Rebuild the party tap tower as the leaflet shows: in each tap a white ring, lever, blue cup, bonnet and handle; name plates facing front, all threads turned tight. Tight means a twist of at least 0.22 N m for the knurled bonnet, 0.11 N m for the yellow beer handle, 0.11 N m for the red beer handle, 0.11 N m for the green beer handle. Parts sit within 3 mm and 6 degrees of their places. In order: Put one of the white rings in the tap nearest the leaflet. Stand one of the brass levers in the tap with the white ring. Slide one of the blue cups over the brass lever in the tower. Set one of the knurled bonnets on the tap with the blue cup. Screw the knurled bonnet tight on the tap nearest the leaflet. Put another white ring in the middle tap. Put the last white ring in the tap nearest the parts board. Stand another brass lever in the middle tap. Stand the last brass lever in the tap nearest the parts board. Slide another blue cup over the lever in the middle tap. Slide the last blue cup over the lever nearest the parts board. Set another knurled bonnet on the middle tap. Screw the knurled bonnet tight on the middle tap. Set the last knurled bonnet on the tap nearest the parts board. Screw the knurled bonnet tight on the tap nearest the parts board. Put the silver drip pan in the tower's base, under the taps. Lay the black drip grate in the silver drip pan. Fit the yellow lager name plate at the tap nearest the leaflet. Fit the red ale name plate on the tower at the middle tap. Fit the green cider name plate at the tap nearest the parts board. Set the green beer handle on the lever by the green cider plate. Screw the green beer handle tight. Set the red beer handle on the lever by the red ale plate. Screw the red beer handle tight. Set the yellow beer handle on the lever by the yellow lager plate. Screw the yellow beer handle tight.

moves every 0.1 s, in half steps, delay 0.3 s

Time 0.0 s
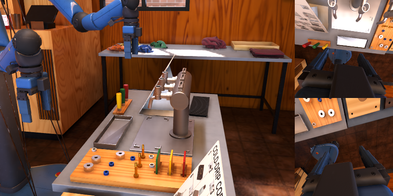C519 R414585455500600500476500403094e362550511 L484556557500600500476500403094e422522601

hold
R489510515497510497500 L497510519497498489500
R475530537491524495500 L491524546493496472500
R463540553487532494460 L485532567491492462500
R455540565484538491460 L478532582494492465500
R453542573485544489460 L471534592496492475500
R452542578487546488468 L470534594496490480500
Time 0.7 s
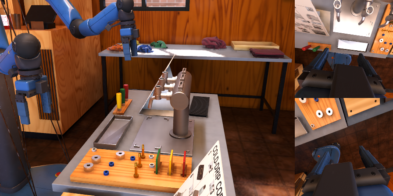C519 R410589460502600496465497406087e358553516 L483560563514599497478500402094e417530606

R453540579487544488500 L471532592498490485500
R455538580489544488500 L468528592499490489500
R456536582492544488500 L466524595500490492500
R455536583494544489500 L464518597500490494500
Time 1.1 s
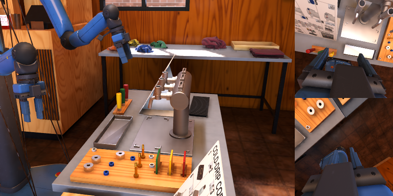C519 R400598477507598483435491424034e340557536 L477567583533594494485499401094e399547621

R454534585494544492500 L462512597501490496500
R455536586494544492500 L463506598501490496500
R458538586497544492500 L464502597501490496500
R459540584497544492500 L466500598501492499500
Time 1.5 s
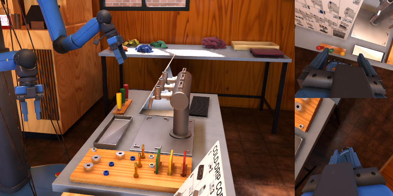C519 R389607498506596473411493455034e314553550 L468572607539592496494499400094e380556636

R461542586498544493500 L467498600501492499500
R461546586497544495500 L472496601501490499500
R463546577497540495500 L476498602501490499500
R479528548500524497500 L477500603503492500500
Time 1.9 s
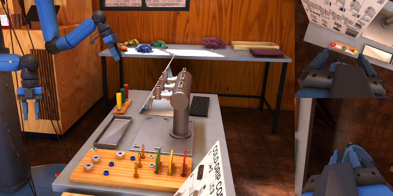C519 R380616517502595467401498486034e300549540 L461572630542591499500499400094e367557642

L479504605503492500500
L483508606501490499500
L487510598501490499500
R500500500500500500500 L494506561
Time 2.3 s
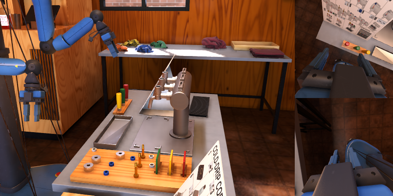C519 R375622527498594466400500505034e301549528 L455572652542590502506499400094e361557642

hold
hold
L501500499
hold
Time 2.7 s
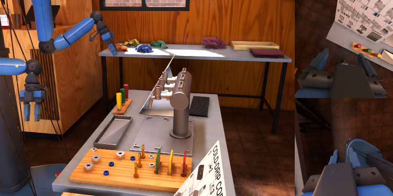C519 R375622528498594466400500505034e301549529 L454573666543590504511499401094e361557642

B503498502
B508494505
B515490508
B520486510
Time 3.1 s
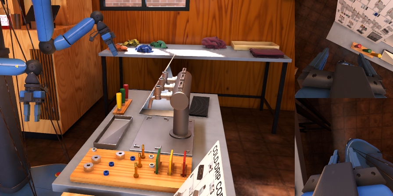C519 R375622527498594466400500505034e301549528 L454573666543590505511500401094e361557642

B525483513
R503502497 B530479516
B534477519
B537475521
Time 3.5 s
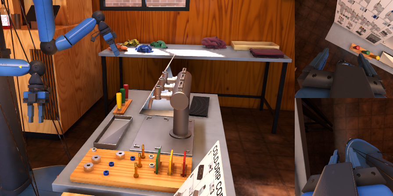C519 R384622521499594466400500502034e310549520 L458573662543590506514500401094e367557635

B540473522
B541472522
B542472523
B543472523
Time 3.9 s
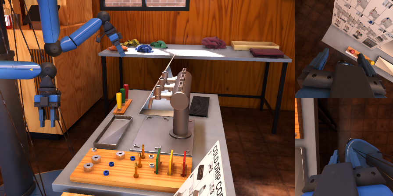C519 R402622510501594466400500496034e328549504 L467573656542590509520500402094e378557623

B542472523
B539473522
B537475520
B534477518
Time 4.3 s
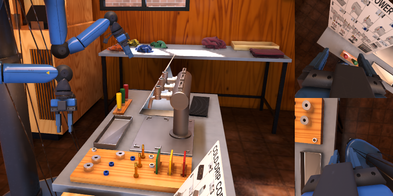C519 R424622499504594466401500489034e350549487 L479573649542590512527500404094e391557609

B529480516
B524483514
B520486511
B515490508
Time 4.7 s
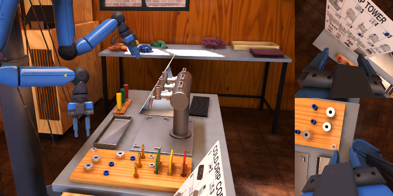C519 R442623491506594466401500483034e369549475 L488573643541590514533500406094e403557599

B508494505
hold
hold
R493516499
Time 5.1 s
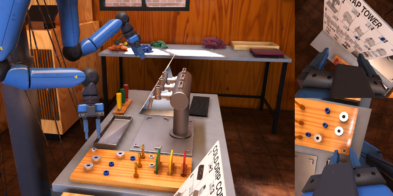C519 R450623487506594467402500480034e377549471 L492573641540590515535500406094e408557596

R496532496499502499500
R501534496
R501526499
R500514500
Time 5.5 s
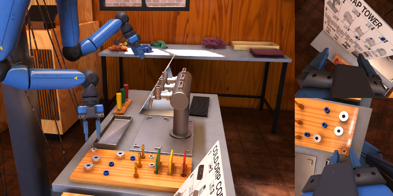C519 R449626487507594466402500481034e378549470 L491573642541590515535500406094e408557595

hold
hold
hold
hold
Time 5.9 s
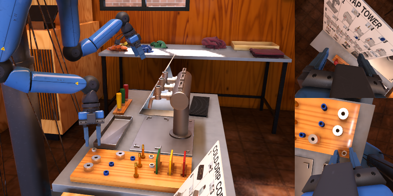C519 R449630487507594466402500481034e379549470 L492573641540590515535500406094e408557595

R503500500
hold
hold
hold
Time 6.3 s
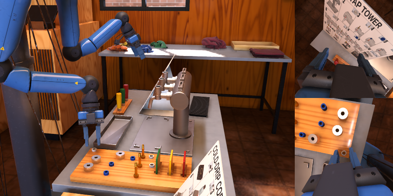C519 R449630487507594466402500481034e379549471 L491573642540590515535500406094e408557595

R501514499
R503528497
R501526499
R500516500
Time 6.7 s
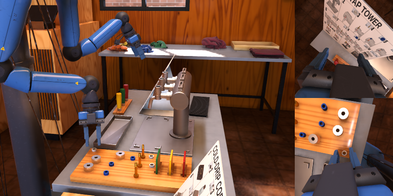C519 R449631487507594466402500481034e379550471 L491573642540590515535500406094e408557595

hold
hold
R500500500501502499466
hold
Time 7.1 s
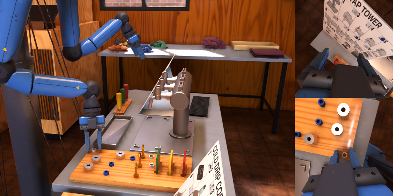C519 R450635487507594466402500481034e380550472 L492573642540590515535500406094e408557595

R499500499500500500500
hold
hold
hold
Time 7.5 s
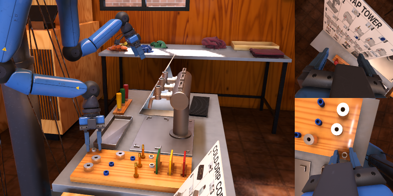C519 R450635486507594466402501482025e380550472 L491573642540590515535500406094e408557595

R499494501
R499472501
R503450503501498501500
R517438520502488504500
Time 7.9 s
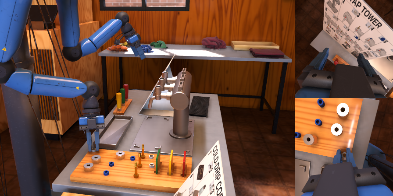C519 R450635486507594466402501482017e380550472 L491573642540590515535500406094e408557595

R532434539503476505500
R547438553505468507500
R556444561505464507500
R560446565505464507500
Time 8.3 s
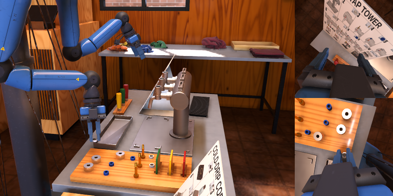C519 R453622491508595469404499472017e380550471 L491573641541590515535500406094e408557595

R560446565505464507500
R560448565506462505500
R560448565506462505500
R562448563504462504500
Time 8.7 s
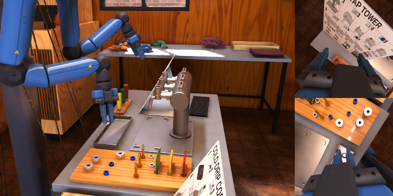C519 R464611503511596474414496450017e389554474 L492573642540590515535500406094e408557595

R562450563504462504500
R560450565504462504500
R562450566504462501500
R563450564504462501500
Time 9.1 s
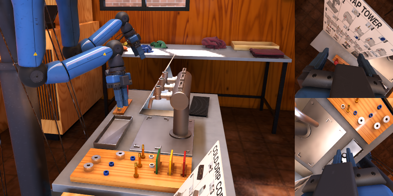C519 R480598519514597482435496424017e407557485 L491573642540590515535500406094e408557595

R563450564503462500500
R563450564503464500500
R562452566503462500500
R563452564503462497500
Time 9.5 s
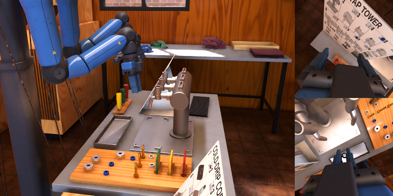C519 R494587534517598490460497408017e422556496 L491573642540590515535500406094e408557595

R563452564503462497500
R562452566503462497500
R562454566503462497500
R563456567503462494500
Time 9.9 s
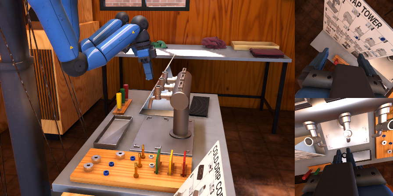C519 R508576548520598497489499401017e437552507 L492573642540590515535500406094e408557595

R560464565503464494500
R538490542501478496500
R515514516501492499500
R501516501501498499500
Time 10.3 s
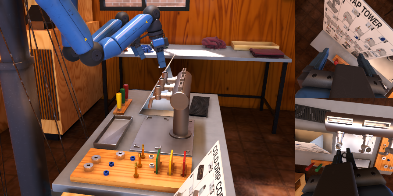C519 R522567563523597504518500402017e450543517 L491573642540590515535500406094e408557595

R497506497
hold
hold
R500512503
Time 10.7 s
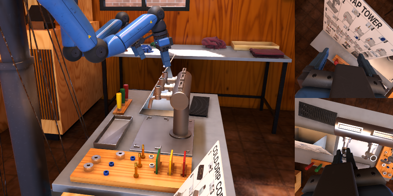C519 R524569565524597505522500402017e451543518 L492573642540590515535500406094e408557595

R500522503
R499524501
R499520499
R499514499
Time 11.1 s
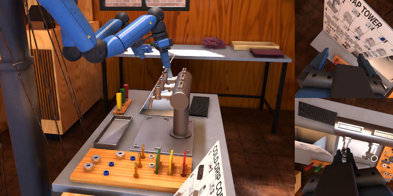C519 R524572565524597505521500402017e450543517 L492573642540590515535500406094e408557595

R500508500
R500504500
R500504500
R501504501
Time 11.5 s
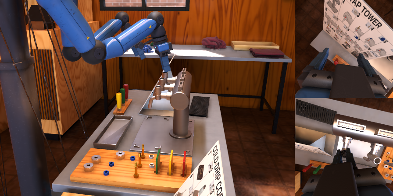C519 R524575565524597505521500402017e449544517 L491573641540590515535500406094e408557595

R504504501
hold
R506504503
R504506501
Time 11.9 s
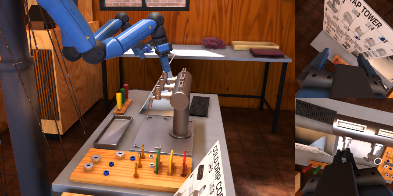C519 R524575565524597505521500402017e450544517 L491573641541590515535500406094e408557595

hold
R499506499
hold
hold
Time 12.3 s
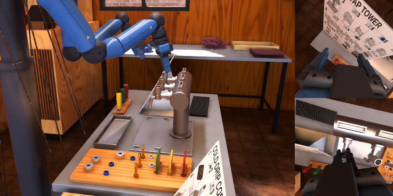C519 R525575565524597505521500402017e450544517 L491573642540590515535500406094e408557595

R500500500500500500500
hold
hold
hold
R500500500500500500512
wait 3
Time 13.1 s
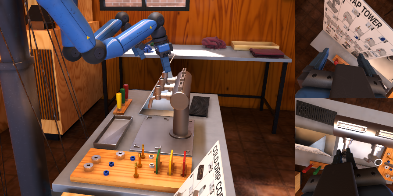C519 R525575565524597505521500402017e450544517 L491573642540590515535500406094e408557595

hold
hold
R496494496
R487480488
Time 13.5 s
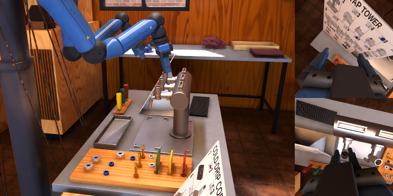C519 R525575565524597505521500402029e450544517 L492573642540590515535500406094e408557595

R470478473500504500500
R446496452499508499500
R431512436499508499500
R427520429499508499500
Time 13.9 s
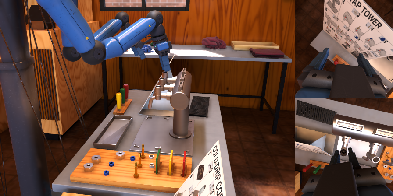C519 R522572563524597505520500402029e448545515 L492573642540590515535500406094e408557595

R429526426500510497500
R435532426500510497500
R443534422499510499500
R449538419499510499500
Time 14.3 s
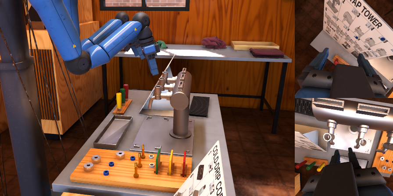C519 R506576548526596503514500401029e432554503 L491573641540590515535500406094e408557595

R456542417499510499500
R467546414500510497500
R479548412500510497500
R488550411500510497500
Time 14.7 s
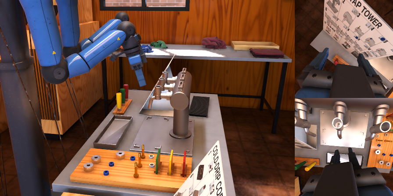C519 R494585530528596501506499400029e414557490 L492573642540590515535500406094e408557595

R498552412500510497500
R505552413498510496500
R511550410498510496500
R515550411500510497500
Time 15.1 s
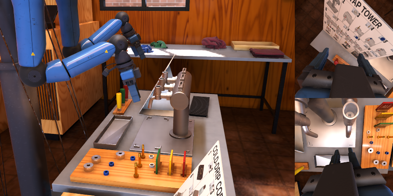C519 R491594513530595499499500400029e403557485 L491573641540590515535500406094e408557595

R521550411500510497500
R523548411498510496500
R524544419498508496500
R520540435500506497500
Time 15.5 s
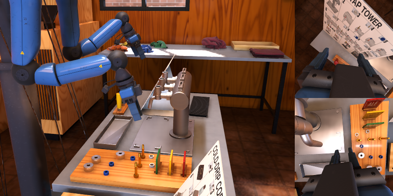C519 R494607490532595497491500400029e396556488 L491573642540590515535500406094e408557595

R515536457499506499500
R507532480
R503524494499500499500
R500512500
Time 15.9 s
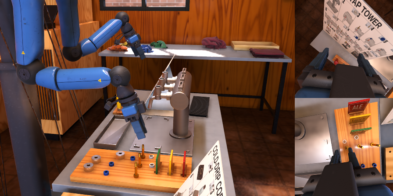C519 R498617476533594495485500401029e399557490 L492573641540590515535500406094e408557595

hold
hold
R501514501
R501528501
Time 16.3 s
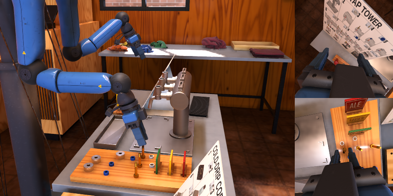C519 R498620475534594495485500401029e400557490 L491573642540590515535500406094e408557595

R501534501
R500532500
R500524500
R500514500
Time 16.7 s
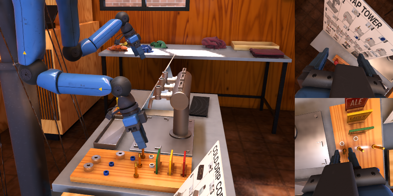C519 R498625476534594495485500401029e400557490 L491573642540590515535500406094e408557595

R500506500
hold
hold
R499500501500500500477
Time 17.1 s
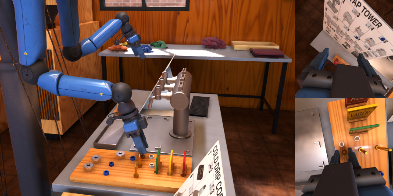C519 R498629476534594495485500401029e401557490 L491573642540590515535500406094e408557595

hold
hold
hold
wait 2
R499494499
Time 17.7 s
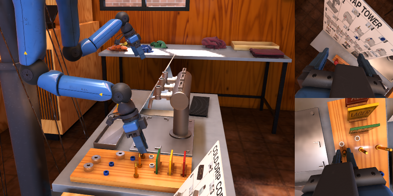C519 R498629476534594495485500401008e401557490 L491573642540590515535500406094e408557595

R499472499500500500497
R497446503
R488428519501500499500
R479422535501500496500
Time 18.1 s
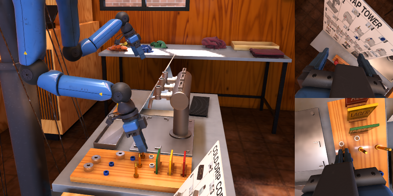C519 R498626475534594495485500401008e400557490 L492573641540590515535500406094e408557595

R473420545503500494500
R470418554503500494500
R474418560503500494500
R477422562503500494500
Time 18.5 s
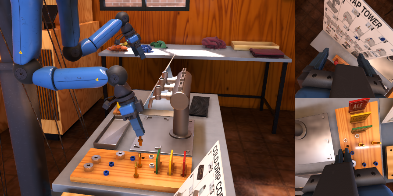C519 R494610482537593496486501401008e393556490 L492573642540590515535500406094e408557595

R480424565
R486426570503500497500
R491428576
R499432579501498499500
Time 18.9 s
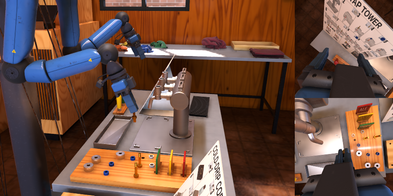C519 R489592496540592497485503401008e388554484 L491573642540590515535500406094e408557595

R508438585501498499500
R516444587501500499500
R528450589
R536456589
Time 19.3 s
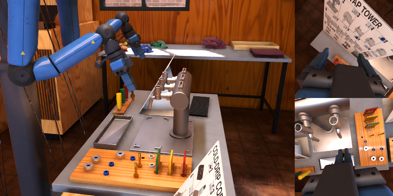C519 R488577513542591498486504401008e398556482 L491573641540590515535500406094e408557595

R545462588500500503500
R549468587499500504500
R556472582499500504500
R560474580499498504500
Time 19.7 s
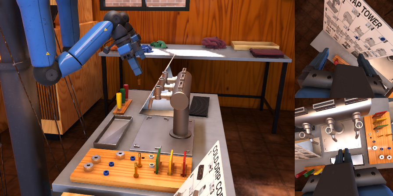C519 R496567533542591497486504401008e418557494 L491573641540590515535500406094e408557595

R564476576500498506500
R565480574499500507500
R568482571497500506500
R565484566499498504500
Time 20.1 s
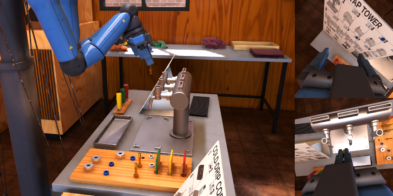C519 R507562548539592496486502401008e432553506 L491573642540590515535500406094e408557595

R543498541
R519512517501500501500
R504512504
R500504500
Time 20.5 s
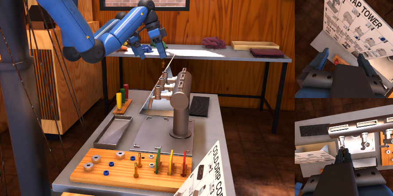C519 R522559563534594495486499401008e448544520 L492573642540590515535500406094e408557595

hold
hold
hold
hold
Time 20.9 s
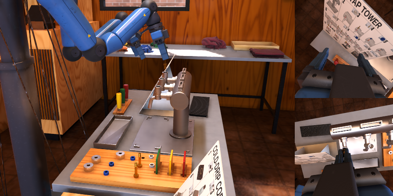C519 R523561564534594495486500401008e449542521 L491573641540590515535500406094e408557595

R501514499
R501528499
R499532499
R500530500
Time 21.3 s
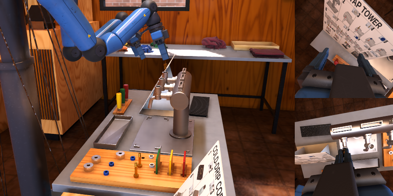C519 R523562565534594495486500401008e449543521 L492573642540590515535500406094e408557595

R500528500
R500524500
R500520500
R499518499
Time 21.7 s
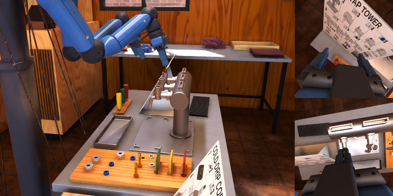C519 R523569564534594495486500401008e447544519 L491573642540590515535500406094e408557595

R499510499
hold
hold
R500500500500500500513
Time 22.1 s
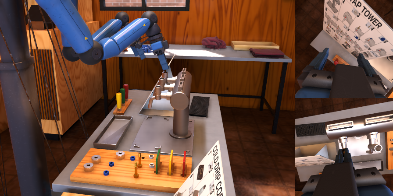C519 R523573564534594495486500401008e446545518 L491573642540590515535500406094e408557595

hold
hold
hold
hold
hold
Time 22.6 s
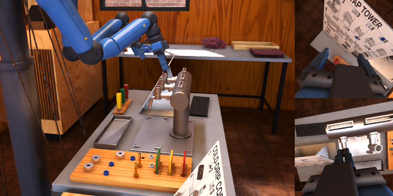C519 R523573564534594495486500401021e446545518 L491573642540590515535500406094e408557595

R490490502
R469472505
R444476503
R419502497
R410526481500502497514
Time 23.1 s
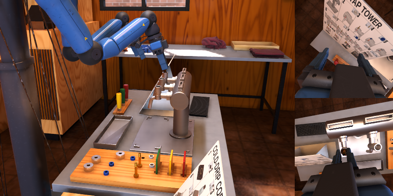C519 R520570565534594495486500401021e445545518 L492573642540590515535500406094e408557595

R418538459
R434544439
R450548423500502500500
R464550417
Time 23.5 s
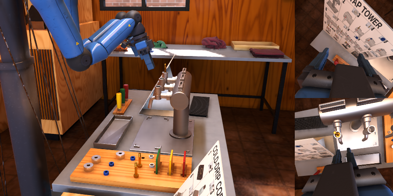C519 R502574561536593495485501401029e432552510 L491573642540590515535500406094e408557595

R474550412500502500500
R481550410
R486548410500502500500
R489548410
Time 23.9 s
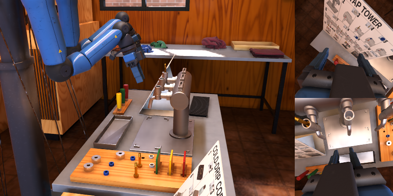C519 R493585543536593495484501401035e417557494 L492573641540590515535500406094e408557595

R493548408
R496548408500502500500
R498548407
R499548408
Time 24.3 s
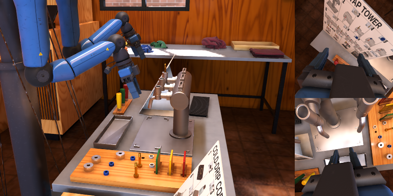C519 R491596523535593495483501401035e404557484 L491573642540590515535500406094e408557595

R501548409497502500500
R500548406
R502548408
R501550409499502501500
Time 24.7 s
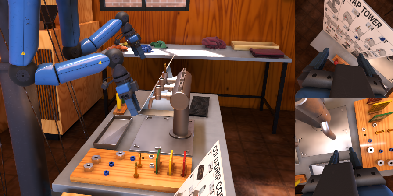C519 R490607502535594495482501402035e393555483 L491573641540590515535500406094e408557595

R502552411
R501550421499502501500
R499546438
R499540459
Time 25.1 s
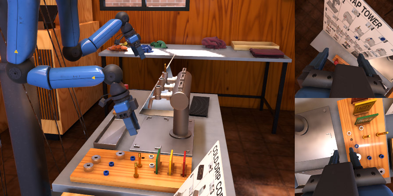C519 R490618482534594494481501402035e391555490 L491573642540590515535500406094e408557595

R500534482
R501524496
hold
hold
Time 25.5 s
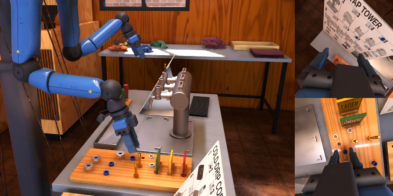C519 R490626472534594494481501402035e393556492 L492573641540590515535500406094e408557595

hold
hold
R500516500
R500530500
R500526500
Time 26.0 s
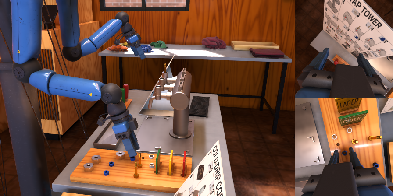C519 R490629472534594494481500402035e394556492 L491573642540590515535500406094e408557595

R499516501
hold
R500502500
R500500500500500500465
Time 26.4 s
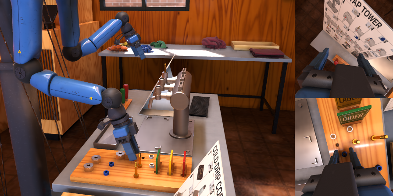C519 R490634472534594494481500402035e395556492 L491573642540590515535500406094e408557595

hold
hold
hold
hold
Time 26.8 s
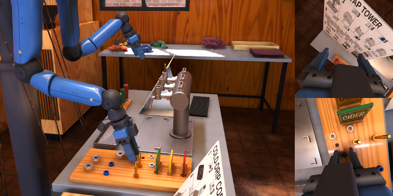C519 R490634472534594494481500402035e395556492 L491573642540590515535500406094e408557595

hold
R500494500
R500472500
R499448504
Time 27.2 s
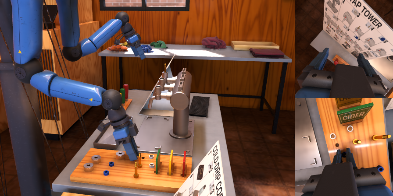C519 R490634472534594494481500402017e395556492 L491573642540590515535500406094e408557595

R496432523499498501500
R492426542499494501500
R492424557501492501500
R494424564501490501500
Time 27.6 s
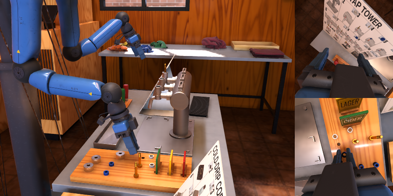C519 R490626473533594493481500402017e394556492 L492573641540590515535500406094e408557595

R497426570500490503500
R500428572500490503500
R506428575500488503500
R510430576500488503500
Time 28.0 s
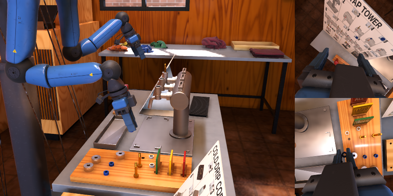C519 R488609486533594495487499401017e389555489 L491573642540590515535500406094e408557595

R517434577503490503500
R523436579503490503500
R527440581500490503500
R531444582500490503500
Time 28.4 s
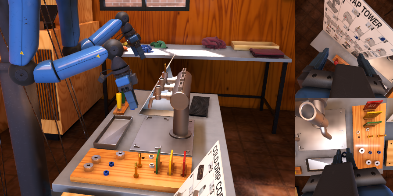C519 R490592505532595498496499400017e398556484 L491573641540590515535500406094e408557595

R537448584500490503500
R543452584500490503500
R546456581500490503500
R548458581501490501500
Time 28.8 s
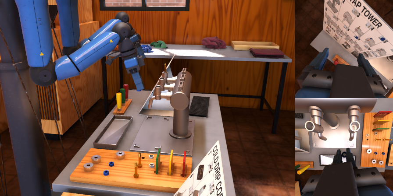C519 R497579523530595500503499400017e415557490 L491573641540590515535500406094e408557595

R550458582501490501500
R550460579501488501500
R553462579501488501500
R553464579501490501500
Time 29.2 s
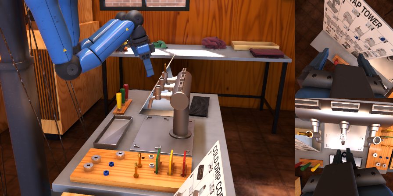C519 R508570541528596502511499401017e433554503 L491573642540590515535500406094e408557595

R551464578501490501500
R548468572501490501500
R532488548
R513508522
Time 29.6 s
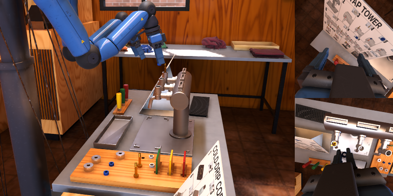C519 R518563556527596504518500402017e445548512 L491573642540590515535500406094e408557595

R503510505
hold
hold
hold
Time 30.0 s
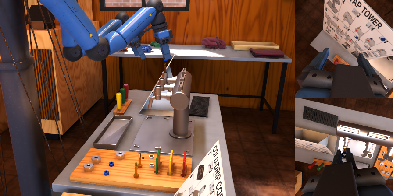C519 R524561566526596506521500402017e453541519 L492573642540590515535500406094e408557595

R500510500
R500520500
R500522500
R499520499
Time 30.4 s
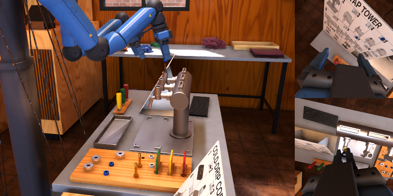C519 R524562565526596506521500402017e452542519 L491573642540590515535500406094e408557595

R499530499
R500538500
R499534501
R497524500
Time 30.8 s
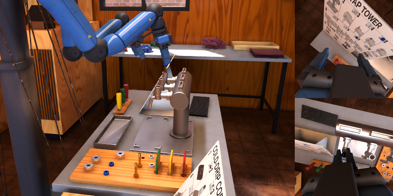C519 R524568565526596506521500402017e451543518 L491573642540590515535500406094e408557595

R499516499
R500512500
hold
R500502500
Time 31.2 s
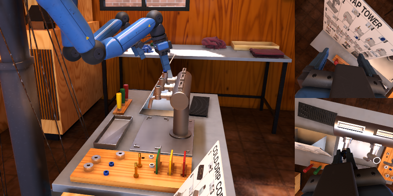C519 R524574565526596506521500402017e449544517 L492573642540590515535500406094e408557595

R503500500
R503500500
hold
R501500501
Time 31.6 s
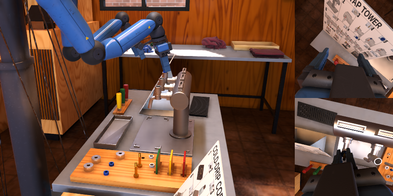C519 R524575565526596506521500402017e449544517 L491573642540590515535500406094e408557595

R500502500500500494500
R500502500501498490500
R500502500504500493500
R500500500503500497500
hold
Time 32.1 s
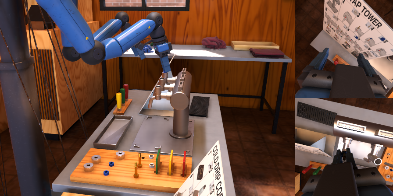C519 R524575565528596506521499402017e447545516 L491573642540590515535500406094e408557595

hold
R500500500500500500512
hold
hold
hold
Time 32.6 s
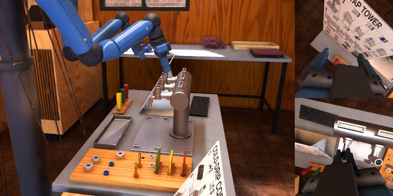C519 R524575565531595507522500402017e446546515 L491573642540590515535500406094e408557595

hold
hold
R490490496
R470472492500502500500
R449476476500504500521
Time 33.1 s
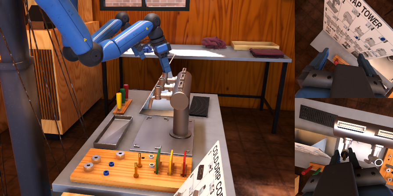C519 R524575565531595507522500402029e446546515 L492573642540590515535500406094e408557595

R435502450500508500500
R431524430497510500500
R439536421499510499500
R447542418500512500500
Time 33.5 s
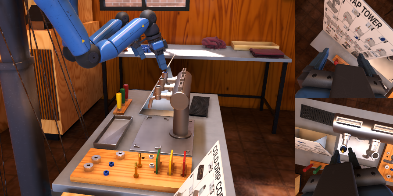C519 R517572561531595507520501402029e439550511 L492573642540590515535500406094e408557595

R454544416500512500500
R459546417500510500500
R460548416500510500500
R461548414499510499500
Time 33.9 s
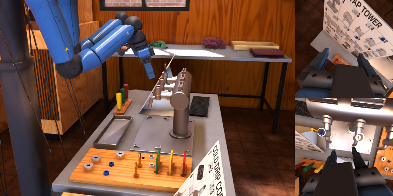C519 R503580544532595504511500401050e423556497 L491573641540590515535500406094e408557595

R463548413499512499500
R464548414499512499500
R467550414499510499500
R467550414500510500500
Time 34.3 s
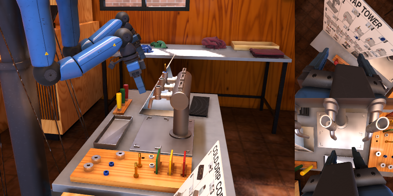C519 R494590525533595501503500400050e406557486 L491573642540590515535500406094e408557595

R468550415500510500500
R470552414499510499500
R470554414499512499500
R471554415499512499500
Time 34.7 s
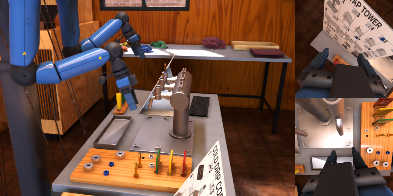C519 R487602506533595499495501400050e390555482 L491573641540590515535500406094e408557595

R474556415499510499500
R480556426499510499500
R488554444499508499500
R494546465499504499500
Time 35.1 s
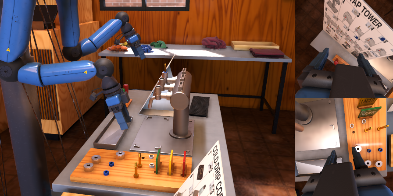C519 R480614487533594496487500401050e380552489 L491573641540590515535500406094e408557595

R499536486
R500524497
hold
hold
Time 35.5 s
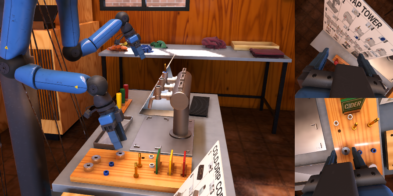C519 R477625476534594494482500402050e381552494 L491573642540590515535500406094e408557595

R500500500
hold
R500506500
R500518500
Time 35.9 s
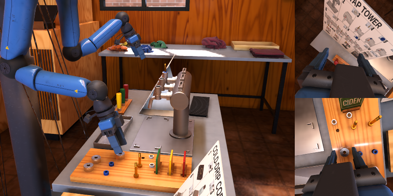C519 R477627476534594494482500402050e381552494 L491573642540590515535500406094e408557595

R500526500
R500526500
R499524501
R499518501
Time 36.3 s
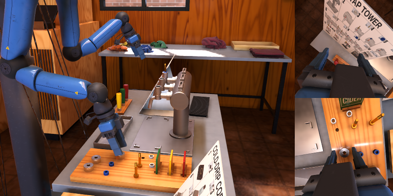C519 R477631476534594494482500402050e382553494 L491573642540590515535500406094e408557595

R500510500
hold
hold
R500498500500500500477
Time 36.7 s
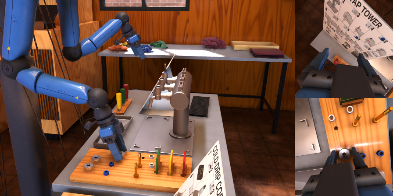C519 R477635476534594494482500402050e383553494 L491573642540590515535500406094e408557595

hold
hold
hold
hold
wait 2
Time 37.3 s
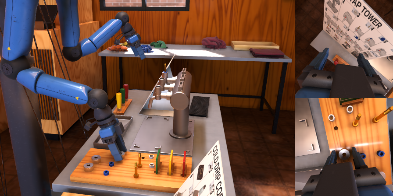C519 R477635476534594494482500402038e383553494 L491573642540590515535500406094e408557595

hold
R500500500500500500492
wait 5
R497502500
hold
hold
R500496500 L500494500
R500484500e500482500 L500482500e500482500
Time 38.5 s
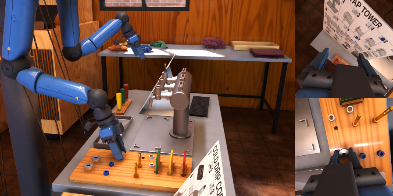C519 R477635476534594494482500402033e383553494 L491573642540590515535500406094e408557595

R500466500e500464500 L500466500e499464499
R500456500e500456500 L500456500e500456500
R500454500e499458499 L499456499e501458501
R500458500e500460500 L499460499e499460499
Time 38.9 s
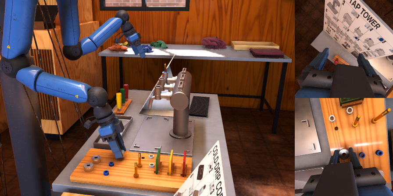C519 R477631476534594494482500402033e383549494 L492569642541590515535500406094e408554595

R500472500e501468499 L500474500e497466497
R500490500 L500490500
hold
hold
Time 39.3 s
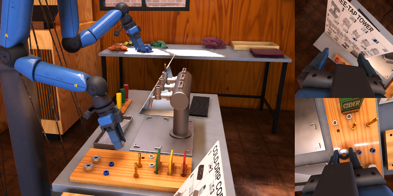C519 R477622476534594494482500402033e383540494 L491561641540590515535500406094e408545595

hold
hold
R502468534500496500500
R509438567500492503500
R516430578499490504500
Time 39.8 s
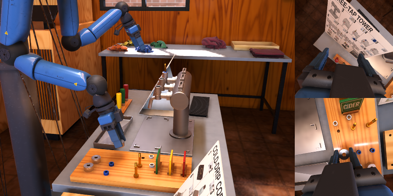C519 R477622476534594494482500402033e383540494 L491561641540590515535500406094e408545595

R522432581500490503500
R529432582500490503500
R531434582502490504500
R533436580502488504500
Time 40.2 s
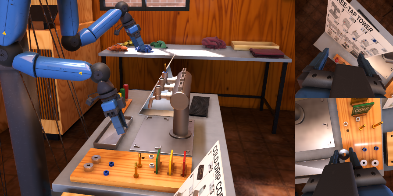C519 R480610490532594495488499401033e383540485 L491560641540590515535500406094e408545595

R534436582500488503500
R536436583500490503500
R537438581502490504500
R538438580502490504500
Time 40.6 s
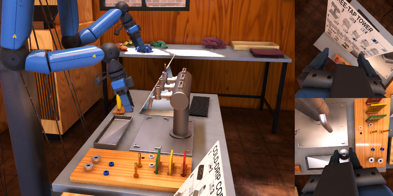C519 R487595508531595498496499400033e395543482 L492560641540590515535500406094e408545595

R540440581500490503500
R541440583500490503500
R543442581500490503500
R546444581501488501500
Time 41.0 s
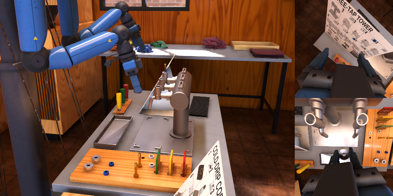C519 R495582526529596500504499400033e413545489 L491560641540590515535500406094e408545595

R547446580501488501500
R551448578500490503500
R554452578500490503500
R562462574501490501500
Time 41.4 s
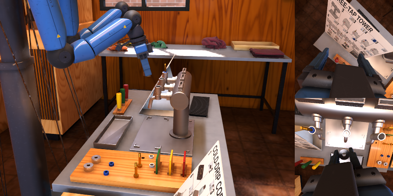C519 R505569544527596502512499401033e430542502 L492560641540590515535500406094e408545595

R566474567501490501500
R548496543501494501500
R524514519
R507514504501498499500
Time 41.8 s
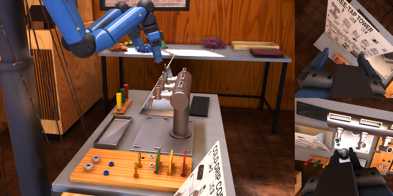C519 R516561559525597504519499402033e443536512 L491560641540590515535500406094e408545595

hold
hold
hold
R501518499
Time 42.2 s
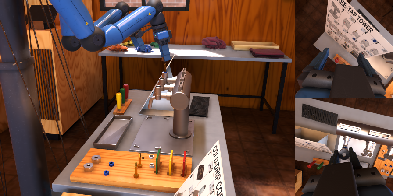C519 R523562565524597505522500402033e449532517 L492561642540590515535500406094e408545595

R501534499
R500538500
R500534500
R500534500
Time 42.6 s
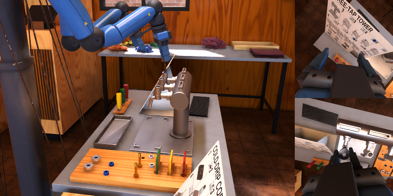C519 R523565565524597505522500402033e448532516 L491560642540590515535500406094e408545595

R500532500
R500522500
R500512500
hold
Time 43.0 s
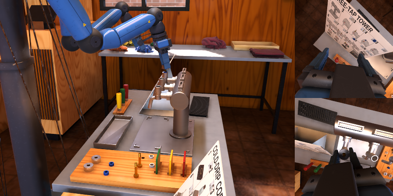C519 R524573565524597505522500402033e447533515 L491560641540590515535500406094e408545595

R497502500
R496502499
R496502499
hold
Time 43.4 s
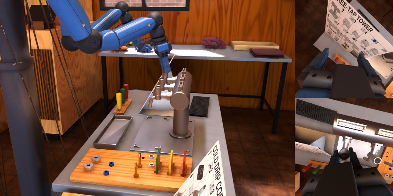C519 R524575565524597506522500402033e446533515 L491560641540590515535500406094e408545595

R499502499
R499504499501500496500
R500504500502500489500
hold
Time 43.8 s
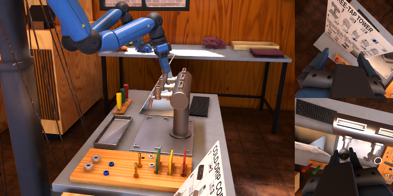C519 R523575565525597506522500402033e446534514 L492561642540590515535500406094e408545595

R500500500
hold
hold
R500500500500500500511
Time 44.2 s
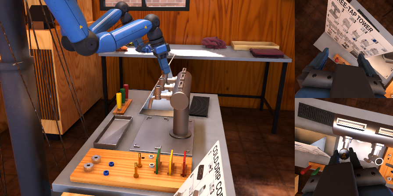C519 R523576565530595506522500402033e444535513 L491560641540590515535500406094e408545595

hold
hold
hold
hold
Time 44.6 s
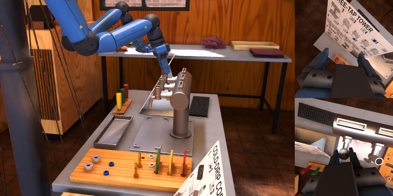C519 R523576565530595506522500402033e443535513 L491560641540590515535500406094e408545595

hold
R497502500493478507500
R494508497481438521500
R494512497475410531500
R497512500476400535500
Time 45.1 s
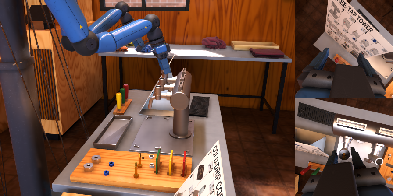C519 R523576565529596506525499403044e445535514 L491560641540590515535500406094e408545595

R500508500484398526500
R500502500494398513500
R496500499497398503500
R496498499500398500500
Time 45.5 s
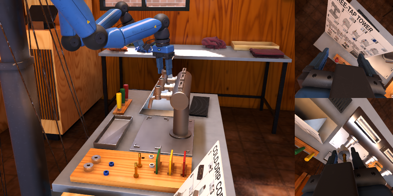C519 R522579565503600501581498441044e456527519 L491560641540590515535500406094e408545595

R497498500500398500500
R500498500500398500500
R501500501500398500500
R501500501500398500500
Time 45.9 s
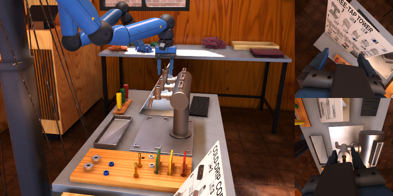C519 R522579565500600500600500506044e456526520 L492560641540590515535500406094e408545595

R500500500500398500500
R499500499500398500500
R499500499500398500476
R500498500500398500500
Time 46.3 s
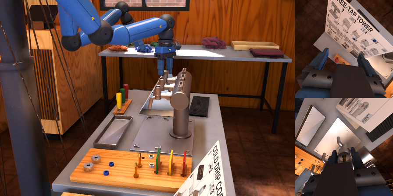C519 R522579565500600500559500581044e456526520 L492561642540590515535500406094e408545595

R500498500501422501500
R500500500501464501500
R500500500500492500500
hold
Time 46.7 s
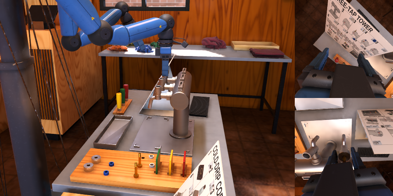C519 R522579565500600499487500599044e457526520 L491560641540590515535500406094e408545595

hold
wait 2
R500502500500548500500
R500502500500594500500
R500502500500610500500
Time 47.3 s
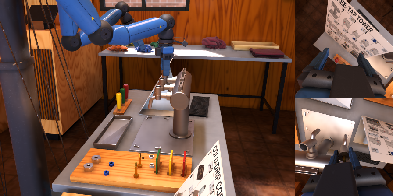C519 R522579565500600500478500598033e456526520 L491560641540590515535500406094e408545595

R500502500499612499500
R501502499499612499500
R500502500500612500500
R500502500500612500500
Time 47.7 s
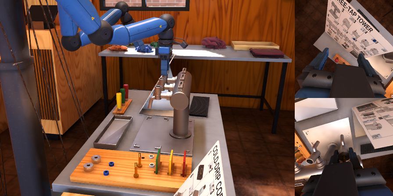C519 R522579565500600500544500590033e456526520 L491560641540590515535500406094e408545595

R499502499500612500500
R499502499500610500500
R499502499500610500500
R499502499500612500500
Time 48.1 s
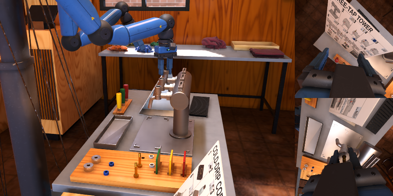C519 R522579565500600500597500525033e456526520 L491560641540590515535500406094e408545595

R499502499500612500500
R499502499500612500500
R499502499500612500500
R499502499500610500500
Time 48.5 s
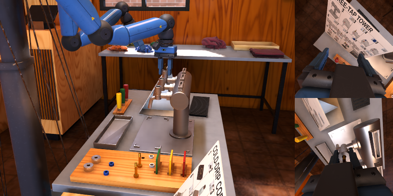C519 R522579565500600500588500453033e456526519 L492560642540590515535500406094e408545595

R499502499500610500500
R499502499500612500500
R499502499500612500500
R497502500500612500500
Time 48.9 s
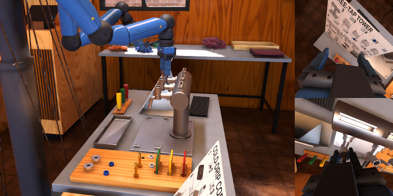C519 R522579565500600500522500402033e456526519 L492560641540590515535500406094e408545595

R497502500500612500500
R497502500500610500500
R497502500500602500510
R497502500500564500509
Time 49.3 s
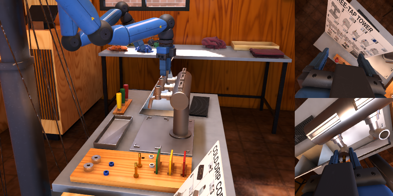C519 R522579565500600500432500427033e456527519 L491560641540590515535500406094e408545595

R499502501500522500500
hold
R500500500
hold
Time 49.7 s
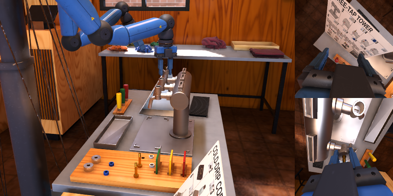C519 R522579565500600500403500477033e456527519 L491560641540590515535500406094e408545595

R500500500500492500500
R500500500500452500500
R500500500500410500500
R500500500500392500500
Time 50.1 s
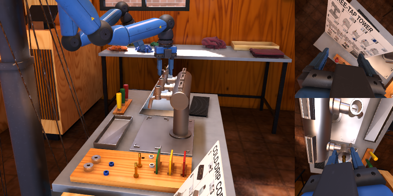C519 R522580565500600500403500477042e456527519 L491560642540590515535500406094e408545595

R499498499500390500500
R499498499500390500500
R500500500500388500500
R500500500500388500500
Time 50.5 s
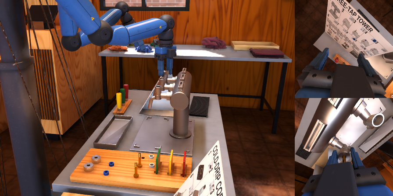C519 R522580565500600500430500429042e456527519 L491560641540590515535500406094e408545595

R500500500499390501500
R500500500499388501500
R500498500500388500500
R500498500500390500500
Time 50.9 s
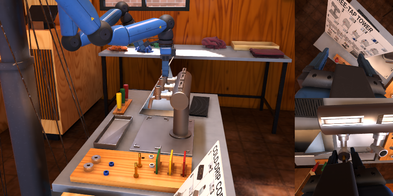C519 R522580565500600500518500402042e456526519 L491560641540590515535500406094e408545595

R500500500500388500500
R500500500500388500500
R499500499500390500500
R499500499500388500500
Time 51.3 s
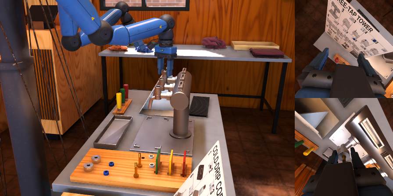C519 R522580565500600500586500449042e456526520 L491560641540590515535500406094e408545595

R500500500500388500500
R500498500500390500500
R499498501500390500500
R499500501500388500500
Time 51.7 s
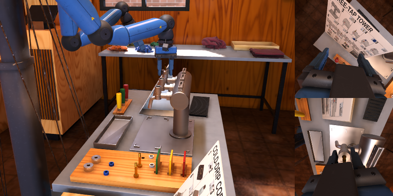C519 R522580565500600500595500533042e456526519 L491560641540590515535500406094e408545595

R500500500500388500500
R500500500500388500500
R500500500500396500478
R500500500500436500500
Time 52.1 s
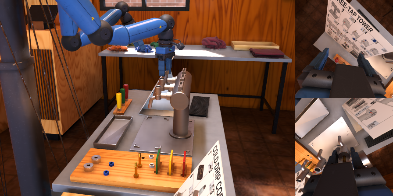C519 R522580565500600500538500593042e456526520 L491560641540590515535500406094e408545595

hold
hold
hold
hold
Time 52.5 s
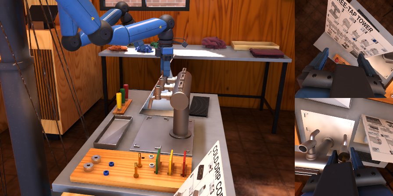C519 R522580565500600500478500598036e456526520 L491560641540590515535500406094e408545595

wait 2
R500498500500548500500
R500498500500594500500
R500498500500610500500
R500498500500612500500
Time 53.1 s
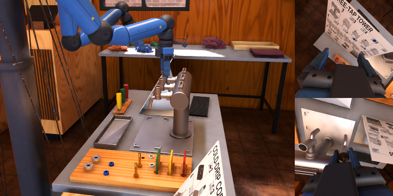C519 R522580565500600500483500599033e456526520 L491560641540590515535500406094e408545595

R500498500500612500500
R500498500500610500500
R500498500500610500500
R500498500500612500500
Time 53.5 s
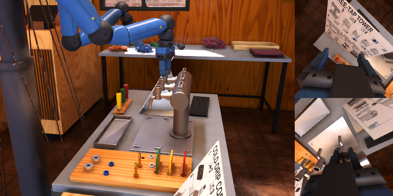C519 R522580565500600500570500571033e456526520 L492560641540590515535500406094e408545595

R499498499500612500500
R499498499499612499500
R499498499499612499500
R499498499500612500500
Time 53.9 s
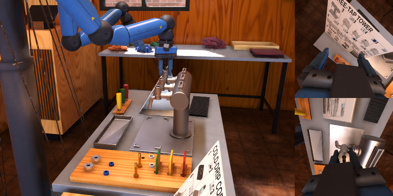C519 R522580565500600500600500494033e456526519 L492560641540590515535500406094e408545595

R499498499500612500500
R499498499499610499500
R499498499499610499500
R499498499500612500500
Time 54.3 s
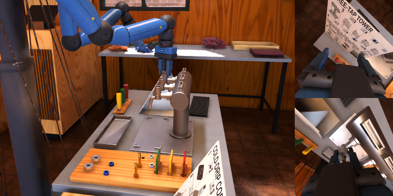C519 R522580565500600500560500420033e456526519 L492561642540590515535500406094e408545595

R499498499500612500500
R499498499499612499500
R499498499500612500500
R499498499500610500500
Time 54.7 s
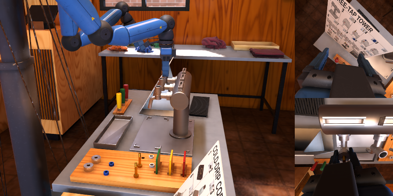C519 R522580565500600500490500401033e456527519 L492561642540590515535500406094e408545595

R499498499500610500500
R499498499500604500510
R499498499500564500509
R499498499500522500500
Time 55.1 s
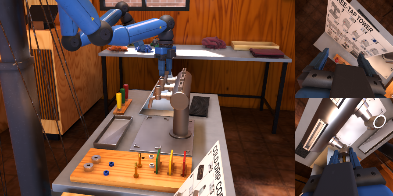C519 R522580565500600500413500451033e456527519 L492561642540590515535500406094e408545595

hold
hold
hold
R500500500500492500500
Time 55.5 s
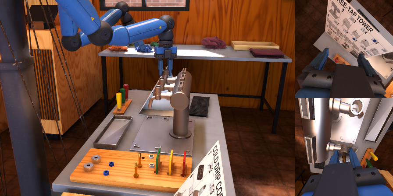C519 R522580565500600500402500478042e456527519 L492561642540590515535500406094e408545595

R501500501500452500500
R501500501500410500500
R499500501500392500500
R497500500500390500500
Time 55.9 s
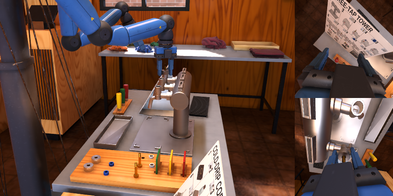C519 R522580565500600500407500463042e456527519 L491560641540590515535500406094e408545595

R499498499500390500500
R500498500500390500500
R500500500500388500500
R500500500500388500500
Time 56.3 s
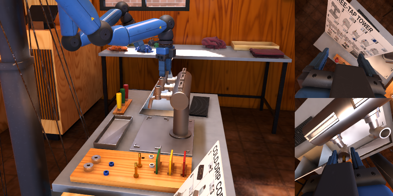C519 R522580565500600500465500406042e456527519 L491560641540590515535500406094e408545595

R500500500500388500500
R500500500499388499500
R500498500499390499500
R499498499500390500500
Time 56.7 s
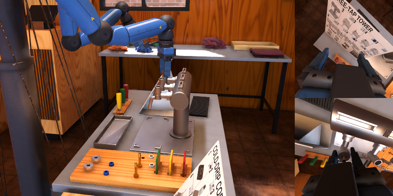C519 R522580565500600500539501408042e456527519 L491560641540590515535500406094e408545595

R500500500500388500500
R500500500500388500500
R500498500500388500500
R500500500500390500500
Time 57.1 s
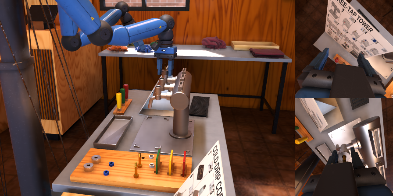C519 R522580565500600500598500479042e456527519 L491560641540590515535500406094e408545595

R500500500500390500500
R499498499500388500500
R499498499500388500500
R500500500500388500500
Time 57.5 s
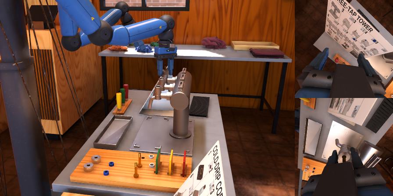C519 R522580565500600500580500560042e456526519 L492560641540590515535500406094e408545595

R500500500500388500500
R500500500500398500478
R500500500500436500500
hold
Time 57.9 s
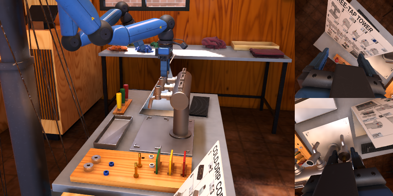C519 R522580565500600500517500599042e456526519 L491560641540590515535500406094e408545595

hold
hold
hold
hold
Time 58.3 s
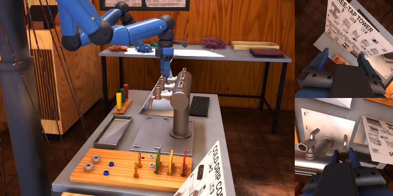C519 R522580565500600500478500598033e456526520 L491560642540590515535500406094e408545595

hold
R500498500500548500500
R500498500500594500500
R500498500500610500500
R500498500500612500500
R500498500499610499500
R500498500499612499500
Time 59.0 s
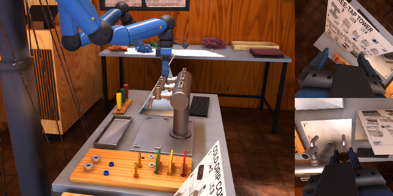C519 R522580565500600500524500597033e456526519 L492560641540590515535500406094e408545595

R499498499500612500500
R499498499500612500500
R499498499500612500500
R499498499500610500500
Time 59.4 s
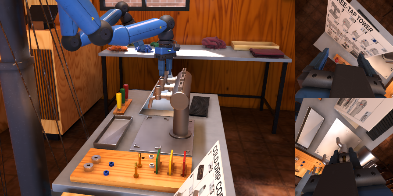C519 R522580565500600500589500545033e456526519 L492560641540590515535500406094e408545595

R499498499500610500500
R499498499500612500500
R499498499500612500500
R499498499500612500500
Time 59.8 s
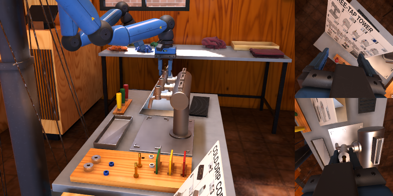C519 R522580565500600500596500473033e456527519 L492561642540590515535500406094e408545595

R499498499500612500500
R499498499500612500500
R499498499500610500500
R499498499500610500500
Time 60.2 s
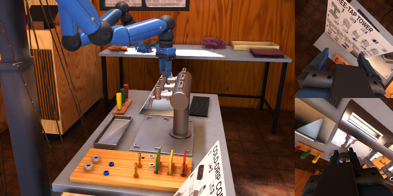C519 R522580565500600500542500409033e456527519 L492561642540590515535500406094e408545595

R499498499500612500500
R499498499500612500500
R499498499500612500500
R499498499500604500510
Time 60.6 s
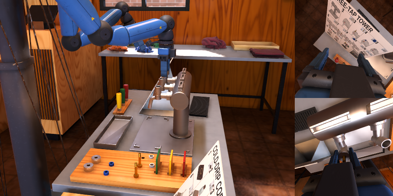C519 R522580565500600500450500414033e456527519 L492561642540590515535500406094e408545595

R499498499500564500509
hold
hold
R500498500500500500500
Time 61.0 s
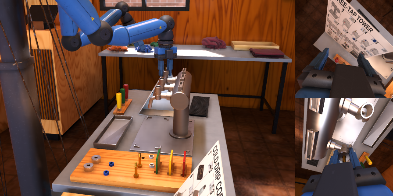C519 R522580565500600500405500469033e456527519 L492561642540590515535500406094e408545595

hold
R500500500500492500500
R499500501500452500500
R499500501500410500500
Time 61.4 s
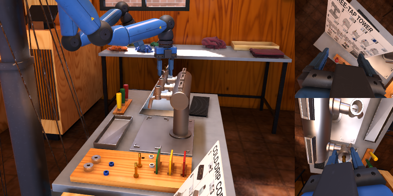C519 R522580565500600500402500478042e456527519 L491560641540590515535500406094e408545595

R500500500500392500500
R499500499500390500500
R499498499500390500500
R500498500500388500500
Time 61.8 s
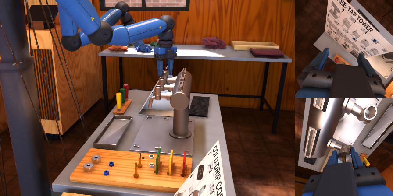C519 R522580565500600500416500445042e456527519 L492561641540590515535500406094e408545595

R500500500500388500500
R500500500500390500500
R500500500500388500500
R500500500500388500500
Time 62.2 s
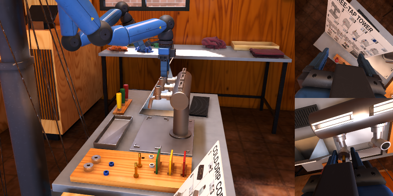C519 R522580565500600500497500400042e456527519 L491560641540590515535500406094e408545595

R500500500500388500500
R500498500500388500500
R500498500499390499500
R500500500499390499500
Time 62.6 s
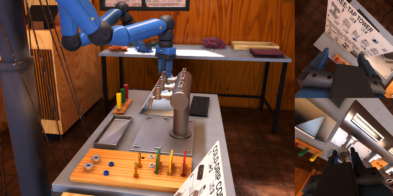C519 R522580565500600500574500432042e456527519 L491560641540590515535500406094e408545595

R499500499500388500500
R500498500500388500500
R500498500500390500500
R500500500500390500500
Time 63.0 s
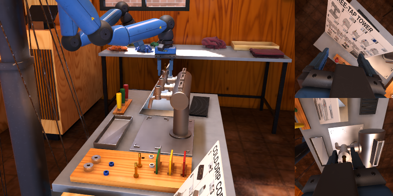C519 R522580565500600500599500511042e456527519 L491560641540590515535500406094e408545595

R500500500500388500500
R500500500500388500500
R499500499500388500500
R499498499500396500478
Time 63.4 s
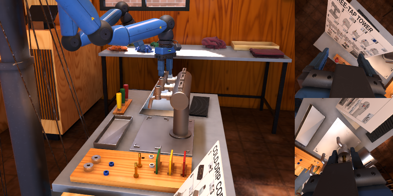C519 R522580565500600500557500582042e456526519 L491560641540590515535500406094e408545595

R500498500500436500500
hold
hold
hold
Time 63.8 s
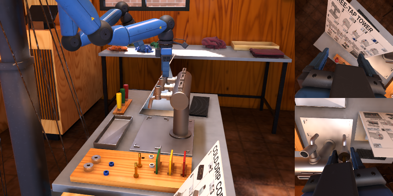C519 R522580565500600500481500598042e456526519 L491560641540590515535500406094e408545595

hold
hold
hold
R500500500500546500500
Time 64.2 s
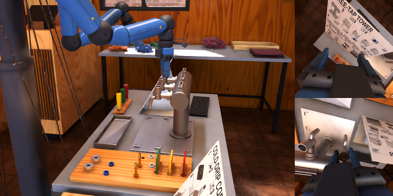C519 R522580565500600500478500598033e456526519 L491560641540590515535500406094e408545595

R500500500500594500500
R500500500500610500500
R500500500500612500500
R500500500500610500500
R499500499500610500500
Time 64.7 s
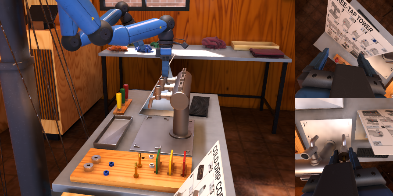C519 R522580565500600500513500599033e456526520 L491560641540590515535500406094e408545595

R499500499500612500500
R499500499500612500500
R499500499500610500500
R499500499500610500500
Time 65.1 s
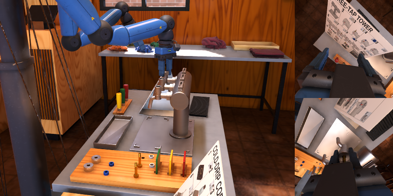C519 R522580565500600500589500546033e456527519 L492561642540590515535500406094e408545595

R499500499500612500500
R499500499500612500500
R499500499500610500500
R499500499500610500500
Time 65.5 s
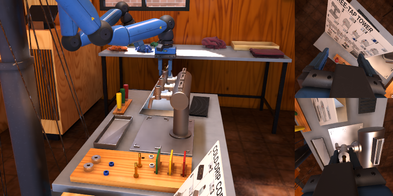C519 R522580565500600500593500463033e456527519 L492561642540590515535500406094e408545595

R499500499500612500500
R499500499500612500500
R499500499500610500500
R499500499500610500500
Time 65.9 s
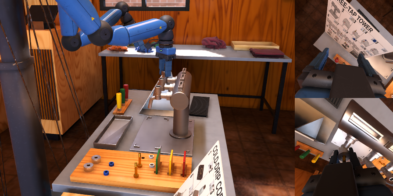C519 R522580565500600500534500406033e456527519 L492561642540590515535500406094e408545595

R499500499500610500500
R499500499500612500500
R499500499500612500500
R499500499500608500500
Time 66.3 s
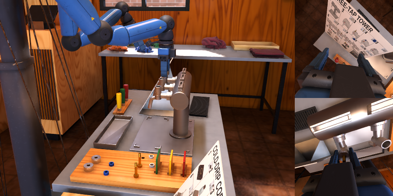C519 R522580565500600500451500413033e456527519 L492561642540590515535500406094e408545595

R499500499500592500500
R499500499500574500500
R499500499500558500500
R500500500500546500500
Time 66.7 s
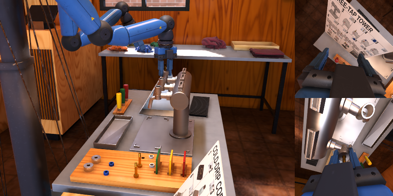C519 R522580565500600500405500468033e456527519 L492561642540590515535500406094e408545595

R500500500500526500500
hold
R500500500500502500500
hold
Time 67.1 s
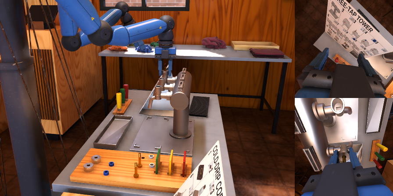C519 R522580565500600500401500516034e456527519 L491560641540590515535500406094e408545595

R500500500500504500500
R500500500500512500500
R500500500500520500500
R500500500500516500500
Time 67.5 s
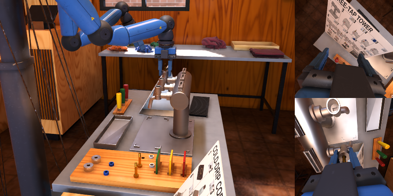C519 R522580565500600500402500518033e456527519 L491560641540590515535500406094e408545595

hold
hold
R500500500500518500500
R500500500500532500500
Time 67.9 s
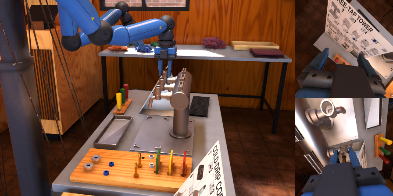C519 R522580565500600500404500527033e456526519 L491560641540590515535500406094e408545595

R500500500500524500500
hold
hold
R500500500500504500519
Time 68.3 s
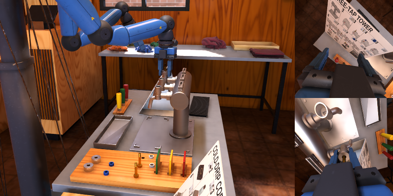C519 R522581565500600500408500540033e456526519 L491560641540590515535500406094e408545595

hold
hold
hold
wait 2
R497496497500498500500
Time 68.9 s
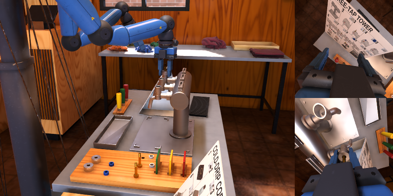C519 R522581565500600500409500541042e456526520 L491560641540590515535500406094e408545595

R490480481500490497500
R482464457500480494500
R472466432499466489500
R464476411498456487482
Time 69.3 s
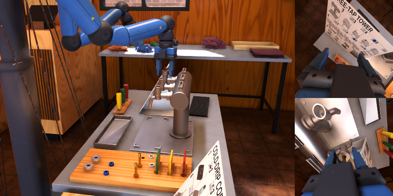C519 R522580564500600500409500541052e456527519 L492560641540590515535500406094e408545595

R461482403495452488500 L499498499
R462484402495452488500
R463488400494452489500
R465492401491452489500
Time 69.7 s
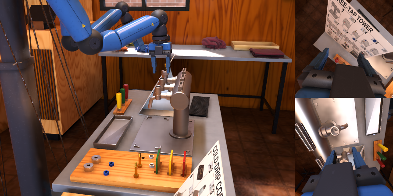C519 R515573548509600500401509513052e442537507 L492560642540590515535500406094e408545595

R465496401489452488500
R466500400488454489500
R470512398487454491500
R477524399487452491500
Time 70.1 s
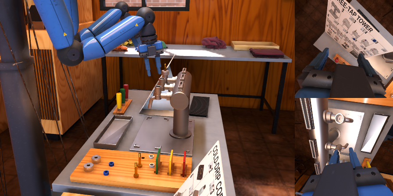C519 R507570527518598501404518477034e426543495 L492560642540590515535500406094e408545595

R485540406485452492500
R494556414484454494500
R503570422484454494500
R509580430483454492500
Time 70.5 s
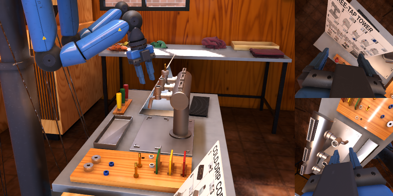C519 R501573507525597500418521447034e414545489 L491560641540590515535500406094e408545595

R514588440481454494500
R517590448481454497500
R520592454481456497500
R522592455483456495500
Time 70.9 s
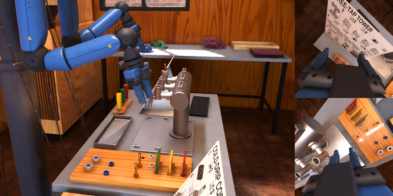C519 R501590488530595498447515417034e404544489 L491560642540590515535500406094e408545595

R518582465484464497500
R513568477489474498500
R508552488493484499500
R503536494
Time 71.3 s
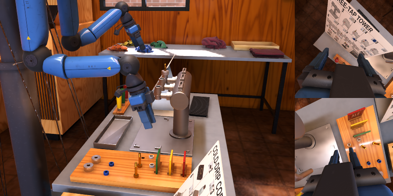C519 R506610478533594497478504403034e408545489 L491560641540590515535500406094e408545595

R500518500
R500504500
hold
hold
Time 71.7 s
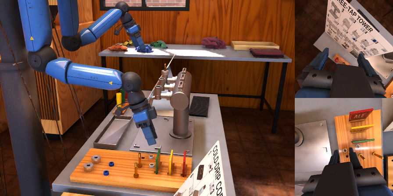C519 R507620476534594496487500401034e410545489 L492560641540590515535500406094e408545595

R500516500
R500532500
R500538500
R500538500
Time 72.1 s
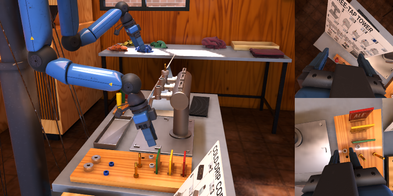C519 R507622476534594496487500401034e411545488 L491560641540590515535500406094e408545595

R500536500
R500534500
R500526500
R499516501
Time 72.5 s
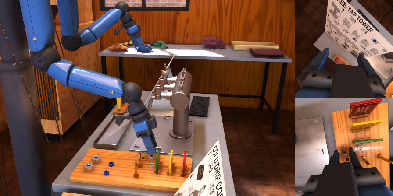C519 R507631476534594496487500401034e414545488 L492560641540590515535500406094e408545595

hold
R500500500
R500500500500500500466
hold
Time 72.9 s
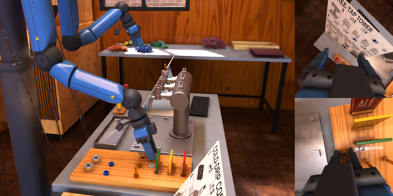C519 R507635476534594496487500401034e416545488 L492560641540590515535500406094e408545595

hold
hold
hold
hold
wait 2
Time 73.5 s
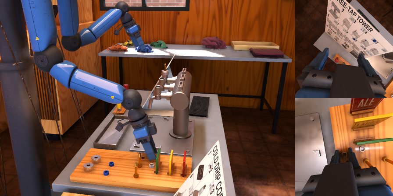C519 R507635476534594496487500401021e416545488 L491560641540590515535500406094e408545595

R500494500
R500472500
R499448501
R492430512500498500500
R487420526500496503500
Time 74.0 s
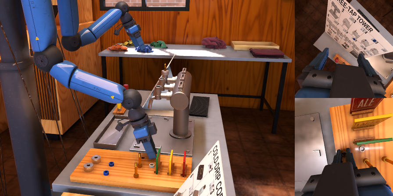C519 R507633476534594496487500401017e415545488 L492560641540590515535500406094e408545595

R484416536499494504500
R484414542500492503500
R484412545500492503500
R484414548500492506500
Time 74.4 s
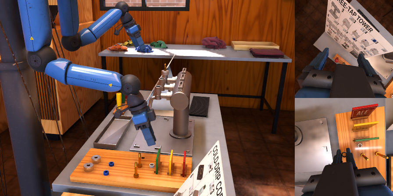C519 R505617480533594496489500401017e407545489 L491560641540590515535500406094e408545595

R487414550500492506500
R490416553502492504500
R493418556500492503500
R496420561500492503500
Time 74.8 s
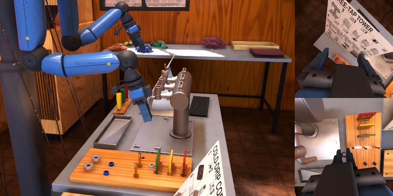C519 R502598490531595498495499400017e404544488 L491560641540590515535500406094e408545595

R502424566500492506500
R510430570500492506500
R520438577502494504500
R530450580502494504500
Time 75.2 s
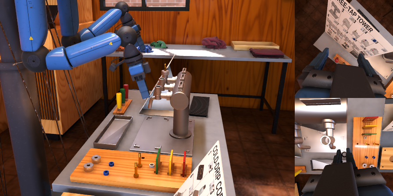C519 R501582501530596499500499400017e407545488 L491560641540590515535500406094e408545595

R541466583502492504500
R551478584500492503500
R560492580500492503500
R559504572500492503500
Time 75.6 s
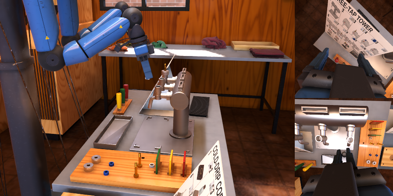C519 R506567519526597501506499400017e425544494 L491560641540590515535500406094e408545595

R538516545501494501500
R517520517
R503514503
hold
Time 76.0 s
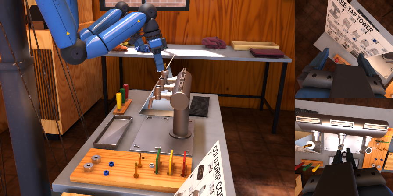C519 R518567536523597502512499401017e438540502 L492560642540590515535500406094e408545595

R499500499
hold
R501502501
R500510500
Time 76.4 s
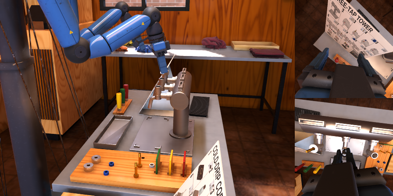C519 R519569537524597503512500401017e438540502 L491560641540590515535500406094e408545595

R499516499
R497520497
R496520499
R497514500
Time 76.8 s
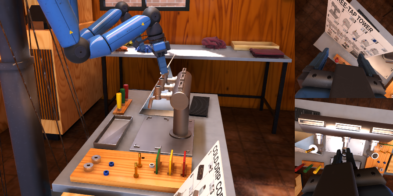C519 R519570537524597503512500401017e438540502 L492560642540590515535500406094e408545595

R500508500
R500504500
R500504500
R501502501
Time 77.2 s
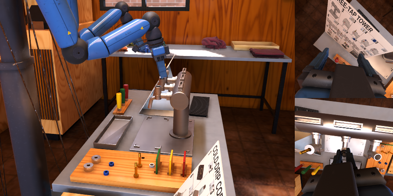C519 R519574537524597503512500401017e436540501 L491560641540590515535500406094e408545595

R504502501
R506502500
R506500500
R503502500
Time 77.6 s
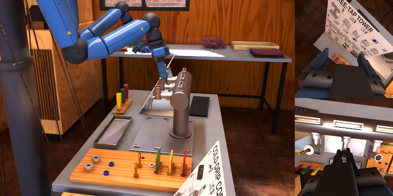C519 R519575537524597503512500401017e437540501 L491560641540590515535500406094e408545595

hold
hold
hold
R501502501500500500512
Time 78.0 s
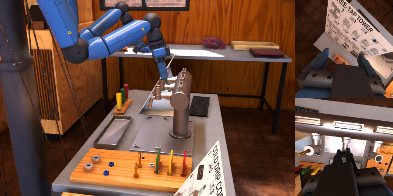C519 R519575537523597503512500401017e437540501 L491560641540590515535500406094e408545595

hold
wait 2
R500500500
hold
R495488493
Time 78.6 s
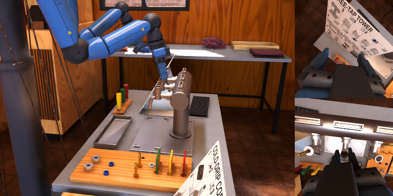C519 R520576537523597503512500401029e437540501 L491560641540590515535500406094e408545595

R489468485500502500500
R475464465500504500503
R458478439500508500500
R447492421500510503500
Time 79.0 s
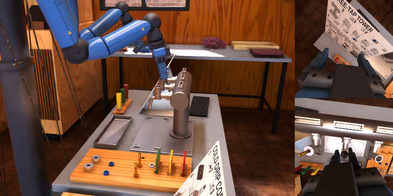C519 R519574536523597503512500401029e436540501 L492560642540590515535500406094e408545595

R448500414500508503500
R454510411499508501500
R462518410499510501500
R471528412499510501500
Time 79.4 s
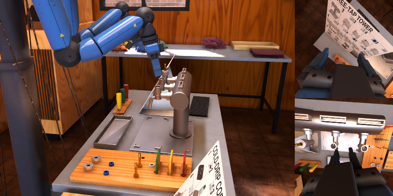C519 R511569524523597502507500400032e429543496 L492561642540590515535500406094e408545595

R478540413499510501500
R485550414499508501500
R491558420499508501500
R499566424499510501500
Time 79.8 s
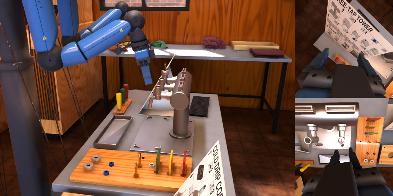C519 R502574502522598500499500400032e414545489 L491560641540590515535500406094e408545595

R505570429500510500500
R508574434500510500500
R512576438499510501500
R515578441499508501500
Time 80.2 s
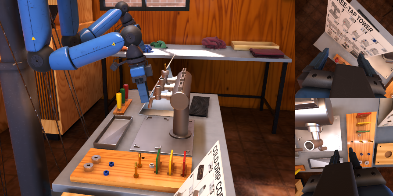C519 R500586487521598499494500400032e410545488 L491560641540590515535500406094e408545595

R518580444497508500500
R516576452497508500500
R512564465500506500500
R509548481500504500500
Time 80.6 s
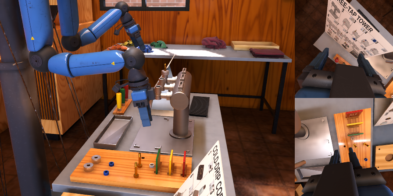C519 R503605471520598498486501401032e414545488 L491560642540590515535500406094e408545595

R504536493
R501522499
R500508500
hold
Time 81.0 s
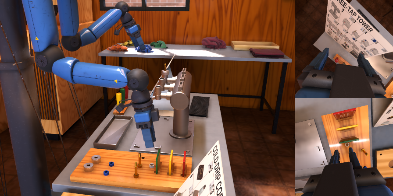C519 R505618465519598497482500402032e418544487 L492560641540590515535500406094e408545595

R500500500
hold
R500500494
R498502482
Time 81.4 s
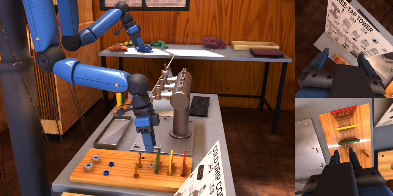C519 R505620464519598497482500402032e418544487 L491560641540590515535500406094e408545595

R498512482
R498526490
R500536497
R500540500
R499540501
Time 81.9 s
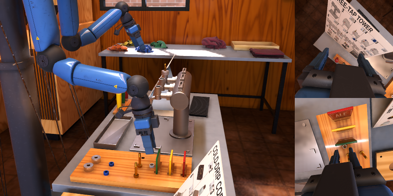C519 R505621462519598497482500402032e419544486 L491560642540590515535500406094e408545595

R500538500
R500532500
R500522500
R500510500
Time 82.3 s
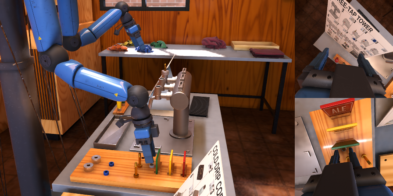C519 R505631461519598497482500402032e423544485 L492560641540590515535500406094e408545595

hold
R500500500
R500500500500500500468
hold
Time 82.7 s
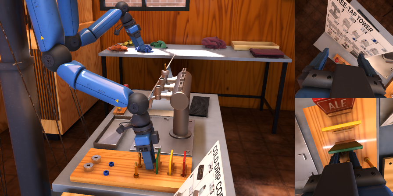C519 R505636461519598497482500402032e424544485 L491560641540590515535500406094e408545595

hold
hold
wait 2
R499494501
R499472501
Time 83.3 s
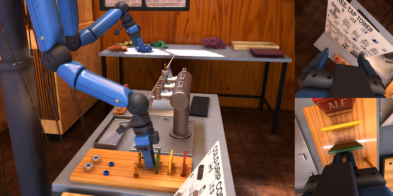C519 R505636461519598497482500402018e424544484 L491560641540590515535500406094e408545595

R500450500
R499442499
R499438501
R502430507500498500500
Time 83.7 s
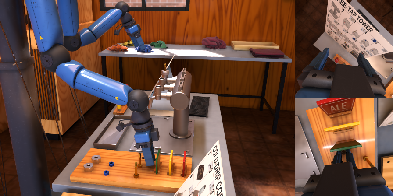C519 R505631462519598496482500402017e423544485 L492560641540590515535500406094e408545595

R502422515
R504418528500496497500
R507418544500494497500
R507420555500494500500
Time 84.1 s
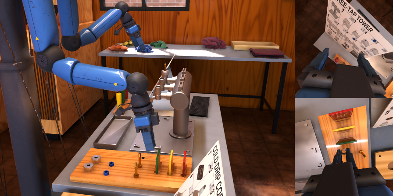C519 R505614463520598497483500402017e417544487 L491560641540590515535500406094e408545595

R509422562500494500500
R512426564501494499500
R511428566501494499500
R511430569501492499500
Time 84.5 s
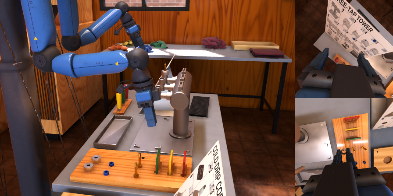C519 R507596474521598497487499401017e415545488 L491560642540590515535500406094e408545595

R511432572501492499500
R511434572501494499500
R511436574501494499500
R510442579501494499500
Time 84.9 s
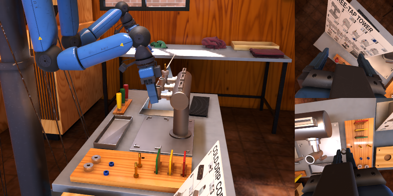C519 R509580489523597498492500400017e418544489 L491560641540590515535500406094e408545595

R507454576499494499500
R504484547
R501514517
R499518501503500500500
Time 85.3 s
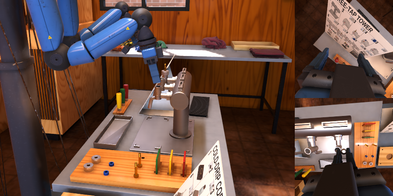C519 R511568506525597498497499400017e425544491 L491560641540590515535500406094e408545595

hold
hold
hold
R499508501500500508500
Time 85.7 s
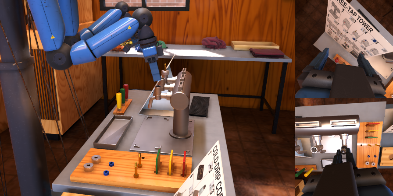C519 R511570508525597499497500400017e425544492 L491560641540590515535500406094e408545595

R497518500501500517500
R497520500500500521500
R499520499500500518500
R499514499501500511500
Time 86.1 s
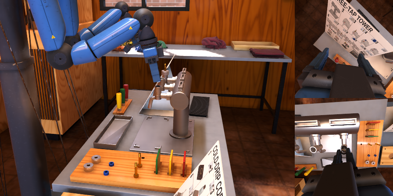C519 R511572508519598500497500400017e427543492 L491560642540590515535500406094e408545595

R500506500
R499504499
R499504499
R501502501
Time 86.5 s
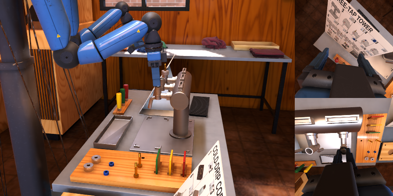C519 R511575508509600500497500400017e431542493 L492560641540590515535500406094e408545595

R503502500
R506502500
R506502500
R503504500
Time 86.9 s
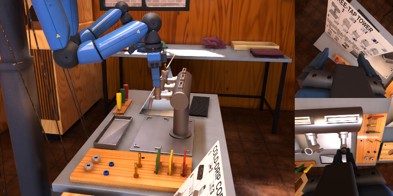C519 R511575508509600500497500400017e431542493 L491560642541590515535500406094e408545595

R500502500
hold
hold
R500500500500500500512
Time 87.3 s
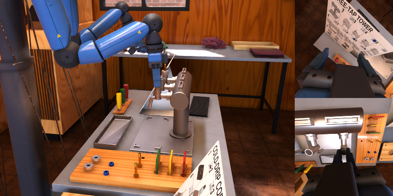C519 R511576508509600500497500400017e432542493 L491560642540590515535500406094e408545595

hold
hold
hold
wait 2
R499494499500500494500
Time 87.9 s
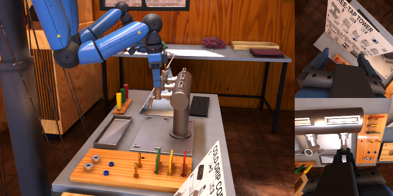C519 R511576508509600500497500400024e431542493 L491560642540590515535500406094e408545595

R499480501499500483500
R491470489498500482500
R478468467499504489500
R469490445500506494500
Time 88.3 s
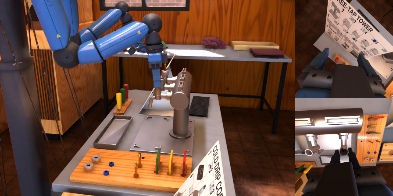C519 R511576508511599500497500400029e431543492 L492560642540590515535500406094e408545595

R468528431500506494500
R470556425498508493500
R472566427498508493500
R475570429498508493500
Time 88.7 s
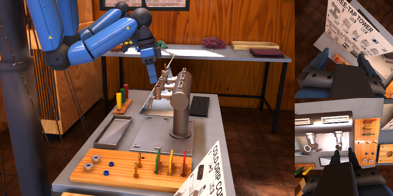C519 R506572500521598499494500400029e418544489 L491560642540590515535500406094e408545595

R476574431498508493500
R478576432498508493500
R481578435498508493500
R484580434498508493500
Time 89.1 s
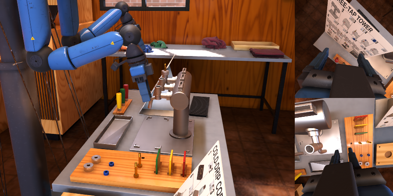C519 R500587483526596497488500401029e405544489 L491560641540590515535500406094e408545595

R488580436498508493500
R493576445500508494500
R499568459500506494500
R503556476
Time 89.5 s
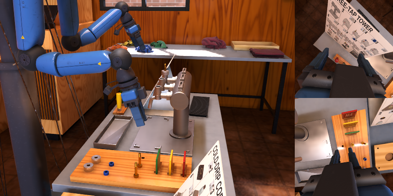C519 R496604469531595494482500402029e401544491 L491560642540590515535500406094e408545595

R504540490
R503524497
hold
hold
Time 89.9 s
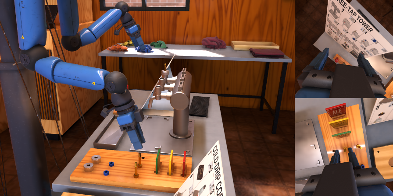C519 R496617461533594493479501402029e403544492 L491560641540590515535500406094e408545595

hold
R499514501
R499530501
R500534500
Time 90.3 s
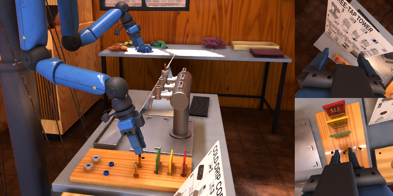C519 R496620461533594493479500402029e404544491 L491560641540590515535500406094e408545595

R500530500
R500522500
R500514500
R500508500
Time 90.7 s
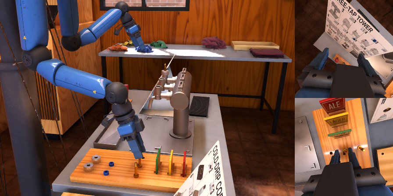C519 R496626461533594493479500402029e405544491 L491560641540590515535500406094e408545595

hold
hold
R499498501500500500477
hold
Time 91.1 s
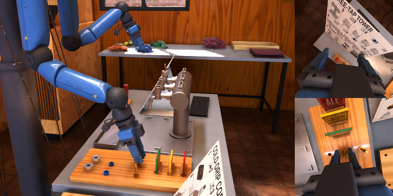C519 R496629461533594493479500402029e406545490 L491560641540590515535500406094e408545595

R499500499
hold
hold
hold
R500494500
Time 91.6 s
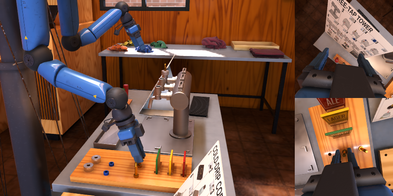C519 R496629461533594493479500402017e406545490 L491560641540590515535500406094e408545595

R501472501500500500497
R502446504
R502428513
R506418524
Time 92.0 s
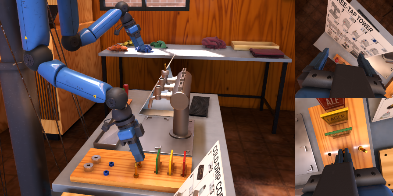C519 R496628461533594493479500402008e405544491 L492560641540590515535500406094e408545595

R508412534
R511408539
R511410545
R511412548
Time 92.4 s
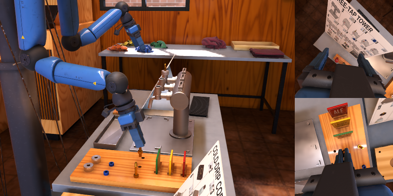C519 R497611465534594493479500402008e401544491 L491560641540590515535500406094e408545595

R513414552501500499500
R514414553
R513418557500500500500
R515420561
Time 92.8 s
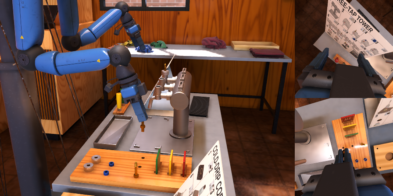C519 R499594473534594493479500402008e400544490 L491560641540590515535500406094e408545595

R518426567
R518430573
R520436580
R522444584
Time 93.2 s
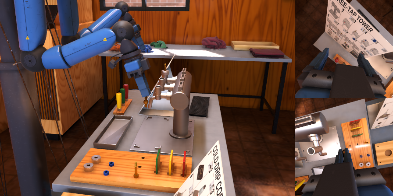C519 R502573487534594492478500402008e408545488 L491560641540590515535500406094e408545595

R525456586
R528466592
R531478595
R534490594
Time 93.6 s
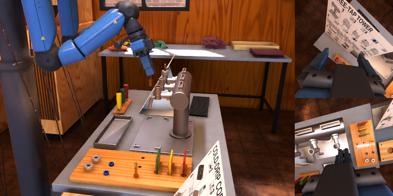C519 R506561503534594492478500402008e418544490 L491560641540590515535500406094e408545595

R535502593501500501500
R536512586
R526520555
R510524522
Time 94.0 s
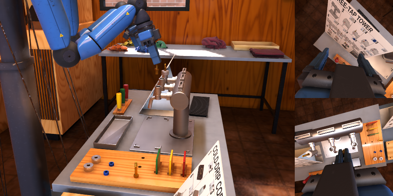C519 R513556523534594492478500402008e431542498 L491560641540590515535500406094e408545595

R502516504
hold
hold
hold
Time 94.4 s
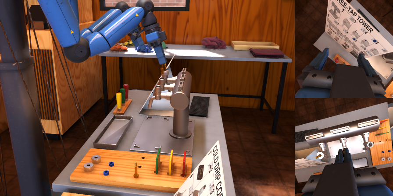C519 R518561536533594492478500402008e437540504 L492561642540590515535500406094e408545595

R500514500
R500530500
R499534501
R497530500
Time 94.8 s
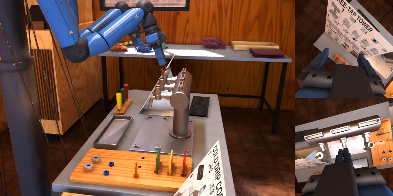C519 R518561536534594493478500402008e436540503 L491560641540590515535500406094e408545595

R499528499
R500524500
R500520500
R500516500
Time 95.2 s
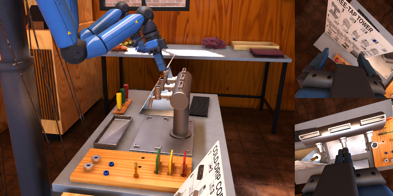C519 R518569536533594493478500402008e434541502 L491560641540590515535500406094e408545595

R500510500
hold
hold
R500500500500500500513
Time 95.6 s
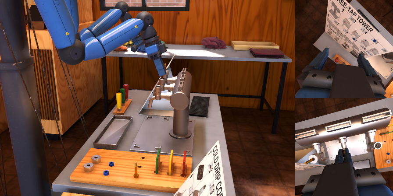C519 R518573536533594493478500402008e433541501 L491560642540590515535500406094e408545595

hold
hold
hold
hold
hold
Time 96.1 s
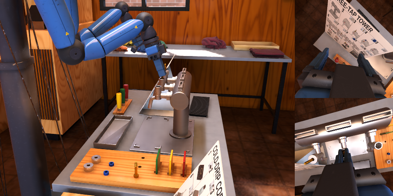C519 R518573536533594493478500402017e433541501 L491560642540590515535500406094e408545595

R489488503
R469468507
R445468502500500500507
R423488487
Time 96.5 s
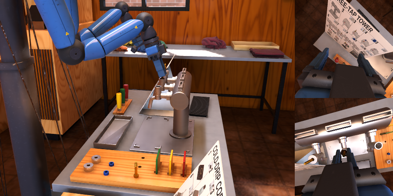C519 R517572536533594493478500402021e432541501 L492560641540590515535500406094e408545595

R421512462499498499500
R440530433
R461540412
R475542405
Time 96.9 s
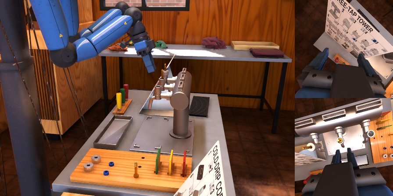C519 R505568535534594493479500402028e426543498 L492561642540590515535500406094e408545595

R483544405500500500500
R489544404
R490544406499498499500
R493546405
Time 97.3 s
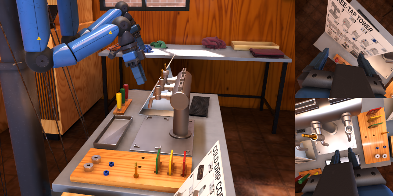C519 R496577516534594493479500402028e409545487 L491560641540590515535500406094e408545595

R496546402
R499546402500500500500
R500548404
R502548405
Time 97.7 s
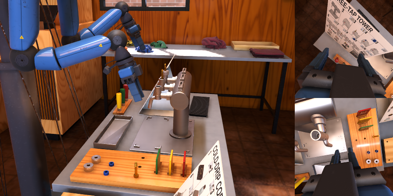C519 R494588492535594493480500402028e395543487 L491560642541590515535500406094e408545595

R503548404497498500500
R503550404
R502552405
R503552406499500501500
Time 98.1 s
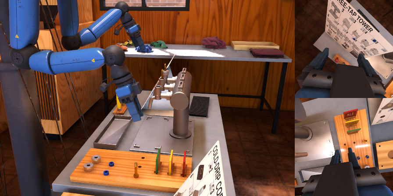C519 R494599471534594494481501402028e396543492 L491560642540590515535500406094e408545595

R500554419
R495554439
R495548463
R498538485
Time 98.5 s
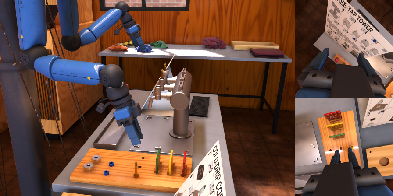C519 R494611451534594494482501402028e404544492 L491560641540590515535500406094e408545595

R499524499
hold
R500500500
hold
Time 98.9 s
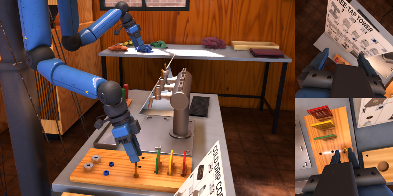C519 R493620446534594494482500402028e407545491 L491560641540590515535500406094e408545595

hold
R501514499
R501530499
R500534500
R500530500
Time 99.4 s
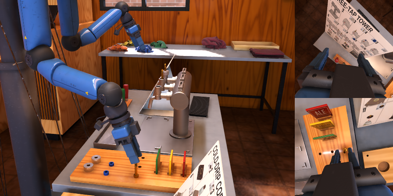C519 R493620446534594494482500402028e408545491 L491560641540590515535500406094e408545595

R500524500
R500516500
hold
hold
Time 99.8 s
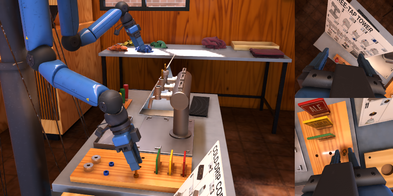C519 R493628446534594494482500402028e410545489 L491560641540590515535500406094e408545595

R500500500500498500478
hold
hold
R500498500
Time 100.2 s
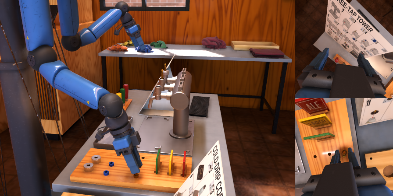C519 R493629446534594494482500402028e410545489 L491560641540590515535500406094e408545595

hold
hold
R499496501
R499472501
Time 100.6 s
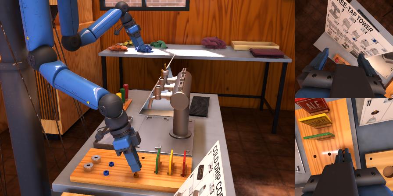C519 R493629446534594494483500402008e410545489 L491560641540590515535500406094e408545595

R499446504
R504428525
R510422546
R513418560
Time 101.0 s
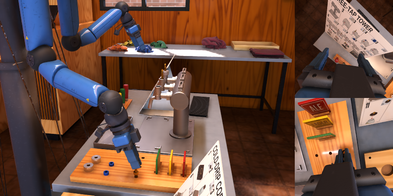C519 R493623447534594494482500402008e408545490 L492560641540590515535500406094e408545595

R518418564
R521418564
R522418563
R523418564
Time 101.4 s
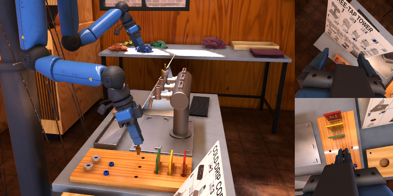C519 R495607457534594494482500402008e403544492 L491560642540590515535500406094e408545595

R523416564
R524416567
R525418568
R525420568
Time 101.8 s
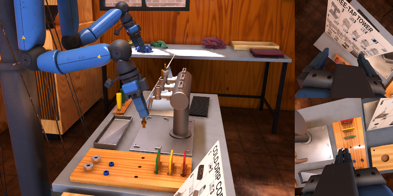C519 R500589471534594493482499402008e402544491 L491560641540590515535500406094e408545595

R527422569
R528424571
R527430575
R527448583
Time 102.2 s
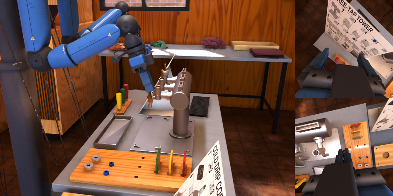C519 R506569488534594493482500402008e413545488 L491560641540590515535500406094e408545595

R526470582
R519500554
R507524522
R499522504
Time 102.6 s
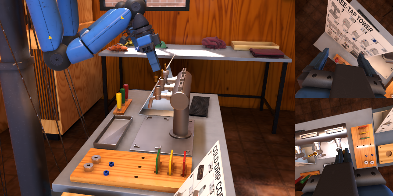C519 R511558503534594494482500402008e423544491 L492560641540590515535500406094e408545595

hold
hold
hold
R501514501
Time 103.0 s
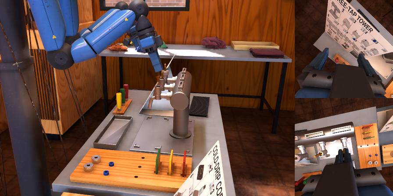C519 R513561508534594494482500402008e425544493 L492560642540590515535500406094e408545595

R501528501
R500532500
R499532499
R499528499
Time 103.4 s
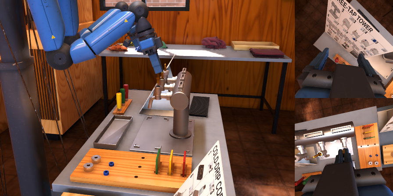C519 R513564508534594494483500402008e424544492 L492560642540590515535500406094e408545595

R499522499
R500520500
R500518500
R500510500
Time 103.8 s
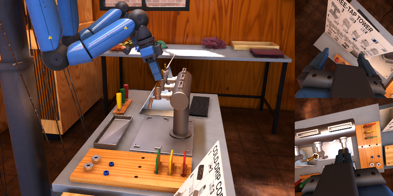C519 R513570508534594494483500402008e421544491 L491560641540590515535500406094e408545595

hold
hold
R500500500500500500512
hold
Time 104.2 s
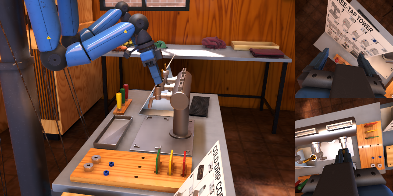C519 R513573508534594494483500402008e421544491 L491560641540590515535500406094e408545595

hold
hold
R497496500
R480480504500502500500
R458470508500504500514
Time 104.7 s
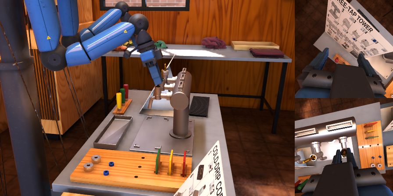C519 R513573508534594494483500402020e421544491 L491560642540590515535500406094e408545595

R432490504501510501500
R413520495500518503500
R415544478500522503500
R427558459501522501500
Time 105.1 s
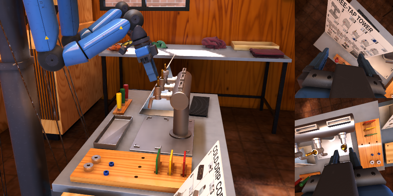C519 R504570509533594493478500402034e415545490 L492561642540590515535500406094e408545595

R440564444500522500500
R450568439499520501500
R458570436500520503500
R464570433500522500500
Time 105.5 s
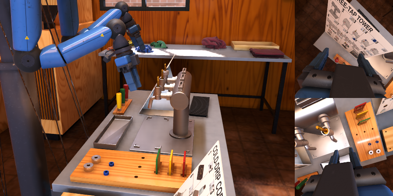C519 R488581501531594488462500407034e396543483 L491560641540590515535500406094e408545595

R465570431499522499500
R469570429499520499500
R473570428499520499500
R476572428499522499500
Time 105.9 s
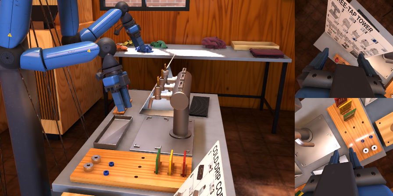C519 R479597486528595483448500415034e384540484 L492560641540590515535500406094e408545595

R480572429499522499500
R483572432499520499500
R487566445499516499500
R489558464499512499500
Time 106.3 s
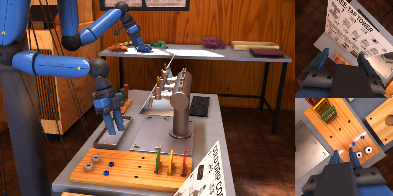C519 R473613470525594479435500424034e381540492 L491560641540590515535500406094e408545595

R498544482
R500532494497502500500
R501516499
hold
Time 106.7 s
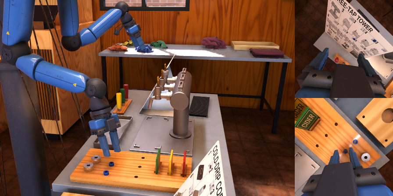C519 R471627462524594476428501431034e386541496 L491560641540590515535500406094e408545595

hold
hold
R499514501
R497530503
R499526501
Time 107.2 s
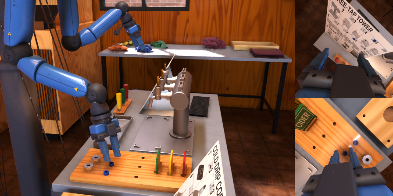C519 R471629462524594475428500431034e387541495 L491560641540590515535500406094e408545595

R500516500
hold
hold
R500500500500500500466
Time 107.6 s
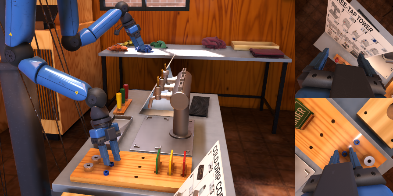C519 R471634462523594475428500431034e388542494 L491560641540590515535500406094e408545595

hold
hold
hold
hold
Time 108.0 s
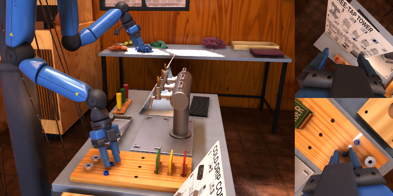C519 R471634462523594475428500431031e389542494 L491560642540590515535500406094e408545595

hold
R500494500
R500472500
R500446503500498500500
R507428517501492501500
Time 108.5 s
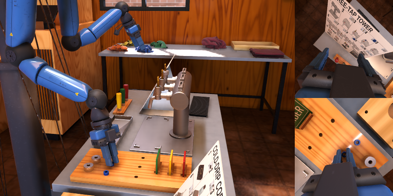C519 R471634462523594475428500431017e388542494 L491560641540590515535500406094e408545595

R516420530501484501500
R525422547502480504500
R534426558502478504500
R540428563502476504500
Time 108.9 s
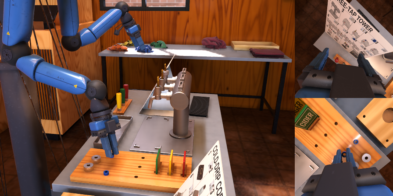C519 R472621464524594476431500428017e383540494 L491560641540590515535500406094e408545595

R541432566503474505500
R543434568502474504500
R545434570502476504500
R544436571503476503500
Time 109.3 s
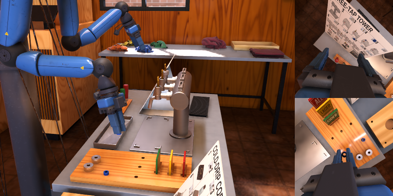C519 R480605477525595481444498417017e386541488 L491560641540590515535500406094e408545595

R545438573503474503500
R546438571502474504500
R548438572503476503500
R547442574501476501500
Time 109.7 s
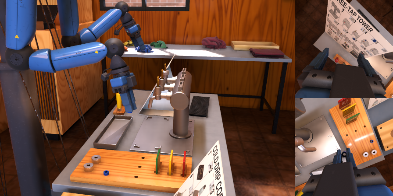C519 R489591492526596487461498408017e398544486 L491560641540590515535500406094e408545595

R545442573501476501500
R548442572501476501500
R548444572501476501500
R548446572501476501500
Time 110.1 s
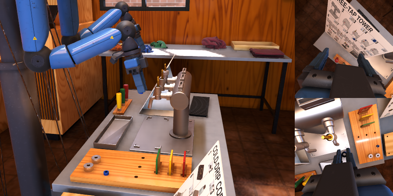C519 R498579506526596492477498403017e410545488 L492560641540590515535500406094e408545595

R549448574501476501500
R551450575503476500500
R548460572501476499500
R532488545501484499500
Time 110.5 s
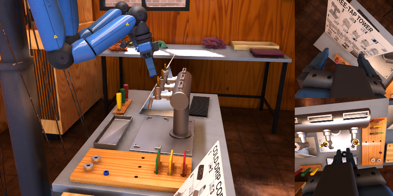C519 R511565524526597498498499400017e431542497 L491560641540590515535500406094e408545595

R512516516
R501518501
hold
hold
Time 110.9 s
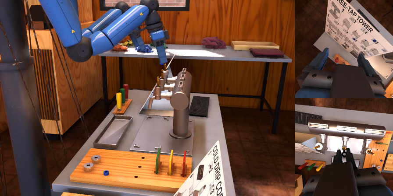C519 R519560537526596503512500401017e440539503 L492561642540590515535500406094e408545595

hold
R500510500
R500518500
R499520499
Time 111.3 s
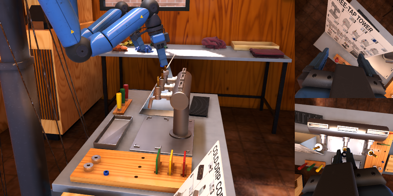C519 R519561537527596503512500401017e439539503 L491560641540590515535500406094e408545595

R499522499
R500530500
R500538500
R497534500500498500500
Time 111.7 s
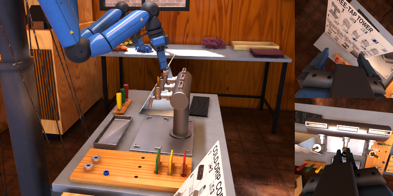C519 R519565537526596503512500401017e438540502 L492560642540590515535500406094e408545595

R497524500
R500516500
R500510500
R500506500
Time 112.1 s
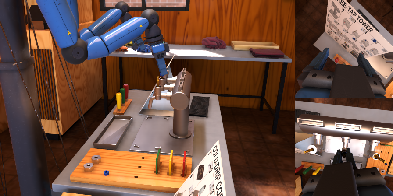C519 R519572537526596503512500401017e435541501 L492560641540590515535500406094e408545595

R501502499
R503500500
hold
hold
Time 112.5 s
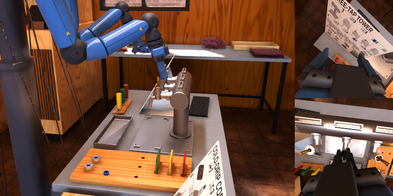C519 R519575537526596503512500401017e435541500 L491560642540590515535500406094e408545595

R501502501
R500502500500500494500
R500502500501500490500
R500502500501500493500
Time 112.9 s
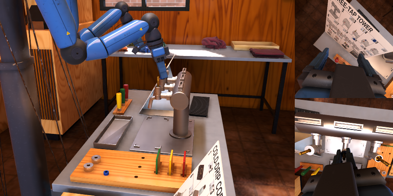C519 R519575537526596503512500401017e435541500 L491560641540590515535500406094e408545595

hold
hold
R500500500500500500512
hold
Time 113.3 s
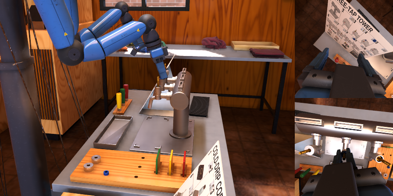C519 R519575537531595504512500401017e433541500 L491560641540590515535500406094e408545595

hold
hold
R489490498500502500500
R468472493500506500500
R445476478500516503500
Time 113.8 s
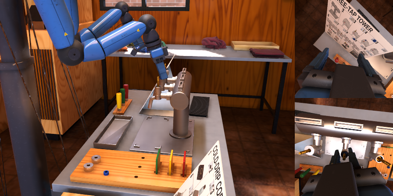C519 R519575537531595504512500401029e433541499 L492560642540590515535500406094e408545595

R428500454502528504500
R424524435502538507505
R431536425502540507500
R440542420500540506500
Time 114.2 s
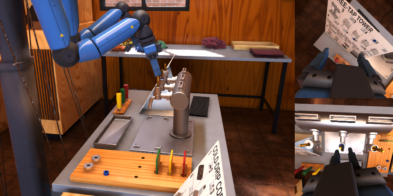C519 R511571533530595501503500400029e429543498 L492561642540590515535500406094e408545595

R449546416499540504500
R453546415499540504500
R454546413500542503500
R457548413499542501500
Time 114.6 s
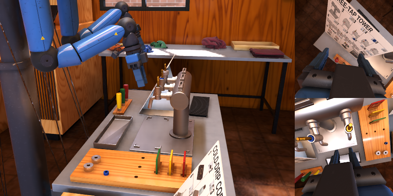C519 R494581514525597493469501405034e409545487 L491560641540590515535500406094e408545595

R460550413496540502500
R463550413496540502500
R465550413496540499500
R465552413496540499500
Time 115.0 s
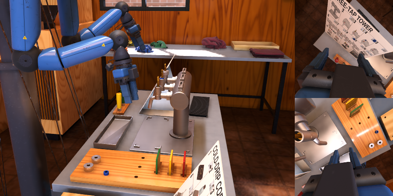C519 R485592495519597485441499419034e396543485 L491560642540590515535500406094e408545595

R465554413496540499500
R468554413494540497500
R468554413493540496500
R471556412493540496500
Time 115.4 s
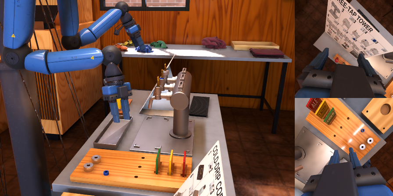C519 R478602478514597479421498438034e390542487 L491560641540590515535500406094e408545595

R473558414493540496500
R477558426491534495500
R484556446493528496500
R491550465496518496500
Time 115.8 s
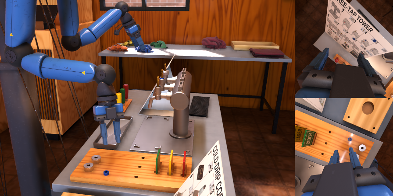C519 R470615458509595471406498466034e389542493 L491560642540590515535500406094e408545595

R498538485
R499524499
hold
hold
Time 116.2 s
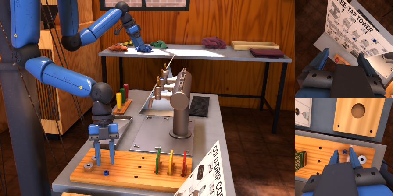C519 R467627448506594467401500483034e394543495 L492560641540590515535500406094e408545595

hold
hold
R503516500
R503530500
R500526500
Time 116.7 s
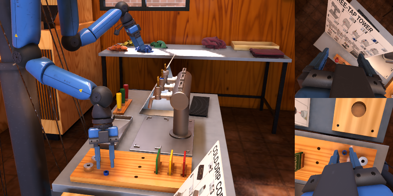C519 R467629448506594466401500483034e395543495 L491560642540590515535500406094e408545595

R500516500500502500466
R500506500
hold
hold
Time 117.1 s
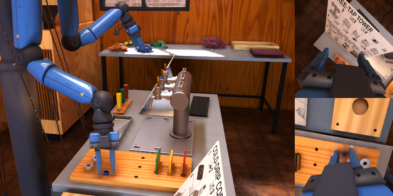C519 R467634448506594466401500483034e397543494 L492560641540590515535500406094e408545595

R500500500
hold
R500496500
R500474500
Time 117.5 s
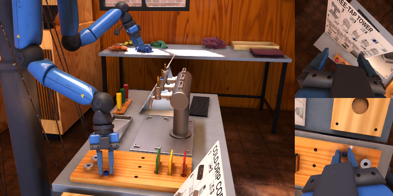C519 R467634448506594466401500484018e397543494 L491560642540590515535500406094e408545595

R501446501501496501500
R505424510502486504500
R512412519503474505500
R524410533506464505500
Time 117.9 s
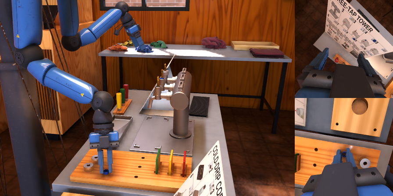C519 R467632448506594466401500484017e396543495 L492560641540590515535500406094e408545595

R535414542507460507500
R541420550506460505500
R544422556506458505500
R546424560506458505500
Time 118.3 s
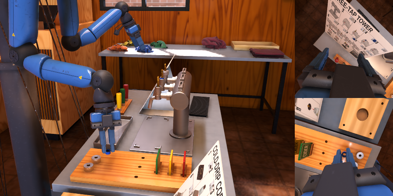C519 R471611453510595471407498462017e391542495 L491560642540590515535500406094e408545595

R549428562506458503500
R550430564506458503500
R552430565504458501500
R553432566504458501500
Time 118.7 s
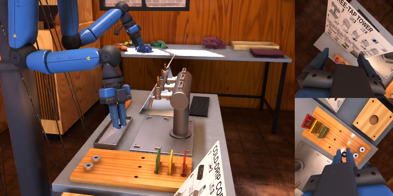C519 R480596464513597478421497439017e393543492 L491560641540590515535500406094e408545595

R552434568504458501500
R553436569503458500500
R555438571501458499500
R555440571501458499500
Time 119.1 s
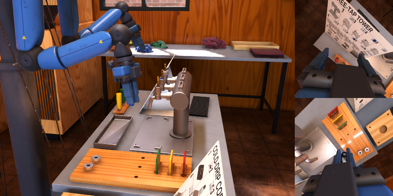C519 R492578480519597487448498415017e406545488 L491560641540590515535500406094e408545595

R556442572503458497500
R557448575501458496500
R554460572501460496500
R537490546501474496500
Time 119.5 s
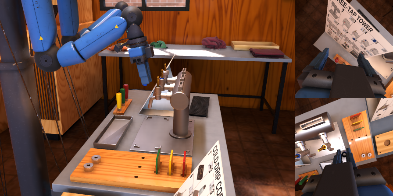C519 R504565495523597494478499402017e422544490 L491560641540590515535500406094e408545595

R515516519500490497500
R502516504501498499500
hold
R499500499
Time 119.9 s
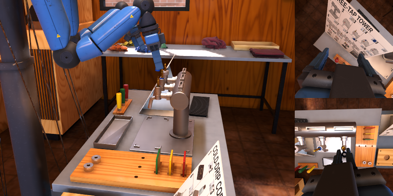C519 R514560508526596500502500400017e431543493 L492561642540590515535500406094e408545595

hold
R501502499
R501510499
R500518500
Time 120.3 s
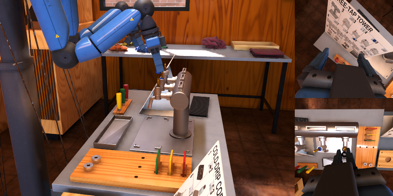C519 R514561508527596501502500400017e430543493 L491560641540590515535500406094e408545595

R499520499
R499522499
R500530500
R500538500
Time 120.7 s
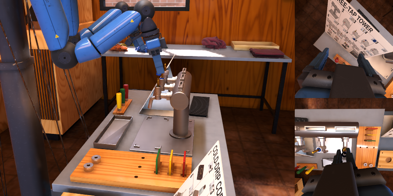C519 R514564508527596501502500400017e429543492 L492560642540590515535500406094e408545595

R499534501
R497526500
R499518499
R500510500
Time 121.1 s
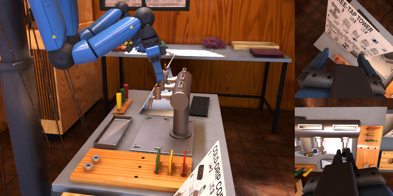C519 R514571508527596501502500400017e426544492 L491560641540590515535500406094e408545595

hold
R503502500
hold
R503500500
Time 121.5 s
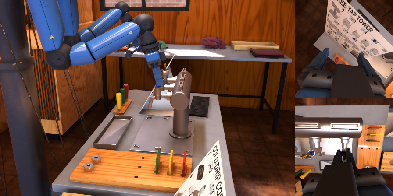C519 R514574508527596501502500400017e425544491 L491560641540590515535500406094e408545595

hold
hold
R501502499500500494500
R500504500499500489500
hold
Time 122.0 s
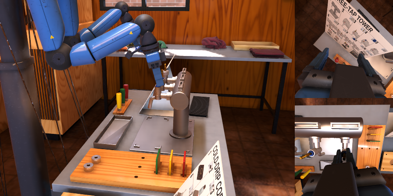C519 R514575508526596501502500400017e425544491 L491560642540590515535500406094e408545595

hold
hold
R501500499500500500512
hold
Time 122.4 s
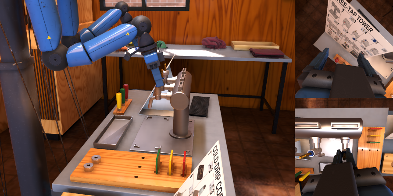C519 R514575508531595500502500400017e422544491 L491560642541590515535500406094e408545595

hold
hold
hold
hold
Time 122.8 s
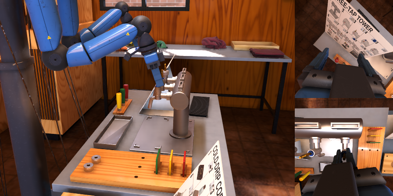C519 R514575508531595501502500400017e422544491 L491560642540590515535500406094e408545595

R496496502
R480482501500502500500
R461472495501508501521
R437494481502524504500
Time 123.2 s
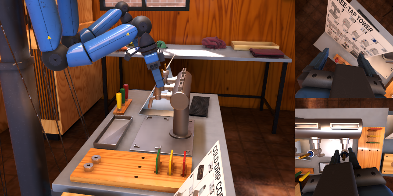C519 R514575508531595501502500400029e422544491 L492560641540590515535500406094e408545595

R420526466500538506500
R420546458500544506500
R425554455500546506500
R429558453500546503500
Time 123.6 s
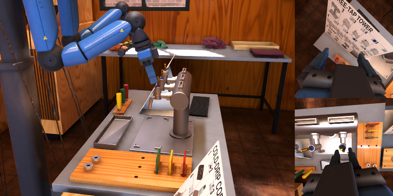C519 R504573505529596497489501401029e411545488 L492561642540590515535500406094e408545595

R432558450499544501500
R435560450499544501500
R435562450499544501500
R435564450497544500500
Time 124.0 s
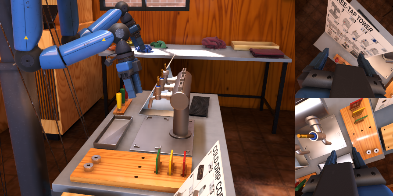C519 R489584497525596489459500409050e398544485 L491560641540590515535500406094e408545595

R439564448496546499500
R441564450494546497500
R441566450494544497500
R443568449496544496500
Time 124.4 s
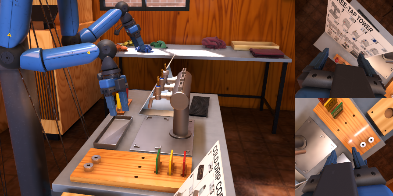C519 R473600484518596480428499431050e382540485 L491560641540590515535500406094e408545595

R449566452494542495500
R463562464494534495500
R475554477497522497500
R489542488499512499500
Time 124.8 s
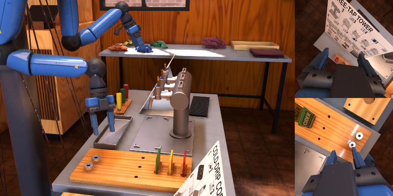C519 R460615473512595471408499460050e376537488 L491560641540590515535500406094e408545595

R498530496
R500514500
hold
R500500500
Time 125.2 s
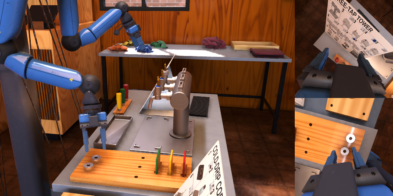C519 R455625468509594467403500474050e377538489 L491560641540590515535500406094e408545595

hold
R501502501
R501510501
R500522500
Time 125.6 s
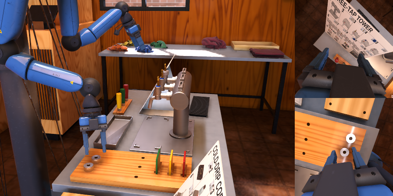C519 R455627468509594467403500474050e377538489 L491560641540590515535500406094e408545595

R500528500
R499526501
R499520501
R500514500
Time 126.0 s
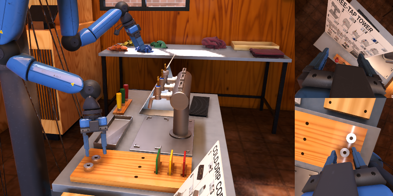C519 R455631468509594467403500474050e379539489 L491560641540590515535500406094e408545595

R500508500
hold
hold
R500498500500500500477
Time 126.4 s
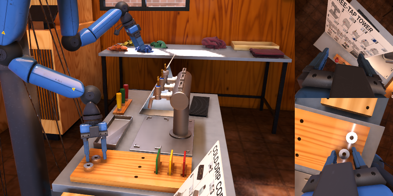C519 R455634468509594467403500474050e381539489 L491560641540590515535500406094e408545595

hold
hold
hold
hold
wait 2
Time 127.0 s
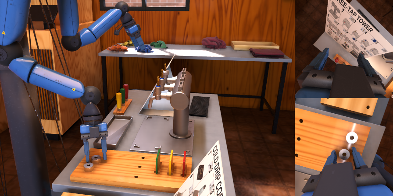C519 R455635468509594467403500474039e381539489 L491560641540590515535500406094e408545595

hold
R500496500500500500492
R500472500
R501446501500498500500
R513426512500488503500
R528416523503476505500
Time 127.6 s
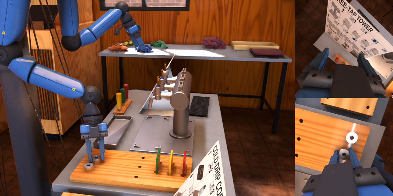C519 R455634468509594467403500474033e381539489 L491560641540590515535500406094e408545595

R542418535505468507500
R551424545505464507500
R557426553505462507500
R556430558505462507500
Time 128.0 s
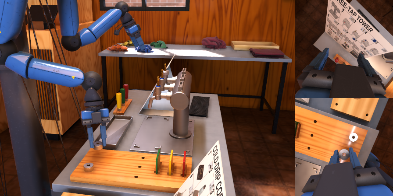C519 R458619471510595469406499465033e377538488 L491560641540590515535500406094e408545595

R557432559506464505500
R557432559504464504500
R557434562504462504500
R559436563504462504500
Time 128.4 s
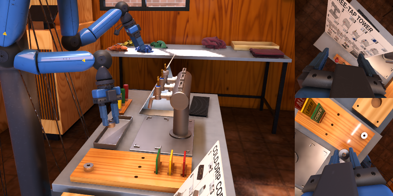C519 R470603482513596476420496440033e383540484 L492560641540590515535500406094e408545595

R560438565504464501500
R559440566504464501500
R559440566504462501500
R559442566503462500500
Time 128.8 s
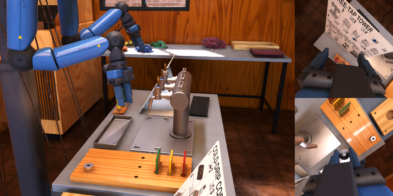C519 R483588496516597483441496420033e397543484 L491560641540590515535500406094e408545595

R559442566501464499500
R559444569501464499500
R561446570503462500500
R561448570503462497500
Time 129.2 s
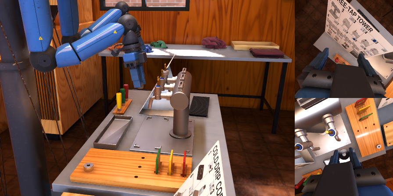C519 R496575510520598491466498406033e414545489 L492560641540590515535500406094e408545595

R561456573501464496500
R558468570501466496500
R538494547503478497500
R514518520501490499500
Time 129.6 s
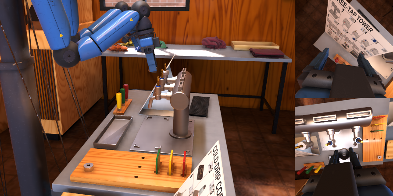C519 R511561528523597499498499400033e436541500 L492560641540590515535500406094e408545595

R502518504
hold
hold
hold
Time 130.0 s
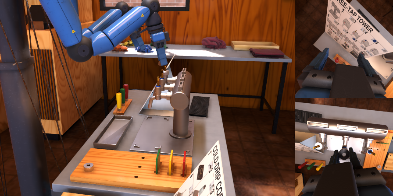C519 R519561537524597503512500401033e440539503 L492561642540590515535500406094e408545595

R500518500
R500534500
R499538499
R499534499
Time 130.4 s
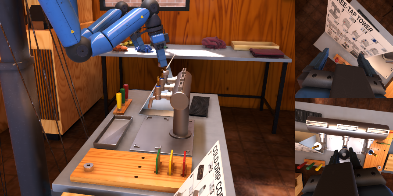C519 R518562537524597503512500401033e439539502 L491560641540590515535500406094e408545595

R500534500
R503530500
R501522501
R500512500
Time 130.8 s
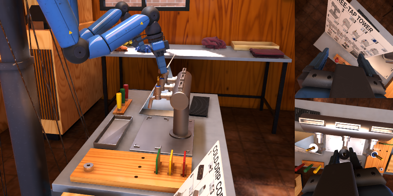C519 R518571537524597503512500401033e437540501 L491560641540590515535500406094e408545595

R499506499
R496502499
hold
R497502500
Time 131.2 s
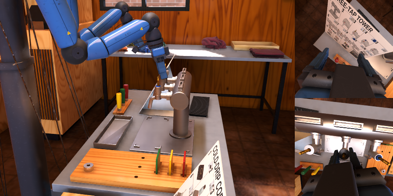C519 R519575537524597503512500401033e436540501 L492560642540590515535500406094e408545595

R499502499
R499502499501500499500
R500502500501500493500
R500504500501500490500
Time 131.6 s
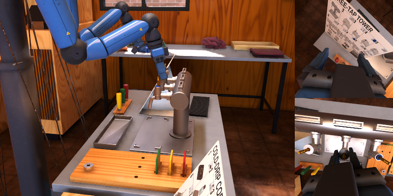C519 R518575537525597503512500401033e435541500 L492560641540590515535500406094e408545595

R500502500501500493500
hold
hold
R500500500500500500511
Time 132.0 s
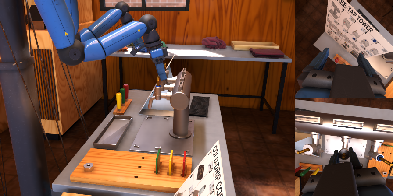C519 R518576537529596504512500401033e432542499 L491560642540590515535500406094e408545595

hold
hold
hold
hold
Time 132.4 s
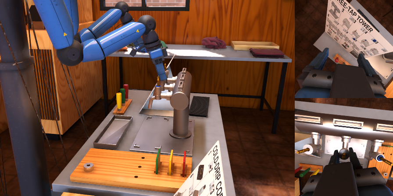C519 R518576537530595504512500401033e432542499 L491560642540590515535500406094e408545595

hold
R500500500499492501500
R497506500488458513500
R494512500477420528500
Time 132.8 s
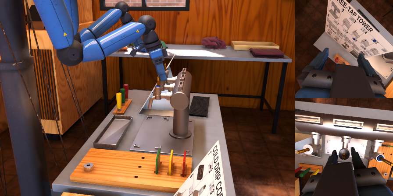C519 R518576537530595504512500401044e432542499 L491560641540590515535500406094e408545595

R496512499478402537500
R497510500484398536500
R499504499491398522500
R499500499497398506500
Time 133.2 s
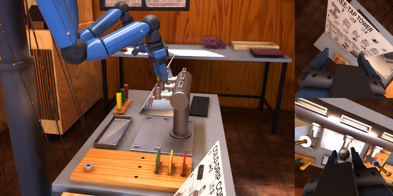C519 R517578537518598503543494410044e437540501 L491560641541590515535500406094e408545595

R497498500500398500500
R497498500500398500500
R500498500500398500500
R501500501500398500500
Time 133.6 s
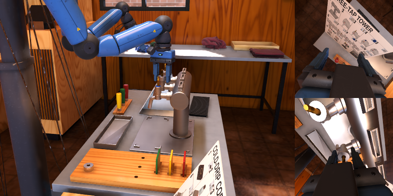C519 R517579536500600500597500477044e446537504 L492561642540590515535500406094e408545595

R501500501500398500500
R500500500500398500500
R499500499500400500500
R499500499500400500476
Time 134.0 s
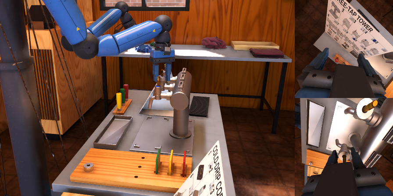C519 R517579536500600500585500552044e446536504 L491560641540590515535500406094e408545595

R500498500501398499500
R500498500501404499500
R500500500500442500500
R500500500500480500500
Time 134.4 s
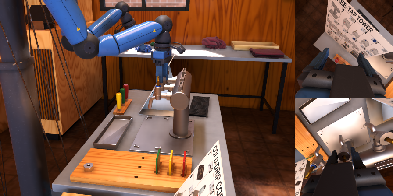C519 R517579536500600500524500597044e446536504 L491560641540590515535500406094e408545595

hold
hold
hold
hold
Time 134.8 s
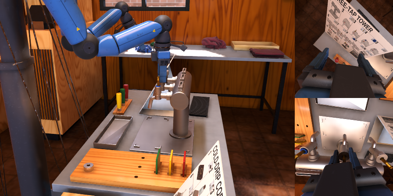C519 R517579536500600500488500599033e446537504 L491560642540590515535500406094e408545595

R500502500500548500500
R500502500500594500500
R500502500500610500500
R500502500500612500500
R500502500500612500500
R500502500500612500500
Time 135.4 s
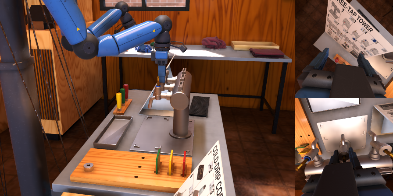C519 R517579536500600500533500594033e446537504 L491560641540590515535500406094e408545595

R500502500500612500500
R500502500500612500500
R500502500500612500500
R500502500500612500500
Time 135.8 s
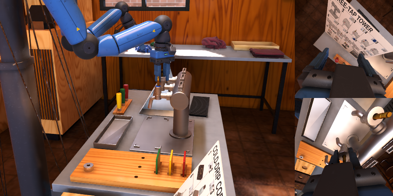C519 R517579536500600500593500537033e446537504 L491560641540590515535500406094e408545595

R500502500500612500500
R500502500500612500500
R500502500500612500500
R500502500500612500500
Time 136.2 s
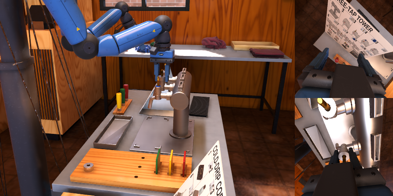C519 R517579536500600500593500463033e446536504 L491560641540590515535500406094e408545595

R500502500500612500500
R500502500500612500500
R500502500500612500500
R500502500500612500500
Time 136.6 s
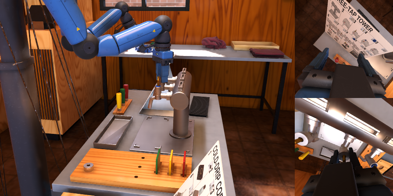C519 R517579536500600500523500403033e446536504 L491560641540590515535500406094e408545595

R500502500500612500500
R500502500500612500500
R500502500500612500500
R500502500500604500510
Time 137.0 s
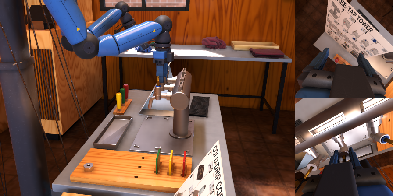C519 R517579536500600500441500419033e446536504 L491560641540590515535500406094e408545595

R500502500500564500509
R500502500500522500500
hold
hold
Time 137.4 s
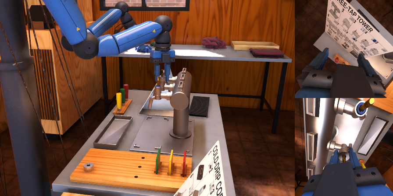C519 R517579536500600500402500478033e446536504 L491560641540590515535500406094e408545595

hold
hold
hold
hold
hold
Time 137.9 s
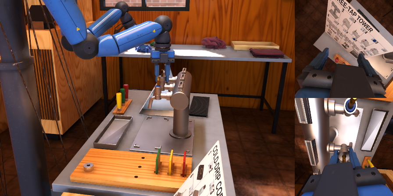C519 R517579536500600500401500489033e446536504 L491560641540590515535500406094e408545595

R500500500500492500500
R500500500500452500500
R500498500500410500500
R500498500500392500500
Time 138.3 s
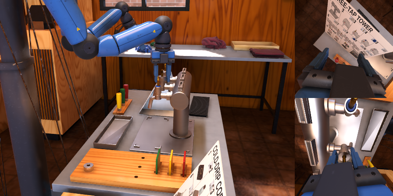C519 R517580536500600500401500487042e446537504 L492560642540590515535500406094e408545595

R500500500500388500500
R500500500500388500500
R499500499500390500500
R499500499500390500500
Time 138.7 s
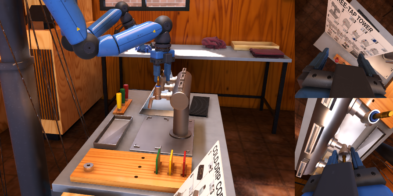C519 R517579536500600500430500428042e446536504 L491560642540590515535500406094e408545595

R500500500500388500500
R500500500500388500500
R500498500500390500500
R500498500500388500500
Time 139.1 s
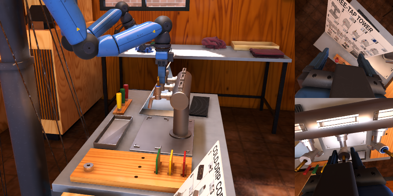C519 R517580536500600500508500400042e446537504 L491560642540590515535500406094e408545595

R499500501500388500500
R499500501500390500500
R500500500500390500500
R500500500500388500500
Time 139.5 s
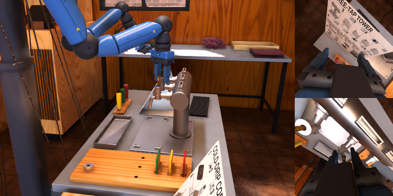C519 R517579536500600500574500433042e446537504 L491560642540590515535500406094e408545595

R500500500500388500500
R500498500500388500500
R499498499500388500500
R499500499500390500500
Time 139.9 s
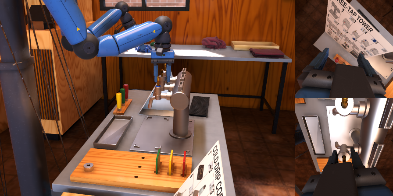C519 R517580537500600500597500523042e446536504 L491560642540590515535500406094e408545595

R500500500500390500500
R500500500501388499500
R500500500501396499478
R500500500500436500500
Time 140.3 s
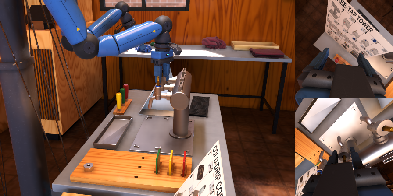C519 R517580536500600500556500583042e446536504 L492560642540590515535500406094e408545595

hold
hold
R500498500500500500500
hold
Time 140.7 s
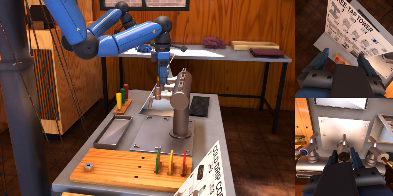C519 R517580536500600500488500599042e446537504 L491560641540590515535500406094e408545595

hold
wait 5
R500496500500548500500
R500496500500596500500
R500496500500610500500
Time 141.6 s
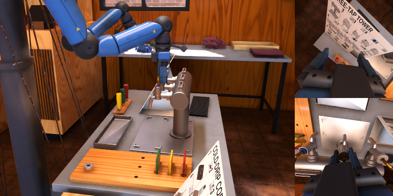C519 R517580536500600500488500599033e446537504 L492560641540590515535500406094e408545595

R500496500500610500500
R500496500500610500500
R499496501500612500500
R499496501500612500500
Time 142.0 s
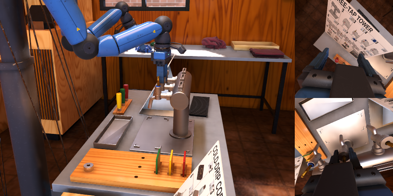C519 R517580536500600500553500585033e446537504 L492560641540590515535500406094e408545595

R499496501500610500500
R500496500500612500500
R500496500500612500500
R500496500500612500500
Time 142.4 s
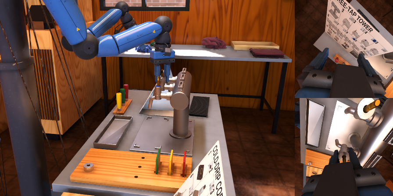C519 R517580536500600500599500516033e445537504 L492560641540590515535500406094e408545595

R500496500500612500500
R500496500500612500500
R500496500500612500500
R500496500500612500500
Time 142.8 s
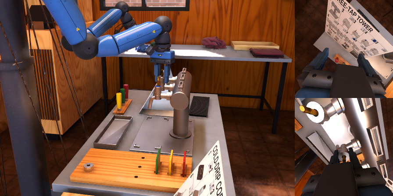C519 R517580536500600500576500436033e445537504 L492560642540590515535500406094e408545595

R500496500500610500500
R500496500500610500500
R500496500500612500500
R500496500500612500500
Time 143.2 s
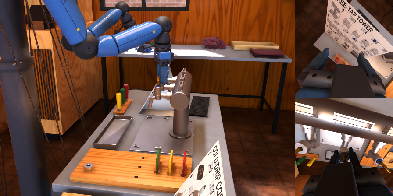C519 R517580536500600500501500400033e445537504 L492560642540590515535500406094e408545595

R500496500500612500500
R500496500500612500500
R500496500500604500510
R500496500500564500509
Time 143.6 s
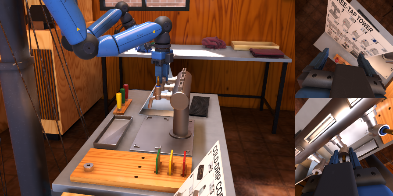C519 R517580536500600500425500433033e445537504 L492560642540590515535500406094e408545595

hold
hold
hold
hold
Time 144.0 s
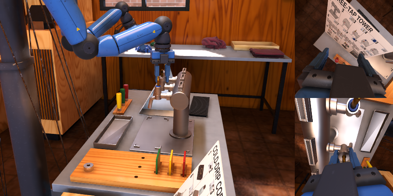C519 R517580536500600500401500488033e446537504 L492560642540590515535500406094e408545595

hold
hold
R499502499500492500500
R499502499500452500500
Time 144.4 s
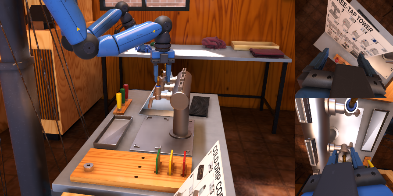C519 R517579537500600500401500488042e446536504 L492560642540590515535500406094e408545595

R500500500500410500500
R500500500500394500500
R499500501500390500500
R497500500500388500500
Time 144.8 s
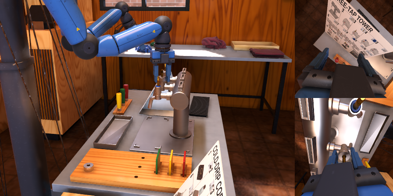C519 R517580536500600500407500463042e446537504 L492560641540590515535500406094e408545595

R500498500500388500500
R500498500500388500500
R500500500500390500500
R499500499500390500500
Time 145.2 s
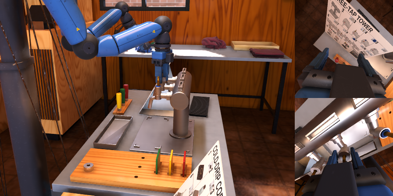C519 R517580537500600500466500406042e445537504 L491560642540590515535500406094e408545595

R500500500500388500500
R500500500499388499500
R500498500499388499500
R500498500500390500500
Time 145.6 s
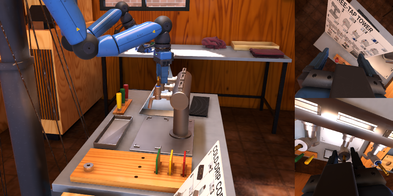C519 R517580536500600501549501413042e446537504 L492560642540590515535500406094e408545595

R500500500500390500500
R500500500500388500500
R499500499500388500500
R500498500500390500500
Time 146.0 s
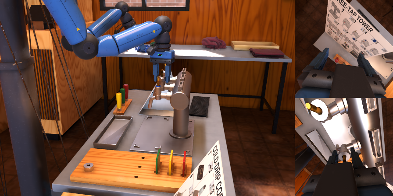C519 R517580537500600500595500470042e446537504 L491560642540590515535500406094e408545595

R500498500500390500500
R500500500500388500500
R500500500499388499500
R500498500500388500500
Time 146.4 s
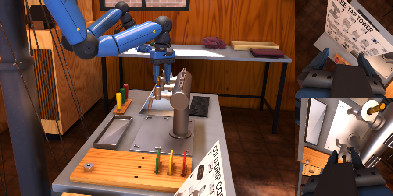C519 R517580536500600500585500552042e446537504 L491560641540590515535500406094e408545595

R500500500500396500478
R500500500500436500500
hold
hold
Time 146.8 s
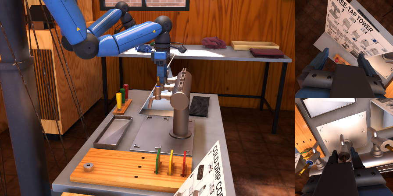C519 R517579536500600500506500600042e446536504 L491560642540590515535500406094e408545595

hold
hold
hold
hold
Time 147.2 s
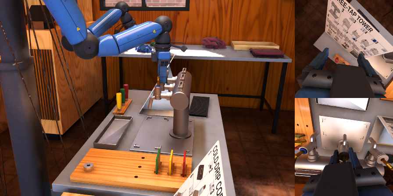C519 R517580536500600500488500599033e446536504 L492560641540590515535500406094e408545595

R500500500501548499500
R500500500501594499500
R500500500500610500500
R500500500500612500500
R499500501500612500500
R499500501500610500500
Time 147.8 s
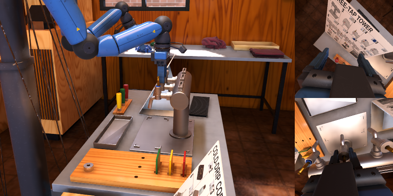C519 R517580536500600500533500594033e446537504 L491560641540590515535500406094e408545595

R499500501500610500500
R500500500500612500500
R500500500500612500500
R500500500500612500500
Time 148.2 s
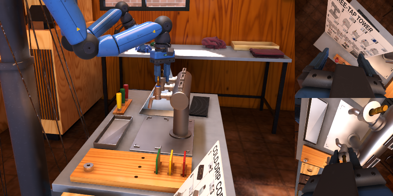C519 R517580536500600500596500526033e446537504 L492560641540590515535500406094e408545595

R500500500500612500500
R500500500500612500500
R500500500500610500500
R500500500500610500500
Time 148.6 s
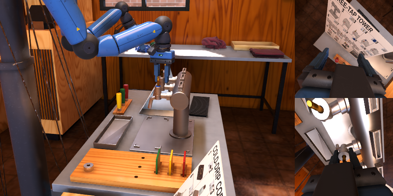C519 R517580536500600500583500444033e446537504 L491560642540590515535500406094e408545595

R500500500500612500500
R500500500500612500500
R500500500500612500500
R500500500500612500500
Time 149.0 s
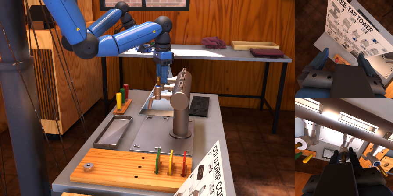C519 R517580536500600500512500401033e446537504 L491560642540590515535500406094e408545595

R500500500500610500500
R500500500500610500500
R500500500500612500500
R500500500500604500510
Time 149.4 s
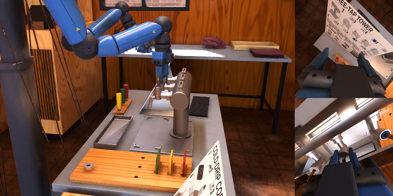C519 R517580536500600500441500419033e445537504 L491560642540590515535500406094e408545595

R500500500500564500509
R500500500500522500500
hold
hold
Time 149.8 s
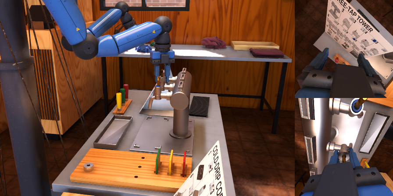C519 R517580536500600500401500486033e445537504 L491560641540590515535500406094e408545595

hold
R499498499500492500500
R499498499500452500500
R500500500500410500500
R500500500500392500500
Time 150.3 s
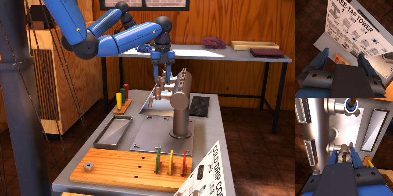C519 R517580536500600500401500487042e445537504 L492560642540590515535500406094e408545595

R500500500500390500500
R500500500500388500500
R500498500500388500500
R500498500500388500500
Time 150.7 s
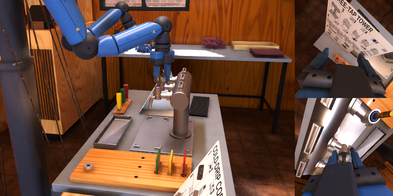C519 R517580536500600500430500428042e445537504 L491560641540590515535500406094e408545595

R500500500500388500500
R500500500499390499500
R500498500499390499500
R499500501500388500500
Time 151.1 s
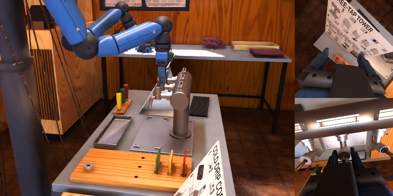C519 R517580536500600501498501400042e446537504 L491560642540590515535500406094e408545595

R500500500500388500500
R499500499500388500500
R499500499500390500500
R500500500500390500500
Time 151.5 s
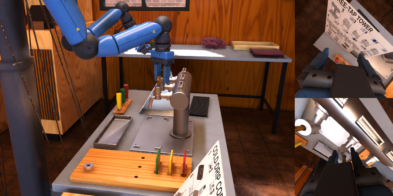C519 R517580537500600500581500442042e445537504 L491560642540590515535500406094e408545595

R500498500500388500500
R500498500500388500500
R500500500500390500500
R500500500500390500500
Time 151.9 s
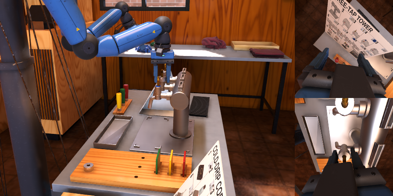C519 R517580536500600500597500523042e446537504 L491560641540590515535500406094e408545595

R500498500500388500500
R500498500500388500500
R500500500501396499478
R500500500501436499500
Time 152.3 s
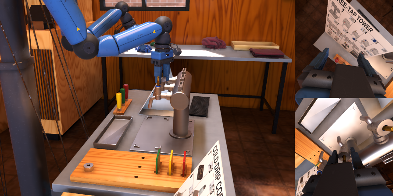C519 R517580536499600500547500588042e446536504 L491560642540590515535500406094e408545595

hold
R500500500500498500500
hold
hold
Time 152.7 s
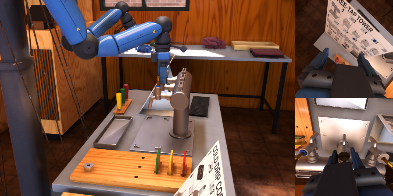C519 R517580536500600500489500599042e446537504 L491560642540590515535500406094e408545595

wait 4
R500502500
hold
hold
R500502500500546500500
R500502500500594500500
R500502500500610500500
R500502500500612500500
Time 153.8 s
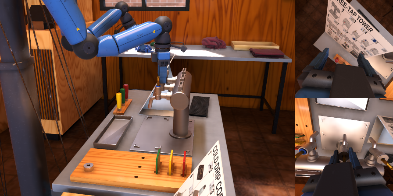C519 R517580536500600500493500600033e446537504 L491560641540590515535500406094e408545595

R500502500500612500500
R500502500500612500500
R500502500500612500500
R500502500500612500500
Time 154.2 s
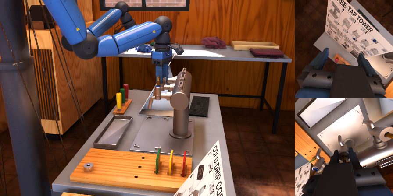C519 R517580536500600500569500572033e445537504 L491560641540590515535500406094e408545595

R500502500500612500500
R500502500500612500500
R500502500500612500500
R500502500500612500500
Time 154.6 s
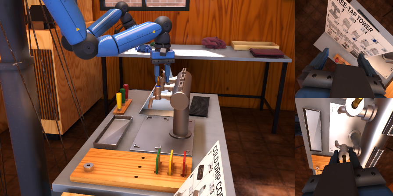C519 R517580536500600500600500506033e445537504 L491560641540590515535500406094e408545595

R500502500500612500500
R500502500500612500500
R500502500500612500500
R500502500500612500500
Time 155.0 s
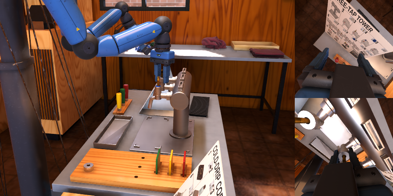C519 R517580536500600500570500429033e445537504 L491560641540590515535500406094e408545595

R500502500500610500500
R500502500500610500500
R500502500500612500500
R500502500500612500500
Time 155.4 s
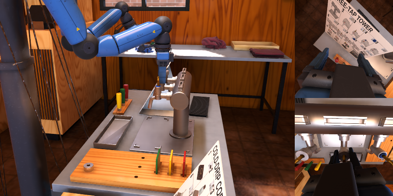C519 R517580536500600500482500402033e446537504 L491560641540590515535500406094e408545595

R500502500500612500500
R500502500500610500500
R500502500500594500500
R500502500500574500500
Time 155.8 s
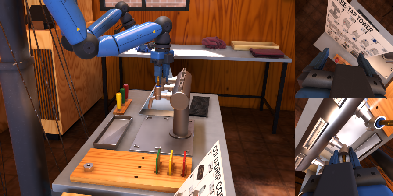C519 R517580536500600500414500449033e446537504 L491560641540590515535500406094e408545595

R500502500500558500500
R500502500500546500500
R500502500500526500500
hold
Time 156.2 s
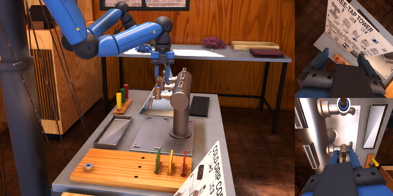C519 R517580537500600500400500506033e446537504 L491560641540590515535500406094e408545595

hold
R500502500500510500500
R499502499500516500500
R499502499500512500500
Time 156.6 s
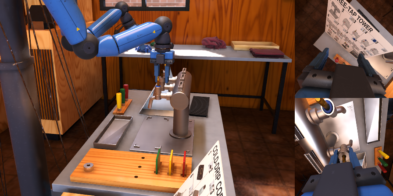C519 R517580537500600500404500526032e446537504 L491560641540590515535500406094e408545595

hold
hold
R500502500500504500520
hold
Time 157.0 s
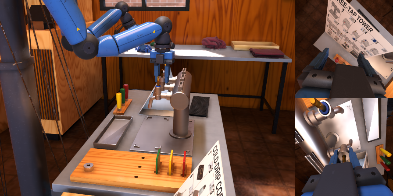C519 R517580537500600500405500533032e445537504 L491560642540590515535500406094e408545595

hold
hold
hold
hold
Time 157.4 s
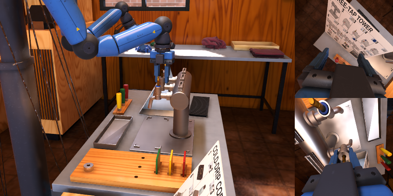C519 R517580537500600500406500533036e446537504 L491560641540590515535500406094e408545595

R495488493498500493500
R489468482499498480500
R477458466500496470500
R462460447498494463500
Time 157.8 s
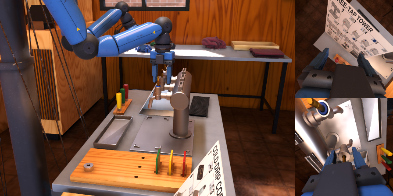C519 R517580536501600500406501534052e444537504 L492560642540590515535500406094e408545595

R447466431494494465497
R438474426491496474500
R435484423489496482500
R432494423487496491500
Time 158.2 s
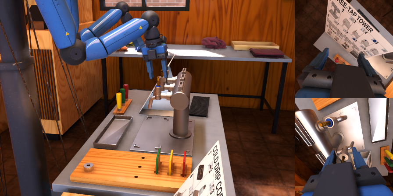C519 R512573529521598500407520532052e432542498 L492561642540590515535500406094e408545595

R431508425487496496500
R431520425486496501500
R432530426486496504500
R434540427486496506500
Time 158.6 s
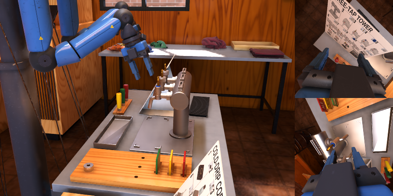C519 R496569511535593493410536526049e404544485 L491560641540590515535500406094e408545595

R437550430485496511500
R440556433484496512500
R444562434485496514500
R447566436487496515500
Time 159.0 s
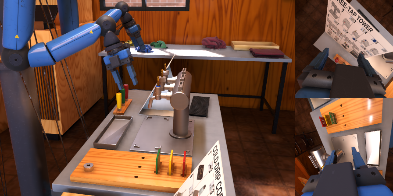C519 R480577494532593484408535519049e386541481 L491560641540590515535500406094e408545595

R450568439485494516500
R453570439485494516500
R454572437485494519500
R455574439485494519500
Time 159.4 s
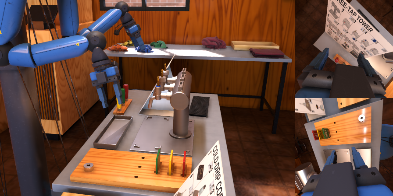C519 R468591480523594475404526512049e375537484 L491560641540590515535500406094e408545595

R458576441485494519500
R461578441487494521500
R466572448488494519500
R477560460491496513500
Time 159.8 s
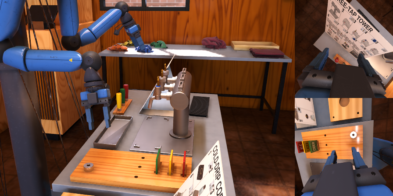C519 R458608466511593466401513505049e374537491 L491560641540590515535500406094e408545595

R487548475493498507500
R495538490
R499524499
hold
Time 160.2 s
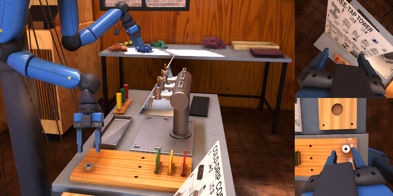C519 R451623456500591459400501501049e379539495 L491560641540590515535500406094e408545595

hold
hold
R500500500
R500506500
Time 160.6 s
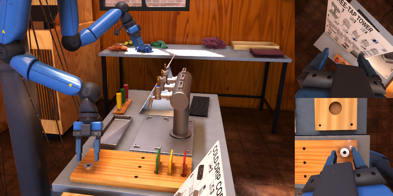C519 R451627456500591458400500501049e380539495 L491560641540590515535500406094e408545595

R500518500
R500526500
R500528500
R497524500
R500518500
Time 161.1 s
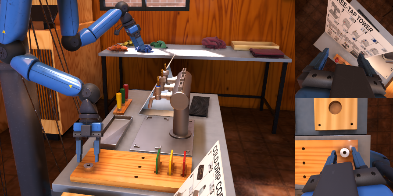C519 R451629456500591458400500501049e381539495 L491560642540590515535500406094e408545595

R500510500500500500478
hold
hold
hold
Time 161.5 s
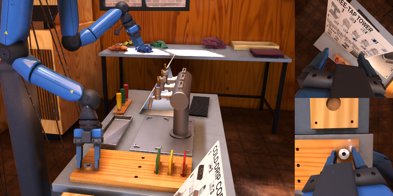C519 R450634456500591458400500501049e383540494 L491560641540590515535500406094e408545595

hold
R500500500
R500484500
R500458500500500500492
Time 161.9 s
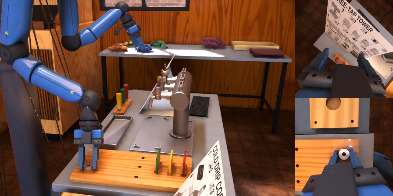C519 R450635456500591458400500501033e383540494 L491560641540590515535500406094e408545595

R506434505501490501500
R516416515506476505500
R530410527509466508500
R542412537509458508500
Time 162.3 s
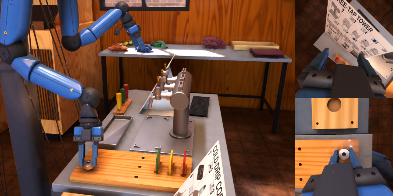C519 R451630456500591458400500501033e381539495 L492560641540590515535500406094e408545595

R553418542509454508500
R558422546510454507500
R562424550509454505500
R564428552507454504500
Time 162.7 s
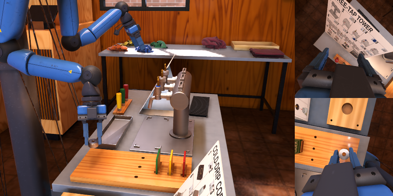C519 R458609462506594465404496472033e377538492 L491560642540590515535500406094e408545595

R565428553507454504500
R565430556507454501500
R567432557506452500500
R568434556504452498500
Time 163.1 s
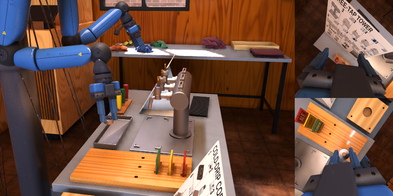C519 R472593473514596475420495440033e385541488 L491560641540590515535500406094e408545595

R570436557504454498500
R570438557504454498500
R571438558503454497500
R571440561501454496500
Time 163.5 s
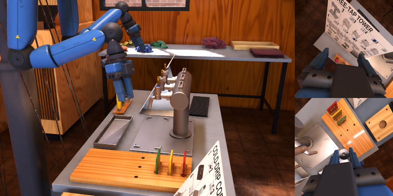C519 R487577486521596484447498416033e400544487 L491560641540590515535500406094e408545595

R571444561500454494500
R573450562500454492500
R559472550500464492500
R531504528501480496500
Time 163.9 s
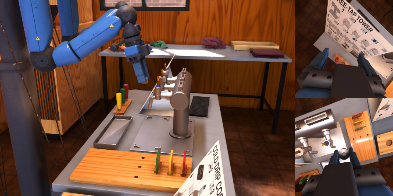C519 R503564499528596494480500402033e419544490 L492560641540590515535500406094e408545595

R509518511
R499512501
R499504499500500500500
R499500499
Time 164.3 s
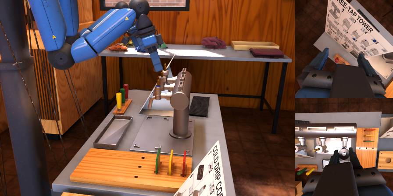C519 R513561508532595501502500400033e426543492 L492561642540590515535500406094e408545595

hold
R500508500
R500524500
R499536499
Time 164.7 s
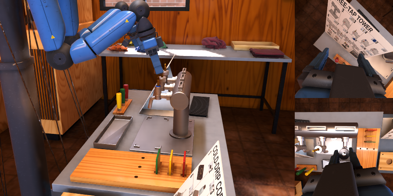C519 R513562508532595501502500400033e425544492 L491560641540590515535500406094e408545595

R497536500
R500534500
R501534501
R503526500
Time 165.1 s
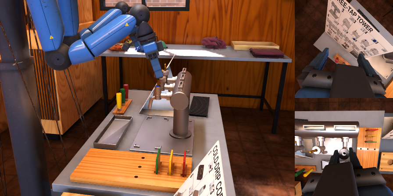C519 R513568508532595501502500400033e422544491 L492560642540590515535500406094e408545595

R500516500
R500508500
R497504500
R496502499
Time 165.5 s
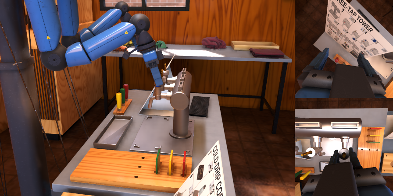C519 R513574508532595501502500400033e421544491 L491560642540590515535500406094e408545595

R496502499
R496500499
R496502499
R497504500500500497500
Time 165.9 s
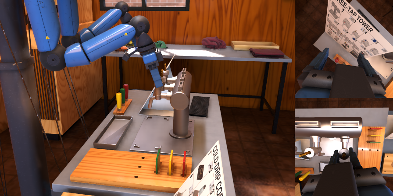C519 R513575508532595501502500400033e420544490 L491560642540590515535500406094e408545595

R499504499500500492500
R499502499499500489500
hold
hold
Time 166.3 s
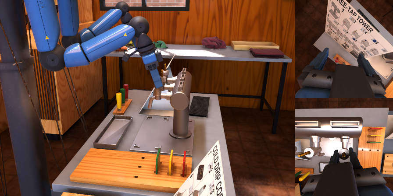C519 R513576508534594501502500400033e418544490 L492561642540590515535500406094e408545595

hold
R499500499500500500511
hold
hold
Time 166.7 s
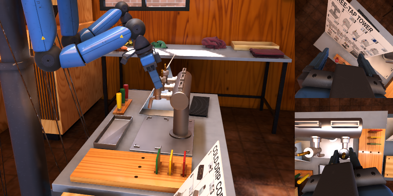C519 R513576508538592501502500400033e416545490 L492560642540590515535500406094e408545595

hold
hold
hold
R500502500492478509500
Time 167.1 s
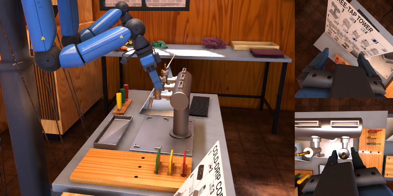C519 R513576508538592501502500400044e416545490 L491560641540590515535500406094e408545595

R497506500479440521500
R496508502473416530500
R499508501476408532500
R500506500482404532500
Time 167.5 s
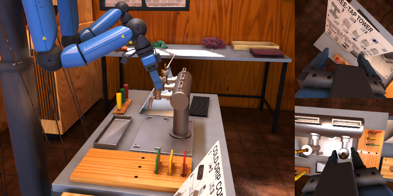C519 R512577508531595501524493403044e420544490 L491560641540590515535500406094e408545595

R499506499489402533500
R496506499493402526500
R497502500495404512500
R499498501499404501500
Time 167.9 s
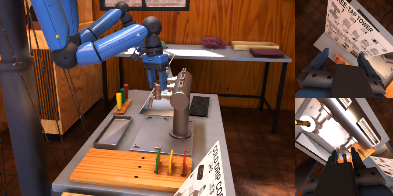C519 R512579508509600501578494438044e430543492 L492560642540590515535500406094e408545595

R500498500500404500500
R499500499500402500500
R500500500500402500500
R500500500501404499476
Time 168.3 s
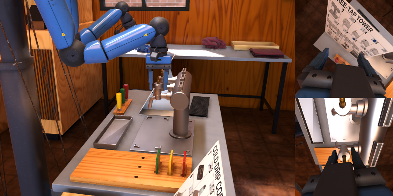C519 R512579508500600500599500516044e436541493 L491560641540590515535500406094e408545595

R500500500501404499500
R500500500500424500500
R500498500500464500500
hold
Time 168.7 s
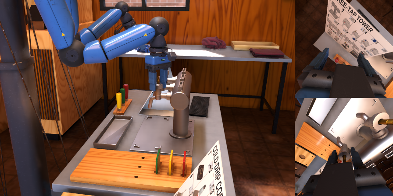C519 R512579508500600500568500573044e436541493 L492560641540590515535500406094e408545595

hold
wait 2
R499500499500546500500
R499500499500594500500
R499502499500610500500
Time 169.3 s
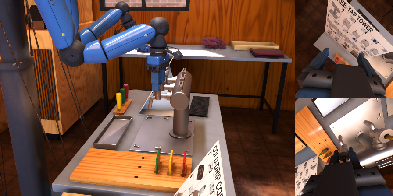C519 R512579508500600500548500588033e436541493 L492560642540590515535500406094e408545595

R499502499500612500500
R499502499500612500500
R499502499500612500500
R499502499500612500500
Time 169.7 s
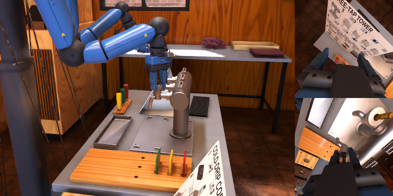C519 R512579508500600500592500538033e436541493 L491560642540590515535500406094e408545595

R499502499500612500500
R499502499500610500500
R499502499500610500500
R499502499500612500500
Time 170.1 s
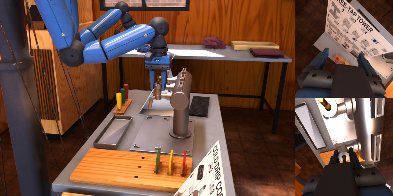C519 R512579508500600500594500465033e436541493 L491560642540590515535500406094e408545595

R499502499500612500500
R499502499500612500500
R499502499500612500500
R499502499500612500500
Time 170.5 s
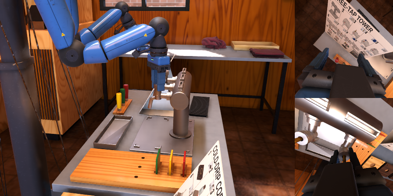C519 R512579508500600500525500403033e436541493 L491560642540590515535500406094e408545595

R499502499500612500500
R499502499500610500500
R499502499500610500500
R499502499500612500500
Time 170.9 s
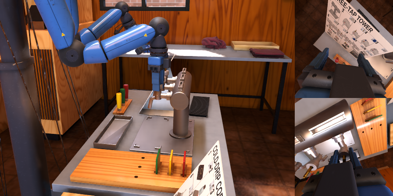C519 R512579508500600500443500418033e436541493 L491560642540590515535500406094e408545595

R499502499500612500500
R499502499500612500500
R499500499500604500510
R499500499500564500509
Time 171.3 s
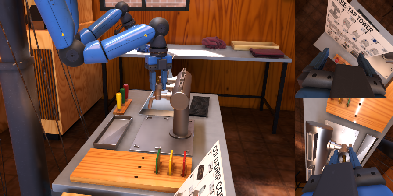C519 R512579508500600500401500490033e436541493 L491560642540590515535500406094e408545595

R499500499500522500500
hold
R500500500500492500500
R500500500500452500500
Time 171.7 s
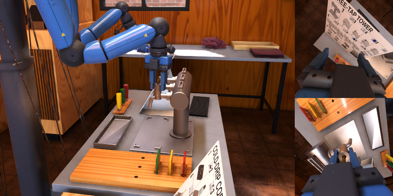C519 R512580508500600500412500548042e436541493 L492560642540590515535500406094e408545595

R500500500500410500500
R500500500500390500500
R500500500500388500500
R500498500500388500500
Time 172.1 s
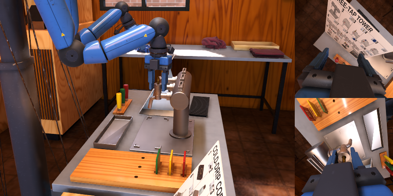C519 R512580508500600500406500534042e436541493 L491560641540590515535500406094e408545595

R500498500500390500500
R500500500500390500500
R500500500500388500500
R500500500500388500500
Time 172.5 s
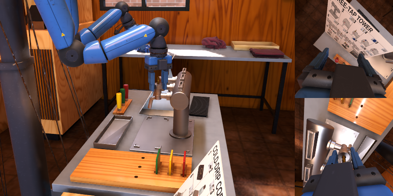C519 R512580508500600500418500443042e436541493 L491560641540590515535500406094e408545595

R500500500500388500500
R500500500500388500500
R499498499500390500500
R499498499499390501500
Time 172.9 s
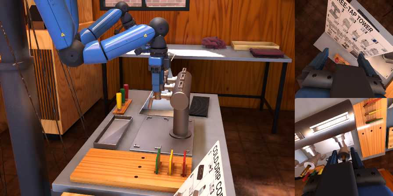C519 R512580508500600500489500401042e436541493 L491560642540590515535500406094e408545595

R500500500499388501500
R501500501500388500500
R499500501500388500500
R499500501500388500500
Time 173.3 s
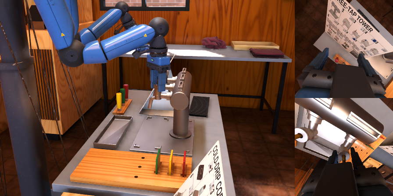C519 R512580508500600500560500420042e436541493 L491560641540590515535500406094e408545595

R500498500500388500500
R500498500500390500500
R500500500500390500500
R500500500500388500500
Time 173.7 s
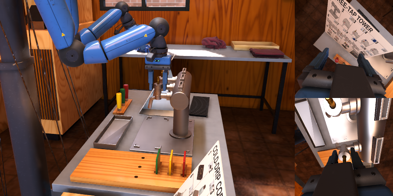C519 R512580508500600500600500504042e436541493 L491560642540590515535500406094e408545595

R499500499500396500478
R499500499500436500500
hold
hold
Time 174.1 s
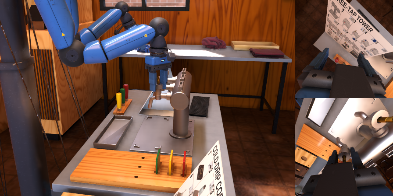C519 R512580508500600500563500577042e436541493 L491560641540590515535500406094e408545595

hold
R499498499500500500500
hold
hold
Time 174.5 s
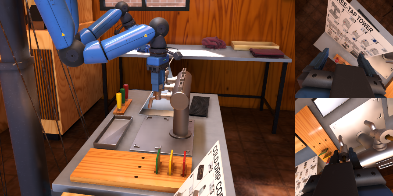C519 R512580508500600500548500588033e436541493 L492560642540590515535500406094e408545595

R499498499500548500500
R499500499500596500500
R499500499500610500500
R499500499500612500500
R499500499500614500500
R499500499500614500500
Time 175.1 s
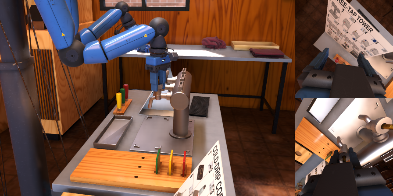C519 R512580508500600500582500557033e436541493 L492560642540590515535500406094e408545595

R499500499500612500500
R499500499500612500500
R499500499500614500500
R499500499500614500500
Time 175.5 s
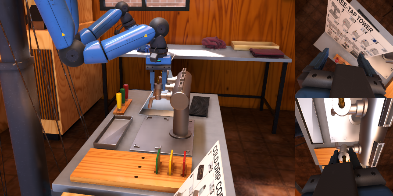C519 R512580508500600500597500476033e436541493 L492560642540590515535500406094e408545595

R499500499500612500500
R499500499500612500500
R499500499500612500500
R499500499500612500500
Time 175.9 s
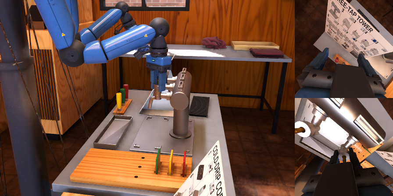C519 R512580508500600500545500411033e436541493 L492560642540590515535500406094e408545595

R499500499500612500500
R499500499500612500500
R499500499500610500500
R499498499500610500500
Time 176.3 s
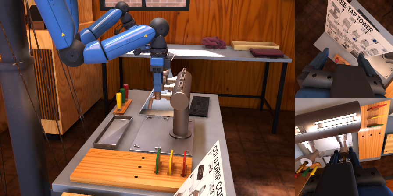C519 R512580508500600500461500408033e436541493 L492560642540590515535500406094e408545595

R499498499500612500500
R499500499500612500500
R499498499500612500500
R499498499500604500510
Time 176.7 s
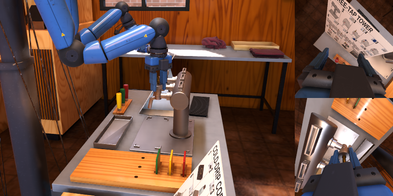C519 R512580508500600500409500458033e436541493 L492560642540590515535500406094e408545595

R499498499500564500509
R499498499500522500500
hold
hold
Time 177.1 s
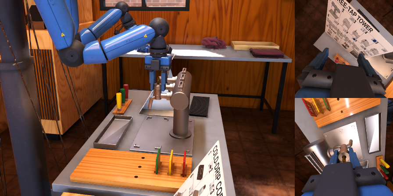C519 R512580508500600500411500545033e436541493 L492560642540590515535500406094e408545595

hold
R501500501500492500500
R501500501500452500500
R500500500500410500500
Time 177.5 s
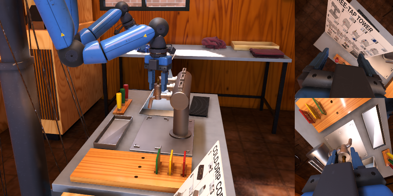C519 R512580508500600500413500549042e436541493 L491560641540590515535500406094e408545595

R500500500500392500500
R500500500500388500500
R500498500500388500500
R500498500500390500500
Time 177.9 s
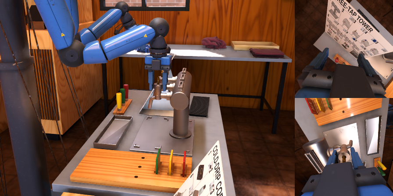C519 R512580508500600500400500504042e436541493 L492560642540590515535500406094e408545595

R500500500500388500500
R500500500500388500500
R497500500500390500500
R497500500500390500500
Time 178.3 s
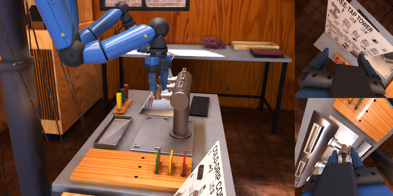C519 R512580508500600500432500427042e436541493 L491560641540590515535500406094e408545595

R500500500500388500500
R500498500500388500500
R500498500500388500500
R500500500500388500500
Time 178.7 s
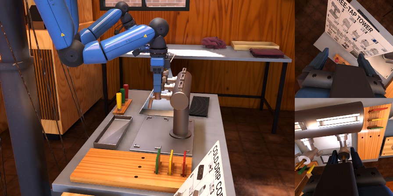C519 R512580508500600500510500401042e436541493 L491560641540590515535500406094e408545595

R500500500499390499500
R500500500499390499500
R500500500500388500500
R500498500500388500500
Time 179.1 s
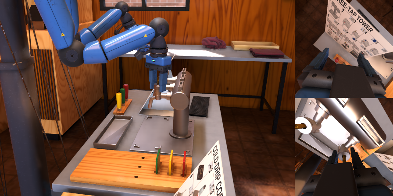C519 R512580508500600500582500443042e436541493 L492560642540590515535500406094e408545595

R500498500500390500500
R500500500500390500500
R500500500500388500500
R500500500500396500478
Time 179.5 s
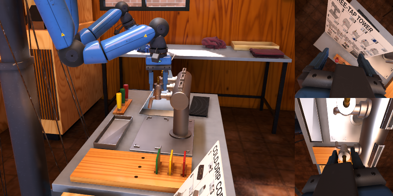C519 R512580508500600500597500525042e436541493 L491560641540590515535500406094e408545595

R500500500500436500500
R500500500500478500500
hold
R499498499
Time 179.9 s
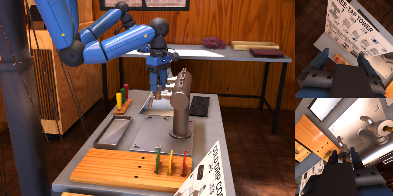C519 R512580508500600500552500586042e436541493 L491560641540590515535500406094e408545595

hold
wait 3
R499498499500548500500
R499498499500596500500
R499498499500610500500
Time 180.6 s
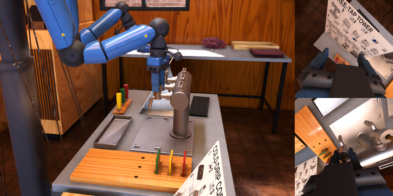C519 R512580508500600500548500588033e436541493 L492560642540590515535500406094e408545595

R499498499500610500500
R499498499500612500500
R499498499500612500500
R499498499500612500500
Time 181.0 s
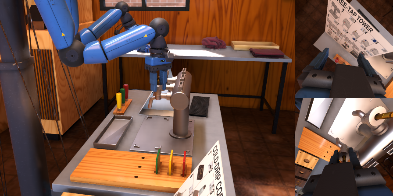C519 R512580508500600500592500538033e436541493 L492560642540590515535500406094e408545595

R499498499500612500500
R499498499500610500500
R499498499500612500500
R499498499500612500500
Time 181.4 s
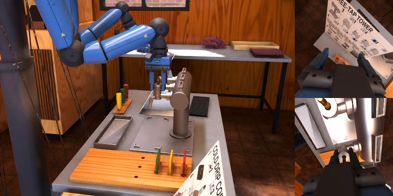C519 R512580508500600500594500465033e436541493 L492560642540590515535500406094e408545595

R499498499500612500500
R499498499500612500500
R499498499500612500500
R499498499500610500500
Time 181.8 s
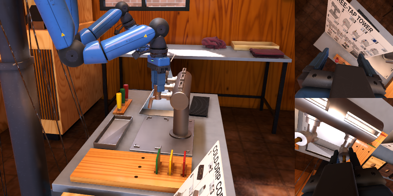C519 R512580508500600500535500406033e436541493 L492560642540590515535500406094e408545595

R499498499500610500500
R499498499500612500500
R499498499500612500500
R499498499500612500500
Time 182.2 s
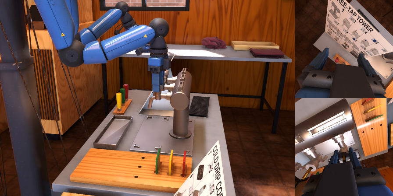C519 R512580508500600500443500418033e436541493 L492560642540590515535500406094e408545595

R499498499500610500500
R499498499500610500500
R499498499500604500510
R499498499500564500509
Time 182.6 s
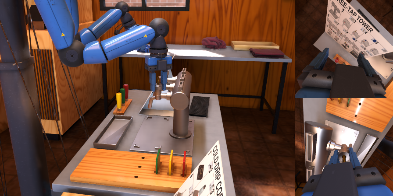C519 R512580508500600500402500479033e436541493 L492560642540590515535500406094e408545595

R499498499500522500500
hold
hold
hold
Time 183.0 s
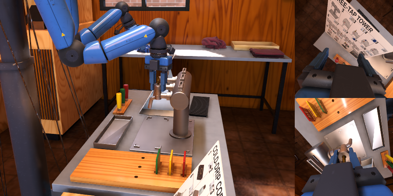C519 R512580508500600500412500548033e436541493 L492560642540590515535500406094e408545595

R500500500500492500500
R500500500500452500500
R500500500500410500500
R500500500500392500500
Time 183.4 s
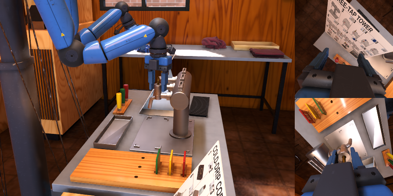C519 R512580508500600500412500548042e436541493 L491560641540590515535500406094e408545595

R500500500500390500500
R500500500500388500500
R500500500500388500500
R500498500500388500500
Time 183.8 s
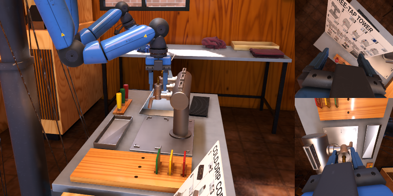C519 R512580508500600500402500482042e436541493 L492560642540590515535500406094e408545595

R500498500500390500500
R500500500499390501500
R500500500499388501500
R499498501500388500500
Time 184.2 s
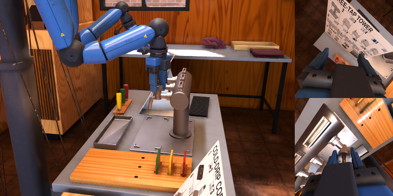C519 R512580508500600500449500414042e436541493 L491560641540590515535500406094e408545595

R497500500500388500500
R499500499500388500500
R500500500500388500500
R500498500500390500500
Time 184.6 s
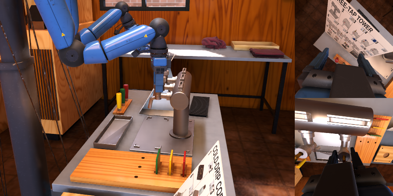C519 R512580508500600500531500405042e436541493 L492560642540590515535500406094e408545595

R500498500500390500500
R500500500500388500500
R500500500500388500500
R500500500500390500500
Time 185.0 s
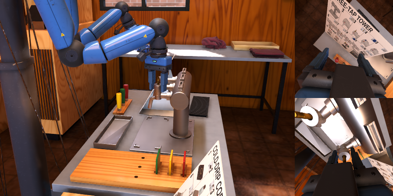C519 R512580508500600500588500452042e436541493 L491560641540590515535500406094e408545595

R500500500500390500500
R500500500500388500500
R500498500500396500478
R500498500500436500500
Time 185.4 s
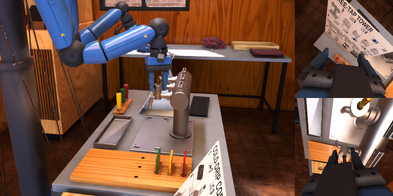C519 R512580508500600500590500544042e436541493 L491560641540590515535500406094e408545595

hold
hold
R500500500500500500500
R499500499
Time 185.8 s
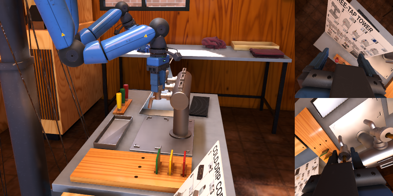C519 R512580508500600500549500587042e436541493 L491560641540590515535500406094e408545595

hold
hold
R499500499500548500500
R499500499500596500500
R499500499500612500500
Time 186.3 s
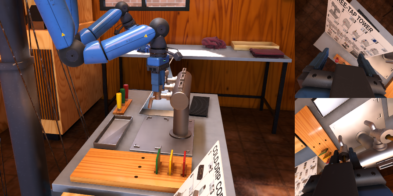C519 R512580508500600500548500588033e436541493 L492560642540590515535500406094e408545595

R499500499500614500500
R499500499500614500500
R499500499500612500500
R499500499500612500500
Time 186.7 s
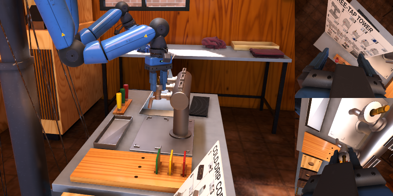C519 R512580508500600500596500527033e436541493 L492560642540590515535500406094e408545595

R499500499500614500500
R499500499500614500500
R499500499500612500500
R499500499500612500500
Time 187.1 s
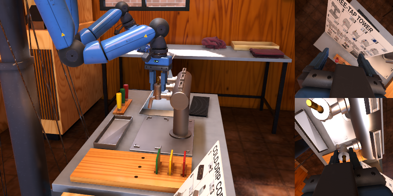C519 R512580508500600500583500444033e436541493 L492560642540590515535500406094e408545595

R499500499500614500500
R499500499500614500500
R499500499500612500500
R499500499500612500500
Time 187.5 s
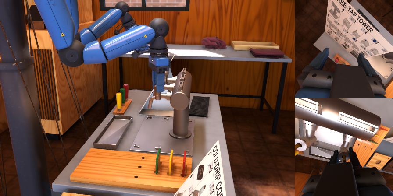C519 R512580508500600500521500402033e436541493 L492560642540590515535500406094e408545595

R499500499500614500500
R499500499500614500500
R499500499500606500510
R499500499500564500509
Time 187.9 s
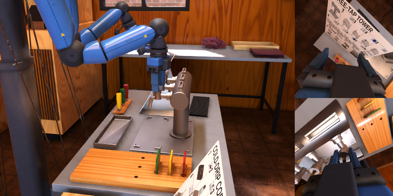C519 R512580508500600500431500428033e436541493 L492560642540590515535500406094e408545595

R499500499500522500500
hold
R500500500500494500500
R500500500500460500500
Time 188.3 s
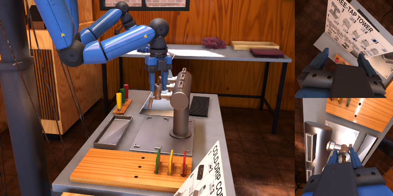C519 R512580508500600500404500471043e436541493 L492560642540590515535500406094e408545595

R501498501500426500500
R500498500500412500500
R500500500500410500500
R500500500500410500500
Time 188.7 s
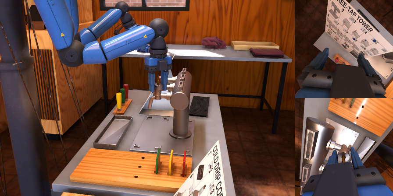C519 R512580508500600500417500444042e436541493 L491560641540590515535500406094e408545595

R500498500500416500478
R500498500500448500500
R500500500500482500500
hold
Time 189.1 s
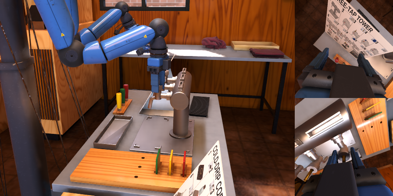C519 R512580508500600500470500405042e436541493 L491560641540590515535500406094e408545595

hold
hold
hold
hold
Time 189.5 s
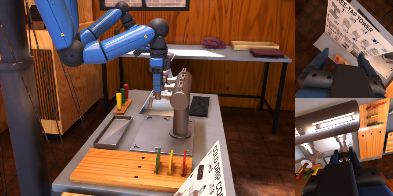C519 R512580508500600500478500402033e436541493 L491560642540590515535500406094e408545595

R499500499500544500500
R499500499500586500500
R499500499500600500500
R499500499500600500500
R499500499500588500500
R499500499500572500500
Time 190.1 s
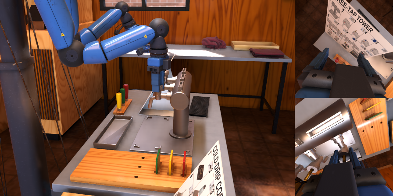C519 R512580508500600500440500420033e436541493 L492560642540590515535500406094e408545595

R499500499500558500500
R499500499500544500500
R499500499500524500500
R499500499500508500500
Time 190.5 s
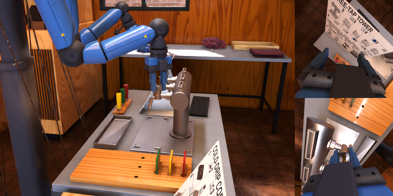C519 R512580508500600500406500465033e436541493 L492560642540590515535500406094e408545595

hold
hold
R499500499500510500500
R499500499500516500500
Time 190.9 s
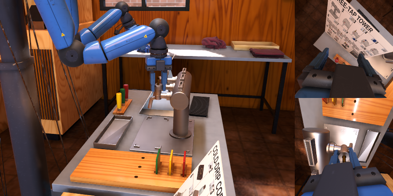C519 R512580508500600500401500485032e436541493 L492560642540590515535500406094e408545595

R499500499500512500500
hold
hold
R499500499500510500500
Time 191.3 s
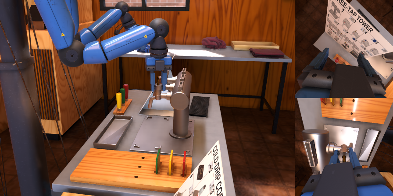C519 R512580508500600500400500491032e436541493 L492560642540590515535500406094e408545595

R499500499500516500500
R499500499500512500500
hold
hold
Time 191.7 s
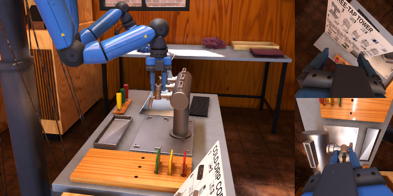C519 R512580508500600500400500494032e436541493 L492560642540590515535500406094e408545595

R499500499500504500520
hold
hold
hold
R500498500
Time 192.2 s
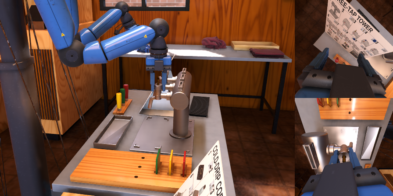C519 R512580508500600500400500498032e436541493 L492560642540590515535500406094e408545595

hold
R501484496501494499500
R501462484502486491500
R497450468502474483500
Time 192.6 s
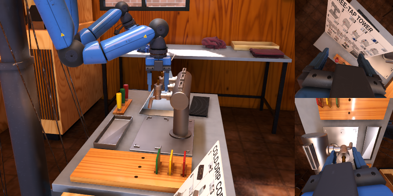C519 R512580508500600500400500500052e436541493 L491560641540590515535500406094e408545595

R489452450502460477500
R475468440500452473472
R460492440497450470500
R450520450493450472500
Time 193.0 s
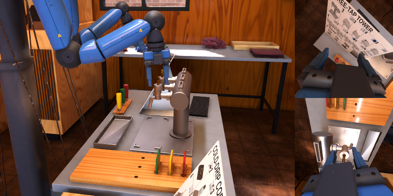C519 R511572503509600502402509484052e433542492 L492561642540590515535500406094e408545595

R449542467490452472500
R449558482487452472500
R451568491484450475500
R452574500482450478500
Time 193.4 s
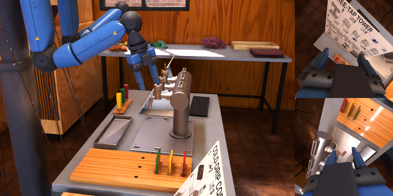C519 R502573491529596506419528449043e414545488 L491560641540590515535500406094e408545595

R454578507480450480500
R457580510478448483500
R460582515475450486500
R462584522474450490500
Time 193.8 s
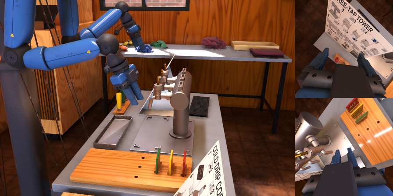C519 R490590490544589509455531416024e385541490 L491560642540590515535500406094e408545595

R463584526473450492500
R468584530473450494500
R474584535473450497500
R482564529480462498500
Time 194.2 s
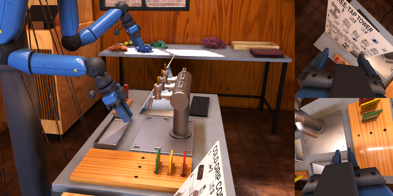C519 R482609495548587510493515401024e376538488 L491560642540590515535500406094e408545595

R492528515491482498500
hold
hold
hold
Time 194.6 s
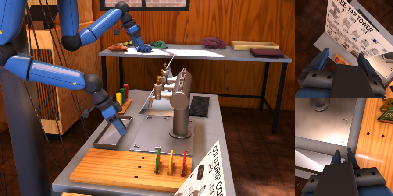C519 R478622500547588510521500402024e378538483 L492560641540590515535500406094e408545595

R500500500
B500501499
B499505491
B497513477
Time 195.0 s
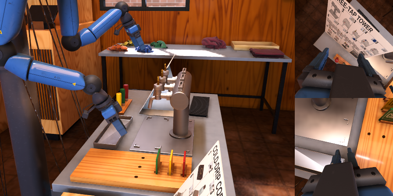C519 R478622500547588510521500402024e378538483 L491560642540590515535500406094e408545595

B494523461
B493531448
B493536440
B492538435
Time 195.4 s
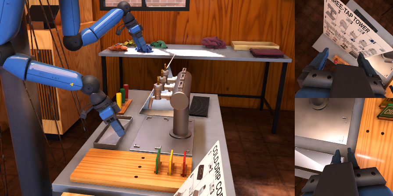C519 R475623499547588508516500401024e375538486 L496560639541590513531500405094e409545597

B492538435
B493535439
B494530448
B495522460
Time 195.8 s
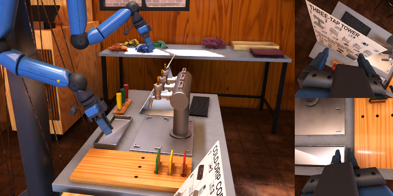C519 R460622502548588497494500400024e360538511 L510560635543590504510500400094e418545611

B497514475
hold
hold
hold
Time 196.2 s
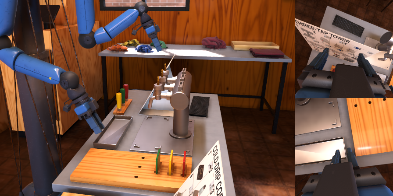C519 R453622504547588491482500402024e354538525 L519561629543590498497500400094e424545617

hold
hold
hold
hold
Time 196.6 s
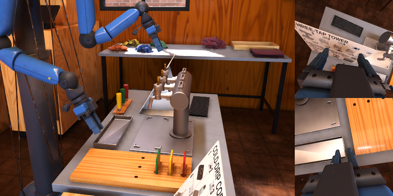C519 R453622503547588491482500402024e354538525 L519560628543590499497500400094e424545617

hold
hold
R500522497500498500500 L480524469500502500500
R499540499500496500500 L463550440500504500460
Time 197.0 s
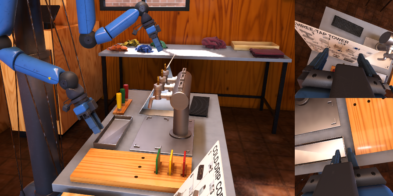C519 R453622504547588491482500402024e354538526 L519561629543590498497500400094e424545618

R499534499 L455560433501504499460
R499522499 L453560436500504497460
R499510501 L450560439499504499460
L450562439499504499460
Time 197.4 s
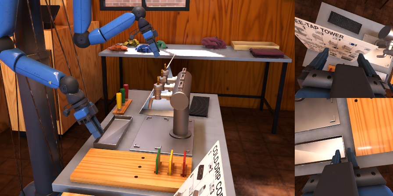C519 R453629503547588492483500401024e357539525 L513569619543590498495500400092e412544617

L449562441499504499461
L447562442499504499500
L447562445499504499500
L445564448499506499500
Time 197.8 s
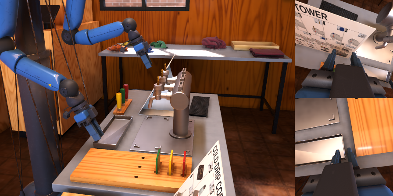C519 R453630503548588492483500401024e357539525 L501583605544590497492500400034e398540624

L443566449
L444566452499504499500
L444566455499504499500
L442568456499504499500
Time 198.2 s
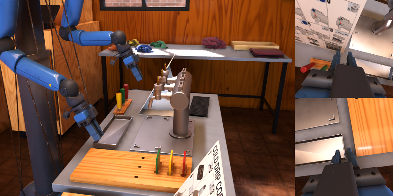C519 R453630503548588492483500401024e357539525 L489598593545589495489500401024e395537637

L442570456499506499500
L442570459
L443570462500504500500
L447568466500504500500
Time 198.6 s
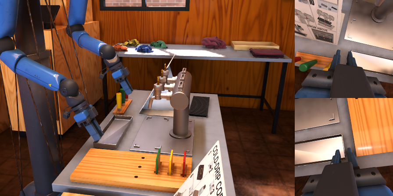C519 R453630503548588492483500401024e357539525 L476613584547588493486500401024e404536649

L466554478499502499500
L485538489
L494518497
R500500500 L497504500
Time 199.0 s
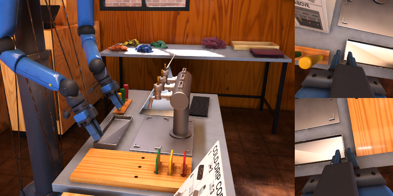C519 R453630503548588492483500401024e357539525 L466626577547588493484501401024e415538650

hold
hold
R504502498 L507502498501502501500
R505506497501502501500 L514506496
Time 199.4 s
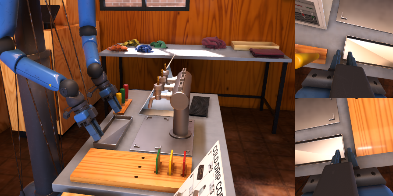C519 R453630503548588492483500401024e357539525 L465630577548588492484500401024e418539648

R504520498 L508522497
R503534500 L501536499
R501534499 L500534500
R500524500 L500524500
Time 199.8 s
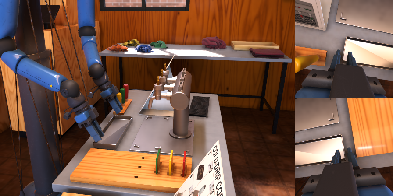C519 R453632503547588492483501402024e359540525 L467632576547588492483501401024e417540646

R500514500 L499514501
R500506500 L499506501
L500502500
hold
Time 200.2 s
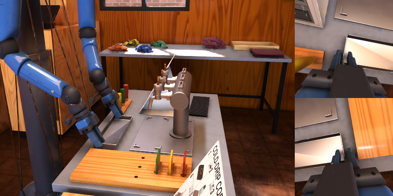C519 R454638503547588492483501402024e362541524 L467638576547588492483501402024e418541643

hold
R500500500500500500476 L500500500500500500476
hold
hold
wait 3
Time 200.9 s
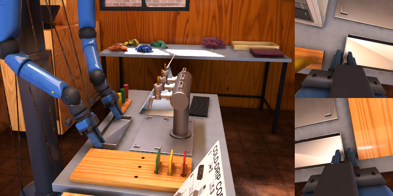C519 R454638503547588492483500402024e362541524 L467638576547588492483501402024e418541643

L500498503500500500500
R499490499 L500488503
R499478499 L499478501
R500474500 L499474501
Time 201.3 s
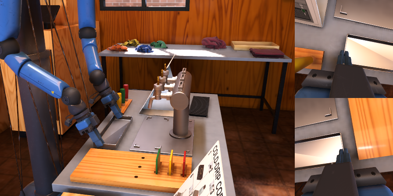C519 R454638503547588492482501402003e362541524 L467638576547588492482500402003e418541643

R501476501 L501476501
R506484500 L509484502
R517494499 L517494502
R537498498 L537498501
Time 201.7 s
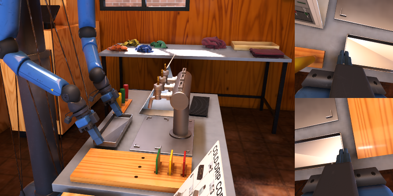C519 R454634503547588492482501402003e360540524 L467634576547588492482500402003e417540645

R558498498 L557498500
R582498498 L581500500
R599500500 L596500500
R608498500 L603498501
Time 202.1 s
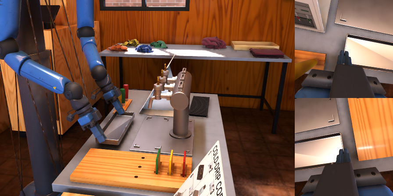C519 R459633503547588492482501402003e366542522 L473633576547588491482500402003e414541641

R605496500 L603496501501498499500
R589496499500498500500 L588496501
R571496499 L572496500
R551496500 L552496501
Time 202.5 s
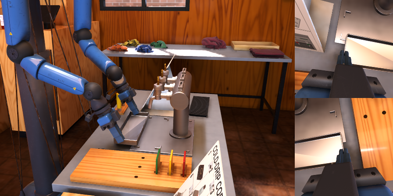C519 R481633502547588492483500402003e386545518 L494633576547588492482500402003e416544627

R533496500 L534496501
R514496499 L516496501
R503498500
hold
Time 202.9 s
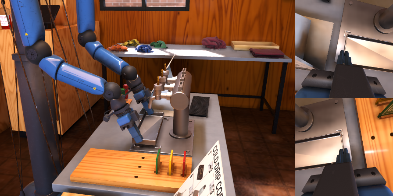C519 R496633502547588492483500401003e399544516 L508633576547588492483500401003e423545620

hold
R501502499498500487500 L506502500498500487500
R504504498496502480500 L510506498496500478500
R500508500496500486500 L503508500
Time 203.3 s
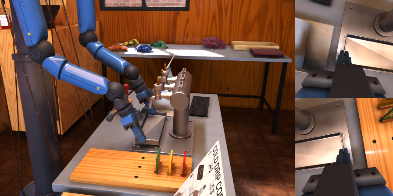C519 R497633502547588493483501401003e400544516 L509633576547588492483500401003e423545620

R497510500500500494500 L499508501500500494500
R494506500 L496506502
R492502500 L493502502500500500500
R494502500500500508500 L496502502502500507500
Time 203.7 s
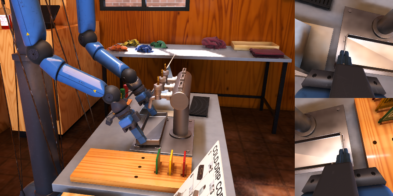C519 R498634502555583491483500402003e398544516 L511634575555583491483500402003e423545621

R499504499501500514500 L499506501501500514500
R501508499502500513500 L503506500502500513500
R503508500502500510500 L506506500502500510500
R503502500
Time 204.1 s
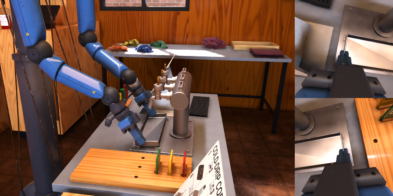C519 R497636502552585491482500402003e400544516 L510636575552585491482500402003e424545620

R500500500
hold
hold
R500502500500498500513 L500500500500500500513
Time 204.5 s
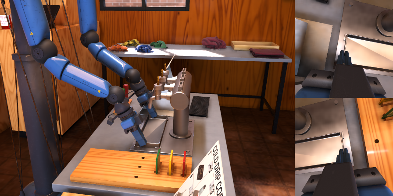C519 R498637502547588492482500402003e402543516 L511637575547588491482500402003e426545618

hold
hold
hold
R500500500500500500500
hold
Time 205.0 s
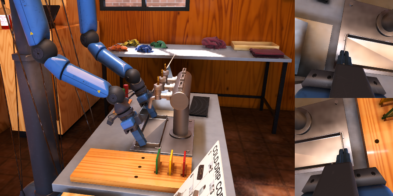C519 R498637502547588492483500402003e403543516 L511637575547588491482500402003e426545618

R500488500 L497482500
R500468500 L493454496
R492446500500500500540 L479434484500500500540
R478430504500500500540 L460426467500500500540
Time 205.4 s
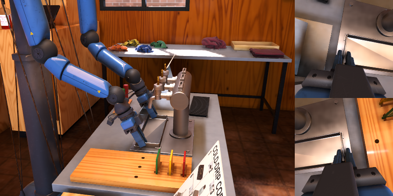C519 R498637502547588492483500402016e403543516 L511637575547588492482500402016e426545618

R468422506500500500540 L445424456500500500540
R462424506500500500540 L438428452500500500540
R461426505500500500540 L434434451500500500540
R462426504500500500540 L432438450500500500540
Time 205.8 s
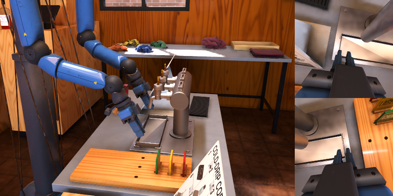C519 R494622503547588492483500402024e391545517 L503620569547588492482500402031e419544625

R472444502500500500540 L445454462500500500536
R486474501500500500527 L475478480
L496496496
hold
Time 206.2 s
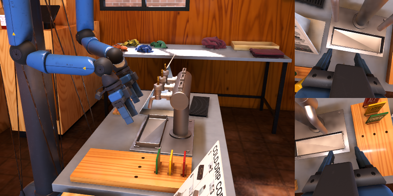C519 R486607504547588492483500402074e381545518 L490607560548588492482500402080e418543630

hold
hold
hold
hold
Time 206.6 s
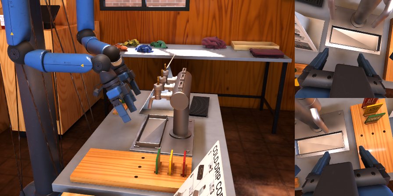C519 R485606504547588492483500402094e379544519 L488606559547588492482500402094e418543631

B499502500
B496506500
B494511500
B492515499
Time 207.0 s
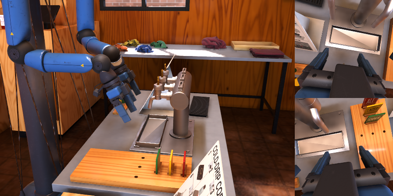C519 R485606504547588492483500402094e379544519 L488606559547588492482500402094e418543631

B489519499
B486523500
B485527500
B483530499
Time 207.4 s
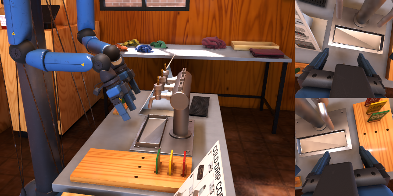C519 R484606509547588492483500402094e378544524 L487606564547588492482500402094e418543636

B481533499
B480536499
B479538499
B477540499
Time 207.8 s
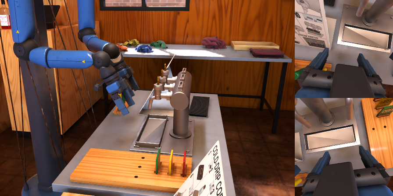C519 R482606523547588492482500402094e376544537 L485606579547588492482500402094e416543649

B476542499
B475543498
B475544498
B475544499
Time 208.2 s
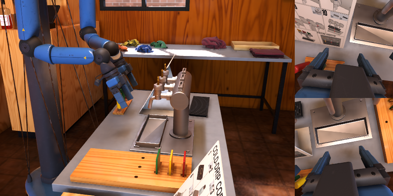C519 R479606546547588492482500402094e373544562 L482606601547588491482500402094e413543674

B475544499
B475543499
B476543499
B476542499
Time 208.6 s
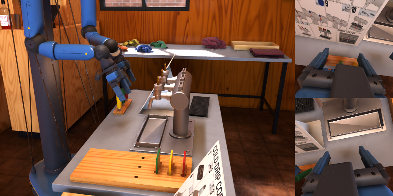C519 R475606568547588491482500402094e369544584 L479606623547588491481500402094e410543696

B477540499
B479537499
B481534499
B482532499
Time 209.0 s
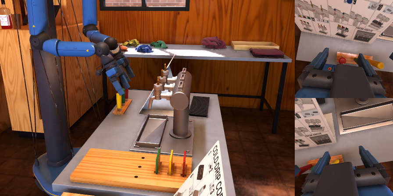C519 R472606589547588491481500402094e366544605 L476606644547588491481500402094e407543717

B483529499
B486525499
B488521499
B490518499
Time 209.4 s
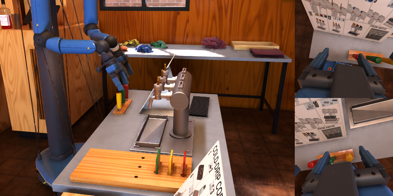C519 R470606605547588491481500402094e364544622 L474606660547588491480500402094e406543733

B492514500
B495509500
B497504500
B499502499
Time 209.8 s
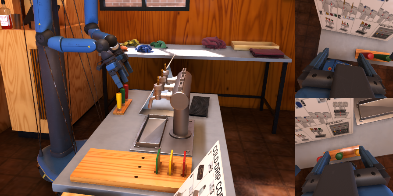C519 R469606614547588491481500402094e363544631 L473606670547588490480500402094e405543743

B499503497
B499506495
B498509492
B497512488
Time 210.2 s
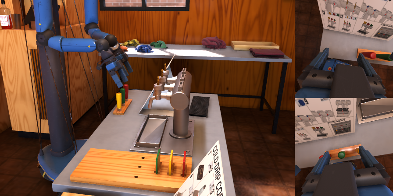C519 R468606615547588491480500402094e363544633 L473606670547588491480500402094e405543744

B496516486
B496519483
B495521480
B494524477
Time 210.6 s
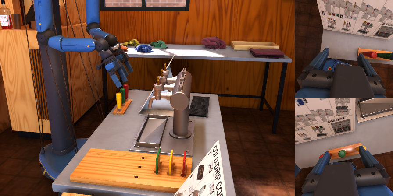C519 R467606618547588489477500403094e362544639 L473606673547588489477500403094e407543749

B494527475
B493530473
B493532470
B492535467
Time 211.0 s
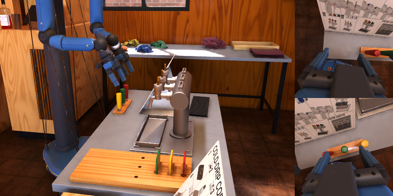C519 R464606622546588486470500404094e360544650 L474606676546588486470500405094e413543757

B492537466
B491539464
B491541462
B491544459
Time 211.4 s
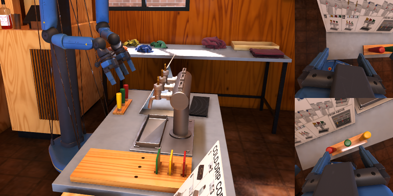C519 R460606628544588482462500407094e359544663 L475606681545588482462500408094e420543765

B491545458
B490547457
B489549455
B489550453
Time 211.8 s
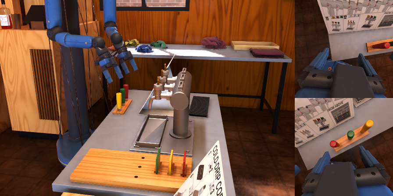C519 R456606638542588476450500413094e361544688 L477606688542588476449500414094e437543780

B489550453
B489552453
B489553452
B490553450
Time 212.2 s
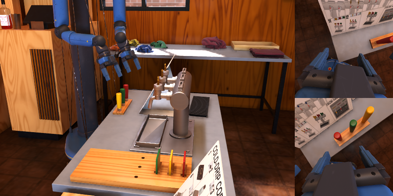C519 R452606649538588471438500422094e366544712 L481606696538588470438500422094e454543792

B490553450
B489554450
B488554451
B489553451
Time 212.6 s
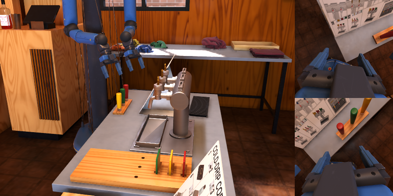C519 R451606661533588465427500432094e375544737 L486606703533588465426500432094e474543802

B489553451
B489553451
B489552452
B490551453
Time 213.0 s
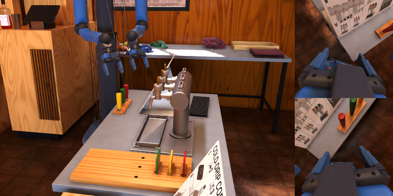C519 R451606671528588461418500442094e384544754 L492606708528588460418500443094e490543808

B490550453
B490548455
B490547456
L499500499 B490545458
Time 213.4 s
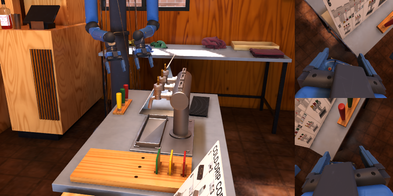C519 R453606683522588457411500455094e399544775 L499606713522588457410500456094e512543812

B490544460
B491542461
B491540463
B492537465
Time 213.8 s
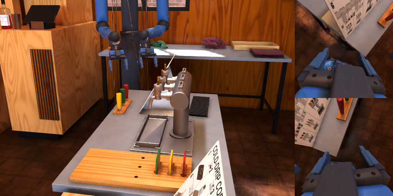C519 R456606694515588455405500469094e419544795 L506606717515588454405500469094e537543813

B492535468
B493533470
B493530472
B494527474
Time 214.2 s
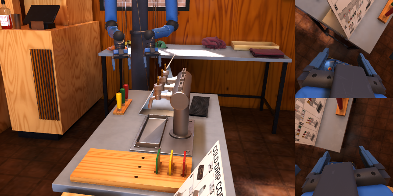C519 R460606702510588453402500480094e434544806 L512606720510588453402500480094e553543811

R499500499 B494525477
B495522480
B495518482
B496515485
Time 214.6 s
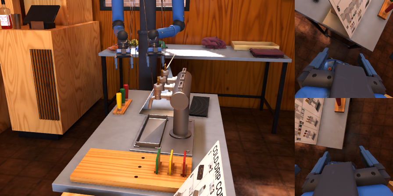C519 R463606707506588453401500488094e446544813 L516606721506588452401500488094e565543809

B497513488
B498510491
B498507494
hold
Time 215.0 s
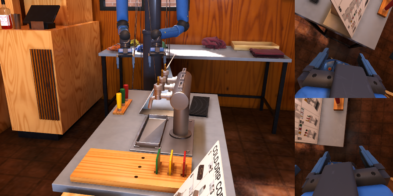C519 R465606711504588452400500492094e453544817 L519606721503588452400500493094e571543807

B500502499
B500503498
B499506496
B499509495
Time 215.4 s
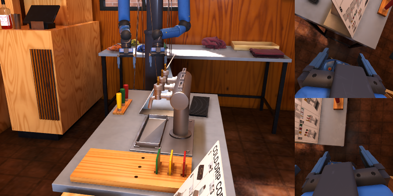C519 R466606711503588452400500494094e455544818 L520606721503588452400500494094e573543806

B499512493
B498515491
B498519490
B498522488
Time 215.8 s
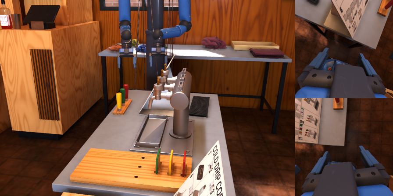C519 R467606712503588452400500495094e459544819 L522606721502588452400500496094e577543805

B498524486
B497527484
B497530483
B497533481
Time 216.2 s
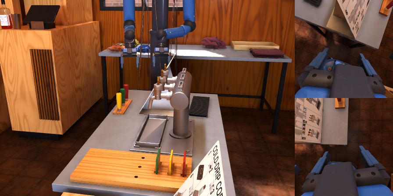C519 R473606713501588452400500499094e468544820 L527606720500588452400500499094e585543802

B497535480
B496538478
B496540477
B496542476
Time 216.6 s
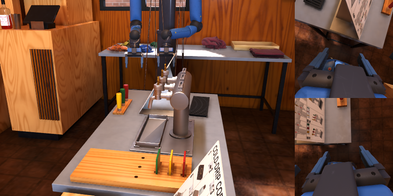C519 R481606715498588452400500505094e482544822 L536606719498588452400500505094e599543797

B496544475
B496547473
B496549472
B496550471
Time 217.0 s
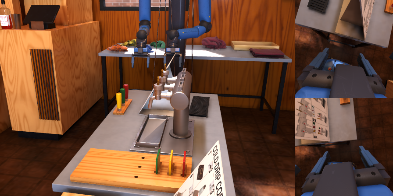C519 R492606716494588453401500512094e501544823 L547606716494588452401500513094e615543790

B496551471
B496553470
B496554469
B495555468
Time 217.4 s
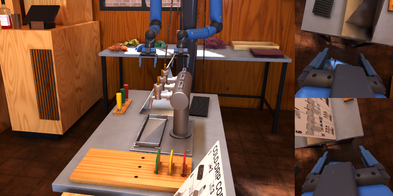C519 R503606717491588453402500520094e518544823 L558606713490588453402500520094e629543782

B495556468
B495557467
B496557467
B495558467
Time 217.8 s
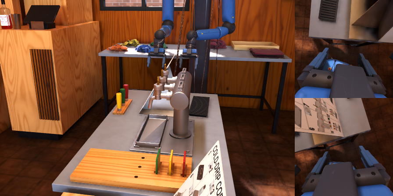C519 R519606716486588454405500530094e548544820 L573606706485588454405500531094e654543765

B495558467
B495558467
B496558467
B496558467
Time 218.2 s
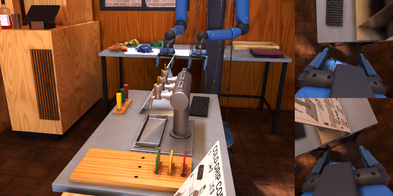C519 R534606714481588456408500540094e574544814 L587606698481588456409500541094e673543749

B495557467
B495556467
B496555468
B496554469
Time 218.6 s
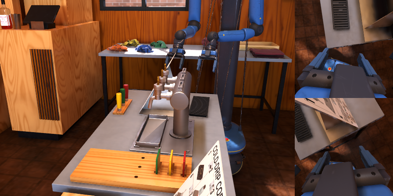C519 R548606710477588458413500549094e598544805 L599606689476588458413500550094e690543731

B495553470
B495552470
B496551471
B496550472
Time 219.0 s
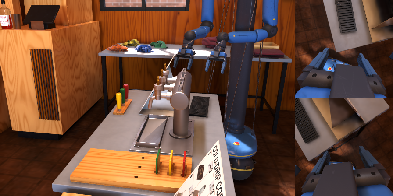C519 R561606705473588461418500558094e620544795 L610606679472588461419500558094e705543712

B496547473
B496545474
B496543475
B496541476
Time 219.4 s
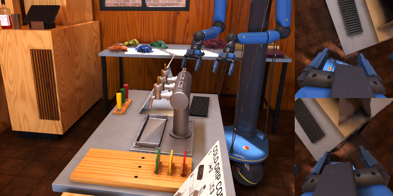C519 R573606700469588463424500565094e640544784 L619606669469588463424500565094e717543693

B497539478
B497537479
B497534480
B497531482
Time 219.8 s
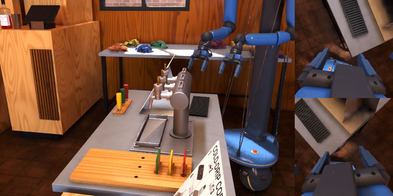C519 R582606694467588466429500570094e655544773 L626606661466588466429500570094e725543677

B497528484
B497525485
B498523487
B498520489
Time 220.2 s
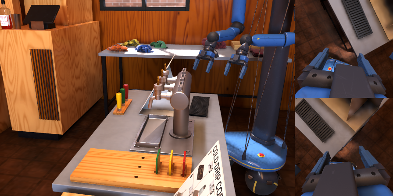C519 R588606690465588468432500574094e664544767 L630606654464588468433500574094e729543667

B498517490
B498514492
B499511494
B499507496
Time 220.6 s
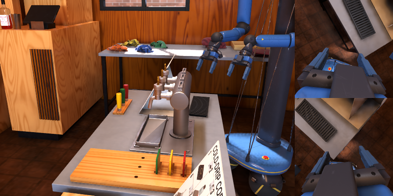C519 R593606687464588469435500576094e672544760 L633606649463588469436500577094e733543658

B500504498
B501503499
B506511499
B512524499
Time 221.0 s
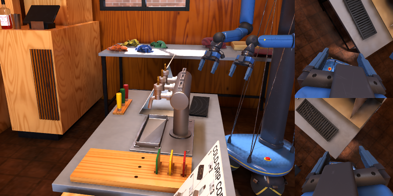C519 R595606685463588470437500577094e675544756 L635606647463588470437500578094e735543654

B518535498
B519538498
B516532499
B510519500
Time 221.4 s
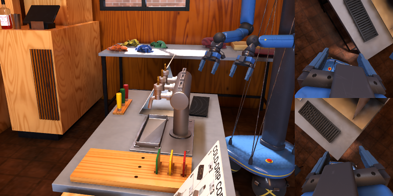C519 R595606677463588469437501578094e676544746 L634606639463587469437501578094e735543643

hold
hold
hold
hold
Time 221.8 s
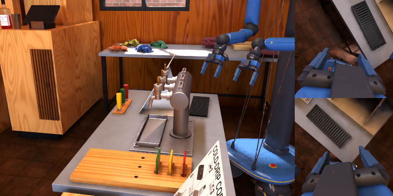C519 R595606663463588471437499578094e676544735 L635607624462588471437499578094e735543632

hold
hold
hold
hold
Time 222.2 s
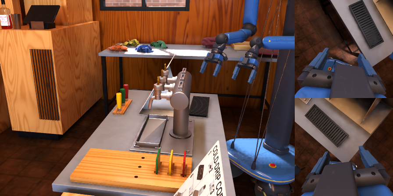C519 R595606667463588469437501578094e676544736 L634606628463588469437501578094e735543633

hold
hold
B502502500
B508509498
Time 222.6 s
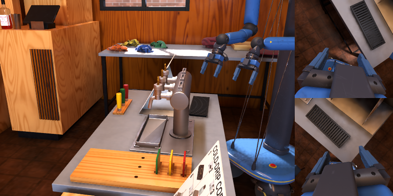C519 R595606665463588470437500578094e676544735 L635606626463588470437500578094e735543632

B516518496
B524526494
B530532493
B533535491
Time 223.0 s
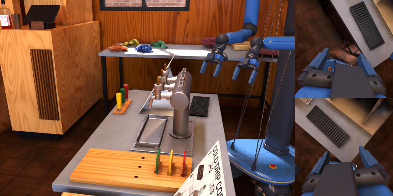C519 R594606662463588469438501578094e675544731 L633606623462587469438500578094e733543627

B535537491
B534537491
B532534491
B527528493
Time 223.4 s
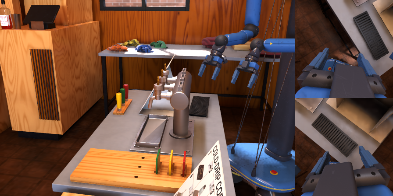C519 R588606646462588471439500579094e672544717 L626606607462588471440500580094e728543612

B521522495
B513515496
hold
hold
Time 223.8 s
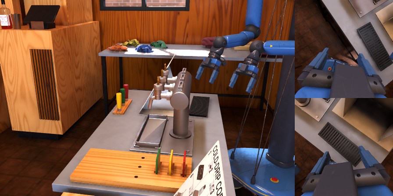C519 R581606629462588472441500581094e666544695 L618606588461588472442500581094e719543589

hold
hold
hold
hold
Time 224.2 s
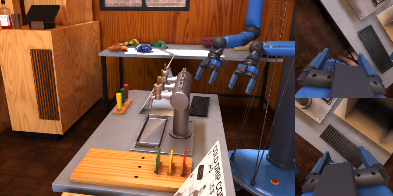C519 R580606629461588472442500581094e665544694 L618606588461588472442500581094e718543587

hold
hold
hold
hold
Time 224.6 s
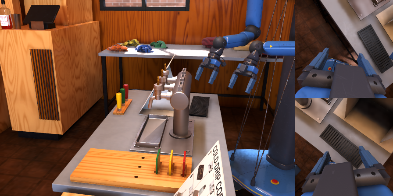C519 R580606628461588472442500581094e665544694 L618606587461588472442500581094e718543587

R500472524497526506500 L461510505503520505500
R499448550492552512500 L420522509509538511500
R503466575488560516500 L406522512511544515500
R506500589487560518500 L407520514509544516500
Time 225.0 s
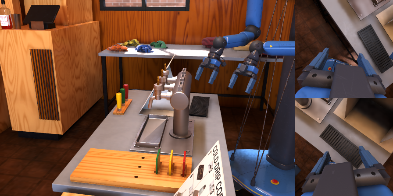C519 R580603631458587475448500586094e667544695 L614607588458587475447498585094e717544588

R506536578485558519500 L410518514507542517500
R502564558484554521500 L413514513505540518500
R499576534484548521500 L413514513507542519500
R498576514484542521500 L411516512505542521500
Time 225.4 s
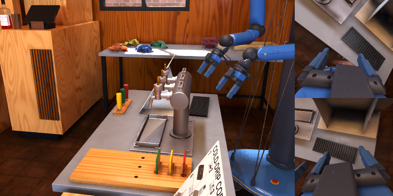C519 R581603647439579490491505599094e677542704 L594612591444583498478488597094e704545590

R497552503489526515500 L417518512504538522500
R500518500495510506500 L430522512504532520500
L458514508502520513500
L486502504
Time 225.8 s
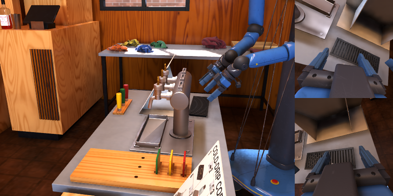C519 R581618652427569502519516597094e673543704 L575616594434573519510483598094e688543589

hold
R501500501
hold
R499508499e500508500 L500508500e501508501
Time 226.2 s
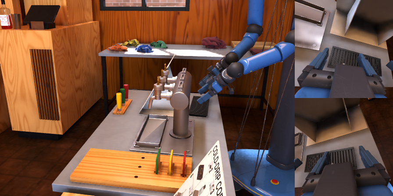C519 R581618652427568502520518596094e673543704 L569618595432569526520483597094e680542588

R499522499e500524500 L500524500e501524501
R500536500e500538500 L500536500e501538501
R501538501e500542500 L499538501e501542501
R501532501e500534500 L500532500e501534501
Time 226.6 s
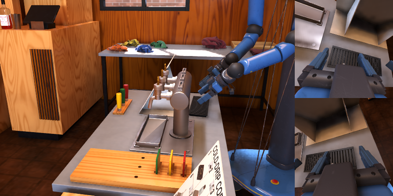C519 R581619652427568502520518596094e673543703 L570619595432569526520483597094e680542588

R500518500e500520500 L500518500e501520501
hold
hold
hold
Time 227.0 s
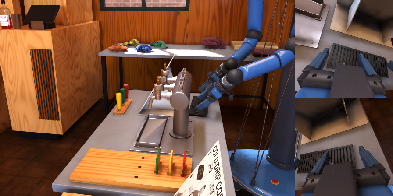C519 R581627652427568502520518596094e673552704 L569627595432569526520483597094e680551588

hold
R501500499 L499500499
R501504493501504499500 L491502495499504501500
R499508486501508499500 L484508494499508501500
R496522483500506500500 L489524501
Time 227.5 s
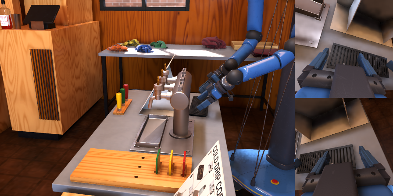C519 R581627652427568502520518596094e673552704 L569627595432569526520483597094e680551588

R496536486 L496536507
R498534493 L502534507
R500524497 L502524504
R501514496 L502512504
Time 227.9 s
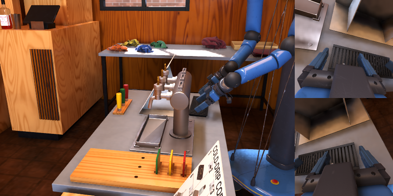C519 R581632649427568506523517596094e668553700 L567632595433569528523484596094e674549587

R498506493 L503506505
R498502490 L505502510
R498500485 L504500514
hold
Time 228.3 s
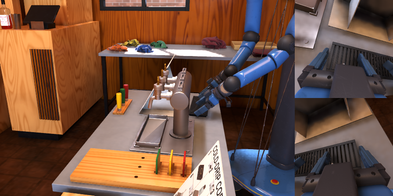C519 R580636648427568506523517596094e666554698 L567636596433569528523484596094e671548587

R495496488497500500500 L505500512
R495486488 L505492512504502498500
R495472488 L506478511
R495458488 L506464511
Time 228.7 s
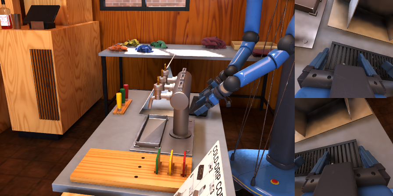C519 R581636647428569508524515596094e665554696 L567636597432569527523485596094e672549587

R495448488 L508456509
R496446486 L509454508
R496446486494496500500 L509452508504500498500
R496438486494494500500 L512444508504498498500
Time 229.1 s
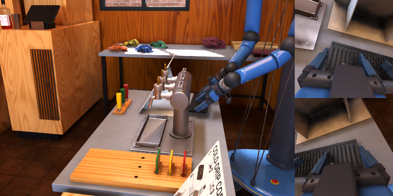C519 R581629648428569508525515596094e667553699 L567628597432569527523485596094e678551588

R499428486495494503500 L515436508504498498500
R502422486495494503500 L519432509504498498500
R503422484495494503500 L520430507504498498500
R506424484496494502500 L520432507504498498500
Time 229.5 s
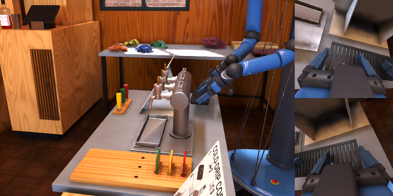C519 R581619647429570507523515596094e670553702 L569618597432569525521485597094e684552589

R506424484496494502500 L522432506504498498500
R506426484495492503500 L522432506506498500500
R508426483 L522432506506498500500
R509424481496494502500 L523432504504498498500
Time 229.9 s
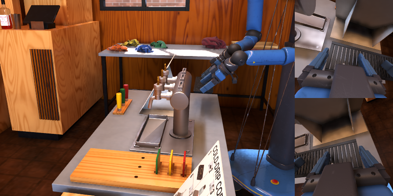C519 R583601647428570505520514597094e673551707 L573600596431569523518486597094e693554590

R510424482494494500500 L523430504504498498500
R510426482493494502500 L523432504507498498500
R510426482495492503500 L522432506507498498500
R510426480 L522430506
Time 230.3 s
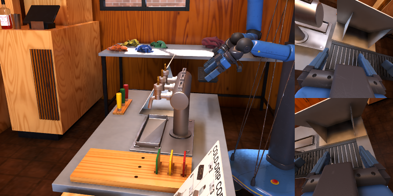C519 R586585645428570502517514597094e673551710 L578585594430569520515486598094e698554590

R509428481494494500500 L520432505506498500500
R506436481494494500500 L517440505
R505448483494494500500 L513450506506500500500
R503460484 L509464508
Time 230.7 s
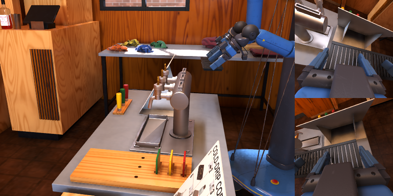C519 R589570644428569500514515598094e672551709 L582570592430569518511486598094e699554590

R502472486 L506476511
R499484486 L503486511504502498500
hold
hold
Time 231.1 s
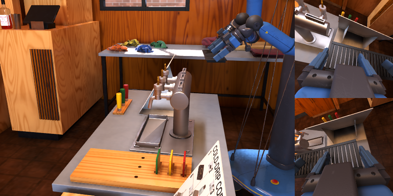C519 R590562643428570499513515598094e670552707 L584562592429569518510485598094e698554590

hold
B499498500
B494492501
R499496489493496502500 L502500515506502500500 B487483502
R501496496 B481475503
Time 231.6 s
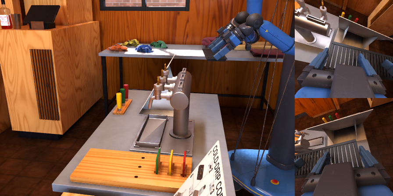C519 R590561643428570499513514598094e670552707 L584561591430569517510486598094e697554590

B478470503
R501494499493498502500 B476468503
B476469503
B480474503
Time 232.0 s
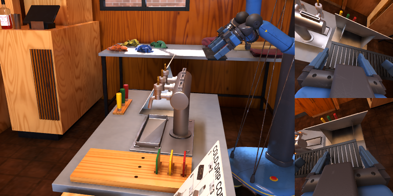C519 R592562654428569498511515598094e672552719 L587561603429569517509486599094e701554602

B485480503
B491488502
L500502506
B500496502
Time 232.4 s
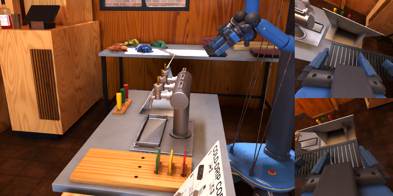C519 R596561669428569497511515598094e675552733 L591561617429569515508486599094e704554617

B500491506
B499484511
B498479514
B498473517
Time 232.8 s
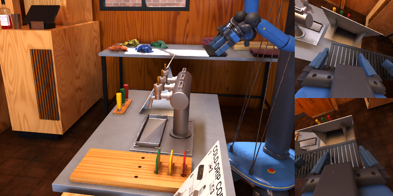C519 R596561669428569497510514598094e674552736 L591561617429569515507486599094e705554620

B498468520
B498464524
B498460526
B498456529
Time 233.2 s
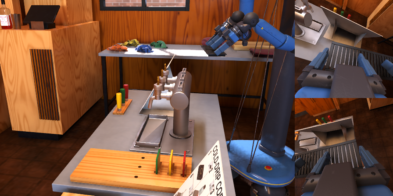C519 R592561675428569493505515599094e667552745 L590561623428569511502486599094e703554631

B498453531
B498451533
B497448534
B497446535
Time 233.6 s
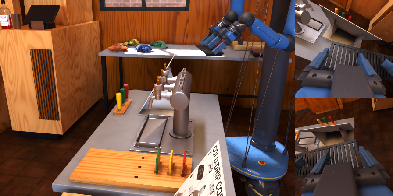C519 R585561682429569487496514599094e653552759 L588561630427569505493486599094e700554648

B498446536
B498446536
B497445536
B497446535
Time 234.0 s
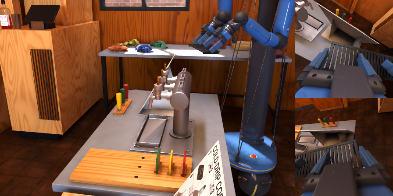C519 R575561691431569479485515598094e635552774 L584561640427569497483486597094e693554669

B498448534
B498450533
B498453531
B498457529
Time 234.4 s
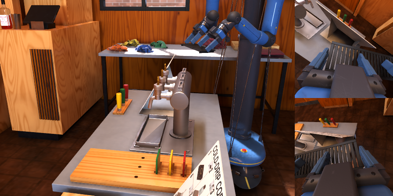C519 R564561699434569472475515596094e615552788 L578561649428569489472486595094e684554690

B498460526
B498464524
B498469521
B498474517
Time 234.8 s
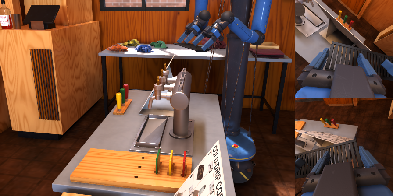C519 R555561704436569466466515593094e597552798 L573561656430569483464486592094e675554706

B498478514
B499484511
B499490507
B500495503
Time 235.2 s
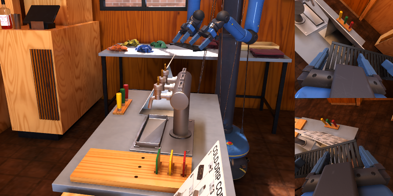C519 R549561707438569462461515591094e586552803 L570561660431569479458486590094e669554716

hold
hold
hold
hold
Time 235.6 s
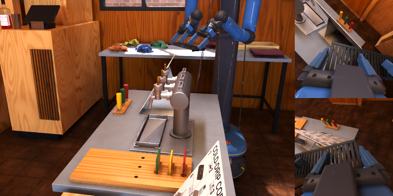C519 R547561708439569462460515590094e583552804 L569561660431569478457486589094e667554718

hold
hold
hold
B500496503
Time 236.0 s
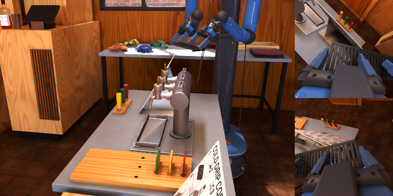C519 R548561707439569462460515590094e583552804 L570561660431569478457486589094e668554718

B499490507
B499484511
B499478515
B498472518
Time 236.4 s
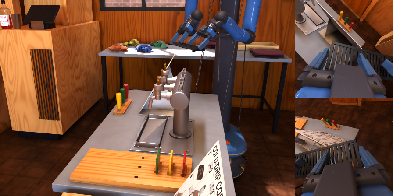C519 R547561707439569461459514590094e581552804 L570561660431569477456486589094e666554719

B498468521
B498464525
B498459528
B498455531
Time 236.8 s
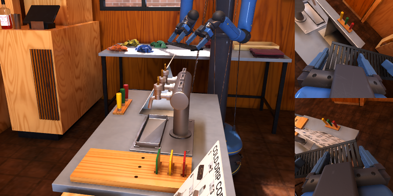C519 R541561710441569458454515588094e570552808 L566561664432569473452486586094e660554728

B498452533
B498449534
B498447536
B498446537
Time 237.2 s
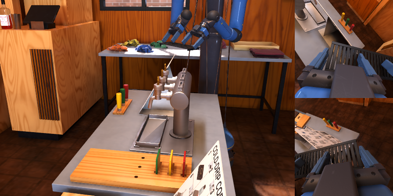C519 R531561712446569452446514583094e551552813 L561561669435569467444486581094e648554742

B497445538
B497445538
B498445538
B498446536
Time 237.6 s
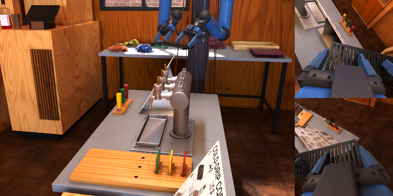C519 R518561715451569447437515576094e527552817 L552561675439569460435486574094e631554757

B498447536
B498450534
B498452532
B497456530
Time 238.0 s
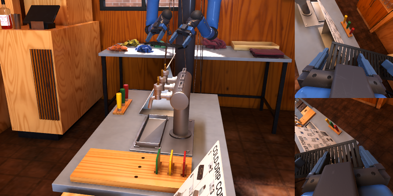C519 R506561716458569441429515568094e502552818 L544561680444569453427486566094e613554770

B498460528
B498464525
B498469521
B498474518
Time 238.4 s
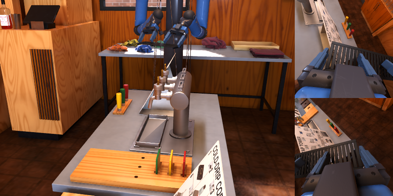C519 R495561715464569438422515561094e482552817 L536561683449569448421486559094e597554780

B499479514
B499485510
B499491506
hold
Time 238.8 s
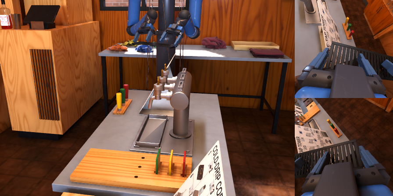C519 R489561714467569436419515557094e470552815 L532561685452569445417486555094e586554785

hold
hold
hold
hold
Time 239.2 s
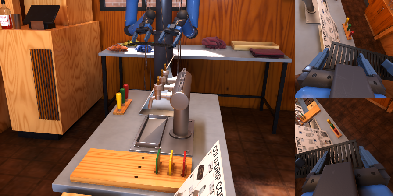C519 R488561714468569435418515556094e468552814 L531561685453569445417486554094e584554786

hold
hold
hold
hold
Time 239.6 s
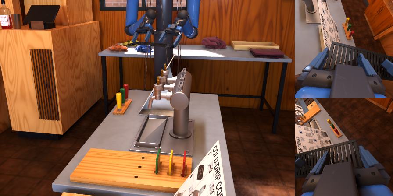C519 R488561714468569435418515556094e468552814 L531561685453569445417486554094e584554785

hold
B500497503
B499490507
B499483513
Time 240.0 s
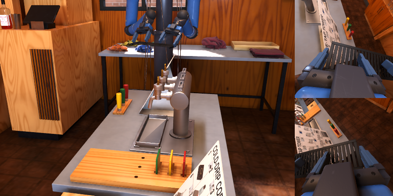C519 R488561714468569435418515556094e468552814 L531561685453569445417486554094e584554785

B499477518
B499471522
B498466526
B498461531
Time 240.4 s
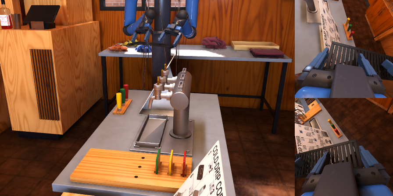C519 R485561713470569434416514553094e461552813 L530561686455569443415486551094e579554788

B499456535
B499453538
B498450539
B498447541
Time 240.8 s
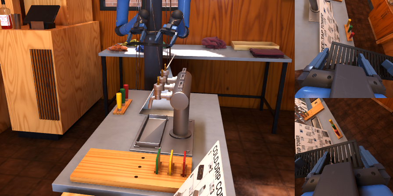C519 R478561710477569432412514545094e444552807 L524561687460569439411486542094e564554794

B499446543
B499446543
B498446542
B498447542
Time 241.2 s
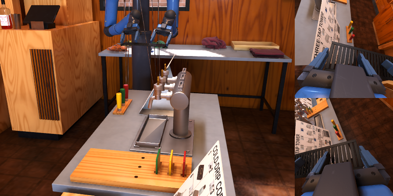C519 R468561705486569429407515533094e423552797 L517561689468569435406486531094e543554799

B498449541
B499452538
B499455535
B498459532
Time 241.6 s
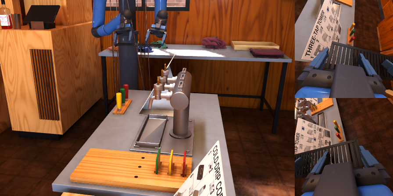C519 R459561699495569428403515521094e402552784 L510561689477569431403486518094e521554802

B498464528
B499470524
B499476519
B499482514
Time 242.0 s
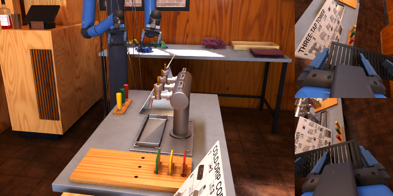C519 R453562694502569428402515512094e390552775 L504561688484569429401486509094e508554802

B499489509
hold
hold
hold
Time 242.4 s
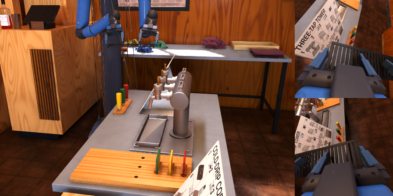C519 R449562690506569428401515506094e381552767 L501561688488569428401486504094e496554801

hold
hold
hold
hold
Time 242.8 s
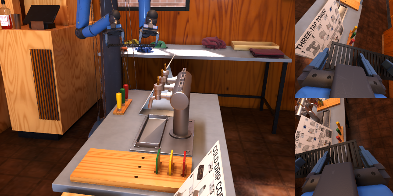C519 R450561691505569428401514506094e381552767 L502561688487569428401486504094e496554801

hold
hold
hold
B500497502
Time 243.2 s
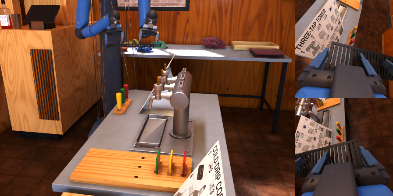C519 R450561690506569428401515506094e381552767 L502561688488569428401486504094e496554801

B499491507
B499484513
B499477518
B499471523
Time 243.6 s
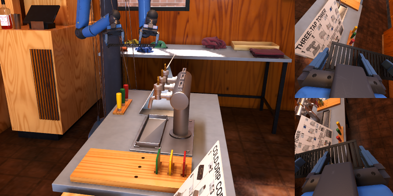C519 R450561690506569428401514505094e380552765 L502561688488569428401486503094e495554801

B498466527
B498461531
B499456535
B499452538
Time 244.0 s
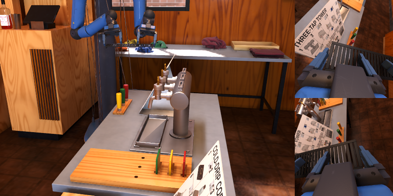C519 R446561686510569428401514500094e374552759 L498561687492569428401486497094e487554800

B498450540
B498448542
B499446544
B499446544
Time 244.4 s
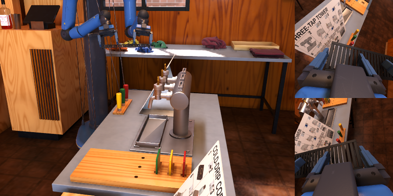C519 R440561678519569430402514487094e358552739 L492561685501569427402486485094e464554796

B498446543
B498448542
B499450540
B499453538
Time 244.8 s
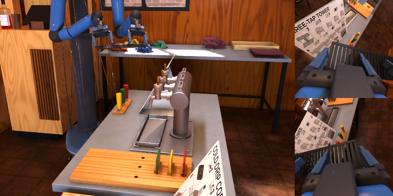C519 R435561668529569434405515474094e346552718 L485561682511569428405486472094e443554788

B498457535
B498462531
B499467527
B499472522
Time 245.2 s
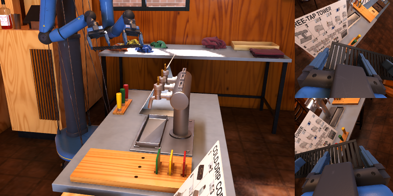C519 R432561660536569437408515464094e339552702 L480561679519569430409486462094e430554781

B498479517
B499485512
B500492506
hold
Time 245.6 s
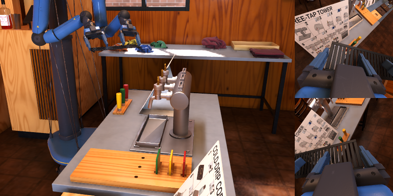C519 R430562653541569440411515457094e333552686 L477561676525569432412486454094e416554773

hold
hold
B500498501
B501494503
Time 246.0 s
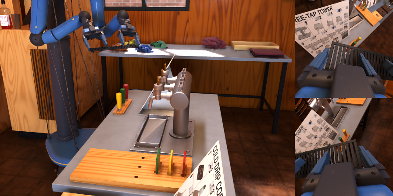C519 R430561652541569441412515456094e333552683 L477561676525569432413486453094e415554772

B503489505
B504484508
B505478511
B506472514
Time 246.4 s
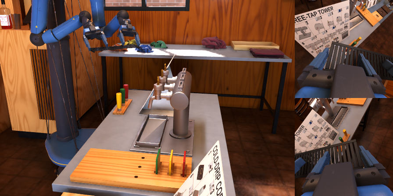C519 R431561651542569441412514455094e333552681 L476561676526569432413486452094e414554770

B508467517
B509463519
B510459521
B512454523
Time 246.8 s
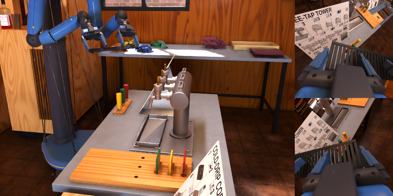C519 R431561644544569442414514452094e331552672 L476561670528569433415486449094e410554763

B513450526
B514446528
B514443529
B515440530
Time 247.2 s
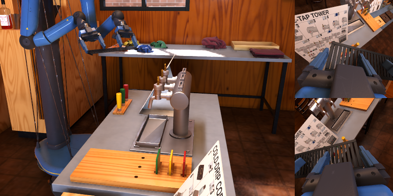C519 R431561627548569446418514445094e330552646 L474561657534569435419486443094e401554743

B516438532
B517436533
B517435534
B517433534
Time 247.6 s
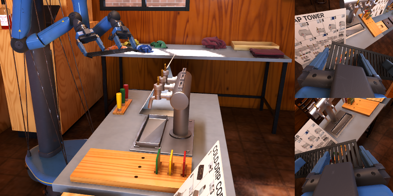C519 R433561610552569450422515439094e331552624 L474561643539569438424486436094e395554727

B517433534
B517433534
B517434534
B517434534
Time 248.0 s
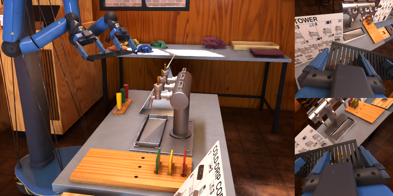C519 R439561586558569457430515430094e337552584 L475561624546569444432486428094e386554694

B517435534
B516437532
B516440531
B515442530
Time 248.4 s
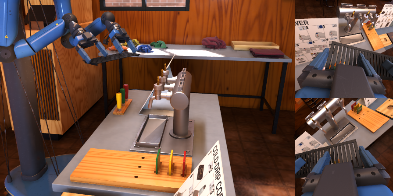C519 R445561568562569462437515424094e342552561 L478561609551569448439486422094e383554674

B514445528
B513449526
B512453524
B510457522
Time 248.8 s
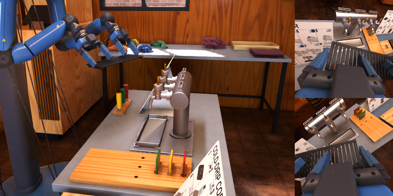C519 R455561548565569469446515417094e355552526 L483561592556569454448486416094e381554643

B509461520
B508466518
B507471515
B506476512
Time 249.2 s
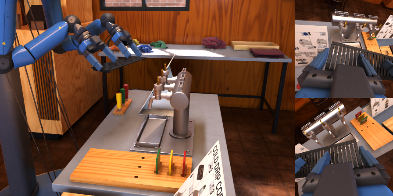C519 R462562535567569474451515414094e364552507 L487561581559569458454486412094e382554625

B505481509
B503487507
B501493504
hold
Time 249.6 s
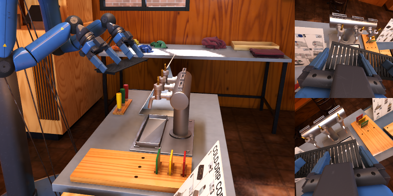C519 R467562528568569477455515412094e369552496 L490561575561569460457486411094e383554615

hold
hold
hold
hold
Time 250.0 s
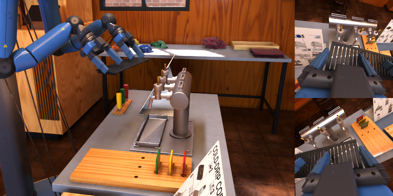C519 R467561527568569477456515412094e370552494 L490561574561569461458486410094e383554614

hold
hold
hold
hold
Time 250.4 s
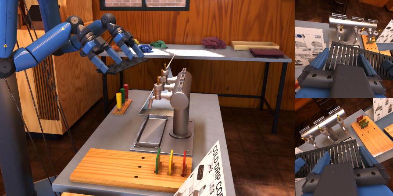C519 R467561527568569477455515412094e370552494 L490561574561569461458486410094e383554614

B500498501
B499490506
B498479514
B498468521
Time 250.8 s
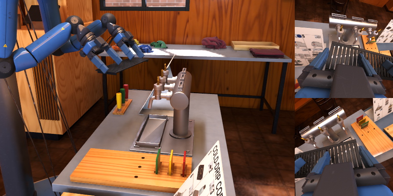C519 R467561528568569477456514412094e370552494 L490561575561569461458486410094e383554613

B498460526
B498457527
B498460526
B498467523
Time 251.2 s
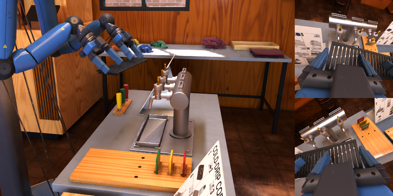C519 R469561523570569480460514409094e373552486 L489561571563569463462485409094e381554606

B498476517
B499488508
hold
hold
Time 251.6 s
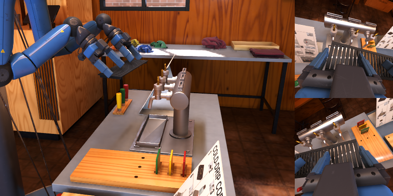C519 R472562512571569486467515407094e379552470 L489561562565569469469486406094e378554590

hold
hold
hold
hold
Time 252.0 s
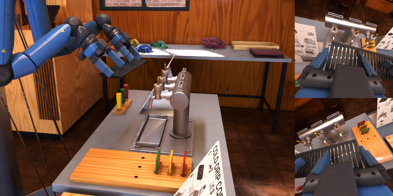C519 R472561513571569486468514406094e381552467 L489561563566569469470486406094e378554587

hold
hold
R505506515 L494510492
R505518515 L497522492
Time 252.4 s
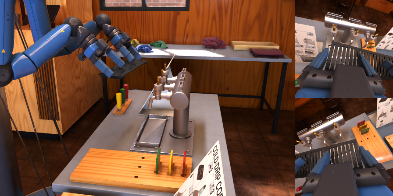C519 R473561512571569486468515407094e381552467 L489561562566569469470486406094e378554587

R504532514505494497500 L495536490
R504544514 L492546491496500502500
R504560514506494500500 L491562492496498502500
R504570517506494500500 L491574495493498502500
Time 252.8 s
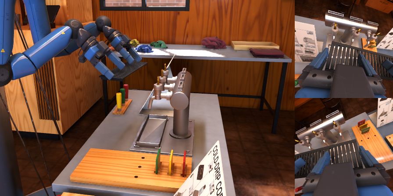C519 R473566513571569487468515406094e379551466 L489566563566569469470486406094e376554587

R507574517505494497500 L491578495493498502500
R508574518505494497500 L493580496496498502500
R512574516507494498500 L497580495496498502500
R518574513507492498500 L502578491496498502500
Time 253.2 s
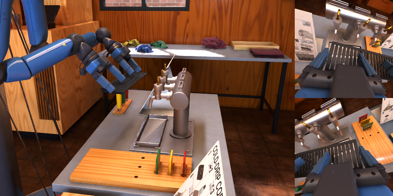C519 R473581514571569488470514406094e377550463 L488581564567568470473485405094e371554588

R523572513 L508578491496498502500
R528570514505494497500 L514576491495498503500
R536568514505494497500 L521574492495498503500
R542564513506494500500 L529570491496498502500
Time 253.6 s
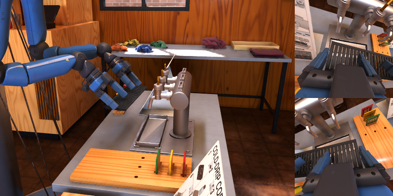C519 R476599514571569491473515405094e377551465 L490598564568568472475486404094e370554588

R550558513506494500500 L536566489496498502500
R559554509505494497500 L543560488496498502500
R566546508505494497500 L549552487496498502500
R568540508505494497500 L555546487496496502500
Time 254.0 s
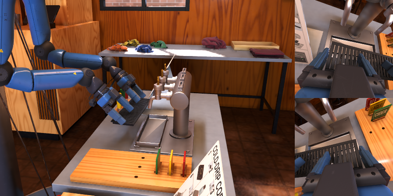C519 R483613514571570492475514404094e379552469 L495612565568568474477485404094e376554587

R564528509505494497500 L549534487
R556518510 L540524488
R542508510504496498500 L530516487496500502500
R530502511 L521510489
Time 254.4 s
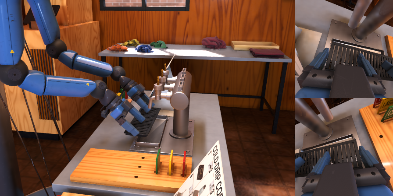C519 R497625513572569495479515403094e390554480 L509623564569568476480485403094e395551585

R518498510 L508504488497500503500
hold
hold
R505494512
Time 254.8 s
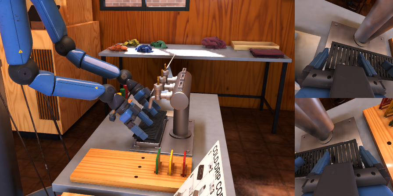C519 R503627513572569495479514403094e395554482 L514626564569568476481485403094e402549585

R506494511504496496500 L497500489494502500500
R510490507501496487500 L501502487490502491500
R514488502496496480500 L504502487486500482500
R512494505498494485500 L502504491489498488500
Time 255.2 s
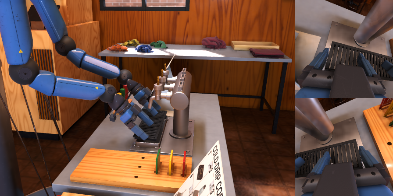C519 R503627513572569495480514403094e395554483 L514626564569568476481485403094e403549585

R506502508 L498508493
R503502511 L498506496
R504498514 L499502499
R504500514504498498500 L500498497500502500500
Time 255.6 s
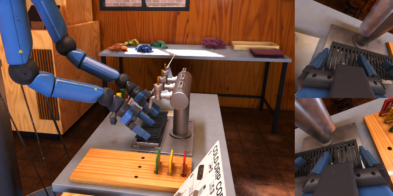C519 R505627512578562494483512402094e395554483 L515627563575561474481482403094e404548585

R503504511507498498500 L498498496
R500504508 L495500493501502501500
R499502507507498498500 L491500492501502501500
R496500507 L491500492
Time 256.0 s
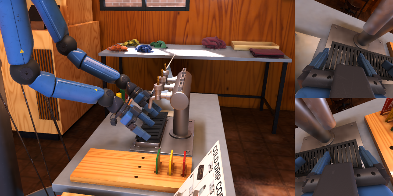C519 R505628513578562495483514402094e396554483 L515628564575561474481483403094e404548585

R496498507 L491500492
R499500507504500504500 L492502491499502507500
R502502507505500512500 L498504490499502513500
R503504505505498512500 L502506489499500513500
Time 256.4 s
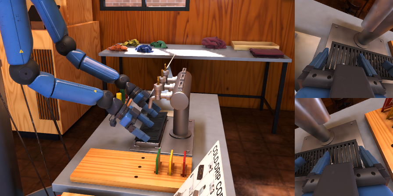C519 R504629513579562496483516403094e396554483 L514628564575561475481484403094e403549585

R506504505505498510500 L501506490499500513500
R505500507 L500504492
R503498505
R501498496 L500500503
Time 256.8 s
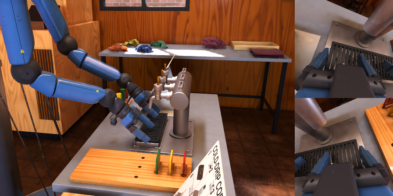C519 R505630512573569497482515403094e397554483 L515630564570568477483484403094e406548584

R498496487 L499496513
R488486489 L489486515
R479476497 L479476508
R482482502 L485480505
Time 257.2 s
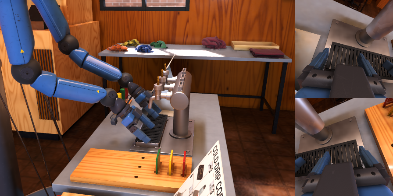C519 R505630512573569498482516403094e397554483 L515630564569568476483484403094e407547584

hold
R500500500
R503502500501500501500
L501502499
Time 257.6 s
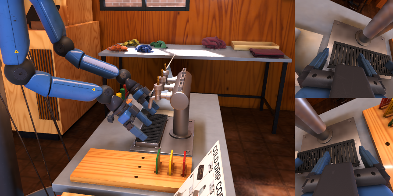C519 R501626511573568498482517403094e393554481 L512626566569568476482483403094e401550586

hold
R499498499
hold
hold
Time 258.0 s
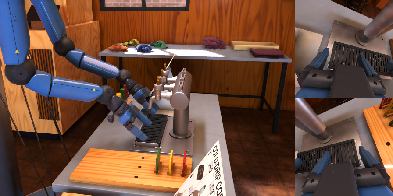C519 R502627511572569499482517403094e393554481 L512627566569568476483483403094e401550586

L500498500
hold
hold
hold
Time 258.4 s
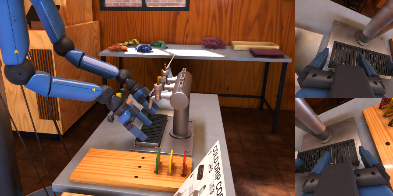C519 R502627511572569499482517403094e393554481 L512626566569568476482483403094e401550586

R481496483497500503500 L467490510501496501500
R467494462497500506492 L435480522504492501500
R475488435498500511500 L423468533506488500500
R492482413495500514500 L422458543506484500500
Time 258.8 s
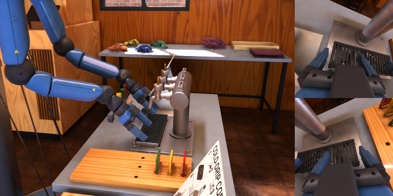C519 R500627509572570498482516403094e391554480 L510626567569569477484484403094e397551586

R512476406494498516500 L425456554504482501500
R527474406494500516500 L430458561504480501500
R540472413495500517500 L437460567507480501500
R548472417495500517500 L443462575507480501500
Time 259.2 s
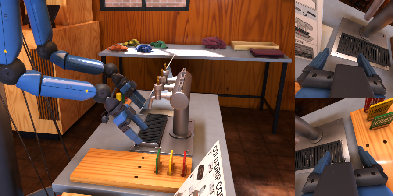C519 R497624495566576497481513403086e385554480 L494618575570570486493487401094e380554587

R554472419494500516500 L449464584506480500500
R557476422494500516500 L455464589506482500500
R560478424495500517500 L467466594508482500500
R561482429495500517500 L477470598508480500500
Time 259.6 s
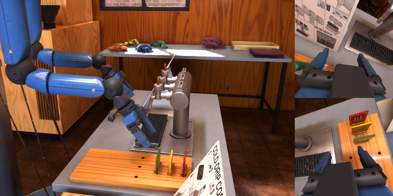C519 R508617473554584495481507402086e397554482 L479609593571571501509492401094e359553587

R551492443496500513500 L487474601507480501500
R536504463498500509500 L496476604506480500500
R516516482 L506476604507480498500
R504522496497500500500 L513478597507482498500
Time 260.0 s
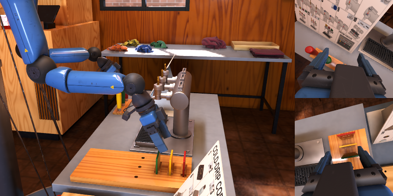C519 R520614458544589493481502402086e416552478 L474602614569571514523496403094e357553583

R499514499 L509488562
L501496523501496501500
L500498503
R500500500
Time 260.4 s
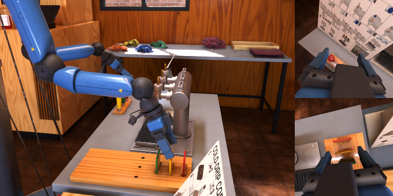C519 R522617456543590492481500402086e420551477 L476598632568569524534499406094e364554584

R500506500
R501530501
R504552501500498500500
R504546501
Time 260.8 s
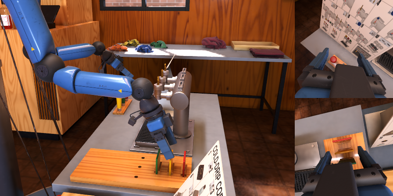C519 R522618456543590492481500402086e420551477 L476598633567570525534500406094e364554584

R503526500
hold
hold
R497498500500500500476
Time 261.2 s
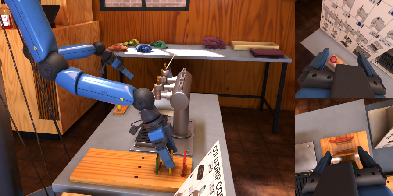C519 R523627456543590492482500402086e423550476 L476598633567570525534500406094e364554584

hold
R500500500
hold
hold
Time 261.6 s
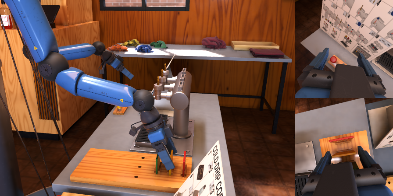C519 R523627456543590492482500402086e423549476 L476598633567570525534500406094e364554584

hold
R500496500
R500472500500500500492
R500444503
R498422511
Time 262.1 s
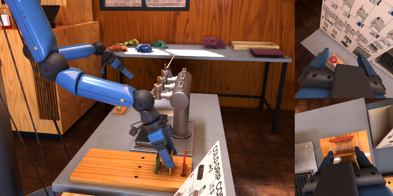C519 R523627456543590492482500402069e423549476 L476598633567570525534500406094e364554584

R495410520
R494404527
R496402531
R498406536501500501500
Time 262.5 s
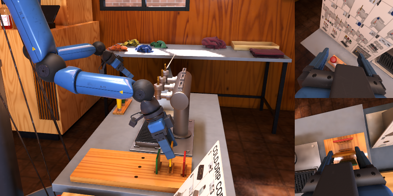C519 R523616457543590492482500402069e420551477 L476598633567570525534500406094e364554584

R498408538
R500406543
R498408547
R499412552
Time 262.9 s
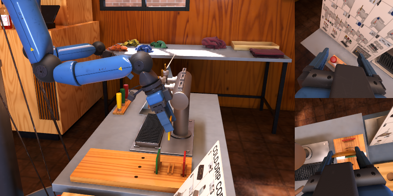C519 R522592465543590492482500402069e418551479 L476598633567570525534500406094e364554584

R500416559
R504422568501500501500
R507428573
R509438580
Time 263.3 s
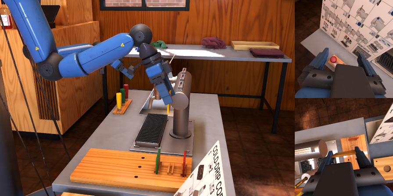C519 R521573475543590492482500402069e423550482 L476598633567570525534500406094e364554584

R511446587500498503500
R514458590
R518470594501500501500
R521480597501500501500
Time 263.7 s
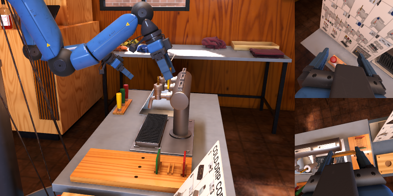C519 R522559490542590493482501402069e430547486 L476598633567570525534500406094e364554584

R522488598
R525498598501500501500
R528502598
R532506596501498501500
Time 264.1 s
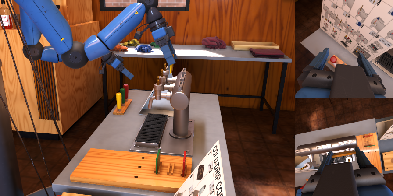C519 R527552513540591493482500402069e440541498 L476598633567570525534500406094e364554584

R534508594
R536510594501500501500
R538510593501500501500
R540510590
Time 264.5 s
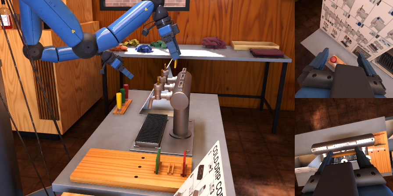C519 R533552532539592493482500402069e446535506 L476598633567570525534500406094e364554584

R539512583501498501500
R526518555
R513520525
R504514504
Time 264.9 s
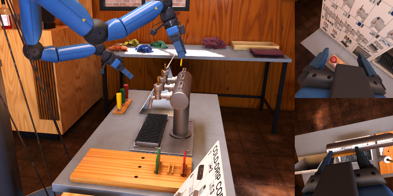C519 R543555555538592493482500402069e456519520 L476598633567570525534500406094e364554584

L499498499
hold
hold
R500508500499500507500
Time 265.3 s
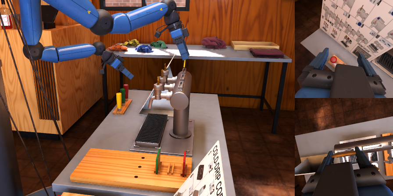C519 R545559561537593494483500401069e457517522 L476598633567570525534500406094e364554584

R500514500498500514500
R501516499498502514500
R501516499499502513500
R499512499500500508500
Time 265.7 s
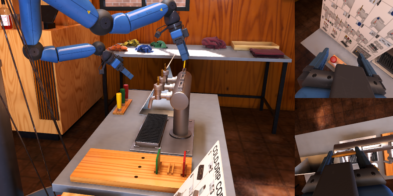C519 R545560561534594494483499401069e459514522 L476598633567570525534500406094e364554584

R499508499
R501504499
R504502498
R506502500
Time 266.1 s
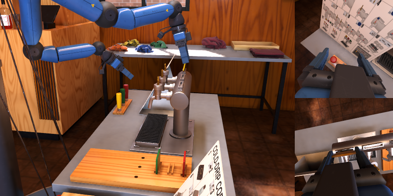C519 R546563560526596493482498402069e462510523 L476598633567570525534500406094e364554584

R504502501
R503500503498500496500
R499500504498500493500
R499502504499500489500
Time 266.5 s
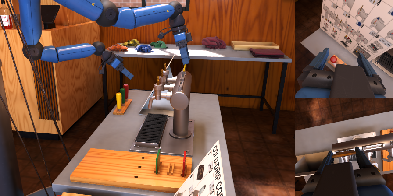C519 R546564560526596493482498402069e462509523 L476598633567570525534500406094e364554584

R496502502501500487500
R494502500502500489500
R496504499500500492500
R496504499500500492500
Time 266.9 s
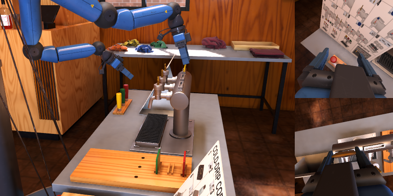C519 R546564561532594492482497402069e459514523 L476598633567570525534500406094e364554584

R496504499500500492500
R496504499500500494500
R497504500500500494500
R497504500500500494500
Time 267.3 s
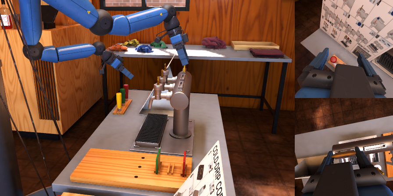C519 R545565561539592492482499402069e455519522 L476598633567570525534500406094e364554584

R497504500501500496500
R497502500
hold
hold
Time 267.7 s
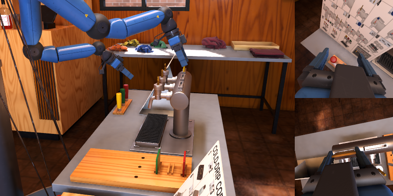C519 R545566561542590492482499402069e454521521 L476598633567570525534500406094e364554584

R497500500500500500517
hold
hold
hold
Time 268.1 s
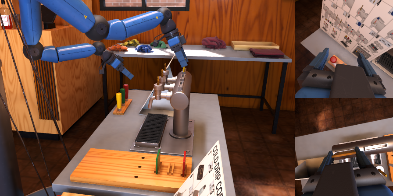C519 R545566561544590492482500402069e453522521 L476598633567570525534500406094e364554584

hold
R500498500
R492484500
R475462501
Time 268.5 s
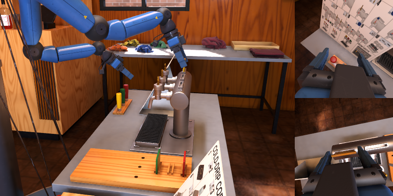C519 R544566561544590492482500402086e453522521 L476598633567570525534500406094e364554584

R456440498
R444426488500500497500
R440424474
R440430459500500497500
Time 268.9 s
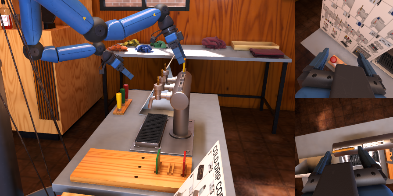C519 R539559561544590493482500402086e450525521 L476598633567570525534500406094e364554584

R444442439
R450462421
R458482409500502500500
R468498401
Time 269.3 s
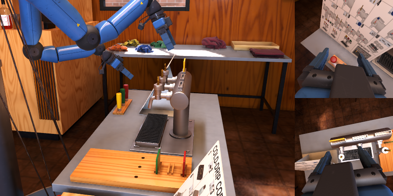C519 R526543552546588493483501401086e443533516 L476598633567570525534500406094e364554584

R476514398499500499500
R483526399499500499500
R489534401
R493542403
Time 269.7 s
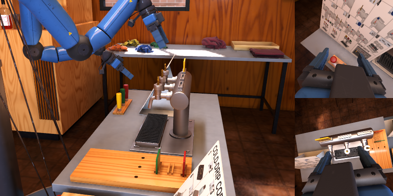C519 R518542531547588494483502402086e436541505 L476598633567570525534500406094e364554584

R498548407
R502552408
R506554412
R507558415
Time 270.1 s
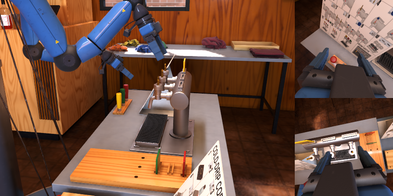C519 R516550513547588494483502402086e430546496 L476598633567570525534500406094e364554584

R510562417
R513564420
R516568423
R518570425499502501500
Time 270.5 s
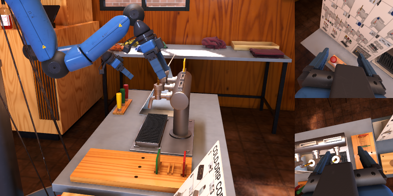C519 R518564491547588493483502402086e421551486 L476598633567570525534500406094e364554584

R520572429
R523574432499500501500
R526576438
R529578440500500503500
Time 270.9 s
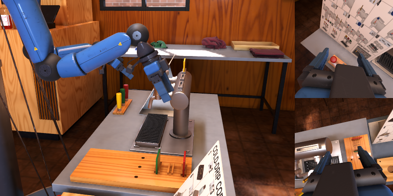C519 R522580474546589493482501402086e418551481 L476598633567570525534500406094e364554584

R532582446
R534584453499500501500
R533578463497500503500
R528568474
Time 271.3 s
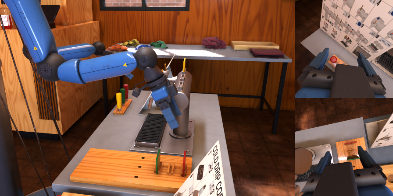C519 R527596462544589493482501402086e421550479 L476598633567570525534500406094e364554584

R519554485
R508538494
R501522501
hold
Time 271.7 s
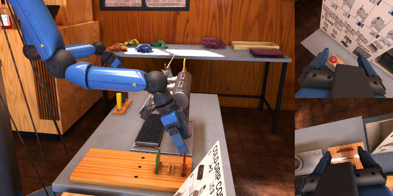C519 R534614454543590492482500402086e432546474 L476598633567570525534500406094e364554584

hold
R500500500
hold
R500516500
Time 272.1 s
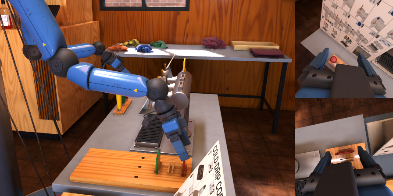C519 R534617454543590492482500402086e433546474 L476598633567570525534500406094e364554584

R500544500
R500552500
R500536500
R500516500
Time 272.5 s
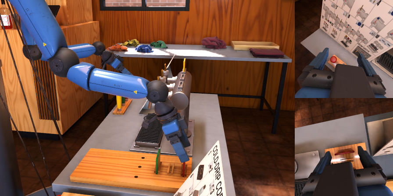C519 R534622454543590492482500402086e434545474 L476598633567570525534500406094e364554584

hold
hold
R499500501500500500476
hold
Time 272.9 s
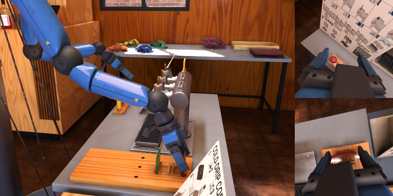C519 R534627454543590492482500402086e436544474 L476598633567570525534500406094e364554584

hold
hold
hold
R500498500
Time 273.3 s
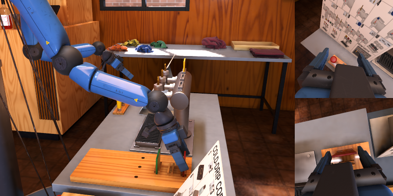C519 R534627454543590492482500402071e436544474 L476598633567570525534500406094e364554584

R500494500
R500470500500500500492
R500444503
R502422510
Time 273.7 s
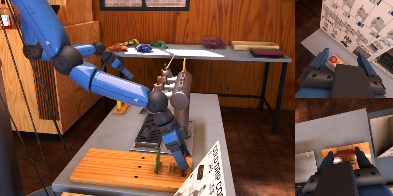C519 R534627454543590492482500402069e436544474 L476598633567570525534500406094e364554584

R504406520500500503500
R504400528
R506402532500500503500
R508404536500500503500
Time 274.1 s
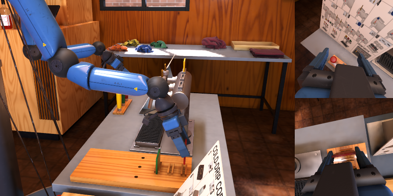C519 R534610456542590492482500402069e432546475 L476598633567570525534500406094e364554584

R509404541500500503500
R508406545502500504500
R508408551
R509412559
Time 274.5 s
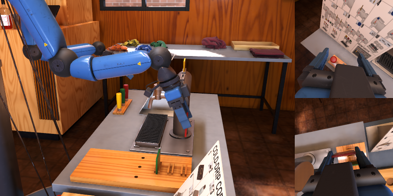C519 R536589464541591492482499402069e433546478 L476598633567570525534500406094e364554584

R509416565
R510424570500500503500
R510432576
R509440583
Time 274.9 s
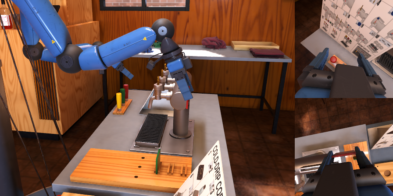C519 R537572475540591492482500402069e438544481 L476598633567570525534500406094e364554584

R507450592501498501500
R507464597
R507476600501500501500
R504488603
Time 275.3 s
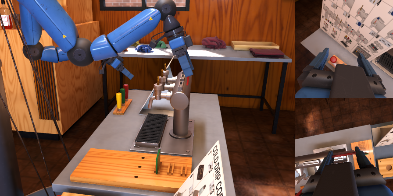C519 R540556495539592493482500402069e446538489 L476598633567570525534500406094e364554584

R502498603
R497510602
R495518595
R495526563
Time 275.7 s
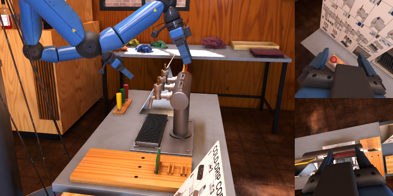C519 R541553518538592493482500402069e450533500 L476598633567570525534500406094e364554584

R496526526
R497516506
R499504499501500501500
hold
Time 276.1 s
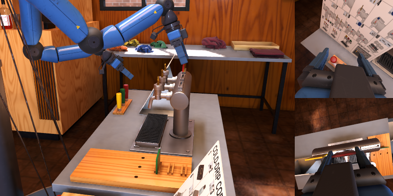C519 R540558532538592493482500402069e449532506 L476598633567570525534500406094e364554584

hold
R501506501497500506500
R501514501498500511500
R501516499498500514500
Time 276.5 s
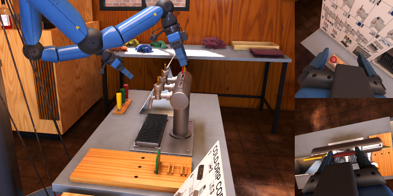C519 R540559532537593494482500402069e449532506 L476598633567570525534500406094e364554584

R500514497499500513500
R500510500500500508500
R500510500
R503506500
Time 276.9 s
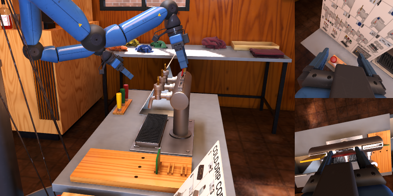C519 R540562532529595492482497402069e452530507 L476598633567570525534500406094e364554584

R503502500
R506500500
hold
R503500503498500496500
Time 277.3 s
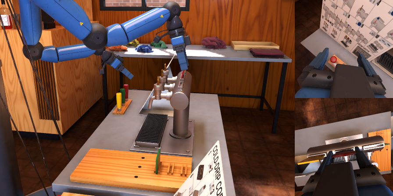C519 R541564532527596493482497402069e454528507 L476598633567570525534500406094e364554584

R499500504498500493500
R497500503499500489500
R496502502501500487500
R494504500502500489500
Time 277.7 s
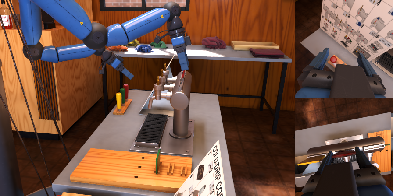C519 R541564533529595492483497402069e453529507 L476598633567570525534500406094e364554584

R494504500501500490500
R497504500500500492500
R496504499501500493500
R496504499501500493500
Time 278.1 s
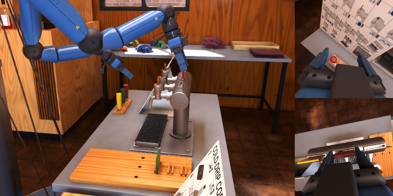C519 R540565532537592492482499402069e448533506 L476598633567570525534500406094e364554584

R496504499500500494500
R497504500500500494500
R497504500
hold
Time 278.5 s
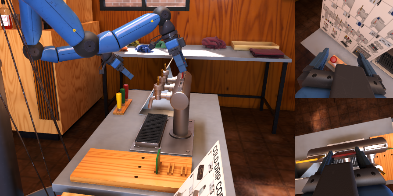C519 R540566532542590492482500402069e445536505 L476598633567570525534500406094e364554584

R497500500500500500500
hold
R497500500
R497500500500500500517
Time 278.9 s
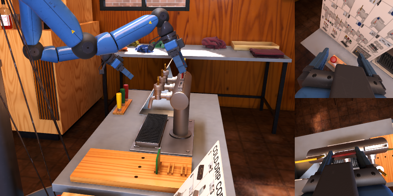C519 R540566532544590492482500402069e444536505 L476598633567570525534500406094e364554584

hold
hold
hold
hold
hold
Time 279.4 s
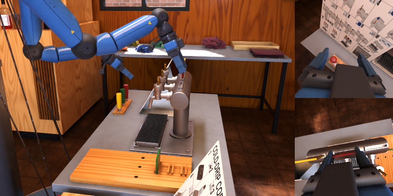C519 R539566532545589492482500402069e444537505 L476598633567570525534500406094e364554584

R499494499
R483476501
R463454499
R448442480500500497500
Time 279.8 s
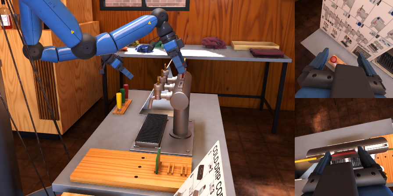C519 R539566533544589492482500402086e444537505 L476598633567570525534500406094e364554584

R440442457501500496500
R445462429500500497500
R458486409500500497500
R469508400500500497500
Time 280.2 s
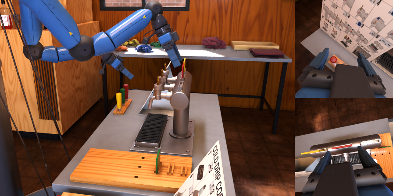C519 R530556530546589493482501402086e438541503 L476598633567570525534500406094e364554584

R475524399500500497500
R478536402
R482542406
R484550410
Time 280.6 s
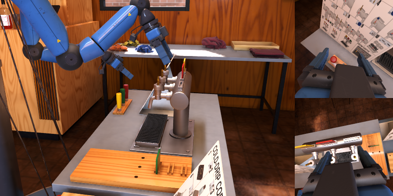C519 R522553513548588493483502402086e431546495 L476598633567570525534500406094e364554584

R485558414
R487564419
R490570421
R490576427499502501500
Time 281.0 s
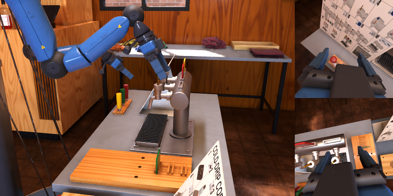C519 R517565490548587493483502401086e417551484 L476598633567570525534500406094e364554584

R491580435500502503500
R491586441499500504500
R491590447499500504500
R492594455499500504500
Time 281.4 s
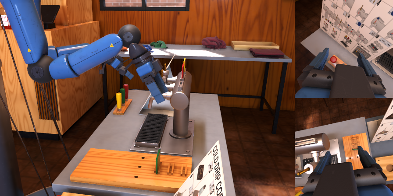C519 R515581473547588493482502402086e410553481 L476598633567570525534500406094e364554584

R494594462499500504500
R494584471
R496570480499500501500
R498552493499500501500
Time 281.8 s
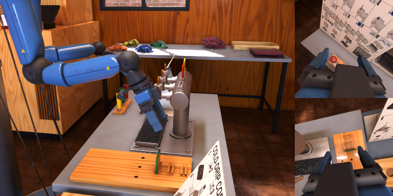C519 R513599462545589493482501402086e408553480 L476598633567570525534500406094e364554584

R499534499
R499516501
R500504500
hold
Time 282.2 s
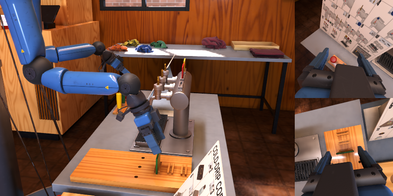C519 R512616458543590493482500402086e409553479 L476598633567570525534500406094e364554584

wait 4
R500498500
hold
hold
hold
R499530499
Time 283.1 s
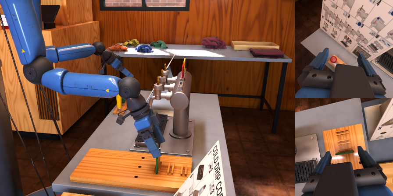C519 R512617458543590492482500402086e409553479 L476598633567570525534500406094e364554584

R499558499
R500550500
R500526500
hold
hold
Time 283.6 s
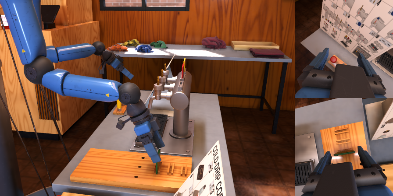C519 R512625458543590492482500402086e411553479 L476598633567570525534500406094e364554584

R500500500500500500476
R500500500
hold
hold
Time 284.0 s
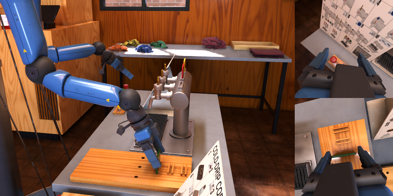C519 R512627458543590492482500402086e411553479 L476598633567570525534500406094e364554584

hold
hold
R500496500
R500472500500500500492
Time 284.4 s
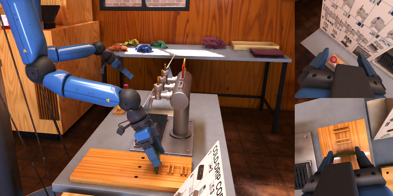C519 R512627458543590492482500402069e411553479 L476598633567570525534500406094e364554584

R500444503
R503422511
R505408521500500503500
R507402525
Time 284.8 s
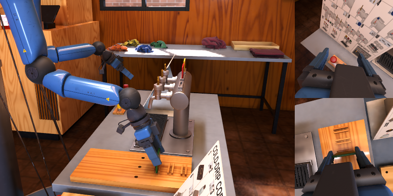C519 R512623458543590492482500402069e410553479 L476598633567570525534500406094e364554584

R510402528500500503500
R512402532
R513404533500500503500
R515404537
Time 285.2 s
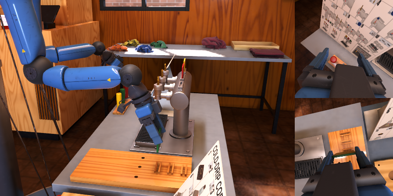C519 R513602462542590492482500402069e410553480 L476598633567570525534500406094e364554584

R515406540503500503500
R518408543
R523412550500498503500
R527416557
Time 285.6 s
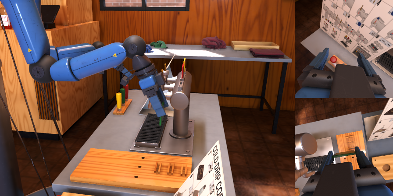C519 R516581470541591492482500402069e417551481 L476598633567570525534500406094e364554584

R532424563500500503500
R538442572
R544460580501500501500
R550482582501500501500
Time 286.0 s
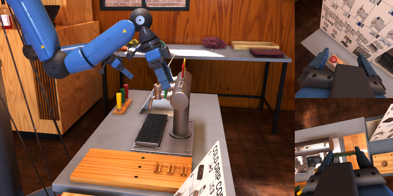C519 R521562481539592493483500402069e431547484 L476598633567570525534500406094e364554584

R553500579501500501500
R534516552
R514524520
R503518503
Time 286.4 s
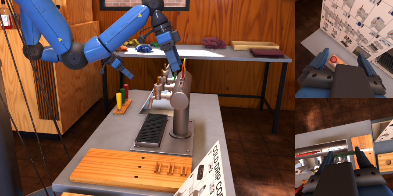C519 R532555499538592493482500402069e443540492 L476598633567570525534500406094e364554584

hold
R499500499
hold
R501500501499500501500
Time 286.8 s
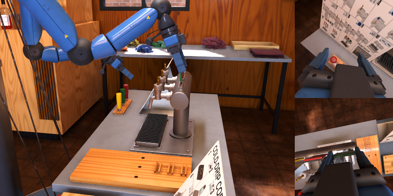C519 R535559504538592493482500402069e443540493 L476598633567570525534500406094e364554584

R501506501499500507500
R500512500499500513500
R501514499498500514500
R501512499499500513500
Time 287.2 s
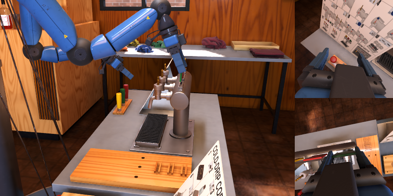C519 R535559504537593493482500402069e444539493 L476598633567570525534500406094e364554584

R500512500500500508500
R500508500
R503506500
R504502498
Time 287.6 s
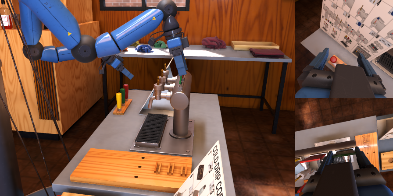C519 R536562504528596493482497402069e447537493 L476598633567570525534500406094e364554584

R506500500
hold
R500500503500500497500
R499500504498500493500
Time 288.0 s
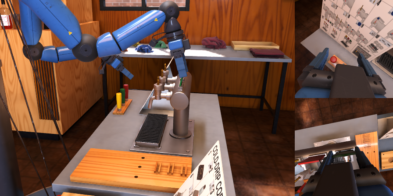C519 R536563504527596493482497402069e448536493 L476598633567570525534500406094e364554584

R497500503498500490500
R496500502501500487500
R494502500501500487500
R494504500500500492500
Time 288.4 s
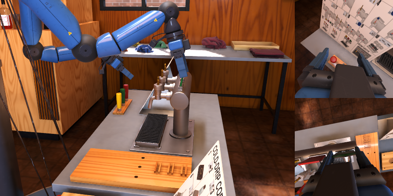C519 R536564504530595492482497402069e446538493 L476598633567570525534500406094e364554584

R496504499501500493500
R496504499501500493500
R496504499500500494500
R496504499500500494500
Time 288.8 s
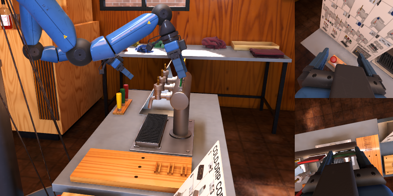C519 R535564504537593492482498402069e442540493 L476598633567570525534500406094e364554584

R496504499500500494500
R496504499
R497502500501500499500
hold
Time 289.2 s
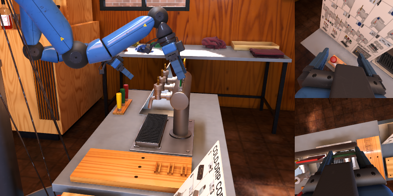C519 R535565504542590492482500402069e437543492 L476598633567570525534500406094e364554584

hold
hold
R497500500499500501517 L490478481484488515460
R494496500 L479458460466476532460
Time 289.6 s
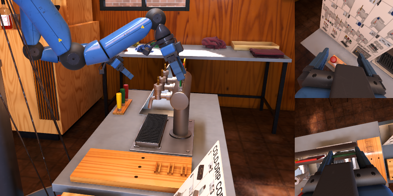C519 R535566504544589493482501402069e437544492 L476598633567570525534500406094e364554584

R476478503 L473460455463470539460
R454458507501498501500 L472476456464468543500
R427458507500492500500 L476518467467466543460
R405474504500488500500 L482558481470464543468
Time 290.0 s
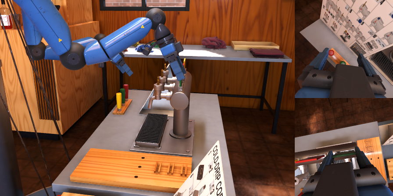C519 R533564504544590492482500402081e436544492 L472592626549585519549491413090e369554587

R402500490501488501500 L484574491473464545500
R406522473500488503500 L487568494477466544500
R416542459499488501500 L493554496486478528500
R424556450500486500500 L497538497494490513500
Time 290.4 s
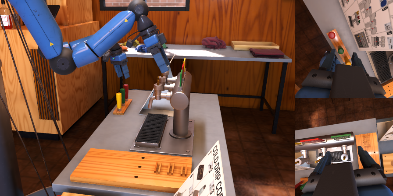C519 R514559504545589496490501401086e423550490 L468602621515599506573493432053e384553592

R433566446500486500500 L497518497
R443570444499488501500
R453576445499488501500
R465576450500490500500
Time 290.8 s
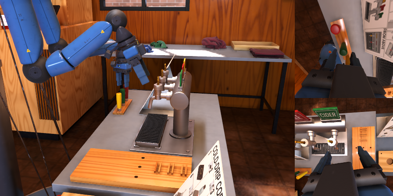C519 R497570494544590500500500400086e401554483 L467611621500600500581500441044e391552594

R481548470500494500500 L501502501
R495514490
R500500500499500501500
hold
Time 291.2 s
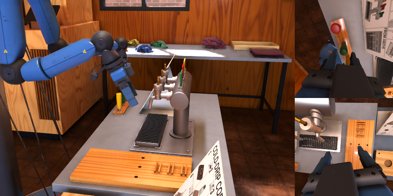C519 R489584484544590503507500400086e388554482 L467611621501600500581500441044e391552594

hold
R499500499 L498522496
L497550495
L498576496
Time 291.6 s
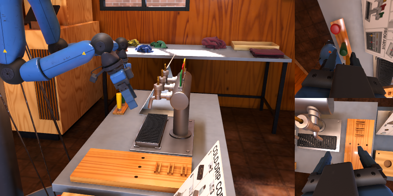C519 R489585484543590503508500400086e387554482 L467611621501600500581500441044e391552594

L500590500
L500570500
L500538500
L500516500
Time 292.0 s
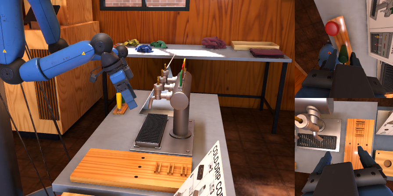C519 R489585484543590503508500400086e387554482 L467627620500600500581500441044e392552595

hold
hold
L500498500500500500474
hold
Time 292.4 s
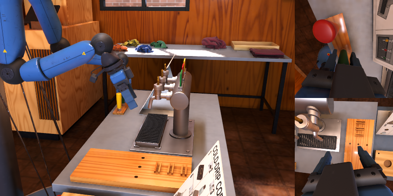C519 R489585484543590503508500400086e387554482 L466632620501600500581500441044e393551595

hold
hold
hold
hold
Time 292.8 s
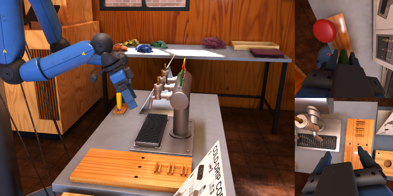C519 R489585484543590503508500400086e387554482 L466632620501600500581500441028e393551595

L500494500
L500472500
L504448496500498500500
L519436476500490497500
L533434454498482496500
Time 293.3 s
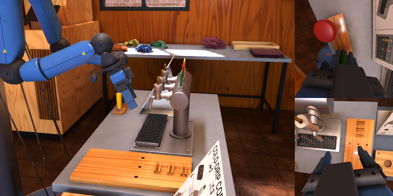C519 R489585484543590503508500400086e387554482 L467629620501600500581500441028e393552595

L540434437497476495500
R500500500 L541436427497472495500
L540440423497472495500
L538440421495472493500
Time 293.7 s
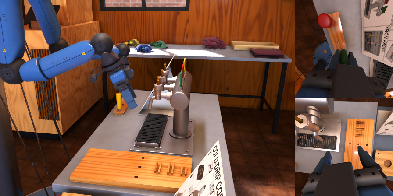C519 R489585484543590503508500400086e387554482 L473615611504600500587496451029e393552593

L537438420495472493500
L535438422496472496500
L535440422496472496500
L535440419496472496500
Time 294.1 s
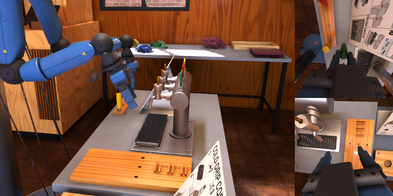C519 R489585484543590503508500400086e387554482 L481601593509600499596491472027e397551589

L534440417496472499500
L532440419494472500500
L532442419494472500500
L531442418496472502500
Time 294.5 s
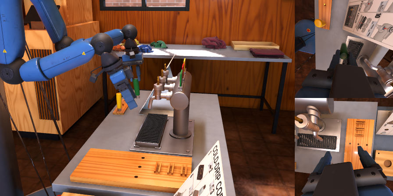C519 R489585484543590503508500400086e387554482 L489588575511599499599489494027e405548584

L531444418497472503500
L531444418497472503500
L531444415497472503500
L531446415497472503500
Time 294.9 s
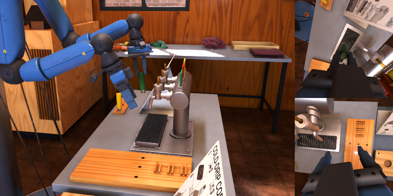C519 R489585484543590503508500400086e387554482 L495576559511599498599490513027e413544579

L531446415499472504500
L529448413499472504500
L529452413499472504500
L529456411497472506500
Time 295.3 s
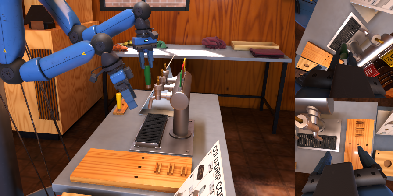C519 R489585484543590503508500400086e387554482 L502565540508600499594493534027e425535569

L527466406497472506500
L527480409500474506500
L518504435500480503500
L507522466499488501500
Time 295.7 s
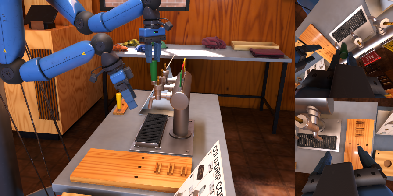C519 R489585484543590503508500400086e387554482 L509554518503600500583498556026e438515553

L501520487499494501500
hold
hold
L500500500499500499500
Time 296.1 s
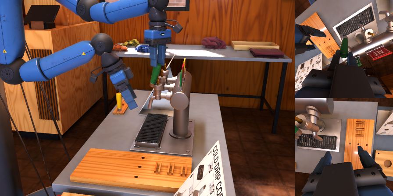C519 R489585484543590503508500400086e387554482 L511556508500600501576500565027e442506548

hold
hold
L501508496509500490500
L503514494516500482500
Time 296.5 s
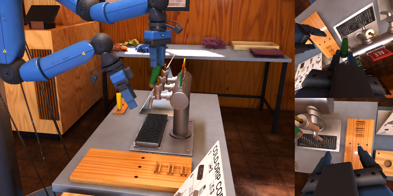C519 R489585484543590503508500400086e387554482 L511557508500600500576500565026e442506547

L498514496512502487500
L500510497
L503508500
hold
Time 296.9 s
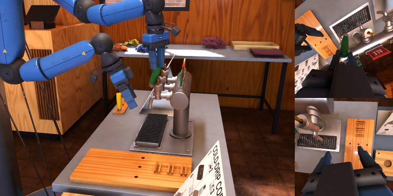C519 R489585484543590503508500400086e387554482 L511559507509599508576488564027e439508545

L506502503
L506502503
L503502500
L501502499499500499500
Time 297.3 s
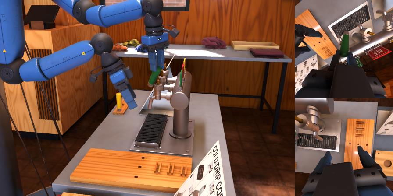C519 R489585484543590503508500400086e387554482 L511560508509599508576488564026e439508545

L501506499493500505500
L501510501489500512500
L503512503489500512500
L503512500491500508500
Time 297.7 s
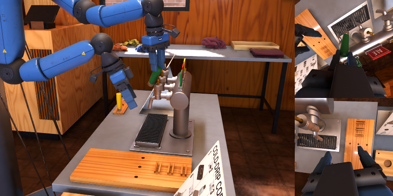C519 R489585484543590503508500400086e387554482 L512560508507600506576490564027e440508546

L501510499495500503500
hold
hold
L503506497500550500500
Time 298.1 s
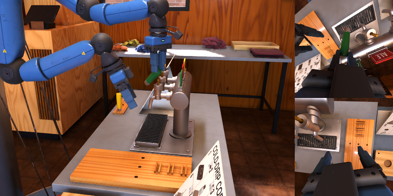C519 R489585484543590503508500400086e387554482 L512562508501600500576499565027e442505547

L503506497500600500500
L501504499500616500500
L503504500500616500500
L504504498500618500500
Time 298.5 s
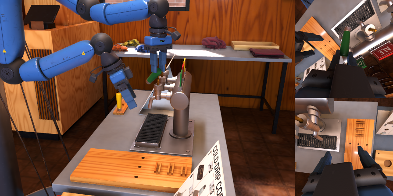C519 R489585484543590503508500400086e387554482 L512562508500600500590499543027e442505547

L503504497500618500500
L500502497500618500500
L497502497500618500500
L497502497501618501500
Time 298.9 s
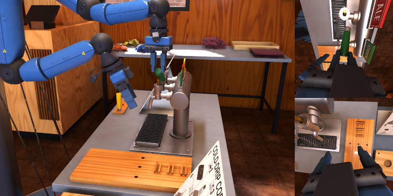C519 R489585484543590503508500400086e387554482 L512562508501600500585500447027e442505547

L499502499500618503500
L499502499500618503500
L497502497500618500500
L498504496499620499500
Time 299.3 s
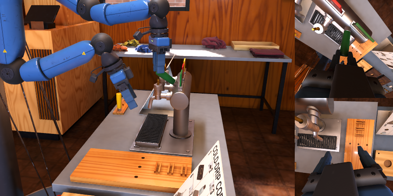C519 R489585484543590503508500400086e387554482 L512562508500600500511500401027e443505547

L499504499500620500500
L499504501501618501500
L497502503501616501500
L497502503501616501500
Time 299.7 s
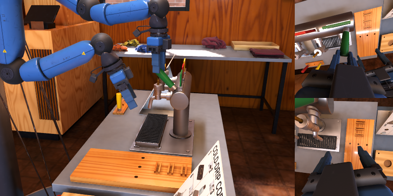C519 R489585484543590503508500400086e387554482 L512562508501600500429500430027e442505548

L497502503503618500500
L497502503501618499500
L499500504501616501500
L499502504501616501500
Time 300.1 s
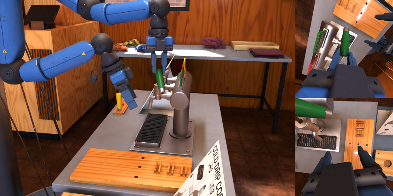C519 R489585484543590503508500400086e387554482 L512562507500600500401500512027e443505547

L500502506501608499510
L500502506501566499500
L502502507501524501500
hold
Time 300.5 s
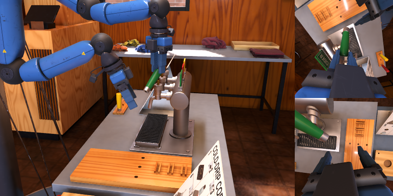C519 R489585484543590503508500400086e387554482 L512562507500600499437500578027e443504547

L500498500501490499500
L500498497501448499500
L499500499500406500500
L500498500500388500500
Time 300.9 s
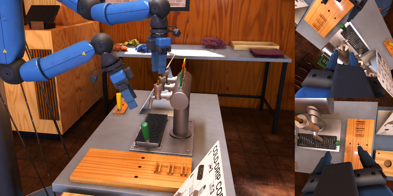C519 R489585484543590503508500400086e387554482 L512562508500600500453500588037e443504548

L500500500500384500500
L500500500500382500500
L499500501500384500500
L499500501500384500500
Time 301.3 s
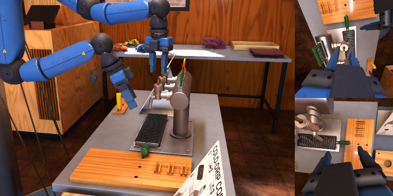C519 R489585484543590503508500400086e387554482 L512562508500600500404500527037e443504547

L500500500500384500500
L500498500500384500500
L500498500500382500500
L500500500500382500500
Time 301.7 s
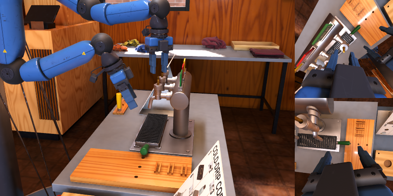C519 R489585484543590503508500400086e387554482 L512563508500600500419500441037e443504547

L500500500500384500500
L500498500500384500500
L499500499500384500500
L499500499501382499500
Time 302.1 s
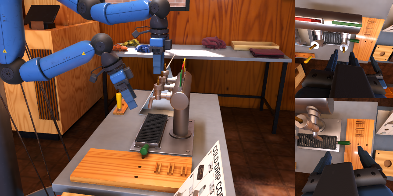C519 R489585484543590503508500400086e387554482 L512562508500600500496500400037e443504547

L499500501501382499500
L499498501499384499500
L500500500499384499500
L500500500500384500500
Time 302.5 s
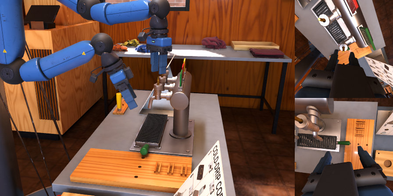C519 R489585484543590503508500400086e387554482 L512562508500600501576500435037e443504547

L500498500500384500500
L500498500500382500500
L500500500500392500481
L500500500500434500500
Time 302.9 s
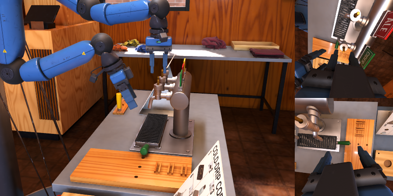C519 R489585484543590503508500400086e387554482 L512562508500600500598500518037e443505547

L500500500500478500500
hold
hold
hold
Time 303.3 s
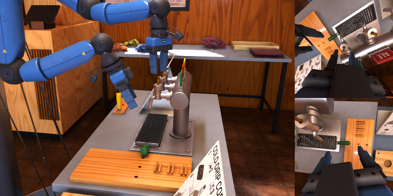C519 R489585484543590503508500400086e387554482 L512562508500600500576500565037e443504547

hold
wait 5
R507498495510512504464 L490500526501512496500
R512496489522524509500 L477500552502524491500
R514494491525528509500 L471500563502528491513
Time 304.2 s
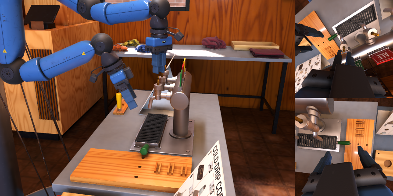C519 R489585484543590503508500400086e387554482 L512562508500600500576500565018e443504547

R518506498528534511500 L466500574504534490500
R524524503535540515500 L458502589506540487500
R524534506536544519500 L456502597509544487500
R522536509535546521500 L456504597511546488500
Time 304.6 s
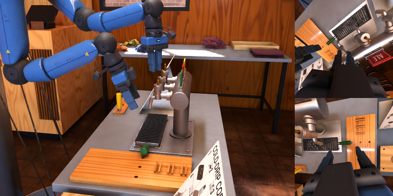C519 R492584482539591510489516402059e394554482 L508562519506600501586494550018e433523556

R516538509534546522500 L456506597512544489500
R512540508532544524500 L455506599514544491500
R509542508530544527500 L455506599514544491500
R509542508528544528500 L454508596515544492500
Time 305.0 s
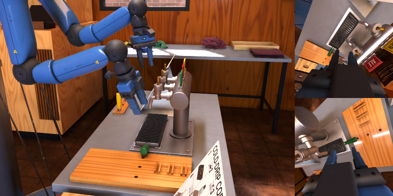C519 R497591484532592522458535416050e400554482 L499563537516599503596484523031e423536565

R505542507527544530500 L454510596517544493500
R503542505529544531500 L456510597517544493500
R503542505527544532500 L456510597518544495500
R500542506523542534500 L454510596520542496500
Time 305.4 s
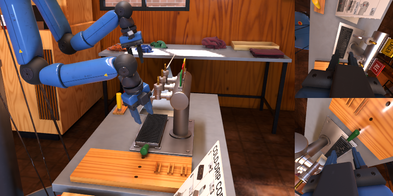C519 R499601486524591534426540446050e407553480 L490564558525597505596476488031e408546576

R499542504522542536500 L454510596520542496500
R497542506522542538500 L454510596521542497500
R496540504516534533500 L453510595521540497500
R499536501511524523500 L453508595523540499500
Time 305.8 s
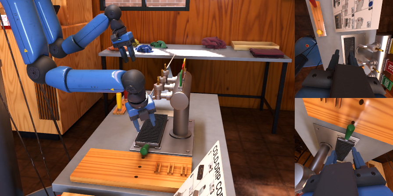C519 R500612487513587548404522486050e415552477 L479567583533594508583476450031e389553586

R500532500508514512500 L453506595524540500500
R497528500502504504500 L453506595523540502500
R500518500 L452506596523540502500
R500506500 L454506593523540502500
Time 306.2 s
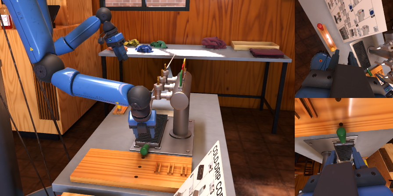C519 R499620488507583556401501511050e422550475 L469569604538592512562484423031e376554588

L468504563517526502500
L489500525507510501500
hold
hold
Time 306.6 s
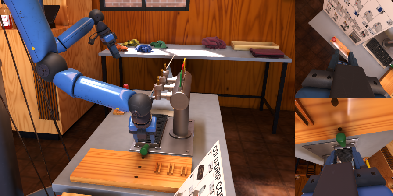C519 R499624488506582556401500511050e422550475 L460570622541590514539497408031e370554587

hold
hold
R499514501500502500500
R500530503
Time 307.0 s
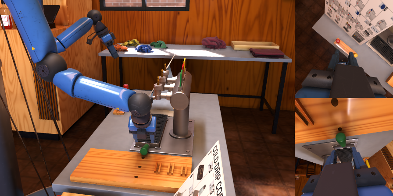C519 R499624488506583556401500511050e422550475 L458570625541590515535500406031e370554587

R501536501500504500500
R503534500
R503524500
R500512500
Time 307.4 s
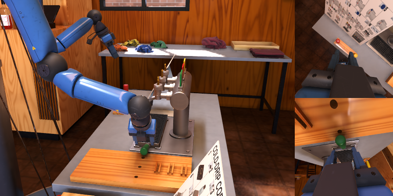C519 R499628488507583556401500512050e424549474 L458570625541590515535500406031e370554587

R499508501
R500508500500502500468
R500504500
hold
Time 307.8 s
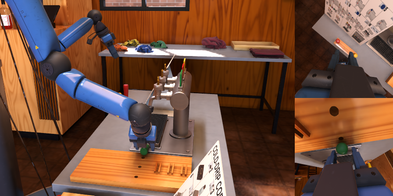C519 R500633488507582556401500514050e426548474 L458570625541590515535500406031e370554587

hold
hold
hold
R499498499
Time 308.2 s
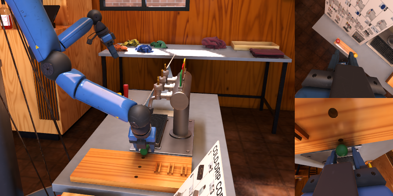C519 R499634488508582556401500515043e426548474 L458570625541590515535500406031e370554587

R498494493
R499486489
R500466492
R498446496500498497500
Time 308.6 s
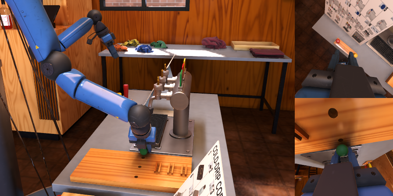C519 R499634488508582556401500514028e426548474 L458570625541590515535500406031e370554587

R497438500498488490500
R497436503496478480500
R492440509494468468500
R483446517492460461500
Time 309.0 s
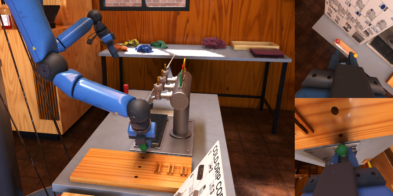C519 R499625486509583555401502513028e421550475 L458570625541590515535500406031e370554587

R475454526489456461500
R469460531488456460500
R462468536486456458500
R460474539485456460500
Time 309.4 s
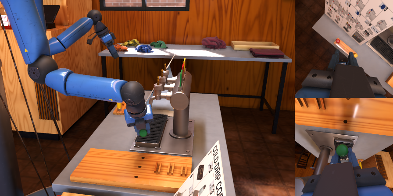C519 R497612489515583553405526486028e409553479 L458570625541590515535500406031e370554587

R460482542484456461500
R460486542484456461500
R458492541482458463500
R458496541481458464500
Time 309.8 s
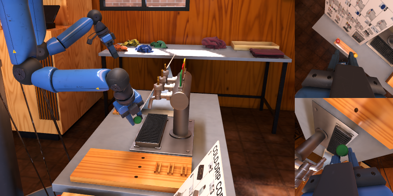C519 R488605497524584550427549452028e394554482 L458570625541590515535500406031e370554587

R459500543480458463500
R457504542480458463500
R457508542478458464500
R458512541475458465500
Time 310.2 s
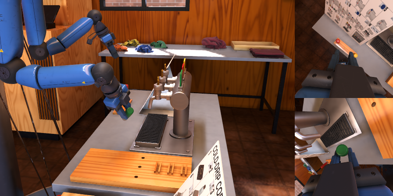C519 R479604507532583546464556425028e379553483 L458570625541590515535500406031e370554587

R461520538474458466500
R465526536474458466500
R469536531471458466500
R473544524470458468500
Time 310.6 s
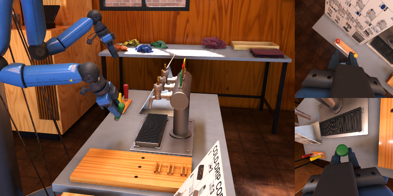C519 R470607516540581542505544410028e367550477 L458570625541590515535500406031e370554587

R484552515470460468500
R493556507472462472500
R497548500482476481500
R499534499491490492500
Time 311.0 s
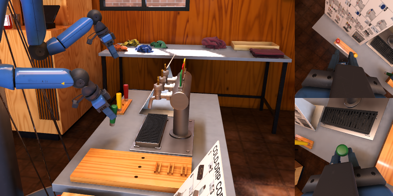C519 R464614522546580538539521410028e365548470 L458570625541590515535500406031e370554587

R500516500
hold
hold
R499510499
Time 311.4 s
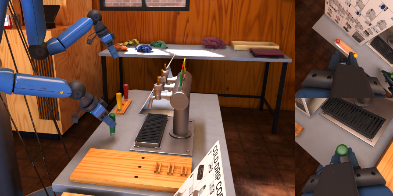C519 R463625523551578536557500418028e367549468 L458570625541590515535500406031e370554587

R499518499
R500514500
R500508500
R500506500
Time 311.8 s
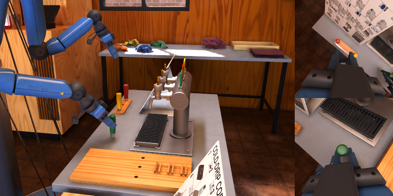C519 R463627523551578536557500418028e368549469 L458570625541590515535500406031e370554587

R500504500
hold
R500500500
hold
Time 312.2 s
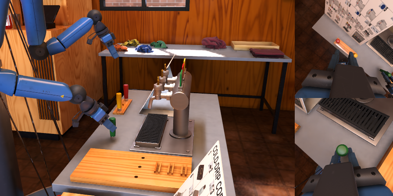C519 R463629523551578536557500418028e369549469 L458570625541590515535500406031e370554587

hold
R500502500 L502518456500504506500
L504534412501508511514
L503538398499510513500
R499504499500500500528 L504538396498510514500
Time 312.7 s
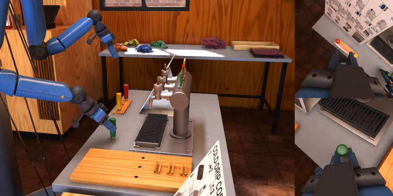C519 R464629523551578536557500418028e369549469 L458572621540591515534501406031e369554586

L506538398498510514500
R497500497 L509538400498510514500
R485482489 L510536399496510513500
R475458483 L510536396496510513500
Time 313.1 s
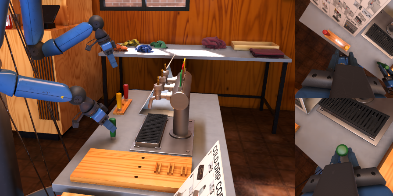C519 R463629523552578536557500418028e369549469 L459579601532594513527504404034e366554587

R472440477499506507500 L507536396496510513500
R479428476498512514500 L506536398496512513500
R502424467494518519500 L508536398495512512500
R529426456491522522500 L510538399495510512500
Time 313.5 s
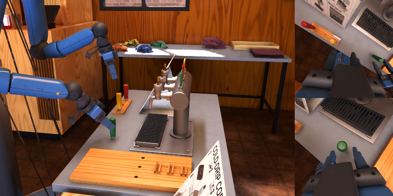C519 R460623520551579535557500418056e364548467 L461588579523597510520505402045e371554588

R548434446493524520500 L511540400496510513500
R560444439494524516500 L511542400495510514500
R566452435492524512500 L510542399494512513500
R570456434493526507500 L507542399495512512500
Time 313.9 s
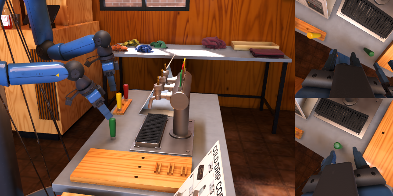C519 R462607512543587525544504410056e361547469 L462596557515599506511505401045e380554584

R571456432495526503500 L506544401495510512500
R570456434494526500500 L505544408493510510500
R566450438496526499500 L502540438493506507500
R555446445498524496500 L503532470496502504500
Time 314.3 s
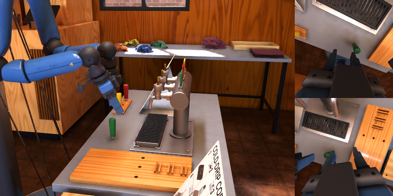C519 R478595495540591512524503403056e375552480 L464607532504600503502503400045e394550573

R529464467498514496500 L502518491
R508488491
hold
hold
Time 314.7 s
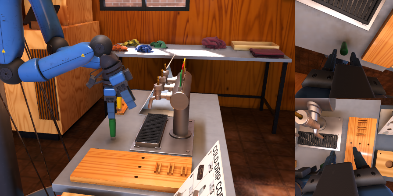C519 R489585484543590504508501400056e387554482 L464614523500600501499501400045e399548569

hold
hold
L503500500
R500500500
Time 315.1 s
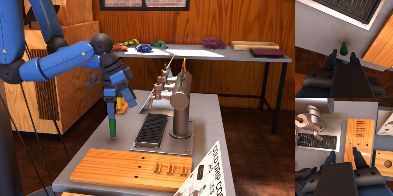C519 R489585484543590504508500400056e387554482 L464614523500600500499500400045e399548569

R500500500
hold
hold
L499522499
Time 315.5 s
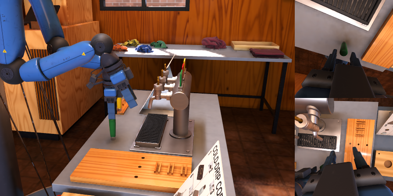C519 R489585484543590504508500400056e387554482 L464614523500600500499500400045e399548569

L496550499
L497576500
L499590501
L499570501
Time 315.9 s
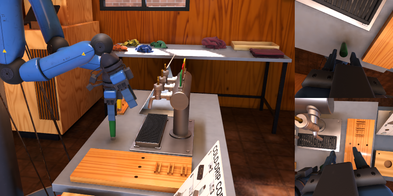C519 R489585484543590504508500400056e387554482 L464620523500600500499500400045e400548568

L500538500499500499473
L500516500
hold
hold
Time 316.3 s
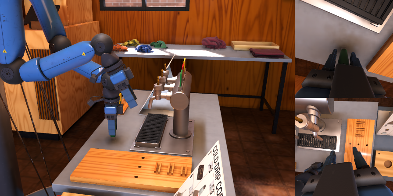C519 R489585484543590504508500400056e387554482 L464634523500600500499500400045e403546566

hold
hold
L500494500
L500472500
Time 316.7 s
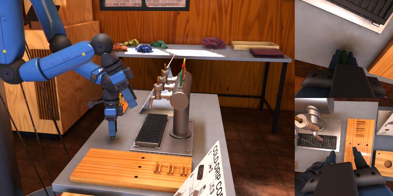C519 R489585484543590504508500400056e387554482 L464635523500600500499500400028e403546566

L499444499500498500500
L499422499498480496500
L498410496495462493500
L498404496490450491500
L500402494488442489500
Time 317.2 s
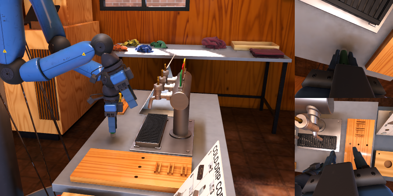C519 R489585484543590504508500400056e387554482 L464627523501600499501499400028e399548569

L503400494485440489500
L505398494482442490500
L508400491482442490500
L512400489481440491500
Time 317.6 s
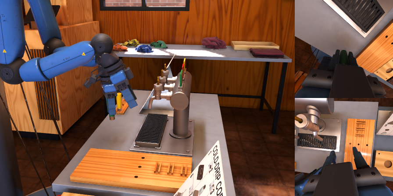C519 R489585484543590504508500400056e387554482 L464605522510599493539490409028e393551573

L516398491478440494500
L521400489479442497500
L530402487480444501500
L540406485482444505500
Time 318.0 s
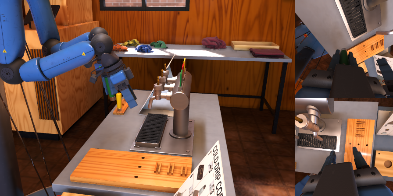C519 R489585484543590504508500400056e387554482 L466583520522597486574474438028e392551573

L553416483484442509500
L565430481487442512500
L578450479491444516500
L587470478493444520500
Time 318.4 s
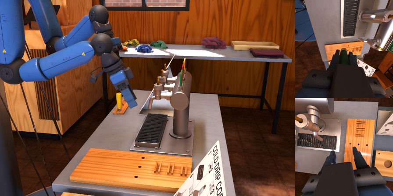C519 R489585484543590504508500400056e387554482 L472564518527595483591469474028e400548568

L588490479498444523500
L587504481503446524500
L576510484504452522500
L562512488505460518500
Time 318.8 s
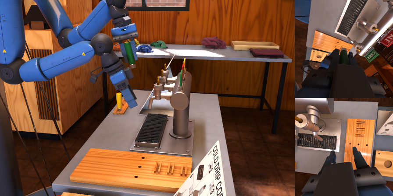C519 R489585484543590504508500400056e387554482 L491552512520597488596483524028e423532556

L553514489505464515500
L542514492505472512500
L528514496505482510500
L513510498
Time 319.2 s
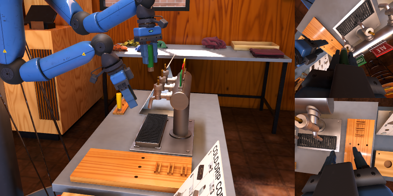C519 R489585484543590504508500400056e387554482 L506554509507600496585496552028e435518551

L503504500500498500500
hold
hold
hold
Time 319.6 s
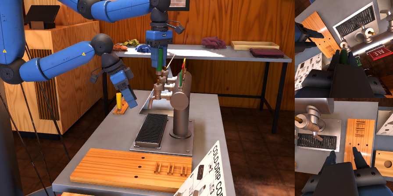C519 R489585484543590504508500400056e387554482 L512557508500600500576500565028e443504547

hold
L499500499
hold
L497498500
hold
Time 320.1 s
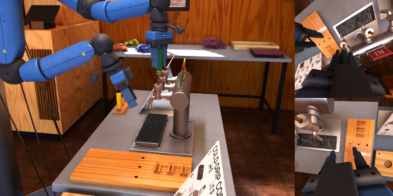C519 R489585484543590504508500400056e387554482 L512557508500600500576500565028e443504547

hold
L500500500501500499500
L496506499509500490500
L491512498516500482500
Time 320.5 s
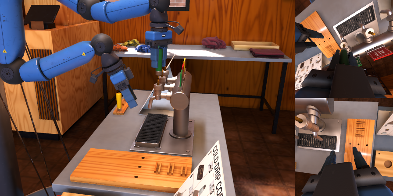C519 R489585484543590504508500400056e387554482 L512557508500600500576500565028e443504547

L491512498512500487500
L497508500
hold
L500502503
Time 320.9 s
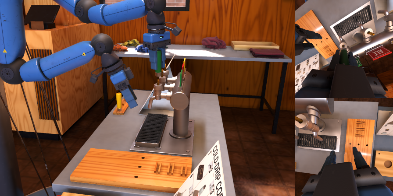C519 R489585484543590504508500400056e387554482 L511559508508599507576489565028e438509546

L502500504
L503500503
hold
L500500503500500500500
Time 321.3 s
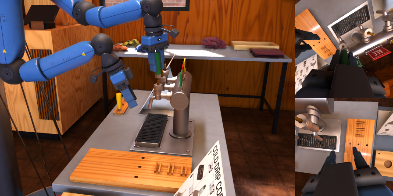C519 R489585484543590504508500400056e387554482 L511560508509599508576488564028e438510546

L502504504495500506500
L503508503489500512500
L504510501489500512500
L503508497492500509500
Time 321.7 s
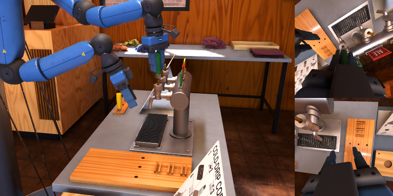C519 R489585484543590504508500400056e387554482 L511560508508599507576489565028e439509546

L500508497
hold
hold
hold
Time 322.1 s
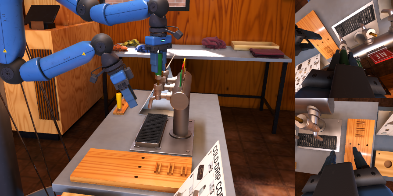C519 R489585484544590504508500400056e387554482 L512561508501600500576499565028e442505548

L501508499500550503500
L501508499500600503500
L501508499500616503500
L500508497500616503500
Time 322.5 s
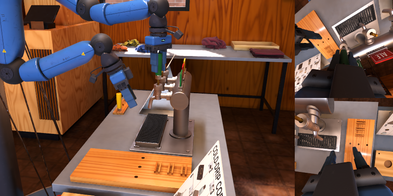C519 R489585484543590504508500400056e387554482 L512561508501600500576499565028e442505548

L500508497500618503500
L499508499501618501500
L499508499501618501500
L499508499501618501500
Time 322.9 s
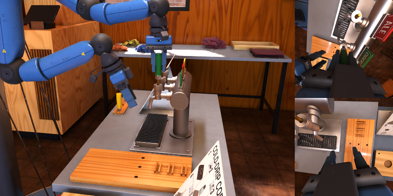C519 R489585484543590504508500400056e387554482 L512561508501600500598499478028e443505548

L499508499501618501500
L499508499501618501500
L500508500503620500500
L500508500503618500500
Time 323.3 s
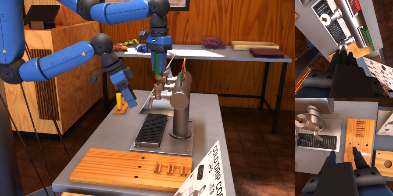C519 R489585484543590504508500400056e387554482 L512561508500600499544499410028e443505548

L499508501503618500500
L499508501503618500500
L499506501503618500500
L499506501501620499500
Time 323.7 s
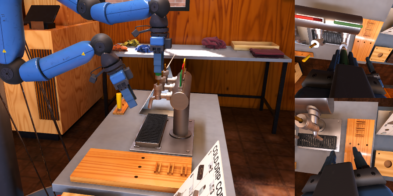C519 R489585484543590504508500400056e387554482 L512561508500600499457499410028e443504548

L500506503501618499500
L501506501501618499500
L501506501501618499500
L501506501500618500500
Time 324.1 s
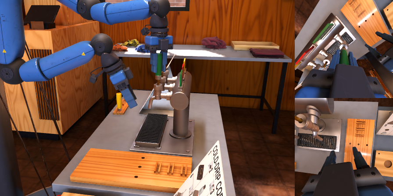C519 R489585484543590504508500400056e387554482 L512562508500600500403500478028e443504547

L501506501500618500500
L501506501499610499510
L503506500499570499508
hold
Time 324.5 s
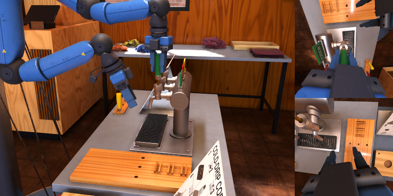C519 R489585484543590504508500400056e387554482 L512562508499600500415499553028e443504547

L503506500500504500500
L501500501500492500500
L500498500500450500500
L497500500500406500500
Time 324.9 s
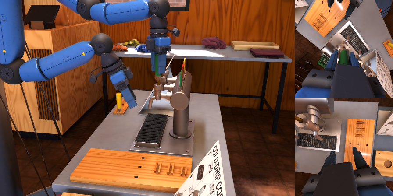C519 R489585484543590504508500400056e387554482 L512562508500600500453500589038e443504547

L497498500500388500500
L500500500500384500500
L500500500501384499500
L500500500500384500500
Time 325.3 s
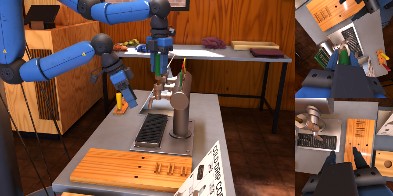C519 R489585484543590504508500400056e387554482 L512562508500600500418500557036e443504547

L500500500500382500500
L500498500500382500500
L499498499500384500500
L500500500500384500500
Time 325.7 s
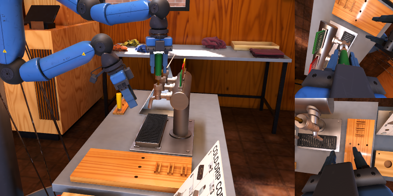C519 R489585484543590504508500400056e387554482 L512563508500600500404500471036e443504547

L500500500500384500500
L499500501500382500500
L499500501500382500500
L500500500500384500500
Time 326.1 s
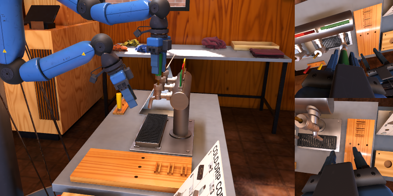C519 R489585484543590504508500400056e387554482 L512562508500600500463500407036e443504547

L500498500500384500500
L500498500500384500500
L500500500500382500500
L500500500500382500500
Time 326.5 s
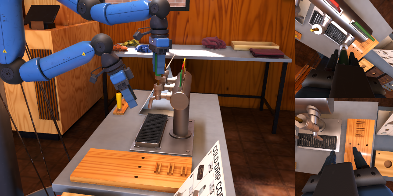C519 R489585484543590504508500400056e387554482 L512563508500600500550500413036e443504547

L500500500500384500500
L500500500500384500500
L500500500501384499500
L499498501501392499482
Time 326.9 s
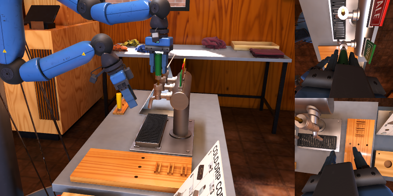C519 R489585484543590504508500400056e387554482 L512563508500600500599500485036e443504547

L497498500500434500500
L500500500500478500500
hold
hold
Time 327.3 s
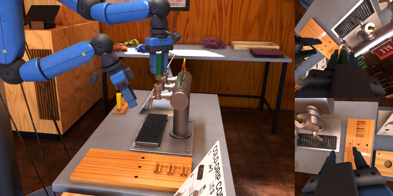C519 R489585484543590504508500400056e387554482 L512562508500600500579500562036e443505547

hold
hold
hold
L500500500500550500500
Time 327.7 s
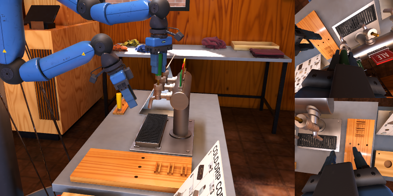C519 R489585484543590504508500400056e387554482 L512563508500600500576500565028e443504547

L500500500500600500500
L500500500500614500500
L500500500500616500500
L500500500500616500500
L501500501500616500500
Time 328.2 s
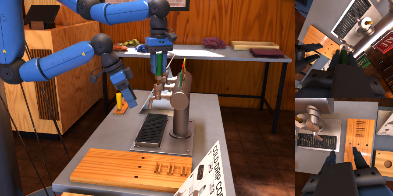C519 R489585484543590504508500400056e387554482 L512563508500600500599500511028e443505547

L501500501500616500500
L501500501500618500500
L501500501500618500500
L501500501500616500500
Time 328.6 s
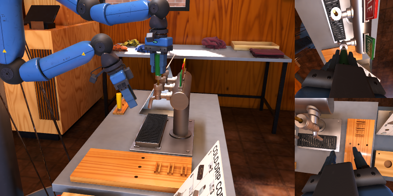C519 R489585484543590504508500400056e387554482 L512563508500600500578500438028e442505547

L501500501501616501500
L503500500501616501500
L503500500500616500500
L503500500500618500500
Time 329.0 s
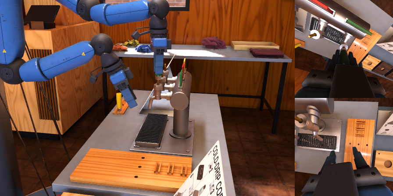C519 R489585484543590504508500400056e387554482 L512563508500600500500500400028e442505548

L503500500501618499500
L503500500501616499500
L501500499500616500500
L501500499501616499500
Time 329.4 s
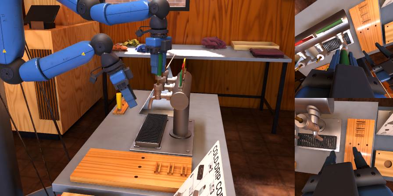C519 R489585484543590504508500400056e387554482 L512563508500600500415500447028e442505548

L501500499501618499500
L501500499500618500500
L501500499500616500500
L501500499500608500510
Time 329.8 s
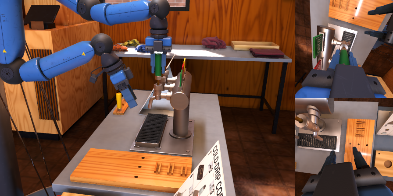C519 R489585484543590504508500400056e387554482 L512563508500600500406500533028e443505548

L501500499500568500508
hold
hold
L497500500500492500500
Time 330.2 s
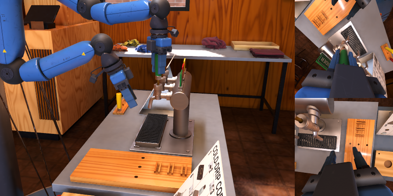C519 R489585484543590504508500400056e387554482 L512563508500600500452500588028e443504547

L497500500500450500500
L499500501500406500500
L500498500500386500500
L500500500500384500500
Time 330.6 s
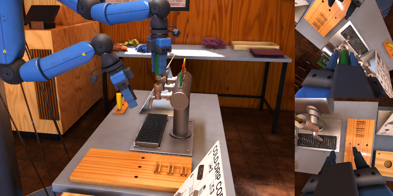C519 R489585484543590504508500400056e387554482 L512563508500600500440500580036e443504547

L500500500500384500500
L500500500500384500500
L500500500500382500500
L499498501500382500500
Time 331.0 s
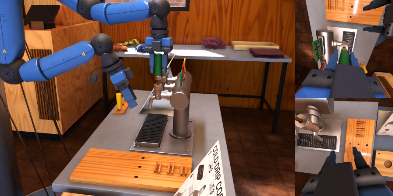C519 R489585484543590504508500400056e387554482 L512563508500600500400500504036e443504547

L499498501500384500500
L500500500500384500500
L500500500500384500500
L500498500500384500500
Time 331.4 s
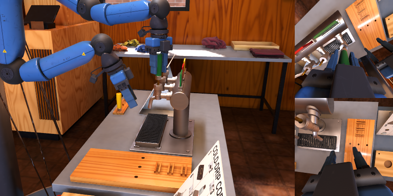C519 R489585484543590504508500400056e387554482 L512563508500600500427500432036e443505548

L500498500500382500500
L500498500500382500500
L500500500500384500500
L500500500500384500500
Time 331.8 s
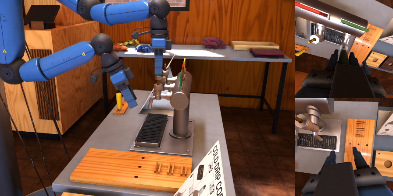C519 R489585484543590504508500400056e387554482 L512563508500600500518500402036e443505548

L500500500500384500500
L499500499500384500500
L497500500500382500500
L499500501500382500500
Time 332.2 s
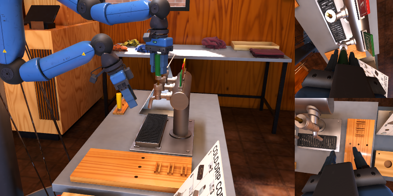C519 R489585484543590504508500400056e387554482 L512563508500600500588500453036e443504547

L500500500500384500500
L500498500500392500482
L500498500500432500500
hold
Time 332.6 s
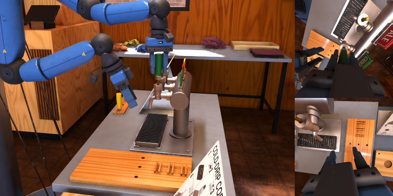C519 R489585484543590504508500400056e387554482 L512563508500600500596500529036e443504547

hold
hold
hold
hold
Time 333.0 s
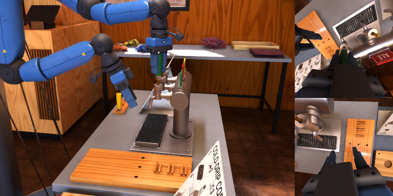C519 R489585484543590504508500400056e387554482 L512563508500600500576500565028e443504547

hold
L500500500500550500500
L500500500500600500500
L501500501500614500500
L501500501499616499500
L501500501499616499500
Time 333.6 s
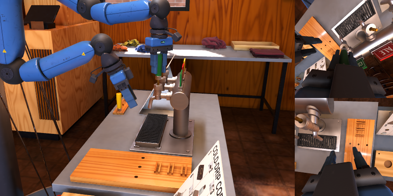C519 R489585484543590504508500400056e387554482 L512563508500600500595500532028e443504547

L501500501500616500500
L501500501500616500500
L501500501500618500500
L503500500500618500500
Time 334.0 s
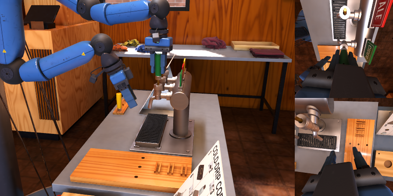C519 R489585484543590504508500400056e387554482 L512563508500600500585500447028e443504547

L503500500500616500500
L503500500500616500500
L503500500500616500500
L503500500500616500500
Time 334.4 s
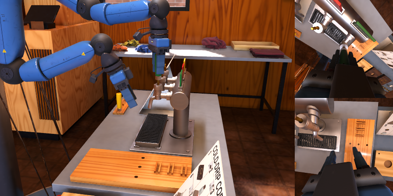C519 R489585484543590504508500400056e387554482 L512563508500600500522500402028e443504547

L503500500500618500500
L503500500500618500500
L501500499500616500500
L501500499500616500500
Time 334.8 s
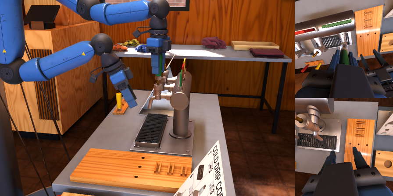C519 R489585484543590504508500400056e387554482 L512563508500600500429500430028e442505548

L501500499500618500500
L501500499500618500500
L501500499500616500500
L501500499500616500500
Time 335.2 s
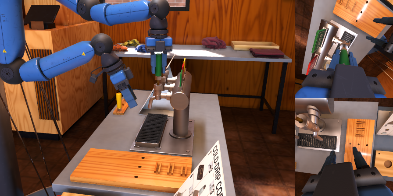C519 R489585484543590504508500400056e387554482 L512563508500600500401500512028e442505548

L501500499500608500510
L500500500500568500508
hold
hold
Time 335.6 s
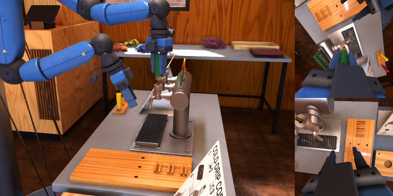C519 R489585484543590504508500400056e387554482 L512563508500600500445500584028e443504548

L499500499500492500500
L499500499500450500500
L500500500500406500500
L500498500500388500500
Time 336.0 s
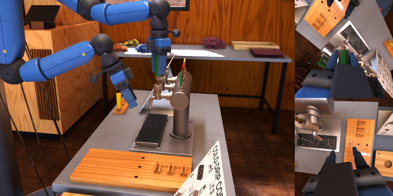C519 R489585484543590504508500400056e387554482 L512563508500600500452500588036e443505548

L499498501500384500500
L499500501500382500500
L500500500500382500500
L500500500500384500500
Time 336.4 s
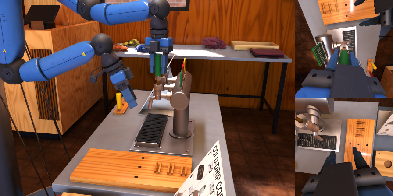C519 R489585484543590504508500400056e387554482 L512563508500600500404500527036e442505548

L500498500500384500500
L500498500500384500500
L500500500500384500500
L500500500500384500500
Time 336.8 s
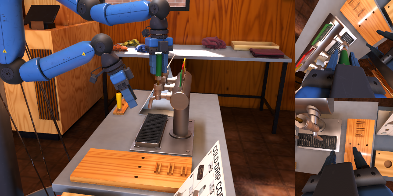C519 R489585484543590504508500400056e387554482 L512563508500600500419500441036e443505548

L500500500500382500500
L497500500500382500500
L497500500500384500500
L500500500500384500500
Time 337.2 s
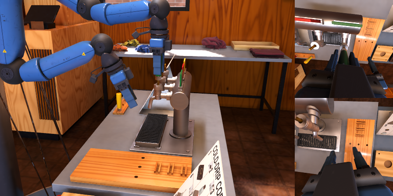C519 R489585484543590504508500400056e387554482 L512563508500600500496500400036e443504547

L500498500499382499500
L500498500499384499500
L500500500500384500500
L500498500500384500500
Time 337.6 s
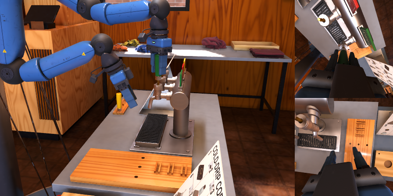C519 R489585484543590504508500400056e387554482 L512563508500600500568500427036e443504547

L500500500500384500500
L500500500500382500500
L500498500500390500482
L499500501500434500500
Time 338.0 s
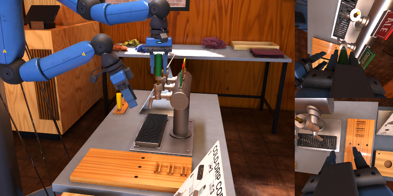C519 R489585484543590504508500400056e387554482 L512563508500600500598500518036e443504547

L499500501500478500500
hold
hold
hold
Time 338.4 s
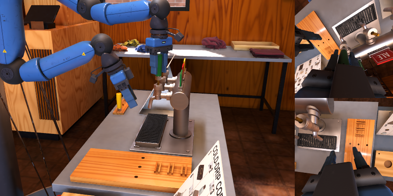C519 R489585484543590504508500400056e387554482 L512563508500600500576500565029e443504547

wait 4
L501498501
hold
hold
L501498501500546500500
L501498501500592500500
L501498501500606500500
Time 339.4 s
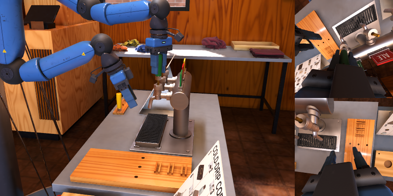C519 R489585484543590504508500400056e387554482 L512563508500600500576500565028e443504547

L501498501500606500500
L501498501500608500500
L501498501500608500500
L501498501500608500500
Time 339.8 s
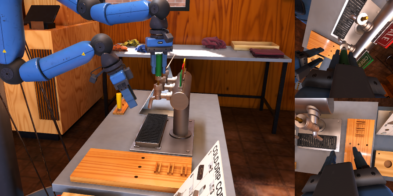C519 R489585484543590504508500400056e387554482 L512563508500600500600500496028e443504547

L501498501500608500500
L501498501500608500500
L501498501500608500500
L501498501500608500500
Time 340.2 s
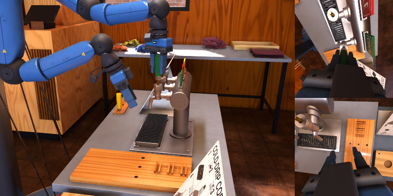C519 R489585484543590504508500400056e387554482 L512563508500600500565500424028e442505548

L501498501500608500500
L501498501500608500500
L501498501500608500500
L501498501500608500500
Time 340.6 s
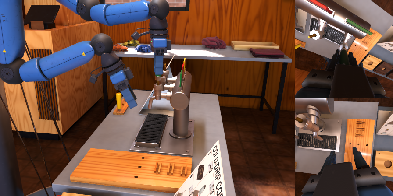C519 R489585484543590504508500400056e387554482 L512563508500600500489500401028e442505548

L503498500500608500500
L503498500500608500500
L503498500500608500500
L501498501500608500500
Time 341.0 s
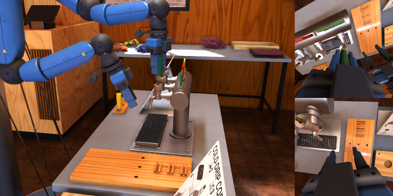C519 R489585484543590504508500400056e387554482 L512563508500600500420500441028e442505548

L501498501500604500500
L501498501501590499500
L501498501501574499500
L501498499500560500500
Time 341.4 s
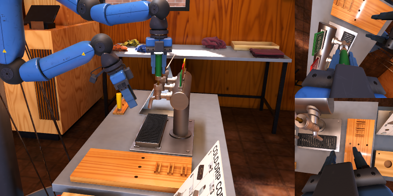C519 R489585484543590504508500400056e387554482 L512563508500600500402500518028e443505548

L501498499500548500500
L500500500500526500500
L500500500500510500500
hold
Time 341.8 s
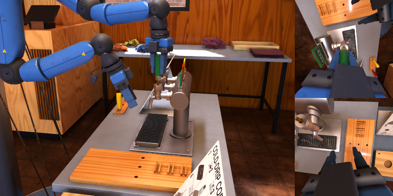C519 R489585484543590504508500400056e387554482 L512563508500600500418500557029e443505548

hold
L500500500500502500518
hold
hold
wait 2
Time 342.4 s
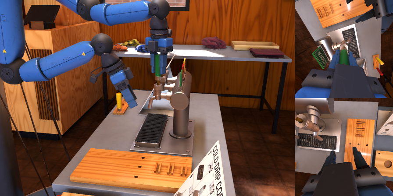C519 R489585484543590504508500400056e387554482 L512563508500600500422500562028e442505548

hold
L500498500500480500500
L500496500500442500500
L500494500500416500500
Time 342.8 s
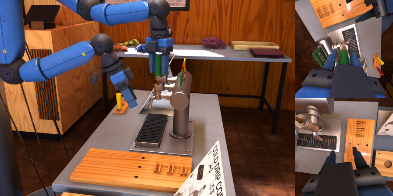C519 R489585484543590504508500400056e387554482 L512563508500600500422500563046e442505548

L500494500500408500500
L500494500500406500500
L497496500500406500500
L497496500500408500500
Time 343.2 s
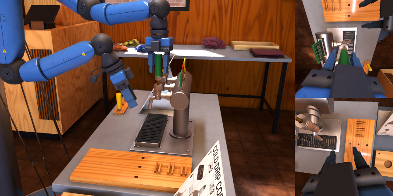C519 R489585484543590504508500400056e387554482 L512563508500600500404500529046e443505548

L499496501500408500500
L491496510500428500500
L473498530500466500500
L462508555500484500500
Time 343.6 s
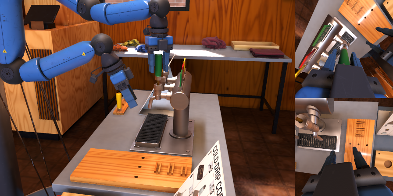C519 R489585484543590504508500400056e387554482 L512562508500600500413500451046e443505547

L459520576499476501500
L461530589499466501500
L464534594500462500500
L467536594501460501497
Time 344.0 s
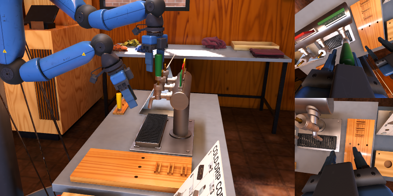C519 R489585484543590504508500400056e387554482 L506562517500600500431500428046e435520555

L468536592501460501497
L470536591500460500500
L470538591500460500500
L470538594501460501500
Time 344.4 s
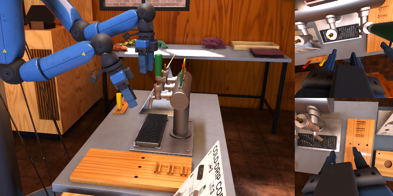C519 R489585484543590504508500400056e387554482 L499570537500600500456500410046e426534567

L471536595501460501500
L473536594500460500500
L471538592500458500500
L471538592501458501500
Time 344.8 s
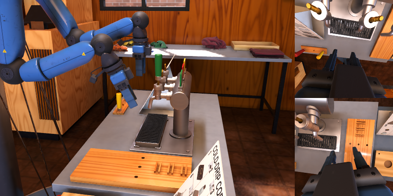C519 R489585484543590504508500400056e387554482 L492578558500600500486500401043e417542578

L474536592501460501500
L474534592500460500500
L473534594501460499500
L473536594503460500500
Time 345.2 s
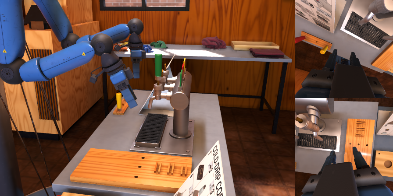C519 R489585484543590504508500400056e387554482 L486586579500600500518500402043e408547586

L473536594501460501500
L473534594500458500500
L473532594501458499500
L473532594500460500500
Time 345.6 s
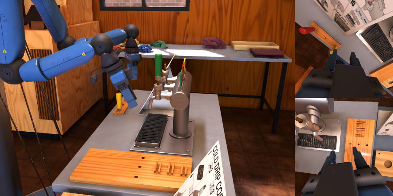C519 R489585484543590504508500400056e387554482 L481593597500600500544500410043e403549590

L473532594500460500500
L473530594503460500500
L471530592503460500500
L477530574500468500500
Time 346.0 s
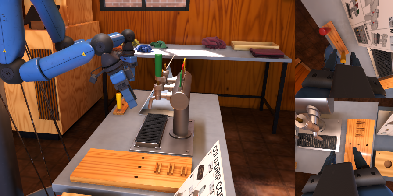C519 R489585484543590504508500400056e387554482 L475602621500600499573499431043e399550597

L488530540500482500500
L497522516
hold
L500500500
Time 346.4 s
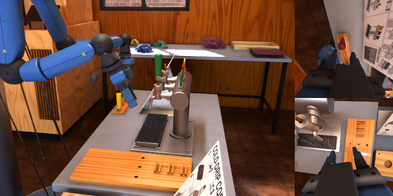C519 R489585484543590504508500400056e387554482 L469609639500600499588499453043e399549602

hold
hold
L501522499
L501550499
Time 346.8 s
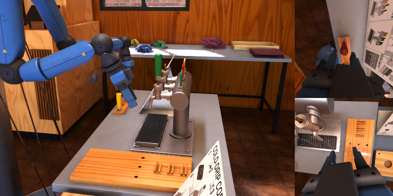C519 R489585484543590504508500400056e387554482 L469611640500600500589500454043e399549602

L501576499
L500590500
L500570500
L500538500
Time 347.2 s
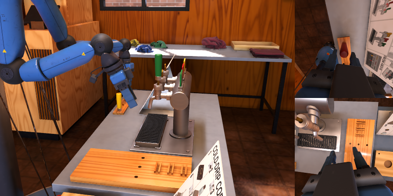C519 R489585484543590504508500400056e387554482 L469619640500600500589500454043e400549603

L500514500
L499504499
hold
L499500499500500500475
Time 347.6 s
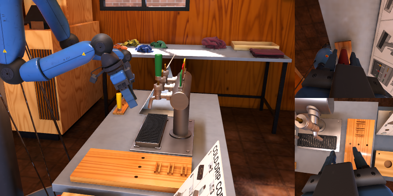C519 R489585484543590504508500400056e387554482 L470631640500600500589500454043e403547604

hold
hold
hold
hold
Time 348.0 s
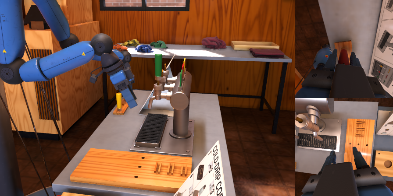C519 R489585484543590504508500400056e387554482 L469632640500600500589500454043e403547604

hold
L500498500
L500494500
L500484500
L500468500
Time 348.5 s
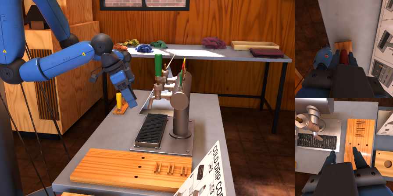C519 R489585484543590504508500400056e387554482 L469632640500600500589500454028e403547604

L500456500
L500468500
hold
hold
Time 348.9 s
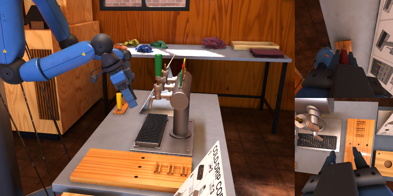C519 R489585484543590504508500400056e387554482 L469627640500600500589500454028e401548603

hold
hold
hold
L504470474500490497500
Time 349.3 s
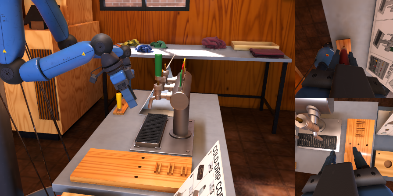C519 R489585484543590504508500400056e387554482 L469625640500600500589500454028e401548603

L511442448501480493500
L520436432500476492500
L530438425498472490500
L534440423498470490500
L537442423497472492500
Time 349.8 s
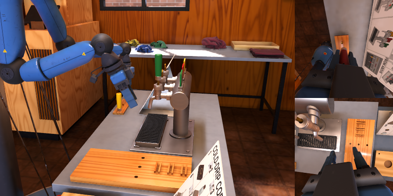C519 R489585484543590504508500400056e387554482 L471617632504600501593497463028e396550598

L540442423495472493500
L540442423495472493500
L540442423495472493500
L540442423495470493500
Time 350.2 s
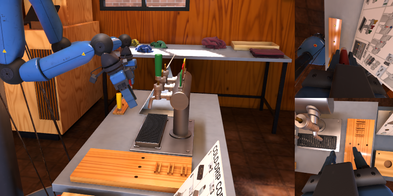C519 R489585484543590504508500400056e387554482 L479603615511599501598490484028e396551594

L540442423496470496500
L541442421494472497500
L541444421493472499500
L541444424494472500500
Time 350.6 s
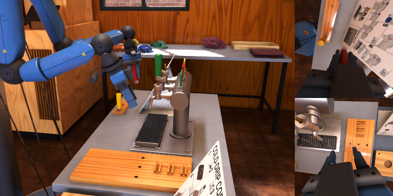C519 R489585484543590504508500400056e387554482 L488590598515599501599485507028e402549590

L540444423496472502500
L540446423495472503500
L540446423495472503500
L540446423496472504500
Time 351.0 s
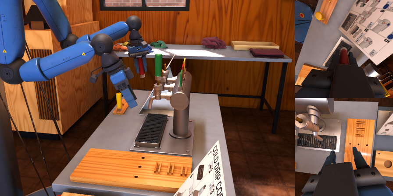C519 R489585484543590504508500400056e387554482 L497578580515599500594485529028e413544584

L541446421496472507500
L541448421496470507500
L539450420496470507500
L538452419498472509500
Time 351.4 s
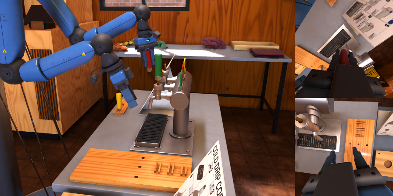C519 R489585484543590504508500400056e387554482 L506566563512599501586489550028e427535576

L539458417498472509500
L535470422498472509500
L517498454499480507500
L499524489499488504500
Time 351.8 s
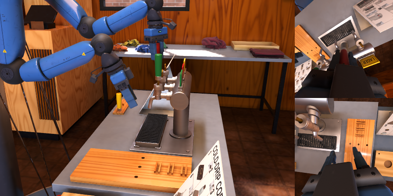C519 R489585484543590504508500400056e387554482 L514556545505600501573496568028e440519566

L495522503
L496506504499498499500
hold
L500500500
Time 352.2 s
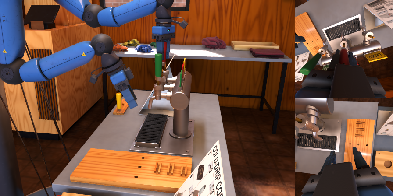C519 R489585484543590504508500400056e387554482 L517557536499600500563500577028e444514562

L500500497503500500500
L498506496511500491500
L495512493519500485500
L496512496514500491500
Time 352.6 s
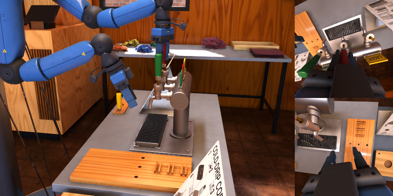C519 R489585484543590504508500400056e387554482 L517557537500600500563500578028e443514563

L497508497
L501504501
L503502503
L503502505
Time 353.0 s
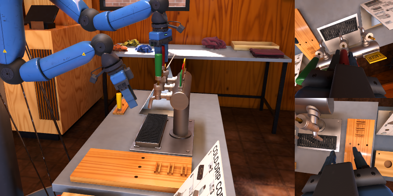C519 R489585484543590504508500400056e387554482 L517559535507599509563488577028e440517560

hold
hold
L501500501
L501504501495500503500
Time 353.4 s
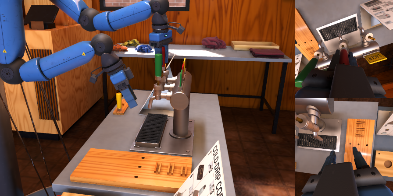C519 R489585484543590504508500400056e387554482 L517560536507599509563489577028e440517560

L501508501488500508500
L500510503486500509500
L500510503491500508500
hold
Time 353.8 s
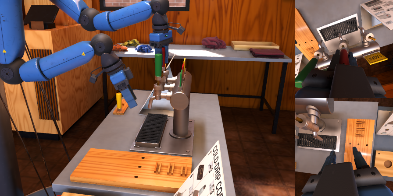C519 R489585484543590504508500400056e387554482 L517560536506600508563491577028e441517561

L497502500499500501500
hold
hold
L499504501499550501500
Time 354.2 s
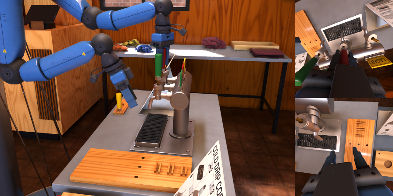C519 R489585484543590504508500400056e387554482 L517562536501600501563499578028e442515563

L500504500499600501500
L500502500499616501500
L499502501501618501500
L499502501501618501500
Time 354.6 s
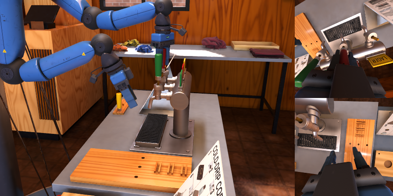C519 R489585484543590504508500400056e387554482 L517562536501600500581499559028e443515563

L500502500500618503500
L500502500499618501500
L501502501500616500500
L501502501501616501500
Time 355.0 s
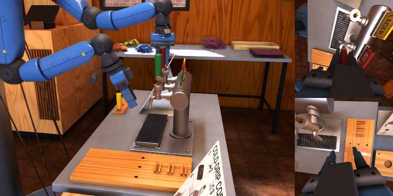C519 R489585484543590504508500400056e387554482 L517562536501600500596500473028e442515563

L501502501501616501500
L501502501501616501500
L501502501501618501500
L501502501501618501500
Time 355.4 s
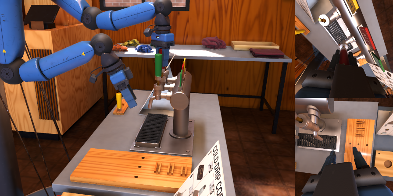C519 R489585484543590504508500400056e387554482 L517562536500600500539500408028e442515563

L503502500503616500500
L503502500501616499500
L503502500501618499500
L503502500501618499500
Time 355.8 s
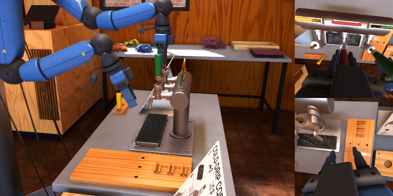C519 R489585484543590504508500400056e387554482 L517562536500600499452499412028e443515563

L501502499501616499500
L501502499501616499500
L501502499501616499500
L501502499501618499500
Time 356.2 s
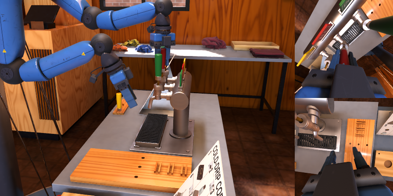C519 R489585484543590504508500400056e387554482 L517562537500600500402500483028e443515563

L501502499500610500510
L501502499500568500508
hold
hold
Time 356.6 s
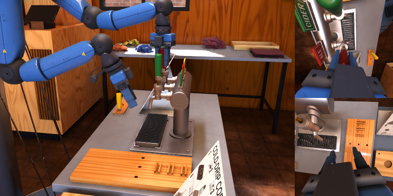C519 R489585484543590504508500400056e387554482 L517562537500600500424499566028e443515563

L500500500500492500500
L499498499500450500500
L499498499500406497500
L500498500501386499500
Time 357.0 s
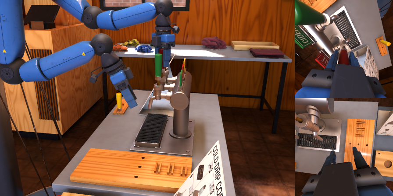C519 R489585484543590504508500400056e387554482 L517563536499600500438499579036e443515563

L499500501500384500500
L500500500500384500500
L500500500500382500500
L500498500500382500500
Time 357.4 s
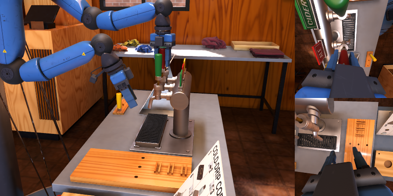C519 R489585484543590504508500400056e387554482 L517562536500600500402500520036e443515563

L500500500500384500500
L500500500500384500500
L500498500500384500500
L500498500500384500500
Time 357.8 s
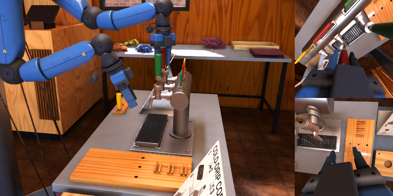C519 R489585484543590504508500400056e387554482 L517562536500600500424500435036e443515563

L499500501500384500500
L497500500499382499500
L499500499499382499500
L500500500500384500500
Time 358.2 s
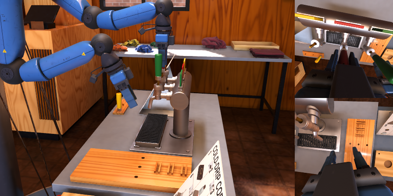C519 R489585484543590504508500400056e387554482 L517562536500600500502500400036e443515563

L500498500500384500500
L500498500500384500500
L500500500500384500500
L500500500500384500500
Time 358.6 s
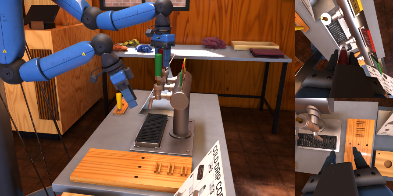C519 R489585484543590504508500400056e387554482 L517562536500600500580500440036e443515563

L500500500500382500500
L500500500500382500500
L500498500500392500482
L500498500500434500500
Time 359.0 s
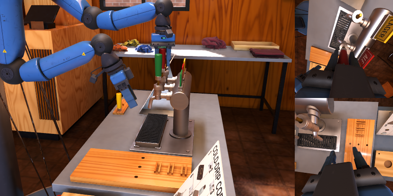C519 R489585484543590504508500400056e387554482 L517562536500600500597500525036e443515563

L500500500500478500500
L499500501
L499500501500500500500
hold
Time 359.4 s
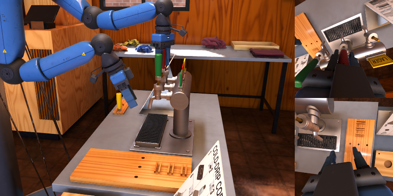C519 R489585484543590504508500400056e387554482 L517562536500600500563500577028e443515563

hold
L499500501500550500500
L499500501500600500500
L500500500500616500500
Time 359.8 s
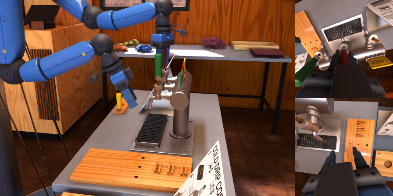C519 R489585484543590504508500400056e387554482 L517562536500600500563500578028e443515563

L500500500500616500500
L501500501500616500500
L501500501500618500500
L501500501500618500500
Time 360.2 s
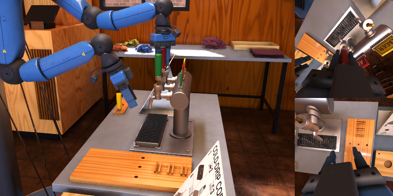C519 R489585484543590504508500400056e387554482 L517562536500600500598500518028e443515563

L501500501500616500500
L501500501500616500500
L501500501500616500500
L503500500500616500500
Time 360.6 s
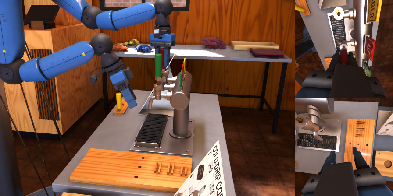C519 R489585484543590504508500400056e387554482 L517562536500600500575500434028e442515563

L503500500500618500500
L503500500500618500500
L503500500500616500500
L503500500500616500500
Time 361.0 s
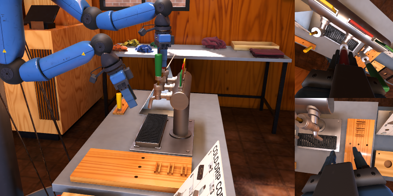C519 R489585484543590504508500400056e387554482 L517562536500600500495500400028e442515563

L501500499500616500500
L501500499500618500500
L501500499500618500500
L501500499500616500500
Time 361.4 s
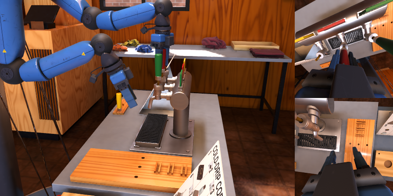C519 R489585484543590504508500400056e387554482 L517563537500600500419500441028e442516563

L501500499500616500500
L500500497500618500500
L500500497500610500510
L500500497500566500508
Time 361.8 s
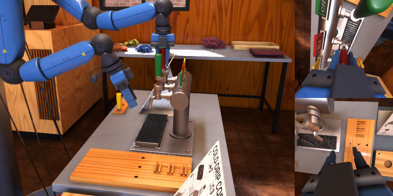C519 R489585484543590504508500400056e387554482 L517563537500600500404500527028e443515563

L499500499500522500500
hold
L500500500500492500500
L500500500500450500500
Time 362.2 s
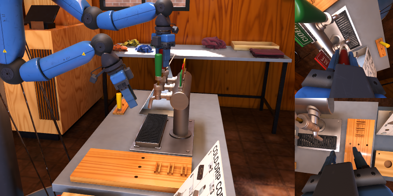C519 R489585484543590504508500400056e387554482 L517563536500600500437500578037e443515563

L500500500500406500500
L499500501500386500500
L499498501500384500500
L500498500500384500500
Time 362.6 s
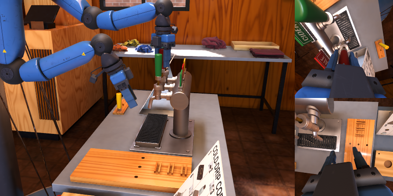C519 R489585484543590504508500400056e387554482 L517563536500600500427500568036e443515563

L500500500500382500500
L500500500500382500500
L500500500500384500500
L500500500500384500500
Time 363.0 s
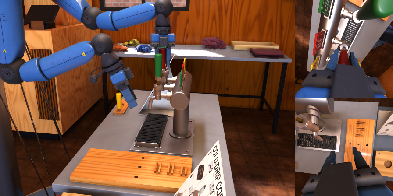C519 R489585484543590504508500400056e387554482 L517563536500600500401500487036e442515563

L500498500500384500500
L500498500500384500500
L499500499500382500500
L499500499500382500500
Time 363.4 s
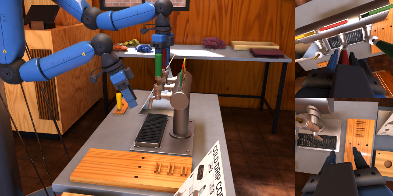C519 R489585484543590504508500400056e387554482 L517563536500600500459500409036e442515563

L499500501500384500500
L499498501500384500500
L500500500500382500500
L500500500500384500500
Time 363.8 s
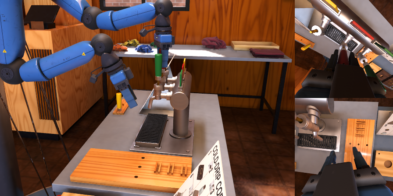C519 R489585484543590504508500400056e387554482 L517563536500600500546500411036e443515563

L500498500499384499500
L500498500499382499500
L500500500500384500500
L500500500500384500500
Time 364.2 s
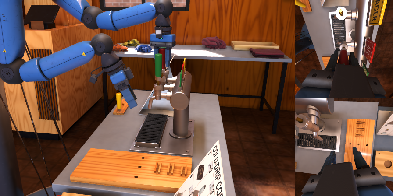C519 R489585484543590504508500400056e387554482 L517563536500600500598500480036e443515563

L500500500500392500482
L500500500500434500500
L500498500500478500500
L500498500500496500500
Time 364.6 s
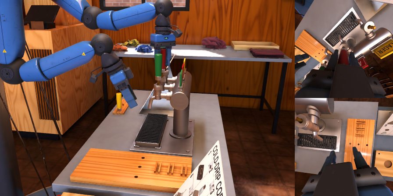C519 R489585484543590504508500400056e387554482 L517563536500600500577500564036e443515563

hold
hold
hold
hold
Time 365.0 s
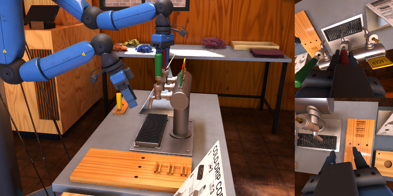C519 R489585484543590504508500400056e387554482 L517563536500600500563500578028e443515563

L499500501500550500500
L499500501500600500500
L500500500500616500500
L500500500500616500500
L501500501500616500500
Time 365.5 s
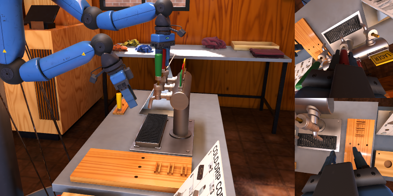C519 R489585484543590504508500400056e387554482 L517563536500600500587500549028e443515563

L501500501500616500500
L501500501500618500500
L501500501500618500500
L501500501500616500500
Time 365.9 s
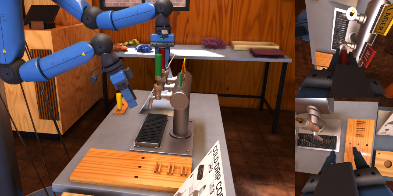C519 R489585484543590504508500400056e387554482 L517563536500600500593500463028e443515563

L501500501500616500500
L503500500500616500500
L503500500500616500500
L503500500500616500500
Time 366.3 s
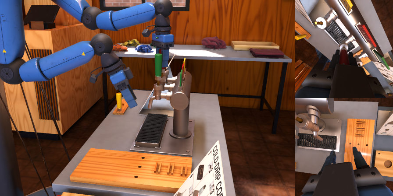C519 R489585484543590504508500400056e387554482 L517563536500600500528500404028e442515563

L503500500500618500500
L503500500500618500500
L501500499500616500500
L501500499500616500500
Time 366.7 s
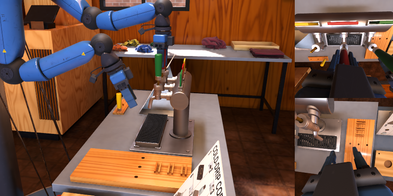C519 R489585484543590504508500400056e387554482 L517563537500600500443500418028e442515563

L501500499500618500500
L501500499500618500500
L501500499500616500500
L501500499500616500500
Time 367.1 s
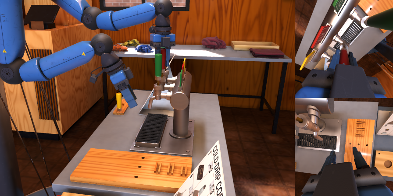C519 R489585484543590504508500400056e387554482 L517563537500600500400500494028e443515563

L500500497500610500510
L500500497500568500508
L499500499500522500500
hold
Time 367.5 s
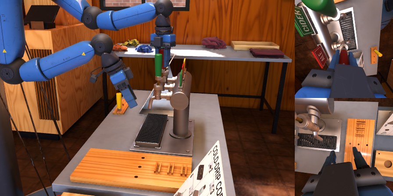C519 R489585484543590504508500400056e387554482 L517563537500600500424500565028e443515563

L500500500500492500500
L500500500500450500500
L500498500500406500500
L499498501500386500500
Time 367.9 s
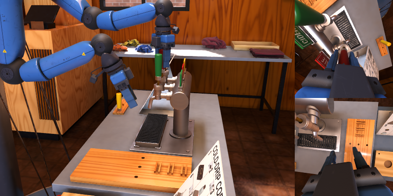C519 R489585484543590504508500400056e387554482 L517563536500600500438500579036e443515563

L500500500500384500500
L500500500500384500500
L500498500500382500500
L499500501500382500500
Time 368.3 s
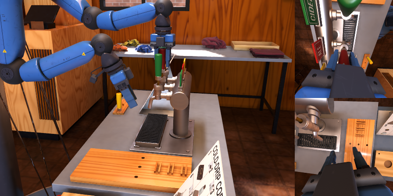C519 R489585484543590504508500400056e387554482 L517563536500600500400500509036e443515563

L499500501500384500500
L500500500500384500500
L500500500500384500500
L499500499500384500500
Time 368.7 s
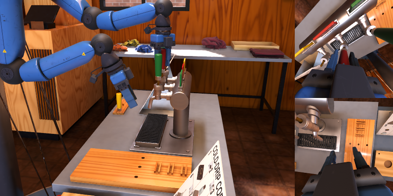C519 R489585484543590504508500400056e387554482 L517563536500600500431500427036e442516563

L499498499500384500500
L500498500500382500500
L500500500500382500500
L500500500500384500500
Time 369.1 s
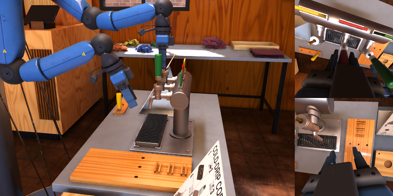C519 R489585484543590504508500400056e387554482 L517563536500600500502500400036e442515563

L500498500500384500500
L500498500500384500500
L500500500500384500500
L500500500499382499500
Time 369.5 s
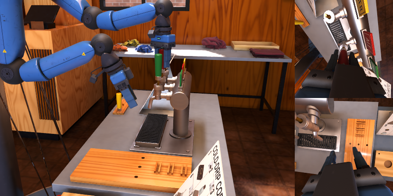C519 R489585484543590504508500400056e387554482 L517563536500600500586500449036e443515563

L500498500499382499500
L499500501500384500500
L499500501500392500482
L500500500500434500500
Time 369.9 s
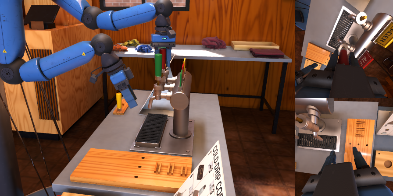C519 R489585484543590504508500400056e387554482 L517563536500600500597500525036e443515563

L500500500500478500500
hold
hold
hold
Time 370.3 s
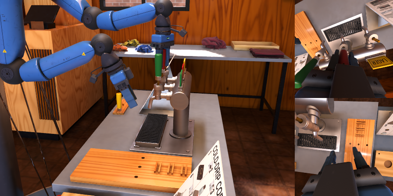C519 R489585484543590504508500400056e387554482 L517563536500600500563500578028e443515563

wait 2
L500500500500546500500
L500500500500590500500
L500500500500604500500
L500500500500606500500
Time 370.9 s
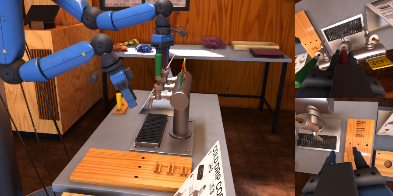C519 R489585484543590504508500400056e387554482 L517563536500600500574500568028e443515563

L500500500500608500500
L501500501500608500500
L501500501500608500500
L501500501500606500500
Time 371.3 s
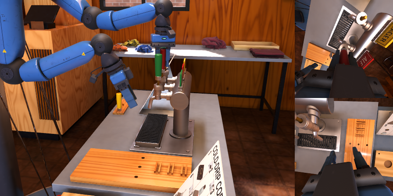C519 R489585484543590504508500400056e387554482 L517563536500600500600500493028e443515563

L501500501500606500500
L501500501500608500500
L501500501500606500500
L503500500500606500500
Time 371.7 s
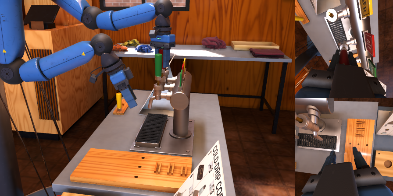C519 R489585484543590504508500400056e387554482 L517563536500600500563500422028e443515563

L503500500500608500500
L503500500500606500500
L503500500500606500500
L501500499500608500500
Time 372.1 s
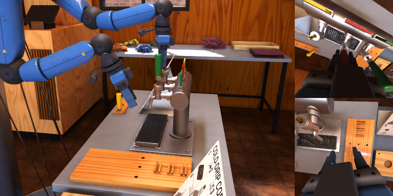C519 R489585484543590504508500400056e387554482 L517563536500600500485500401028e443515563

L501500499500606500500
L501500499500606500500
L501500499500608500500
L501500499500604500500
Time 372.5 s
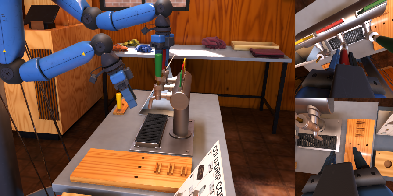C519 R489585484543590504508500400056e387554482 L517563537500600500418500443028e442515563

L501500499500590500500
L501500499500574500500
L501500499500560500500
L500500500500546500500
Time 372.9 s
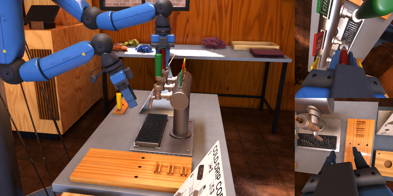C519 R489585484543590504508500400056e387554482 L517563537500600500401500516028e442515563

L500500500500526500500
L500500500500510500500
hold
hold
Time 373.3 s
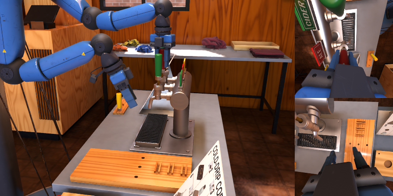C519 R489585484543590504508500400056e387554482 L517563536500600500411500546029e442516563

L500500500500502500518
hold
hold
hold
hold
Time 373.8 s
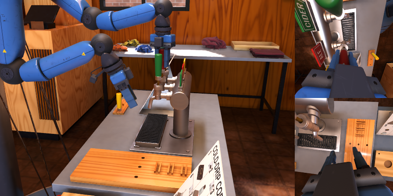C519 R489585484543590504508500400056e387554482 L517563536500600500412500547032e442516563

hold
L500498500500480500500
L500496500500442500500
L500494500500414500500
L500494500500408500500
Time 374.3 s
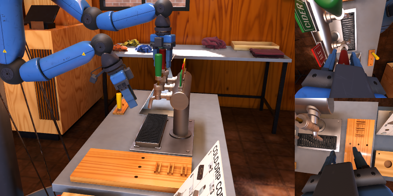C519 R489585484543590504508500400056e387554482 L517563536500600500411500546046e442516563

L500496500500408500500
L499496499500406500500
L499494499500406500500
L500494500500408500500
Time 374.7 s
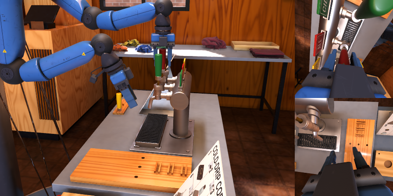C519 R489585484543590504508500400056e387554482 L517562536500600500400500494046e443515563

L489496509500430500500
L467498524500466500500
L451508542499482499497
L444520557497476495497
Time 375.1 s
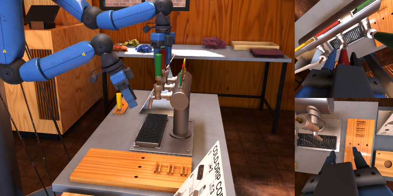C519 R489585484543590504508500400056e387554482 L517561536500600500434500425046e442516563

L440534567497464492500
L440544570498458490500
L443548570497456492500
L446550567497456495500
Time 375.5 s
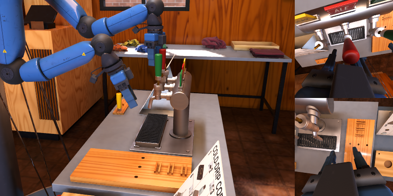C519 R489585484543590504508500400056e387554482 L508563545502600499448501415046e434528568

L447550565496456496500
L444552565496456496500
L443552567496456499500
L443552567496456502500
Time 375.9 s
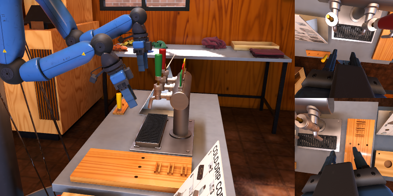C519 R489585484543590504508500400056e387554482 L494575562510599499483500401043e413544580

L444554565496456504500
L443554564497456506500
L446554564499456507500
L446556564498456509500
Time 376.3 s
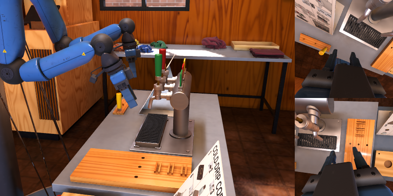C519 R489585484543590504508500400056e387554482 L482587577511599498518496402043e397551586

L448560564499456510500
L451562564501456511500
L463556550500466508500
L484544524502482504500
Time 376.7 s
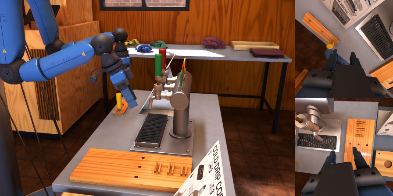C519 R489585484543590504508500400056e387554482 L469599591505600499550496414043e387553589

L497528506
L501512501
L500502500500500500500
hold
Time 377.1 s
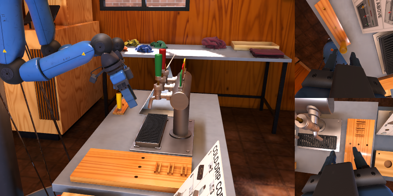C519 R489585484543590504508500400056e387554482 L463610600500600500567500426043e384553589

L500498500
L500510500
L497534500
L496562499
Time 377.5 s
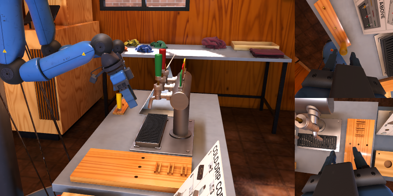C519 R489585484543590504508500400056e387554482 L463611600500600500567500426043e384553589

L497588500
L500582500
L500552500
L500524500
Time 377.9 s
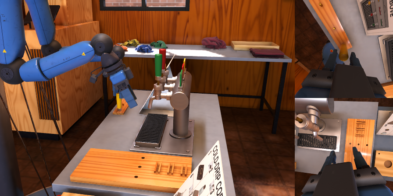C519 R489585484543590504508500400056e387554482 L463625600500600500567500426043e385553589

hold
L500500500
L500500500500500500475
hold
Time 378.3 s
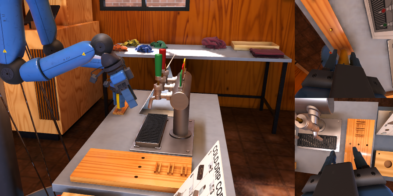C519 R489585484543590504508500400056e387554482 L463632600500600500567500426043e386553590

hold
hold
hold
hold
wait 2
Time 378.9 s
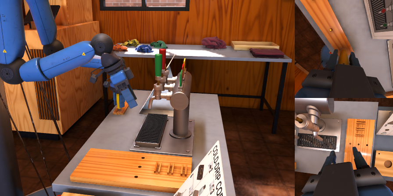C519 R489585484543590504508500400056e387554482 L463632600500600500567500426032e386553590

L499498499
L499494499
L500486500
L500468500
L500456500
L500468500
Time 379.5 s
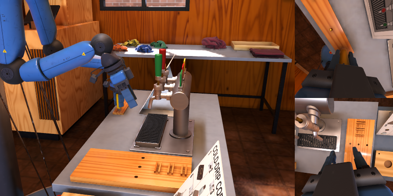C519 R489585484543590504508500400056e387554482 L463631600500600500567500426028e386553590

hold
hold
hold
hold
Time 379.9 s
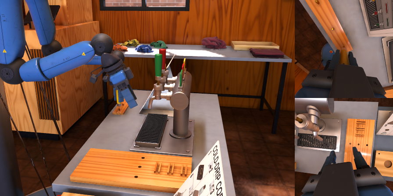C519 R489585484543590504508500400056e387554482 L463624600500600500567500426028e385553589

hold
L509462490500484497500
L521426476500466494500
L534414468498454493500
L548414468497448492500
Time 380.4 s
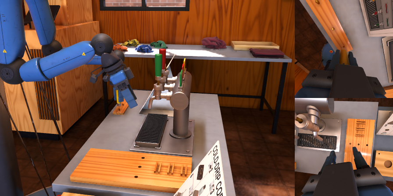C519 R489585484543590504508500400056e387554482 L464621599501600500571499430028e384553589

L558416466495446488500
L560418465495446485500
L562418467492446482500
L565420467489446482500
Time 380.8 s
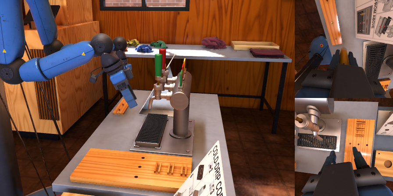C519 R489585484543590504508500400056e387554482 L472605593507600500590494456028e387553589

L565420467489446485500
L565420467488446487500
L565424467485448489500
L565426467485448492500
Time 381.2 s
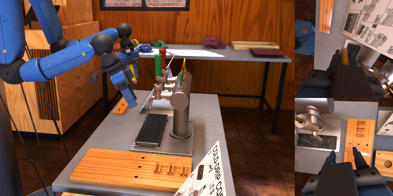C519 R489585484543590504508500400056e387554482 L488584584521598499598479503028e399550587

L566426465487448499500
L566426465488448505500
L566430465488446511500
L565436464490446518500
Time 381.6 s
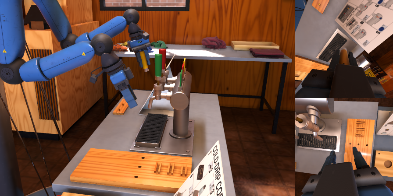C519 R489585484543590504508500400056e387554482 L502568577526597499587477543028e414544584

L563450462491450525500
L563466462493452526500
L541496475497462521500
L513524488499476516500
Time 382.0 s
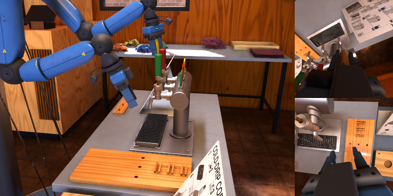C519 R489585484543590504508500400056e387554482 L517554568513599500565492576028e436527579

L500526497499488507500
hold
L496502502
L497500500500500500500
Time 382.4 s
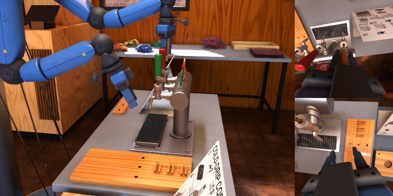C519 R489585484543590504508500400056e387554482 L523557565500600500548500588028e445516576

hold
L501504496510500495500
L498512493521500489500
L495512493516500491500
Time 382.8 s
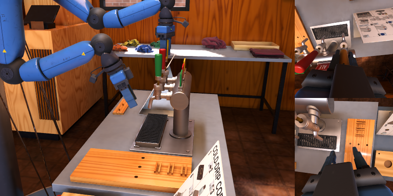C519 R489585484543590504508500400056e387554482 L522557565500600500548500588028e445516577

L497510497508500497500
hold
L502502504
L503502505
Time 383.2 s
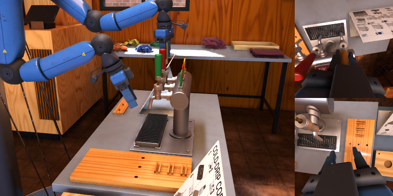C519 R489585484543590504508500400056e387554482 L522559564506599510547488587028e442519573

hold
hold
L500500503
L500502503493500502500
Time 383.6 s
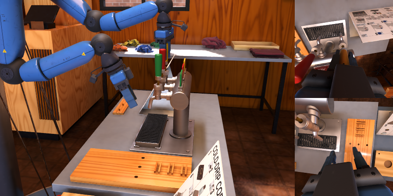C519 R489585484543590504508500400056e387554482 L522560564505599511547488587028e443519573

L502506504486500506500
L503510503485500508500
L501510501489500506500
L499506501
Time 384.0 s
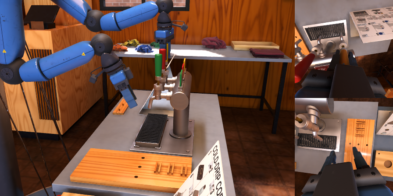C519 R489585484543590504508500400056e387554482 L522561564503600506548494588028e443518575

hold
L500504500499500501500
hold
L500504500499502501500
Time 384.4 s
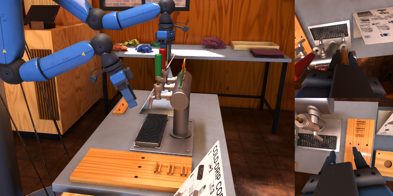C519 R489585484543590504508500400056e387554482 L522562565500600501548499588028e444517576

L500504500499540501500
L500504500499588501500
L500504500499612501500
L500504500499616501500
L501504501499618501500
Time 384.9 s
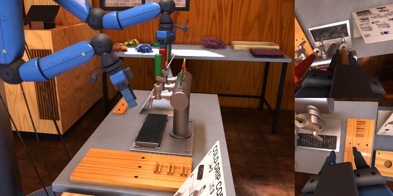C519 R489585484543590504508500400056e387554482 L522562565500600501566499575028e444517576

L501504501499618501500
L501502501501618501500
L501502501501618501500
L501502501500618503500
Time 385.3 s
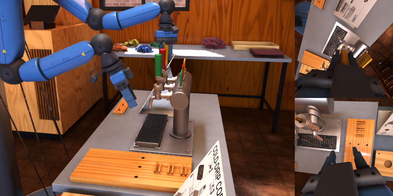C519 R489585484543590504508500400056e387554482 L522562565501600500600499497028e444518577

L501502501501618501500
L501502501501618501500
L501502501501618501500
L501502501501618501500
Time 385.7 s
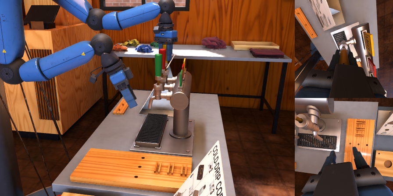C519 R489585484543590504508500400056e387554482 L522562565500600500560500420028e444518577

L501502501501618501500
L501502501501618501500
L501502501503618500500
L503502500501618499500
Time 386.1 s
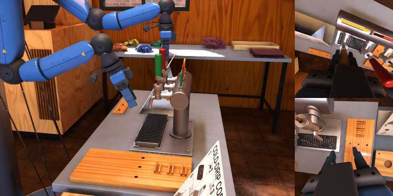C519 R489585484543590504508500400056e387554482 L522562565500600499475500403028e444518577

L503502500501618499500
L503502500501618499500
L503502500501618499500
L503502500501618499500
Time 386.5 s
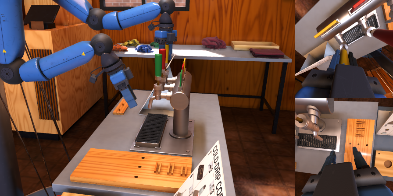C519 R489585484543590504508500400056e387554482 L522562565500600500414500450028e444517577

L503502500500614500510
L503502500500578500508
hold
L501502499501506499500
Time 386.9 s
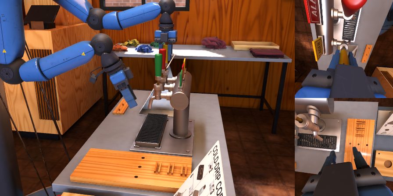C519 R489585484543590504508500400056e387554482 L522562565499600500411499546028e445517577

hold
hold
L500498500500496500500
L499498501500460500500
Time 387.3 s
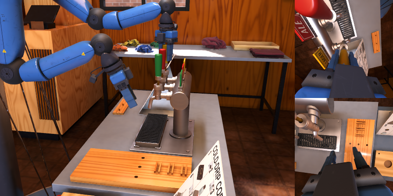C519 R489585484543590504508500400056e387554482 L522563565500600501425500566036e444517576

L499498501500412500500
L500500500499388499500
L500500500499384499500
L500500500500384500500
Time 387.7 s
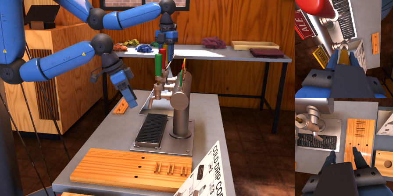C519 R489585484543590504508500400056e387554482 L522562565500600501417500556036e445517576

L500500500500384500500
L499500499500382500500
L499500499500382500500
L500498500500384500500
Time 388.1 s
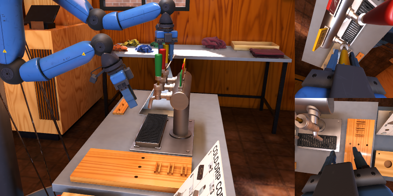C519 R489585484543590504508500400056e387554482 L522563565500600500408500462036e444517577

L500498500500384500500
L499500501500384500500
L500500500500384500500
L500500500500382500500
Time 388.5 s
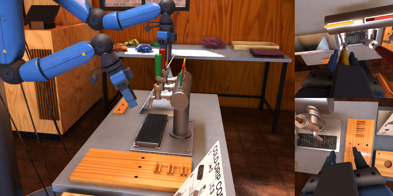C519 R489585484543590504508500400056e387554482 L522562565500600500472501404036e444517576

L500498500499382499500
L500498500499384499500
L499500499500384500500
L499500499500384500500
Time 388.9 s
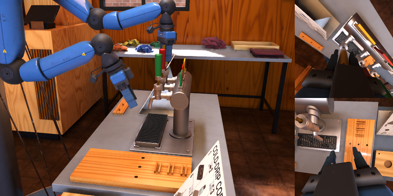C519 R489585484543590504508500400056e387554482 L522563565500600501558501419036e445517577

L500498500500384500500
L499500501500384500500
L500500500500384500500
L500500500500384500500
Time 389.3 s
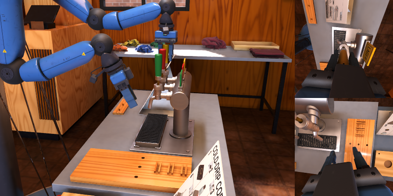C519 R489585484543590504508500400056e387554482 L522563565500600500599500484036e444517576

L500498500500386500482
L500498500501422499500
L500498500501470499500
hold
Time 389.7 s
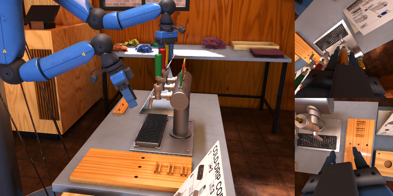C519 R489585484543590504508500400056e387554482 L522563565500600500567500574036e445517577

hold
hold
hold
hold
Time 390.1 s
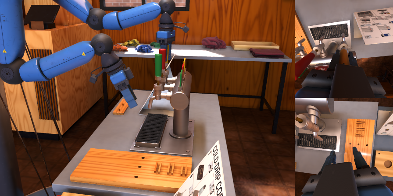C519 R489585484543590504508500400056e387554482 L522562565500600500547500588028e444517576

L499500501500550500500
L499500501500600500500
L499500501500616500500
L500500503500616500500
L500500503500616500500
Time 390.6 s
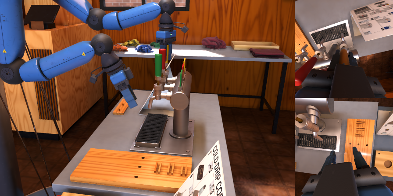C519 R489585484543590504508500400056e387554482 L522562564500600500576500565028e444518576

L500500503500616500500
L500500503501616501500
L503500503501618501500
L503500503500618500500
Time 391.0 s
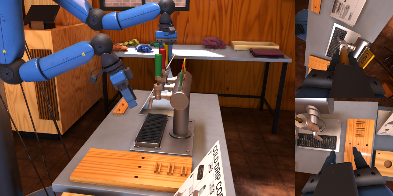C519 R489585484543590504508500400056e387554482 L522562564500600500598500481028e444518577

L503500503500616500500
L503500503501616501500
L503500503501616501500
L503500503501618501500
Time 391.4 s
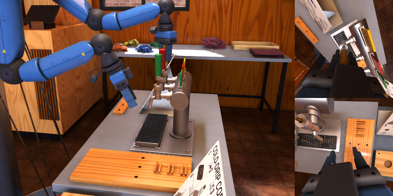C519 R489585484543590504508500400056e387554482 L522562565501600500546500411028e444518577

L504500501501616501500
L504500501501616501500
L504500501501618501500
L503500500501618499500
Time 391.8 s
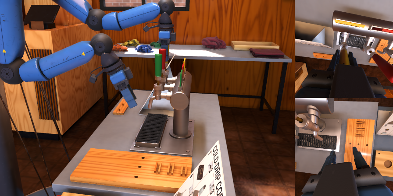C519 R489585484543590504508500400056e387554482 L522563565500600500459500409028e444518577

L504500498501616499500
L504500498500616500500
L504500498500616500500
L501500499501618499500
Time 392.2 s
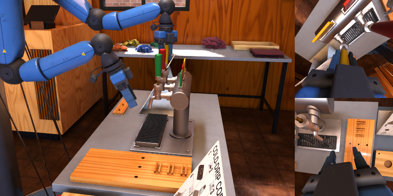C519 R489585484543590504508500400056e387554482 L522563565500600500407500464028e444518577

L501500499500610500510
L501500499500566500508
L501500499500522497500
L501500499500504500500
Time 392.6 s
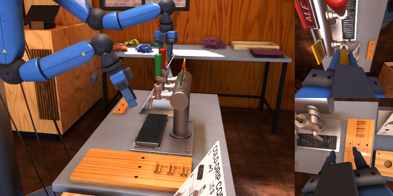C519 R489585484543590504508500400056e387554482 L522563565499600500419499558028e445517577

L499502499500492500500
L500500500500450500500
L500500500500406500500
L500498500500386500500
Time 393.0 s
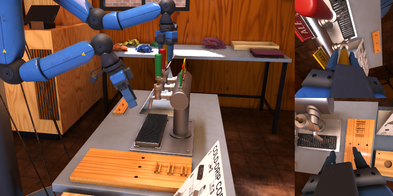C519 R489585484543590504508500400056e387554482 L522563565500600500423500564036e444518577

L500498500500382500500
L500498500500384500500
L500500500500384500500
L499500499500384500500
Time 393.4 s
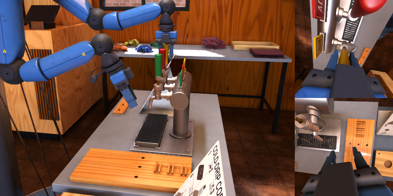C519 R489585484543590504508500400056e387554482 L522563565500600500401500490036e445517577

L497500500500382500500
L499500501500382500500
L500500500500384500500
L500498500500384500500
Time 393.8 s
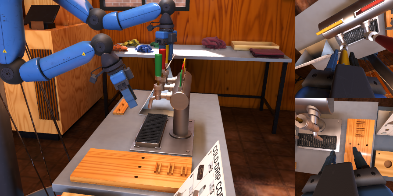C519 R489585484543590504508500400056e387554482 L522563565500600500446500416036e444518577

L500498500500384500500
L500500500500384500500
L500500500500384500500
L500498500500382500500
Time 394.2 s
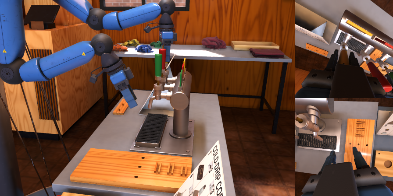C519 R489585484543590504508500400056e387554482 L522563565500600500521500402036e444517577

L500498500500382500500
L500500500500384500500
L500500500501384499500
L500500500501384499500
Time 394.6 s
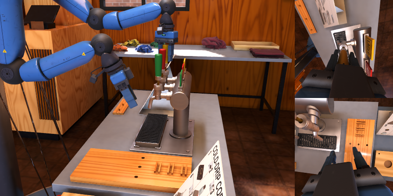C519 R489585484543590504508500400056e387554482 L522563565499600500594501467036e445517577

L499500499499384499500
L497498500499384499500
L499498501500390500482
L500500500500432500500
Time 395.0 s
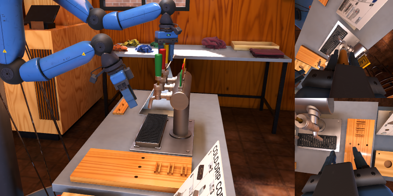C519 R489585484543590504508500400056e387554482 L522563565500600500585500552036e444517577

L500500500500478500500
hold
hold
hold
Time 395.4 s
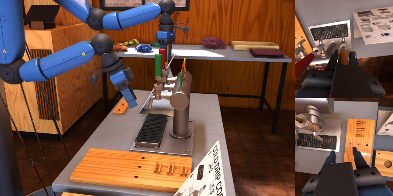C519 R489585484543590504508500400056e387554482 L522563565500600500547500588036e444518577

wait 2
L500500500500550500500
L500500500500600500500
L501500501500614500500
L501500501500616500500
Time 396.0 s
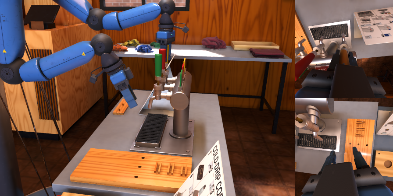C519 R489585484543590504508500400056e387554482 L522563565500600500552500585028e444518577

L501500501500618500500
L501500501500616500500
L501500501500616500500
L501500501500618500500
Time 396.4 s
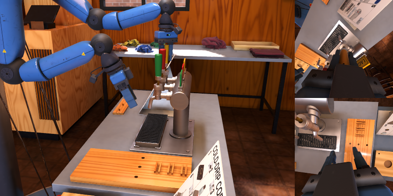C519 R489585484543590504508500400056e387554482 L522563564500600500599500514028e444517577

L503500503500616500500
L503500503500616500500
L503500503500616500500
L504500501500616500500
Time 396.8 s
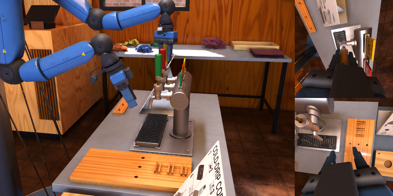C519 R489585484543590504508500400056e387554482 L522563565500600500573500431028e444518577

L503500500500618500500
L503500500500618500500
L503500500500616500500
L503500500500616500500
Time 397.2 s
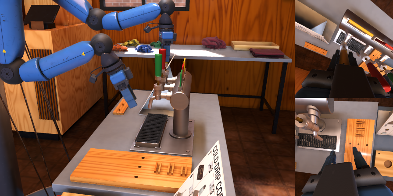C519 R489585484543590504508500400056e387554482 L522563565500600500492500400028e444518577

L503500500500618500500
L503500500500616500500
L503500500500616500500
L503500500500616500500
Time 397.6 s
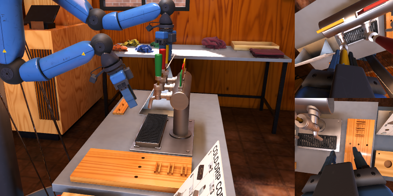C519 R489585484543590504508500400056e387554482 L522563565500600500417500444028e444518577

L501500499500618500500
L501500499500610500510
L501500499500566500508
L501500499500522500500
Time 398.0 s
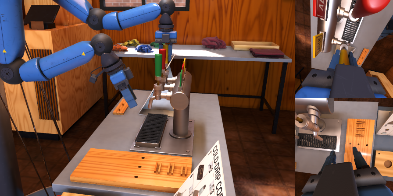C519 R489585484543590504508500400056e387554482 L522563565500600500402500519028e444517577

hold
L500500500500492500500
L500498500500450500500
L499498501500404500500
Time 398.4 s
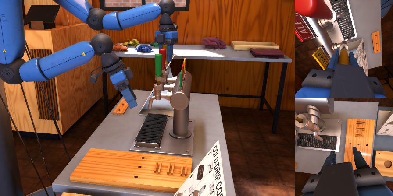C519 R489585484543590504508500400056e387554482 L522563565500600500425500566037e445517577

L499500501500386500500
L500500500500384500500
L500500500500384500500
L500500500500384500500
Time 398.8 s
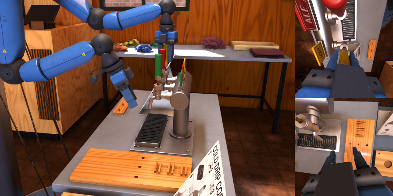C519 R489585484543590504508500400056e387554482 L522563565500600500403500523036e445517577

L499500499500384500500
L499498499500382500500
L500498500500382500500
L500500500500384500500
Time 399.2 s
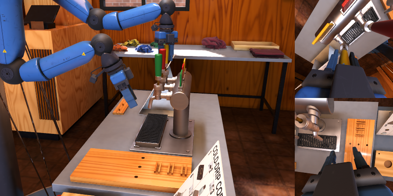C519 R489585484543590504508500400056e387554482 L522563565500600500421500439036e444518577

L500500500500384500500
L499500501500382500500
L500498500500384500500
L500500500500384500500
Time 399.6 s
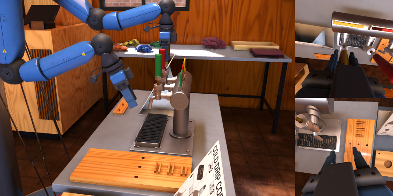C519 R489585484543590504508500400056e387554482 L522563565500600500499500400036e444517577

L500500500500384500500
L500500500500384500500
L500498500500382500500
L499498499500382500500
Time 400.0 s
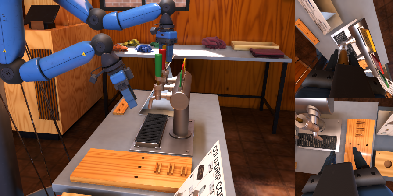C519 R489585484543590504508500400056e387554482 L522563565500600500570500429036e445517577

L499498499500384500500
L500500500501384499500
L499500501501382499500
L499500501500392500482
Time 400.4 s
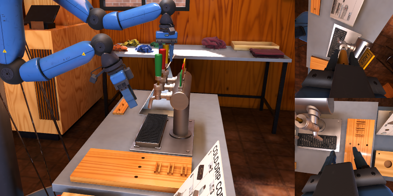C519 R489585484543590504508500400056e387554482 L522563565499600500598501522036e445517577

L500498500500434500500
L500498500500478500500
hold
hold
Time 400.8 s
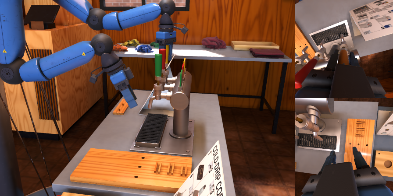C519 R489585484543590504508500400056e387554482 L522563565499600500551500586036e445517577

hold
L500500500499546499500
L500500500499590499500
L501500501500604500500
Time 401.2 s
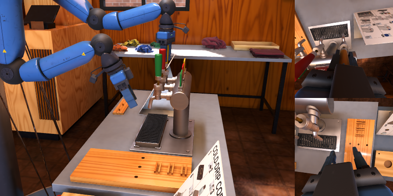C519 R489585484543590504508500400056e387554482 L522563565499600500548500588028e445517577

L501500501500606500500
L501500501500606500500
L501500501500608500500
L501500501500608500500
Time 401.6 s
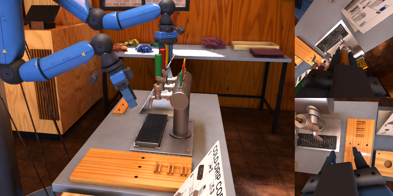C519 R489585484543590504508500400056e387554482 L522563564500600500595500532028e444517577

L501500501500606500500
L501500501500606500500
L503500503500608500500
L503500503500608500500
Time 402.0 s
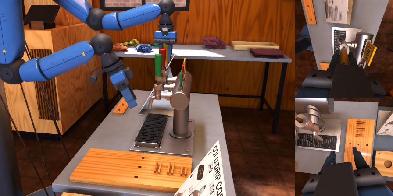C519 R489585484543590504508500400056e387554482 L522563564500600500588500452028e444518577

L503500503500606500500
L503500503500606500500
L504500501500606500500
L503500500500606500500
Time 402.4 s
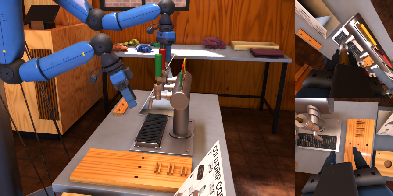C519 R489585484543590504508500400056e387554482 L522563565500600500525500403028e444518577

L503500500500608500500
L503500500501608501500
L503500500500606500500
L503500500500606500500
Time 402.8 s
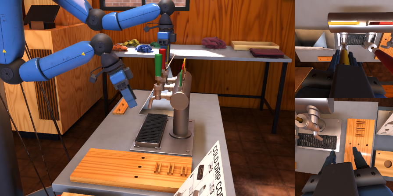C519 R489585484543590504508500400056e387554482 L522563565500600500455500411028e444518577

L503500500501604499500
L503500500500590500500
L503500500500576500500
L503500500501560499500
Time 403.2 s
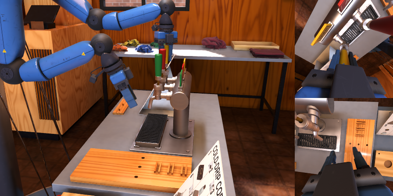C519 R489585484543590504508500400056e387554482 L522563565500600500402500481028e444518577

L501500501500546500500
L501500501500528500500
hold
hold
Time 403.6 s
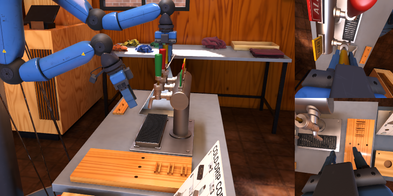C519 R489585484543590504508500400056e387554482 L522563565500600500404500527029e444518577

L500500500500500500500
hold
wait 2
L500500500500500500518
hold
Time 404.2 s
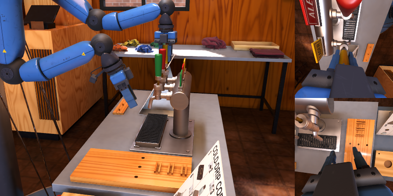C519 R489585484543590504508500400056e387554482 L522563565500600500405500530028e444518577

hold
hold
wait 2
L500500500500498500500
L500498500500470500500
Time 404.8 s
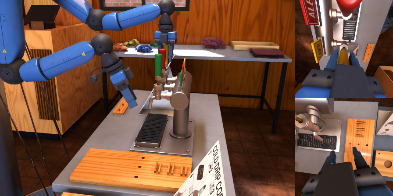C519 R489585484543590504508500400056e387554482 L522563565500600500405500530046e444518577

L500496500500432500500
L500494500500412500500
L500494500500406500500
L500494500500406500500
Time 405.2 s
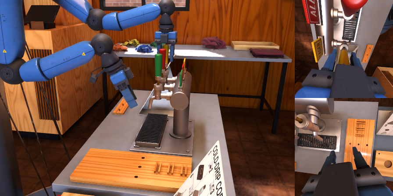C519 R489585484543590504508500400056e387554482 L522563565500600500402500521046e444518576

L500496500500408500500
L500496500500408500500
L499494501500410500500
L481496510499440499500
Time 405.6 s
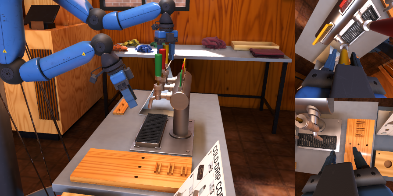C519 R489585484543590504508500400056e387554482 L522562565500600501416500445046e445517576

L459498519499476499514
L447498520498490490500
L443496516494488476500
L437494511494484468500
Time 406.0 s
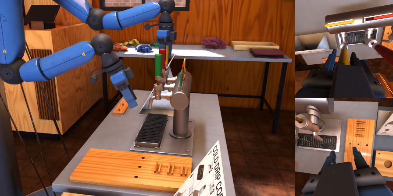C519 R489585484543590504508500400056e387554482 L520561566500600500456500410046e441522578

L425492506492480466500
L414488501490476469500
L408480501489474479500
L417476503491476489500
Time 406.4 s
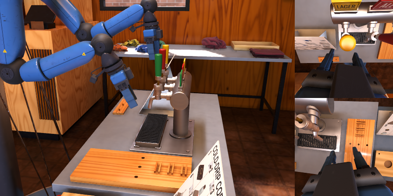C519 R489585484543590504508500400056e387554482 L509560569516599498465504407060e427536580

L452486503496486496500
hold
hold
hold
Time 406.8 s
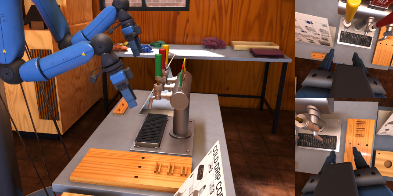C519 R489585484543590504508500400056e387554482 L488556570534594495485501401060e404548583

hold
hold
hold
hold
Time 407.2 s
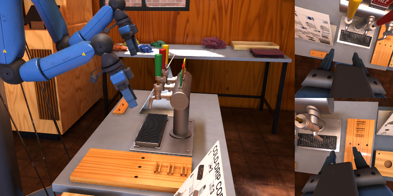C519 R489585484543590504508500400056e387554482 L488556570534594496485501401060e405548583

hold
hold
hold
hold
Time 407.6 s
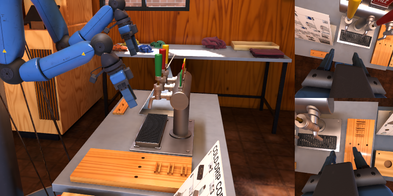C519 R489585484543590504508500400056e387554482 L488556570534594496485501401060e405548583

hold
hold
hold
hold
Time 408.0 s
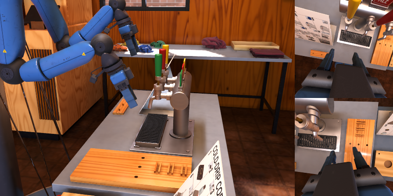C519 R489585484543590504508500400056e387554482 L488556570534594496485501401060e405548583

hold
hold
hold
hold
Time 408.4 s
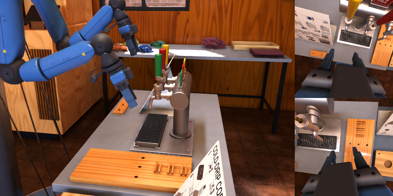C519 R489585484543590504508500400056e387554482 L488556570534594496485501401060e405548583

done
